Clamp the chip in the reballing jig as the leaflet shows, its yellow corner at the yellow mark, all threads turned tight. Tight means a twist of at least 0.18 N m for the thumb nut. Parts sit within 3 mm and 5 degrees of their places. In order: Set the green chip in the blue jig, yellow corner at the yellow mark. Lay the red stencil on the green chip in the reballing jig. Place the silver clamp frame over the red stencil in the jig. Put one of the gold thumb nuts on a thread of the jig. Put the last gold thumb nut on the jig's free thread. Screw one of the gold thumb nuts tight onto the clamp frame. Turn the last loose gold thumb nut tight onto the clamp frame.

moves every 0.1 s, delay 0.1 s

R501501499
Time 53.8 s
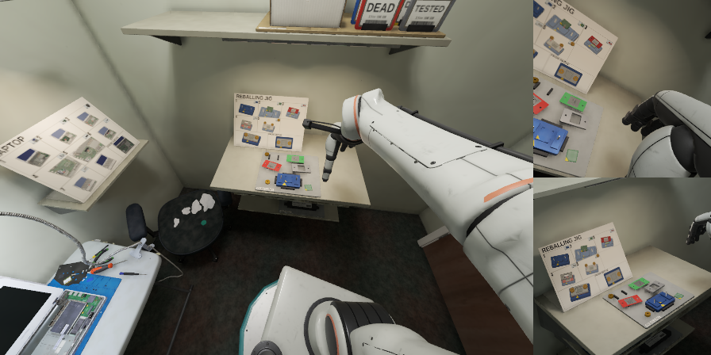C550 R555613365499600500535500594136t521485675i530648677m506649678r482650673l460647646e545532230

Ri499500500m500498500
Ri497500500m500473498r500485502l500497502
Ri494500500m501437479r501441491l502469509
Ri493500499m502422446r502416458l509424494
Rm503443438r503428424l511413455
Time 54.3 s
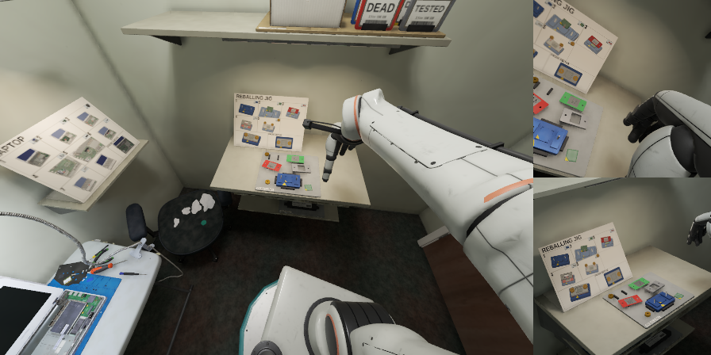C550 R555613365499600500535500594120t521485675i526648677m506602667r483610671l461628653e545532230

Rm502475455r501466432l506444432
Rm501495482r501493463l502483450
R500501500m500498491r501500491l501500480
Rm500500494r501500498l501501494
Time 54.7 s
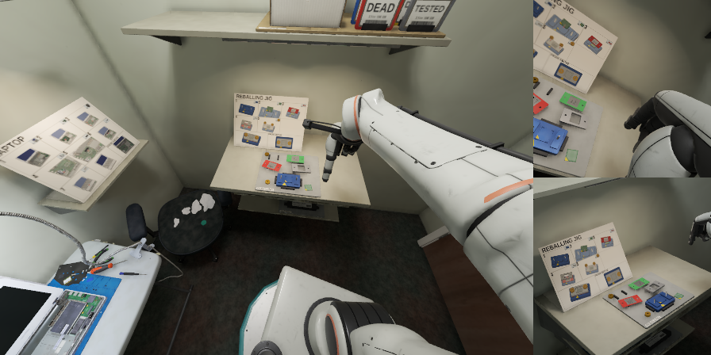C550 R555613365500600500535500594097t521484675i522643678m509562611r485557595l469555590e545532230

R500502500m500500495l501501496
R501507499r500500499l500501496e500506499
R501514499e500514499
R500519499e500520499
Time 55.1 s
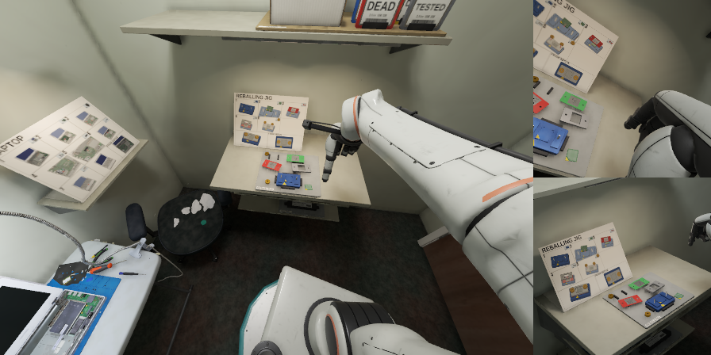C550 R555614365500600500535500594097t521484675i522643678m508562606r486557594l470555586e545532230

R500524500e500521500
R501526500e500520500
R501524499e500520500
R500522499e500521499
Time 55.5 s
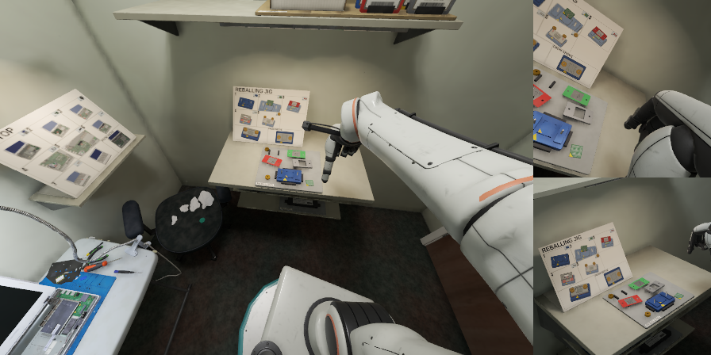C550 R555615365499600500535500594097t521484675i522643678m508562606r486557594l469555585e545530231

R500522499e500521499
R501520499e500520499
R501521499e500520499
R500521500e500520500
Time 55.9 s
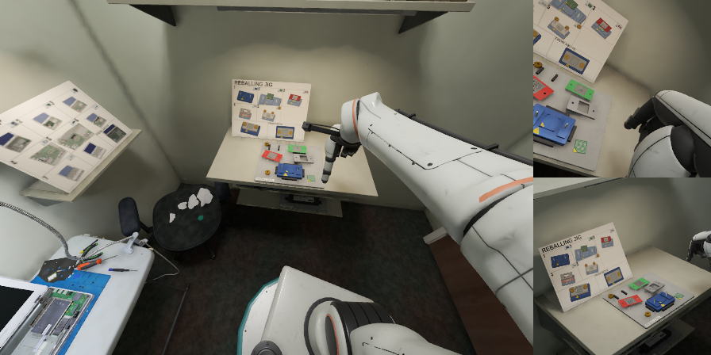C550 R555615365499600500535500594097t521484675i522643678m508562606r486557594l469555585e545532231

R500521500e500520500
R501520500e500520499
R501520499e500520499
R500520499e500520499
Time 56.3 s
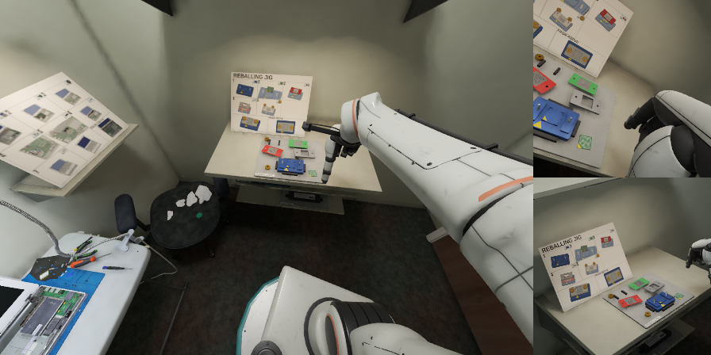C550 R555615365499600500535500594097t521484675i522643678m508562606r486557594l469555585e545530231

R500521499e500521499
R500519500e500521499
R501517500e500521499
R501510499e500516499
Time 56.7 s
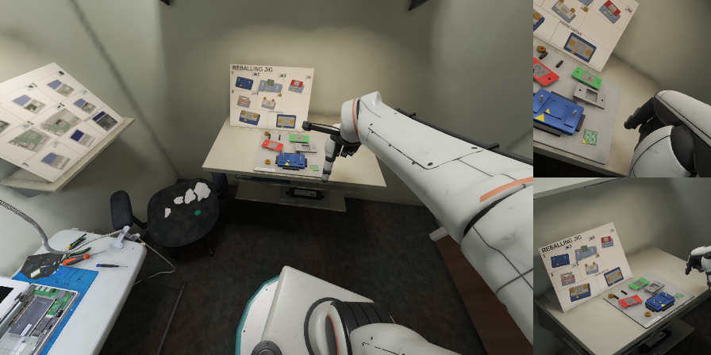C550 R555614365500600500535500594097t521484675i522643678m508562606r486557594l469555585e545530231

hold
R500501500
hold
hold
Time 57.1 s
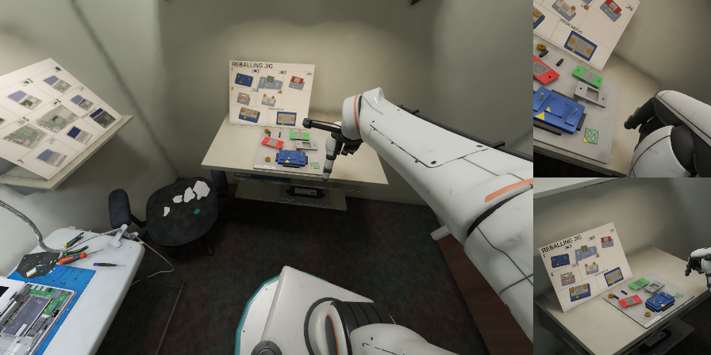C550 R555613366499600500535500594097t521484675i522643678m508562606r486557594l469555585e545532230

hold
B501501501
B507507508
B517517519
B527527530
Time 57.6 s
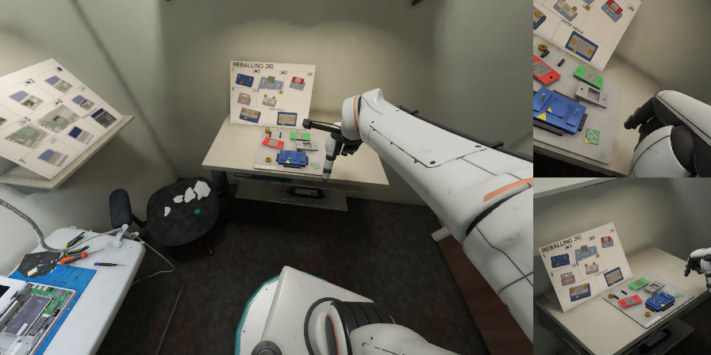C550 R555613366499600501535500594097t521484675i522643678m508562606r486557594l469555585e545532231

B534535538
B538539543
R500501500 B538540544
B535537541
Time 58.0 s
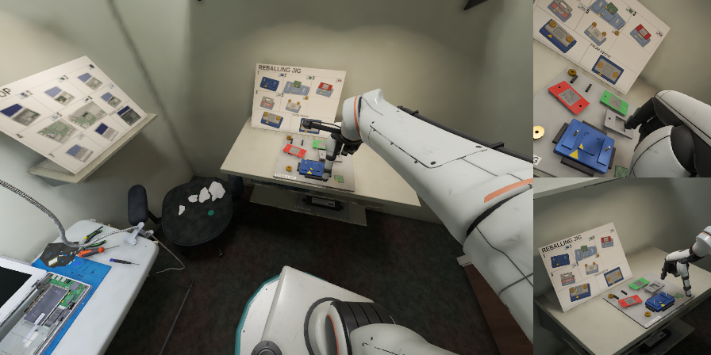C550 R555613366499600501535500594097t521484675i522643678m508562606r486557594l469555585e545532230

B529530533
B520520523
B509509511
hold
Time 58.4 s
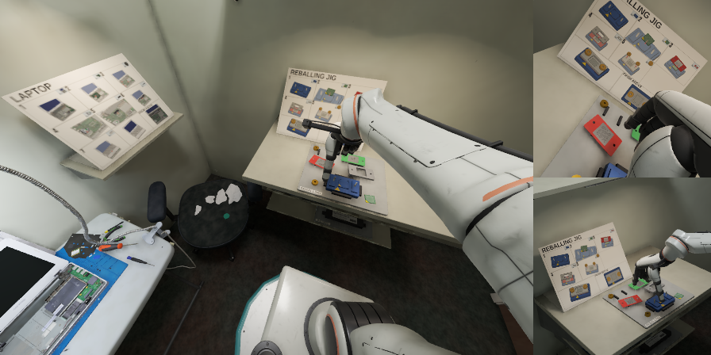C550 R555613365500600500535500594097t521484675i522643678m508562606r486557594l469555585e545531231

hold
hold
hold
R505502497t500502501i499500500
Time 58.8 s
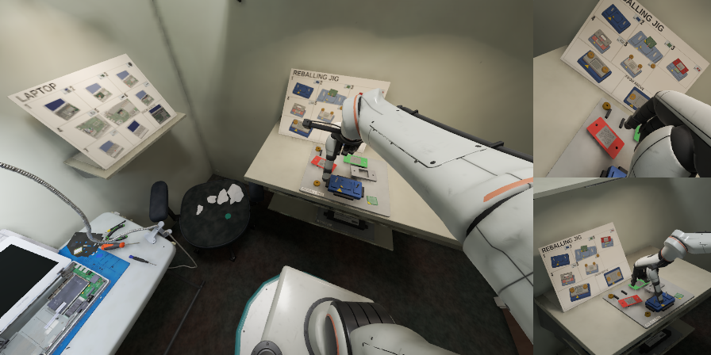C550 R555613365500600500535500594097t521484675i522643678m508562606r486557594l469555585e545532231

R511504492500499500500t500507501i499495500
R520507486500498500500t500511501i500490500
R528510480500497500500t500514501i500489500
R536512475500497500500i500490500
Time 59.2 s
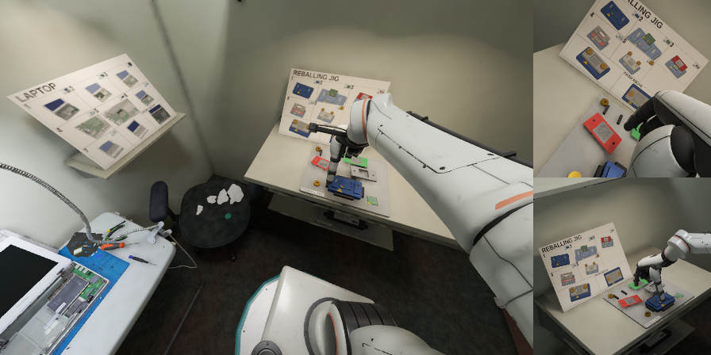C550 R560615362500600500534500594089t521489676i521637678m508562606r486557594l469555585e544532228

R540513472500497500500i500489500
R541514471500496500500t500503498i500489500
R541515471500496499500t500508499i500490499
R541514472500496499500t500511500i500489498
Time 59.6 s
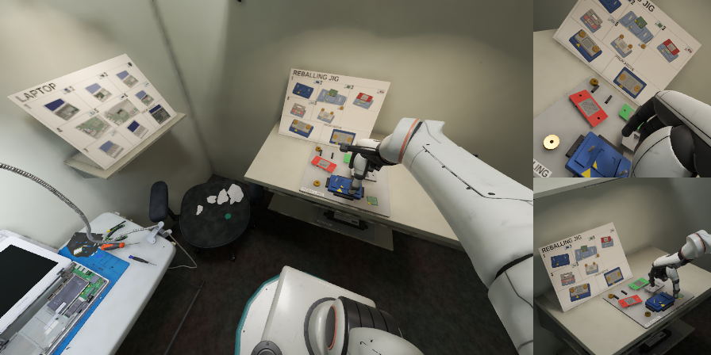C550 R576620351499600501529499596071t522501677i521623678m508562606r486557594l469555585e537534223

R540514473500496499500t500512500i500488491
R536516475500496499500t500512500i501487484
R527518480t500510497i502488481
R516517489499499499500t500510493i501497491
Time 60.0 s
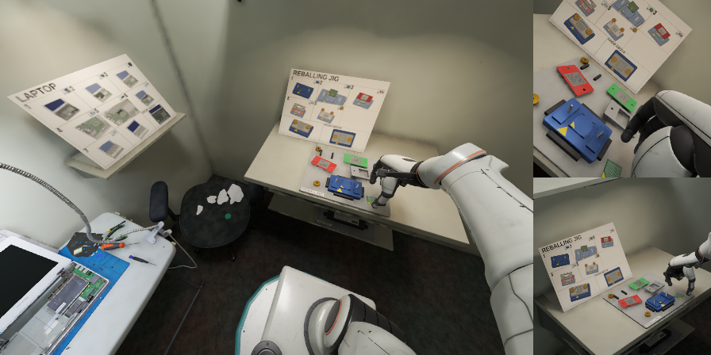C550 R594626339500600503523498597049t522515677i522606669m508562606r486557594l469555585e531534226

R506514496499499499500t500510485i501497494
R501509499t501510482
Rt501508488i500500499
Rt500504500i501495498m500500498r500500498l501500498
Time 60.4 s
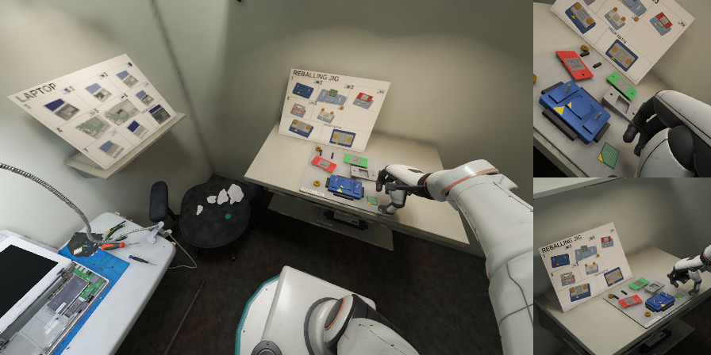C550 R598631336500600502522498598031t522529663i524600657m508562606r486557594l469555585e531533229

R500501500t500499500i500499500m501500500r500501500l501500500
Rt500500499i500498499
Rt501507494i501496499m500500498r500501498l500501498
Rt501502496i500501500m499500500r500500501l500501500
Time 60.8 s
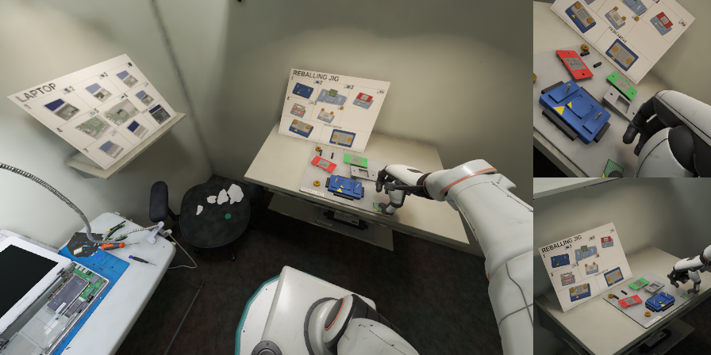C550 R598631336500600502522498598027t523531659i524598656m509562605r486557594l470555585e531533229

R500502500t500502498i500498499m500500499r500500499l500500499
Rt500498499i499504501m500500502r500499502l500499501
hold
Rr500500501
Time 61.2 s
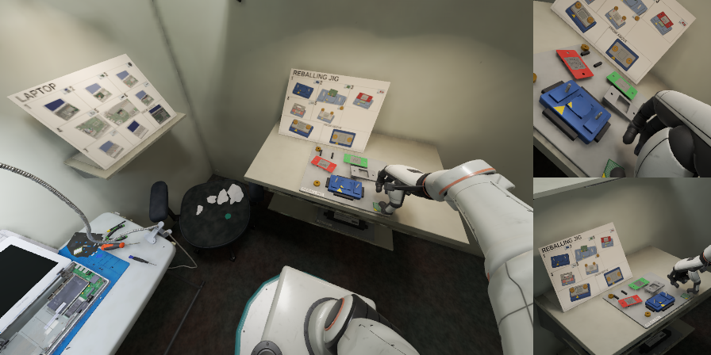C550 R598632336500600501522498598023t523535655i524597655m509562604r486557593l470556584e531533229

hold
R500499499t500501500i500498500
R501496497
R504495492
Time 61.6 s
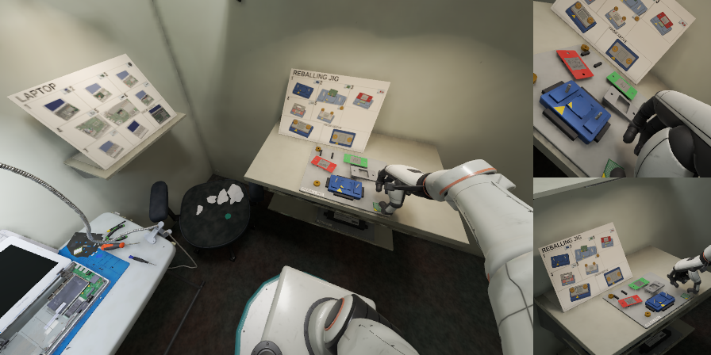C550 R598631336500600502522498598025t523535655i524599656m509562606r486557594l469555584e531533229

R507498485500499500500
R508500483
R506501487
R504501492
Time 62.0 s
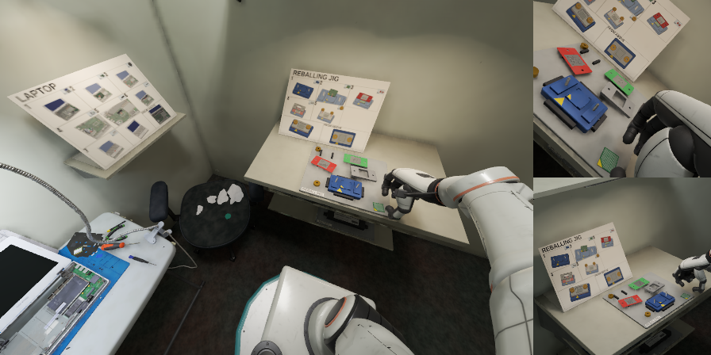C550 R601629330501600502521498598024t523535655i524598656m509562606r486557594l469555584e528534228

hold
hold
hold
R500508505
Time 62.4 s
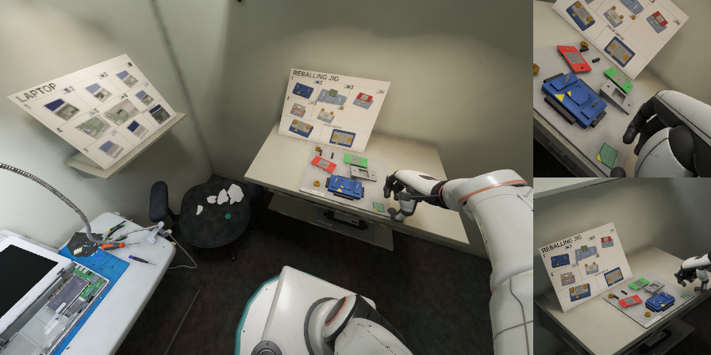C550 R601630329501600502521498598024t523535655i524598656m509562606r486557594l469555584e527534228

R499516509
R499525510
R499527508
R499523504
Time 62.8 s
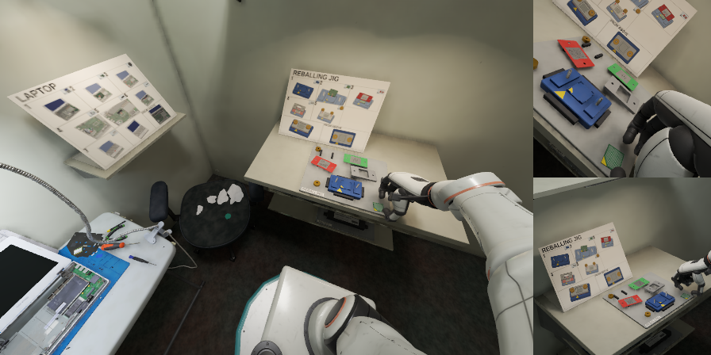C550 R601637332500600501521499598024t523535655i524598656m509562606r486557594l469555584e531533231

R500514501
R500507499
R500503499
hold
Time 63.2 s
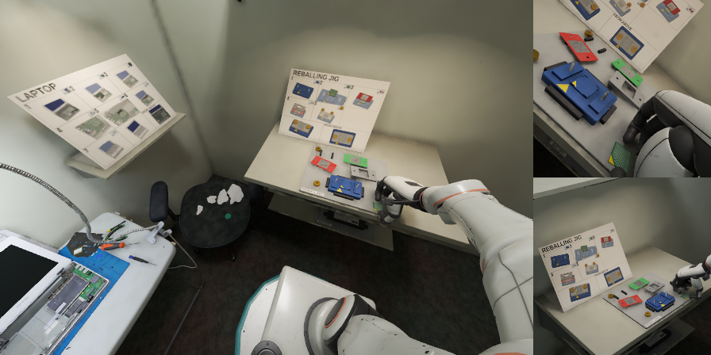C550 R601642333501600502521498598023t523535655i524597656m509562606r486557594l469555584e534532233

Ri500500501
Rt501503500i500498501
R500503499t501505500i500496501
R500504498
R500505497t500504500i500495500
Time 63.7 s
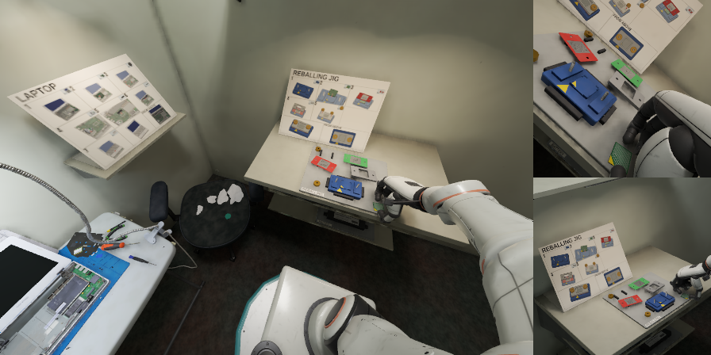C550 R601642333501600502521498598020t524538655i524596656m509562606r486557594l469555584e534532233

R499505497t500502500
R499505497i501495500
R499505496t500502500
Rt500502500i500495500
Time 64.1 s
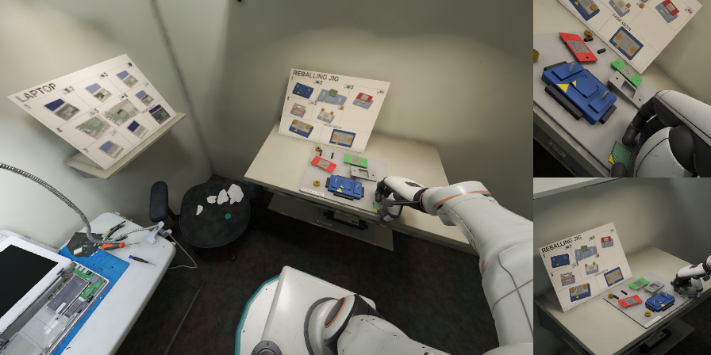C550 R601642333501600502521498598016t524541655i524594656m509562606r486557594l469555584e533532233

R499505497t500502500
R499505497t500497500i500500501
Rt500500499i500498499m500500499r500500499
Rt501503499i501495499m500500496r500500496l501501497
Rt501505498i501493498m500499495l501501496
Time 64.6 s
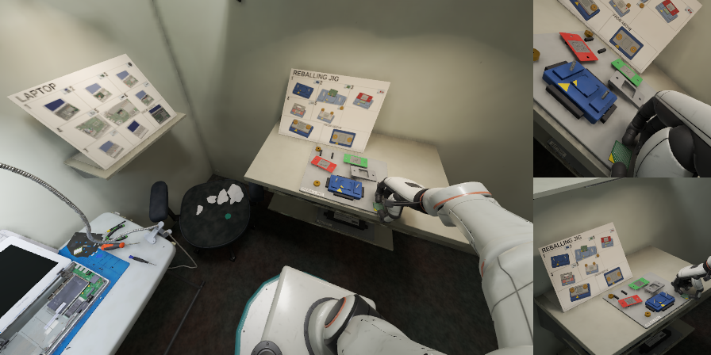C550 R601642332501600502522498598015t524541654i524593656m509562605r486557594l469555584e533532233

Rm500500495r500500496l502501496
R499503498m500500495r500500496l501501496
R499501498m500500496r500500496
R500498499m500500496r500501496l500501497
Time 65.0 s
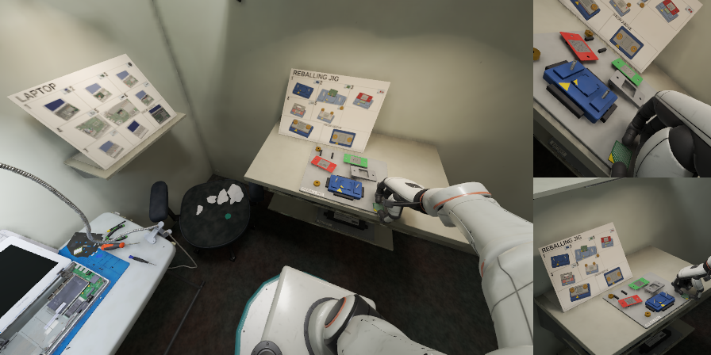C550 R601642332501600502521498598014t525542654i524592655m509562599r486557589l470556580e533532233

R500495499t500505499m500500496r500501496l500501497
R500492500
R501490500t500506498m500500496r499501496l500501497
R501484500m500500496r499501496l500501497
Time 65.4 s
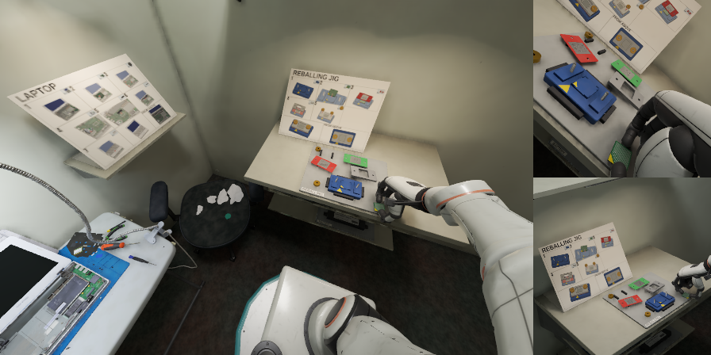C550 R601640332501600502521498598014t525541655i525591656m509562594r486558584l470558576e532533231

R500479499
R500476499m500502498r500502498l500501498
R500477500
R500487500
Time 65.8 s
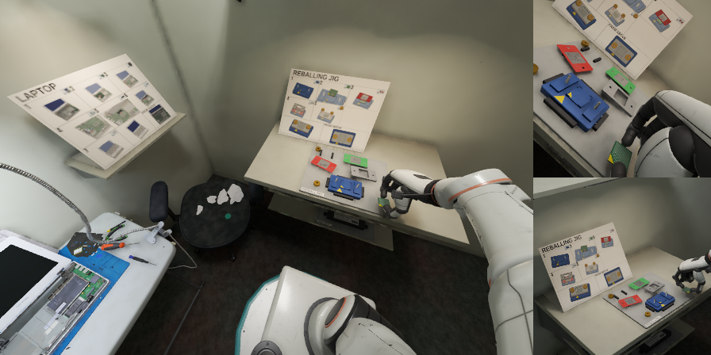C550 R600632332501600502521498598014t525541655i525592656m509562590r486558581l469559573e529534228

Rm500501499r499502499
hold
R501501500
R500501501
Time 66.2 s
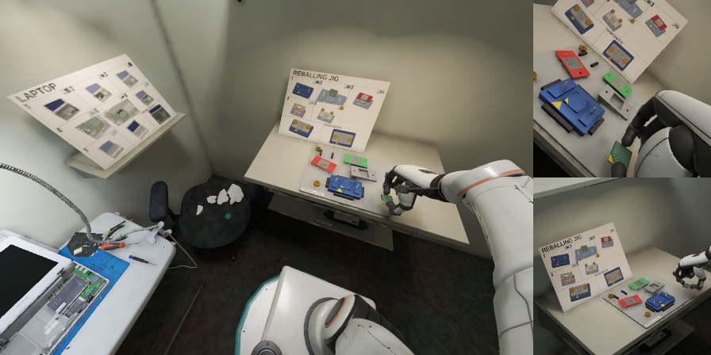C550 R601627332501600502521498598015t525542655i525592656m509564589r485561579l469560572e528534228

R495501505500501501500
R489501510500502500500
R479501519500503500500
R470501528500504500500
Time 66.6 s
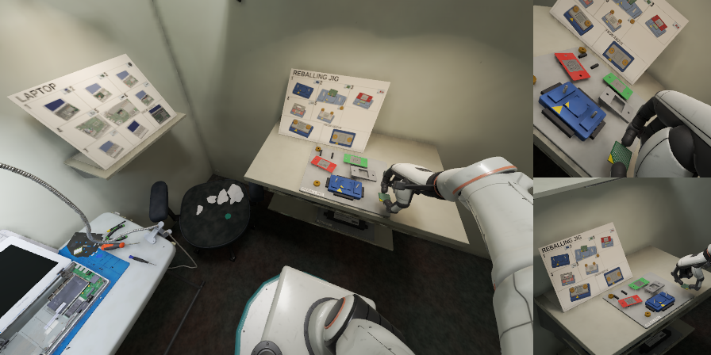C550 R598627334500600501523499597015t525542655i525592656m509564589r485561579l469560572e529534227

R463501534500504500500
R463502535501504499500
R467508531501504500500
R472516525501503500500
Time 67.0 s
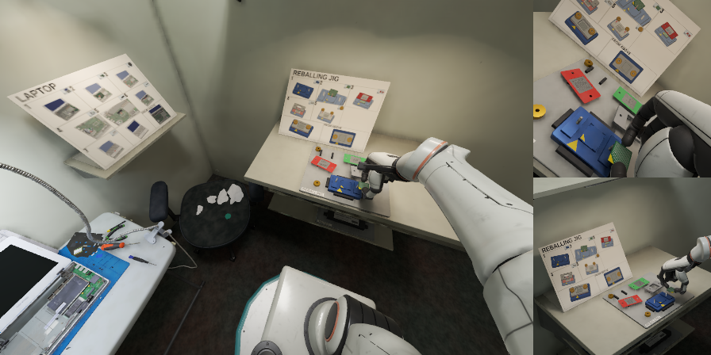C550 R584627348501600500529499596015t525542655i525592656m509564589r485561579l469560572e536533225

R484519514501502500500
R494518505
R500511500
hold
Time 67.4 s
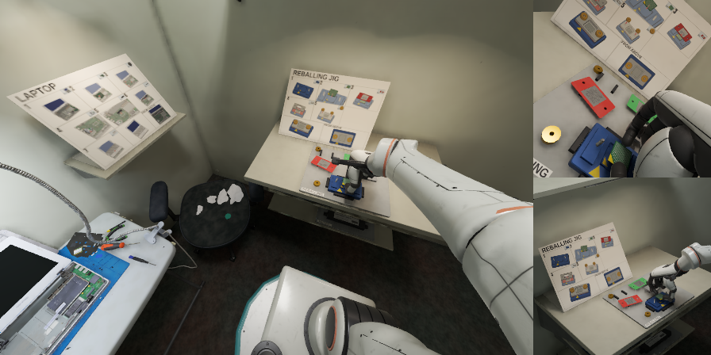C550 R576633355501600500532499595015t525542655i525592656m509564589r485561579l469560572e541532230

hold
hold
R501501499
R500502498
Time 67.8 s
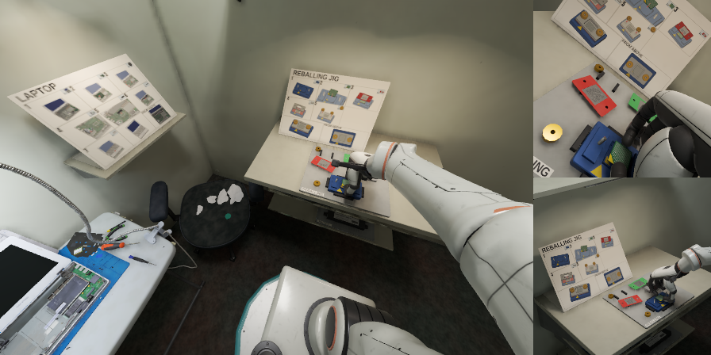C550 R576635355501600501532499595015t525542655i525592656m509564589r485561579l469560572e541532230

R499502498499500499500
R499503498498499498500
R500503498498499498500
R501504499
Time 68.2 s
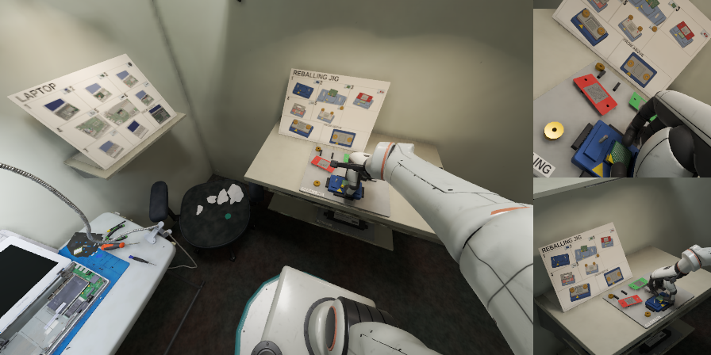C550 R575635354502600500531500595015t525542655i525592656m509564589r485561579l469560572e541532230

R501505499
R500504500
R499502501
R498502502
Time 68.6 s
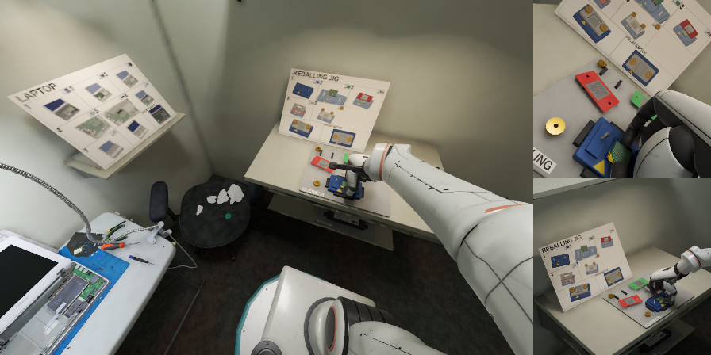C550 R576637354503600499531500595014t525542654i525591656m509564589r485561579l469560572e541532231

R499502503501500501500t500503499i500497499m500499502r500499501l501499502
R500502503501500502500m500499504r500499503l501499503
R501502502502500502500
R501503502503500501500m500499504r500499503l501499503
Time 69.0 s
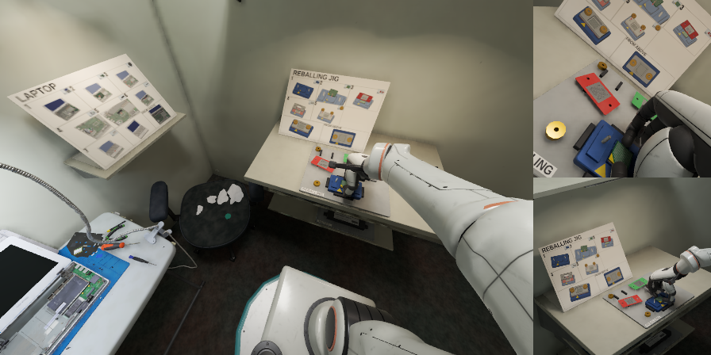C550 R575637355502600499531500595014t524542654i525591656m509564590r485560580l469559573e542532232

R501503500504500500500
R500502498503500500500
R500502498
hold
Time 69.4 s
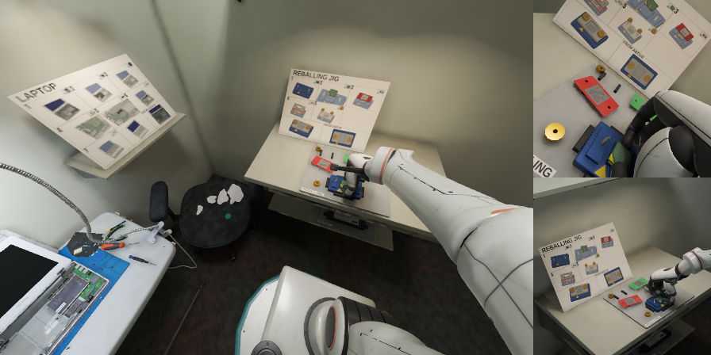C550 R575637356501600504531496595013t524542654i525591656m509563595r486559584l469558576e541532230

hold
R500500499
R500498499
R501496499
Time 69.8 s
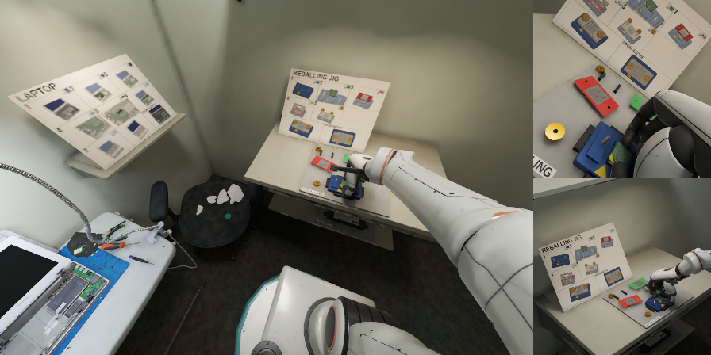C550 R575637355501600504531496595013t525542654i525591656m509563595r486559584l469558576e541532230

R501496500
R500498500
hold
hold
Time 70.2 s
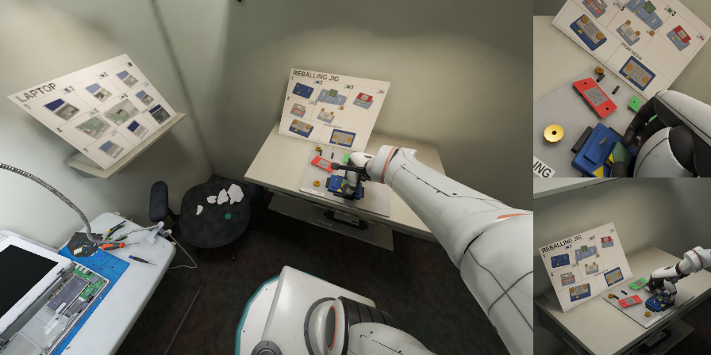C550 R575635355501600504531496595013t525542654i525591656m509563595r486559584l469558576e541532229

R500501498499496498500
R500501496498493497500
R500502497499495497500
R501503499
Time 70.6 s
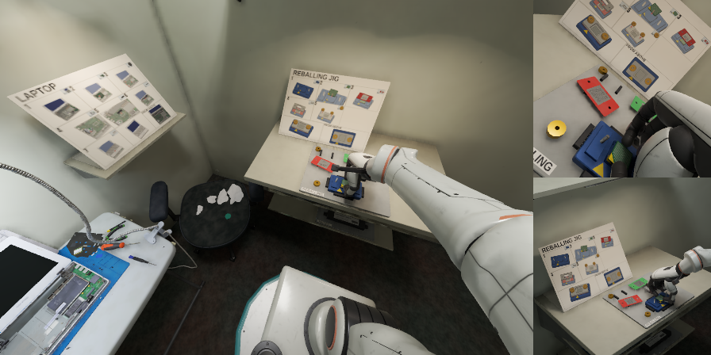C550 R575635354503600503526496597013t525542654i525591656m509563595r486559584l469558576e540532229

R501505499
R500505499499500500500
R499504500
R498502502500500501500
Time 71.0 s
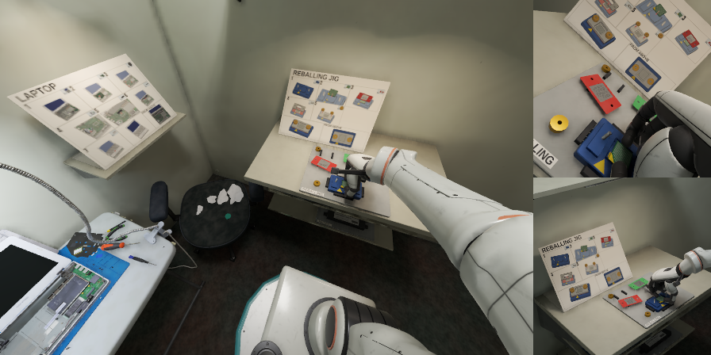C550 R575636354505600502524497597013t525542654i525591656m509563595r486559584l469558576e541532229

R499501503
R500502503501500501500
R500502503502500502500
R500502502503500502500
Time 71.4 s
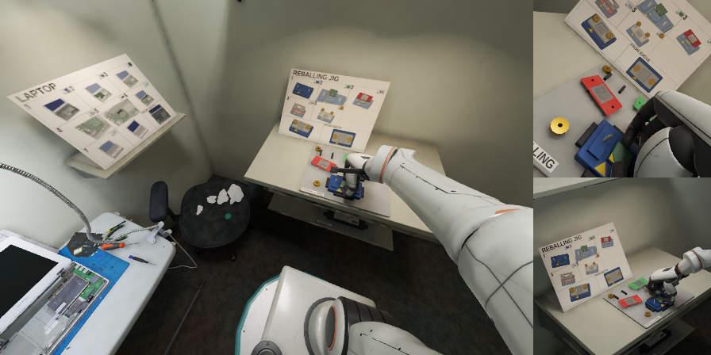C550 R575637355503600503524496597013t524542654i525591656m509563595r486559584l469558576e541532230

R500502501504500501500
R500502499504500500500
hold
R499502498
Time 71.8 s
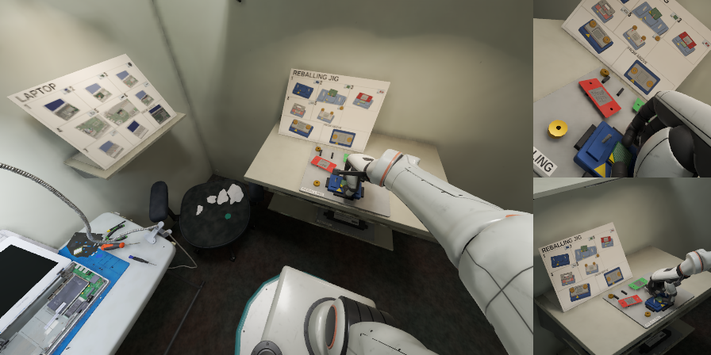C550 R575637356502600508524492597013t524542654i525591656m509563595r486559584l469558576e540532229

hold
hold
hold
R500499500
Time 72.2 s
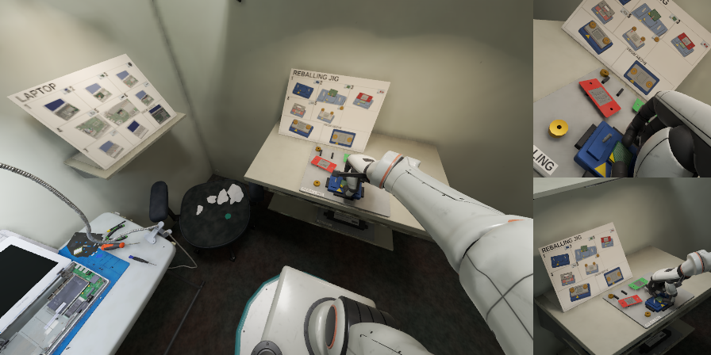C550 R575637355502600508524492597013t524543654i524591656m509563595r486559584l469558576e540532229

R500497500t501502500m500500501r500500501
R500495500
R500495499
hold
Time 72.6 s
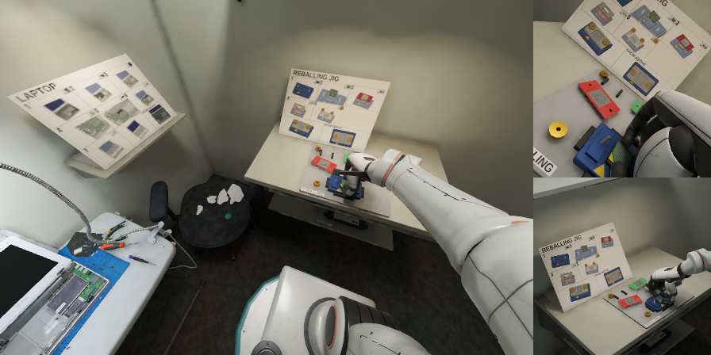C550 R575635355502600508524492597013t525542654i525591656m509563595r486559585l469558576e540532228

Rt500502500
hold
hold
R501501498499499498500
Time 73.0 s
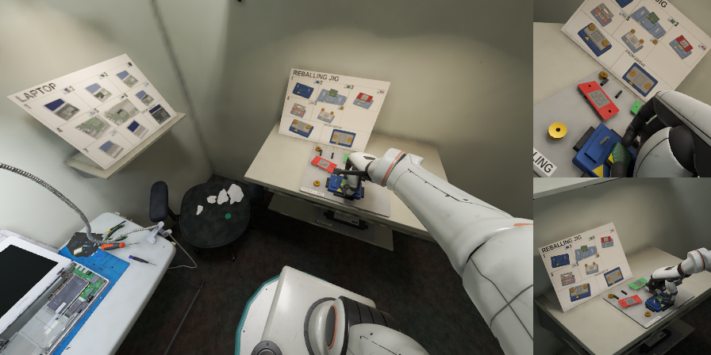C550 R575635355502600508524492597013t525542655i525591656m509563595r486559585l469558576e540532227

R501502497498498497500
R501504498499498497500
R501505499499499498500
R501505499
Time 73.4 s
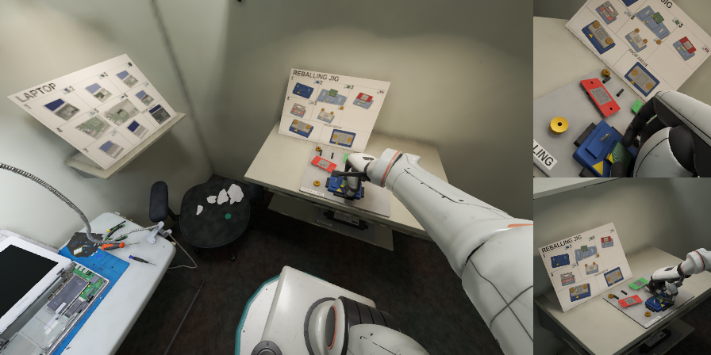C550 R575635354506600506522492597013t525542655i525591656m509563595r486559585l469558576e540532227

R500504500
R499503500
R498502501500500501500
R499503503501500502500
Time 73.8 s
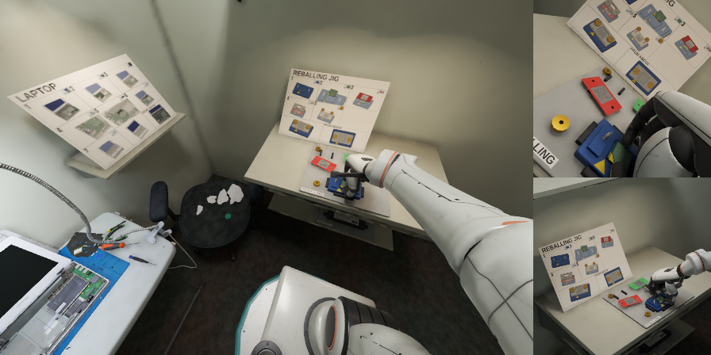C550 R575636355506600506522493597013t524542655i525591656m509563595r486559585l469558576e540532228

R500503504
R501503503502500502500
R501502502503500502500
R501502500504500501500t500503499
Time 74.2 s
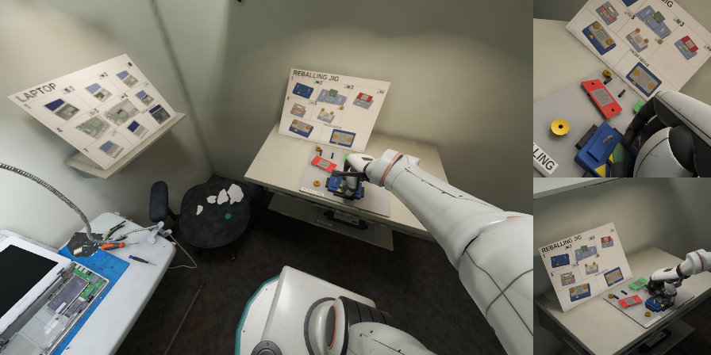C550 R575636356503600508522492597014t525541655i525590656m509563595r486559585l469558576e540532229

R501503500504500500500
R501503499t500504499
R500503499
R500502499
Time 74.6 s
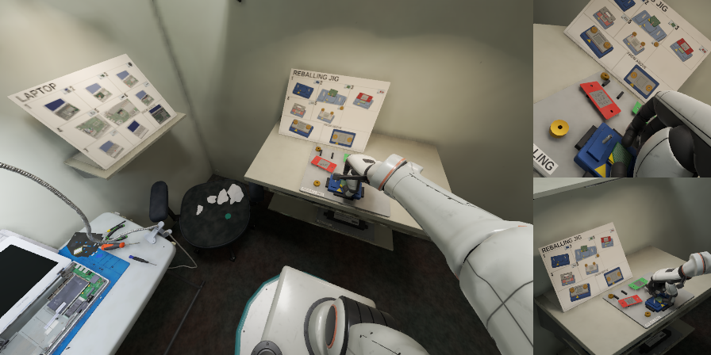C550 R575636356502599512522488597014t525542654i525591656m509563595r486559585l469558576e539532228

Rt500503500
hold
hold
R502499499
R503497498
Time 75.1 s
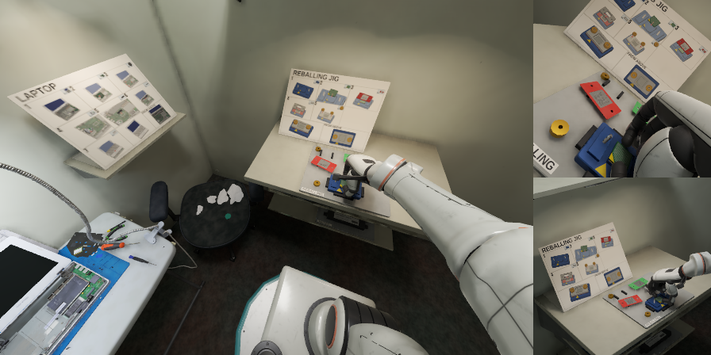C550 R575636356502599512522488597013t525542654i525591656m509563595r486559585l469558576e539532227

R502497498
Rt500503499i501496498
R501501500500501500500
Ri501496499
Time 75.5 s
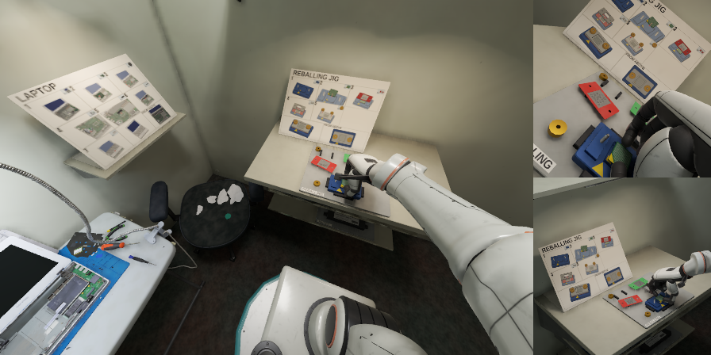C550 R575635355502599512522488597013t525542655i525591656m509563595r486559585l469558576e539533226

Rt500504499m500500499r500500499
R500501499500500499500
R500502498499502498500
R500502498498503497500t500505499i500495498m500500497r500501498l500501498
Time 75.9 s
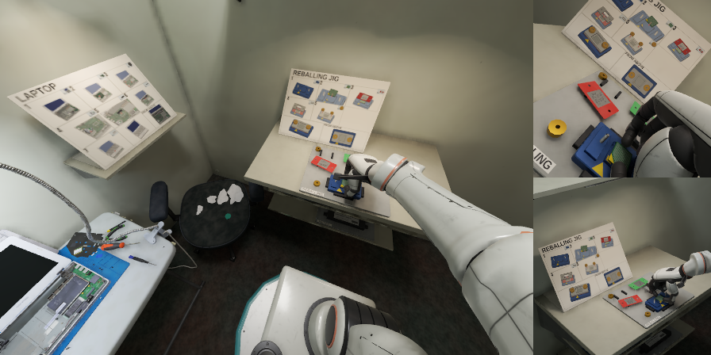C550 R575635355504599511523488597013t524542655i525591656m509563595r486559584l469558576e539533226

R501502499498503497500i501494498m500501496r500501497l500501497
R501503499r500501496
R500504499i501495498m500501497l500501498
R500505500r500501498
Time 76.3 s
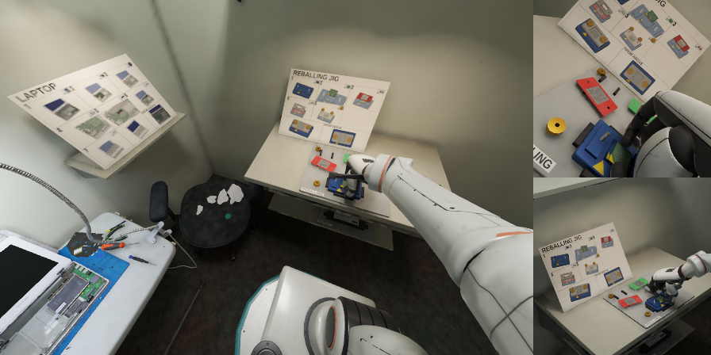C550 R576636354507599509526489596013t524543655i525591657m509564591r486560581l469559573e540533226

R499505501t501504499
R498505502t501503500i501496498m500500501
R499505503500499501500m500499502r500499501l501499501
R500505503501499502500m500499503r500499502l501499502
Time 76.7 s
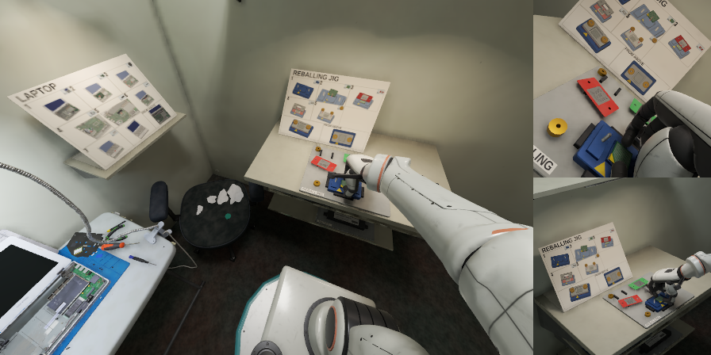C550 R575636355507599509526489596013t524543654i525591657m509564590r486561580l468559573e540533227

R500504502502500502500m500499503r500499503
R500505502503500502500i500496498l501499502
R501505501504500501500m500500502
R501505499504500499500r499500501l501499502
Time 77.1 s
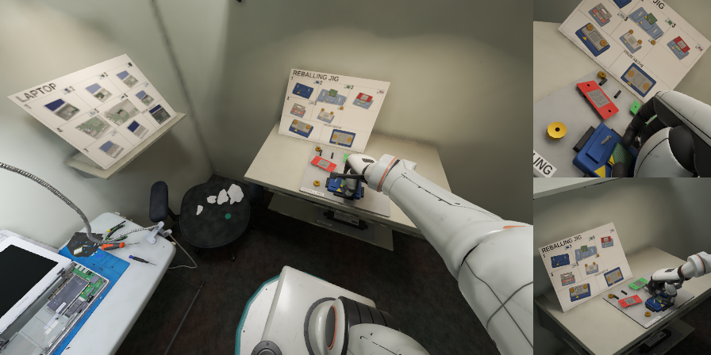C550 R575636356504599512525488596013t523542654i525590656m509563593r486560583l469558575e540532228

hold
R500506498m500500501
Rr500499501
hold
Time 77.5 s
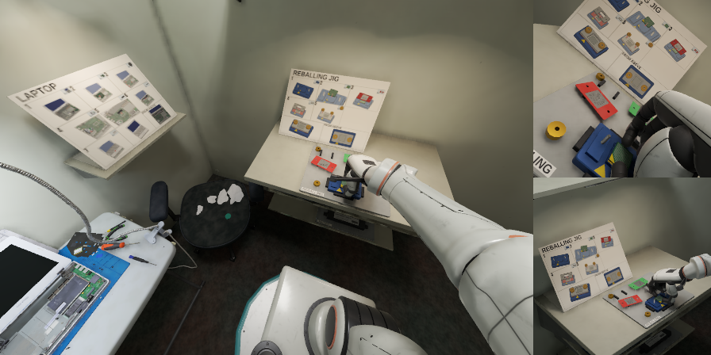C550 R575636356505599515525484595013t524543654i525591656m509563594r485560584l469557576e539533226

hold
R499502500499500501500
R499499499497500501500
R500498498494499502500
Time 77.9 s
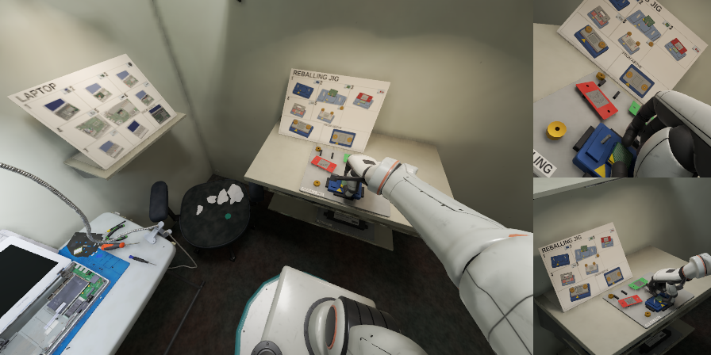C550 R575636356504599513526486596013t524543655i525591656m509563595r486559585l469557577e539533226

R500498498493499502500
R500500499495499502500
hold
R501500500r500501499
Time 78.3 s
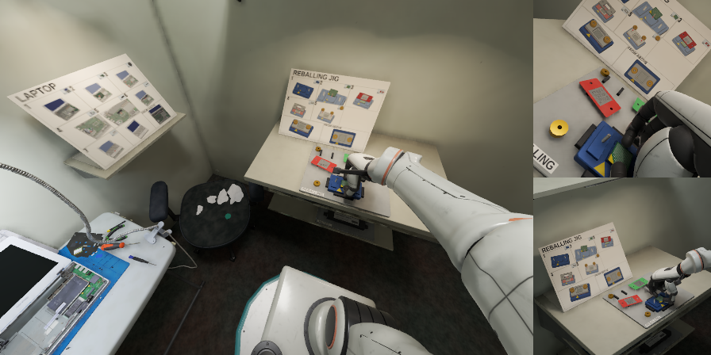C550 R575636355501600505524495597013t525542655i525590656m509563595r486559585l469557577e540532228

Rm500500499
Rl500501499
R501502501496500499500r500500499
R502503501493500498500
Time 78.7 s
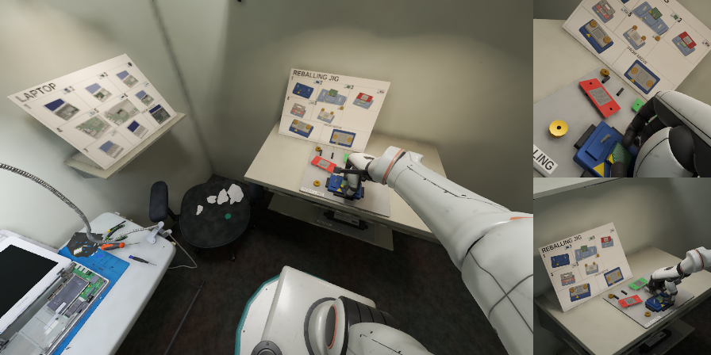C550 R575635355501600505524495597013t525542655i525590656m509563594r486560584l469558576e540532229

R502503501494500498500t501504498m500500499r500500499
R502504500
R501504500
R500505499
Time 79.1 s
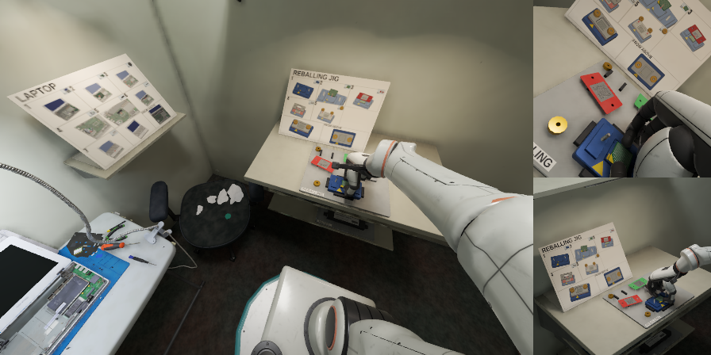C550 R576636355503600498524502597013t525542655i525591656m509563593r486560583l469558576e542531232

R499504500
R498504501m500500501l501500500
R498504502500500501500
R499504503501500502500t500504499r500500501l501500501
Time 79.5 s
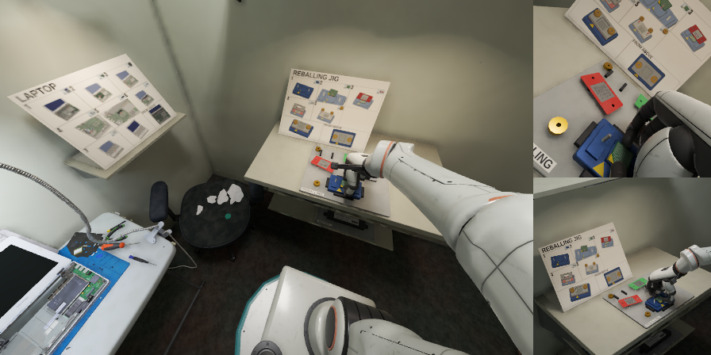C550 R575637355503600498524501597013t525542655i525590655m509563594r486560583l469558575e542531233

R500504503502500502500i500497500m500500501
R500504502503500502500
R500504501503500501500
R500504500503500500500
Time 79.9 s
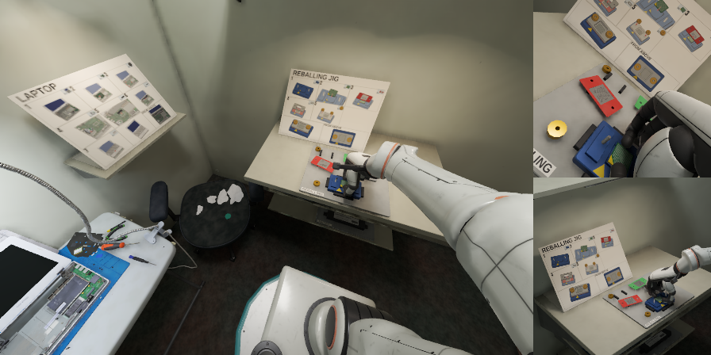C550 R575637356500600501524499597014t525541655i525589655m509563595r486560584l469558576e542531233

R500504500
R500504499501500500500
hold
Rr500500499
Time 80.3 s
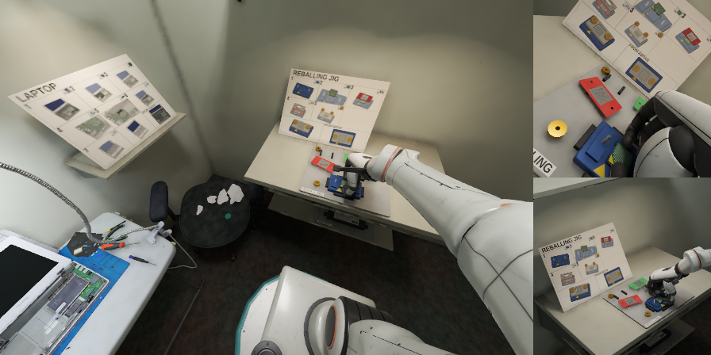C550 R575637356501600503525497597014t525542654i525590656m509563595r486560584l469558576e541532232

Rm500500499l500500499
hold
Rt500503499i500498499
Rt500501500i500499500m500500501l500500501
R500503500t500499500i500501500m500500501r500500501
Rt500498500i500502500
R500502500t500498500i500503500
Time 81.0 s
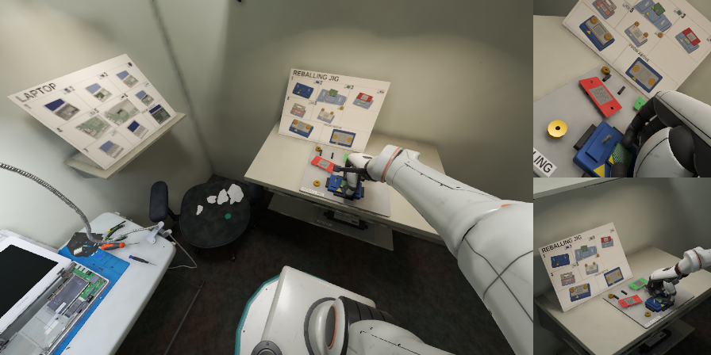C550 R575637356501600503525497597014t525541654i525590656m509563595r486560584l469558576e541532232

R500500500t500497500i500504500
R500498500t499493501i499508501m500500502r500500501l501500501
R500496500i499508501m500499506r500498504l501498504
R500494500m500499508r500498506l501498505
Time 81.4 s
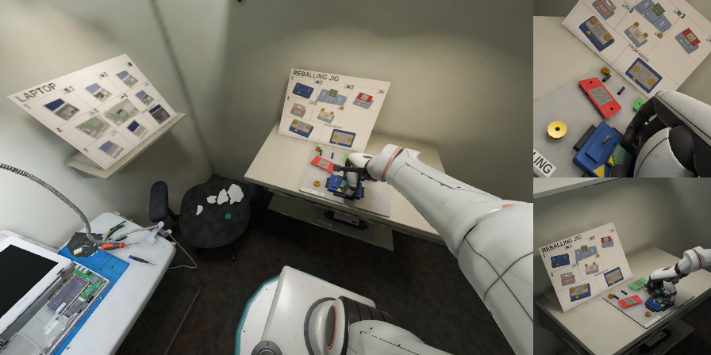C550 R575636356500600503525497597022t524536654i524596656m509563596r486559585l469558577e541532231

R500493499i499502500m500499507r500498506l501498505
R500493499m500500505r500499504l501499503
Rr500500503l500500503
R501499500l500500502
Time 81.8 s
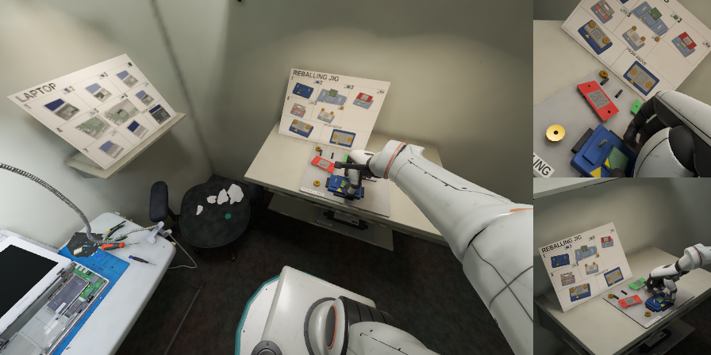C550 R575633356501600504525496597026t524533655i523599656m509561604r486557592l470555583e541532230

Rr500500502
hold
R500500500t500498500i500502500
R500495500t495494510i498507511
R499488502500501500500t495493512i499505510
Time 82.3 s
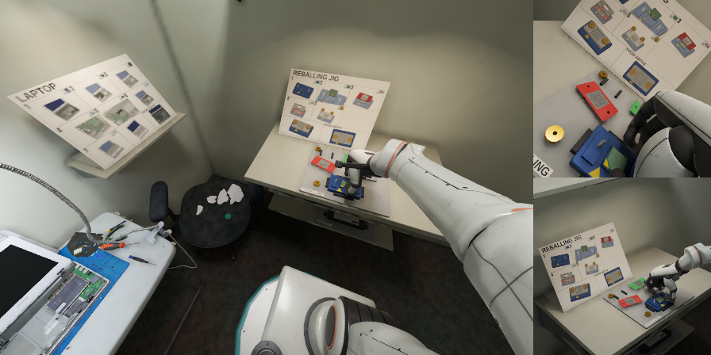C550 R575633356501600503525497597027t524533655i523600656m509562605r486557594l470555585e540532230

R494483511499505500500t496496509
R488482521498509500500i499502503
R484489529498512500500t502499501
R482498532498514500500i499502501
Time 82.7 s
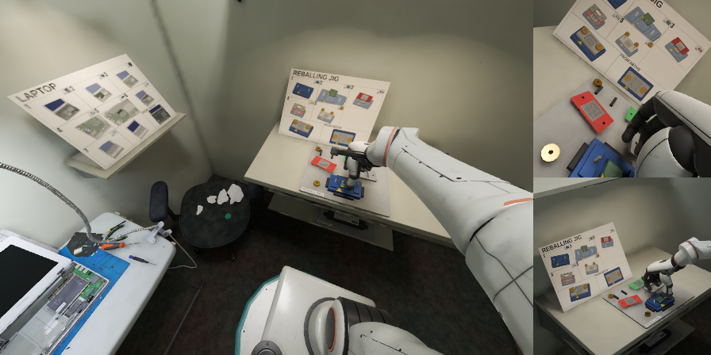C550 R573627359500600503529497596036t519527666i522605666m509562605r486557594l470555585e542532231

R481502534498515501500
R481502535499515501500
R481502533499514501500
R486504523499510501500
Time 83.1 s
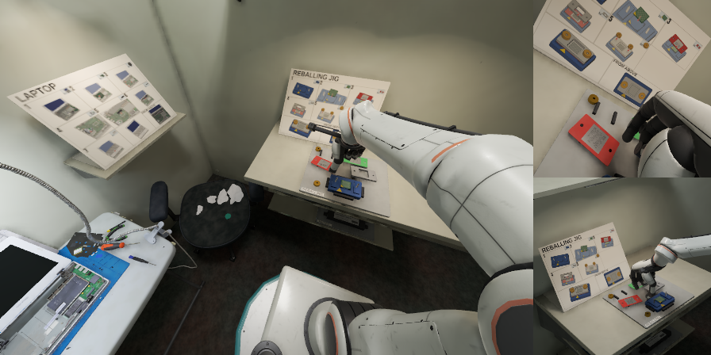C550 R564625375499600498551502586038t521526667i521607668m509562605r486557594l470555585e546530246

R493504512500505501500
R498503504501502500500
hold
hold
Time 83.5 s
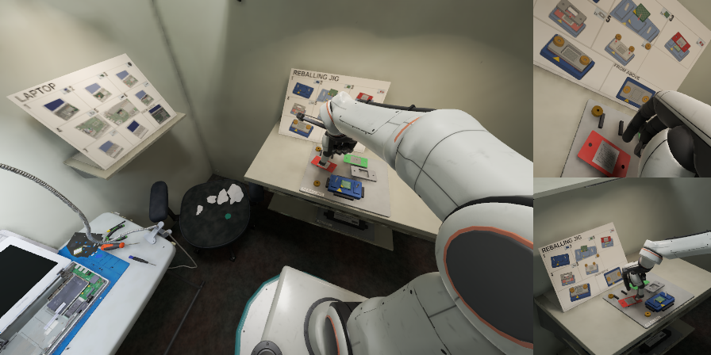C550 R559627382498600497560504580038t521526667i521607668m509562605r486557594l470555585e546531255

hold
hold
R501500498
hold
hold
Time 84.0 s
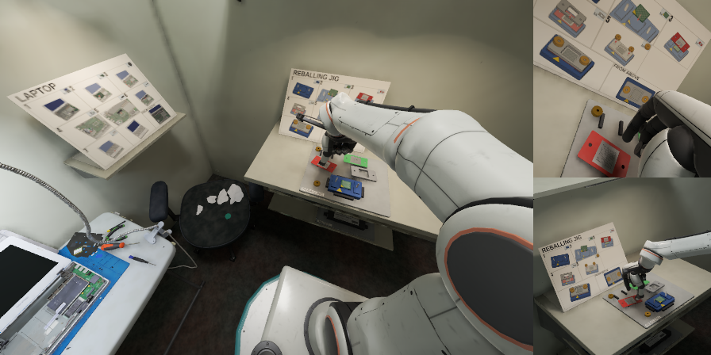C550 R560627382498600497560503580038t521526667i521607668m509562605r486557594l470555585e546531255

R500501500
R501507503
R503515507
R503524507500499500500
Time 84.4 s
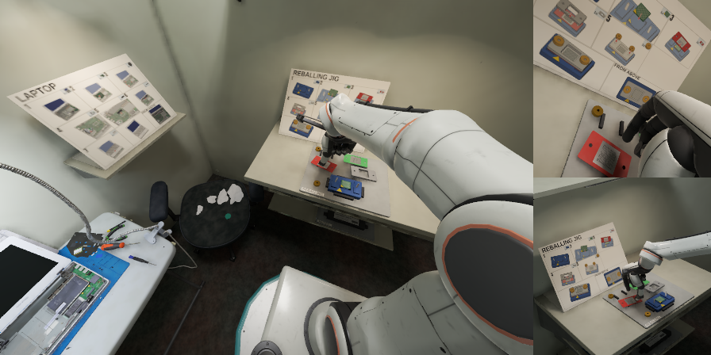C550 R560628383498600497560503580038t521526667i521607668m509562605r486557594l470555585e546531256

R502528505
R501523502
R501513500
R501506499
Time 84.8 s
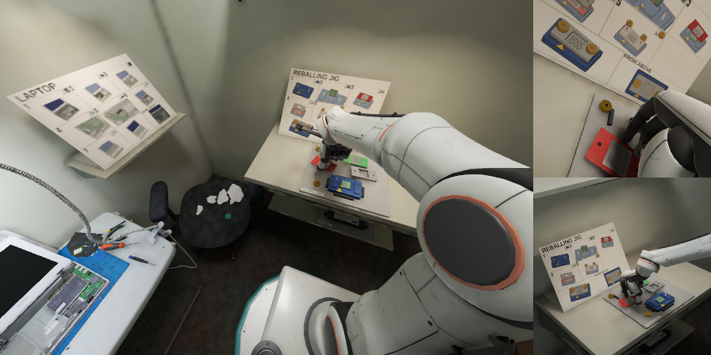C550 R560638385498600497559504581038t521526667i521607668m509562605r486557594l470555585e546532262

hold
Ri500501501
hold
Rt501502495i501498495
R500504499t502505490i502496491
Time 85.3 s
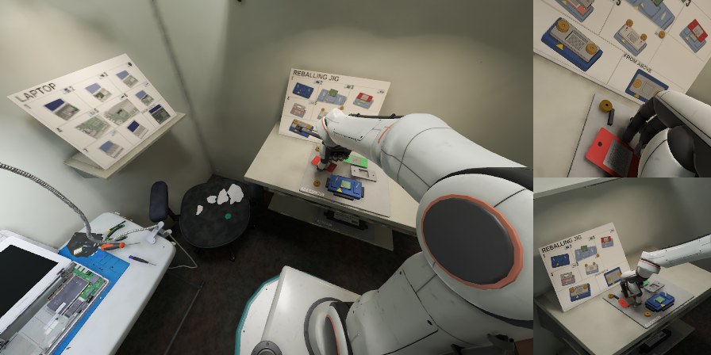C550 R561638385499600498559502581037t521526667i521607667m509562605r486557594l470555585e546532262

R500505499
R500503499t501504494i501498496
R501502499t500503501i500497500m500500499r500500499l501500499
R501502499t500503501i500496500m500500497r500501497l501501497
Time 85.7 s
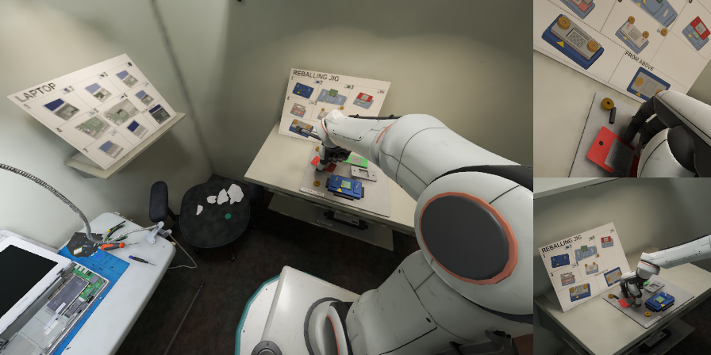C550 R560640385498600497559503580030t523531657i523603659m509562605r486557594l470555585e546532263

Rm500500496r500500496
Rm500500496r500500496l500501497
Rm500500496r499501497l500500497
R500501499t500503500r499501497
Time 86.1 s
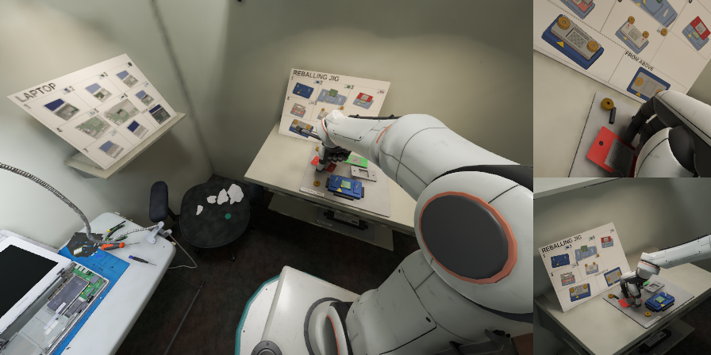C550 R561640385498600497559503581029t523531658i523601659m509562601r486557590l470556581e546532263

hold
R501500499t500504498i501497498m500500499
hold
R500500499l500501499
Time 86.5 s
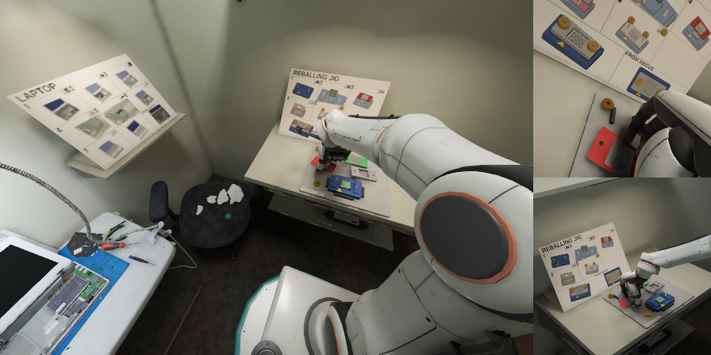C550 R561640385498600497559503581029t523532658i523601659m509562598r486558588l470556579e546532263

R500500499i500498499m500500499r500501499
hold
R501499499
Rr500500499
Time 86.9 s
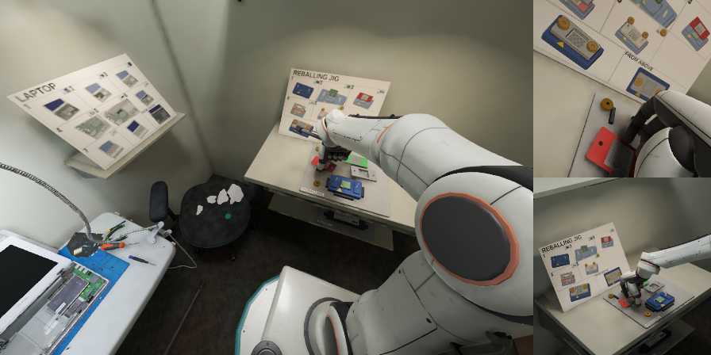C550 R561639385498600497559503581027t523533657i523600657m509562597r486559587l469557578e546532263

R500499499m500500499l501500499
R500499499
Rr500500499
Rm500501499r500501499
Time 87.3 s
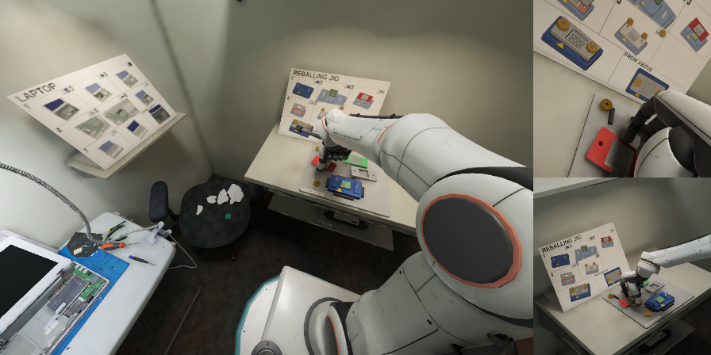C550 R561639385498600497559503581027t523533657i523600657m509562596r486558586l470557578e546532262

hold
Rr500501499
R500499499
R500497499
R500495499
R501494499
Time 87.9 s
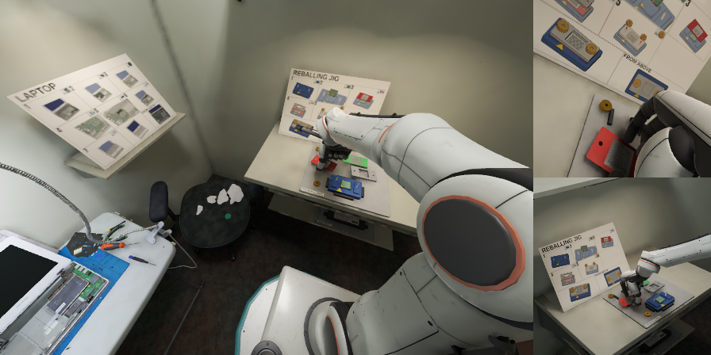C550 R560638385498600497559503580027t523533657i523600657m509563596r486559585l470557577e546532262

R501492499
R501490499
R500488499
R500487499
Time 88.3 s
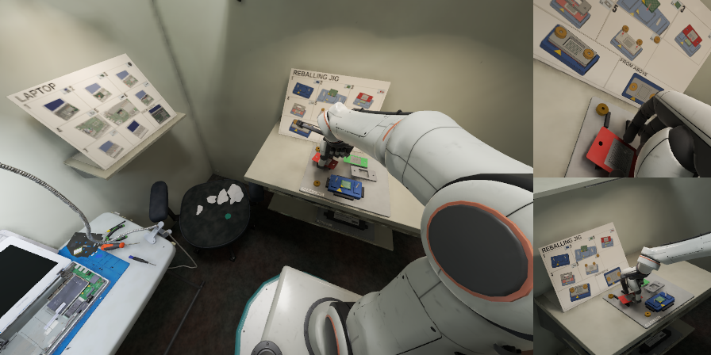C550 R561634385498600497559503581027t523533657i523600657m509563596r486559585l470557577e546532260

R500486500
R500487499
R501492499
hold
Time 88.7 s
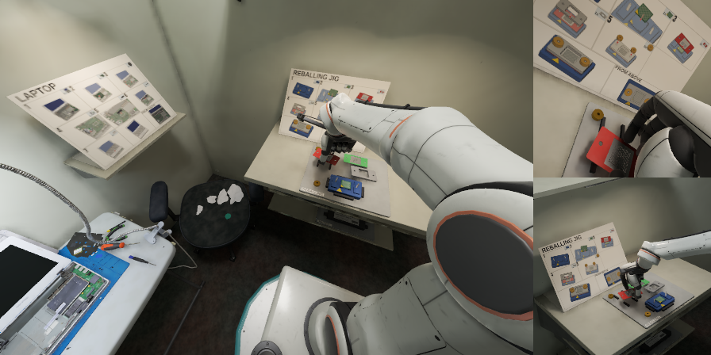C550 R560628385498600498559503581027t523533657i523600657m509563596r486559585l470557577e546531258

hold
hold
R503500494500499500500
R506500487500497500500
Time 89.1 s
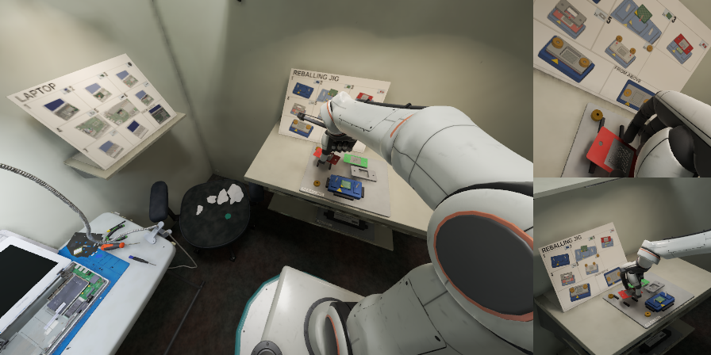C550 R561628385498600497559503581027t523533657i523600657m509563596r486559585l470557577e546531258

R511500476500494500500
R516501466499492500500
R521500458499490500500
R523500455499489500500
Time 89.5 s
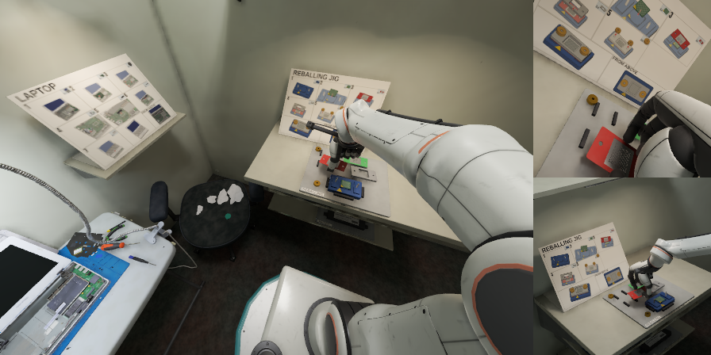C550 R566627374499600497551503586027t523533657i523600657m509563596r486559585l470557577e546530249

R522500456499490499500
R517501464500491499500
R511505476499494500500
R505509489
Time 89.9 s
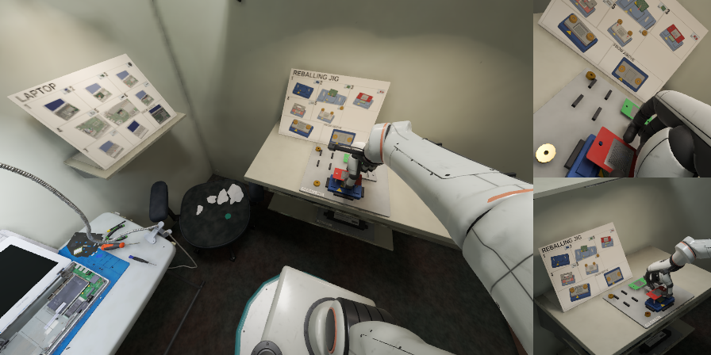C550 R575627357501600498538502593027t523533657i523600657m509563596r486559585l470557577e542532231

R502508497
hold
hold
hold
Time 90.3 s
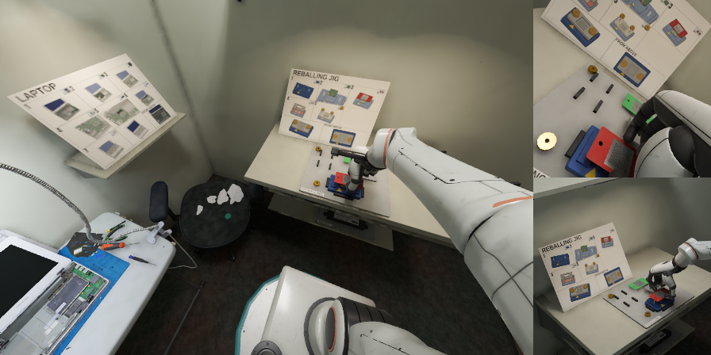C550 R576630355500600496537503593027t523533657i523600657m509563596r486559585l470557577e542532230

hold
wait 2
R500501500500499500500
hold
hold
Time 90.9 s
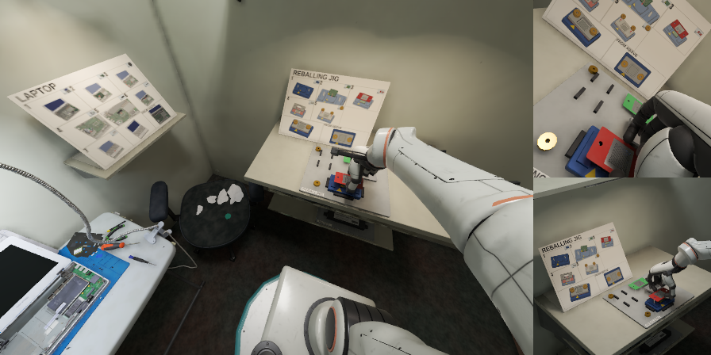C550 R576629355501600496536504593027t523533657i523600657m509563596r486559585l470557577e542532231

R500502500
R500503500
R499503500501500499500
R499503500
R500503500
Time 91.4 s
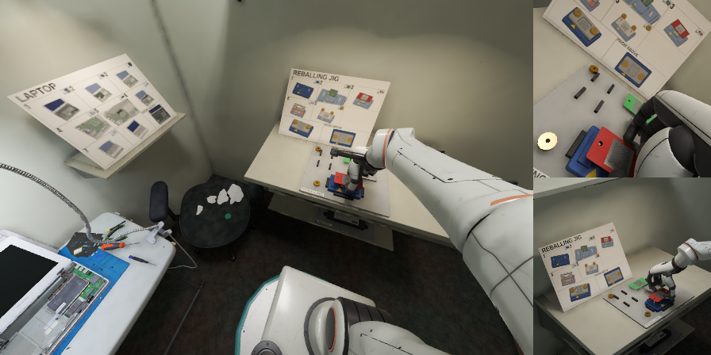C550 R575630355501600496536503593027t523533657i523600657m509563596r486559585l470557577e542532231

hold
R500501500
R499501499
hold
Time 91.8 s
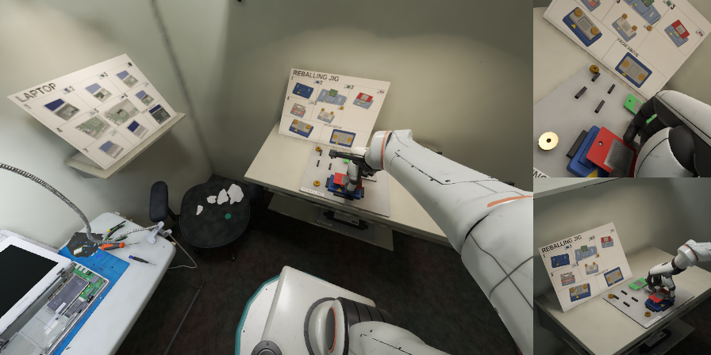C550 R575631356501600497536502593027t523533657i523600657m509563596r486559585l470557577e542532231

R501502498
hold
R502501499
R502501500
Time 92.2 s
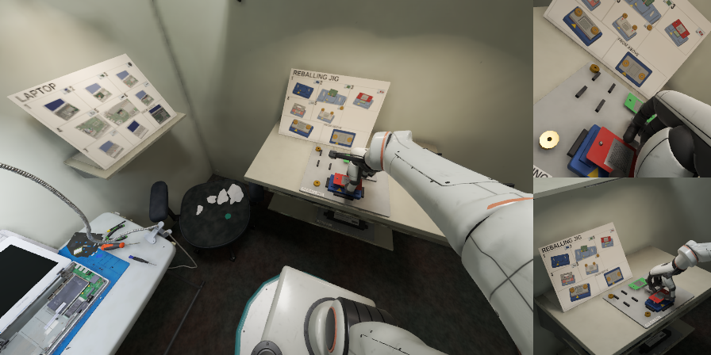C550 R575631355501600497536502593027t523533657i523600657m509563596r486559585l470557577e542532230

R502501501
R501501501
R500501501
R499501501t501504497i501496498
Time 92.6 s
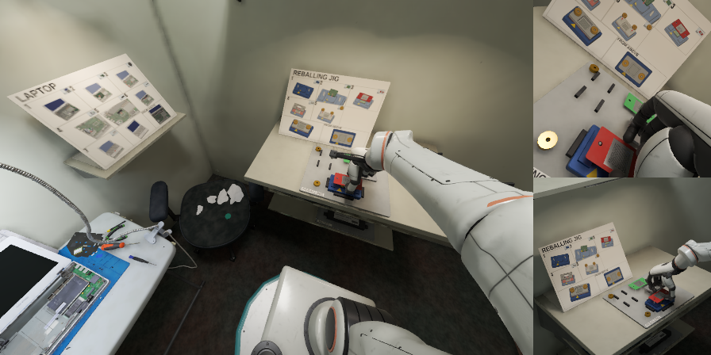C550 R576631355501600497536503593027t523533657i523600657m509563596r486559585l470557577e542532231

R499502500
R500504500
R500506499
R500509499
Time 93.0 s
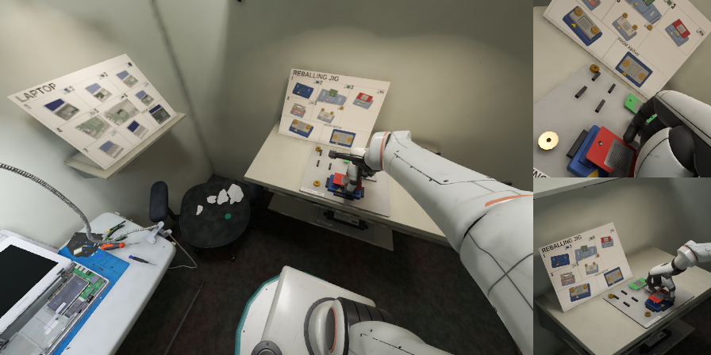C550 R575632356502600497536502593028t523532655i524599656m509563596r486559585l470557577e542532231

R500510499
R500509499
R501507500
R501505500
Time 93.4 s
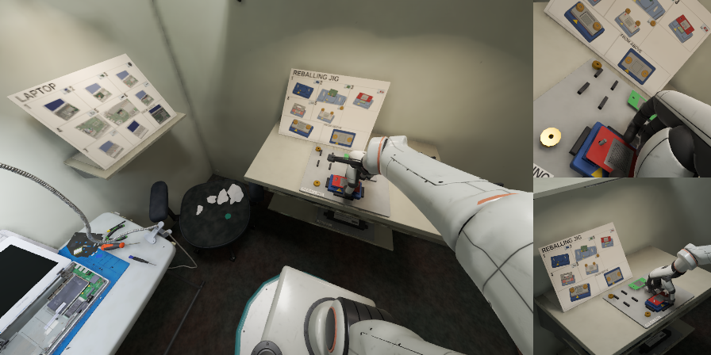C550 R575635355501600497536503593028t523532655i524599657m509563596r486559585l470557577e542531232

hold
R500501499
hold
Rt500503499i500497499
Rt500501500i500499500
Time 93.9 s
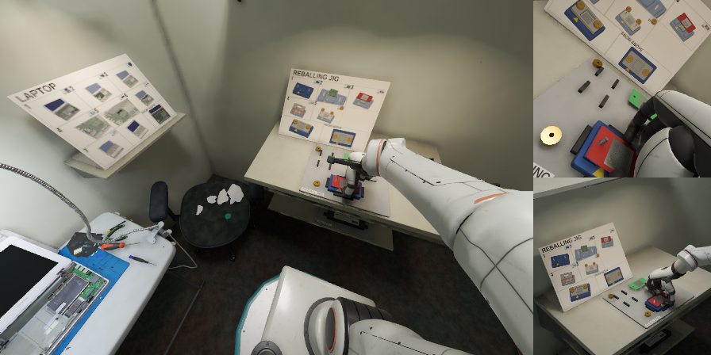C550 R575636355501600497536502593028t524532655i524599656m509563596r486559585l470557577e543531233

R500500500t500500501i500501500
R500498500t499499503i500502500
R500497500t500498505i500503501
R500497499t501497506i499503503
R501497499t498495509i499502508m500500502r500500501l500500501
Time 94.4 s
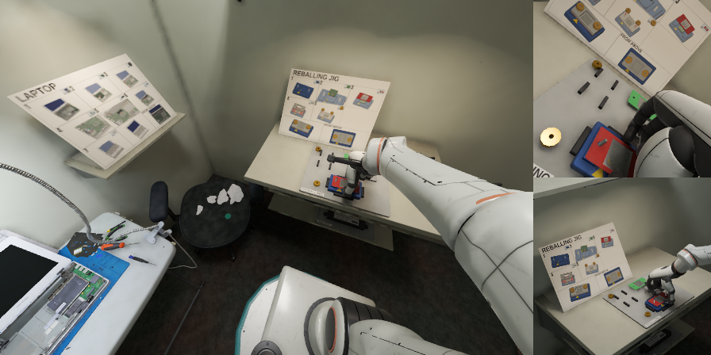C550 R575635356501600497536502593031t523530659i524602657m509563596r486559585l470557577e542531233

R501496500t498497505m500499505r500500503l500498503
R500496500t497498503i499503507m500499507r499500504l501498504
R500493500i499504504m500499507r500500503l501498504
R501489500r500500503l501500502
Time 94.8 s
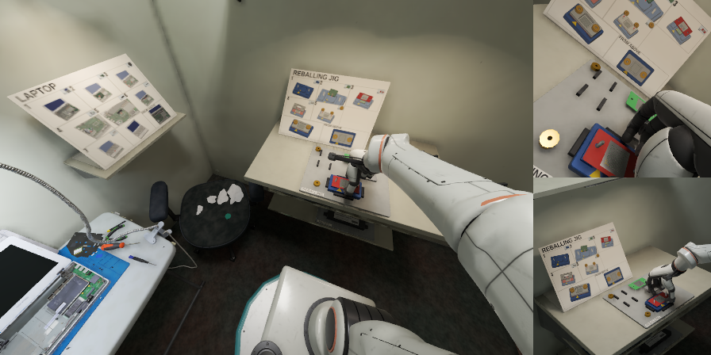C550 R575633356501600497536502593036t521527666i522605666m509562601r486559588l470555581e542531232

R507483503500499502500t501500500r500500503l500500503
R515479507501497503500t501499500m500500501
R526485514503494505500r500499502
R535496519504493506500
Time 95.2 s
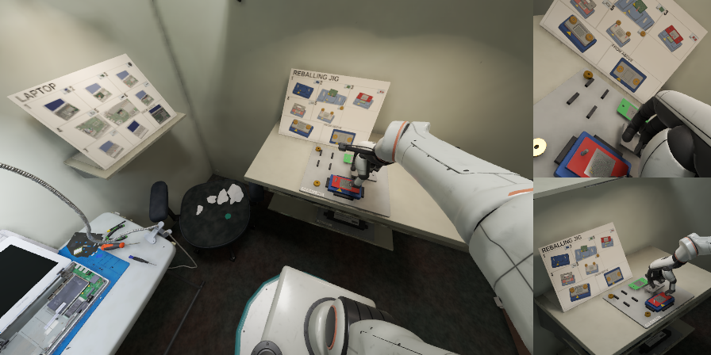C550 R580625358499600498533502594037t522526666i522607668m509561605r486559592l469555584e541531232

R539501521504493506500r500499501
R534501518504494505500r500499501
R524501512503496504500r500499501
R515501507502498502500
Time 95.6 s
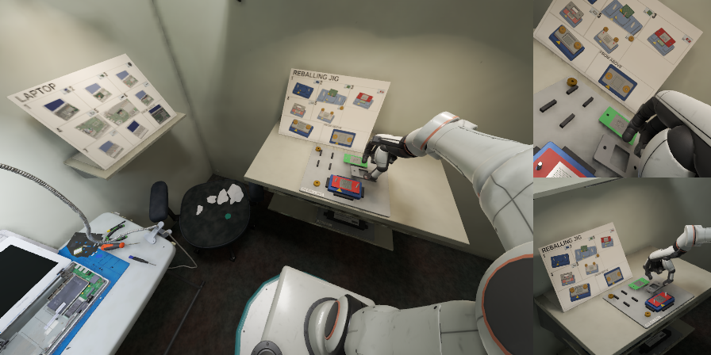C550 R594624366490600502523500597038t522526666i522607668m509561605r486558593l469555584e546530246

R507501503
R502501500501500500500
R500501499
hold
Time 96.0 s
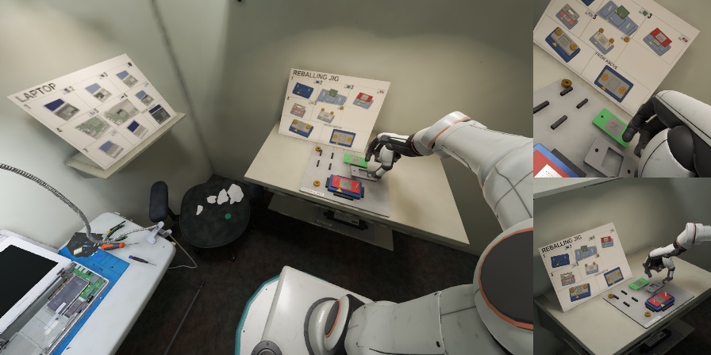C550 R597625368489599503522499598038t522526666i522607668m509561605r486557594l469555584e549531249

hold
hold
R501509504
R501517508
R501525509500499500500
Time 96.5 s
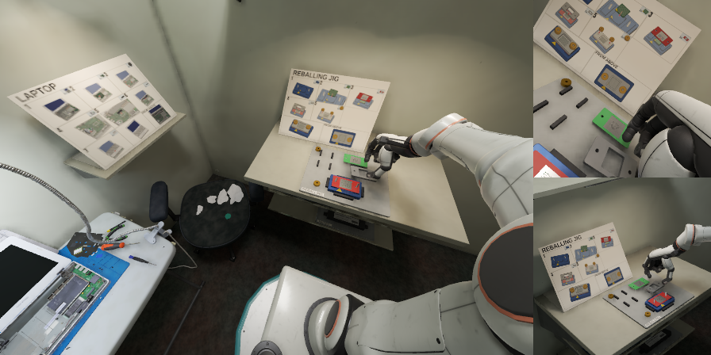C550 R597627369489599503522499598038t522526666i522607668m509561605r486557594l469555584e549531250

R500526507
R499522504
R498513501
R499506499
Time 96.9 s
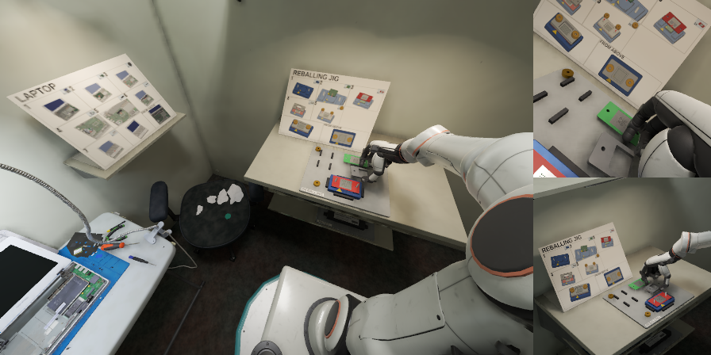C550 R597637372489599503521499598038t522526666i522607668m509561605r486557594l469555584e553531256

hold
hold
hold
hold
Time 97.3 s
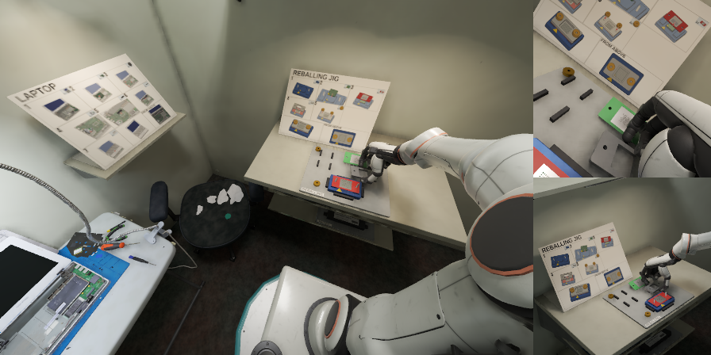C550 R597637372489599503521499598038t522526666i522607668m509561605r486557594l469555584e553531256

R500502500t500503496i500497495
R499504500t501505491i501495491
R499505500t501505491i501495491
R500504499t501504493i501496494
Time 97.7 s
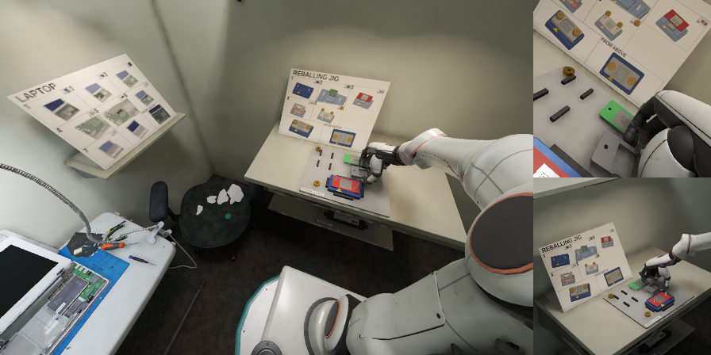C550 R597638372489599503521499598032t522529660i522603661m509561605r486557594l469555584e553531257

R500503499t500500502i500499501
Rt499501504i500498502m500500498r500500498l501501499
R499502499t499502504i500497502m500500496r500500496l501501497
Rt500504499i500496498m500500495r500500496l501501496
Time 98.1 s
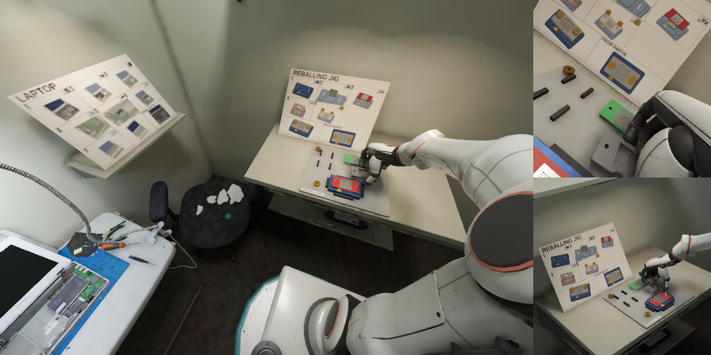C550 R597639372489599503521499598031t522530660i523602660m509561604r486557593l470556584e553532257

Ri501496498m500500495r500500496
Rt501504498m500500496r500501496l500501497
Rm500501496l500501497
R500500499i500497499r500501497
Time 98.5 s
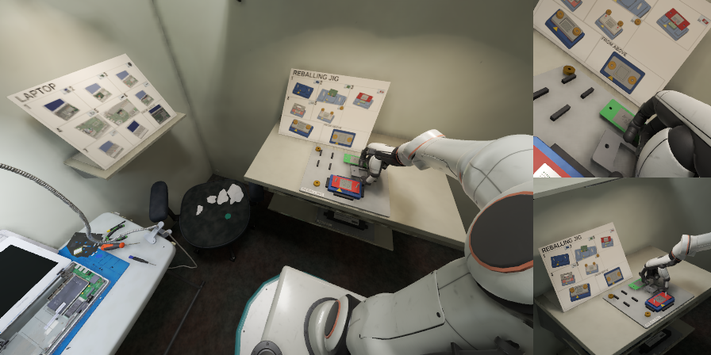C550 R597639372489599503521499598030t522530659i523602659m509562598r486558587l470557579e553532257

R500498499
R500496499
R500494499t500503499r499501499
R500492500i500498499l500500499
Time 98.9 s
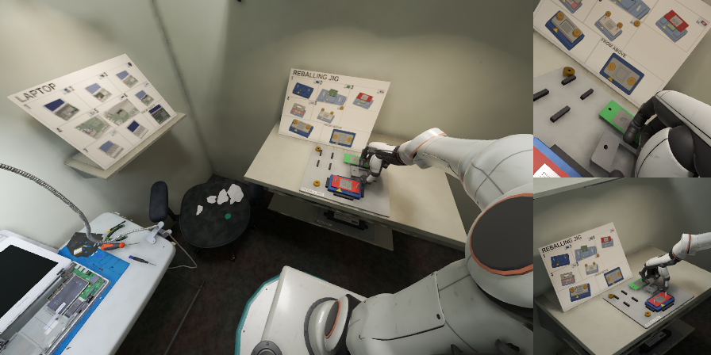C550 R597638372489599503521499598028t523532658i523601658m509562596r486558585l470557577e553531257

R500489500t500503499i500497499m500500499r499501498
R500484499t501504498i501496498m500500497r500501498l500501498
R500479499t501505498m500501496r500501497l501501497
R500477499i501495498m500501496r500501497
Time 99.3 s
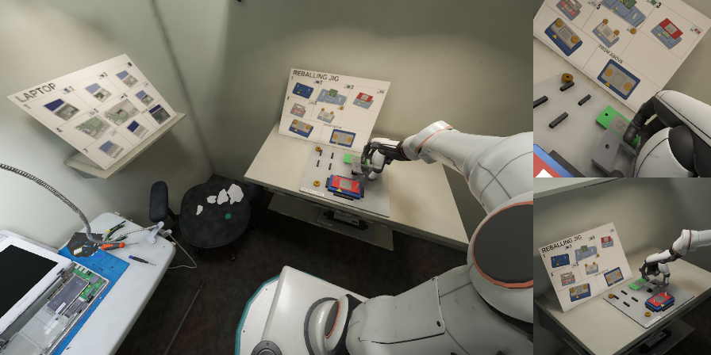C550 R597631372489599504521499598028t523532658i523600658m509563594r486559584l469558576e552531255

R500478499m500501497r500501497l500501497
R500487499m500501498r500502498
Rm500500498r500502498
hold
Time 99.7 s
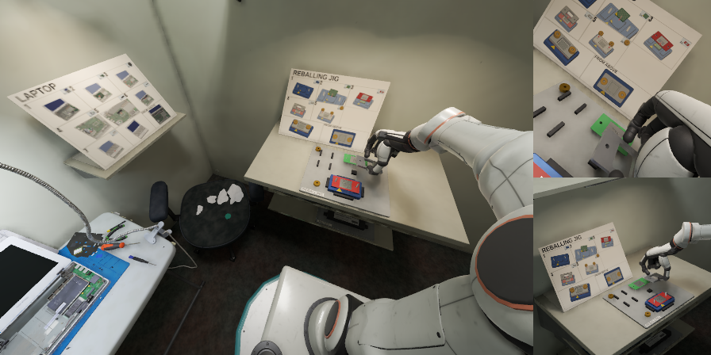C550 R597624372489599504521499598029t523532658i523601658m509564590r486561580l469559573e550531252

hold
R496500497500501499500t500506498
R490500493499502497500t501507498i501494498
R481500487498503494500
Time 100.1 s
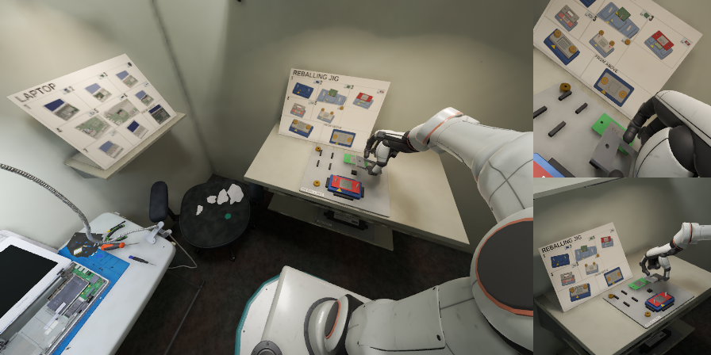C550 R596624372489599503522499598029t523532658i523601658m509564589r486561580l469559572e550531251

R474500483497505492500
R470500480496506490500t500507498
R468500479496505489500
R469501480496505490500
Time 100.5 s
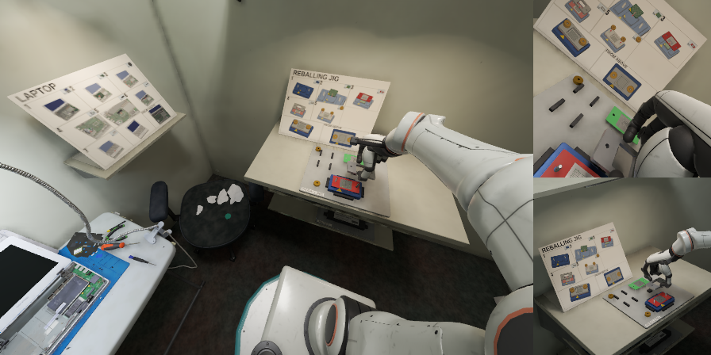C550 R585624364503600499529500596029t523532658i523601658m509564589r486561580l469559572e544531240

R471504482496505491500
R478508486496504492500
R488511492
R496511498499501499500
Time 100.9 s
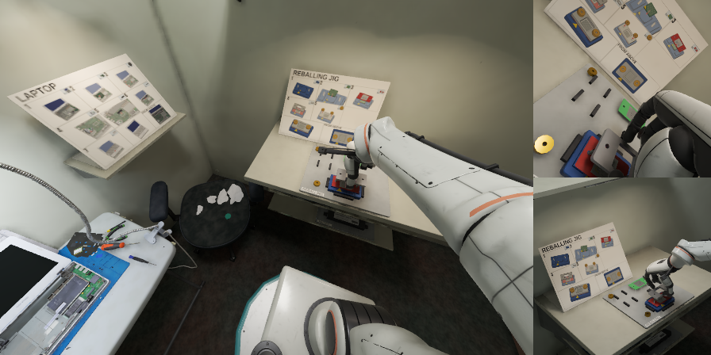C550 R574626357515599494536500593029t523532658i523601658m509564589r486561580l469559572e544532230

R500507500
hold
hold
R500501499500499501500
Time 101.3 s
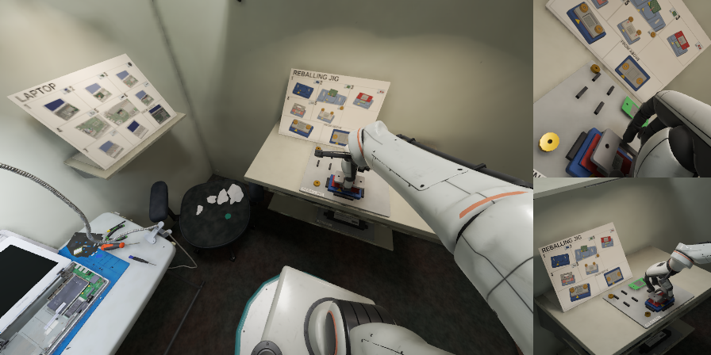C550 R574628356515599494536500593029t523532658i523601658m509564589r486561580l469559572e544532230

R499502499500499502500
R499502499
R499502499500499501500
R499502499
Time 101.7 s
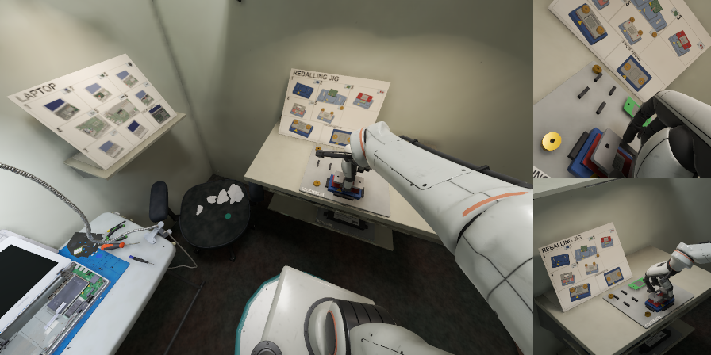C550 R573629356514599494535501594029t523532658i523601658m509564589r486561580l469559572e544532230

R500502500
R499502500
hold
R500501498
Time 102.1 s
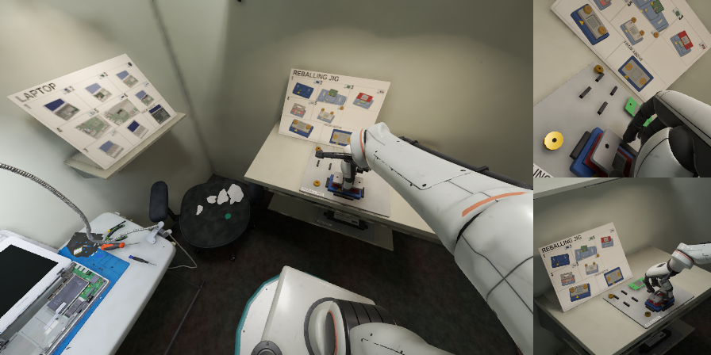C550 R573629356513599494535501594029t523532658i523601658m509564589r486561580l469559572e544532231

hold
R502501498
R502501499
R502501500
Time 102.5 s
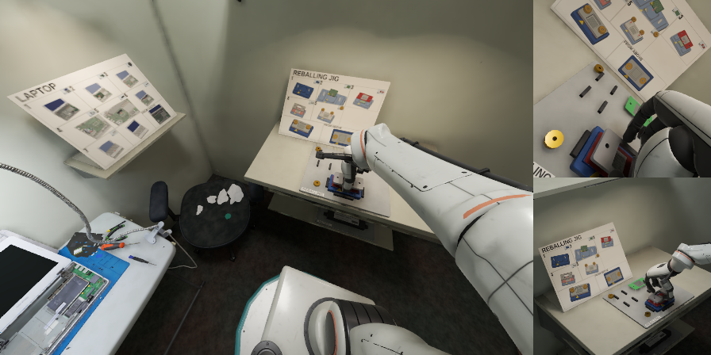C550 R573630356513599494535501594029t523532658i524601658m509564589r486561580l469559572e544532230

R502501501
R501501501
R500501501
hold
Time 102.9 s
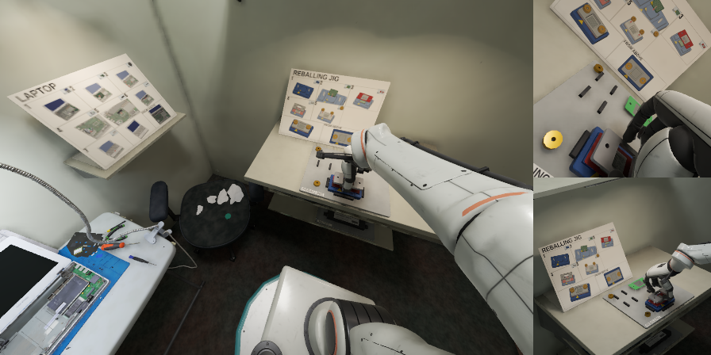C550 R573630356513599494535501594029t524532658i524601658m509564589r486561580l469559572e544532231

R499501500
R499503500
R500506499
R501508499
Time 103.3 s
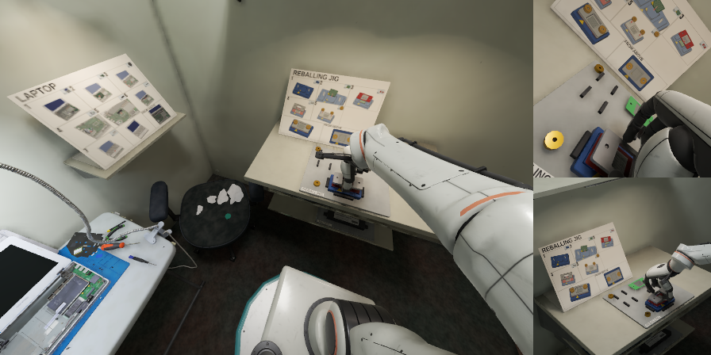C550 R573630356513599494535501594029t523532658i524601658m509564589r486561580l469559572e544532231

R501509499
R500508499
R500507499
R500504500
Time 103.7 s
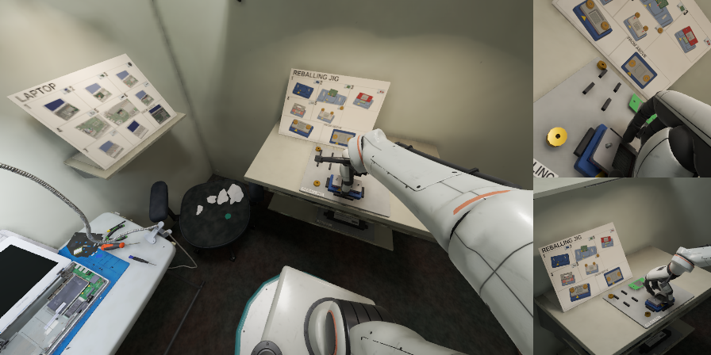C550 R573634356513599494535501594029t523532658i524601658m509564589r486561580l469559572e544531232

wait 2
Rt500506498i500496499
Rt500502499i500498499
R501500499t500499501i500500501
R501498499t498498503i500501503
R500497500t500497505i499502505
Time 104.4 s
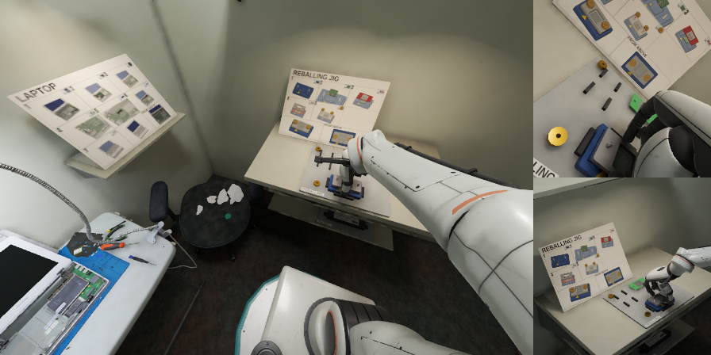C550 R573634356513599494535501594029t523532658i523601658m509564589r486561580l469559572e544531232

R500496500t498496508i499506510m500499505r500498503l501498503
R500496500t499495508m500498510r500497505l501497504
R500496499t496497506i499504506m500497511r500497510l501497508
R500493499t498498502i499502502m500500509l501499507
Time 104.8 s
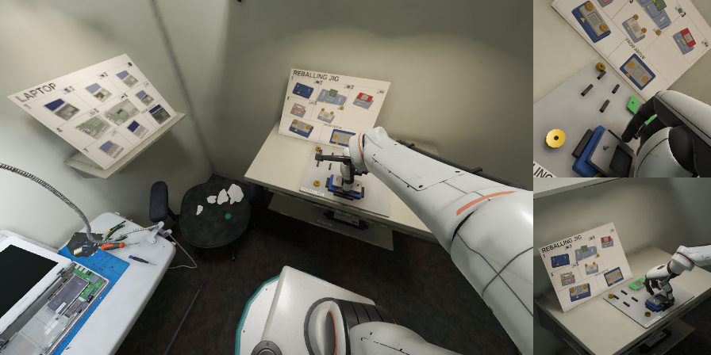C550 R573632356513599494535501594037t521526667i522607669m509562596r486559584l469557576e544531231

R500489499t500498501m500501506l501499505
R501488500t502499500m500501504r500500503
R501488500m500500503r500500503l500500503
R500493500
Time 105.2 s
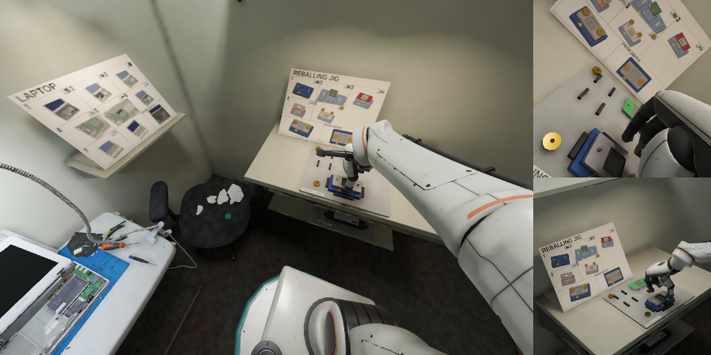C550 R573627356513599494535501594040t521524669i521608670m509562604r486558591l470555582e544532230

Rr500499502
Rl501500501
hold
R500501499t500502496i500497495
R498499499t502508486i502492486
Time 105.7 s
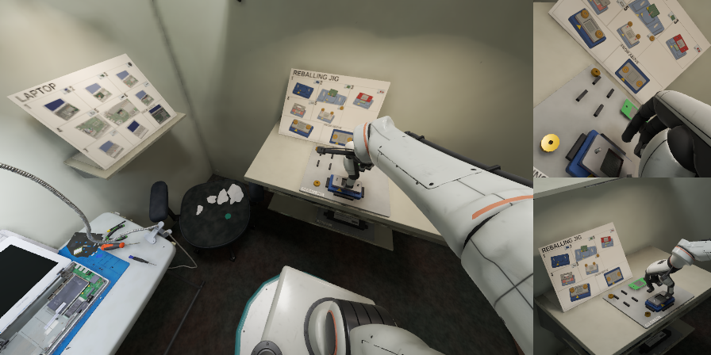C550 R573625356513599494535501594039t521525669i521608670m509562605r486557594l470556585e544532229

R493498499501500501500t503511487i503489488
R483499499502500503500t500502499i500499500
R473501497502500505500t500502500i500499500m500500497r500501497l500500498
R464502496503500506500t500500498i500499498m499500500r499500500l500499500
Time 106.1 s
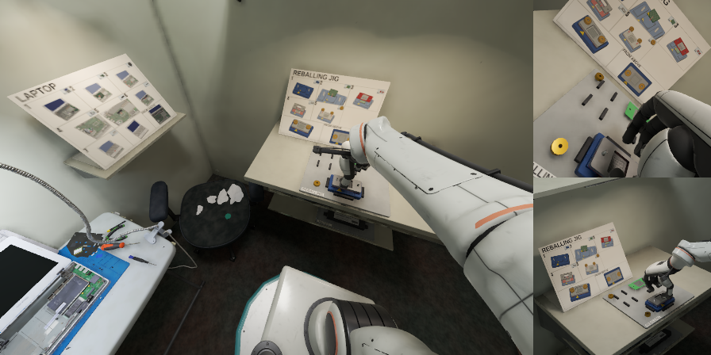C550 R567625356511599496535501594027t523533659i523601661m509562605r486557593l470556585e544532227

R460504496504500507500i501498495m500500501r500500501l500500501
R464507497503500506500t501501497i501499498m500500502l500500501
R472510497502500505500t500502499i500498499r500500501
R486512499
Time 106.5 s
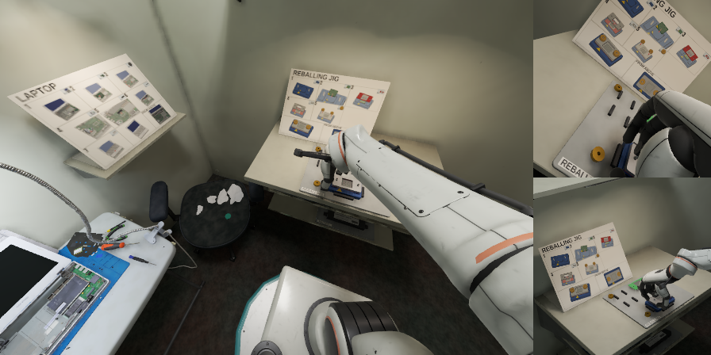C550 R551627355503600500535499594025t524534655i524598657m509562606r486557594l470555585e547533223

R495512499t500502500
R499508500500500502500t500503499i500498499m500500499r500500499l501500499
Rt501501500i500499500m500501500r500501500l501500500
Rm500501500r500501500
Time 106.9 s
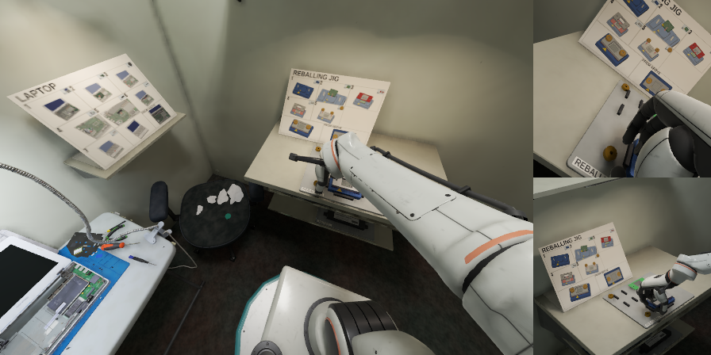C550 R548630354500600501535499594021t523537654i524596656m509562605r486557593l470555584e547533223

Rm500500501r500500501
R501502500
R502508504
R502515509
R501523510
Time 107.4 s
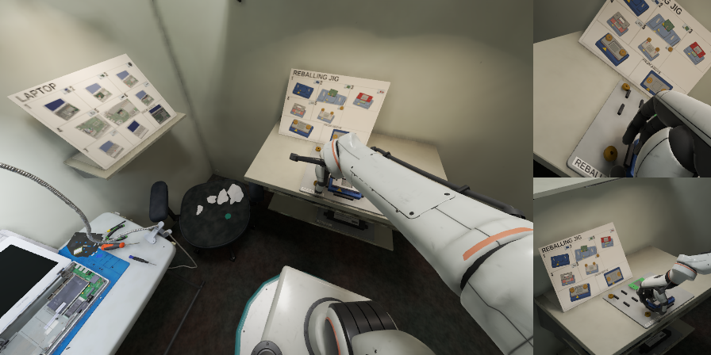C550 R548631355500600501535499594021t524537655i524596656m509562606r486557594l470555585e547533225

R501528508
R501523504
R501514501
R500506500
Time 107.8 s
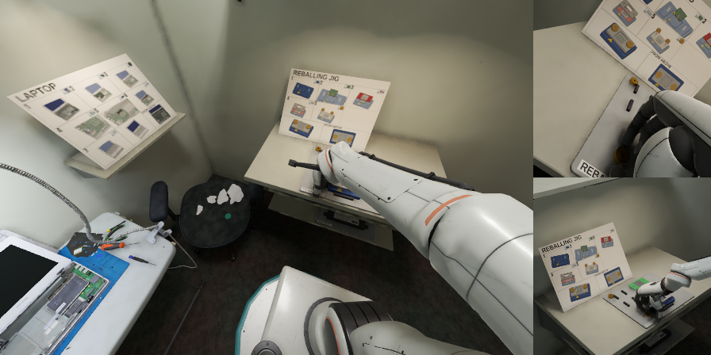C550 R549641359500600500535500594021t524537655i524596656m509562606r486557594l470555585e546531233

Ri500501501
hold
hold
R500503499t500505500i500496501
hold
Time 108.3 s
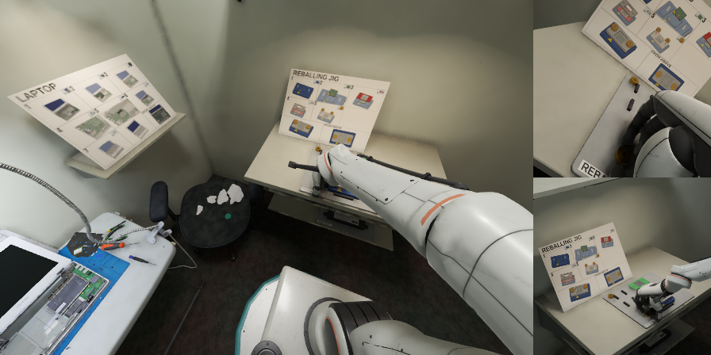C550 R549642359500600501535499594021t524537654i524595655m509562606r486557594l470555585e546531234

R500503499
Rt500502500i500495500
Rt500502500
Ri500495500
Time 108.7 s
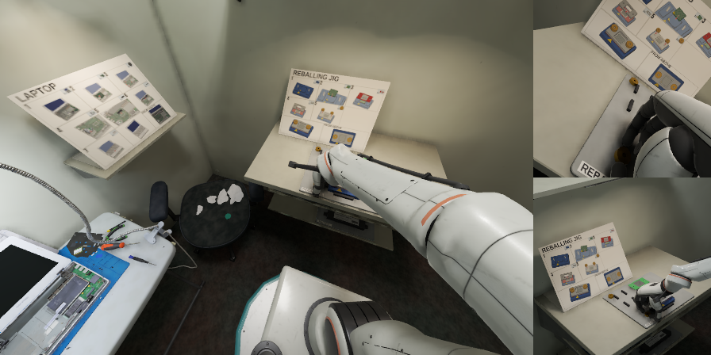C550 R549642359500600501535499594015t524541655i524594656m509562606r486557594l470555585e546531234

R500503498t500502500i500496500
Rt500503500i500496500
Rt500503500i500496500
Rt500503500i500496501
Rt500500499i500499499m500500499r500500499
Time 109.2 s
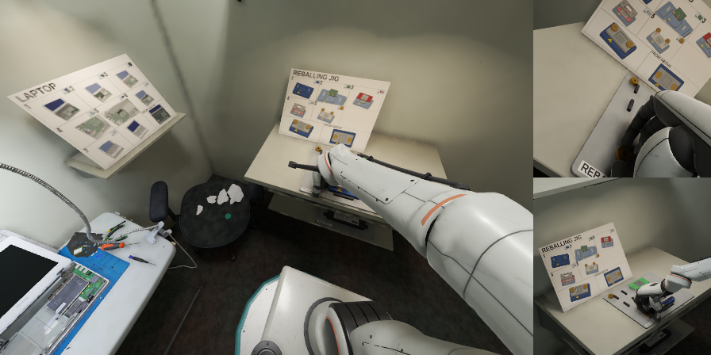C550 R549642359500600501535499594010t524545655i525589656m509562606r486557594l470555585e546531234

R500503498t500502498i500497498m500500497r500500497l500500497
R500503498t501504497i501495497m500499495r500500496l501500496
R500500499t501504498r500500496
R500498499t501504499i501495499m500500495r500500496l501501496
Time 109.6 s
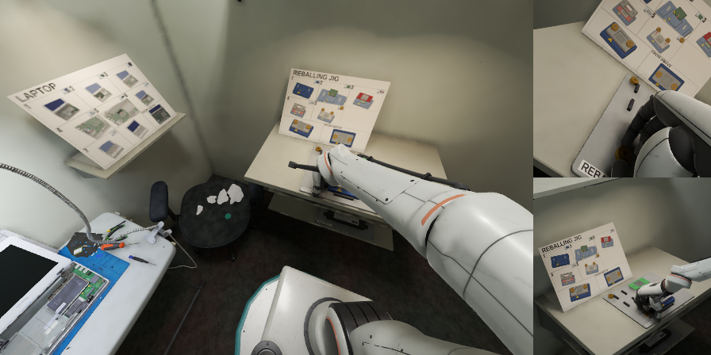C550 R549642359500600501535499594009t524545654i525588655m509562603r486557592l470556582e546531234

R500495499t500504499m500500495r500500496
R500493500r500500496l501501497
R500492500t500505499i501495499m500500496r500501496l500501497
R500490500m500500496r500501496l500501497
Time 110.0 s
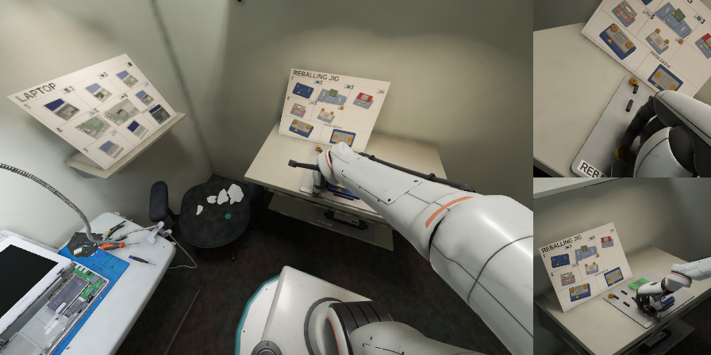C550 R549640359500600501535499594008t525545654i525588656m509561597r486557587l470557578e547531232

R501485499
R501481499t500506498i500494497m500501496r499501496l500501497
R500478500
R500479500
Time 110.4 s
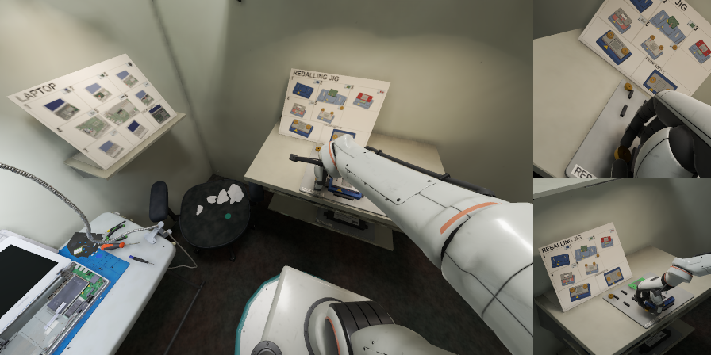C550 R549633359500600501535499594008t525546654i525588656m509561592r486558583l470558575e547532229

R501488499i501494498m500502498r500502498l500501498
hold
R500501500
Rr499502499
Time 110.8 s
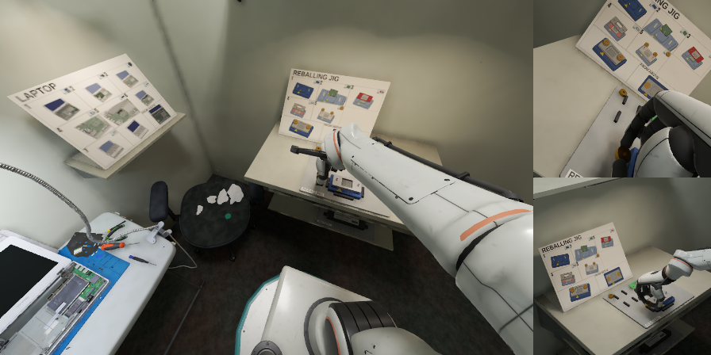C550 R549627359500600501535499594009t524546654i525587656m509564589r486559580l469559572e547532227

R501501500
R507501498
R515501497
R528501494
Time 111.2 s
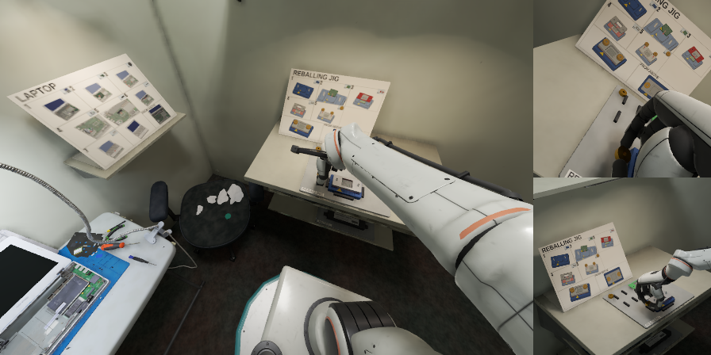C550 R550627358500600501535499594009t524546654i525587656m509564589r485561579l469559572e547532227

R539502491
R548501490
R552500489
R550500490
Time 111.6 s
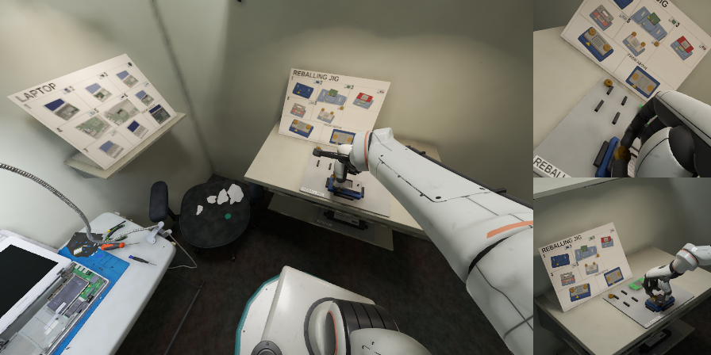C550 R565628356500600501535499594009t524546654i525587656m509564589r485561579l469559572e542533225

R543502491500499499500
R528506494
R514509497
R504508498
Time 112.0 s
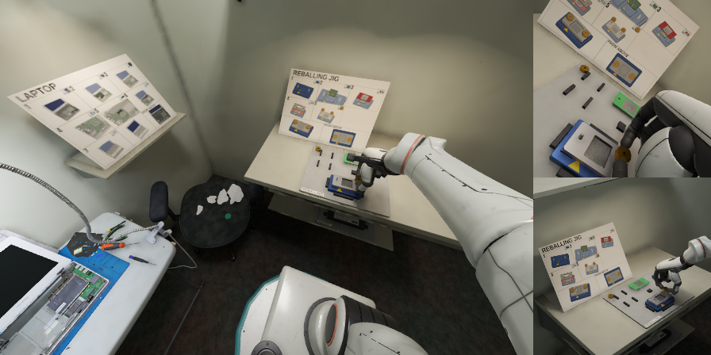C550 R583628352499600501534499594009t524546654i525587656m509564589r485561579l469559572e538532228

R501503499
hold
hold
R501502500
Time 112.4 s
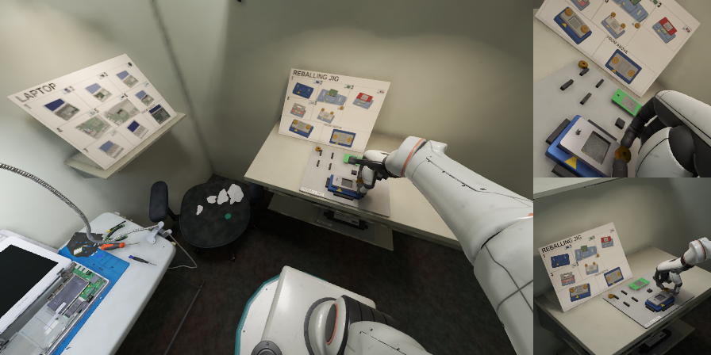C550 R585630352500600501534499594009t524546654i525587656m509564589r485561579l469559572e539532229

hold
R501503500
R500503500
R500503500
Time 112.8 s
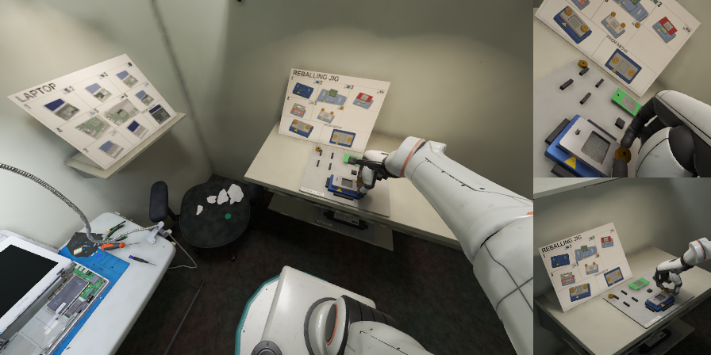C550 R585630352500600501534499594009t524546654i525587656m509564589r485561579l469559572e539532229

R500502500
R500502500
R499502499
hold
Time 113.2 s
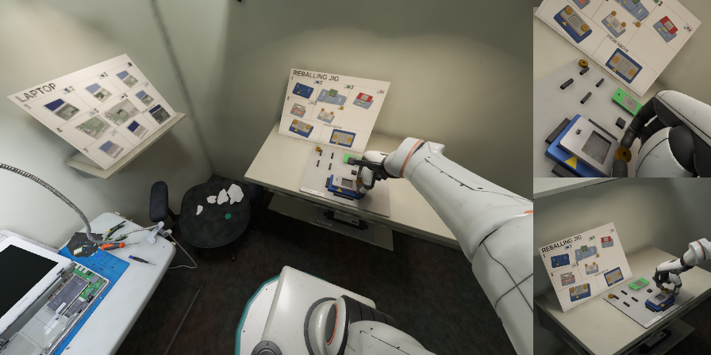C550 R585631352500600501534499594009t524546654i525587656m509564589r485561579l469559572e539532230

R501501499
R502501499
hold
R501501500
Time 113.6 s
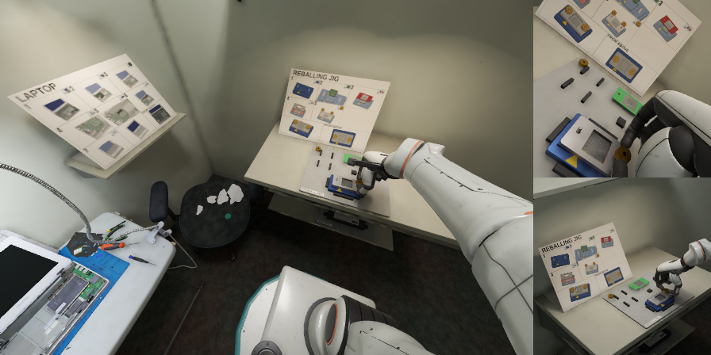C550 R585631352500600501534499594009t524546654i525587656m509564589r485561579l469559572e539532229

R501502500
R501502501
R500501501
Rt501505499i501494497
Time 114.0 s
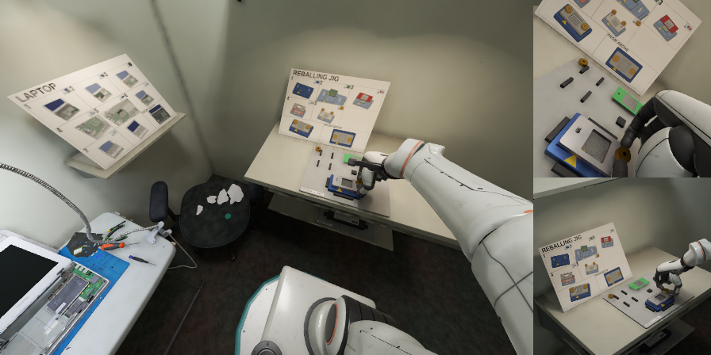C550 R585632352500600501534499594009t524545654i525587656m509564589r485561579l469559572e539532230

R499501500
R500503500
R500505499
R500506499
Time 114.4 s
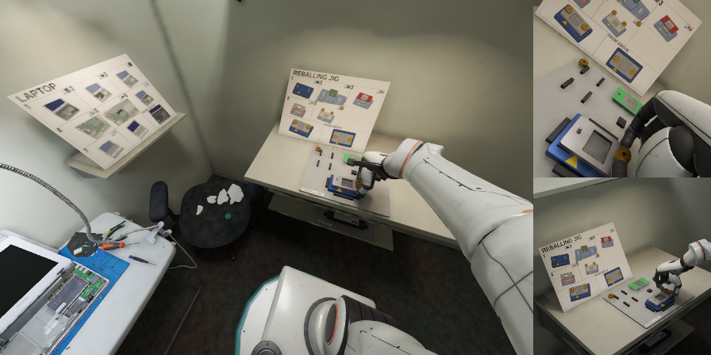C550 R585632352500600501534499594009t525545655i525587656m509564589r485561579l469559572e539532230

R500506499
hold
R500503500
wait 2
Rt500503499i500497499
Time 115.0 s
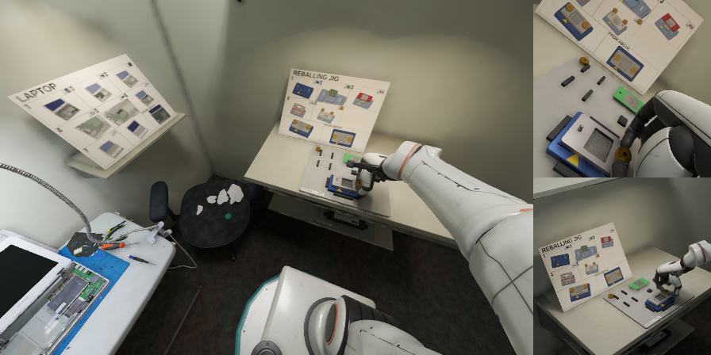C550 R585633352500600501534499594009t525545655i525586655m509564589r485561579l469559572e539532230

R500502500t500500501i500499500
Rt500499500i500501500
R500501500t500498500i500502500
R500500499t500498500i500503500
R500499499t500497500
R501496500t500494500i499507500m500498506r500498505l501498505
R501493500m500499508l500498504
R500490500m500499508r500497510l501497508
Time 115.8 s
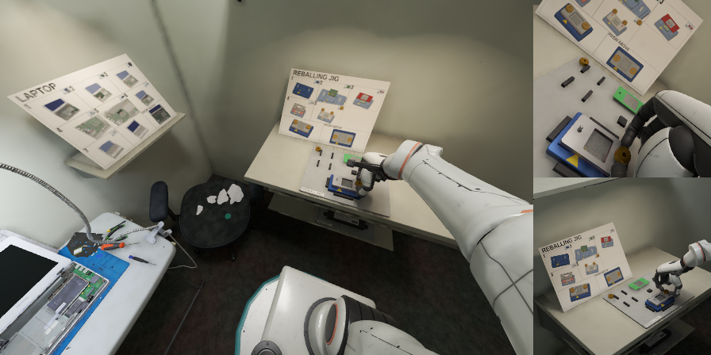C550 R585632352500600501534499594016t524540655i525591656m509563590r485560580l469559573e539532230

R499488502500502500500i499502501m500500509l501499504
R494487512500506500500m500499508r500500505
R489488522500510500500r500500503l501500502
R485493529500513500500m500500503r500500503l500500502
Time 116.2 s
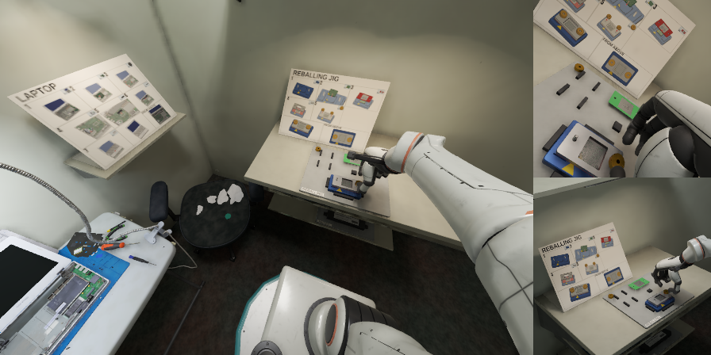C550 R584627354500600501538499592022t524536655i524596657m509562602r486558589l469556579e539532229

R484498533500515499500r500500503l500500502
R483501535500516499500r500500503l500500502
R480501541501518499500l501500502
R477501546501520500500t499501500l501500502
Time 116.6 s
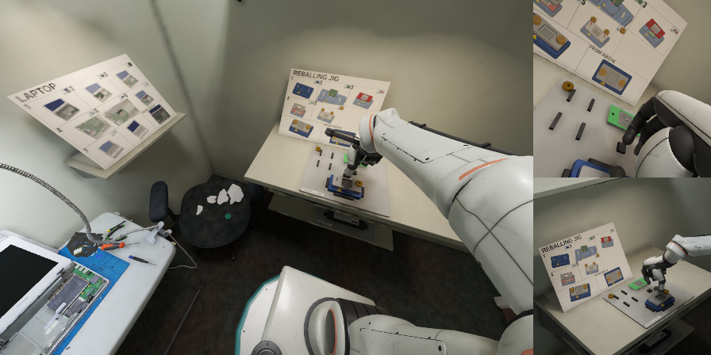C550 R576625368501600500557500582022t524536655i524596657m509562605r486558593l469556582e545531240

R475501548501521500500
R476502548501522500500l501499501
R476502547501521500500
R477502546501520500500
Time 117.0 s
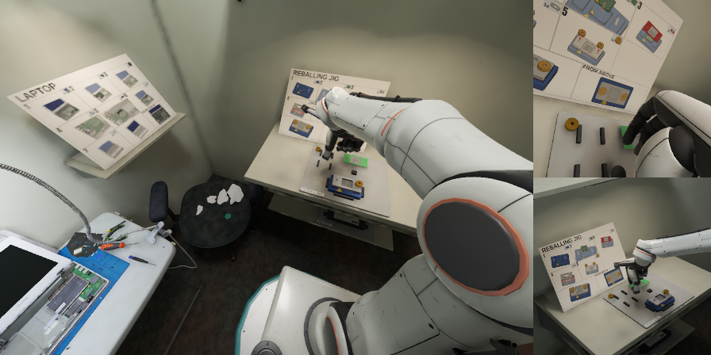C550 R566625388501600500580499559021t524537655i524596657m509562605r486558594l470556584e545533265

R479505540501518500500
R484509529500514500500
R492511515500507500500
R499511504
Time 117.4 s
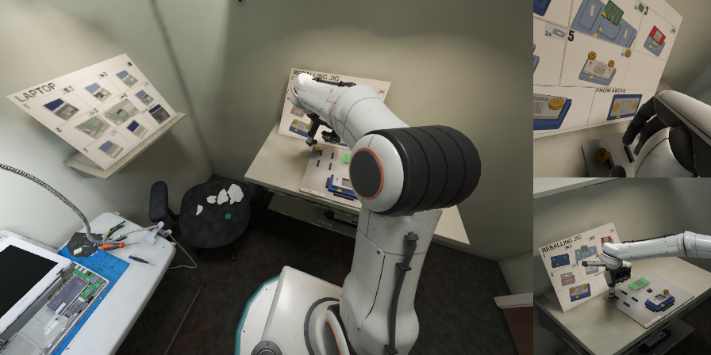C550 R557627406501600500594499535021t524537655i524596657m509562605r486558594l470555584e540542289

R501507499
hold
hold
R501500499
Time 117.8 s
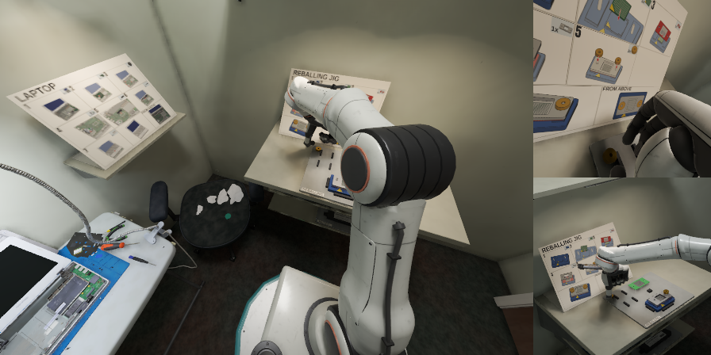C550 R556630407501600500594499534021t524537655i524596657m509562605r486558594l470555584e540544291

hold
hold
R501500498
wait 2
R501501499
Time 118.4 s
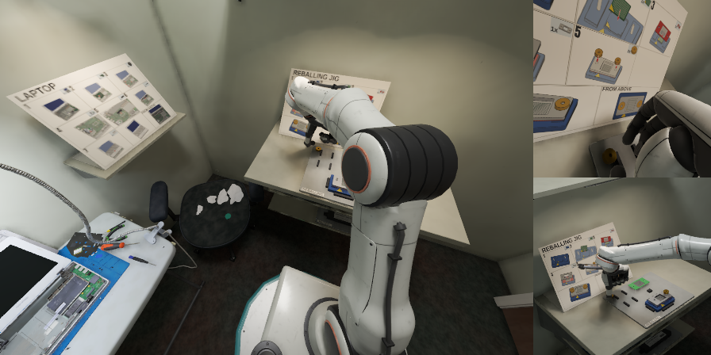C550 R556630407501600500594499534021t524537655i524596657m509562605r486558594l470555584e540543291

R504507501
R506515503
R506524504
R505527503
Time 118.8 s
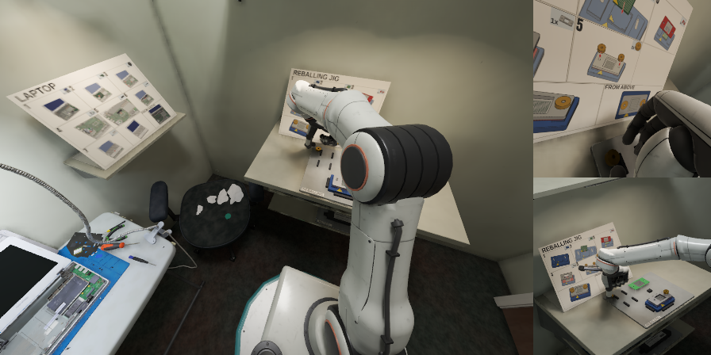C550 R558635408501600500594499534021t524537655i524596657m509562605r486557594l470555584e540544292

R503521501
R501512499
hold
R500502498
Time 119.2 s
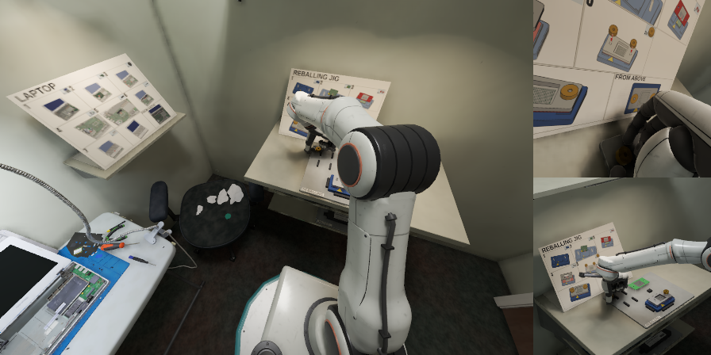C550 R559642409501600500594499534021t524537655i524596656m509562605r486558594l470555584e540546295

hold
hold
Rt501505500i501495500
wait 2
Ri500495500
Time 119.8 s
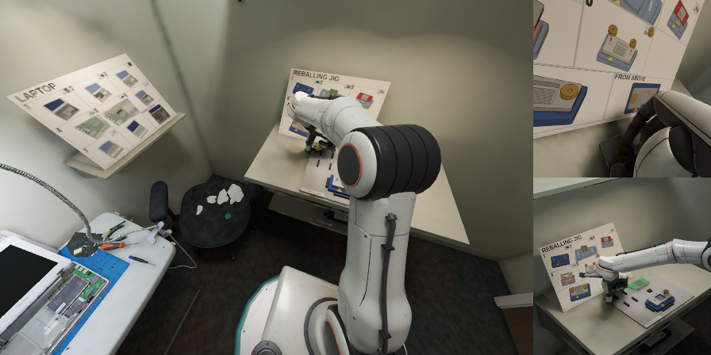C550 R559642409501600500594499534015t524541655i525592656m509562605r486557594l470555584e540546295

hold
Rt500502500i500495501
Rt500503500i500495501
Rt500503500
R500502498t500504500i501494500
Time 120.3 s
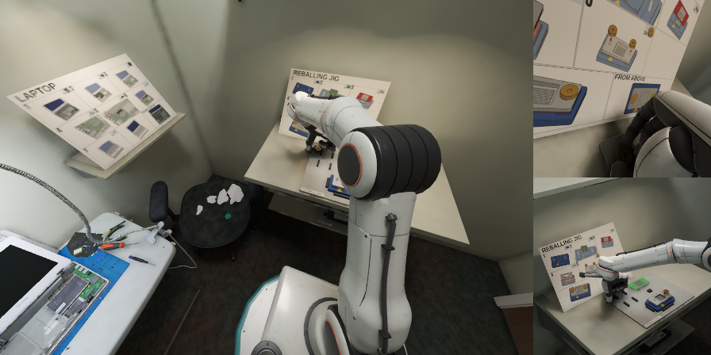C550 R559642409501600500594499534011t524543655i525589657m509562605r486558594l470555584e540546295

Rt500500499i500498499
Rt501502498i501496498m500500498r500500497l500501498
Rt501505497i501494497m500500495r500500496l501500496
Rr500500496l501501496
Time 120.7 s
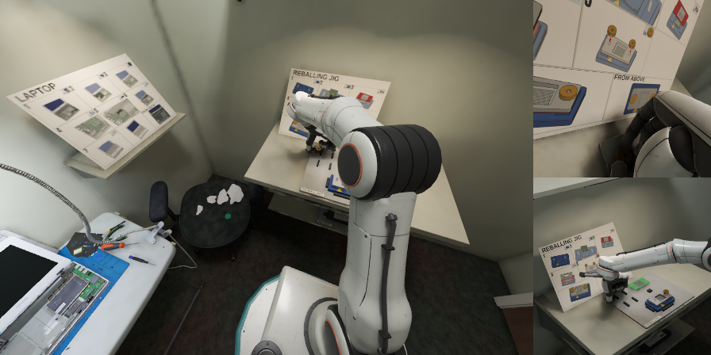C550 R559642409501600500594499534010t524543655i525587657m509562605r486557594l470555584e540546295

R500499499t500506498i501494498m500500495r500500496l501501496
R500497499m500500496r500500496l501501496
R500495499t500505499m500500496r500500496
R500493498t500503499i500497499m500500496r500501496l500501497
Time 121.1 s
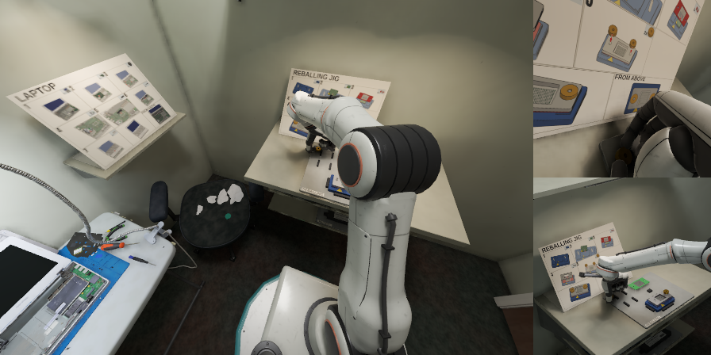C550 R559642409501600500594499534008t524544654i525586656m509562598r486557588l470557578e540546295

R501491499t500502499i500498499m500500496r500501496
R501489499m500501497
R501485499m500501500r499502499
R500480499l500500501
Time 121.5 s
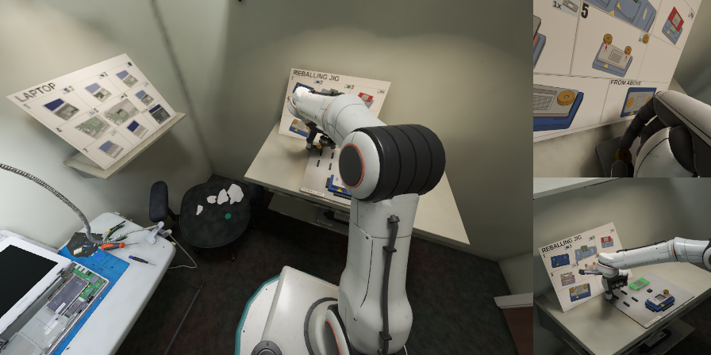C550 R559638409501600500594499534009t524544654i525586657m509562593r486558584l470558575e540545294

R500477499
R500479498
R501488499
R501496499t501503499i501497499
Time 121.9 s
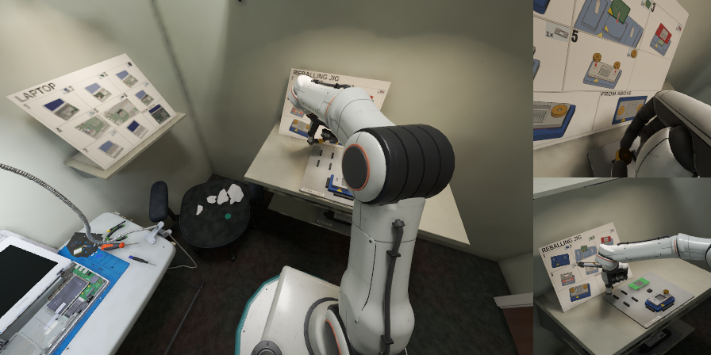C550 R559629409501600500594499534010t524544654i525586657m509563594r485559584l469558576e541544292

Rt501504499i501496498m500500499r500500499l501500499
Rt501505499m500500497r500501498l501501498
R501500498i500495498r500501497l501501497
R502501492t500506498i500494498m500501497r500501497
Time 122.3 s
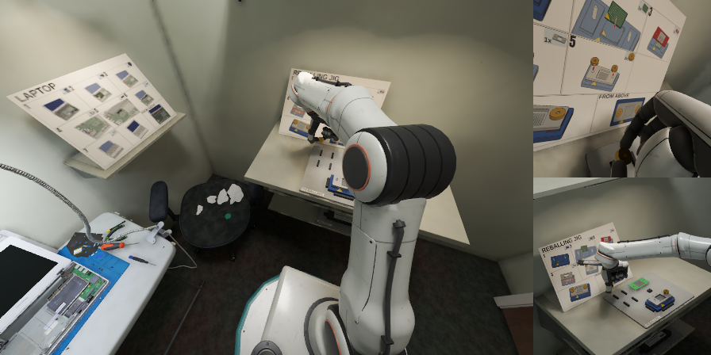C550 R559628409501600500594499534009t525544654i525586656m509563594r486559584l469558576e541544292

R503500484i501494498m500501498r500501497l500501498
R505499470m500501498
R507499457
R509500447500501500500
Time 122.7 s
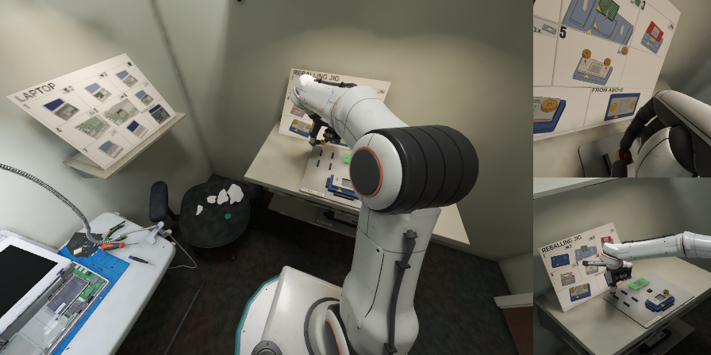C550 R560628402501600500594499534009t524545654i525586657m509564590r486561580l469560573e541540285

R510500444
R510500443
R509500444
R508500447
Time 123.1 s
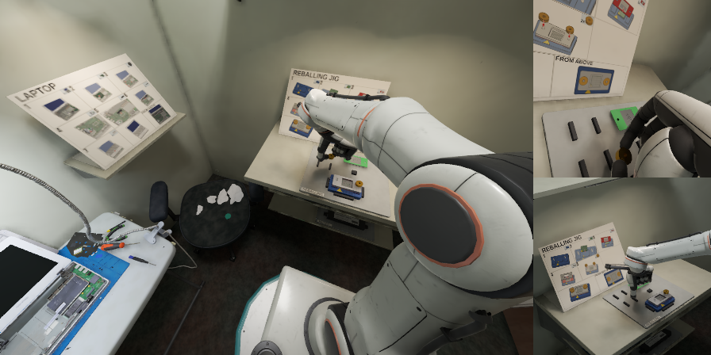C550 R564628379501600501594499534009t524545654i525586657m509564589r486561580l469560572e544532264

R508501454
R506506468
R503509484
R501507495
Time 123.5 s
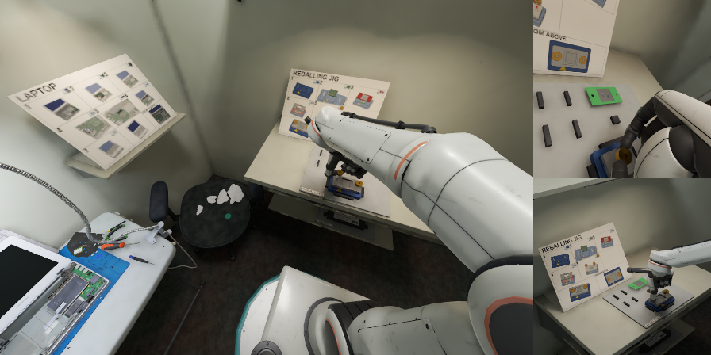C550 R567628360501600502594499533009t524545654i525586657m509564589r486561580l469560572e546530246

Rt501504499i501496498
Rt501502500i500497499m500499501r500500501l501499501
Rm500499503r500499502l501499502
Rt500503499m500499504r500499503l501498503
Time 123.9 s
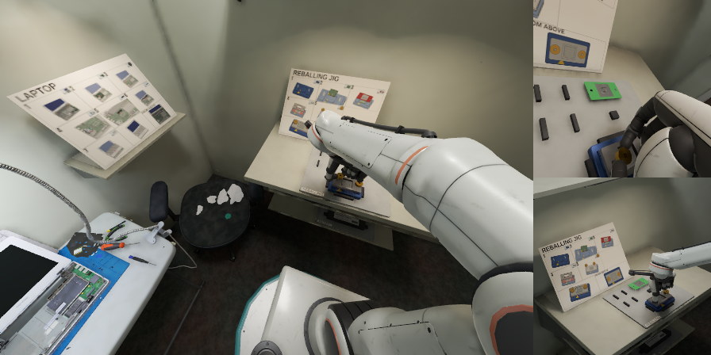C550 R567630358501600500594499533010t525544655i525586657m509564589r486561580l469560572e546530246

Rm500499504r500499503
R500501500
hold
hold
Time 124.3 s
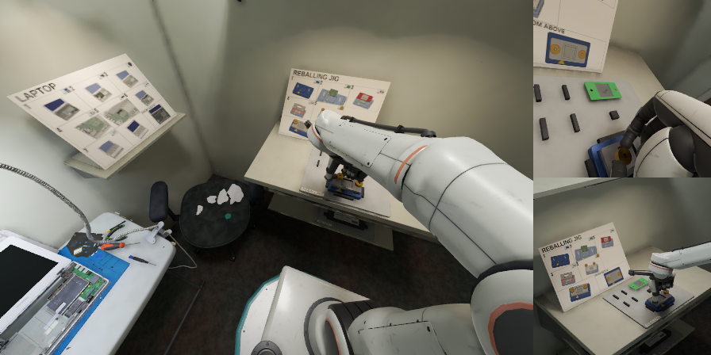C550 R567630358501600500594499533009t525544655i525586657m509562594r486559583l469558575e546530246

R500500500
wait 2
R500502499
R499503499501501500500
R498503499
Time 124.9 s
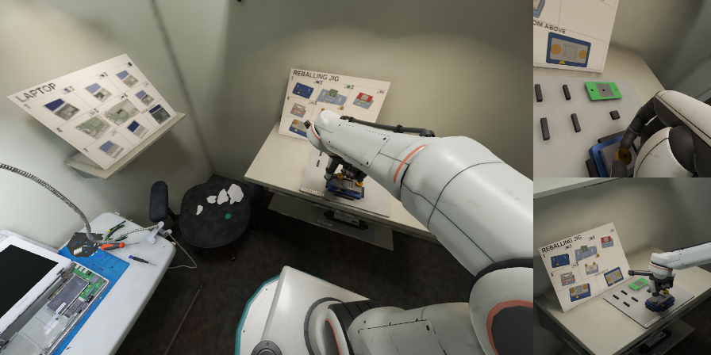C550 R567630358501600500594499533009t525544655i525586657m509562594r486559584l469558576e546530246

R498503499
R499503500
hold
R500502500
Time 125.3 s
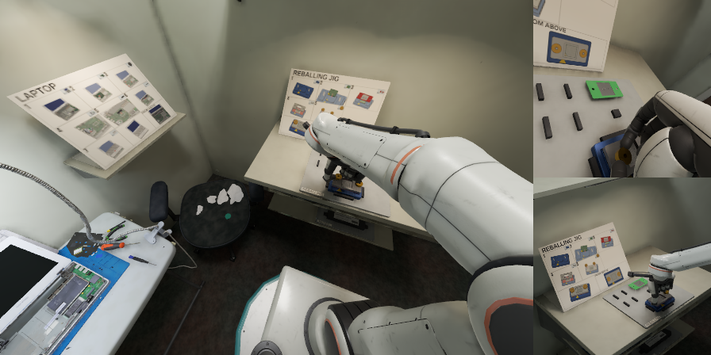C550 R566631359501600501595499532009t525544655i525586657m509562594r486559584l469558576e546530246

R500501499
R500501498
R501501498
hold
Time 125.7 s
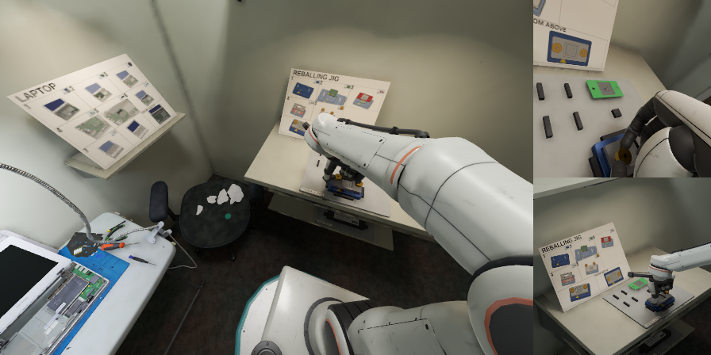C550 R566632358501600501595499532009t525544655i525586657m509562594r486559584l469558576e546530247

R502501499
R502501499
R502501500
R501501501
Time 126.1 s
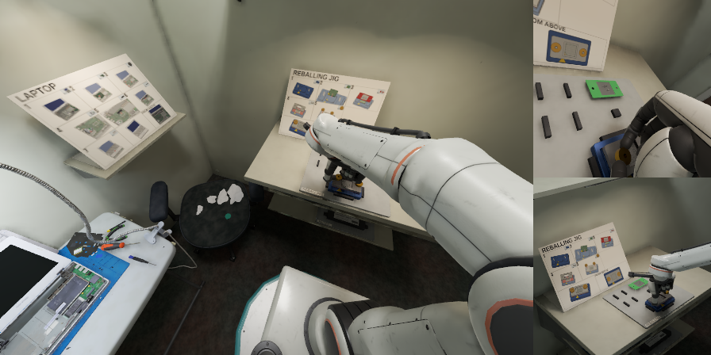C550 R566632358501600501595499532009t525544655i525586657m509562594r486559584l469558576e546530246

R500502501
Rl501500501
R500501500l501500500
R500503499
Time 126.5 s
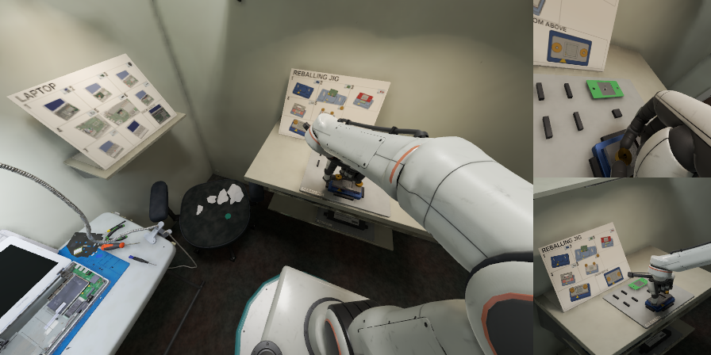C550 R566632359501600501595499532009t525544655i525586657m509562594r486559584l470558576e546530247

R500505498
R501505499l500500501
R501505499
hold
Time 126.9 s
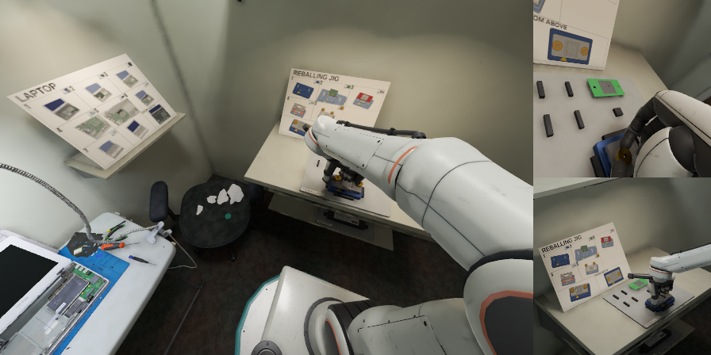C550 R566633359501600501595499532009t525544655i525585656m509562594r486559584l469558576e546530247

Rt501505499i501496499m500500499r500500499l501500499
Rm500501497r499501498l501501498
Rt501506498i501495498r499501497l500501497
Rt500505499i500496499r500501498l500501498
Rt500502500i500499500m500499501r500500501l500499501
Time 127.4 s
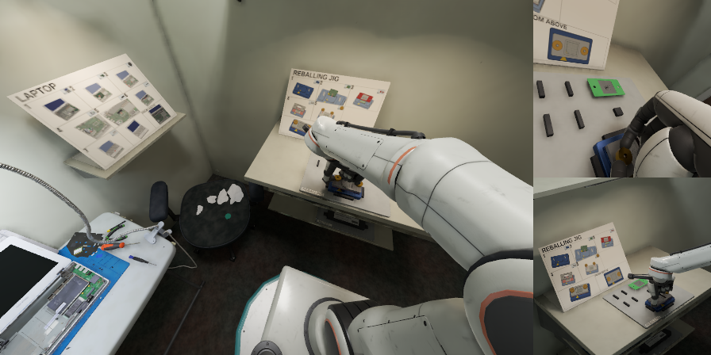C550 R566633359501600501595499532009t525544655i526585656m509563592r485560582l469558575e546530247

R501502499t500499500i500501500m500499502r501499502
R501501499t500498500i500502500r500499502
Rt500498500i500502500
R500500499t500498500i500503500
R500498499t499494500i499507500m500500502r500500502l501500502
R501495500t499492501i499509500m500499507r500499506l501498504
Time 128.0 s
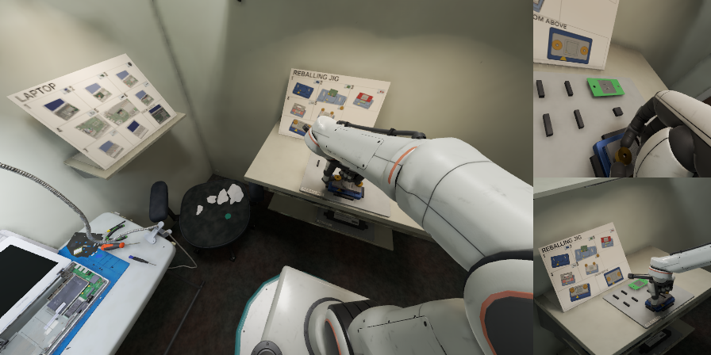C550 R566633358501600501595499532013t525541655i525588656m509562593r486559583l469557576e546530247

R501492500t499496500m500500508r500499507l501497504
R500485499m500500508r500499507l501498504
R500478499t500502499m500500505r500499504
R500475500m499500504r500500503l501500503
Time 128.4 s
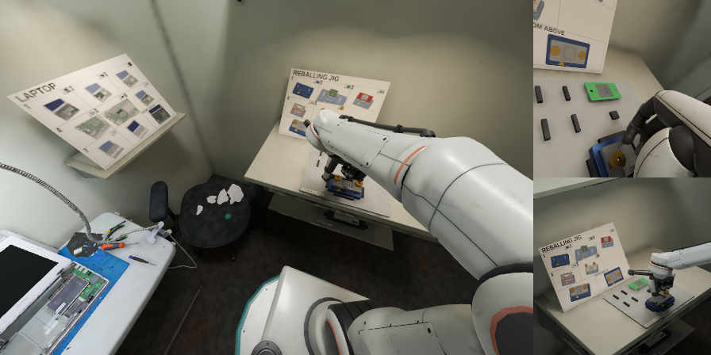C550 R566628358501600501595499532022t524536655i524596657m509562602r486558591l470555581e546530246

R500477499t500501500r500500502
R500486499l500500502
R501496499l500501502
hold
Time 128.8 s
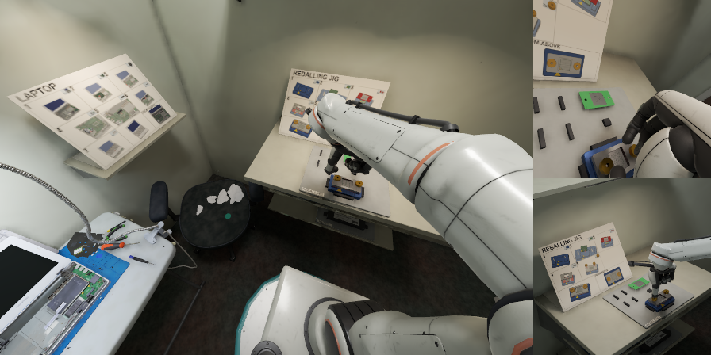C550 R566619358501600501595499533021t524537655i524597657m508562605r486558594l470555583e546530242

hold
hold
Rt500497505i499504506m500500506
Rt500483517i499521518m499502527
Rt499464522i503538521m498531559
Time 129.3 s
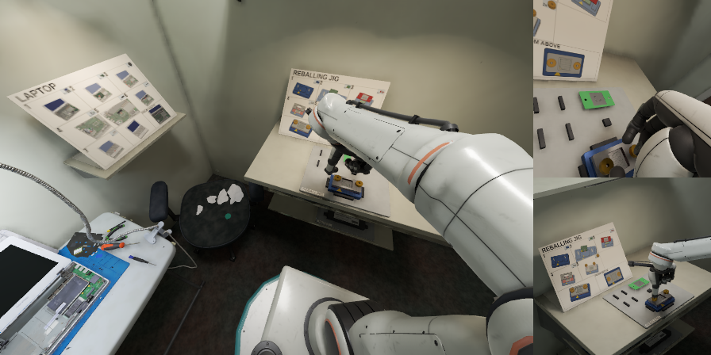C550 R566620358501600501595499533024t524535657i524600660m508561609r486558594l470555585e546530243

Rt499457515i506543512m500576564
Rt499466505i505527503m500574543
Rt498483499i507513499m502551513
Rt498492498m502524500
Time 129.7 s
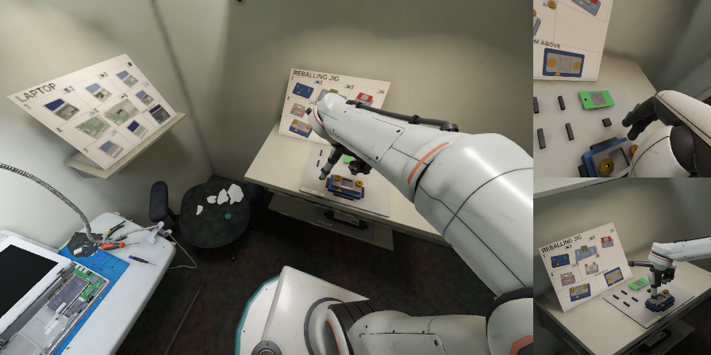C550 R566620358501600501595499533130t523489677i528646677m507633678r486558594l470555585e546530243

Rt499497499i504502499
hold
R500501500500498500500t500507501i501496501m500491500
R500501500500493500500t500513501i501493500m500488500
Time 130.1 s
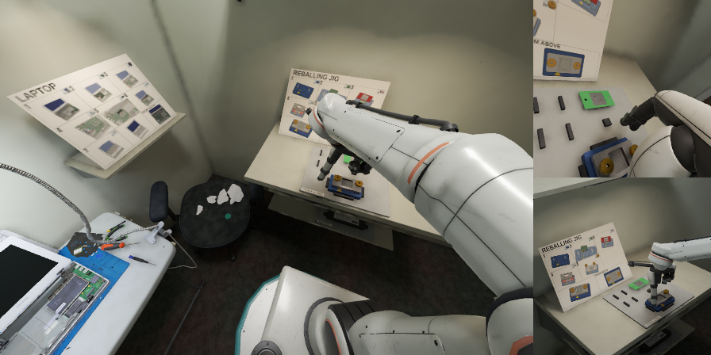C550 R566620358501600501594499533136t522484675i533644679m509648678r486558594l470555585e546530243

R501501499500485500500t500516501i501493499m500488500
R501501499500476501500t500513500m500489500
R501501499500470501500t500512500i500493499m500488500
R500502498500468500500t500513500i500489500m500488500
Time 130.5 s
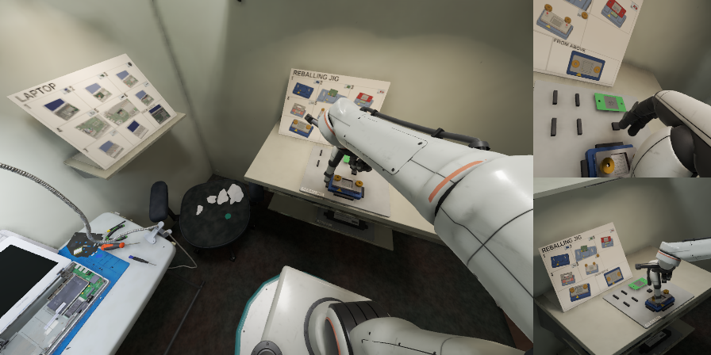C550 R566620359500600500581500558110t522502677i534635678m509632678r486558594l470555585e546531236

R500502498501469500500t500513500i500488500m500488500
R501501499501472501500t500512500i500489500m500488500
R501501499501475501500t500510500i500489500m500488500
R500501499501478501500t500510500i500488500m500488500
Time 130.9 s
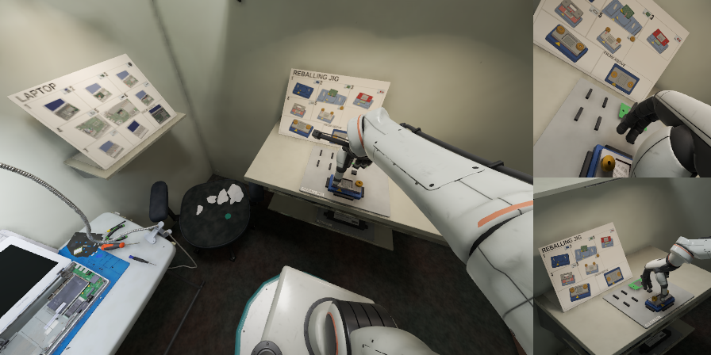C550 R566620358500600500552500585083t522516677i534622678m509619678r486558594l470555585e544532227

R500501499501479501500t500509500i500488500m500488500
R501501499500480501500t500509500i500488500m500488500
R501502500500480501500t500509500i500488500m500488500
R500502500501479501500t500509500i500487500m500490500
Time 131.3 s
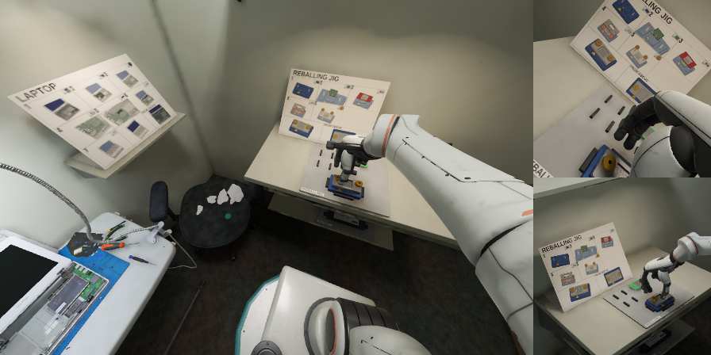C550 R566620358500600500518500598054t522529677i534605678m509601678r486558594l470555585e542532227

R500501500501479501500t500509500i500493500m500495500
R500500500500480501500t500503500i500494500m500497500
R500501500500478501500t500503500i500497500
R500502499500475501500t500500499
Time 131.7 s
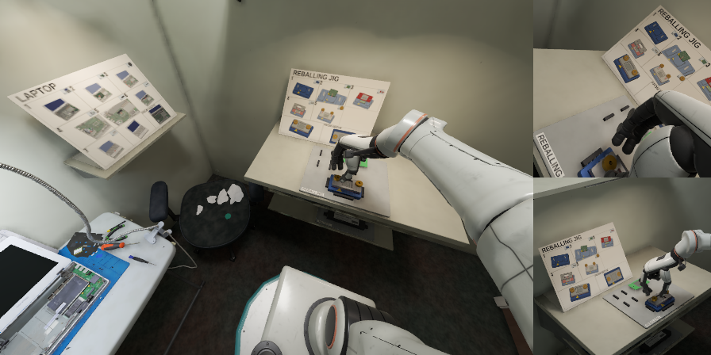C550 R566621358501600500487500599036t522537677i534595678m509594678r486558594l470555585e541532231

R501501500500473502500t499500500
R501501500500470502500t500501500i500499500m500499500
R501502500500468501500t500505499i500497499m500498499r500500498l500500499
R500502499499466501500t500501500i500500499m500501500r500499500l501500500
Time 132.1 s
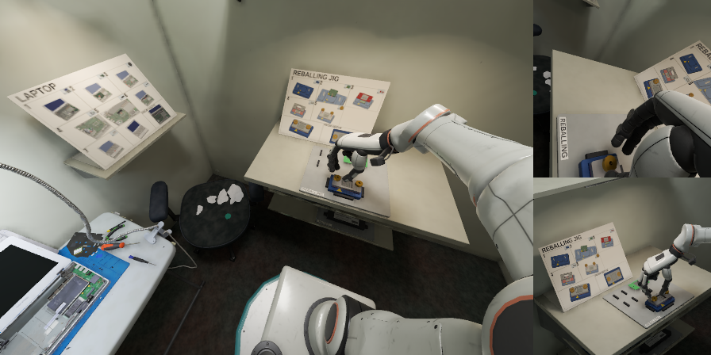C550 R566621359500600501446499584034t521538676i534593678m509593678r486558594l470555585e544530241

R500502499499466501500t500501500i500501500m500501500
R501502500499467501500l500500501
R501502500498466501500
R501502499498467501500
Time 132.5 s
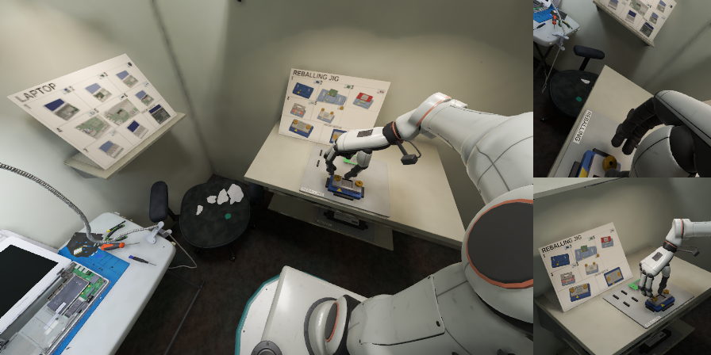C550 R566621359500600502411499546033t522539676i534594678m509593678r486557594l470555585e551531256

R501502499498467501500
R500502500498468501500
R500502500498472501500
R500501499498480500500
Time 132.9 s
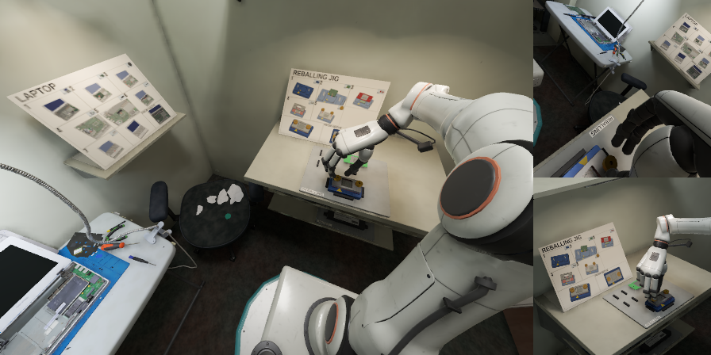C550 R566621359499600501400499499033t522539676i534594678m509593678r486557594l470555585e558535270

R500501499498488500500
R500501499499495500500
hold
hold
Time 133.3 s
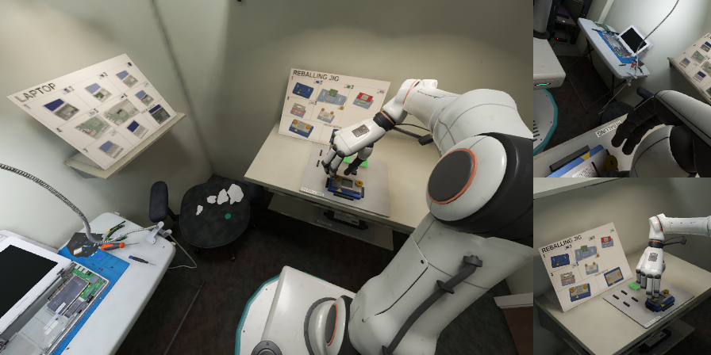C550 R566622358499600500402499483033t522539676i534594678m509593678r486557594l470555585e559537276

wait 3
R500500498
hold
hold
R500501499
hold
R500505499
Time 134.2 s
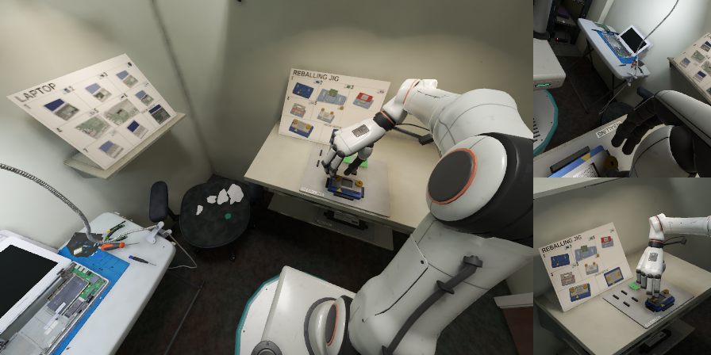C550 R566622358499600500401499483033t522539676i534594678m509593678r486557594l470555585e559537276

R500510499
R500513500
R500513500
R500508499
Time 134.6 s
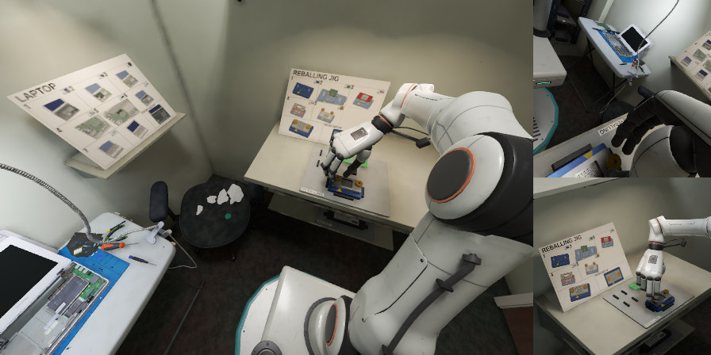C550 R566625358499600500401499483033t522539676i534594678m509593678r486557594l470555585e560537277

hold
hold
R500501499t500504500i500495500m500496500
R500501499500502500500t500509500i500490500m500490500
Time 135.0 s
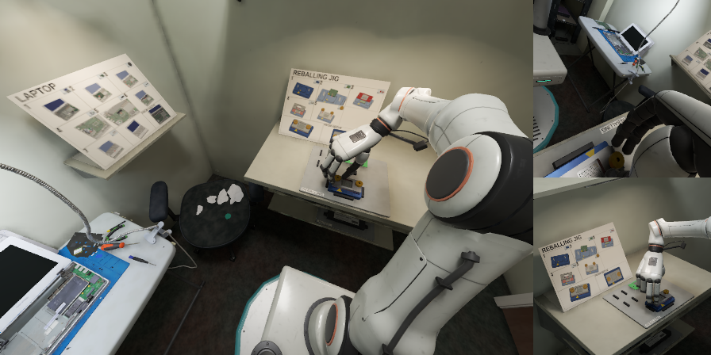C550 R566627358499600500401499483033t522539676i534594678m509593678r486557594l470555585e560538277

R500501499500503500500t500501500i500499500m500499500
R501500499500503500500t500505499i499498499m500498499r500501498l501500498
R500500499500505500500t501508498i499498499m500498499r500500496l501501496
R500501499500509500500t501512497i499493498m500494498r500500496
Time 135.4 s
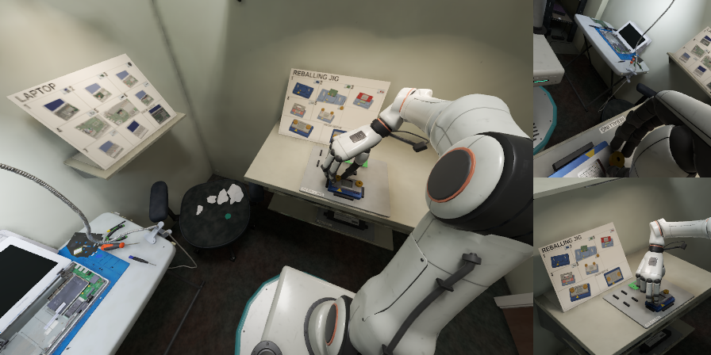C550 R566627358499600500401499486024t521544676i534589678m509589678r486557594l470555585e560537277

R500501498500518500500i500495499r500500496l501501496
R499500498501529500500r500500496l501501496
R499500497501540499500r500500496
R499501497501547499500r499501496l500501497
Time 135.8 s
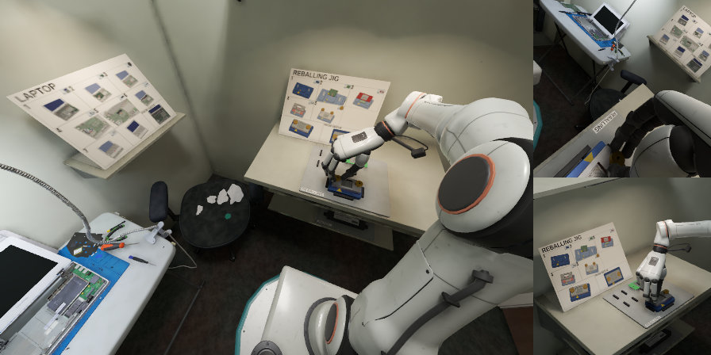C550 R566627358499600499401499514018t521547676i533585677m509586677r486557588l470557579e558535270

R499501498502547500500r499501496l500501497
R499501498502544500500r499501496l500501497
R498501498502541499500
R498501498502534499500t503509498r500501497l500501497
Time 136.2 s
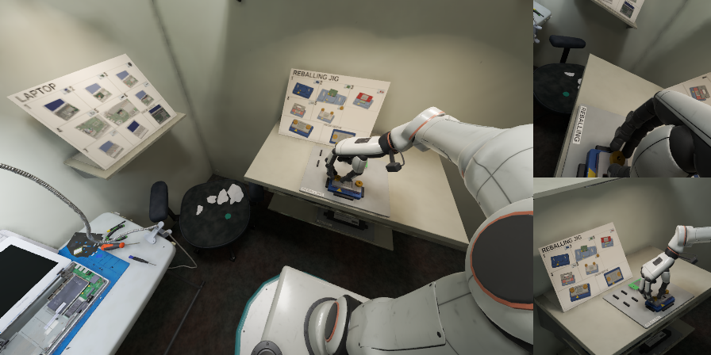C550 R566627358498600499433500574017t521547676i534585677m509586677r486558583l470558575e549531251

R499501498502527499500
R499501499501524499500
R499501499500525499500t502508498i499496499m499496499r500502499
R499501499500523499500
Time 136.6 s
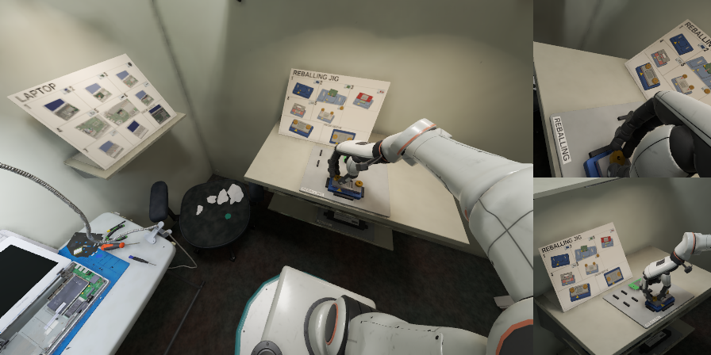C550 R566627358499600500472499596017t521548676i534586677m509587677r486558580l469559573e542531237

R499501499501521499500
R499502499501519499500t502508498m500495498r499502499
R500502499500519499500
R500502499500519499500
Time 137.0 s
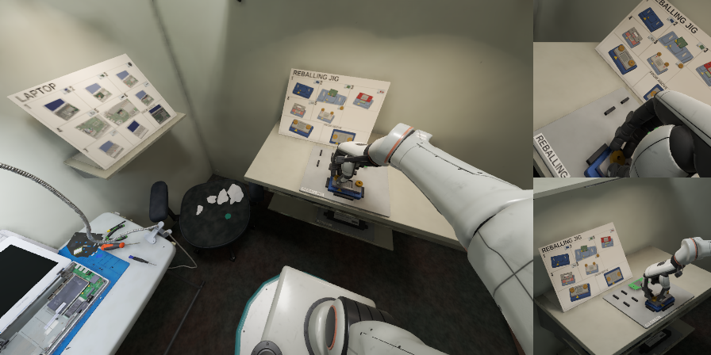C550 R566627358499600501505499600017t521548676i533586678m508587677r486560580l469559573e541532230

R500501499500519498500
R500501499500519498500
R500501499500519499500
R501501499500520499500
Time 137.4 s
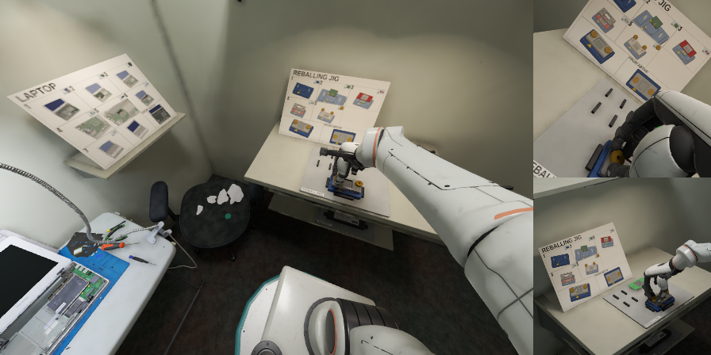C550 R566627358500600501529499596017t522548676i533586678m509587677r486561579l469559572e543532227

R501501500500521499500
R501501500500521499500
R501501500500521499500
R501500500500527499500
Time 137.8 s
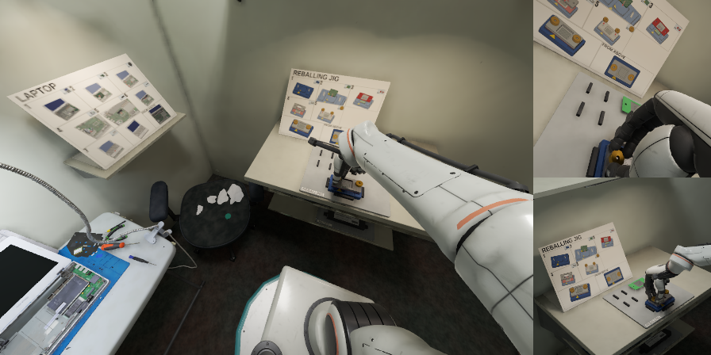C550 R565627358500600501557499582017t523548676i534586678m509586677r486561579l469559572e545532229

R500500501500536499500
R500500501500542500500
R500500501499546500500
R500501501499549500500
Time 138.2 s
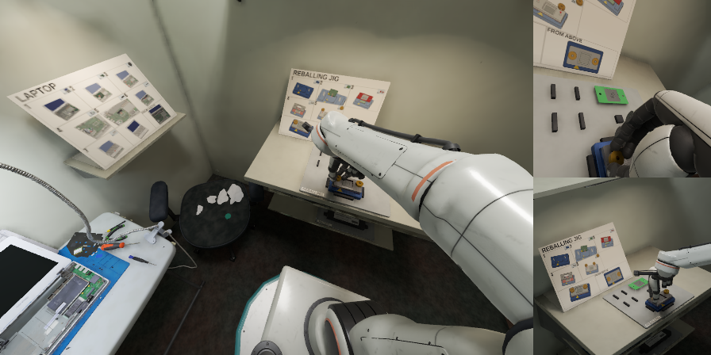C550 R565627358501600502592499539017t522548676i534586678m509586677r486561579l469559572e546530242

R500501502499553500500
R500502501499555500500
R500503501499556501500i499496499m500498500
R501503501499557502500t501503500i500498500m500500501r500500501l501500501
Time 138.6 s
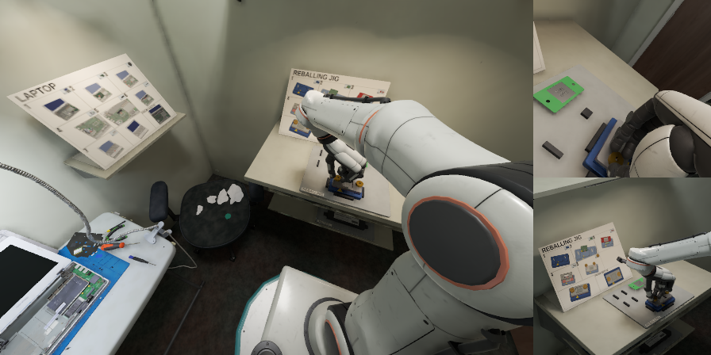C550 R566627358502600501593499463015t522548676i533585677m509585676r486561579l469559572e543533267

R501503500499557502500r500499503l501499502
R500504500499556502500r500498504l501499503
R500504500500557502500t501505499i499497499m500498500l501499503
R501504499500556502500r500499503
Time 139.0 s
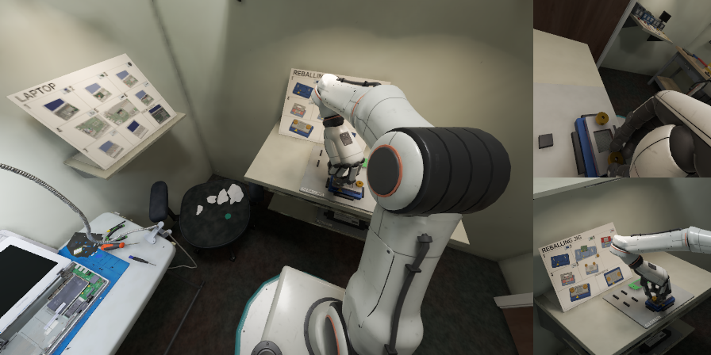C550 R566627359502600500532499405016t522548676i534585678m509585677r486560582l469558574e547541288

R501504499500552502500i499496499l501499502
R501504499501549502500
R500503498501543502500
R500503498501534503500
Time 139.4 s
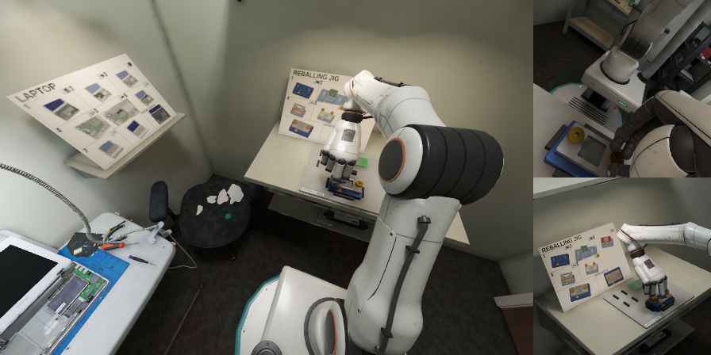C550 R566627359502600498462499408016t522548676i534585678m509585677r486559585l470557577e556545292

R500503499502522502500
R500503499502509502500
hold
hold
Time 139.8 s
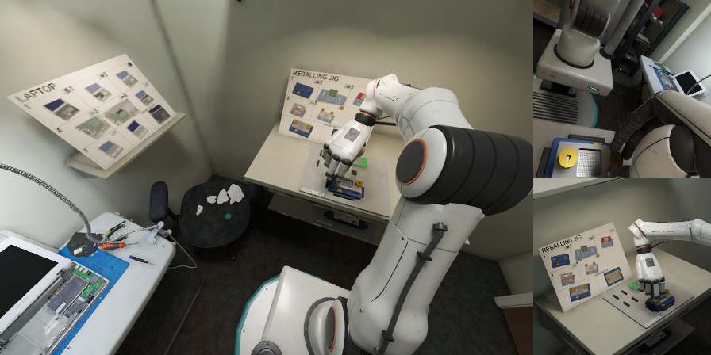C550 R566627359500600498426499433016t521547677i533584678m509584677r486559585l470557577e559543289

R499503499501499501500t501503499i500499500
R499503499501497501500t500499500i500499500
R499504499501494501500i500501500m500501500
R500503500500491501500t500499500i500502500m500503500
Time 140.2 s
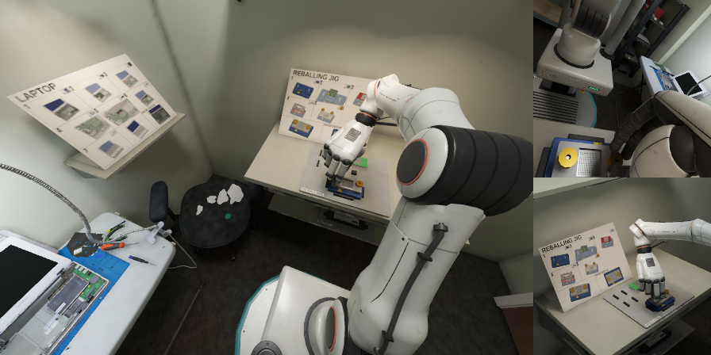C550 R566627358500600499427499432016t521546677i534584678m508584677r486559585l470557577e559543288

R500503500500482501500t500499500i500503500m500504500
R499502500501471501500t500498500i500503500m500504500
R499501500501460500500t500494500i500507500m500506500r500500503l500499502
R499501501500453500500t500494499
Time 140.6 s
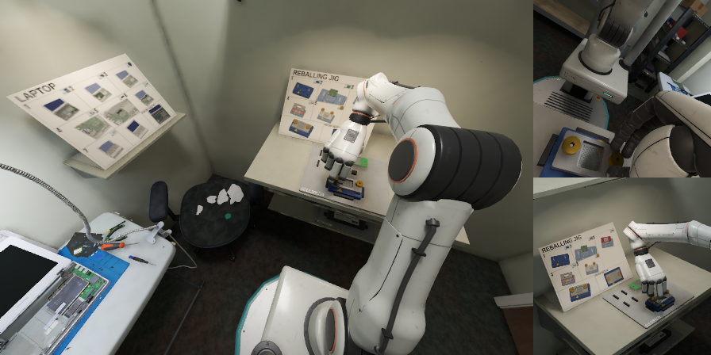C550 R566627358499600499448499415022t521544677i534587678m509587677r486559585l470557577e557544291

R498502501499449500500t500497500m500504501l500499502
R499501499499444500500r500500503l500500502
R499500498499442500500l501500502
R499500499500442500500r500500503l501500502
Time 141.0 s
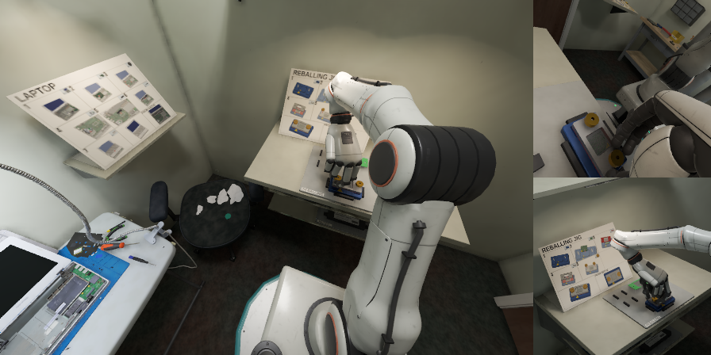C550 R566627359500600499510499400033t521539676i534593678m509592678r486559588l469556580e548542289

R499500499500442500500r500500503l501500502
R500500498499443500500l500500503
R500500498500444500500r500499502
R500500498500444500500
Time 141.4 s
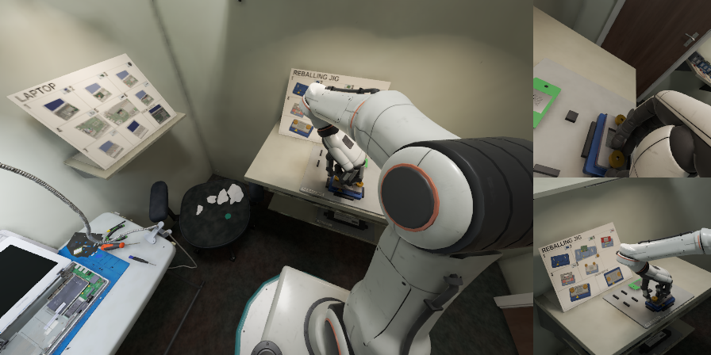C550 R566627359501600499583499444032t521539677i534593678m509593678r486558592l470556582e543534272

R500500498500447500500r500499501
R500501498501449500500
R500501497501452500500
R500501497501459500500
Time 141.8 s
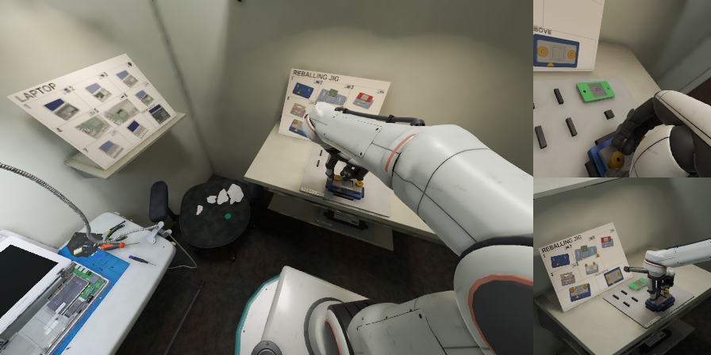C550 R566627359501600499597499522032t521539677i534593678m509593678r486557593l469556584e546530246

R500501498501465501500
R500501498501467501500
R500500499501472501500
R500500499501478501500
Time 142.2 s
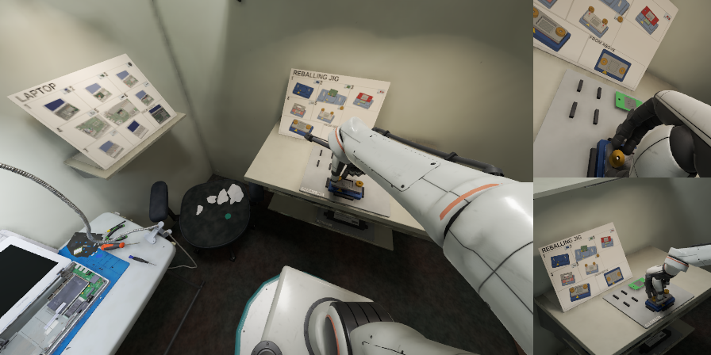C550 R565628358501600500563500578032t521539677i534593678m509593678r486557594l469556584e545532231

R500500499501481501500
R501500500501481501500
R501500500501481501500
R501501500501481501500
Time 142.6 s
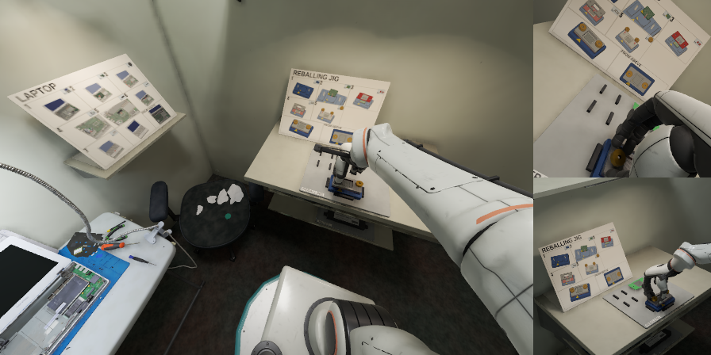C550 R565627358500600500536500593032t521539677i534593678m509593678r486557594l469556584e543532228

R500501500501482501500
R501500500501482500500
R501500500501481500500
R501500500501481501500
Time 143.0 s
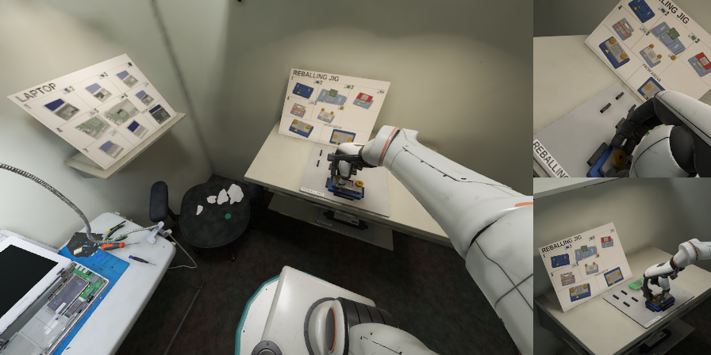C550 R566628358501600500509500600032t521539677i534593678m509593678r486557594l469556584e542532229

R501500500501482501500
R501500500500482501500
R501501501500479501500
R501501501500474501500
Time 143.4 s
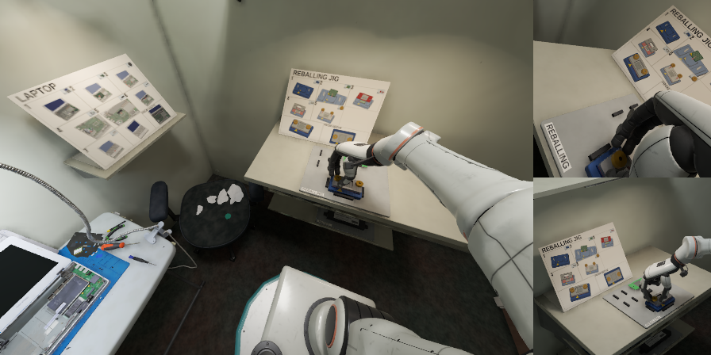C550 R566627358501600501481499598032t521539677i534593678m509593678r486557594l469556584e542531234

R502500500500471501500
R502500500500470502500
R502501500499465502500
R502502500499459501500
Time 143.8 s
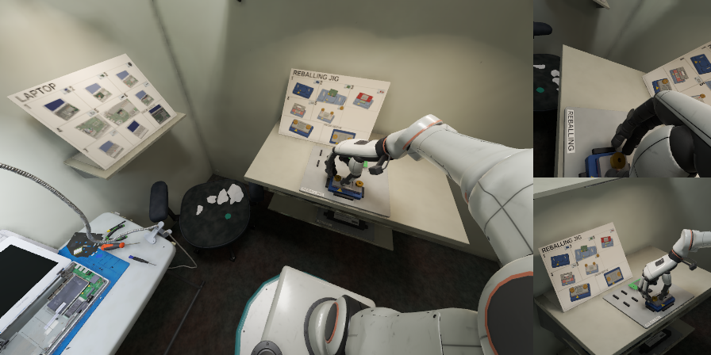C550 R566627358500600501447499585032t521539677i534593678m509593678r486557594l469556584e546530246

R501502500499455501500
R501501500498452501500
R502501501498451500500
R501502501498461500500
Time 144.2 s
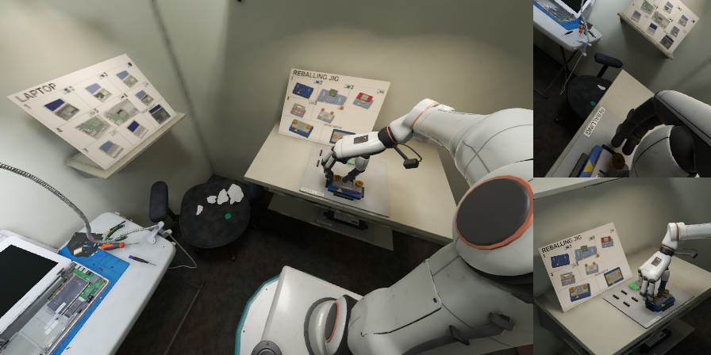C550 R566627358499600502403499526032t521539677i534593678m509593678r486557594l469556584e556533265

R500502500498473501500
R500501500498486501500
hold
hold
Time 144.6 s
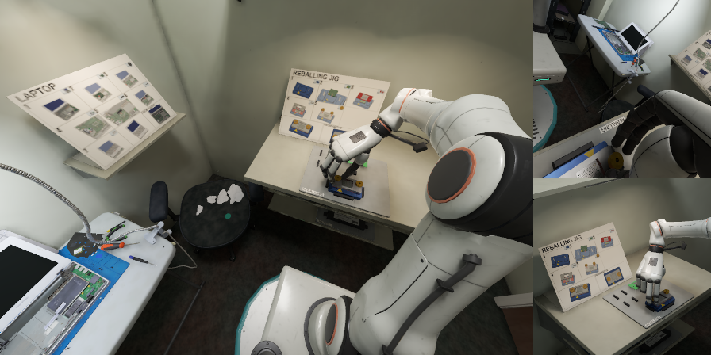C550 R566627358498600501401499484032t521539677i534593678m509593678r486557594l469556584e560538277

Rt500501500m500499500
R501501499500501499500t500507500i500495500m500493500
R501501499500502499500t500511500i500489500m500489500
R500500498500503500500t500504499i500498500m500498499l501500500
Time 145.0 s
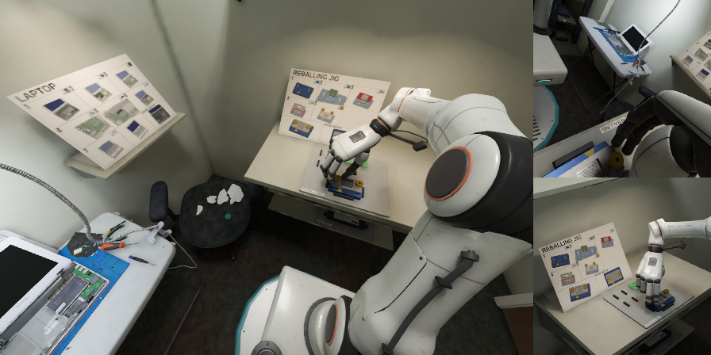C550 R566627359499600500401499483030t521541677i534592678m509591678r486557594l469556584e560538277

R500500498500504500500t501507498i499498499m500499498r500500496l501500497
R499501499500506500500t502510496i499499498m500499497l501501496
R499501499500509500500r500500496
R499500498500518500500t501510497i500497499m500497499r500500496l501501496
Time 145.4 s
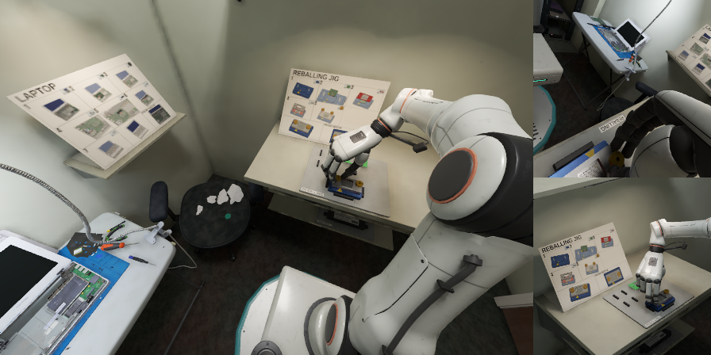C550 R566627359499600500401499489020t521546676i533587677m509586676r486557591l470556582e559537276

R500500498501529500500m500497500r500500496
R499500498501539500500t501508498r500501496l501501497
R499500498501548500500t502508498r500501496l500501497
R499500498502548499500r499501496l500501497
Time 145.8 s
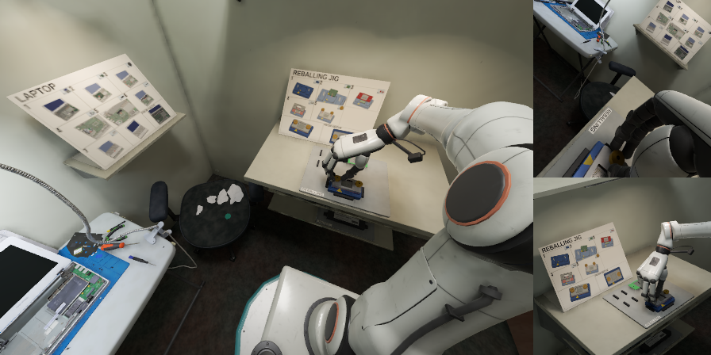C550 R566628358499600499405499530018t520547676i534587677m509585677r486557586l470557578e556533266

R498500498502544499500r499501496l500501497
R498501498502539499500t503509498r499501497l500501497
R499500498502534499500
R499500499502529499500r500502498
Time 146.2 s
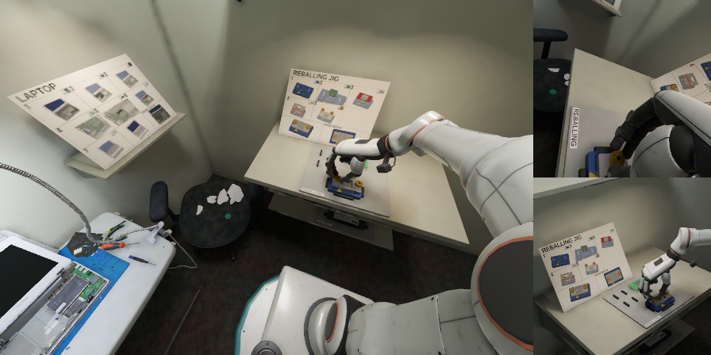C550 R566628358499600499444500583018t520547676i534586677m509585677r486559582l469559574e547530247

R499501499501525499500
R499501499501524499500
R499501499501523499500
R499501499501521499500
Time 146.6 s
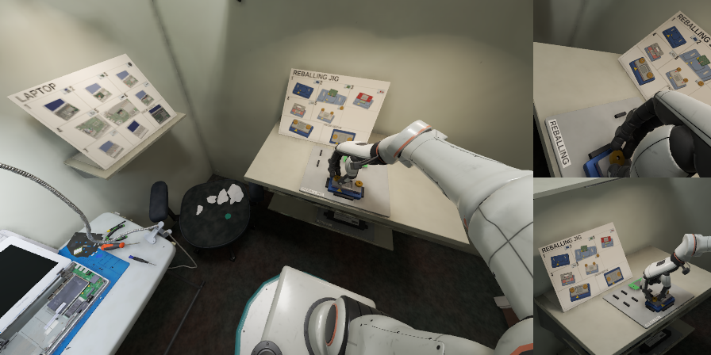C550 R566627358499600500481500598018t521547676i534587677m509586677r486560580l469559573e542531235

R499501500500519499500
R499501500500518499500i499496499m500496498r499501499
R500501500500519499500
R500501500500518499500
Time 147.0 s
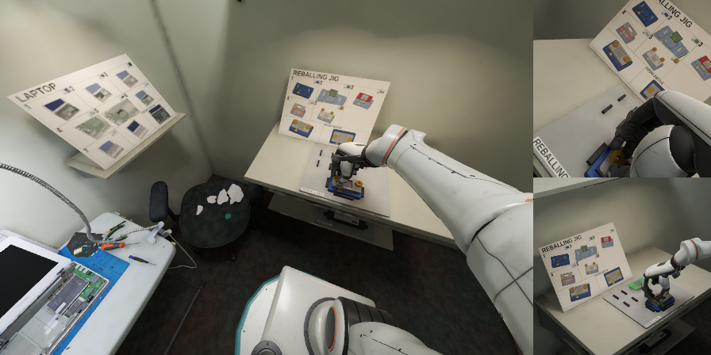C550 R566627358499600501511499599018t521548676i534587677m509586677r486560580l469559573e541532229

R500501500500518498500
R500501500500520498500
R500500500500521499500
R501500501500520499500
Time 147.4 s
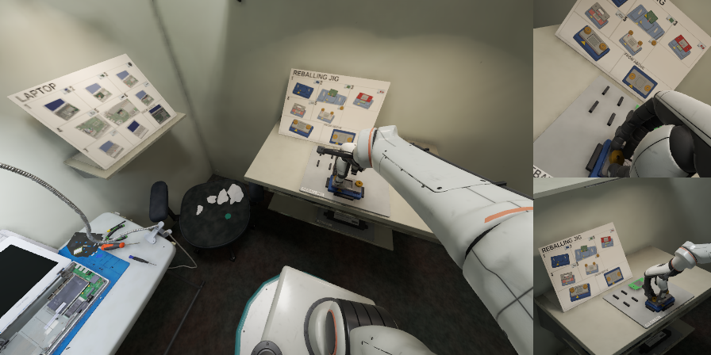C550 R566627358500600501535499594017t521547676i534587677m509585677r485561580l469559573e543532228

R501500501500520499500
R501500501500521499500
R501500501500527499500
R501500501500536499500
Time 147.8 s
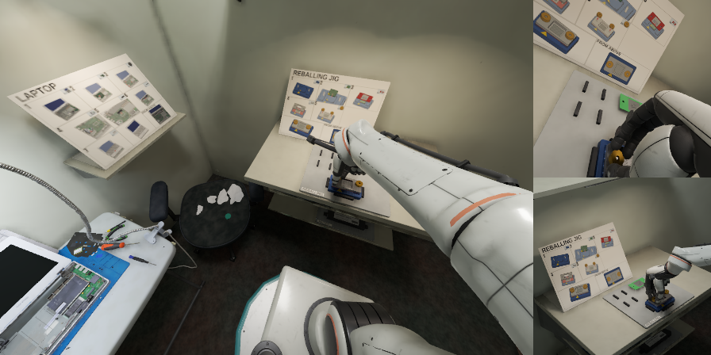C550 R565628358500600501565500576018t521547676i534587677m509585676r485561580l469559573e546532231

R500500501500541499500
R500499502500546499500
R501499502500550499500
R501500502499553499500
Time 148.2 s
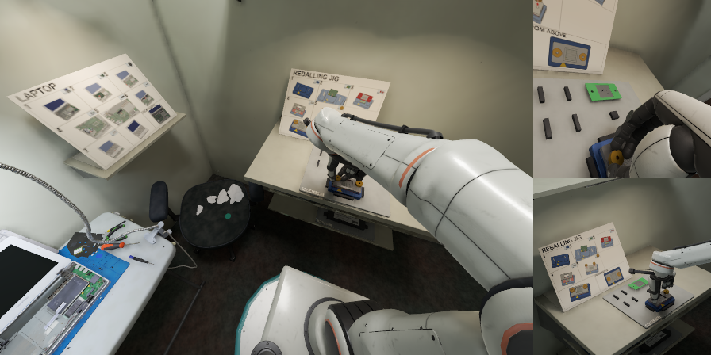C550 R565627358500600501597500524018t521547676i534587677m509585676r485561580l469559573e546530247

R501501501499555500500
R501502501499556500500t502509498
R501502501499557501500
R501503501499556501500t502504499i500499500m500499500
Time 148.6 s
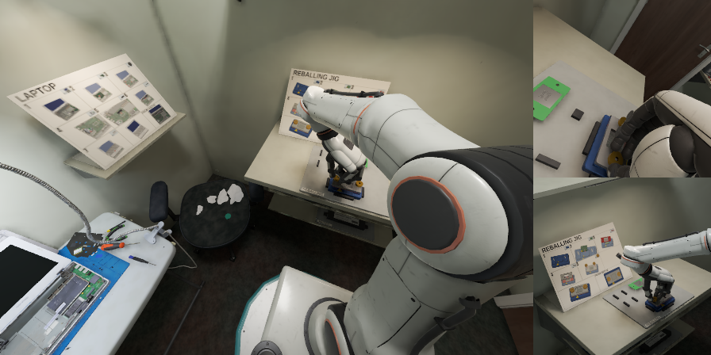C550 R565627358501600501584499445016t521548676i533585677m509584676r485561580l469559573e543535273

R501503500499557501500t502502499i500499500r500499502l501499502
R501503500499556501500t501502500m500499500r500499504l501498503
R502503499500557501500l501498503
R502503499500554501500
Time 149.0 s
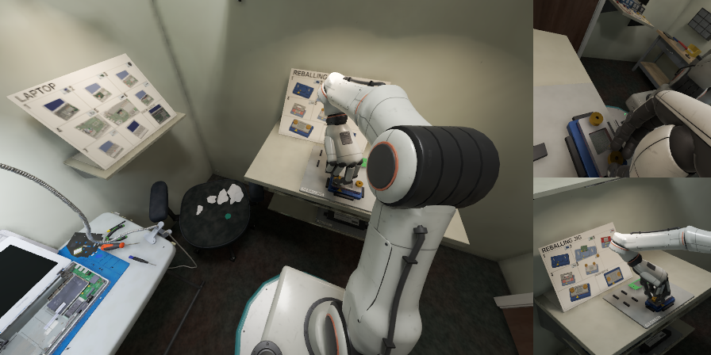C550 R565627359501600499514499401016t522548676i534586677m509585676r485560582l469558574e549543290

R502503498500550501500
R501503498500543501500t501505499i499498500m500498500l501500501
R501502498501534502500t501507498l501501500
R501502498501523502500t502508498i499497500m500497500r500500499l501501499
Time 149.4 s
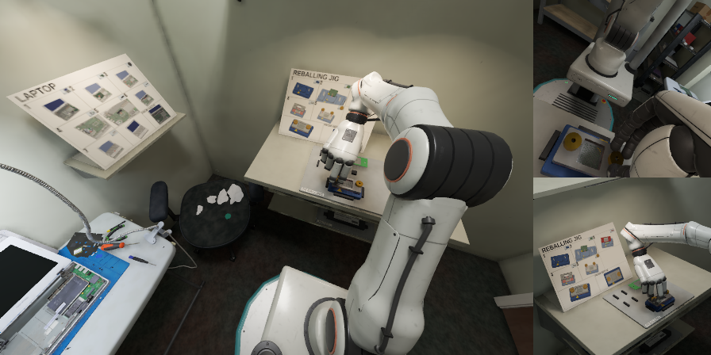C550 R566627359501600498442499419017t521547676i533585677m509584676r485559584l469557576e557544291

R500502498501511501500t502510498i500496499m500497499r500501498l500501498
hold
Rm500497499r500501497l500501498
hold
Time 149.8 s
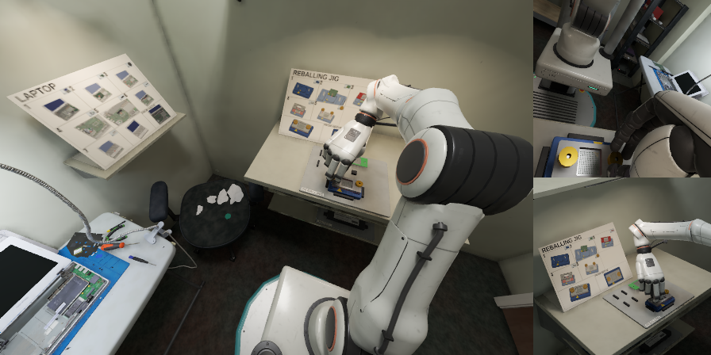C550 R566627359499600499426499433016t521548677i534585677m509584677r486560582l469558575e559543289

Rt501506498i499498499m500498499r500500499
R500503498500499500500t500501500i500499500m500499500r500500501l500499501
R500503498500497500500t500499500i500501500m500501500
R500503499500494500500t500498500i500502500m500502500
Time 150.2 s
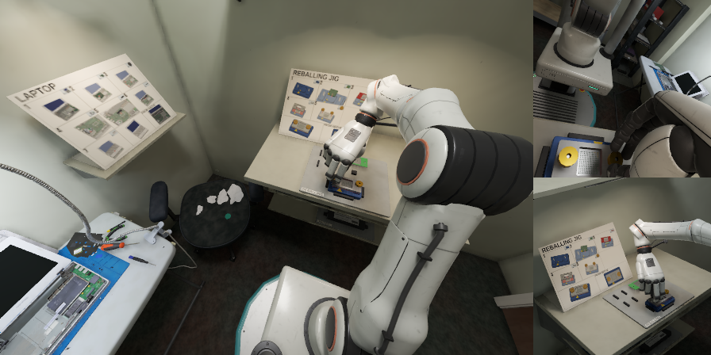C550 R566627359499600499426499432016t521547677i533585677m509584677r486560581l469559573e559543288

R500503499500487500500t500498500i500503500m500503500
R500502499500477500500t500498500i500503500m500503500
R500501499500467500500t500494500i500506501m500507501r500498503l501499503
R499501500500458500500r500498506l501498505
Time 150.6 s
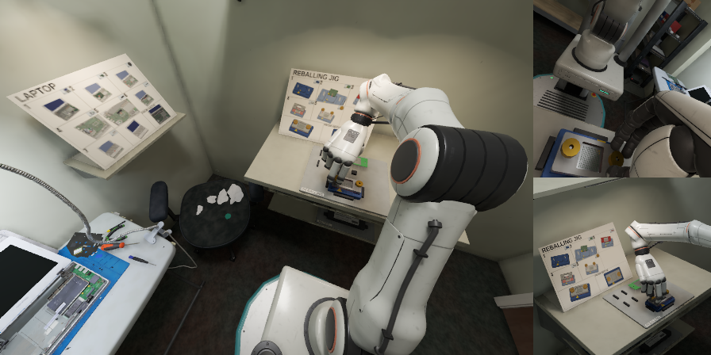C550 R566628359499600499437499422021t521544677i534587677m509586677r486560582l468558574e557544290

R499501500499452499500t500496500r500499506l501499505
R499501499499447499500t500499500i500501500r500500505l500500504
R499500499499443499500m500501500r500501504l500501504
R500499499499444499500t500501500r500500503l501500502
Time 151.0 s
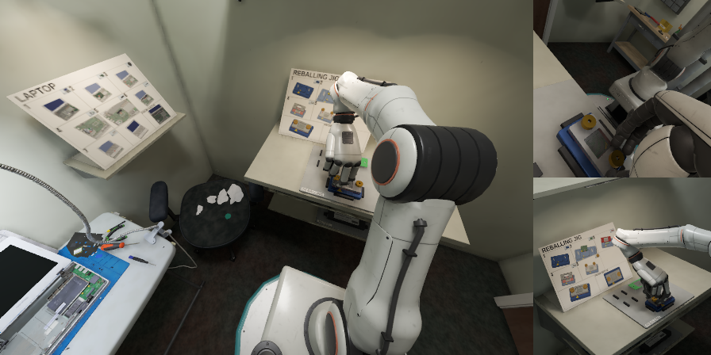C550 R566628358499600499509500400032t521539677i534593678m509592678r486559588l469557580e550543290

R500500498500443499500r500500503l501500502
R500500498500442499500r500499502
R500499498500443499500r500499502l500499502
R500499498500444499500
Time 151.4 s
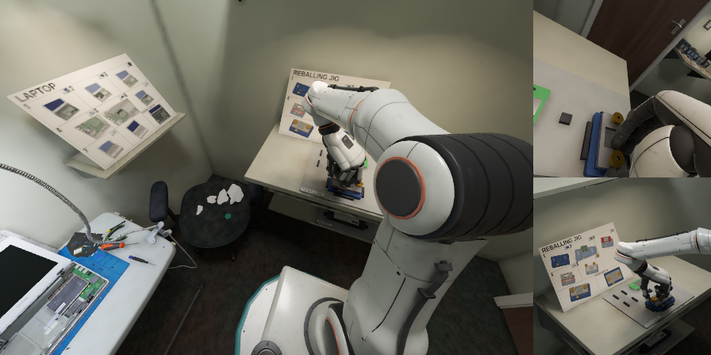C550 R566628358500600499581500442032t521540677i534593678m509593678r486559592l469557583e544536275

R500500498501445499500r500499501l501499501
R501500498501447500500r500499501
R501500498501450500500l501500501
R501500498501455500500
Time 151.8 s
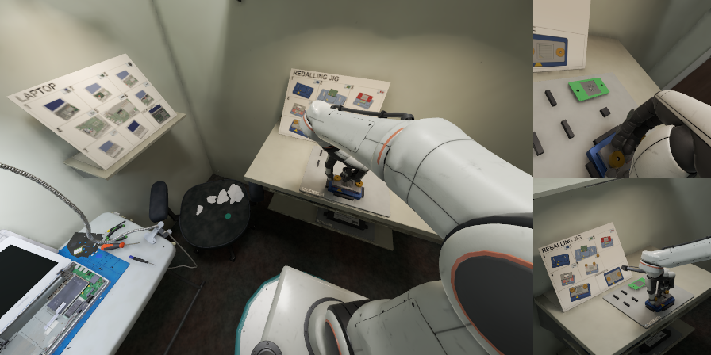C550 R565628358501600499598500521032t521540677i534593678m509593678r486557594l470556584e545530250

R500500498501462500500
R500500498501466500500
R500501498501470501500
R501500499501475501500
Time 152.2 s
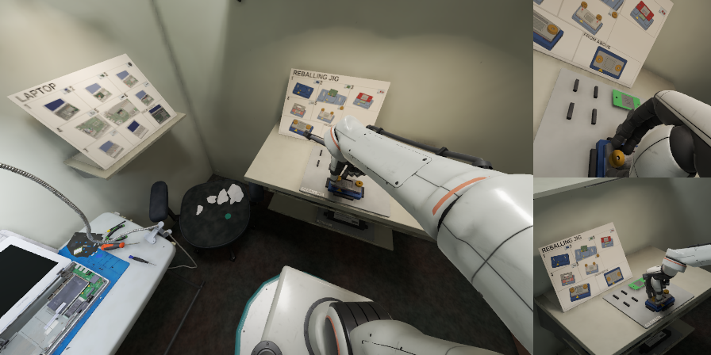C550 R565628358501600499568500574032t521540677i534593678m509593678r486557594l470556585e546531233

R501500499502479501500
R501500499502482501500
R501500499501482500500
R501501499500482500500
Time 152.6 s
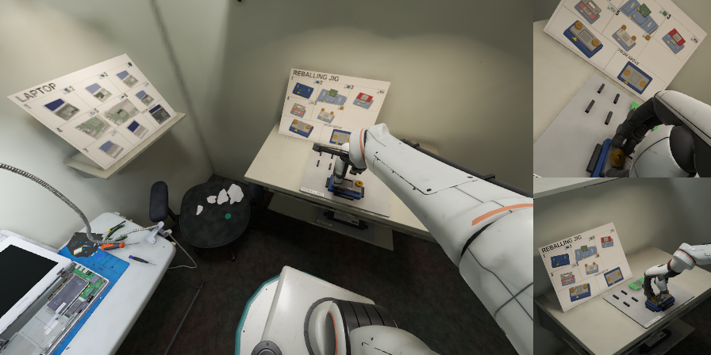C550 R565628358500600500540499592032t521540677i534593678m509593678r486557594l470556585e543532228

R501501499500482501500
R500500500501482501500
R500500500501482501500
R501501500500482501500
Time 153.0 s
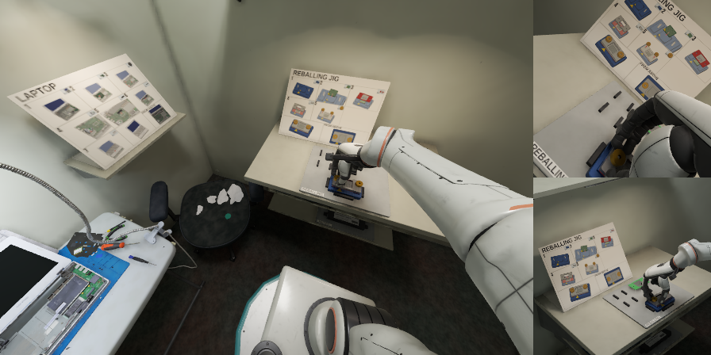C550 R566628358501600501513499599032t521540677i534593678m509593678r486557594l470556585e542532229

R501501500500482501500
R501501500500482501500
R501501500500481501500
R501500500500477502500
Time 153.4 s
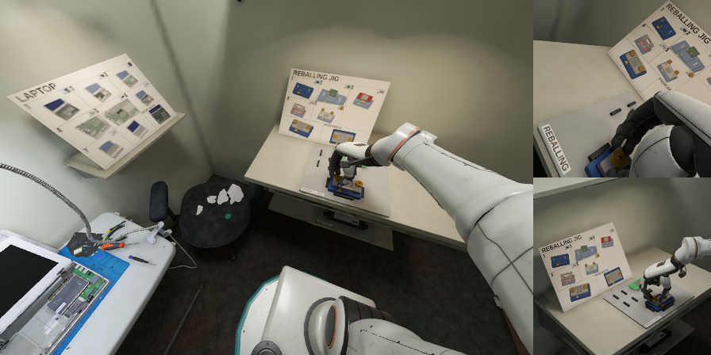C550 R566628358501600501485499599032t521540677i534593678m509593678r486557594l470556585e542531233

R501500500500473502500
R501501500500471501500
R501502500500469501500
R501501500499463501500
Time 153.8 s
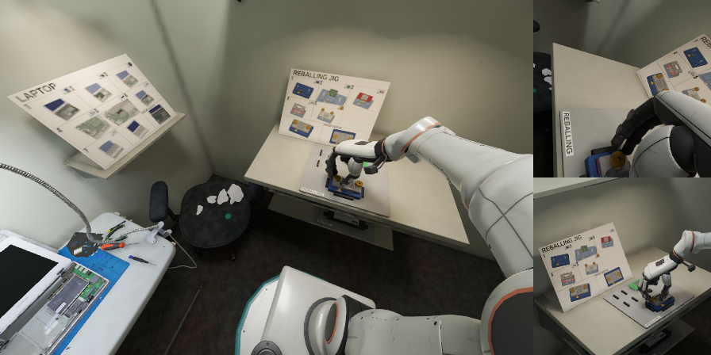C550 R566627358500600501453499588032t521540677i534593678m509593678r486557594l470556585e545530244

R501501500499457501500
R502502500498453501500
R502502500498451501500
R501501500498455501500
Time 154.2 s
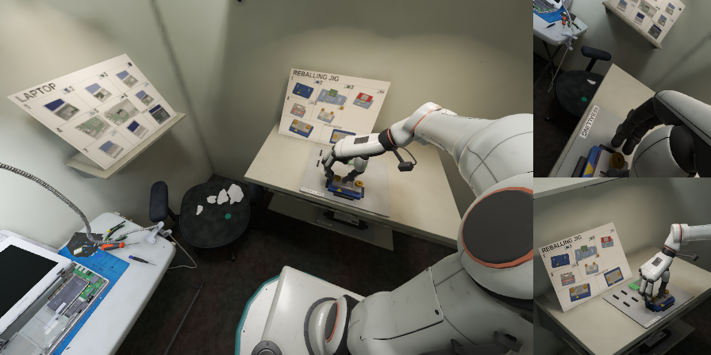C550 R566627358500600502408499538032t521540677i534593678m509593678r486557594l470556585e554532262

R500501500498464500500
R501501500498477500500
R501502499497490500500
R501502499
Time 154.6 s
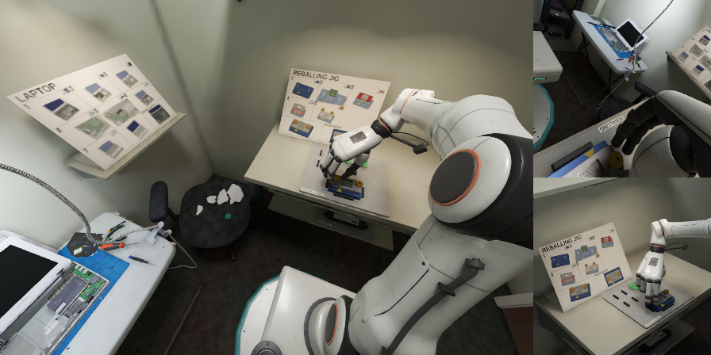C550 R566627359499600502401499484032t521540677i534593678m509593678r486557594l470556585e559537276

R500501499
hold
Rt500506500i500495500m500495500
R500501499500501500500i500489500m500490500
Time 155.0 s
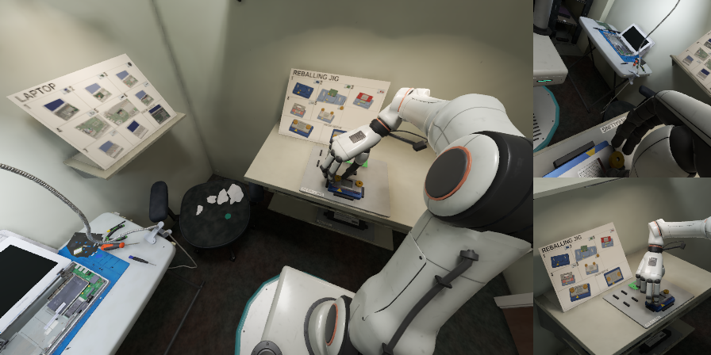C550 R566628358499600499402499483032t521540677i534593678m509593678r486557594l470556585e560538278

R500501499500503500500t500506500i500494500m500490500
R500500498500503500500t500502500i500494500m500495500
R500500498501504500500t500503499i500498499m500500499
R500501499501506500500t501507498i499496499m500499499r500500498l500500498
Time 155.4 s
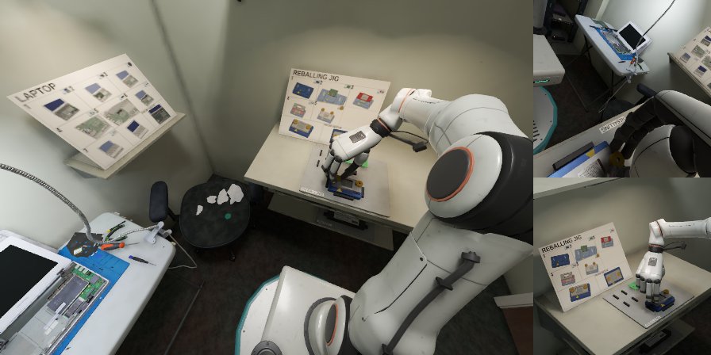C550 R566628358499600499401499486019t521544677i534584678m509585678r486557594l470556585e560538277

R500501499500512500500t502511497i499496498m500497498r500500496l501500496
R500500499500522500500t502512497m500496498r500500496
R500500498501533500500t502512497i499495498m500495498r500500496l501501496
R499500497501544499500r500500496l501501496
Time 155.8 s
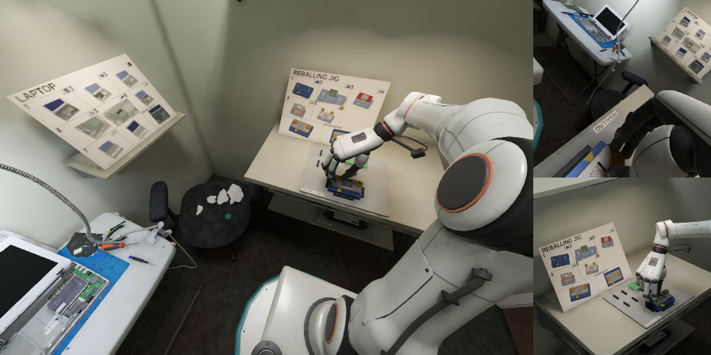C550 R566628358499600499401499512017t521546677i534584678m509585677r486557590l470556581e559536272

R499500497501548499500i499494499r500500496
R499500498502545499500r500501496l500501497
R499501498502542499500r500501496l500501497
R499501497502537499500
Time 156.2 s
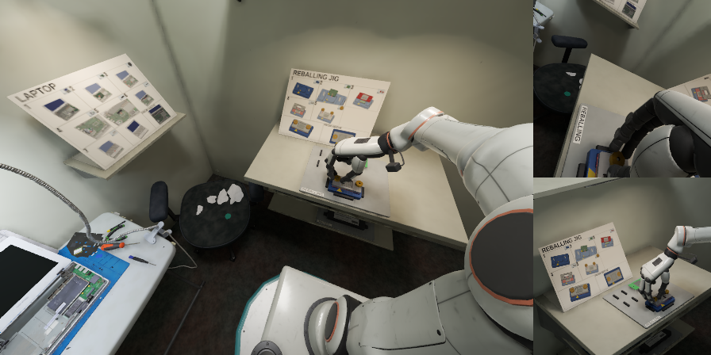C550 R566628358499600499432500573017t520546677i534583678m509585677r486557585l470557577e550531254

R499501498502530499500i499495498r499501496l500501497
R499501498501526499500
R499501498501525499500
R499501498501524499500t504511497m499494498r500502498l500501498
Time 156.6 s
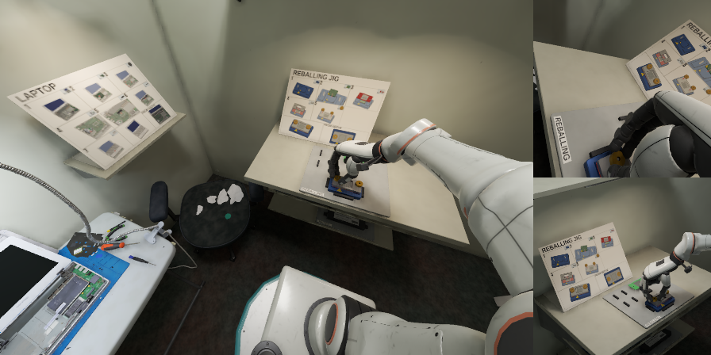C550 R566628358499600500471499596017t520547676i534584678m509586678r486558581l469559574e543531239

R499501498500522499500
R499502498500520498500
R499501498500519498500r499502499
R499501498500518499500
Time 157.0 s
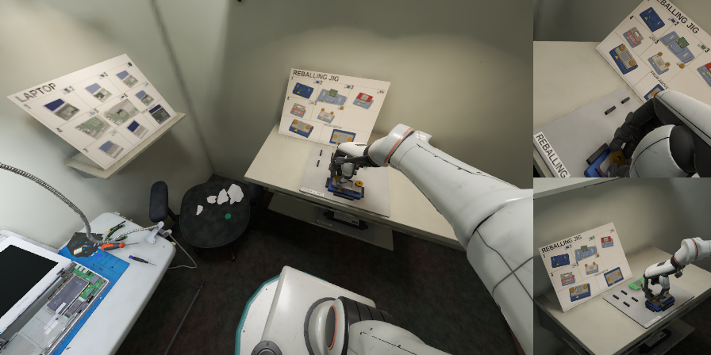C550 R566628358500600501504499600017t521547676i534584678m508586678r486560580l469560572e541532231

R500501499500518499500
R500501499500518499500
R500501499500518499500
R500501499500519499500
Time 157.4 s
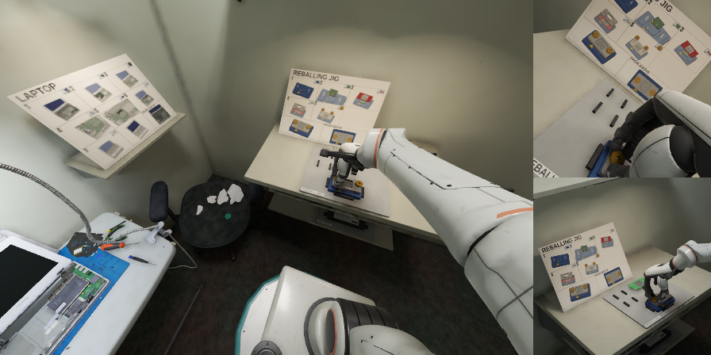C550 R566628358499600501528499596017t522547676i534584678m508585678r485561579l469560572e542532228

R500501500500520499500
R500501500499520499500
R501500500499520499500t501510497i498493498
R501500500500522499500
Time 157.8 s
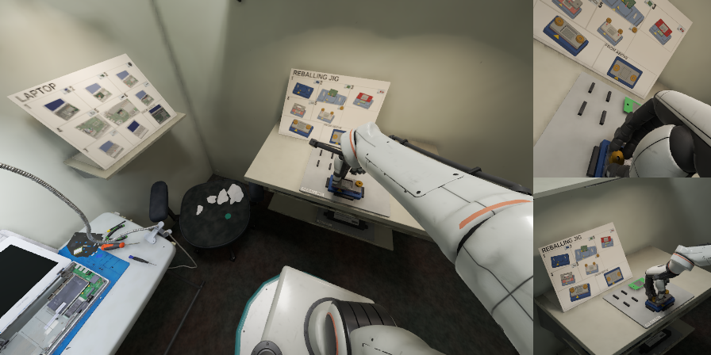C550 R565628358499600501558499582017t522547676i534585678m508585678r485561579l469560572e545532229

R500500500500529498500
R500500501499537499500
R500500502499543499500
R500500501499546499500
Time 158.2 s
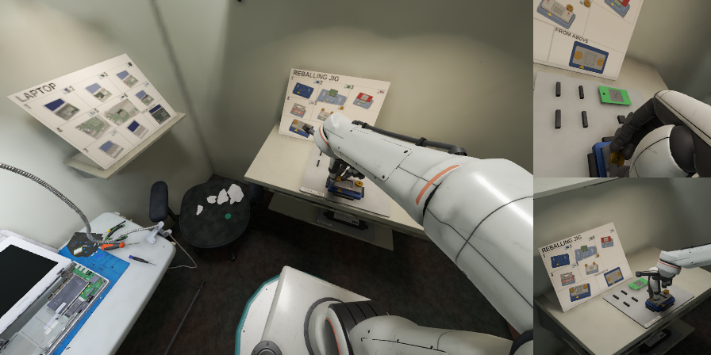C550 R565628358500600501589499545017t522546676i533584678m508584678r485561579l469560572e546531238

R500500501500550500500
R500500501499553500500
R500500501499555500500
R500501501499556501500
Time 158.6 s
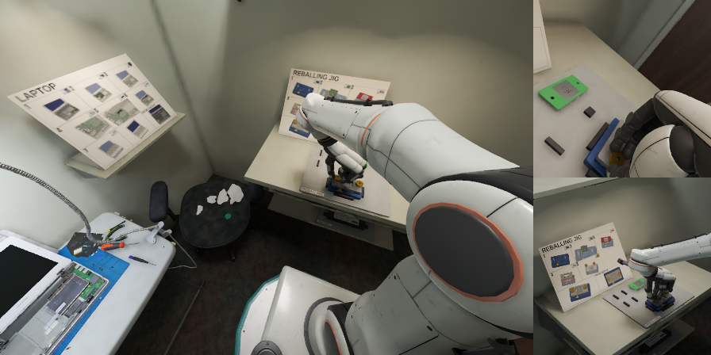C550 R566628358502600501595499468017t522546676i533584678m508585678r485561579l469560572e544532262

R500501501499557501500
R500501501499557501500
R500501500500557502500t500510498i499493498
R501501500500556502500
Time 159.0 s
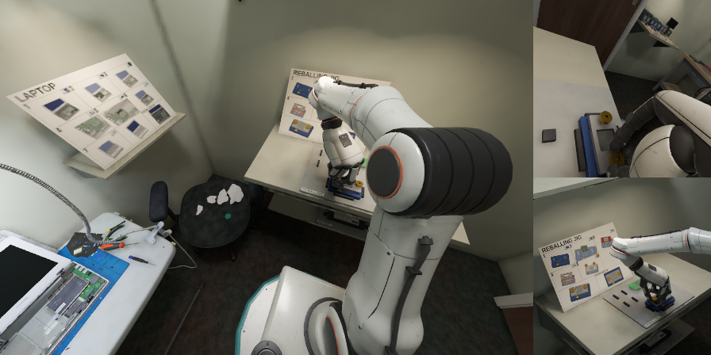C550 R566628358502600499537499407017t522547676i533584678m508585678r485561579l469560572e545540285

R501501500500554502500
R501501499501551502500
R501500498501548502500
R501500499501541502500
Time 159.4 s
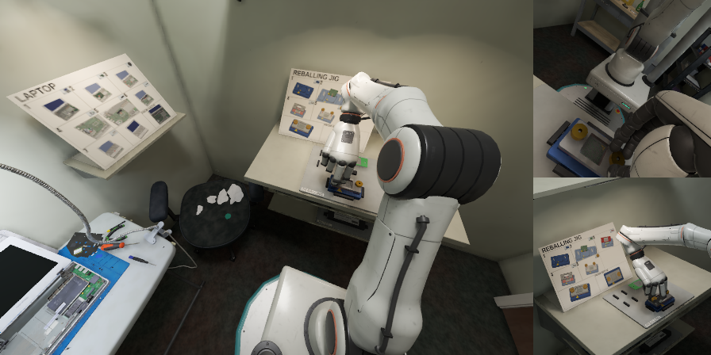C550 R566628358501600498459499409017t520546677i534584678m508585678r485561579l469560572e554545293

R501500499501532501500
R500500499502520501500
hold
hold
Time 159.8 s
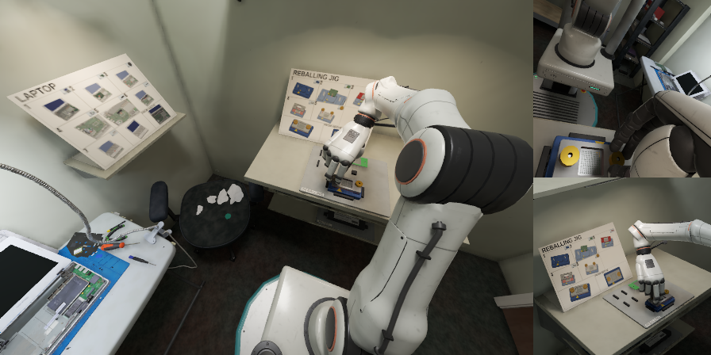C550 R566628359500600498426499433017t520546677i534584678m508585678r485561579l469560572e559543289

R500500499501499501500t502510497i499495498
R500500499500497501500t501504499i500498499m500498499
R500500499500495500500t500499500i500501500m500501500
R500500500500491500500
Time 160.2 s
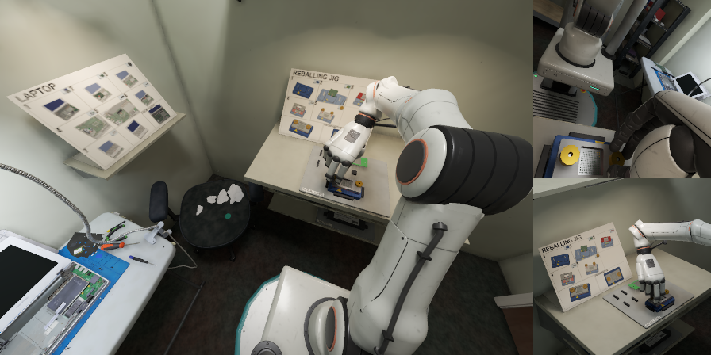C550 R566628358499600499428498431018t521546677i534584678m508585678r485561579l469560572e559543289

R500500499500482500500t499498500i500502500m500502500
R500501500500471500500t500498500i500502500m500502500
R500501500500461500500t500496500i500504500m500504500
R499501500500455499500t500495500i499508500m500506500r500498506l501498505
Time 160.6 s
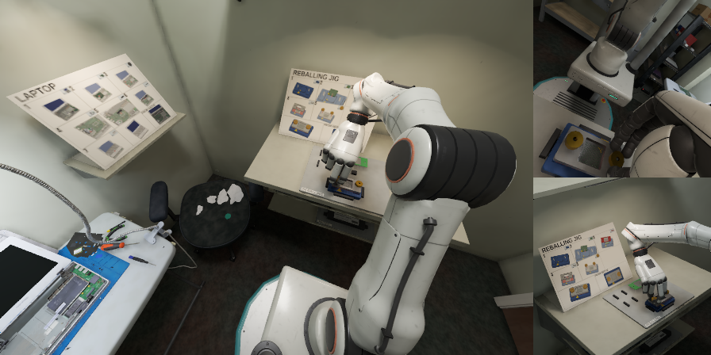C550 R566628359499600499455499411023t520543677i534587678m508587678r485561579l469560572e557544291

R499501499500449499500t501496500i500506500r500498505l500498504
R499501498499445499500t501498500r500497510l501497508
R499500498499442499500t501500500m501501500r500500506l500499505
R500500499499442498500r500500505l500500504
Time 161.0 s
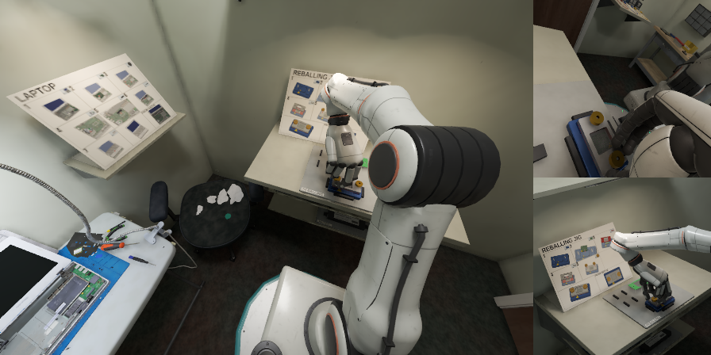C550 R566628358499600499532500405033t521539677i534593678m508593678r486558587l469557579e549542289

R500500499500443498500r500500503l501500502
R500500498500443499500r500500503l501500502
R500499498500445499500l501500502
R501499498500446499500r500499502l500500502
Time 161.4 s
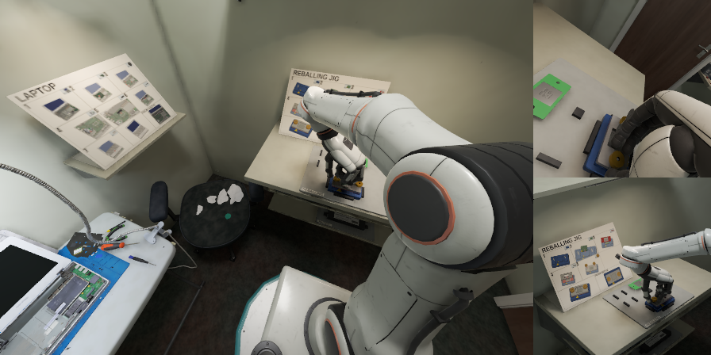C550 R566628358500600499593499463033t521539677i534593678m509593678r486558592l469557582e543534271

R501500498500447500500
R500501497501449500500r500499501l501499501
R500501497501452500500l501499501
R500500498501459500500
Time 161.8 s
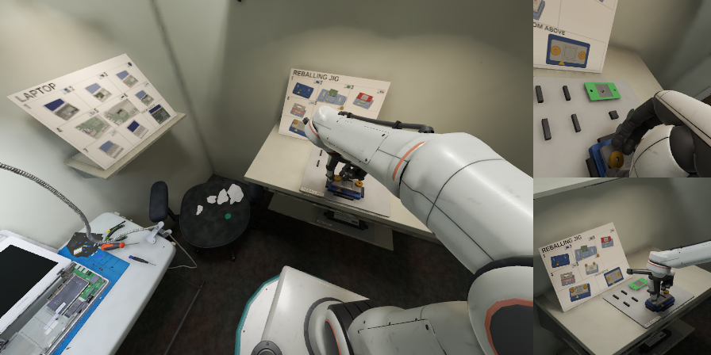C550 R565628358501600499592499540033t521540677i534593678m509593678r486557593l469556584e546530247

R501500499501464501500
R501501498501467501500
R501501498502473501500
R500500499502479501500
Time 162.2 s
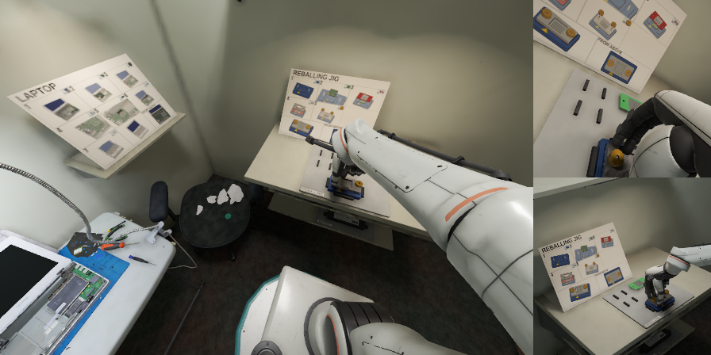C550 R565628358501600499562500579033t521540677i534593678m509593678r486557594l470556584e545531231

R500501499501481501500
R500501500501482501500
R501501500501482501500
R501501499500482501500
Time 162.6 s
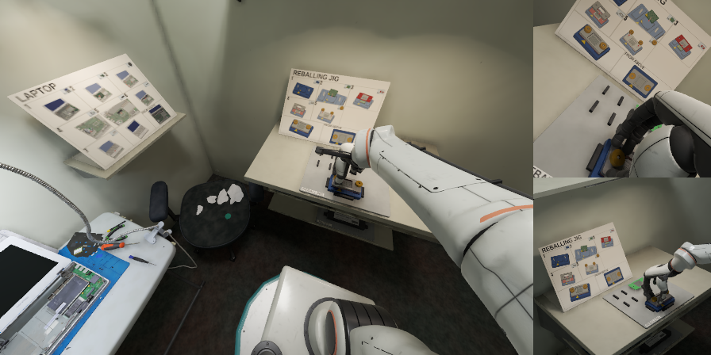C550 R565628358501600500532499595033t521540677i534593678m509593678r486557594l470556584e543532228

R501501499500482501500
R500501500501482501500
R500501500501482501500
R501501500500482501500
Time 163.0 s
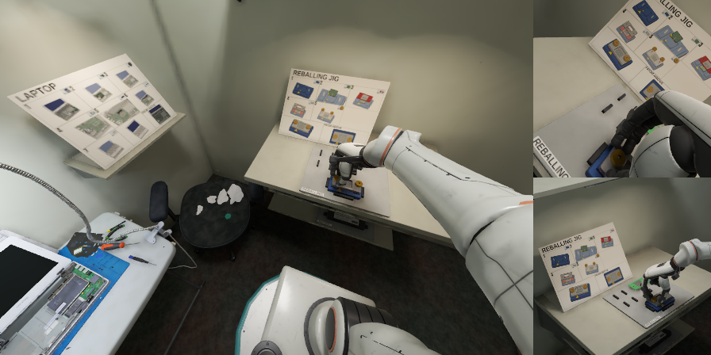C550 R566628358501600501509499600033t521540677i534593678m509593678r486557594l470556584e541532229

R501500500500482501500
R501501499500482501500
R501501500500479501500
R500501500500475501500
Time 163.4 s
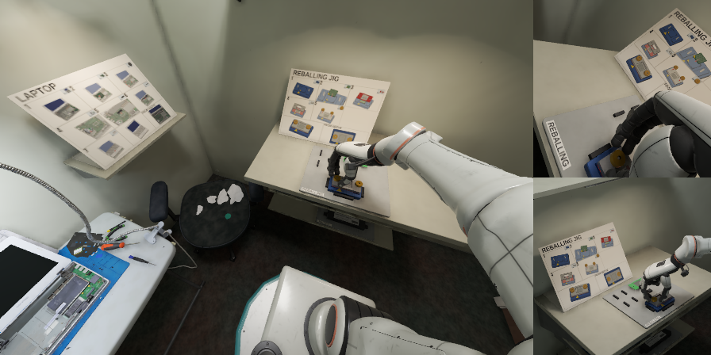C550 R566628358501600501477499597033t521540677i534593678m509593678r486557594l470556584e542531235

R501501500500472501500
R502501499500470501500
R501501500499465501500
R501501500498460501500
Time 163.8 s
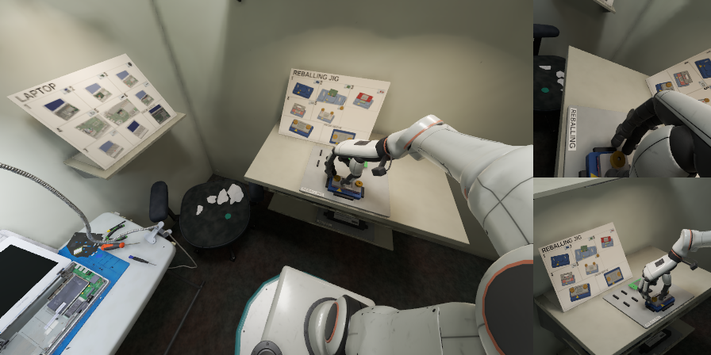C550 R566627358500600502437499578033t521540677i534593678m509593678r486557594l470556584e546530245

R502502500498455501500
R502502500498451501500
R501502500498451501500
R501502501498460501500
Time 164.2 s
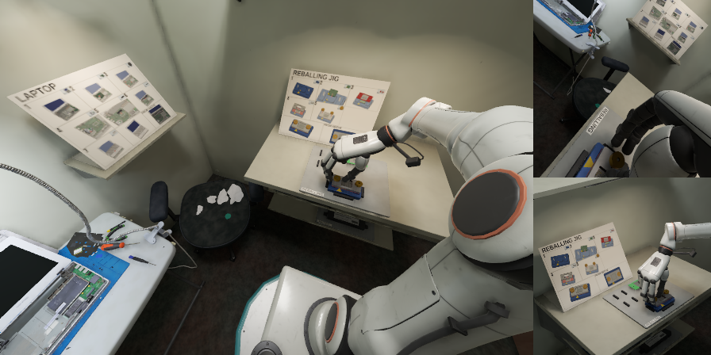C550 R566627358499600502402499519033t521540677i534593678m509593678r486557594l470556584e556533264

R501501500498471500500
R500501499498484500500
hold
hold
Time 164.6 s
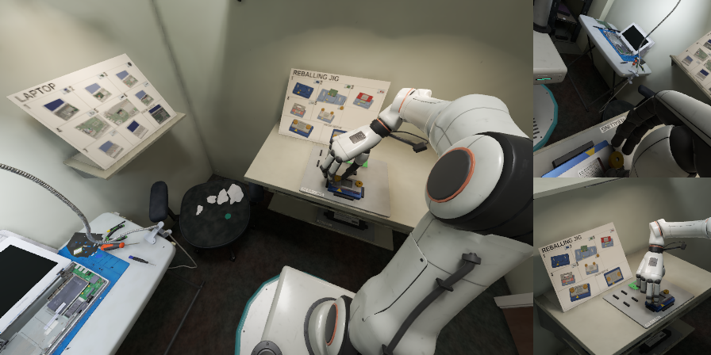C550 R566628359498600501402499483033t521540677i534593678m509593678r486557594l470556584e560537277

hold
hold
Rt500506500i500493500m500494500
R501501499500502500500i500489500m500489500
R501501499500503500500t500506500i500493500m500494500
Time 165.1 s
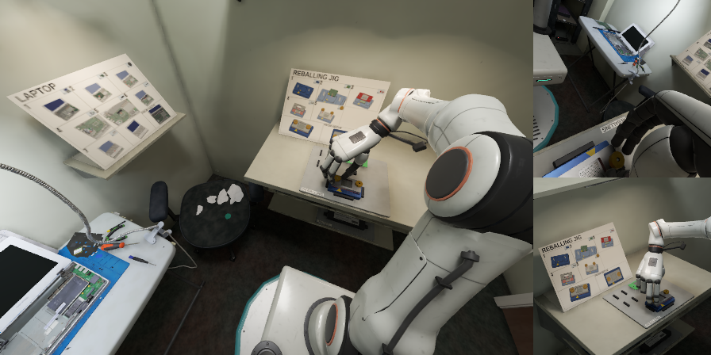C550 R566628358498600500402499483031t521540677i534592678m509592678r486557594l470556584e560538277

R500500499500504500500t500506500i499494500m500495500
R500500499500505499500t500503499i499498499m500498499
R500501498500509500500t501506498i499496499m499496498r500500498l500500498
R500501498500518500500t501509497i499495498m499495498r500500496l501501496
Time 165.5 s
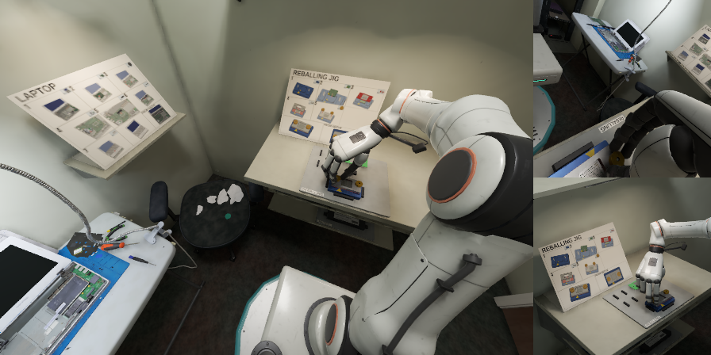C550 R566628359499600500401499488019t521545678i534585679m509586679r486557594l470556584e560537276

R501500498501529500500r500500496
R500500498501540499500t501510497m500495498r500500496l501501496
R500501498501547499500t502511497i499495498m500494497r500500496l501501497
R499501498502546499500r500501496l501501497
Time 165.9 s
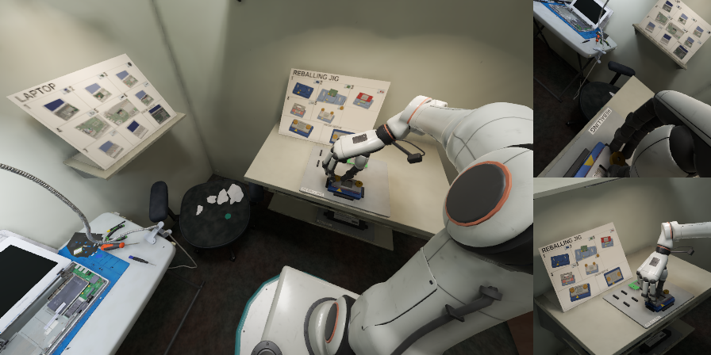C550 R566628358499600499405499531017t520546676i534584678m509586678r486557589l470557580e556533265

R499500498502543499500m500494498r500501496l500501497
R500500498502540499500r500501496l500501497
R500500498502534499500
R499501498502528499500r500501496l500501497
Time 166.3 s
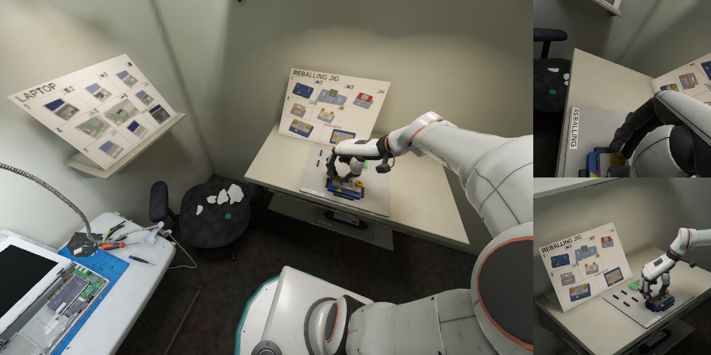C550 R566628358499600499444500583017t520547676i534584678m509586678r486558584l470558576e547530247

R500501498501525499500
R500501498501524499500
R500501498500523499500r499502498l500501499
R500501498500521498500
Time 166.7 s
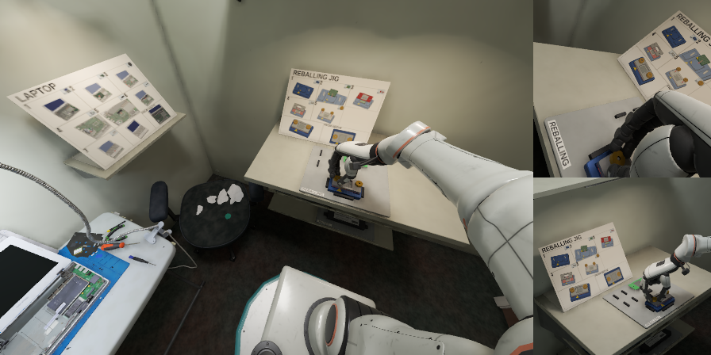C550 R566628358499600501481499598017t521547676i534584678m509586678r486558581l469559573e542531235

R500501499500519498500
R500501499500518499500
R500501499500518499500
R500501499500518499500
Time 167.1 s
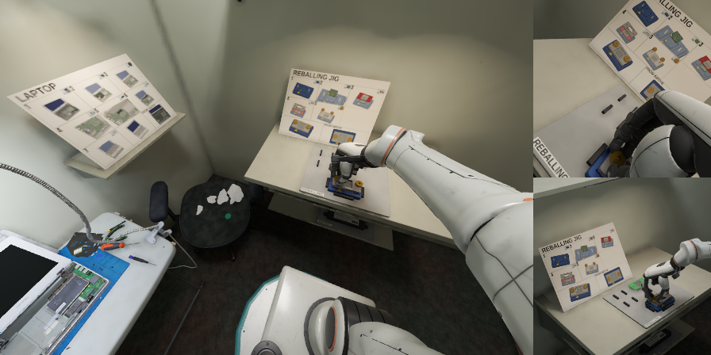C550 R566628358499600501511499599017t521547676i534584678m509586678r486560580l469560573e542532229

R501501498500518499500
R501501499500519499500
R501501499500520499500
R501501500500520499500
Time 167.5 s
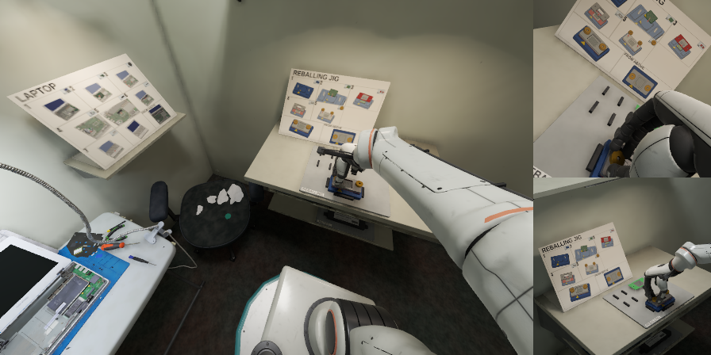C550 R566628358499600501539499592017t521547676i534584678m509586678r486560580l469560573e543532228

R501500500500520499500
R501500500500520499500
R501500500500526499500
R500500501500535500500
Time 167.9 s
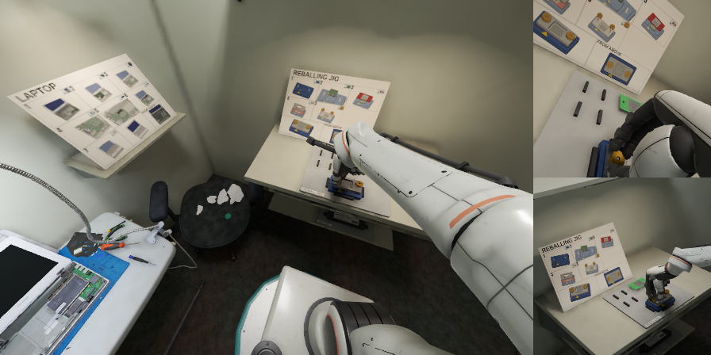C550 R565628358500600501562499579017t522547676i534584678m509585678r486560580l469560573e546532230

R500500501500541500500
R500500501499545500500
R500500501499549500500
R500500501499553500500
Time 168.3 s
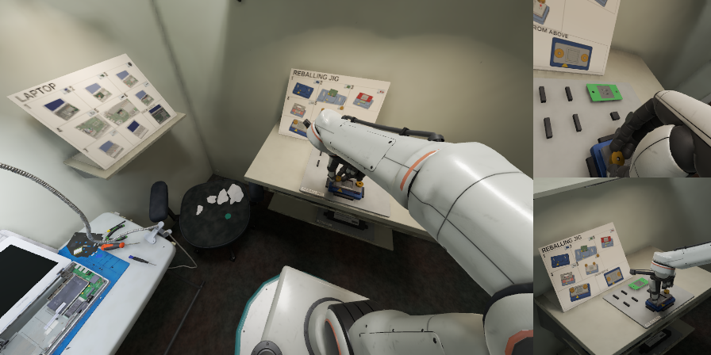C550 R565628358501600502596499527017t521546676i534584678m509585678r486560580l469560573e546530246

R500501501499554500500
R500501501499556501500
R500501501499556501500
R500501501499556501500
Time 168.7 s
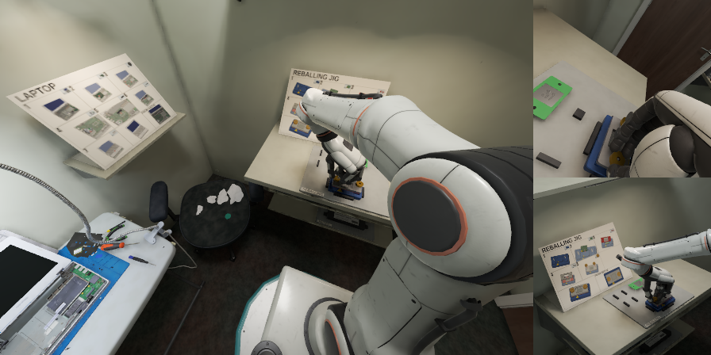C550 R566628358502600501590499457017t521547676i534584678m509585678r486560580l469560573e543535272

R500502500499557502500
R500501500500557502500
R501501500501557502500
R501501499501553502500
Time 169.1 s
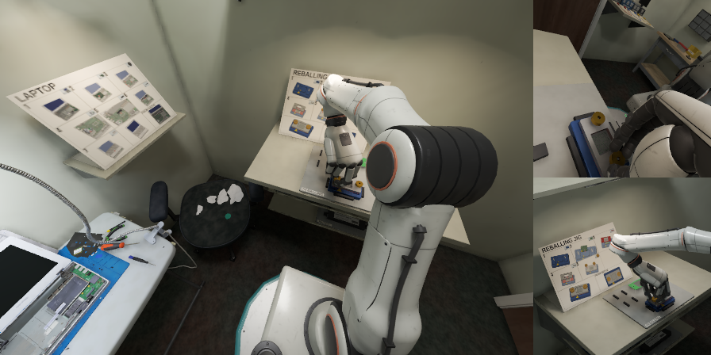C550 R566628358502600499525499403017t521547676i534584678m509585678r486560580l469560573e549543290

R501500499501548502500
R501500499501543502500
R500500498501535502500
R500499499502524501500
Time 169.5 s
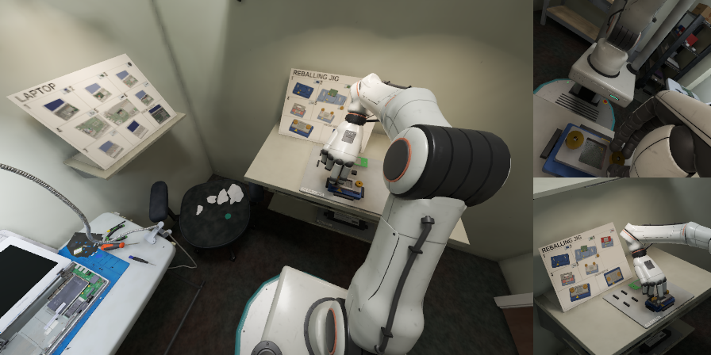C550 R566628359501600498443499418017t521547676i534584678m509585678r486560580l469560573e557544292

R500500499502512501500
hold
R500500499501500501500t500508498r500501499
Rt500507498i499496499
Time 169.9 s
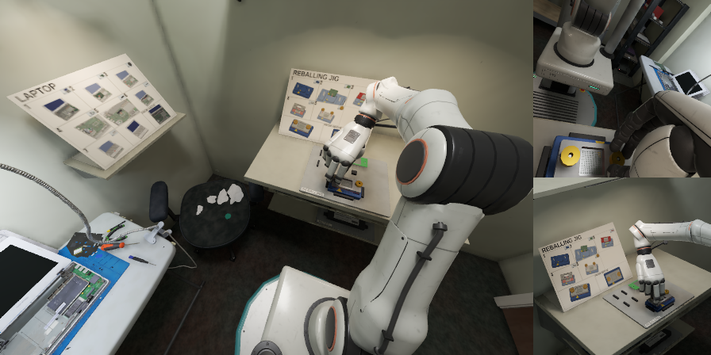C550 R566628359500600498426499433017t521546676i534584678m509585678r486560580l469560573e559543289

Rt500504499i500498500m500497499r500501500
R500500500500498500500t500501500i500499500m500499500r500499500
R500500500500496500500t500499500i500501500m500501500
R500500499500495500500t500499500i500502500m500502500
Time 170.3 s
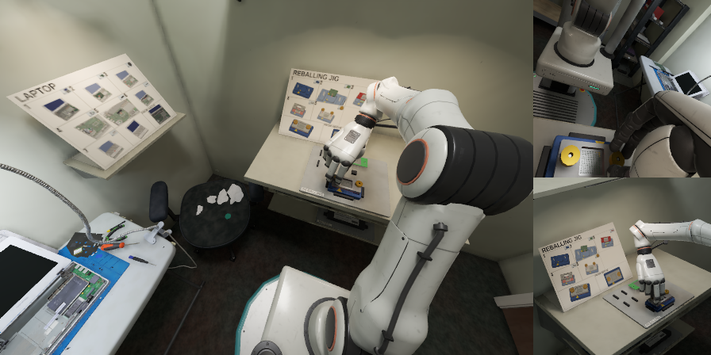C550 R566628359499600499427499432018t521546677i534584678m509586678r486560580l469560572e559543289

R500500499501489500500t500498500i500502500m500502500
R500500500500479500500t500498500i500503500m500503500
R499501500500468500500t500495500i500507500m500506500r500499502l501498503
R499502500500458500500t500496500r500498509l500498504
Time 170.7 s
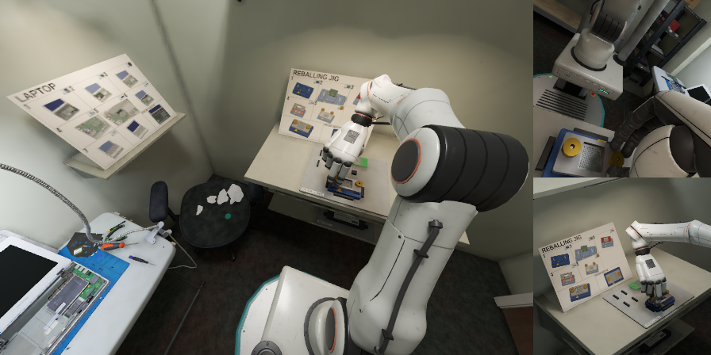C550 R566628359499600499441499420023t521543677i534587678m509588679r486560580l469560572e557544291

R499501499500452499500l501497508
R499501499499448499500i499501500r500499505l500499504
R499500499499444499500r500500503
R500500499499444498500m500500499r500500503l500500502
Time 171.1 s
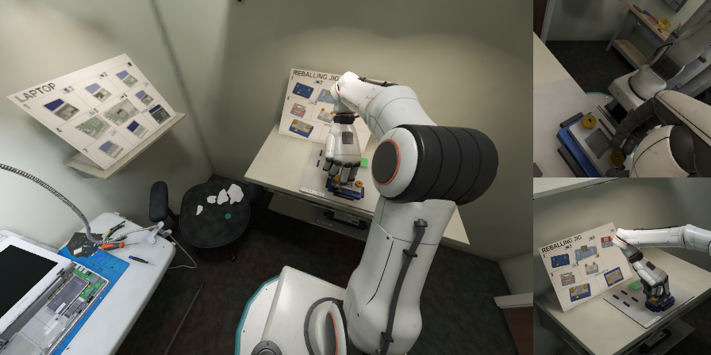C550 R566628359499600500507500400032t521540677i534593678m509593679r486557588l469557579e550543291

R500500498500444498500
R500500498500444499500r500500503
R501499498500442499500r500500503l501500502
R501500498500444499500l501500502
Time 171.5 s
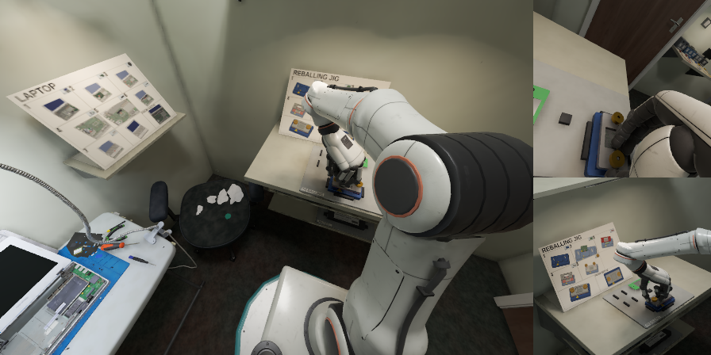C550 R565628359500600499573500432032t521539677i533593678m509593678r486557591l469557581e544536275

R500500498500445499500
R500500498501448500500l500499502
R500500497501450500500
R501501497501454500500
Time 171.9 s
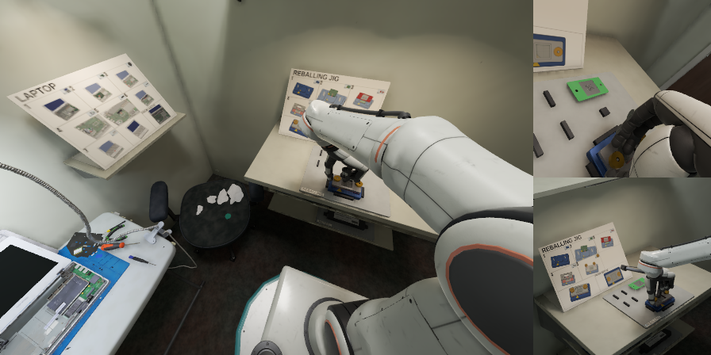C550 R565628359501600499598499519032t521539677i533593678m509593678r486557593l469557583e545531251

R501501498501462500500l501500501
R501501498501465501500
R500501498501469501500l501500500
R500501499501475501500
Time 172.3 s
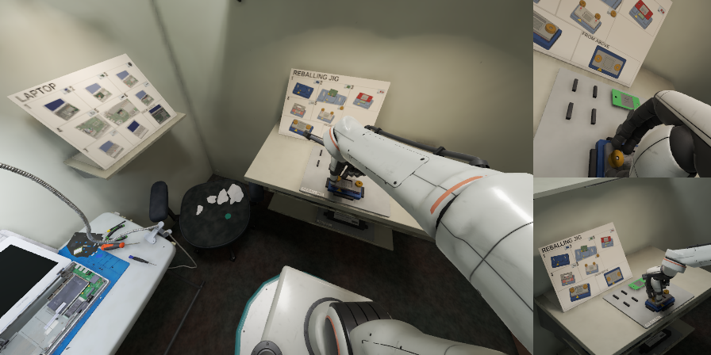C550 R565628358501600499568500573032t521539677i533593678m509593678r486557594l470556585e546531233

R500501499501479501500
R501501499501481501500
R501501499501482501500i501501499
R501502499501483501500
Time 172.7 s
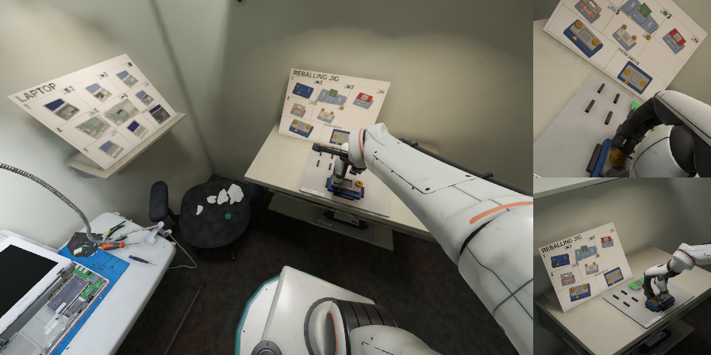C550 R565628358501600500540500592032t521539677i533593678m509593678r486557594l470556585e544532228

R500502499501482501500
R500501500501482501500
R501501500500482501500i500500501
R501501500500482501500
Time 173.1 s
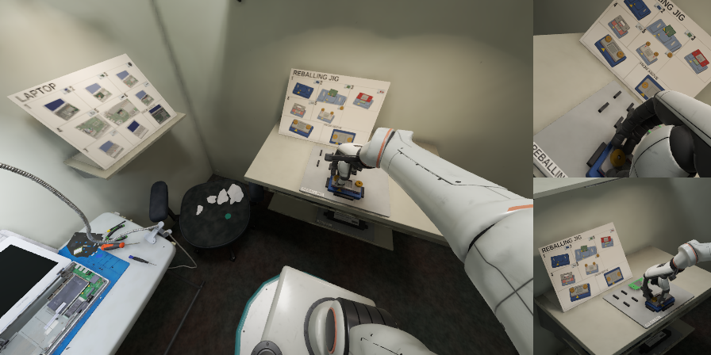C550 R566628358501600501513499599033t521539677i534594677m509593678r486557594l470556585e542532229

R500500500500482501500
R500500499500482501500
R501501499500481501500
R501501500500478501500
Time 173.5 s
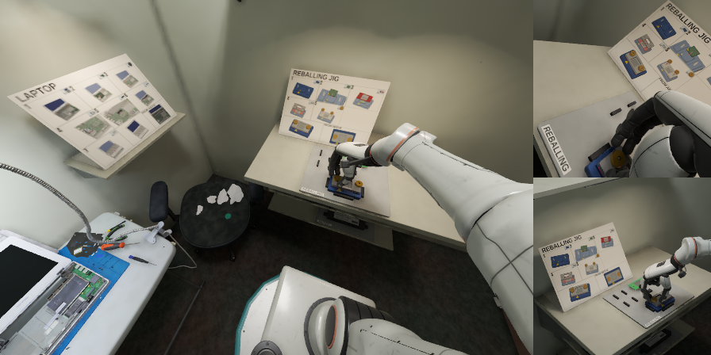C550 R566628358501600501486499599033t521539677i534593678m509593678r486557594l470556585e542531233

R501501500500474501500
R501501500500471501500
R502501500500469501500
R502502500499464501500
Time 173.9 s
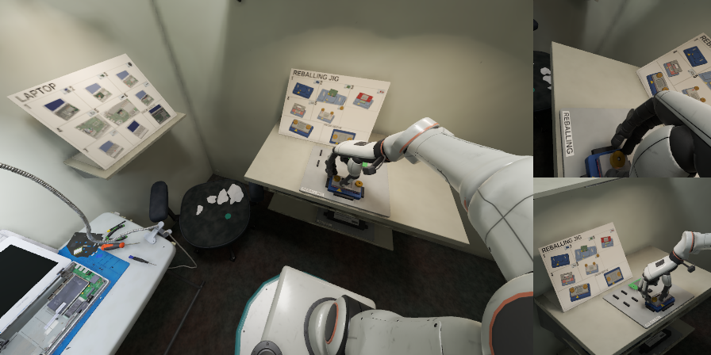C550 R566628358501600502449499586033t521539677i534593678m509593678r486557594l470556585e545530243

R501502500498457501500
R501502500498454501500
R502501500498450501500
R502501500498452501500
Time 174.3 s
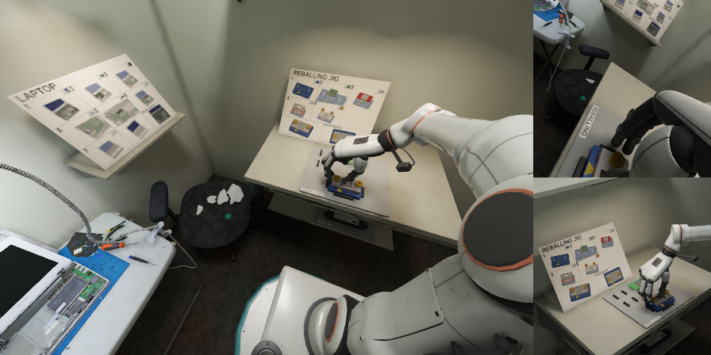C550 R566628358500600502409499541033t521539677i534593678m509593678r486557594l470556585e554532261

R501502501498462501500
R500502500498476500500
hold
R501501499498498500500
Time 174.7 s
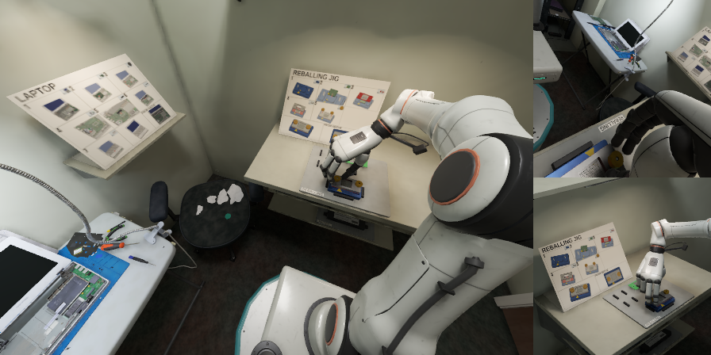C550 R566628359498600502401499484033t521539677i534593678m509593678r486557594l470556585e559537276

hold
hold
R500501498499501499500t500505500i500494500m500496500
R500501498500502499500
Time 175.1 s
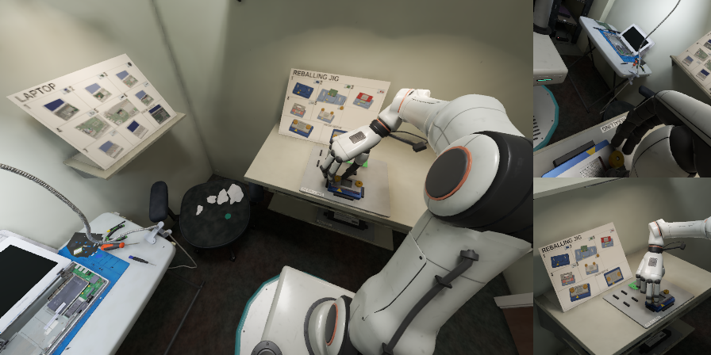C550 R566628359498600500402498482033t521539677i534593678m509593678r486557594l470556585e560538278

R500500499500503500500t500505500i499493500m500496500
R500500499500504500500t500505500i499493500m500495500
R500501499500505500500t500504500i500494500
R500501498500508500500t500501500i500499499m500495500
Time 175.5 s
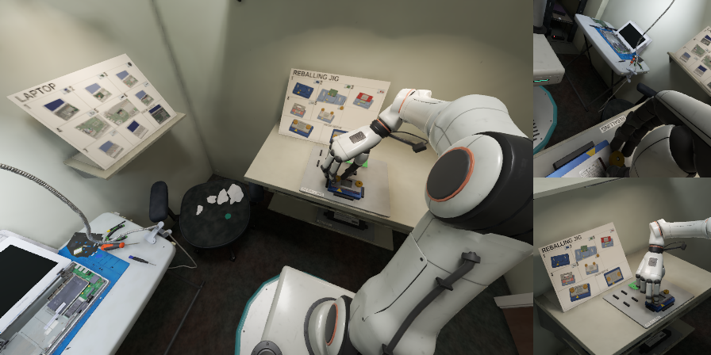C550 R566628359499600499401499487021t521545677i534586679m509588678r486557594l470556585e560537277

R500501498501518500500t500500499m500499500
R500501498501529500500t501512497i499492498m500496498r500500499l500500499
R500500498501540500500t503523493i498487497m499492496r500500496l500500496
R500500498501547499500t504530490i497484495m499487494l501500496
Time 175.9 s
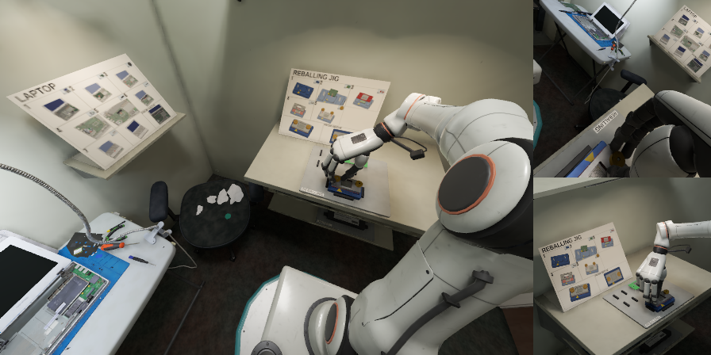C550 R566628358499600499401499514019t521545676i534584678m509586678r486557593l470556584e558535270

R499500498502547499500r500500496l501501496
R499500498502543499500i497485494m500487494r500500496l501501496
R500500498502540499500r500500496
R500500498502535499500r500501496l500501497
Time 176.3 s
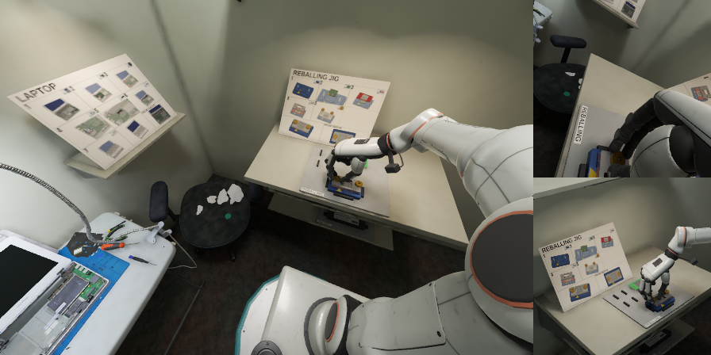C550 R566628358499600499432500573015t520548676i534582678m509585677r486557588l470557579e549531251

R499500498502528499500i497485495r500501496l500501497
R499500499501525499500
R500501499501524499500t506528490r499501496l500501497
R500501499501523498500
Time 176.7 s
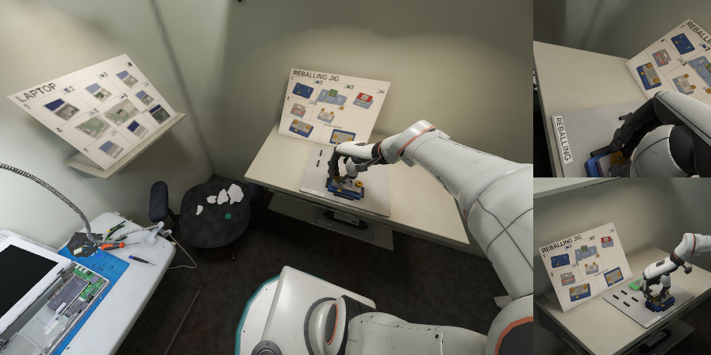C550 R566628358499600500468499595015t520548676i534582678m509586677r486558584l470558576e543531238

R500501499500521498500
R500501499500519499500r500502498l500501498
R500501499501518499500
R500501499501518499500
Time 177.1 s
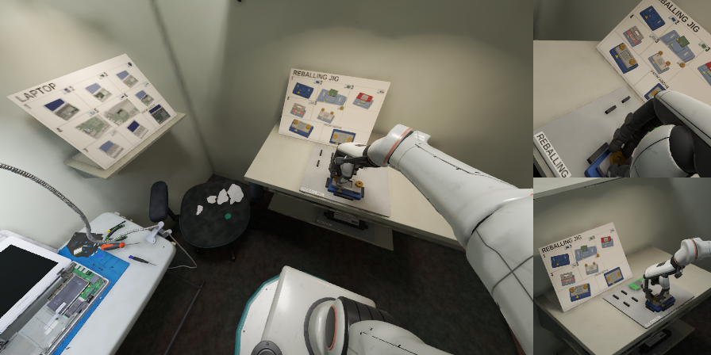C550 R566628358499600500504500600015t521548676i535582678m509585677r486559581l469559573e541532231

R500501500500518499500
R500501500500518499500
R501501499500519499500
R501500499500521499500
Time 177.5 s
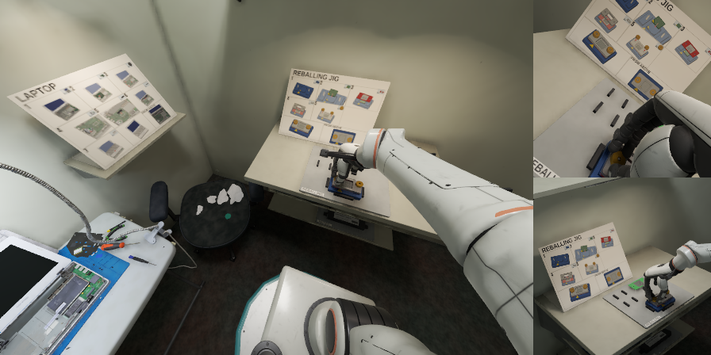C550 R565628358499600501531499595015t519548676i535582678m509586678r486560580l469560572e543532228

R501500500500521499500
R501500500500520499500
R501500501499520499500t506528490m499486494r499501499
R501500501499526499500
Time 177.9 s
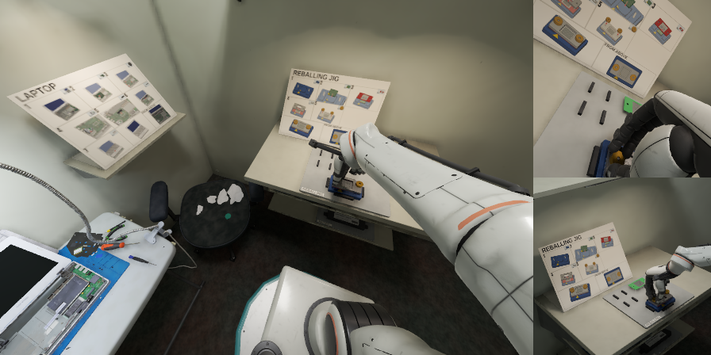C550 R565628358500600502558499581015t521548676i535582678m509586677r486560580l469560572e545532229

R501500501500535499500
R500499501500541499500
R500499501500545499500
R500500501499549500500
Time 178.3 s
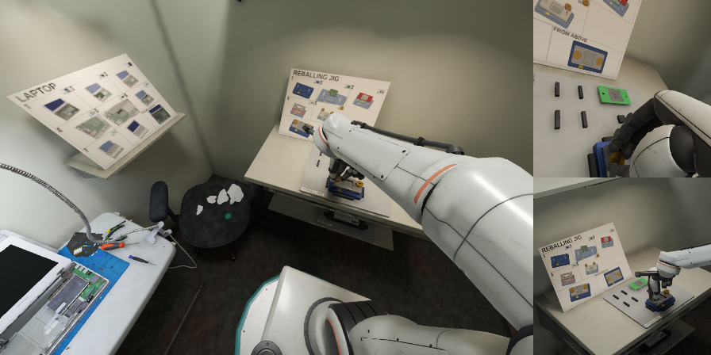C550 R565628358501600501590499543015t522547676i535582678m509585677r485561579l469560572e546530241

R500501501499552500500
R500501501499555500500
R500501501499556501500
R500501500499556502500
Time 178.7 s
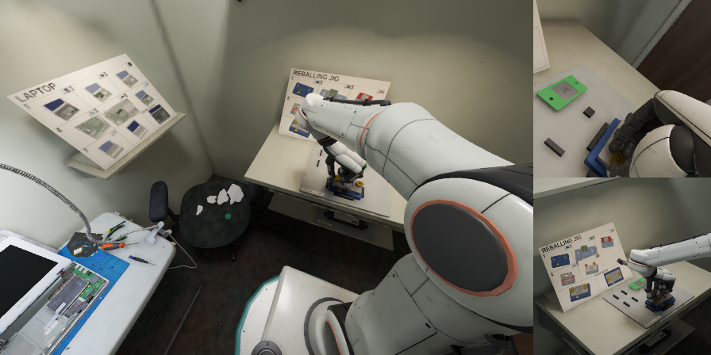C550 R566628358502600501597499477015t522548676i535582679m509585677r485561579l469560572e543533266

R500501500499556502500
R500501500499556502500
R500501500500557502500
R500501500500556502500
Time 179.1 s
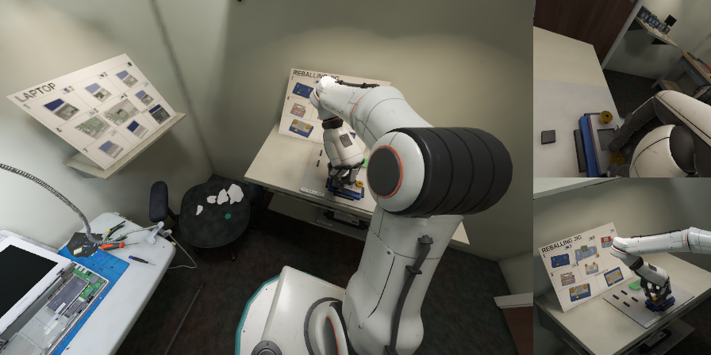C550 R566628358502600499536499407015t522548676i535583679m509585678r485561579l469560572e547541287

R500501499500555502500t510525491m499487494
R500500498500549501500t510527491i496484494m499486494
R500499498501543501500t511527491
R500499498501536501500t511528490
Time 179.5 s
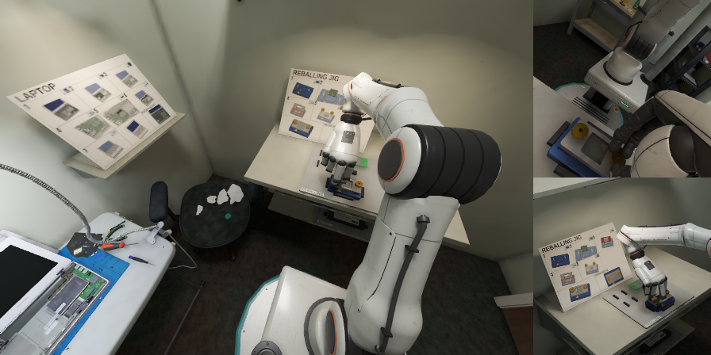C550 R566628359501600498457499410014t518548676i535582678m509586678r485561579l469560572e555545293

R499499499501525502500m499485493
R498500499501512501500
R498500499502503501500
hold
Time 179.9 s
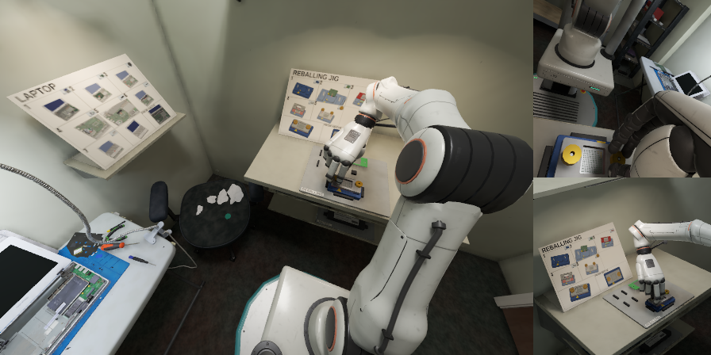C550 R566628358500600498426498433013t520549676i535580678m509586678r485561579l469560572e559543289

hold
R498500500500499501500t506517495i497492497m499490496
R498500500500497500500t501503499i499499499m500498499
R498500500501495500500t500499500i500501500m500501500
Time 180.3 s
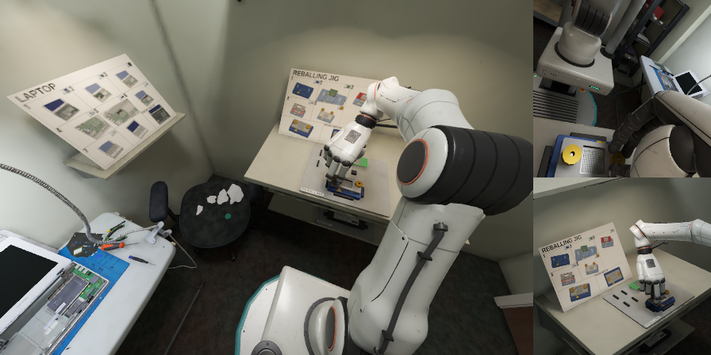C550 R566628358499600499426499432014t520549676i535580678m509587678r485561579l469560572e559543289

R498500500501492501500t500499500i500501500m500501500
R498500500500482501500t500498500i500501500m500502500
R498501500500470500500t500498500i500502500m500503500
R498501500500461499500t500493500i500511500m500507500r500498503l501498503
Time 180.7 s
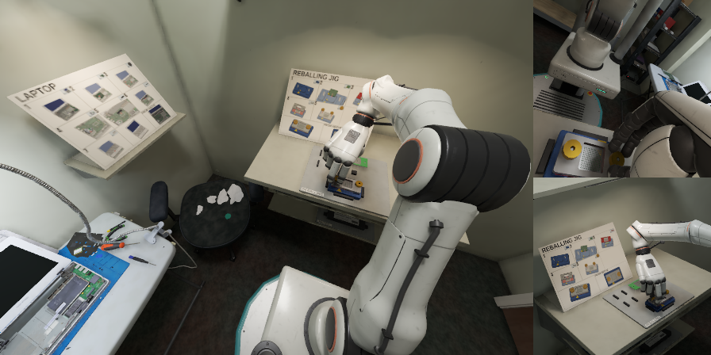C550 R566628359499600499438498422019t520546676i536583678m509588678r485561579l469560572e558544291

R499501500500454499500t501492500i500513500m500505500r500498505l500498505
R500501499500451500500t501495500i498509499m500502499r501496507l501497509
R500501498499450500500t501499500i498502499r500498509
R500501498499450499500i498498500l501500504
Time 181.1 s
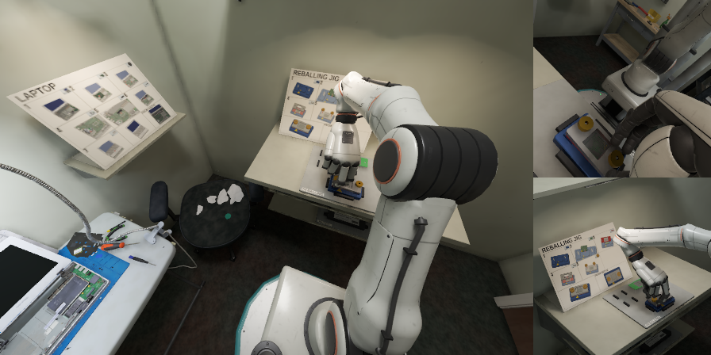C550 R566628359499600500497500400035t521538676i535595678m509594678r486558584l469557577e551544291

R500500499500450498500r500500506l501500502
R500500499500451499500t500501500l500500502
R500500498499452499500r500500503l501499503
R501500498499460499500
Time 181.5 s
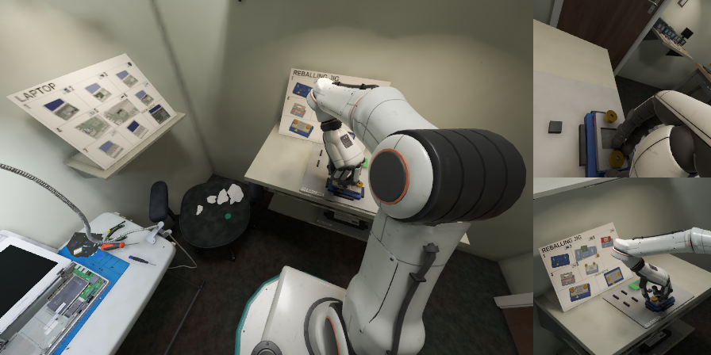C550 R565628359500600500565500424033t521539676i534593678m509593678r486557592l469556582e545538281

R500499499500470499500
R500500499500483499500
hold
hold
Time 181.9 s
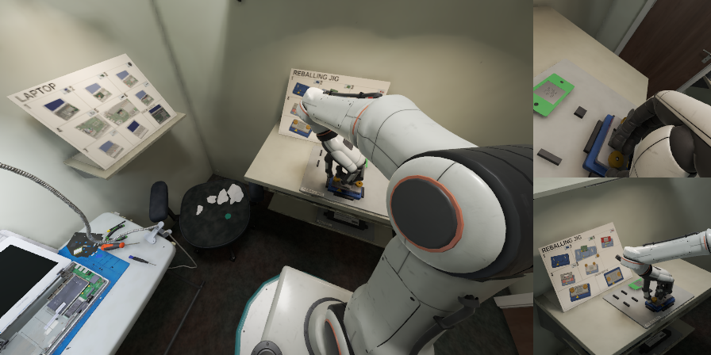C550 R565628359501600499592499460032t521540676i534593678m509593678r486557594l470556584e543534269

hold
R501500499501501500500t500502500i500497500m500498500
R501500499501502500500t500504500i500494500m500496500
R501501499500503500500t500504500
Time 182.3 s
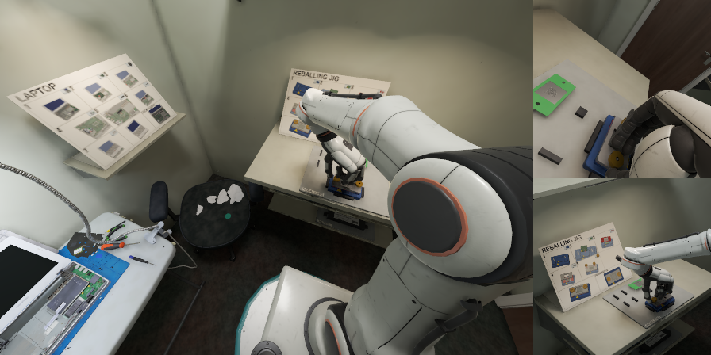C550 R565628358501600500592499460030t521541676i534592678m509592678r486557594l470556584e543534269

R500501500500504500500t500504500i500494499m500496500
R500501500500505500500t500504500i500494499m500496500
R501501499500508500500t500504500i500495500m500496500
R501500499500518500500t500501500i500501500m500496500
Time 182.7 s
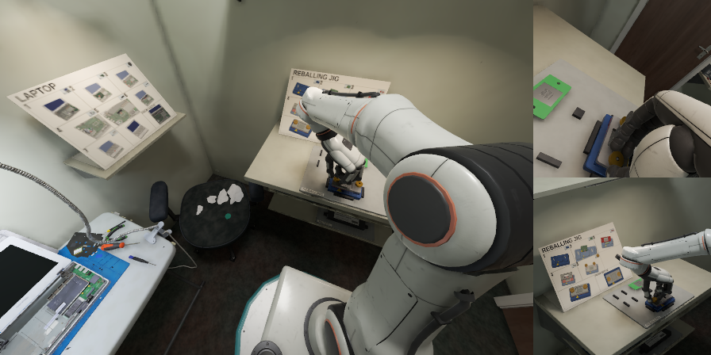C550 R565628359501600500588499453020t521545677i534585678m509587678r486557594l470556584e543534271

R500501499500529500500i499500500m499500500
R500502500500538501500t501511497i499495498m499496498r500501498l500500499
R501502500500545501500t502521493i498488496m499492496r500500496l500500496
R501502500500547501500t503527490i498485495m500488494r500500496l501501496
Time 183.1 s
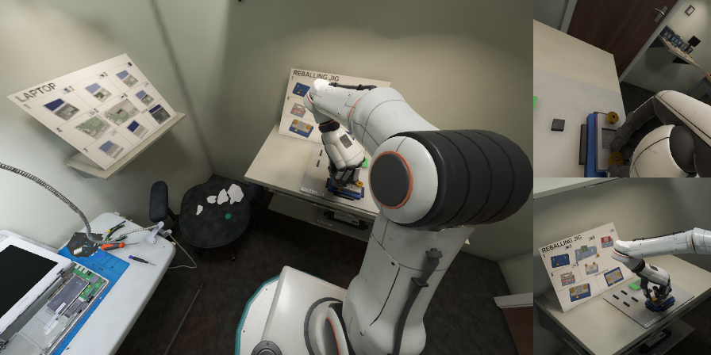C550 R565628359501600500557499418016t520547676i534585678m508585677r486557593l470556584e544538281

R501502499500548501500r500500496l501501496
R501503498500548501500t506519494i498489496m500490496r500500496l501501497
R500505499500548501500t504512496i498495498r500500496l501501497
R500505499500547501500t506513496i498496498r500501496l500501497
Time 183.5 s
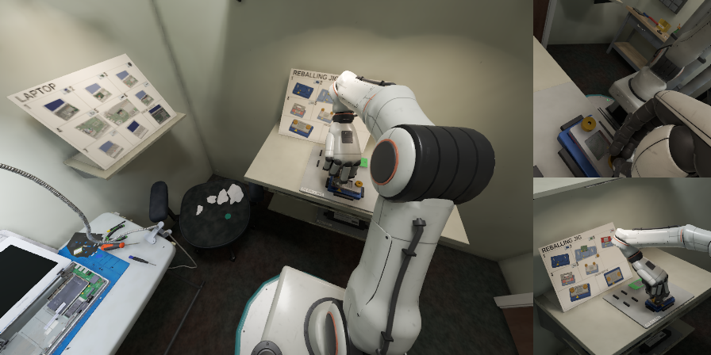C550 R566627359501600499489499401002t516558673i533577675m509585677r486557588l470557579e551544292

R499505499500546502500t508513496r500501496l500501497
R499504499501538502500
R497504500501529502500t511514495i498495498m499487495r499501497l500501497
R498505500501517501500
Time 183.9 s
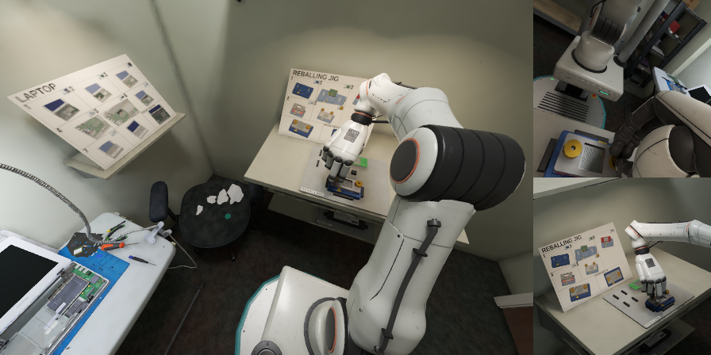C550 R566627359500600498433499426001t513559672i533577675m509584677r486558583l470558575e558544291

Rr500501497l500501498
hold
Rr500502498
Rt511514495
R499505500500500500500t510506499i499500500m499494497r500500502l501499502
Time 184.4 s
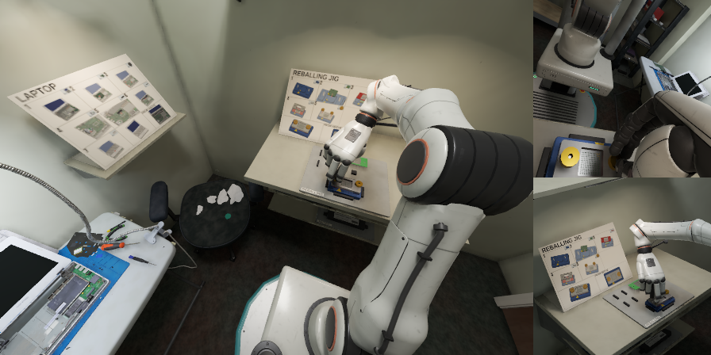C550 R566627359499600499426499432000t512559672i533577675m510584677r486559580l469559573e559543289

R499505500500498500500t508492503i500509502m499502500r500498509l502496504
R499504501501496500500t507483504i501514503m499508501r500498508l501497510
R500504500501492500500t507480504i501516503m500511502
R501503499500482500500t507478504i501513502m500508501r500500503l500500506
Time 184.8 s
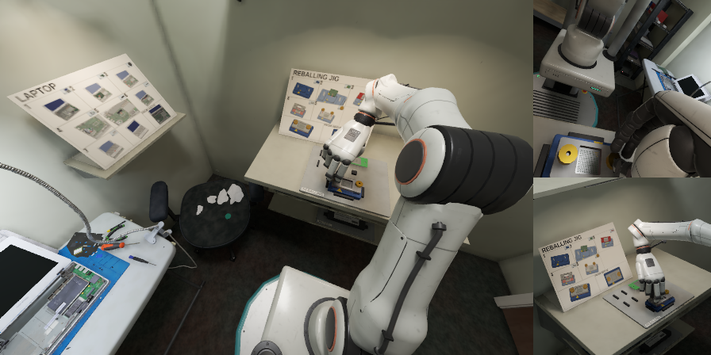C550 R565627359499600499430499429011t517556673i533587677m509588677r486558588l470556580e559543289

R502501499500471500500t506478504i500505500r500500503
R500495500500462500500t502494501i500501500l500500502
R499491500500457499500t499502500i500498500r500500503
R499490499499451499500t498505499r500500503
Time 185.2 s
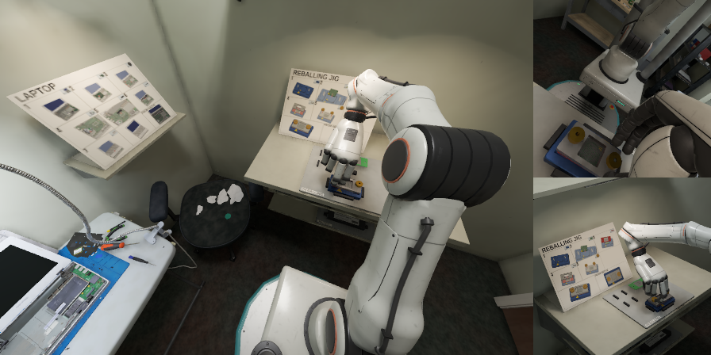C550 R566625359499600500469500405039t523534677i534594678m509594678r486558591l470556584e555544291

R499491499499447499500t498504500
R501494498499445499500
R504497496499445498500t500501500
R508499495500444498500
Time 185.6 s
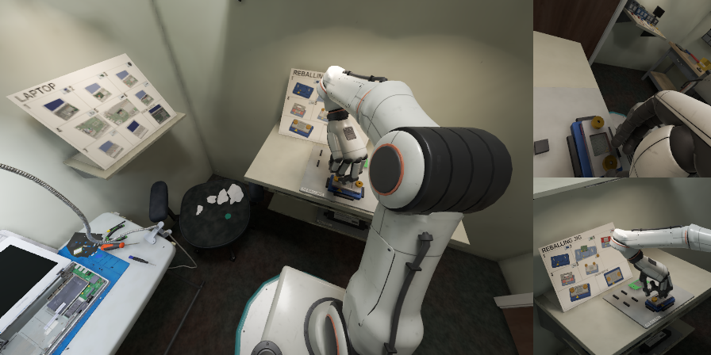C550 R566622358499600499546499411033t521539677i534593678m509594678r486557594l469556585e547541286

R511499494500444499500
R514499493500446499500
R516499492500448499500
R517499492500450499500
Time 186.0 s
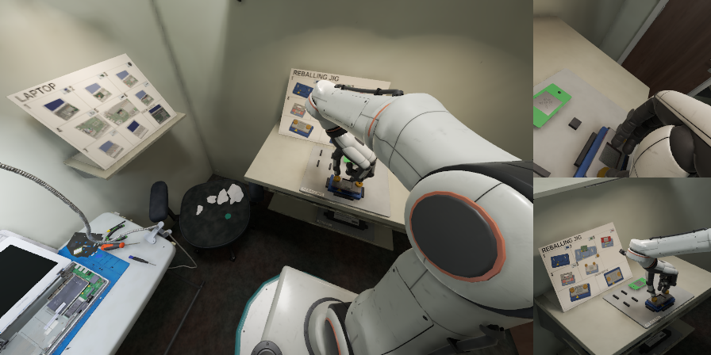C550 R571622356500600499597499474033t521540677i534593678m509594678r486557594l469556585e545532264

R517499492501453500500
R516499491501454500500
R513499492501460499500
R510500494501467499500
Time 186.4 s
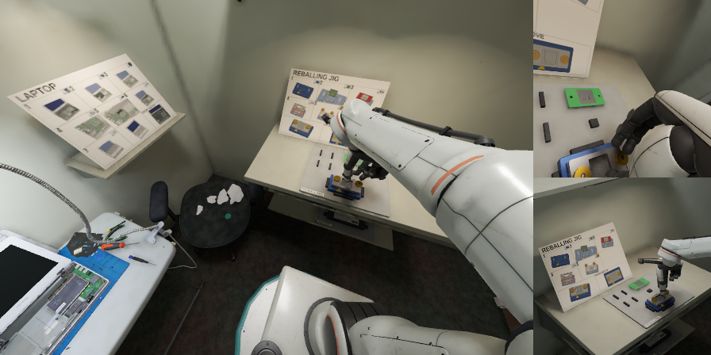C550 R577622354500600499593501536033t521540677i534593678m509594678r486557594l470556585e546531238

R509501496501471500500
R508501496501472500500
R506500496502476500500
R505500497502479500500
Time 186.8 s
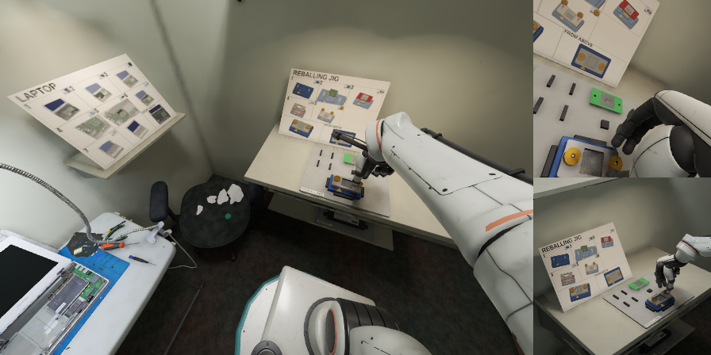C550 R581621352500600499564500577033t521540677i534593678m509594678r486557594l470556585e542532227

R504500498501480500500
R504501498501481500500
R504501498501481501500
R503501498500480501500
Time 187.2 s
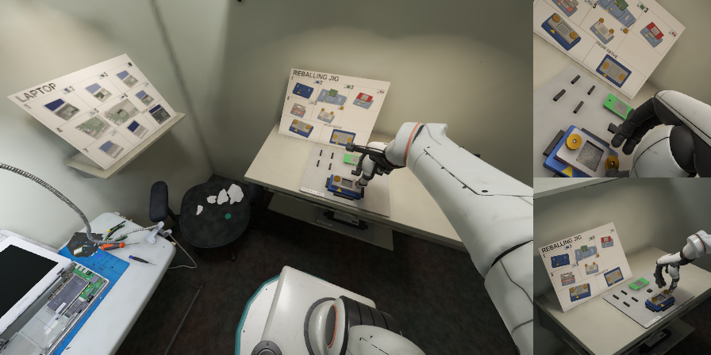C550 R583621352501600500542499591033t521540677i534593678m509594678r486557594l470556585e538533225

R502500500500480500500
R501500500501480500500
R501501499501480501500
R501502499500480501500
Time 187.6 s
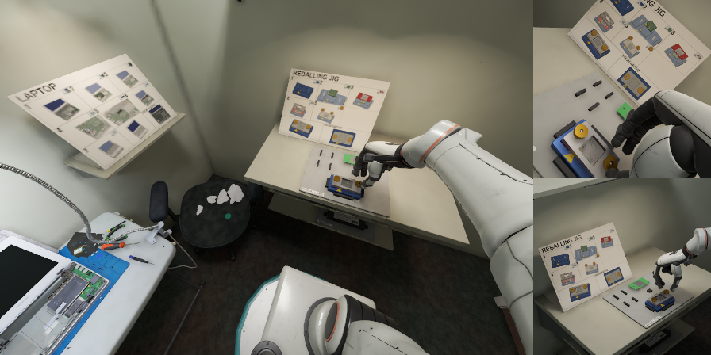C550 R584621351501600501508499600033t521540677i534593678m509594678r486557594l470556585e537532229

R501501500500479501500
R501502500500475501500
R501503500500471501500
R501504500500469501500
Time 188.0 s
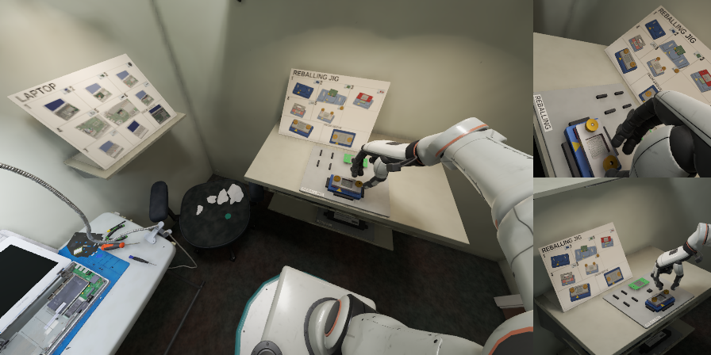C550 R584621351501600501479499598033t521540677i534593678m509594678r486557594l470556585e540531237

R501506500499465501500
R502508499499460501500
R502511499499456502500
R501511500498453501500
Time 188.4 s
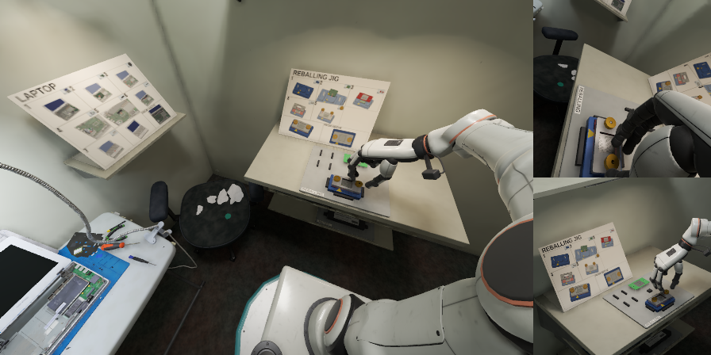C550 R584623351501600502431499573033t521540677i534593678m509594678r486557594l470556585e550531251

R501511501498451501500
R501508500498459501500
R501505500498471501500
R500502499498484500500
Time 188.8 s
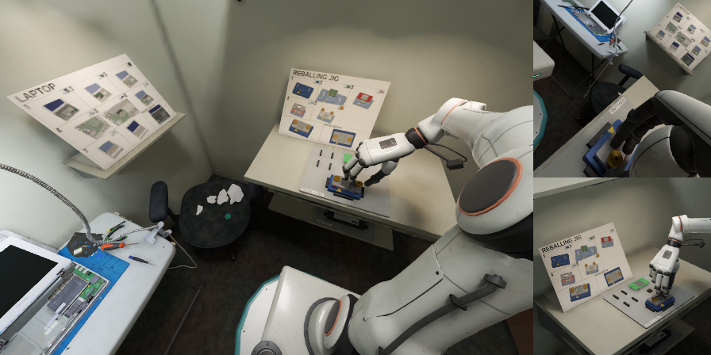C550 R584627352499600502400499508033t521540677i534593678m509594678r486557594l470556585e562535269

hold
hold
R500501499499500500500
hold
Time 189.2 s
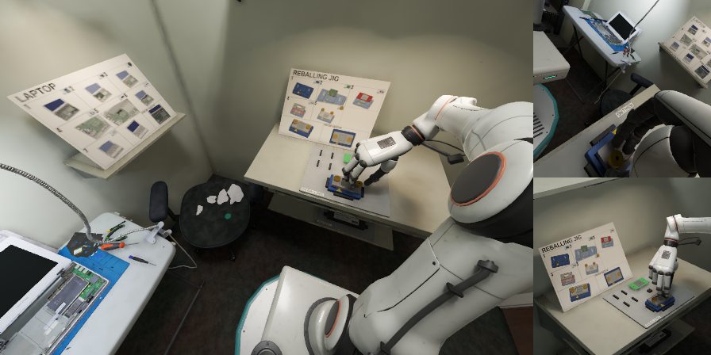C550 R584627352499600500400499499033t521540677i534593678m509594678r486557594l470556585e564537273

Rt500503500i500497500m500498500
R500501499500501500500t500508500i500491500m500492500
R500501499500502500500t500511500i500494500m500489500
R500500498500503500500t500504500i500494500m500495500
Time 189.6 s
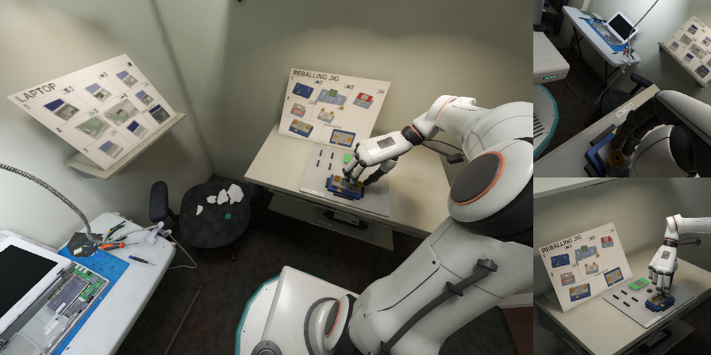C550 R584627352499600500400499500023t521544677i534588678m509589678r486557594l470556585e564537273

R500500498500504500500t500499500i500499499m500495500
R500501499500505500500t501504499i499496499m500500499
R500501499500508500500t501509497i499495498m500497498r500500496l501500497
R500501498500518500500t502513496i499493498m500497498l501501496
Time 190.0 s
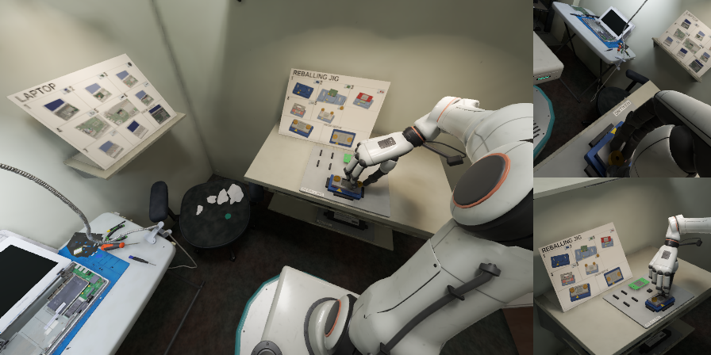C550 R584627352499600500400499507019t521545677i534586678m509585678r486557594l470556585e564537272

R499500498501529499500m500496498r500500496
R499500498501540499500t502511497r500500496l501501496
R498500498501548499500r500500496
R498500498502547499500r499500496l500501497
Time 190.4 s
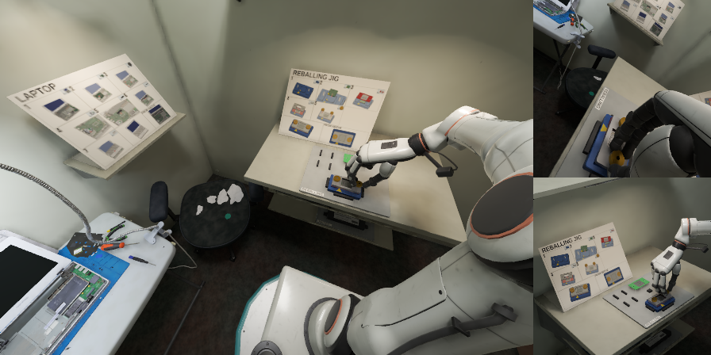C550 R584627351499600499416500554017t520547676i534585678m509585677r486557588l470557579e558533262

R498500499502543499500t503511498r499501496l500501497
R498501499502540499500
R499501499502534499500t504511497r500501496l500501497
R499500499501528499500
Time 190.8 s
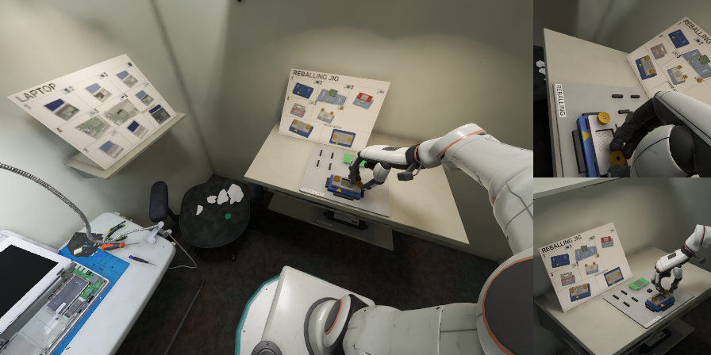C550 R584627351499600500464500593017t519547677i534585678m509585677r486558584l470558576e546530245

R498501500501525499500t505511497r500501497l500501497
R498501500501524498500
R499501499500523498500r500502498
R499501499500521499500
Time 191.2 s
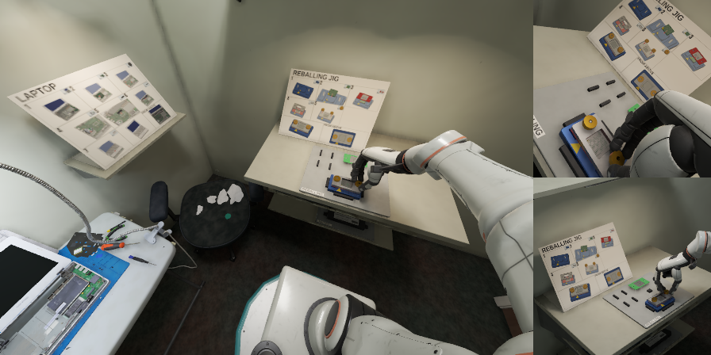C550 R584627351499600501498499600017t520547676i534585678m509585677r486559581l469559573e539531234

R499501500501519499500
R499501500500519499500
R499501500500518499500
R500501500500518499500
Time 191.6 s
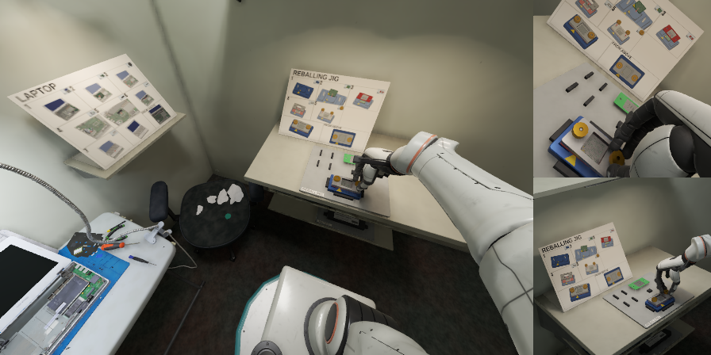C550 R584627351499600501531499595017t521547676i534585678m509585677r486560580l469559573e538532229

R500501500500519499500
R500501500500520499500
R500501500500520499500
R500500501500520499500
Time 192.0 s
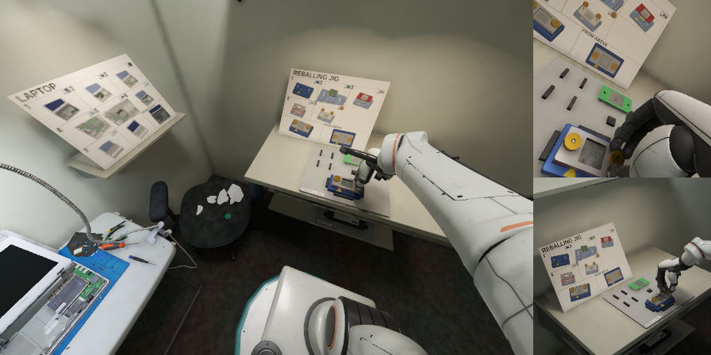C550 R584627351499600501557499582017t522547676i534585678m509585677r486560580l469559573e539533226

R501500501499520499500
R501500501499521499500
R501500501500527498500
R501500501500536498500
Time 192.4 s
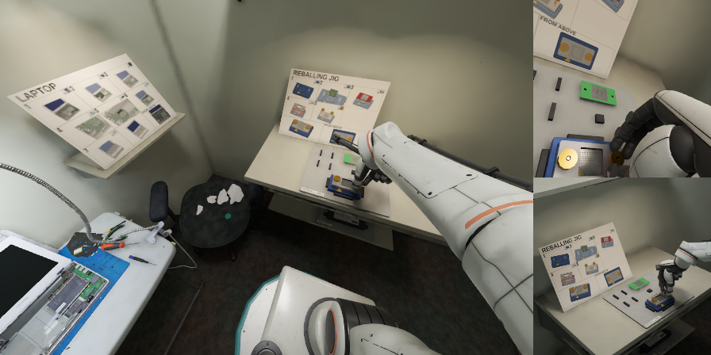C550 R584627351500600501577500564017t522547676i534585678m509585677r486560580l469559573e543532229

R501500502500541499500
R501500502499545500500
R500499502499549500500
R500500502499553500500
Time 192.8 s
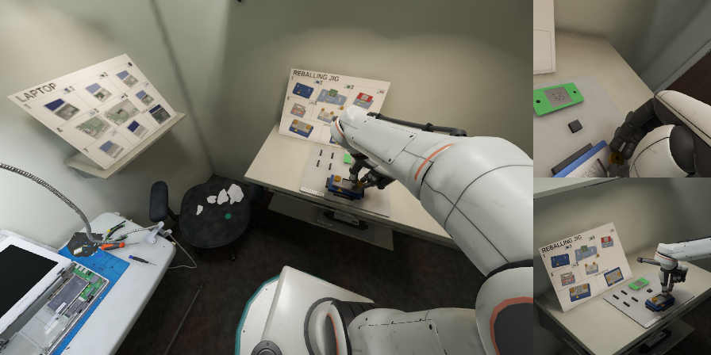C550 R584627351500600501600500499017t522547676i534585678m509585677r486560580l469559573e546530245

R500500502499555500500
R501500501499556500500
R501501501499558500500
R501501501499557501500
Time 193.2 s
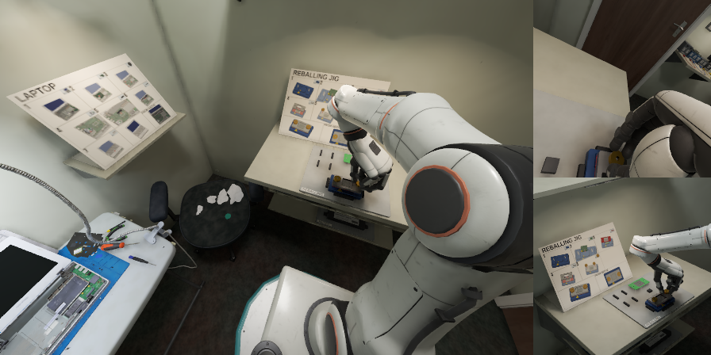C550 R584627352501600501566500425017t522547676i534585678m509585677r486560580l469559573e548534271

R501501501499556501500
R501501500500557501500
R501501500500557501500
R501500499500554501500
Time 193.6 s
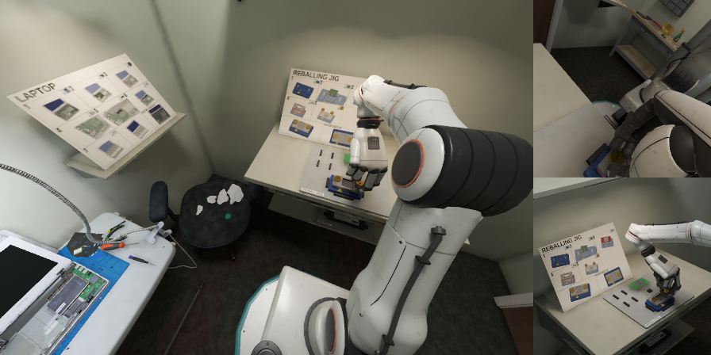C550 R584627352501600499487499401017t522548676i534586678m509585677r486560580l469559573e556542287

R500500498501550501500
R500500498501543501500t501510497i498493498r499501499
R500500498501534501500
R500500499501523501500
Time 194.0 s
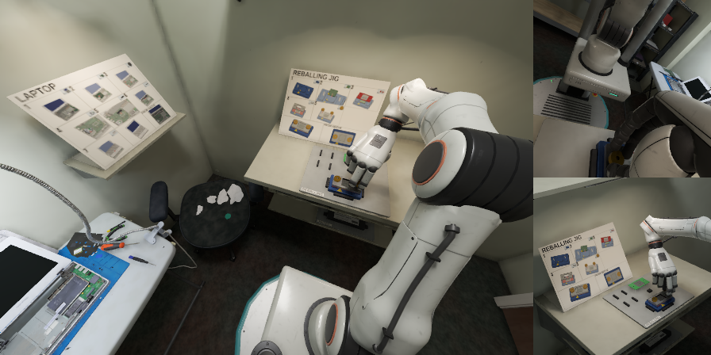C550 R584628352500600498425499434017t522547676i534586678m509585677r486560579l469559573e564543287

R499500499501511501500
R499500499501503501500
hold
hold
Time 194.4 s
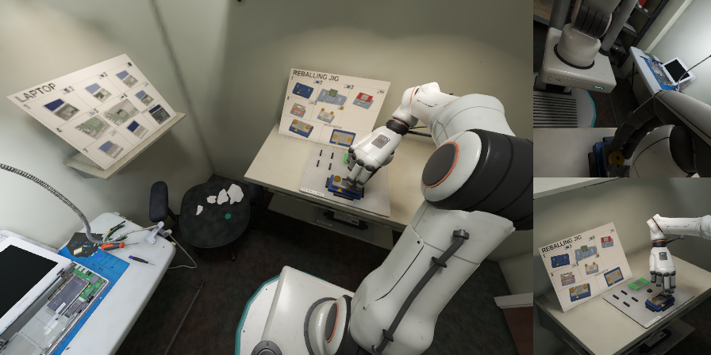C550 R584628352499600499416499446017t522547676i534585678m509585677r485561579l469559573e565542284

R499500499501499500500t501506498i499497499m500498499
R499500499501497500500t500501500i500499500m500499500
R499500499500495500500t500499500i500501500m500501500
R499500500500492500500t500499500i500502500m500502500
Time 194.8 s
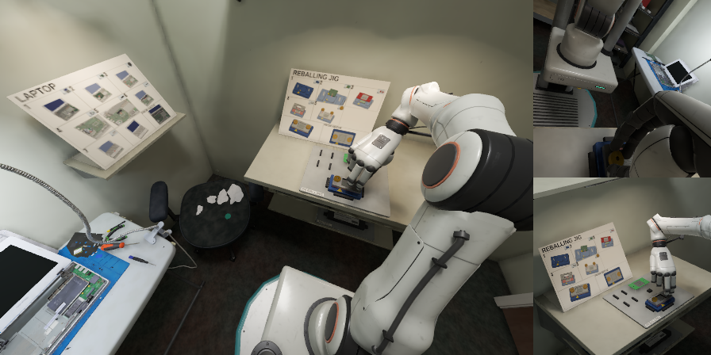C550 R584627352499600500417499444019t522546677i534586678m509585677r485561579l469559573e565542284

R500501500500482500500t500499500i500503500m500503500
R500501500500471500500t500498500i500503500m500503500
R499501500499460500500t500495500i500505500m500505501r500498503l500499502
R499501500499452499500m500505501r500497509l501497507
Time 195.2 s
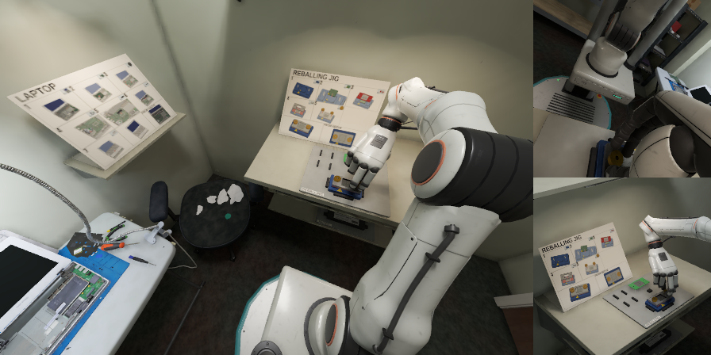C550 R584627352499600500441499420024t522544677i534589678m509588677r485561579l469559573e564543287

R499501500499447499500t499497500r500499507l500498505
R499501499499444499500r500499504l501498507
R499500498499442499500m500501500r500500503l501499506
R500499498499443499500
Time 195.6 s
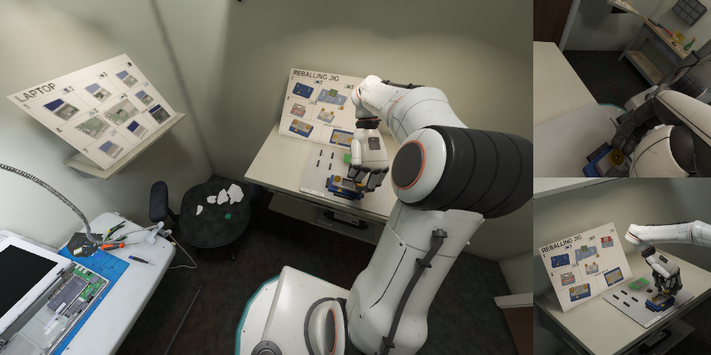C550 R584628352499600500518500402032t521540677i534593678m509593678r486558587l469556580e555541286

R501500498499444499500r500500503
R500500499500443499500r500500503
R500500498500444499500r500500503l501500501
R500500498500444499500r500500503
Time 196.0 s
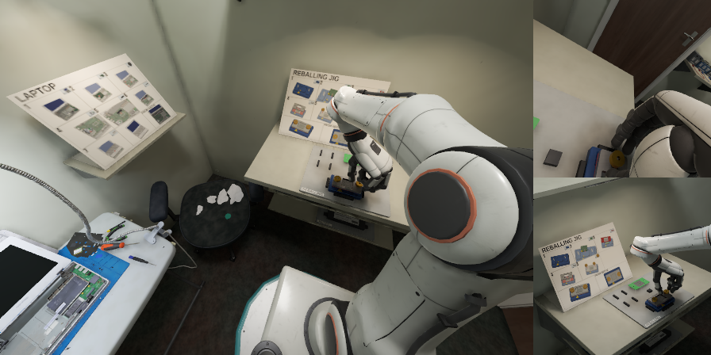C550 R584627352500600499587500450032t521540677i534593678m509593678r486558591l469556584e548534269

R500500498501448499500r500499502
R500500498501449500500
R500500498501454500500
R501500498501460500500
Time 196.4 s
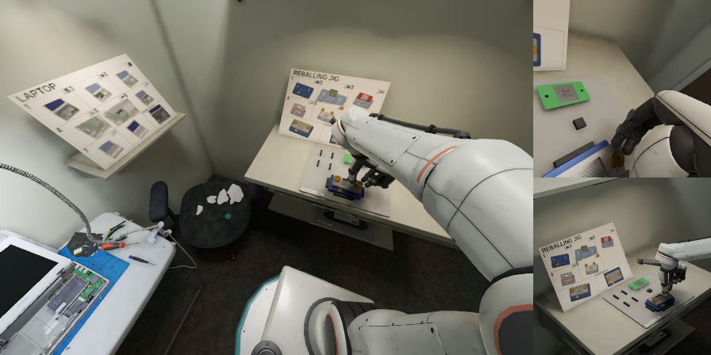C550 R584628352501600499596500527032t521540677i534593678m509593678r486557593l470556585e546530244

R501501498501465500500
R500501498501467501500
R500501499502473501500
R501500499502479500500
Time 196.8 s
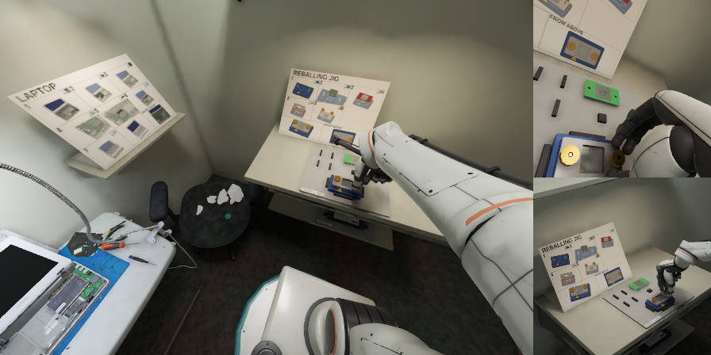C550 R583627351501600499570500571032t521540677i534593678m509593678r486557594l470556585e543532229

R501501499501482500500
R501501499501482501500
R501501500501482501500
R501500500501482501500
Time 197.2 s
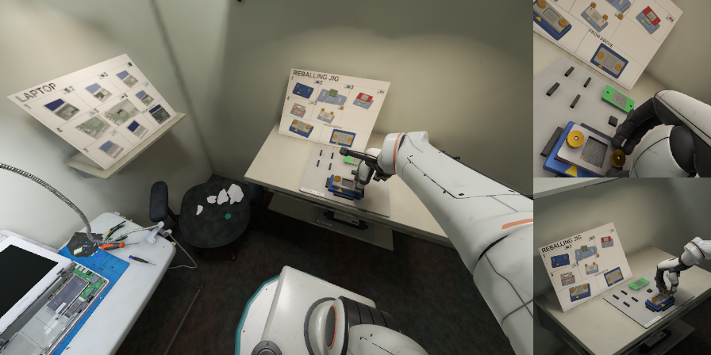C550 R584627351501600500550500587032t521540677i534593678m509593678r486557594l470556585e540533227

R500501499501482501500
R500501499501482501500
R501501500500482501500
R501501500500481501500
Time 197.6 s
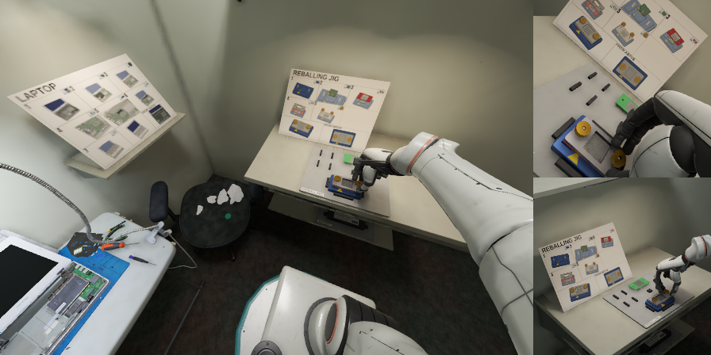C550 R584627351501600501521499598032t521540677i534593678m509593678r486557594l470556585e538532228

R501501500501481501500
R501501500501481501500
R500501500500479501500
R501501500500475501500
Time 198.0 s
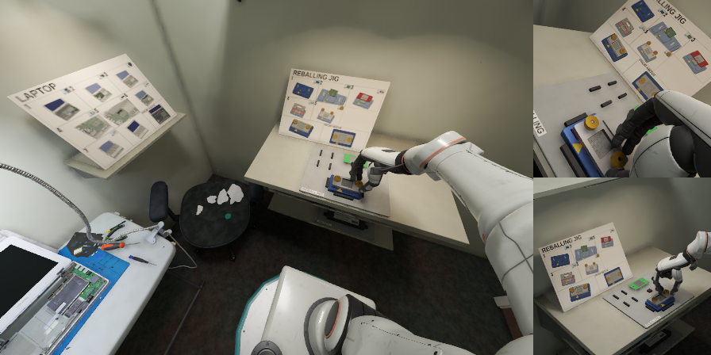C550 R584627351501600501492499600032t521540677i534593678m509593678r486557594l470556585e539531234

R501501500500472501500
R501501499499471501500
R501501499499465501500
R502502500499458501500
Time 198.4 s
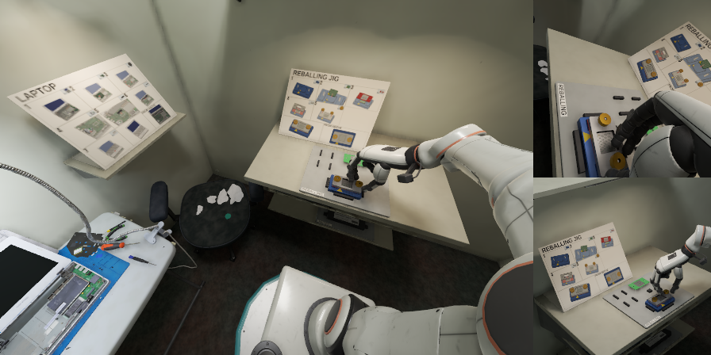C550 R584627351500600501450499587032t521540677i534593678m509593678r486557594l470556585e545530244

R502502500499454501500
R501502500498452501500
R501502500498453501500
R501502500498462501500
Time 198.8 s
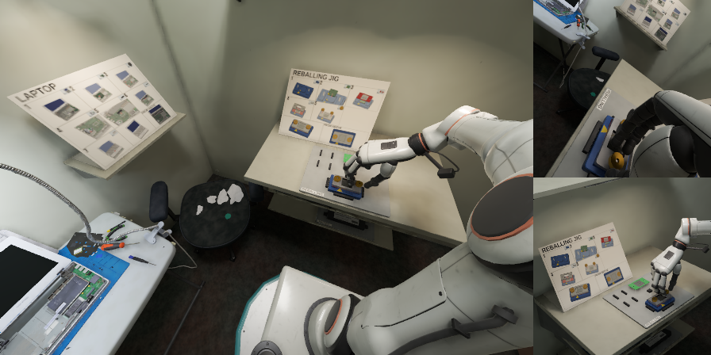C550 R584627352500600502409499541032t521540677i534593678m509593678r486557594l470556585e558533262

R501501500497472501500
R501501500497485500500
R500502499
R500502498499500500500
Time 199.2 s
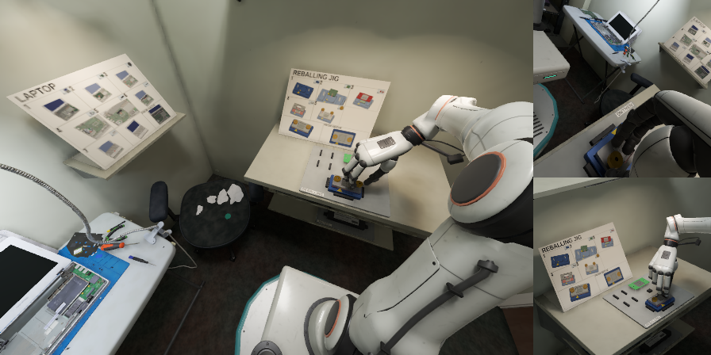C550 R584627352499600501400499498032t521540677i534593678m509593678r486557594l470556585e564537273

hold
Rt500504500i500496500m500497500
R500500499500501500500t500509500i500494500m500491500
R500500499500502500500t500510500i500494500m500489500
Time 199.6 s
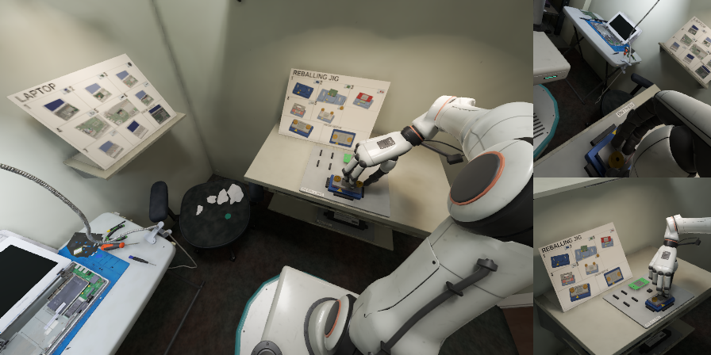C550 R584627352499600500400499499031t521540677i534592678m509593678r486557594l470556585e564537273

R500500499500503500500t500501500i500494500m500495500
R499501499500504500500t500502499i500499499
R499501499500506500500t501506498i499498499m500499499r500500499l500500499
R500501499500510500500t501511497i499497499m500497498r500500496l500500496
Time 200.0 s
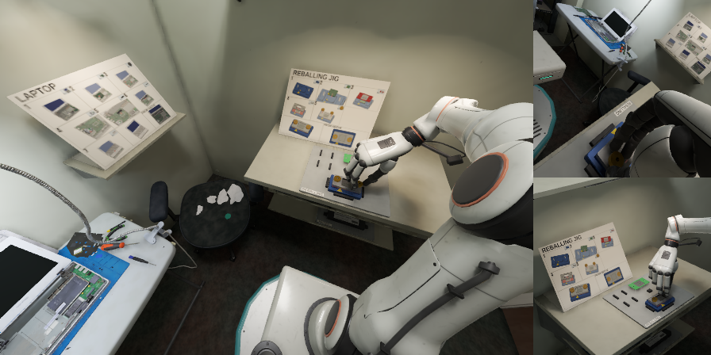C550 R584627352499600500400499504020t521544677i534585678m509585678r486557594l470556585e564537273

R500501498500519500500t502513497i499496499m500496498l501500496
R499500498501529499500r500500496l501501496
R498501498501540499500i499496498m500495498r500500496l501501496
R498501498501548500500r500501496
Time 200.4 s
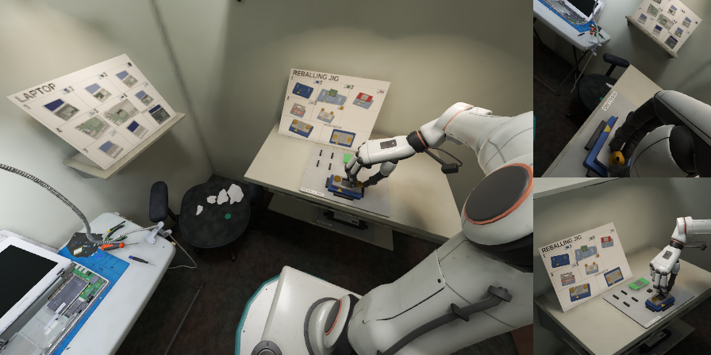C550 R584627352499600500408499539017t520546677i533585678m509585678r486557589l470556580e561534266

R498500497501547500500i500496499r500501496l500501497
R498501498502543499500r500501496l500501497
R498501498502539498500
R498501498501533499500r500501496l500501497
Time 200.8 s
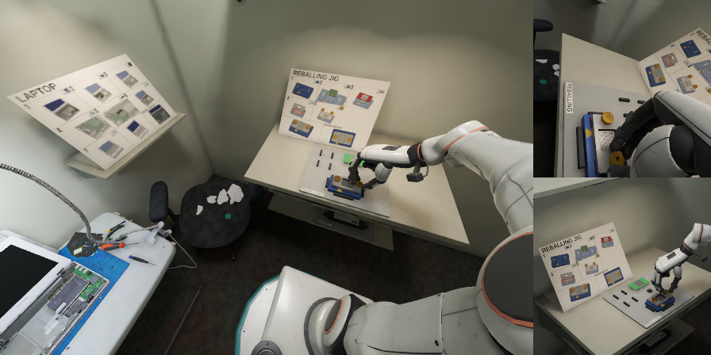C550 R585627351499600500453500588017t520546677i534584677m509584677r486558584l470558576e548531249

R498501499501528499500
R498501499501525499500
R498501499501525498500r499502498l500501498
R498502499500523499500
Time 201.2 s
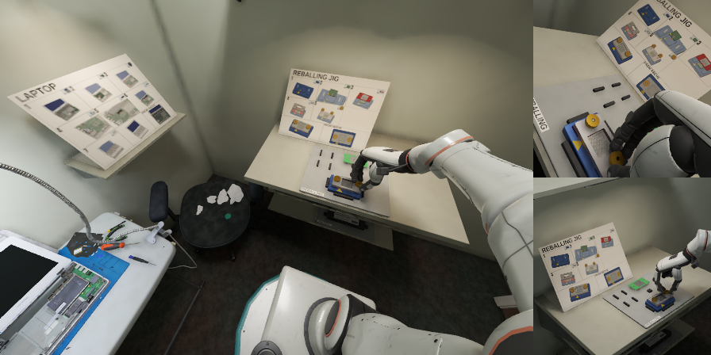C550 R584627351499600500494499600017t520547677i534584677m509585678r486558581l469559574e540531237

R498502499500520499500
R499502500500519499500
R499501500500519499500
R499501500500519499500
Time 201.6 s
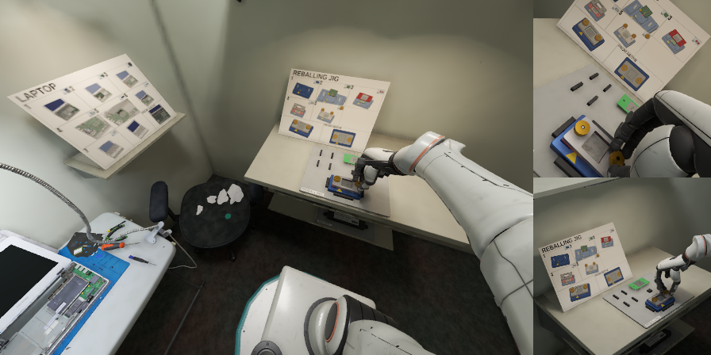C550 R584627351499600501525500597017t520547677i534584678m509585678r486560579l469559572e538532230

R499501500500518499500
R499501500500519499500
R499501500500519499500
R500501500500520499500t504511497m499495498r500502500
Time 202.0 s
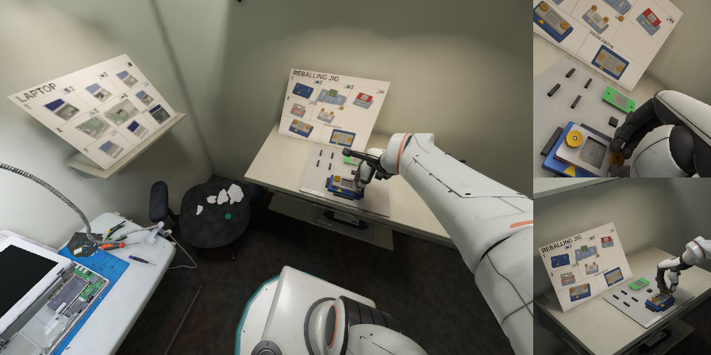C550 R584627351499600501551499586017t520547677i534585678m509585678r486560579l469559572e539533227

R500501501500521499500
R500501501500520498500
R500500501500520499500
R500500501500527499500
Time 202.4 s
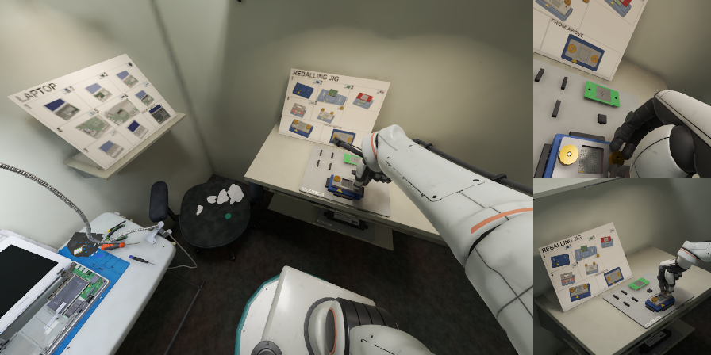C550 R584627351500600501572499569017t521547677i534585678m509585678r486561580l469559572e542532228

R500500502499536499500
R500500502499542499500
R500500503500547499500
R500500502500550499500
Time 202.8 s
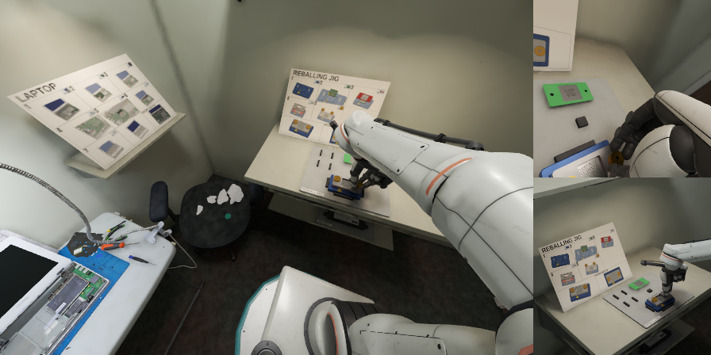C550 R584628351501600501597499525017t521547677i534585678m509584677r486561580l469559572e545531240

R500500502499553500500
R501500502499555501500
R501500502499556500500i498494498
R501500502499557500500
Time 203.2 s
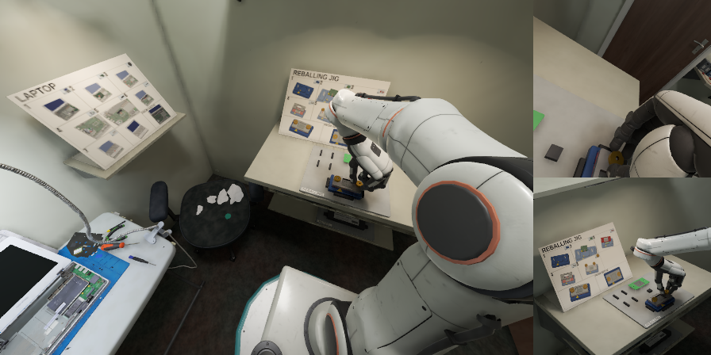C550 R584627351501600500580500440017t521547676i534585678m508585678r486561580l469559572e547533265

R501501501499558501500
R501501501500557501500
R501501500500556501500
R501501500500556501500
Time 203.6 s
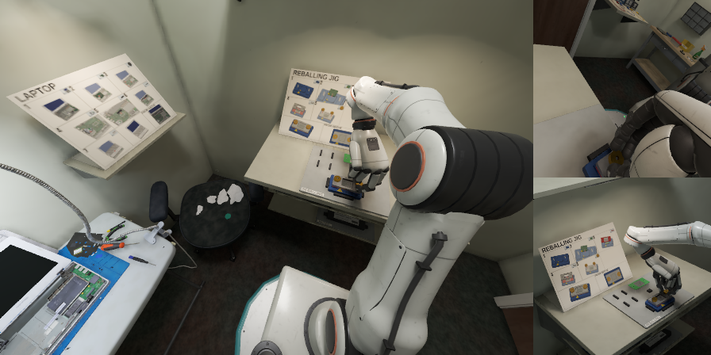C550 R584628352501600499516499401017t522548676i533586678m508585678r486561580l469559572e554541285

R501501499500553501500
R501500498501550501500t501509498
R501500498501544501500
R501500498501534501500
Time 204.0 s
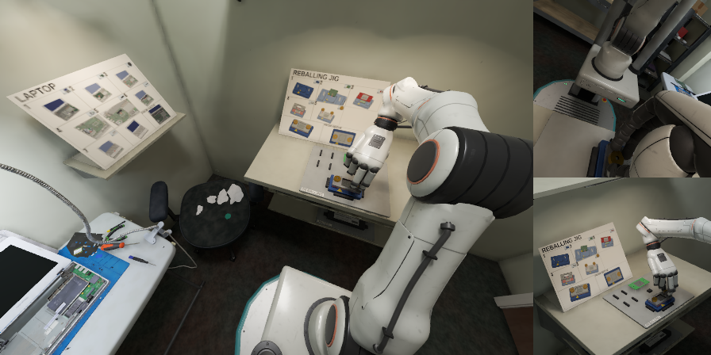C550 R584628352500600498439499420017t522547676i533586678m508584677r486561580l469559572e563544288

R500500499501521501500t501511497m500497499
R500500499501509501500
hold
hold
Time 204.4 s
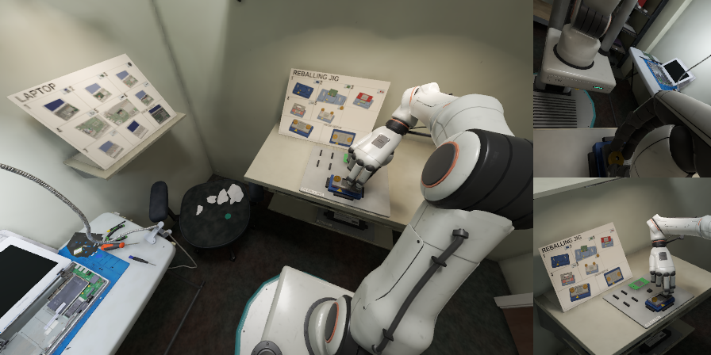C550 R584628352499600498415498447017t521547677i533585678m508584678r486561580l469559572e566542285

R499500499501498500500t501507498i499496499m500497499
R499500499501497500500t500502500i500499500m500499500
R499500499500495500500t500499500i500501500m500501500
R500501499500491500500t500499500i500501500m500502500
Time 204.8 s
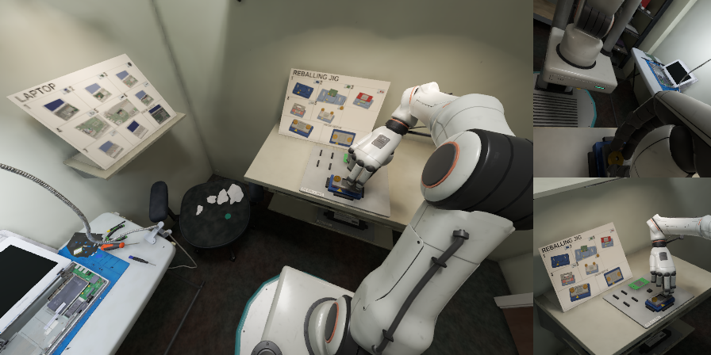C550 R584627352499600499417499444018t521546677i533586678m508585678r486561580l469559572e565542284

R500501499500482500500t500499500i500502500m500503500
R500501500500471500500t500498500i500503500m500503500
R499501500500460500500t500494500i500506500m500506500r500499502l500499502
R499501500499452499500r500497505l501498505
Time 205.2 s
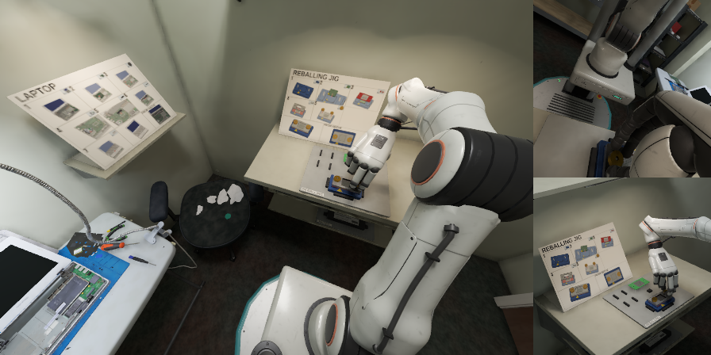C550 R584628352499600500442499419023t521544677i533589678m508588678r486561580l469559572e564543287

R499501500499448499500t500497500i500503500m500504500r500497509l502496506
R499501499499445499500r500499506l501498507
R499500498499444499500r500500503
R499500499499443499500r500500503l500500504
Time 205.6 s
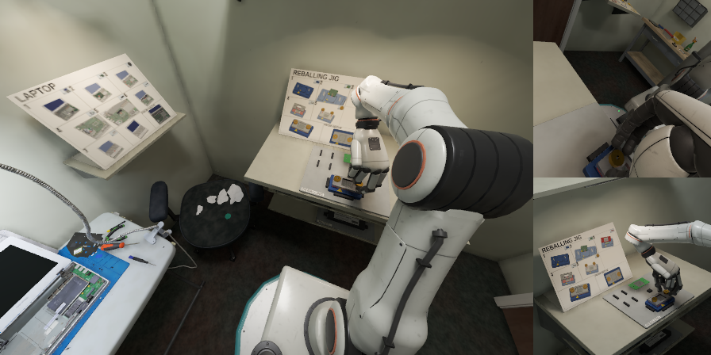C550 R584628352499600499518500402032t521540677i533593678m509593678r486559588l469556580e555541286

R500500499500442499500
R500500498500443499500r500500503l501500503
R500499498500444499500r500500503l501500502
R500500498500446499500l501500502
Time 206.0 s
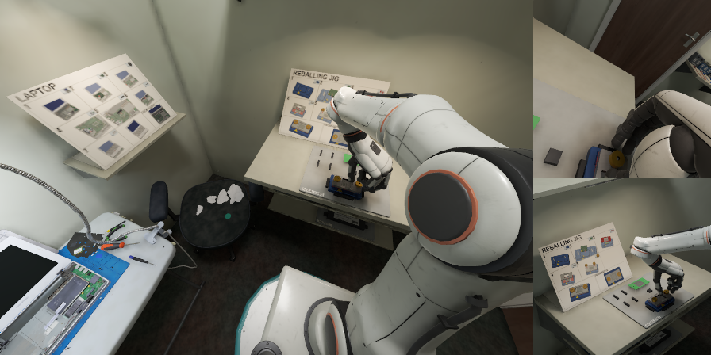C550 R584628352500600499587499450032t521540677i533593678m509593678r486559591l470556583e548534269

R500500498501447499500r500499502
R501500498501449500500
R500500498501454500500r500499501
R500501498501460500500
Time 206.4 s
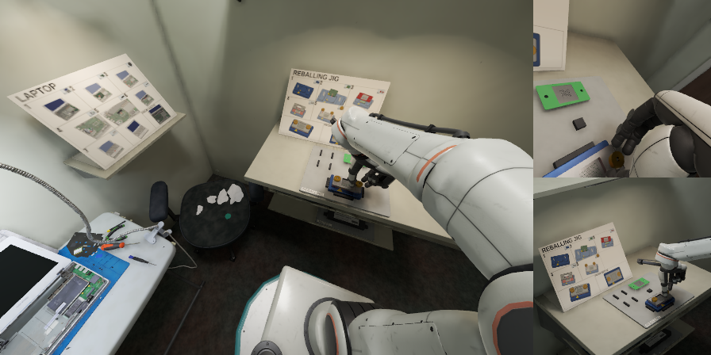C550 R584628352501600499597500526032t521540677i533593678m509593678r486558593l470556585e546530244

R500501498501464500500
R500501498501467501500
R500501498502473501500
R501501499502480501500
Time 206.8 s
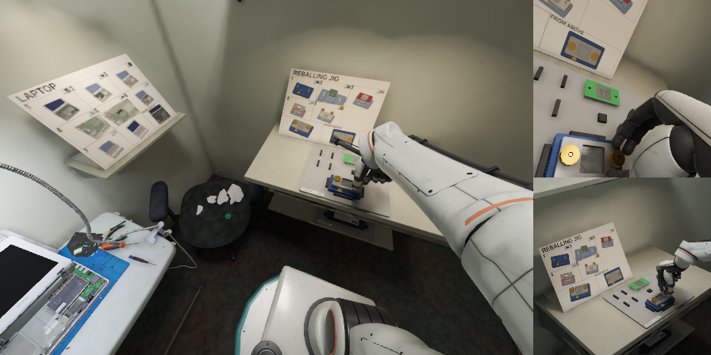C550 R583628351501600499573500568032t521540677i533593678m509593678r486557594l470556585e543532229

R501500499501482501500
R501501499501482500500
R501501500501482500500
R500501500501482501500
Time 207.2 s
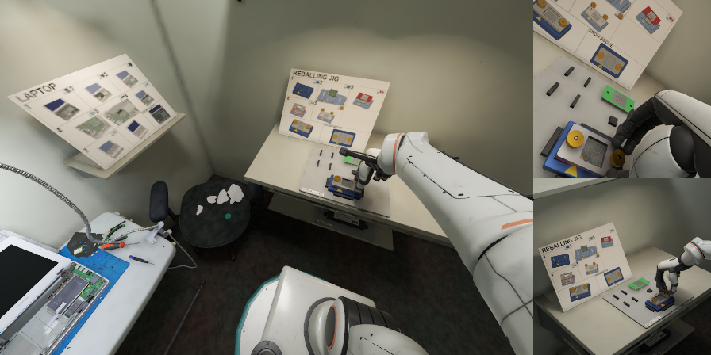C550 R584628351501600500547499588032t521540677i533593678m509593678r486557594l470556585e540533227

R500500500501482501500
R501501500501482501500
R501501500500482501500
R501501500500482501500
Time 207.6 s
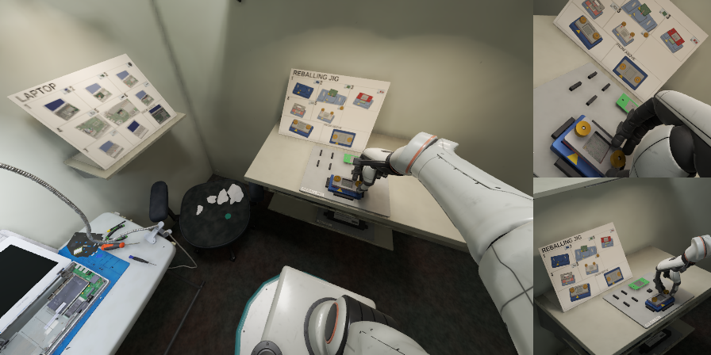C550 R584628351501600501521499598032t521540677i533593678m509593678r486557594l470556585e538532229

R500501500501482501500
R501501499501482502500
R501501499500479501500
R501501500500474501500
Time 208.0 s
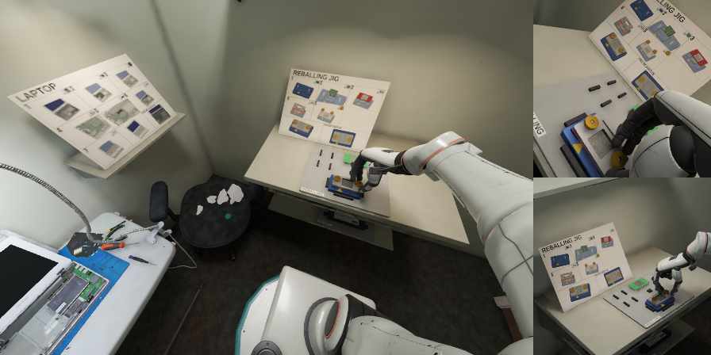C550 R584627351500600501493499600032t521540677i533593678m509593678r486557594l470556585e539531234

R501501500500472501500
R501501500500471501500
R501501500499467501500
R502502499499460501500
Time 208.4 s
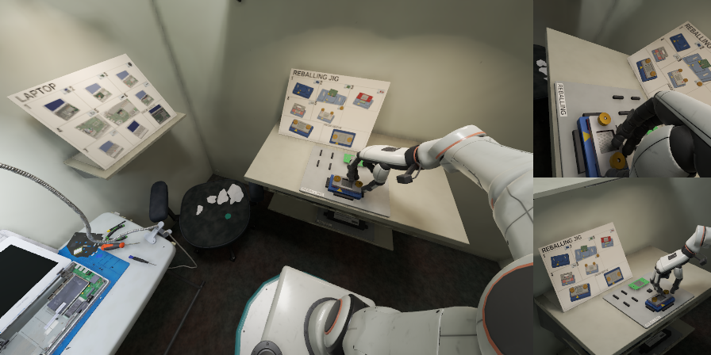C550 R584627352501600502451499587032t521540677i533593678m509593678r486557594l470556585e545530244

R502502500498455501500
R501502500498450501500
R501501500498450501500
R501501500498459501500
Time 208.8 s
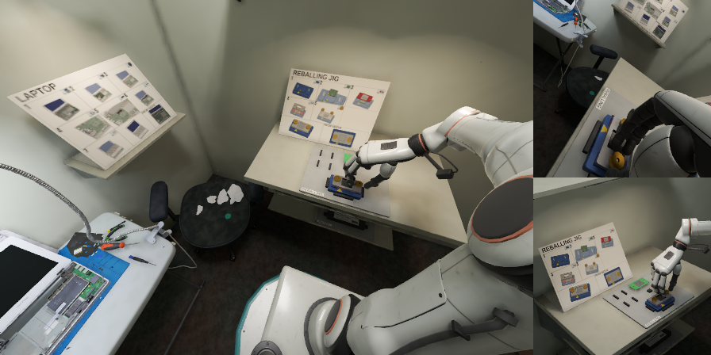C550 R584627352500600502410499543032t521540677i533593678m509593678r486557594l470556585e558533261

R501502501497472501500
R500502500497486501500
hold
R500501498499500500500
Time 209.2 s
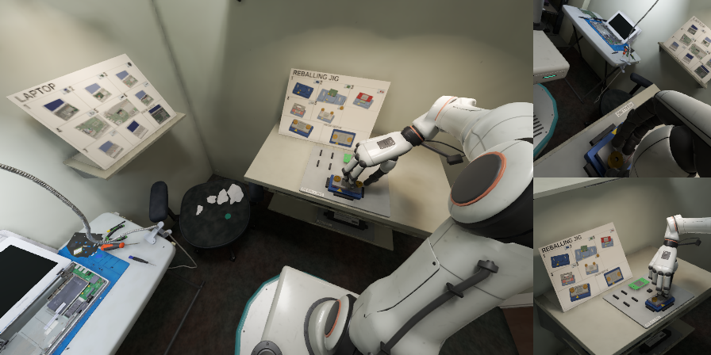C550 R584627352499600501400499499032t521540677i533593678m509593678r486557594l470556585e564537273

hold
Rt500505500i500497500m500497500
R500501499500501500500t500506500i500491500m500491500
R500501499500502500500t500506500i500490500m500490500
R500500499500503500500t500501500i500495500m500495500
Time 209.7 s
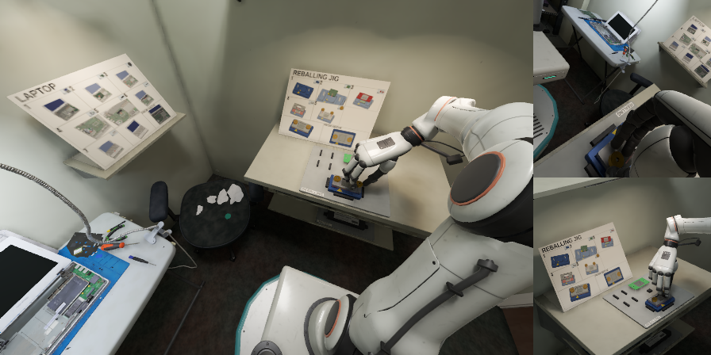C550 R584628352499600500400499500025t521543677i534590678m508590678r486557594l470556585e564537273

R500500499500504500500t500503499m500501500
R500501499500505500500t501507498i500499499m500499499r500500498l500500498
R500501499500509500500t501512497i499496498m500497498r500500496l500500496
R499501498500519500500t502512497i499495498m500495498r500500496l501500496
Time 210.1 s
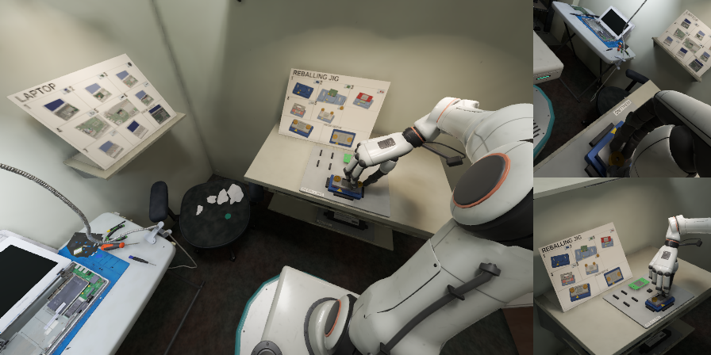C550 R584628352499600500400499507019t521545677i534585678m509585678r486557593l470556584e564537272

R499500498501530499500t502512497r500500496l501501496
R499500498501541499500i499495499r500500496l501501496
R498500498501548499500r500500496
R498500498501548500500r500501496l500501497
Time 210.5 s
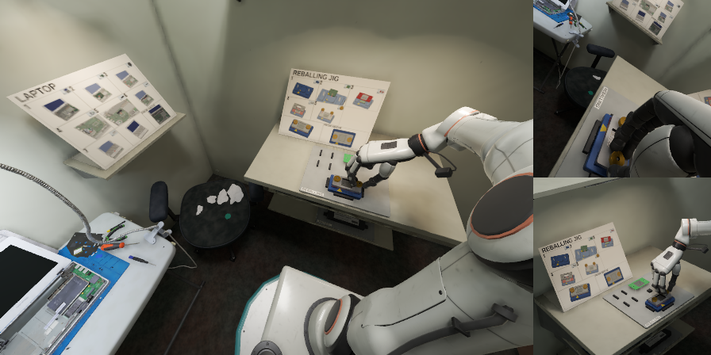C550 R584628352499600499416500555017t520546677i534584678m509585677r486557587l470557578e558533262

R498501498502543499500r500501496l500501497
R498501498502539499500
R498501498502534499500r499501496l500501497
R498501499501528499500
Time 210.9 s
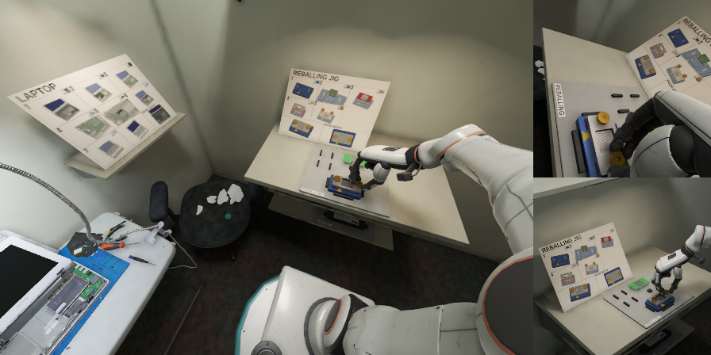C550 R585628351499600500459500591017t520546677i533584678m509585678r486558583l470558575e546530245

R498501499501525499500
R498501499500524499500t504511497m500495498r500502498l500501499
R498501499500523498500
R498502499500521498500
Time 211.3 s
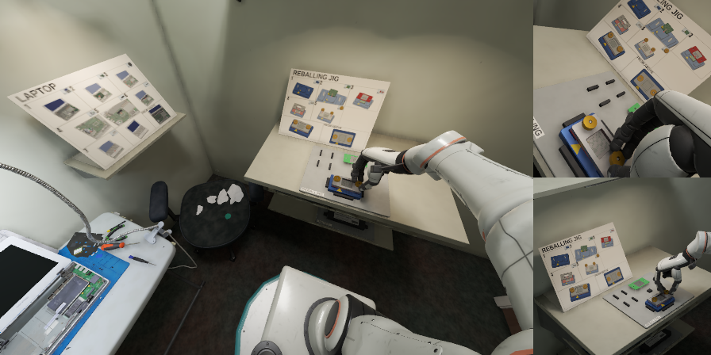C550 R584628351499600500503500600017t520547676i534584678m509585678r486559580l469559573e539531235

R499501499500519499500
R499501499500518499500
R499502499500518499500
R499501499500518499500
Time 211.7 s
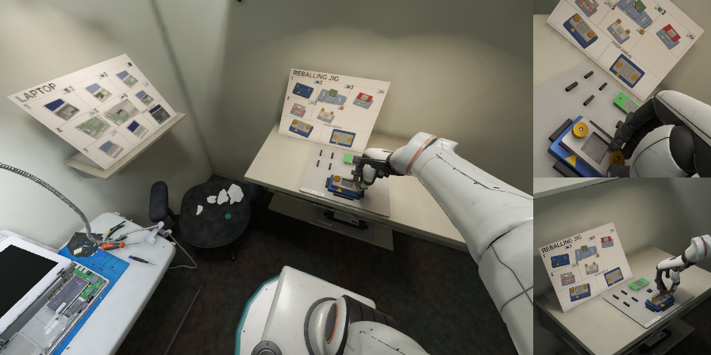C550 R584628351500600501532499595017t521547676i534585678m509585678r486560580l469559573e538532229

R499501500500518499500
R499501500500519499500
R500501500500520499500
R500501500500520499500
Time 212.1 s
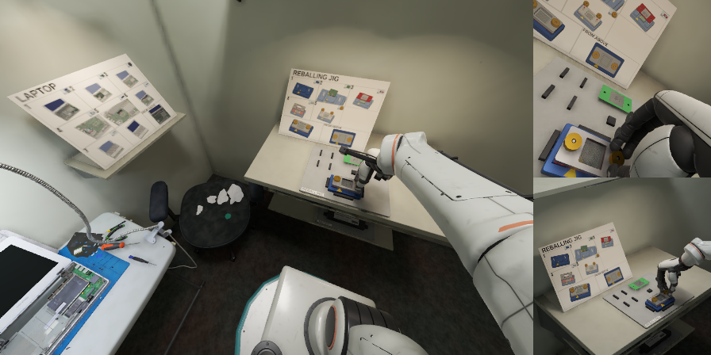C550 R584628351500600501557499582017t521547676i534585678m509585678r486560579l469559573e539533226

R500500500499520499500
R500500501499521499500
R500500501500527499500
R500500501500535499500
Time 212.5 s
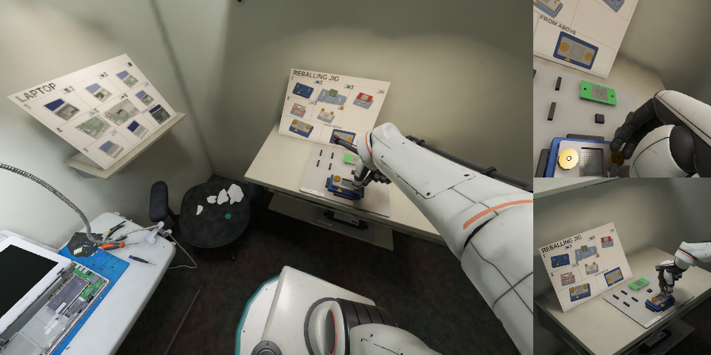C550 R584628351500600501577499564017t522547676i534585678m509585678r486560579l469559573e543532229

R500500502500541499500
R500500502499547499500
R500499502499550500500
R500500502499553500500i499493497r499501500
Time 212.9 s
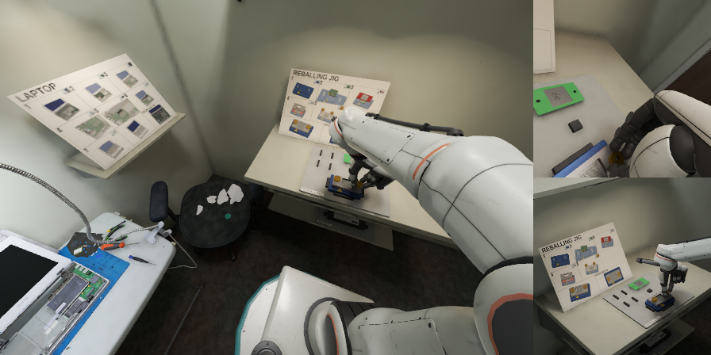C550 R584628351501600501600499499017t522547676i534585678m509585678r486560579l469559573e546530245

R501500501499555500500
R501500501499557500500
R501500501499556500500
R501501501499556501500
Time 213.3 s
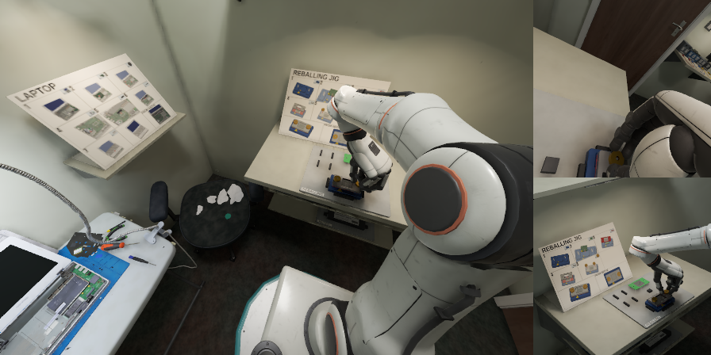C550 R584628351501600500566499425017t522547676i534585678m509585678r485561580l469559573e548534271

R501501501500557501500
R501501500500558501500
R501501500500557501500
R501500499500554501500
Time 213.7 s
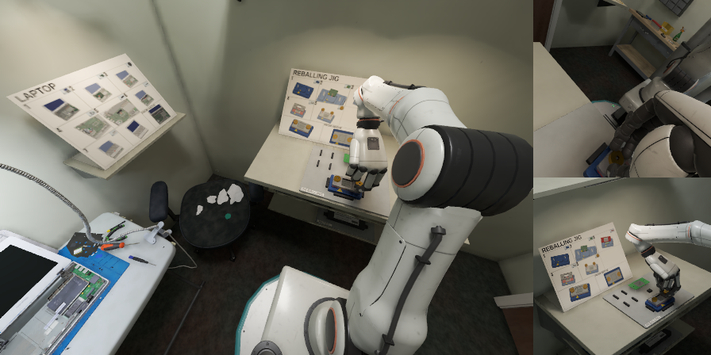C550 R584628352501600499485499401017t522547676i534585678m509585678r485561580l469559573e556542287

R501500499501550501500
R501500499501545501500
R501499498501535501500t501509497i498493498
R500499498501522501500
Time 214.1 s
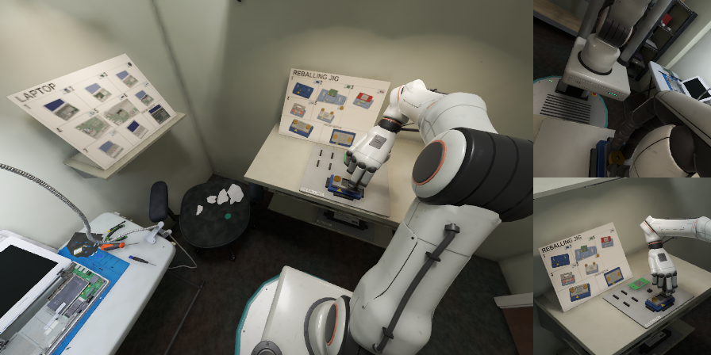C550 R584628352500600498424499435017t522547676i534585678m509585677r485561580l469559573e564543287

R500499499501510501500
R500499499
hold
hold
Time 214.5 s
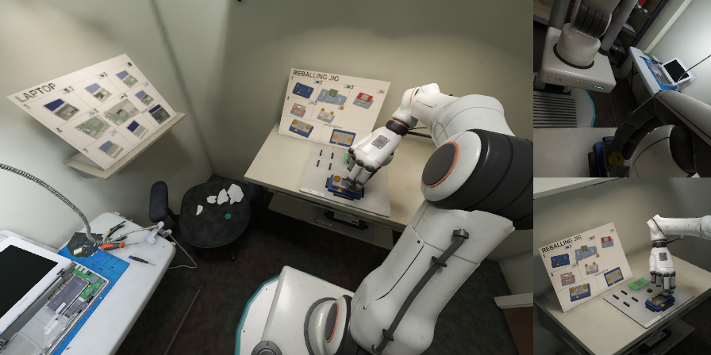C550 R584628352499600499416498446017t522546676i534585678m509584677r485561580l469559573e566542285

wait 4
R499499499500499500500t500505499i499497499m500498499
R499499499500497500500t500501500i500499500m500499500
R500499499500495500500t500499500i500501500m500501500
R500499500500492500500t500499500i500502500m500502500
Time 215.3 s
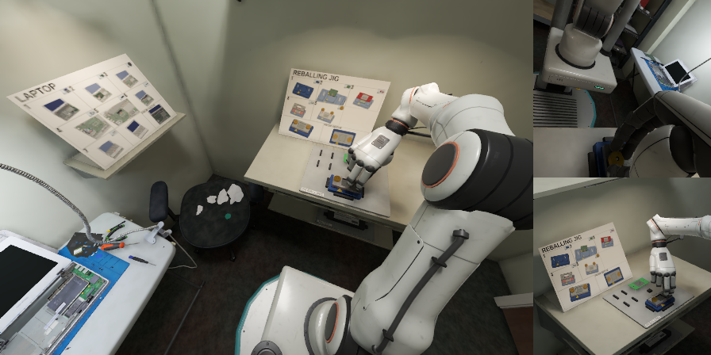C550 R584628352499600499417498444018t521545676i533585678m509584677r485561580l469559573e565542285

R500500500500482500500t500498500i500503500m500503500
R500501500500471500500t500497500i500503500m500503500
R499502500500460499500t500496500i500505500m500506500r500499502l501498503
R499501500500452499500r500497509l500498504
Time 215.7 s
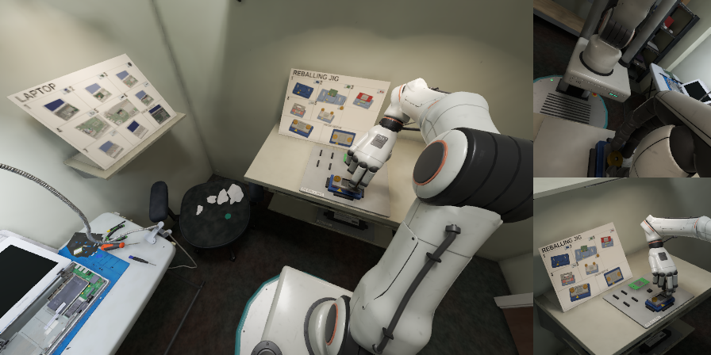C550 R584627352499600499435499424023t521543676i534588678m509587678r485561580l469559573e564543287

R498501499499446499500t500498500i500503500m500504500r500499507l501497508
R499501499499444499500r500499504l501499504
R500501499499444499500i500501500r500500503
R500500498499443499500r500500503l501500502
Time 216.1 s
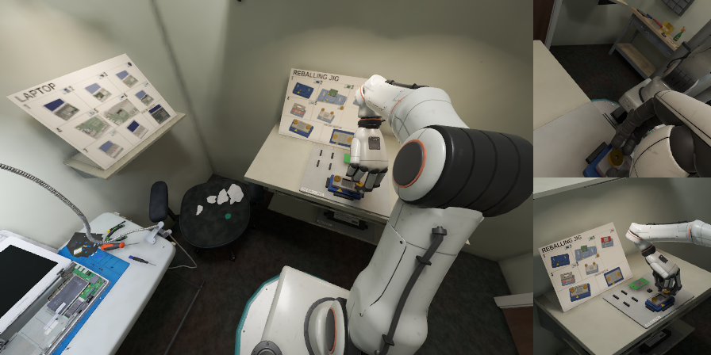C550 R584628352499600500508500400031t521540676i534592678m509592678r485559587l469556579e555541286

R500500498499443499500r500500503
R500500498500443499500r500500503l500500502
R500500498500445499500r500500503l500500502
R500500498500445499500l500500502
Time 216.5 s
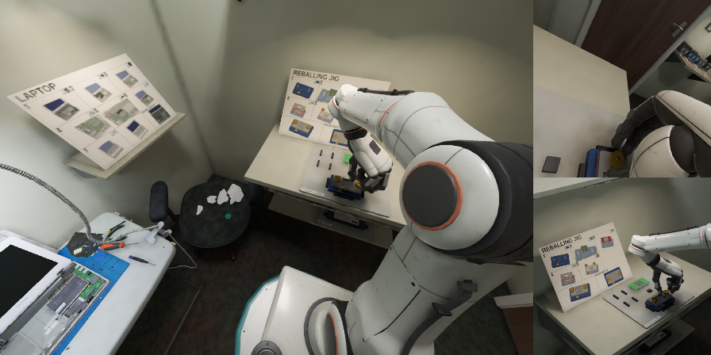C550 R584628352500600499574499432031t521540676i534593678m509593678r486558590l470556581e548534269

R500500498501447499500r500499502
R500501497501449500500l501499502
R500501497501453500500r500499501
R500501498501460500500
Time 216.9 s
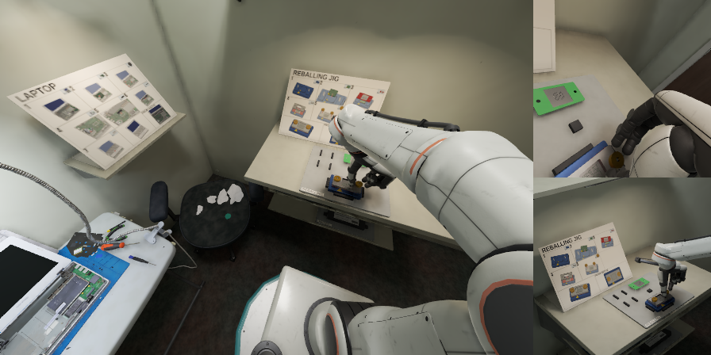C550 R584628352501600499600499508031t521540676i534593678m509593678r486558593l469556583e546530244

R500501498501465500500
R500501498501468501500
R500501499501474501500
R501501499502480501500
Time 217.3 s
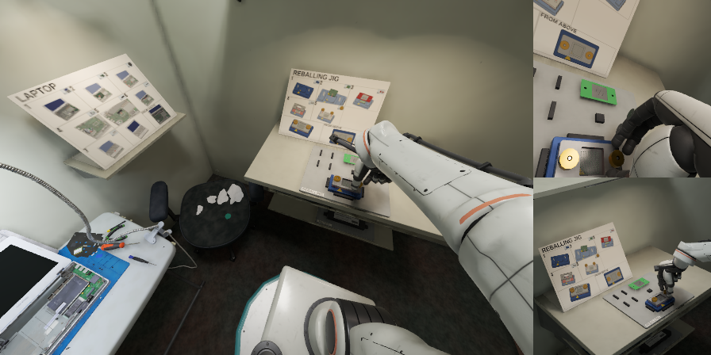C550 R583628351501600499573500568031t521540676i534593678m509593678r486557594l470555585e543532229

R501501499502481501500
R500501499501482501500
R500501500501482501500
R501501500501482501500
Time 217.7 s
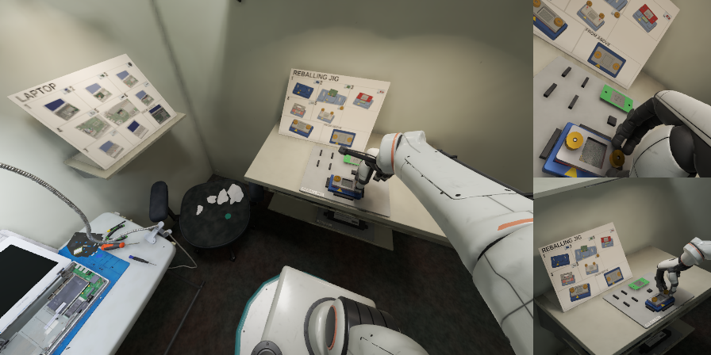C550 R583628351501600500550500587031t521540676i534593678m509593678r486557594l470555585e539533227

R501501499501482501500
R501501499500482501500
R501501500500482501500
R500501500501482501500
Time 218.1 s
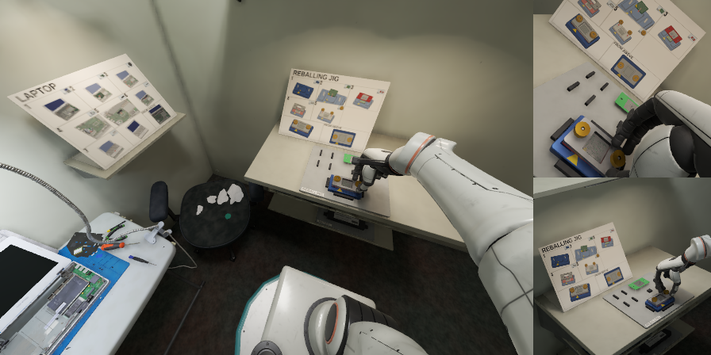C550 R584628351501600501527499596031t521540676i534593678m509593678r486557594l470555585e538532229

R500501500501482501500
R501501500500482501500
R501501500500478501500
R501501500500474501500
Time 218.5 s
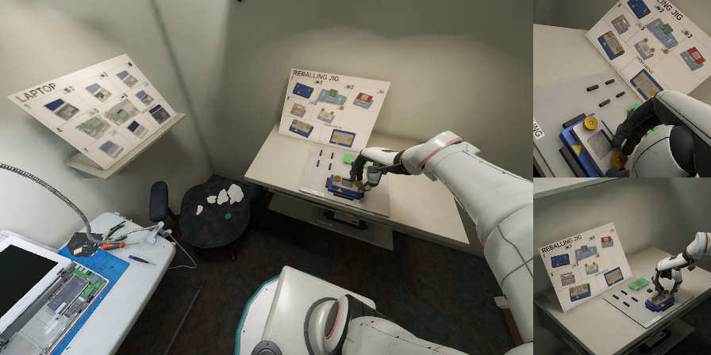C550 R584627351500600501496499600031t521540676i534593678m509593678r486557594l470555585e539531234

R501501499500472501500
R501501499500470501500
R501501500499465501500
R502502500499459501500
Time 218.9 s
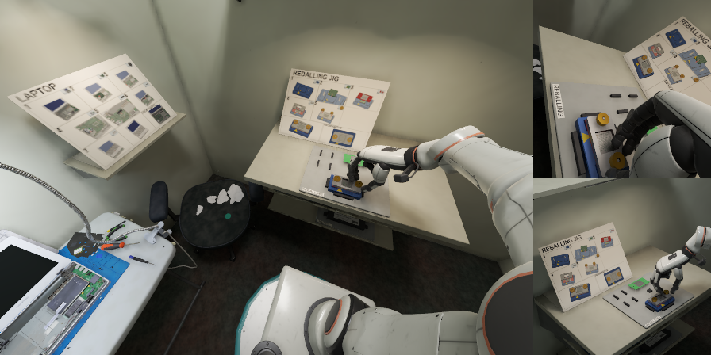C550 R584627351500600502456498590031t521540676i534593678m509593678r486557594l470555585e545530244

R502502500499455501500
R501502499498451501500
R501502500498452501500
R501502501498460501500
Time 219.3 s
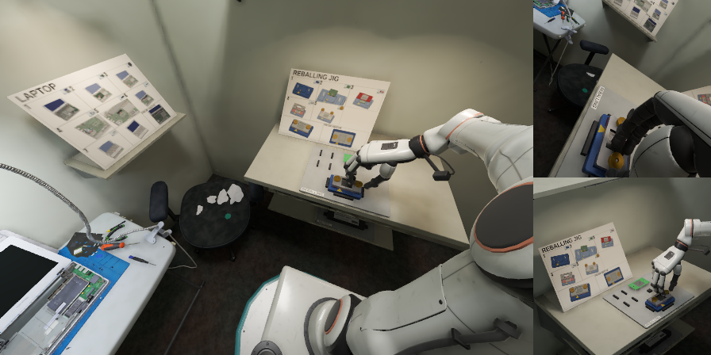C550 R584627352500600502414499551031t521540676i534593678m509593678r486557594l470555585e558533262

R501502500497472501500
R500501499497486500500
R500501499498496500500
hold
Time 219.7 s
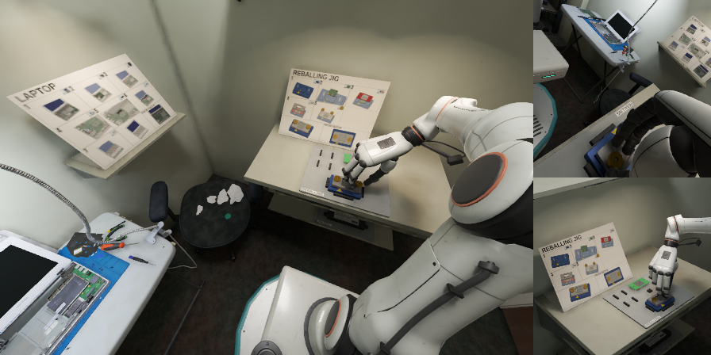C550 R584627352499600501400499499031t521540676i534593678m509593678r486557594l470555585e564537273

hold
hold
hold
R500502499
hold
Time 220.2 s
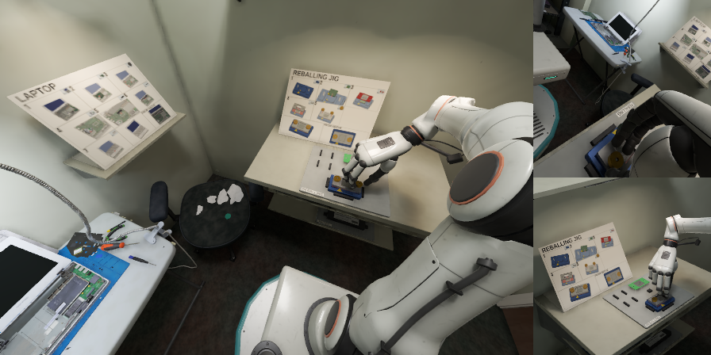C550 R584627352499600500400499499031t521540676i534593678m509593678r486557594l470555585e564537274

hold
hold
R500501498500501500500t500506500i500494500m500495500
R500501498500502500500t500511500i500489500m500490500
R500500499501503500500t500503500i500499500m500499500r500500499
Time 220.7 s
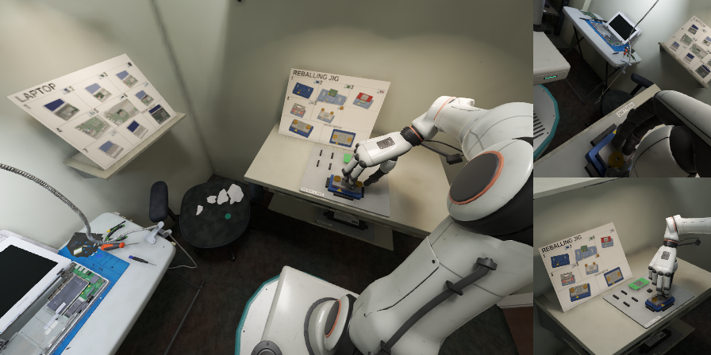C550 R584628352499600500400499499030t521541676i534592678m509592678r486557594l470555585e564537274

R500500500501504500500t501505498i499500499m500499499r500500497l500501497
R499501499500505500500t501509497i499500499m500499498r500500496l501501496
R499501499500508500500t501509497i499497499r500500496
R499500499500518500500t501509498i500497499m500497499r500500496l501501496
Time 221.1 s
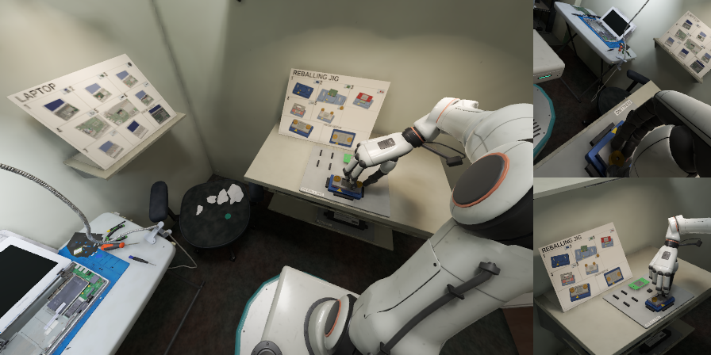C550 R584628352499600500400499505021t522546676i533588677m509588677r486557591l470556582e564537272

R498500498500529500500t501509498i500497500r500500496
R498500498501540499500r500501496l501501497
R498500498501548499500t502509498m500498500r500501496l500501497
R497500498502548499500t503510498i499497499m500497500r500501496l500501497
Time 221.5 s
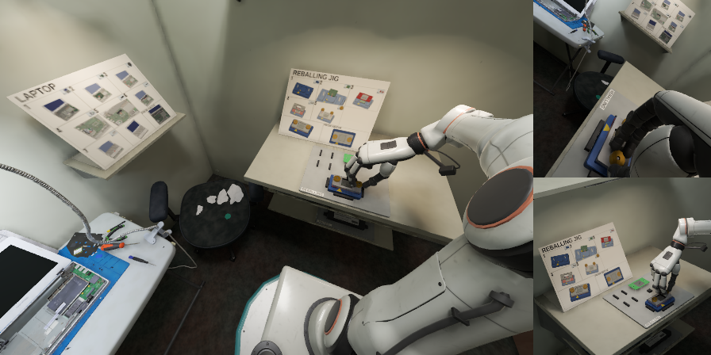C550 R584628351499600499407499537018t520547676i533586677m509586676r486557587l470557578e559533262

R497501498502543499500i499496499r500501496l500501497
R497501499502539499500t504511498m500496499r500501496l500501497
R498501499502534499500l500501497
R498501499501528499500t504511497r499502498
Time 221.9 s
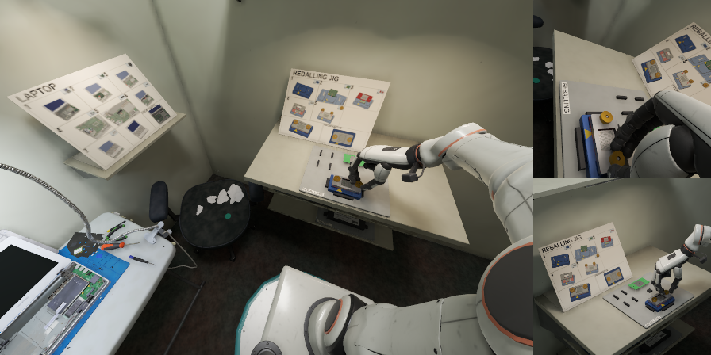C550 R584628351499600500452500588018t520547676i533586678m509586677r486558582l470558575e546530245

R498501499501525499500
R498502499501524499500r499502499
R498502499500523499500
R498502500500521499500
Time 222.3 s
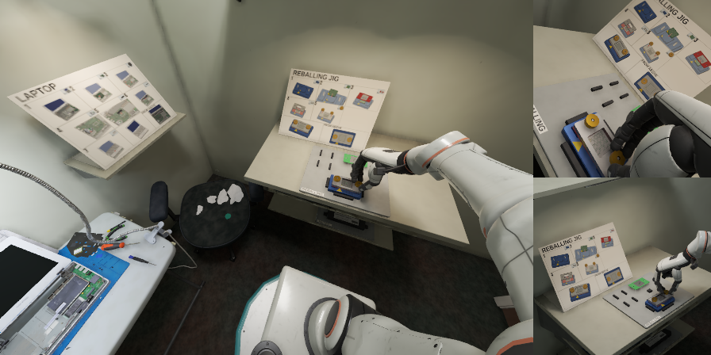C550 R584628351499600501497499600017t520548676i533586678m509586677r486560580l469559572e539531235

R499502500500519499500
R499501499500519499500
R499502500500518499500
R499502500500518499500
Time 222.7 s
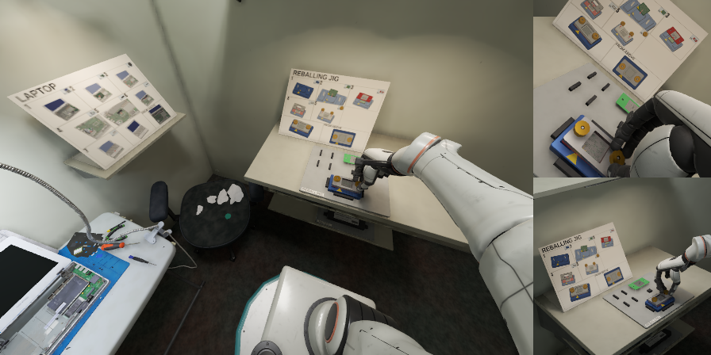C550 R584628351500600501528499596017t521548676i533586678m509586677r485561580l469559572e538532229

R499501500500518499500
R500501500500519499500
R500501500500520499500
R500501500500520499500
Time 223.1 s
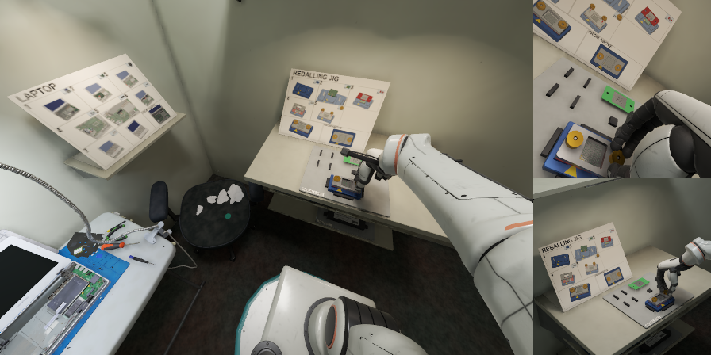C550 R584628351500600501553499585017t521548676i533587678m509586677r485561580l469559572e539533226

R500501501499520499500
R500501501499521499500t503509498i499494498
R501501501500527499500
R501500501500535499500
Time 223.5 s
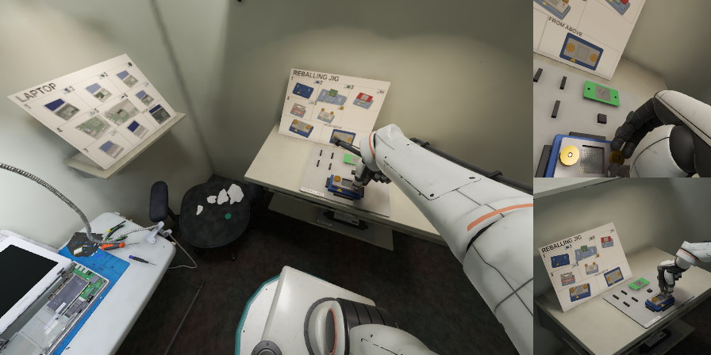C550 R583628351500600501576499564017t521548676i533587678m509586677r485561580l469559572e543532229

R500500501500541499500
R500500502499545499500
R501500502499550500500
R501500502499553500500
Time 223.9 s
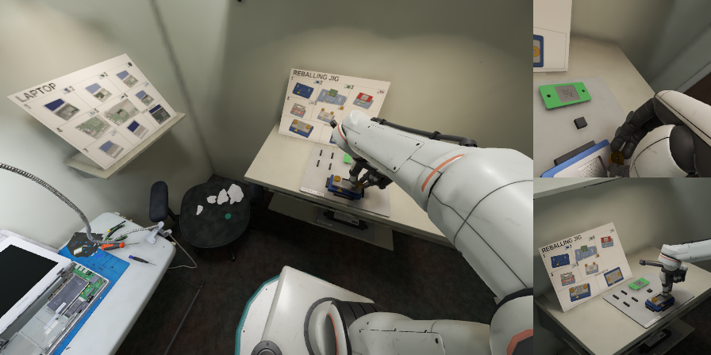C550 R584628351501600501599499511017t522547676i533586678m509585677r485561580l469559572e546530244

R501500501499554500500
R501501501499556500500t503511497m500496499
R501501501499557500500
R501501501499557500500
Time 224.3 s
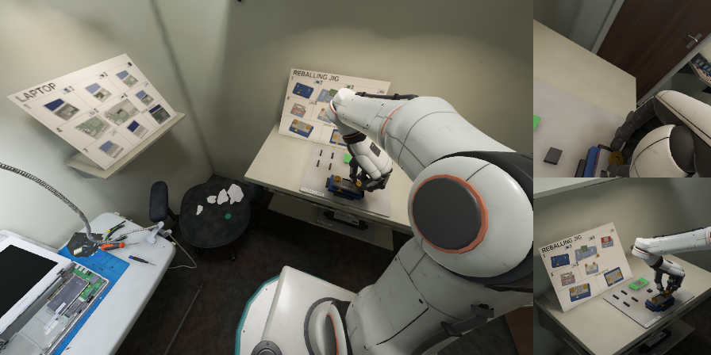C550 R584628352501600500575500434017t522547676i533586678m509585677r485561580l469559572e548534270

R501502500500557501500
R501502500500557501500
R501501500500556501500
R501502499500554501500
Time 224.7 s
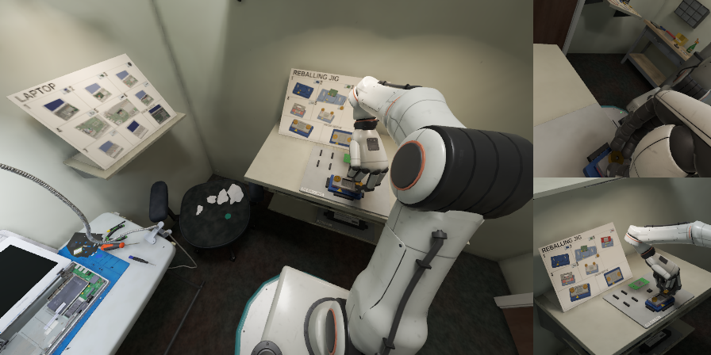C550 R584628352501600500510499400017t523548676i533586678m509585678r485561580l469559572e556542287

R501501498501551501500
R501501498501545501500
R500501498501536502500t500510497i499494498m499496498
R500501498501524501500
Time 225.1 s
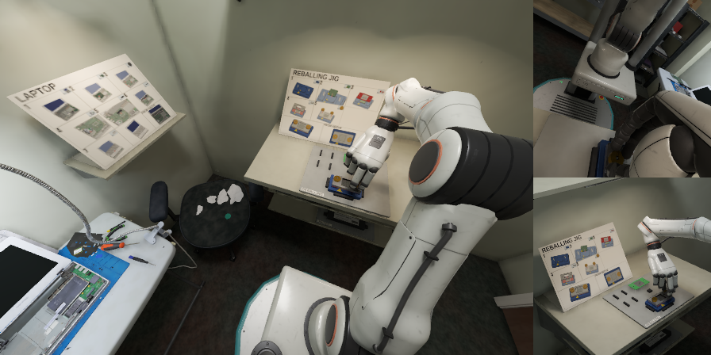C550 R584628352500600498430499429017t523548676i533586678m509585677r485561580l469559572e564543287

R500501498501511501500
hold
R499501499
hold
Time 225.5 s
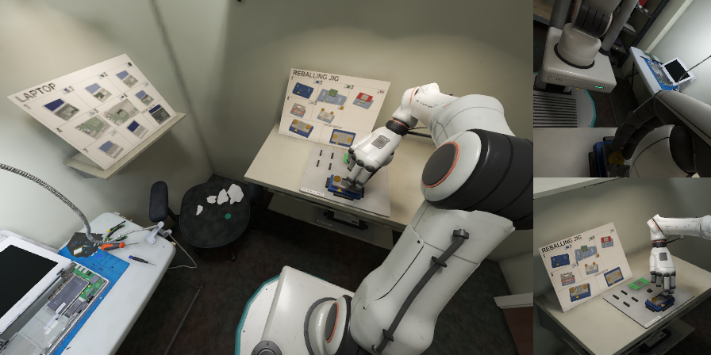C550 R584628352499600499416499446017t522547676i533586677m508585677r485561580l469559572e565542284

Rt501506498i500497499m500498499
R499501499500499500500t500501500i500499500m500499500
R499501499500496500500t500499500i500501500m500501500
R499501499500494500500t500499500i500502500m500502500
R500501500500488500500t500499500i500503500m500503500
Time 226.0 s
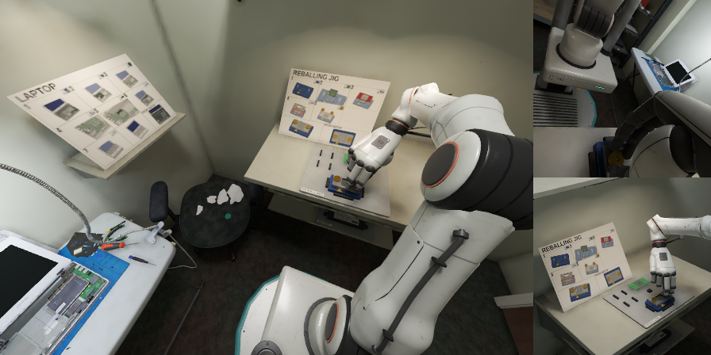C550 R584628352499600499417499444019t522546677i533586678m508585677r485561580l469559572e565542285

R500501500500478500500t500498500i500503500m500504500
R499501500500467500500t500495499i500505500m500505500r500498503l500499502
R499501500500456500500t499495500m500505501r500499505l501497508
R499501500500449499500r500498505l500499506
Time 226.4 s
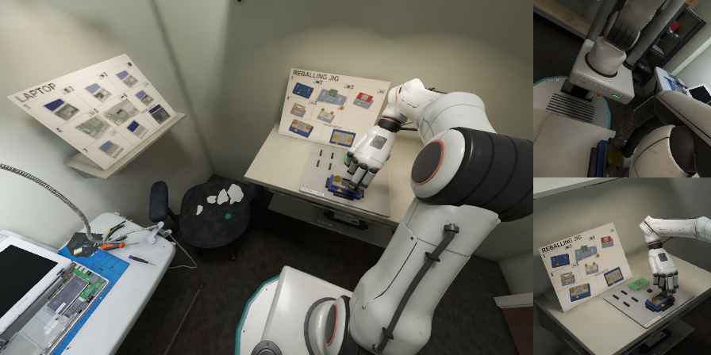C550 R584628352499600500440499420025t522543676i533590677m508589677r485560580l469559572e563543288

R499500499499446499500m501502501r500498509l501499503
R499500499499445499500l501498504
R500500499499443499500i500500501r500499506l502498505
R500500499499443498500r500500503l501498504
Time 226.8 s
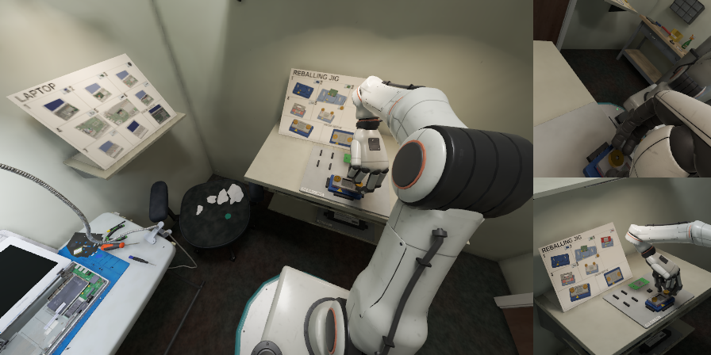C550 R584628352499600500516500401032t521539677i533593677m509593678r486557590l469556579e554541285

R500499498500444498500r500500502l501500503
R500499498500443499500
R500500498500445500500r500500501
R500500499500445500500
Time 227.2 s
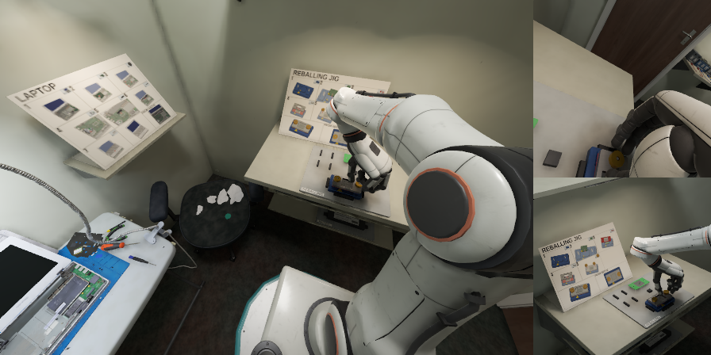C550 R584628352500600499579499439032t521539677i533593678m509593678r486557593l470555583e547533267

R500500498501448499500
R500500498501451500500
R500500498501457500500
R501500498502462500500
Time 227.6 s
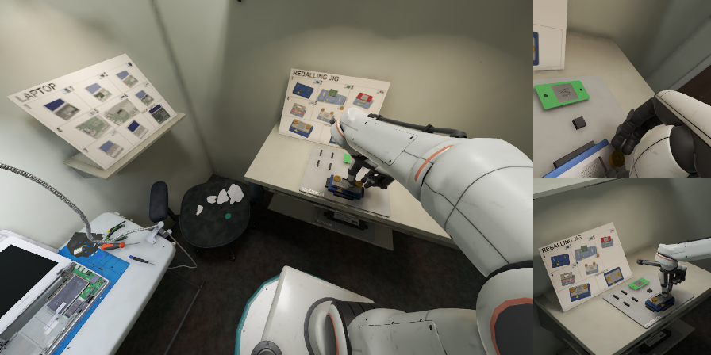C550 R584628352501600499599500516032t521539677i533593678m509593678r486557594l470555584e546530242

R500501498502466500500
R500501498501470500500
R501501499501476501500
R501501499501480501500
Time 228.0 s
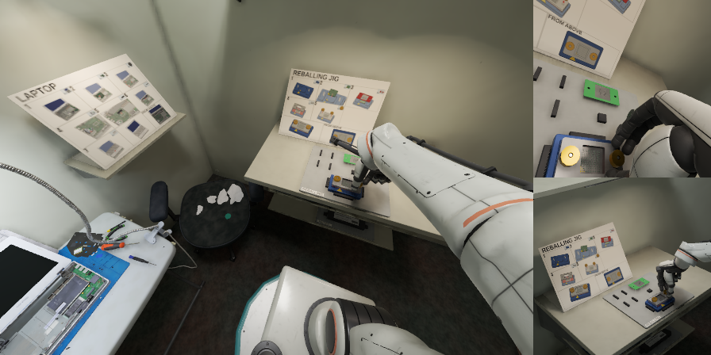C550 R583628351501600499571500571032t521540677i533593678m509593678r486557594l470555584e542532229

R501501499501482501500
R500502499501482501500i500501499
R500502500501482501500
R500502500501482501500
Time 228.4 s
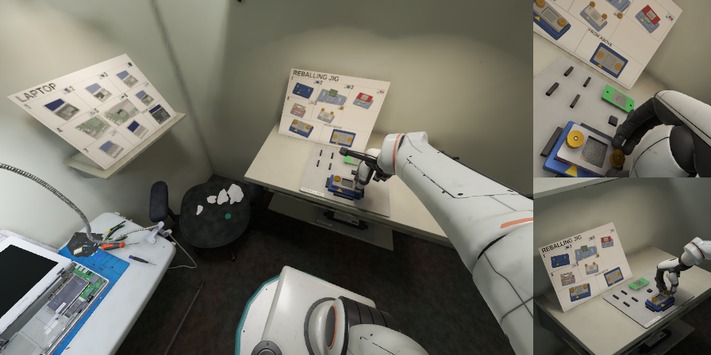C550 R584628351501600500547500588032t521540677i533593678m509593678r486557594l470555584e539533227

R501501500501482501500
R501501499500482501500
R500501500500482501500i500500501
R500501500501482501500m500501500
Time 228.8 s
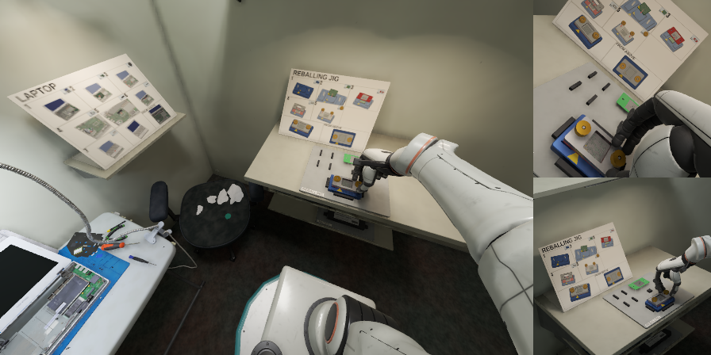C550 R584628351501600501521499598032t521540677i533593677m509592678r486557594l470555584e538532229

R501501500501482501500
R501501500500481501500
R501501500500477501500
R501501500500473501500
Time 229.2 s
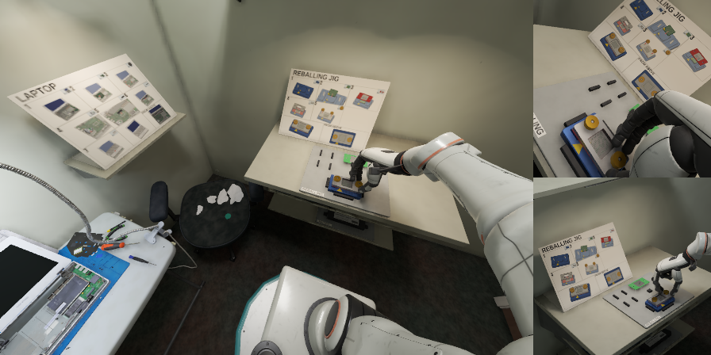C550 R584628351500600501497499600033t521540677i533594678m509593678r486557594l470555584e539531235

R501501499500471500500
R501501499499469500500
R501501500499464501500
R502502500499458501500
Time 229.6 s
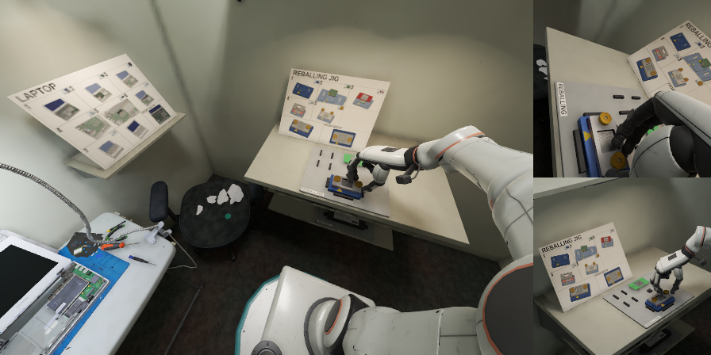C550 R584628351501600502452499587033t521540677i533593678m509593678r486557594l470555584e546530246

R502502500499453501500
R502501500498448501500
R501502500498453501500
R501502500497464501500
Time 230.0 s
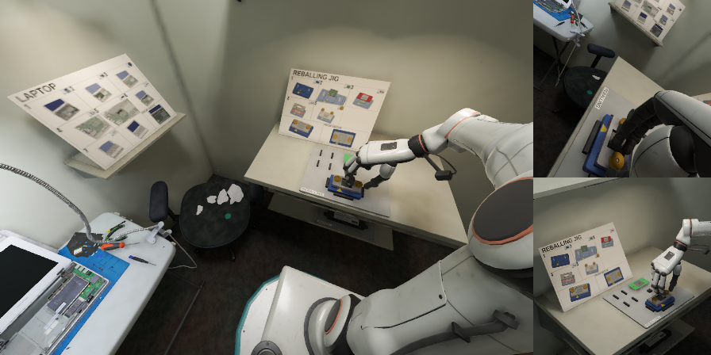C550 R584628352500600503407499536033t521540677i533593678m509593678r486557594l470555584e559533263

R500501500497477500500
hold
R500502498498498500500
hold
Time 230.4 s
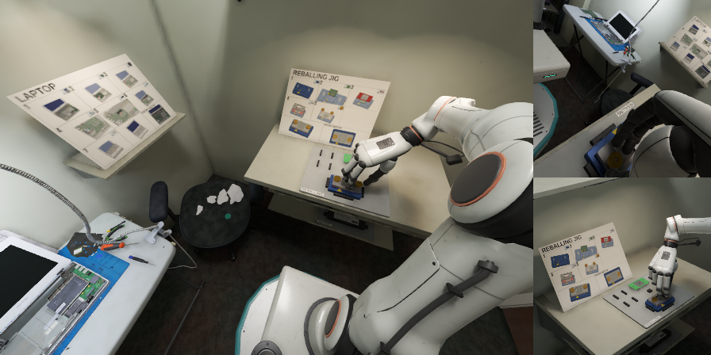C550 R584628352499600501400499499033t521540677i533593678m509593678r486557594l470555584e564537273

R501501499
R501500499500501500500t500505500i500494500m500495500
R500500499500502500500
R500501499500503500500t500505500i500493500m500495500
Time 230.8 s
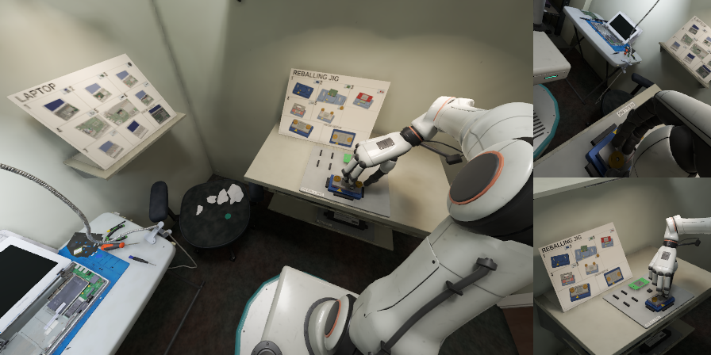C550 R584628352499600500400499499031t521540677i533593678m509593678r486557594l470555584e564537274

R500501499500503500500t500504500i500493500m500495500
R500500499500504500500t500499500i500494500m500495500
R499500499500506500500m500495500
R499501498500513500500i500499499m500494500
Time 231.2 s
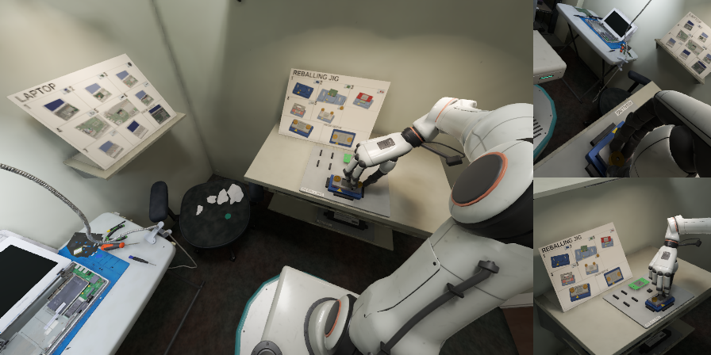C550 R584628352499600500400499504020t521544677i534585679m509586678r486557594l470555584e564537273

R500501498501523499500t501512498i499493498m499496498r500500498l500501499
R500501498501535499500t502523493i498489496m499492495r500500496l500501497
R500501498501544499500t503531490i497485495m499488493r500500496l501501496
R499500498501548500500m499487494r500500496l501501496
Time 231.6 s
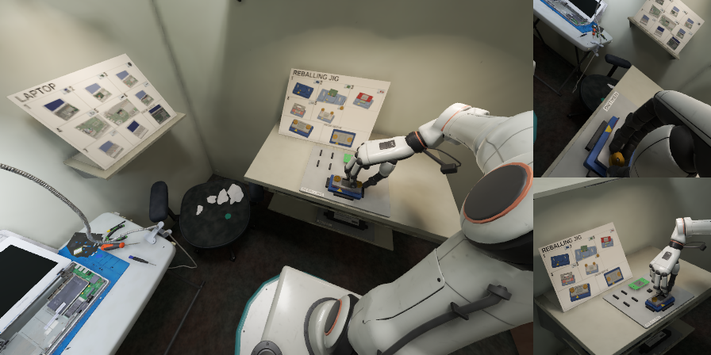C550 R584628352499600499407499537017t520545677i534582678m509584678r486557592l470556583e560534265

R499500498502546499500i497485494r500500496l501501496
R499500498502543499500t505528490r500500496
R499501498502537499500r500501496l500501497
R499501498501530498500i497485495r500501496l500501497
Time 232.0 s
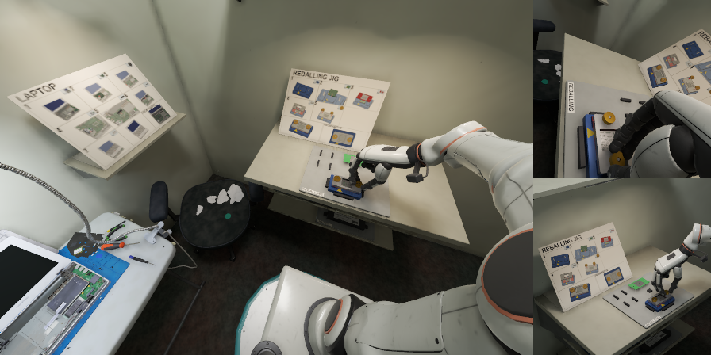C550 R584628352498600500452499588015t519547676i534581678m508584677r486557587l470557578e547530247

R498500499501526498500
R499501499501525499500m500486494r500501496l500501497
R499501499500525499500
R499501499500522499500
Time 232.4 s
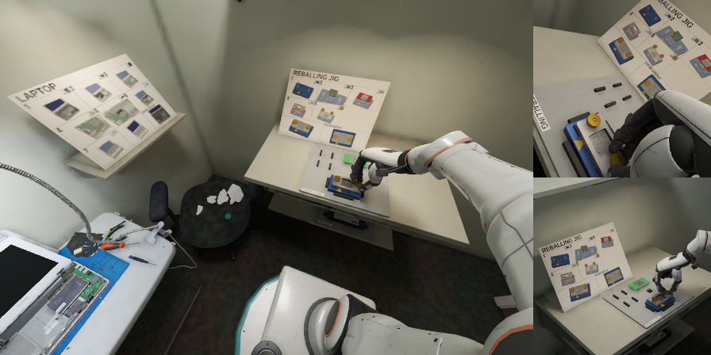C550 R584628351499600501493499600015t520547676i534582678m508584678r486558583l469558575e540531236

R499501499500519498500r499502498l500501499
R500501499500518498500
R500502499500518499500
R500501499500519499500
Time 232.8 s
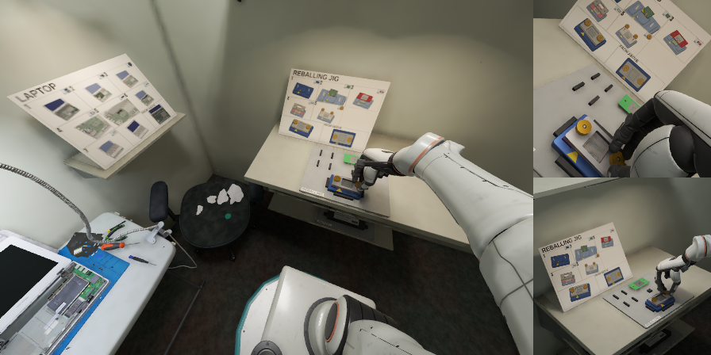C550 R584628351500600501520499598015t520547676i534582678m508584678r486559580l469559573e538532229

R500501500500518499500
R500501500500519499500
R500501500499520499500
R500501500499520499500
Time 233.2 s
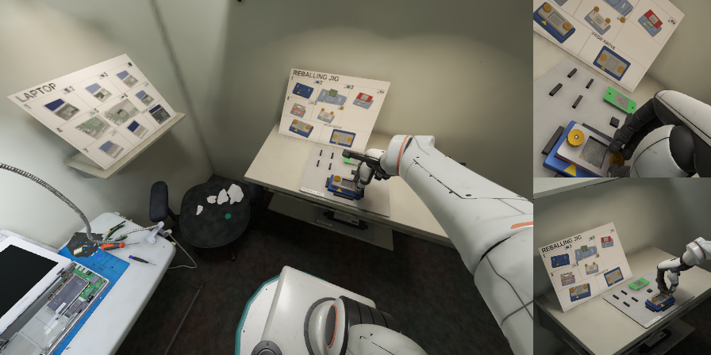C550 R584628351500600502550499586015t520547676i534582679m508584678r486560580l469560573e539533226

R501501500499520499500
R501500500500520499500
R501500500500522499500
R500500501499530499500
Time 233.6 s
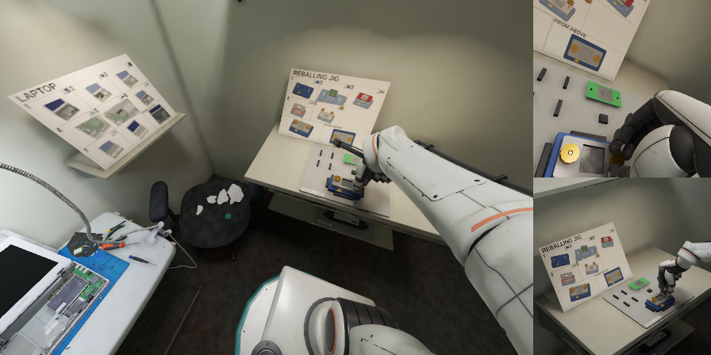C550 R584628351500600501574499567015t520547676i534582679m508584678r486560580l469560573e542532228

R500500501499538499500
R500500501499543499500
R500499502499548500500
R500499502499551500500
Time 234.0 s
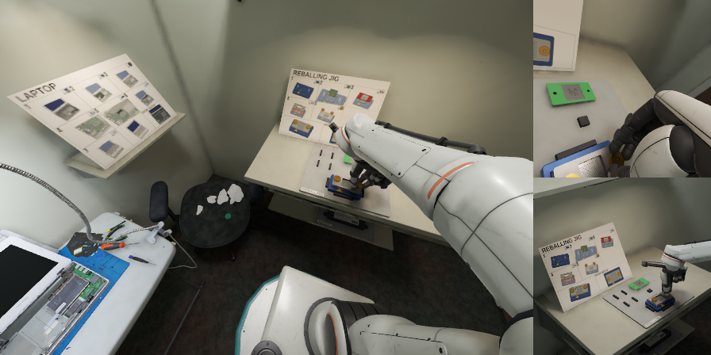C550 R584628351501600501598499520015t521547676i534582679m508583678r486560580l469560573e546530242

R500500502499553500500
R500500502499555500500
R500501501499556501500
R500501501499556501500
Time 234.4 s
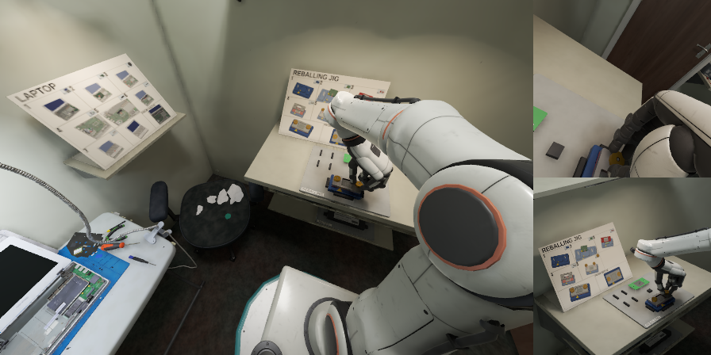C550 R584628351502600501587499451015t520547676i534582679m508584678r486560580l469560573e547533268

R500501501500557501500t506527491i496483494r500502499
R500501501500557502500
R501501500501558502500
R501501500501556502500
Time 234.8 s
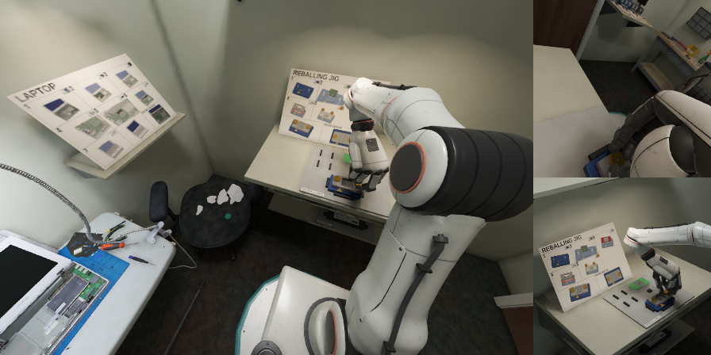C550 R584628352502600499510499400015t520547676i534582679m508584678r486561579l469560573e554541286

R500500500501552502500
R499500500501548502500
R498500500501541502500i497485494m499483492
R498500500502530502500
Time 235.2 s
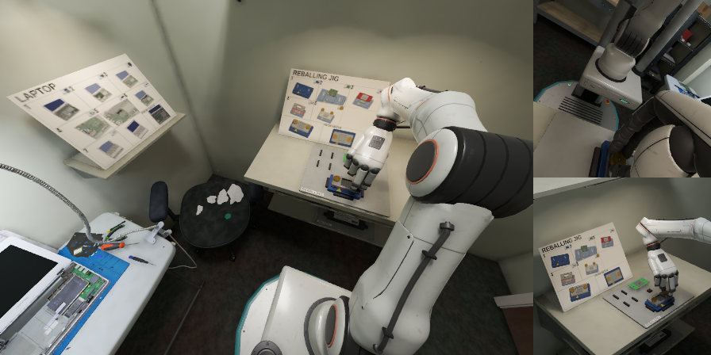C550 R585628351501600498435499424014t518548676i534580678m509586679r486561579l469560573e563543288

R498500501502517501500
Rt511526491m500481491
R498500502501502501500
Rt513526491
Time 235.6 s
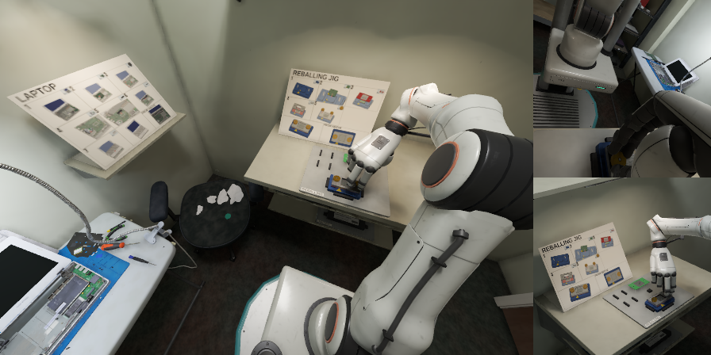C550 R585628351500600498416499445013t516549676i534579678m508587679r486561579l469560573e565542285

hold
R498500501501500501500t511521493i497489495m498484493
R498500501501499501500t504508498i499496499m499494498
R498500501501498501500t499500500i500501500m500501500
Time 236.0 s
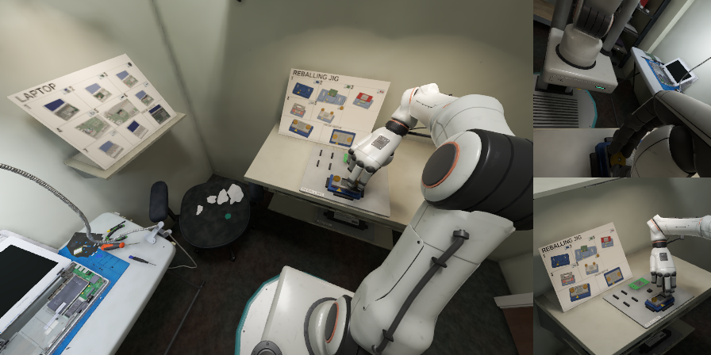C550 R585628351500600499416499445014t517548676i535579678m509587679r486561579l469560573e565542284

R498500501501496501500t500499500
R498500501501493501500t500498500i499502500m500502500
R499501501500483500500t500498500m500502500
R499501501500472500500t500496500i499505500m500505500r500499501l500499501
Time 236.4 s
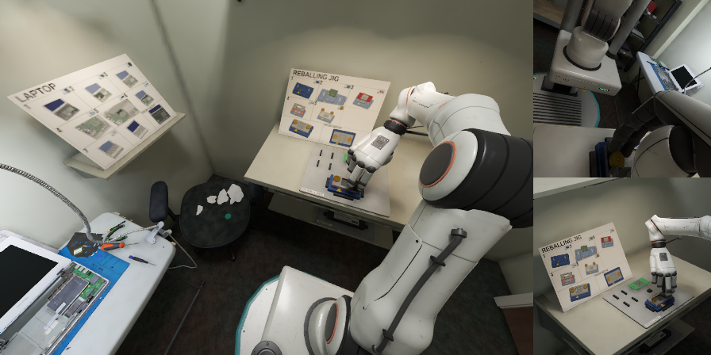C550 R584628351499600499422499437019t516546676i535583679m510589679r486561579l469560573e565542285

R498501501500462500500t503493500i500510499m500505499r500498506l501497504
R499501501500455500500t504495500i500512498m500503499r500498505l502496506
R499501500500452500500i499508499m499501499r500498509l501498505
R499500500499451500500t502500501i499502501r500499506
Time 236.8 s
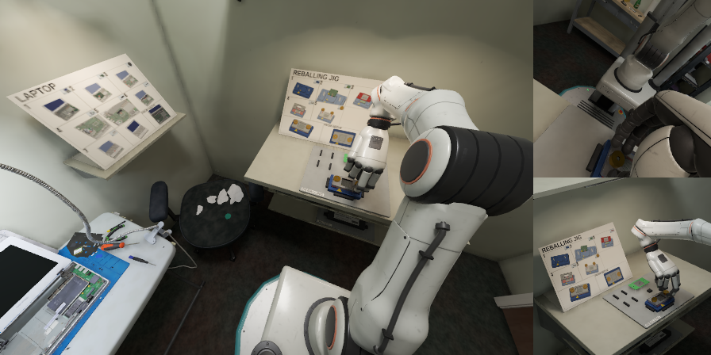C550 R584628352500600500462499407032t519540676i535592678m510594678r486559584l469557576e560543289

R499500499499451500500i499498501r500500505l500500502
R499500499499451500500r500500503l500500502
R499500498499452499500t501500500r500500503l501500502
R499500499499452499500l501500502
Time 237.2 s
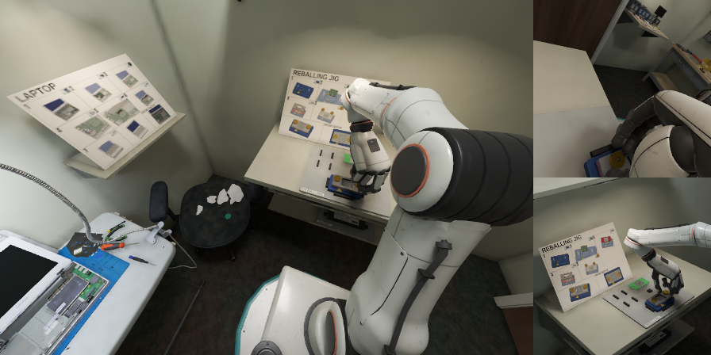C550 R584628352500600499542499409033t520540677i533593678m509594678r486558591l469556580e552539283

R499500499500459500500r500499502l501500502
R499500498500470500500l500500503
R499501498500482500500r500499501
R500501499
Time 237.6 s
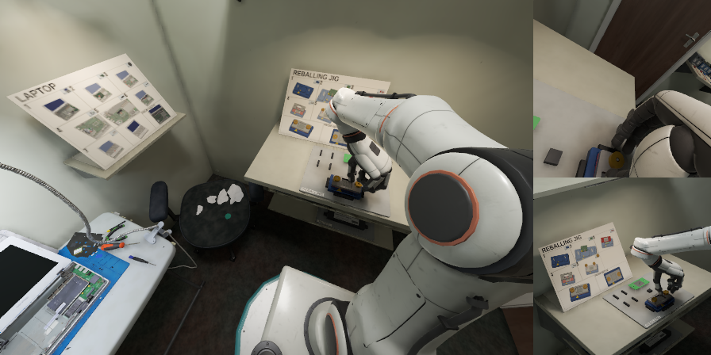C550 R584628352501600499583499444033t521540677i533593678m509594678r486557593l469556583e547534269

Rl501499501
hold
Rt500503500i500497500m500498500
R500500499500501500500t500505500i500495500m500495500
R500500499500502500500t500505500i500495500
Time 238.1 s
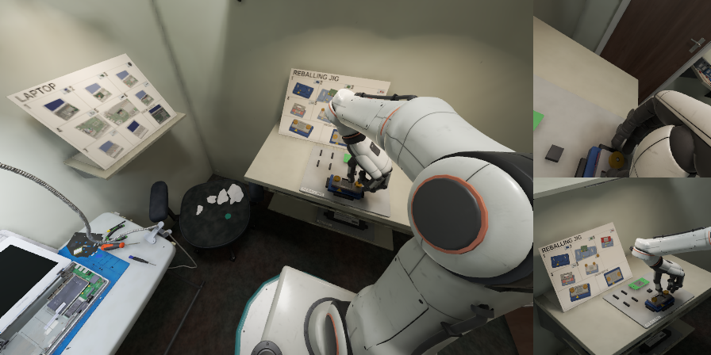C550 R584628352501600499584499446032t521540677i533593678m509593678r486557594l470555585e547533267

R500501499500503500500t500505500i500494500m500495500
R500501499500503500500t500505500i500494500m500495500
R501501499500505500500t500500499i500494500m500495500
R501501499500508500500t500499500i500499500m500495500
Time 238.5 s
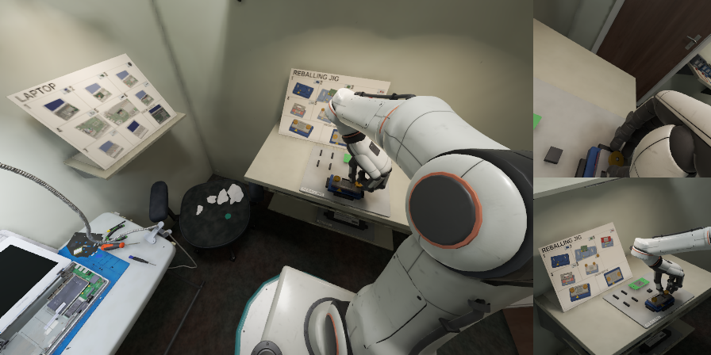C550 R583628352501600499582499443020t521545677i534586678m509587678r486557594l470555585e547534268

R500501500500517500500t500502499i500498499m500500499
R500501500500527500500t501513497i499494498m500496498r500500498l500501498
R501501500500538500500t502523493i498488496m500491495r500500496l501500496
R501502500500545500500t504530490i497485495m499486494r500500496l501501496
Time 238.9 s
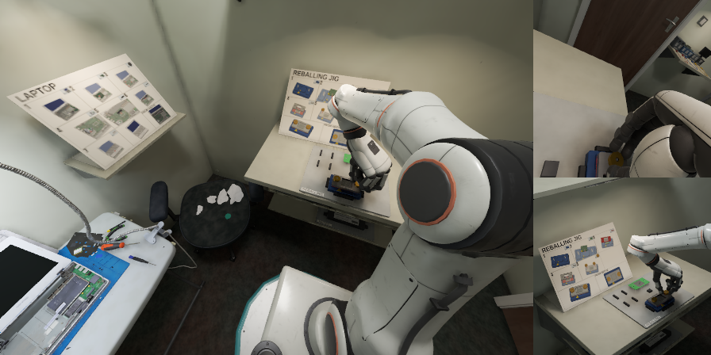C550 R584628352501600499570499428019t521545677i534585678m509586678r486557594l470555585e549536275

R501502500500547501500r500500496l501501496
R500503499500548501500t506520494i498491497m499488495r500500496l501501496
R500505499500548501500t504512496m500490496r500500496
R499505499501548501500t506513495i499495498m500489495r500501496l500501497
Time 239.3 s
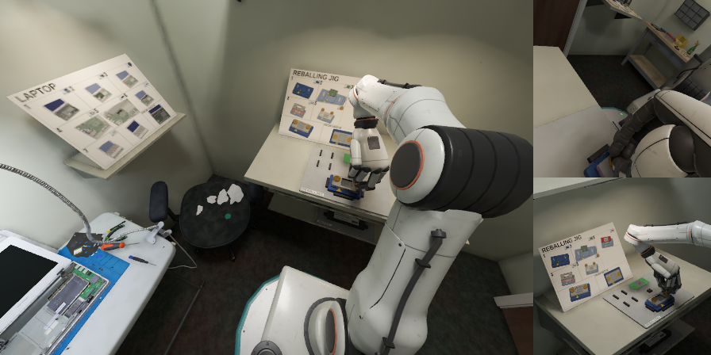C550 R584627352501600499501499400001t517558673i533576676m509585678r486557588l470557579e555542288

R499506499501548501500t508514495r499501496l500501497
R498505499501547502500
R497505500501540502500t510514495i498496498m498486494r499501497l500501497
R497505500501531502500
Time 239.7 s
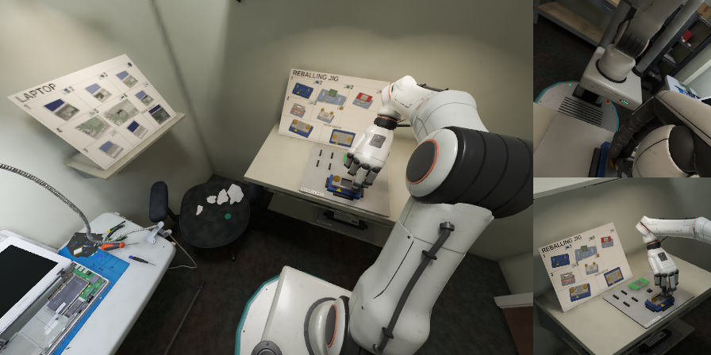C550 R585627352501600498442499418000t513560672i533574675m510587678r486557584l470558576e563543288

R497505501501518501500
R496504502501507501500t513511497i498499500m499487496r500502498l500501499
hold
hold
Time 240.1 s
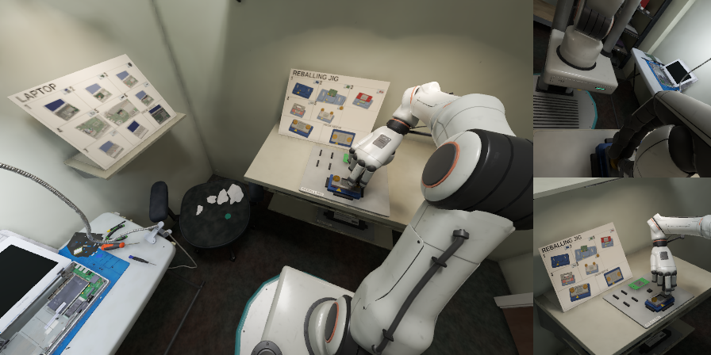C550 R585627351499600498416499445000t509561671i533572674m508587677r486559581l469559573e565542285

Rt512508498i499502500m500489496r500501500l501499501
Rt509495501i501511501m501498498r500499502l501499502
R495503503t506479504i503523503m501510500r500498509l501499506
Rt505473505i501526504m500513501r500498507l501498507
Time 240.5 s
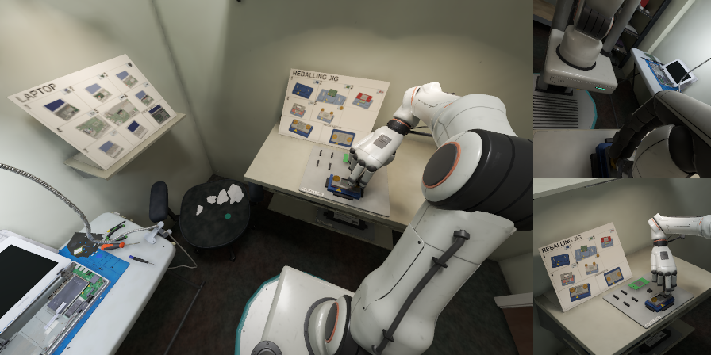C550 R585627351499600499416499445000t514560672i533574674m509588677r486559582l469559574e565542285

R496501501t506468505i500524503m500515501l500498505
R501500499t504473503i499512501m500508501r500500503l500499503
R501496499t503492500i500505500m500503500r500500503l500500502
R500492499t500501500l500500502
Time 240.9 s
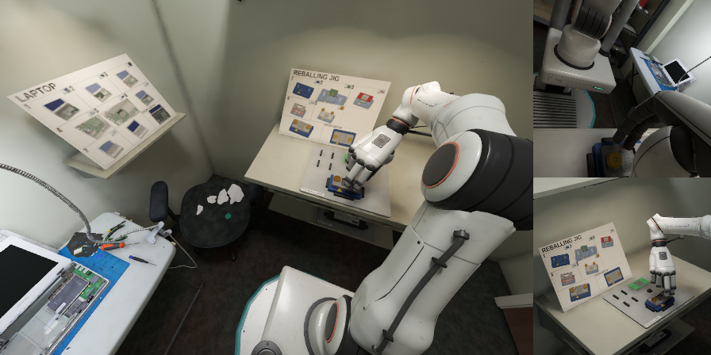C550 R584627352499600499416498446055t522526677i534602678m509603678r486558589l469557581e565542284

R499484498t499505500r500500503l500500502
R499475496r500500503l500500502
R496464487
R492457479l501499501
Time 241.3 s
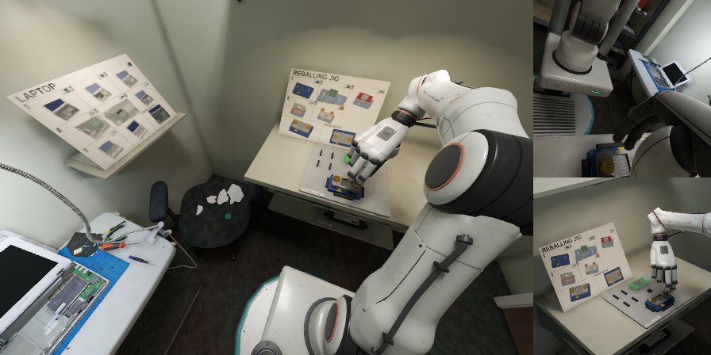C550 R584618350499600499416498446051t521530677i534602678m509603678r486558593l469557583e564541282

R492463479l501499501
R494476483
R497490491
R498498496
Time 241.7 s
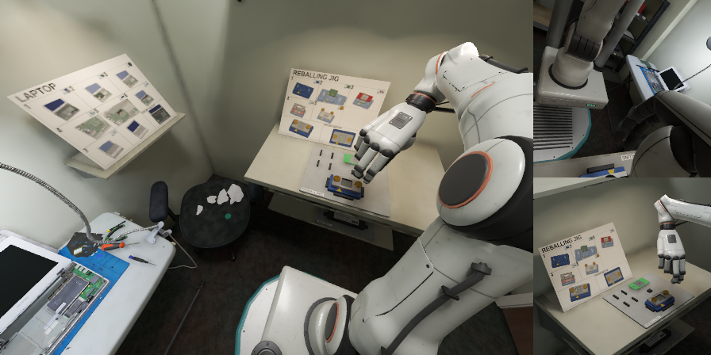C550 R581603343499600500416499445051t521530677i534602678m509603678r486558593l470556584e560536274

hold
R500502499
hold
hold
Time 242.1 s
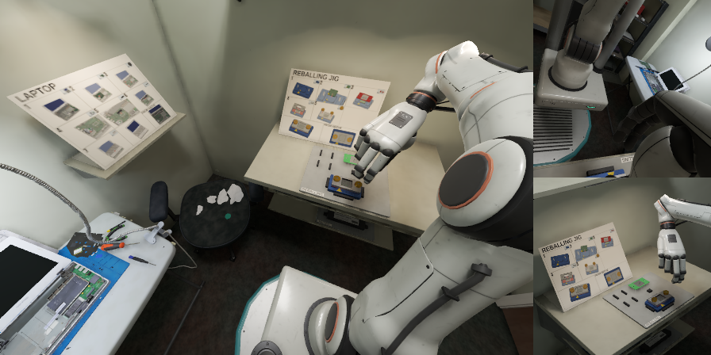C550 R581603342499600499416499446051t521530677i534602678m509603678r486558593l470556584e560536273

hold
hold
hold
hold
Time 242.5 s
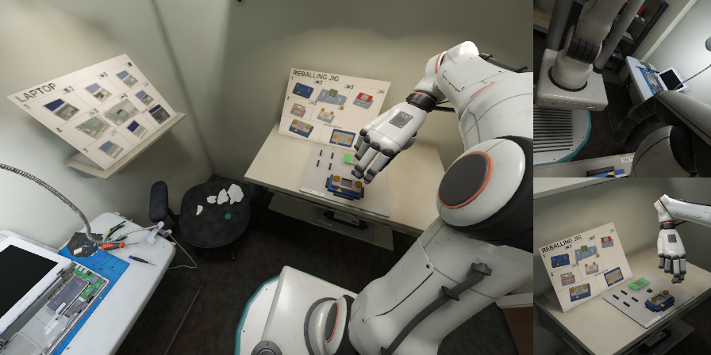C550 R581603342499600499416498446051t521530677i534602678m509603678r486558593l470556584e560536273

hold
hold
hold
hold
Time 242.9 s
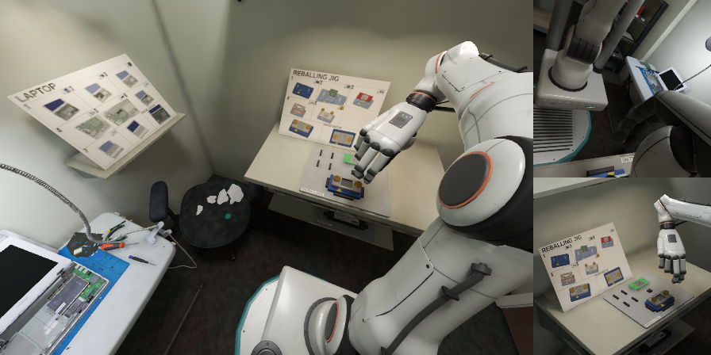C550 R581603342499600499416498446051t521530677i534602678m509603678r486558593l470556584e560536273

done
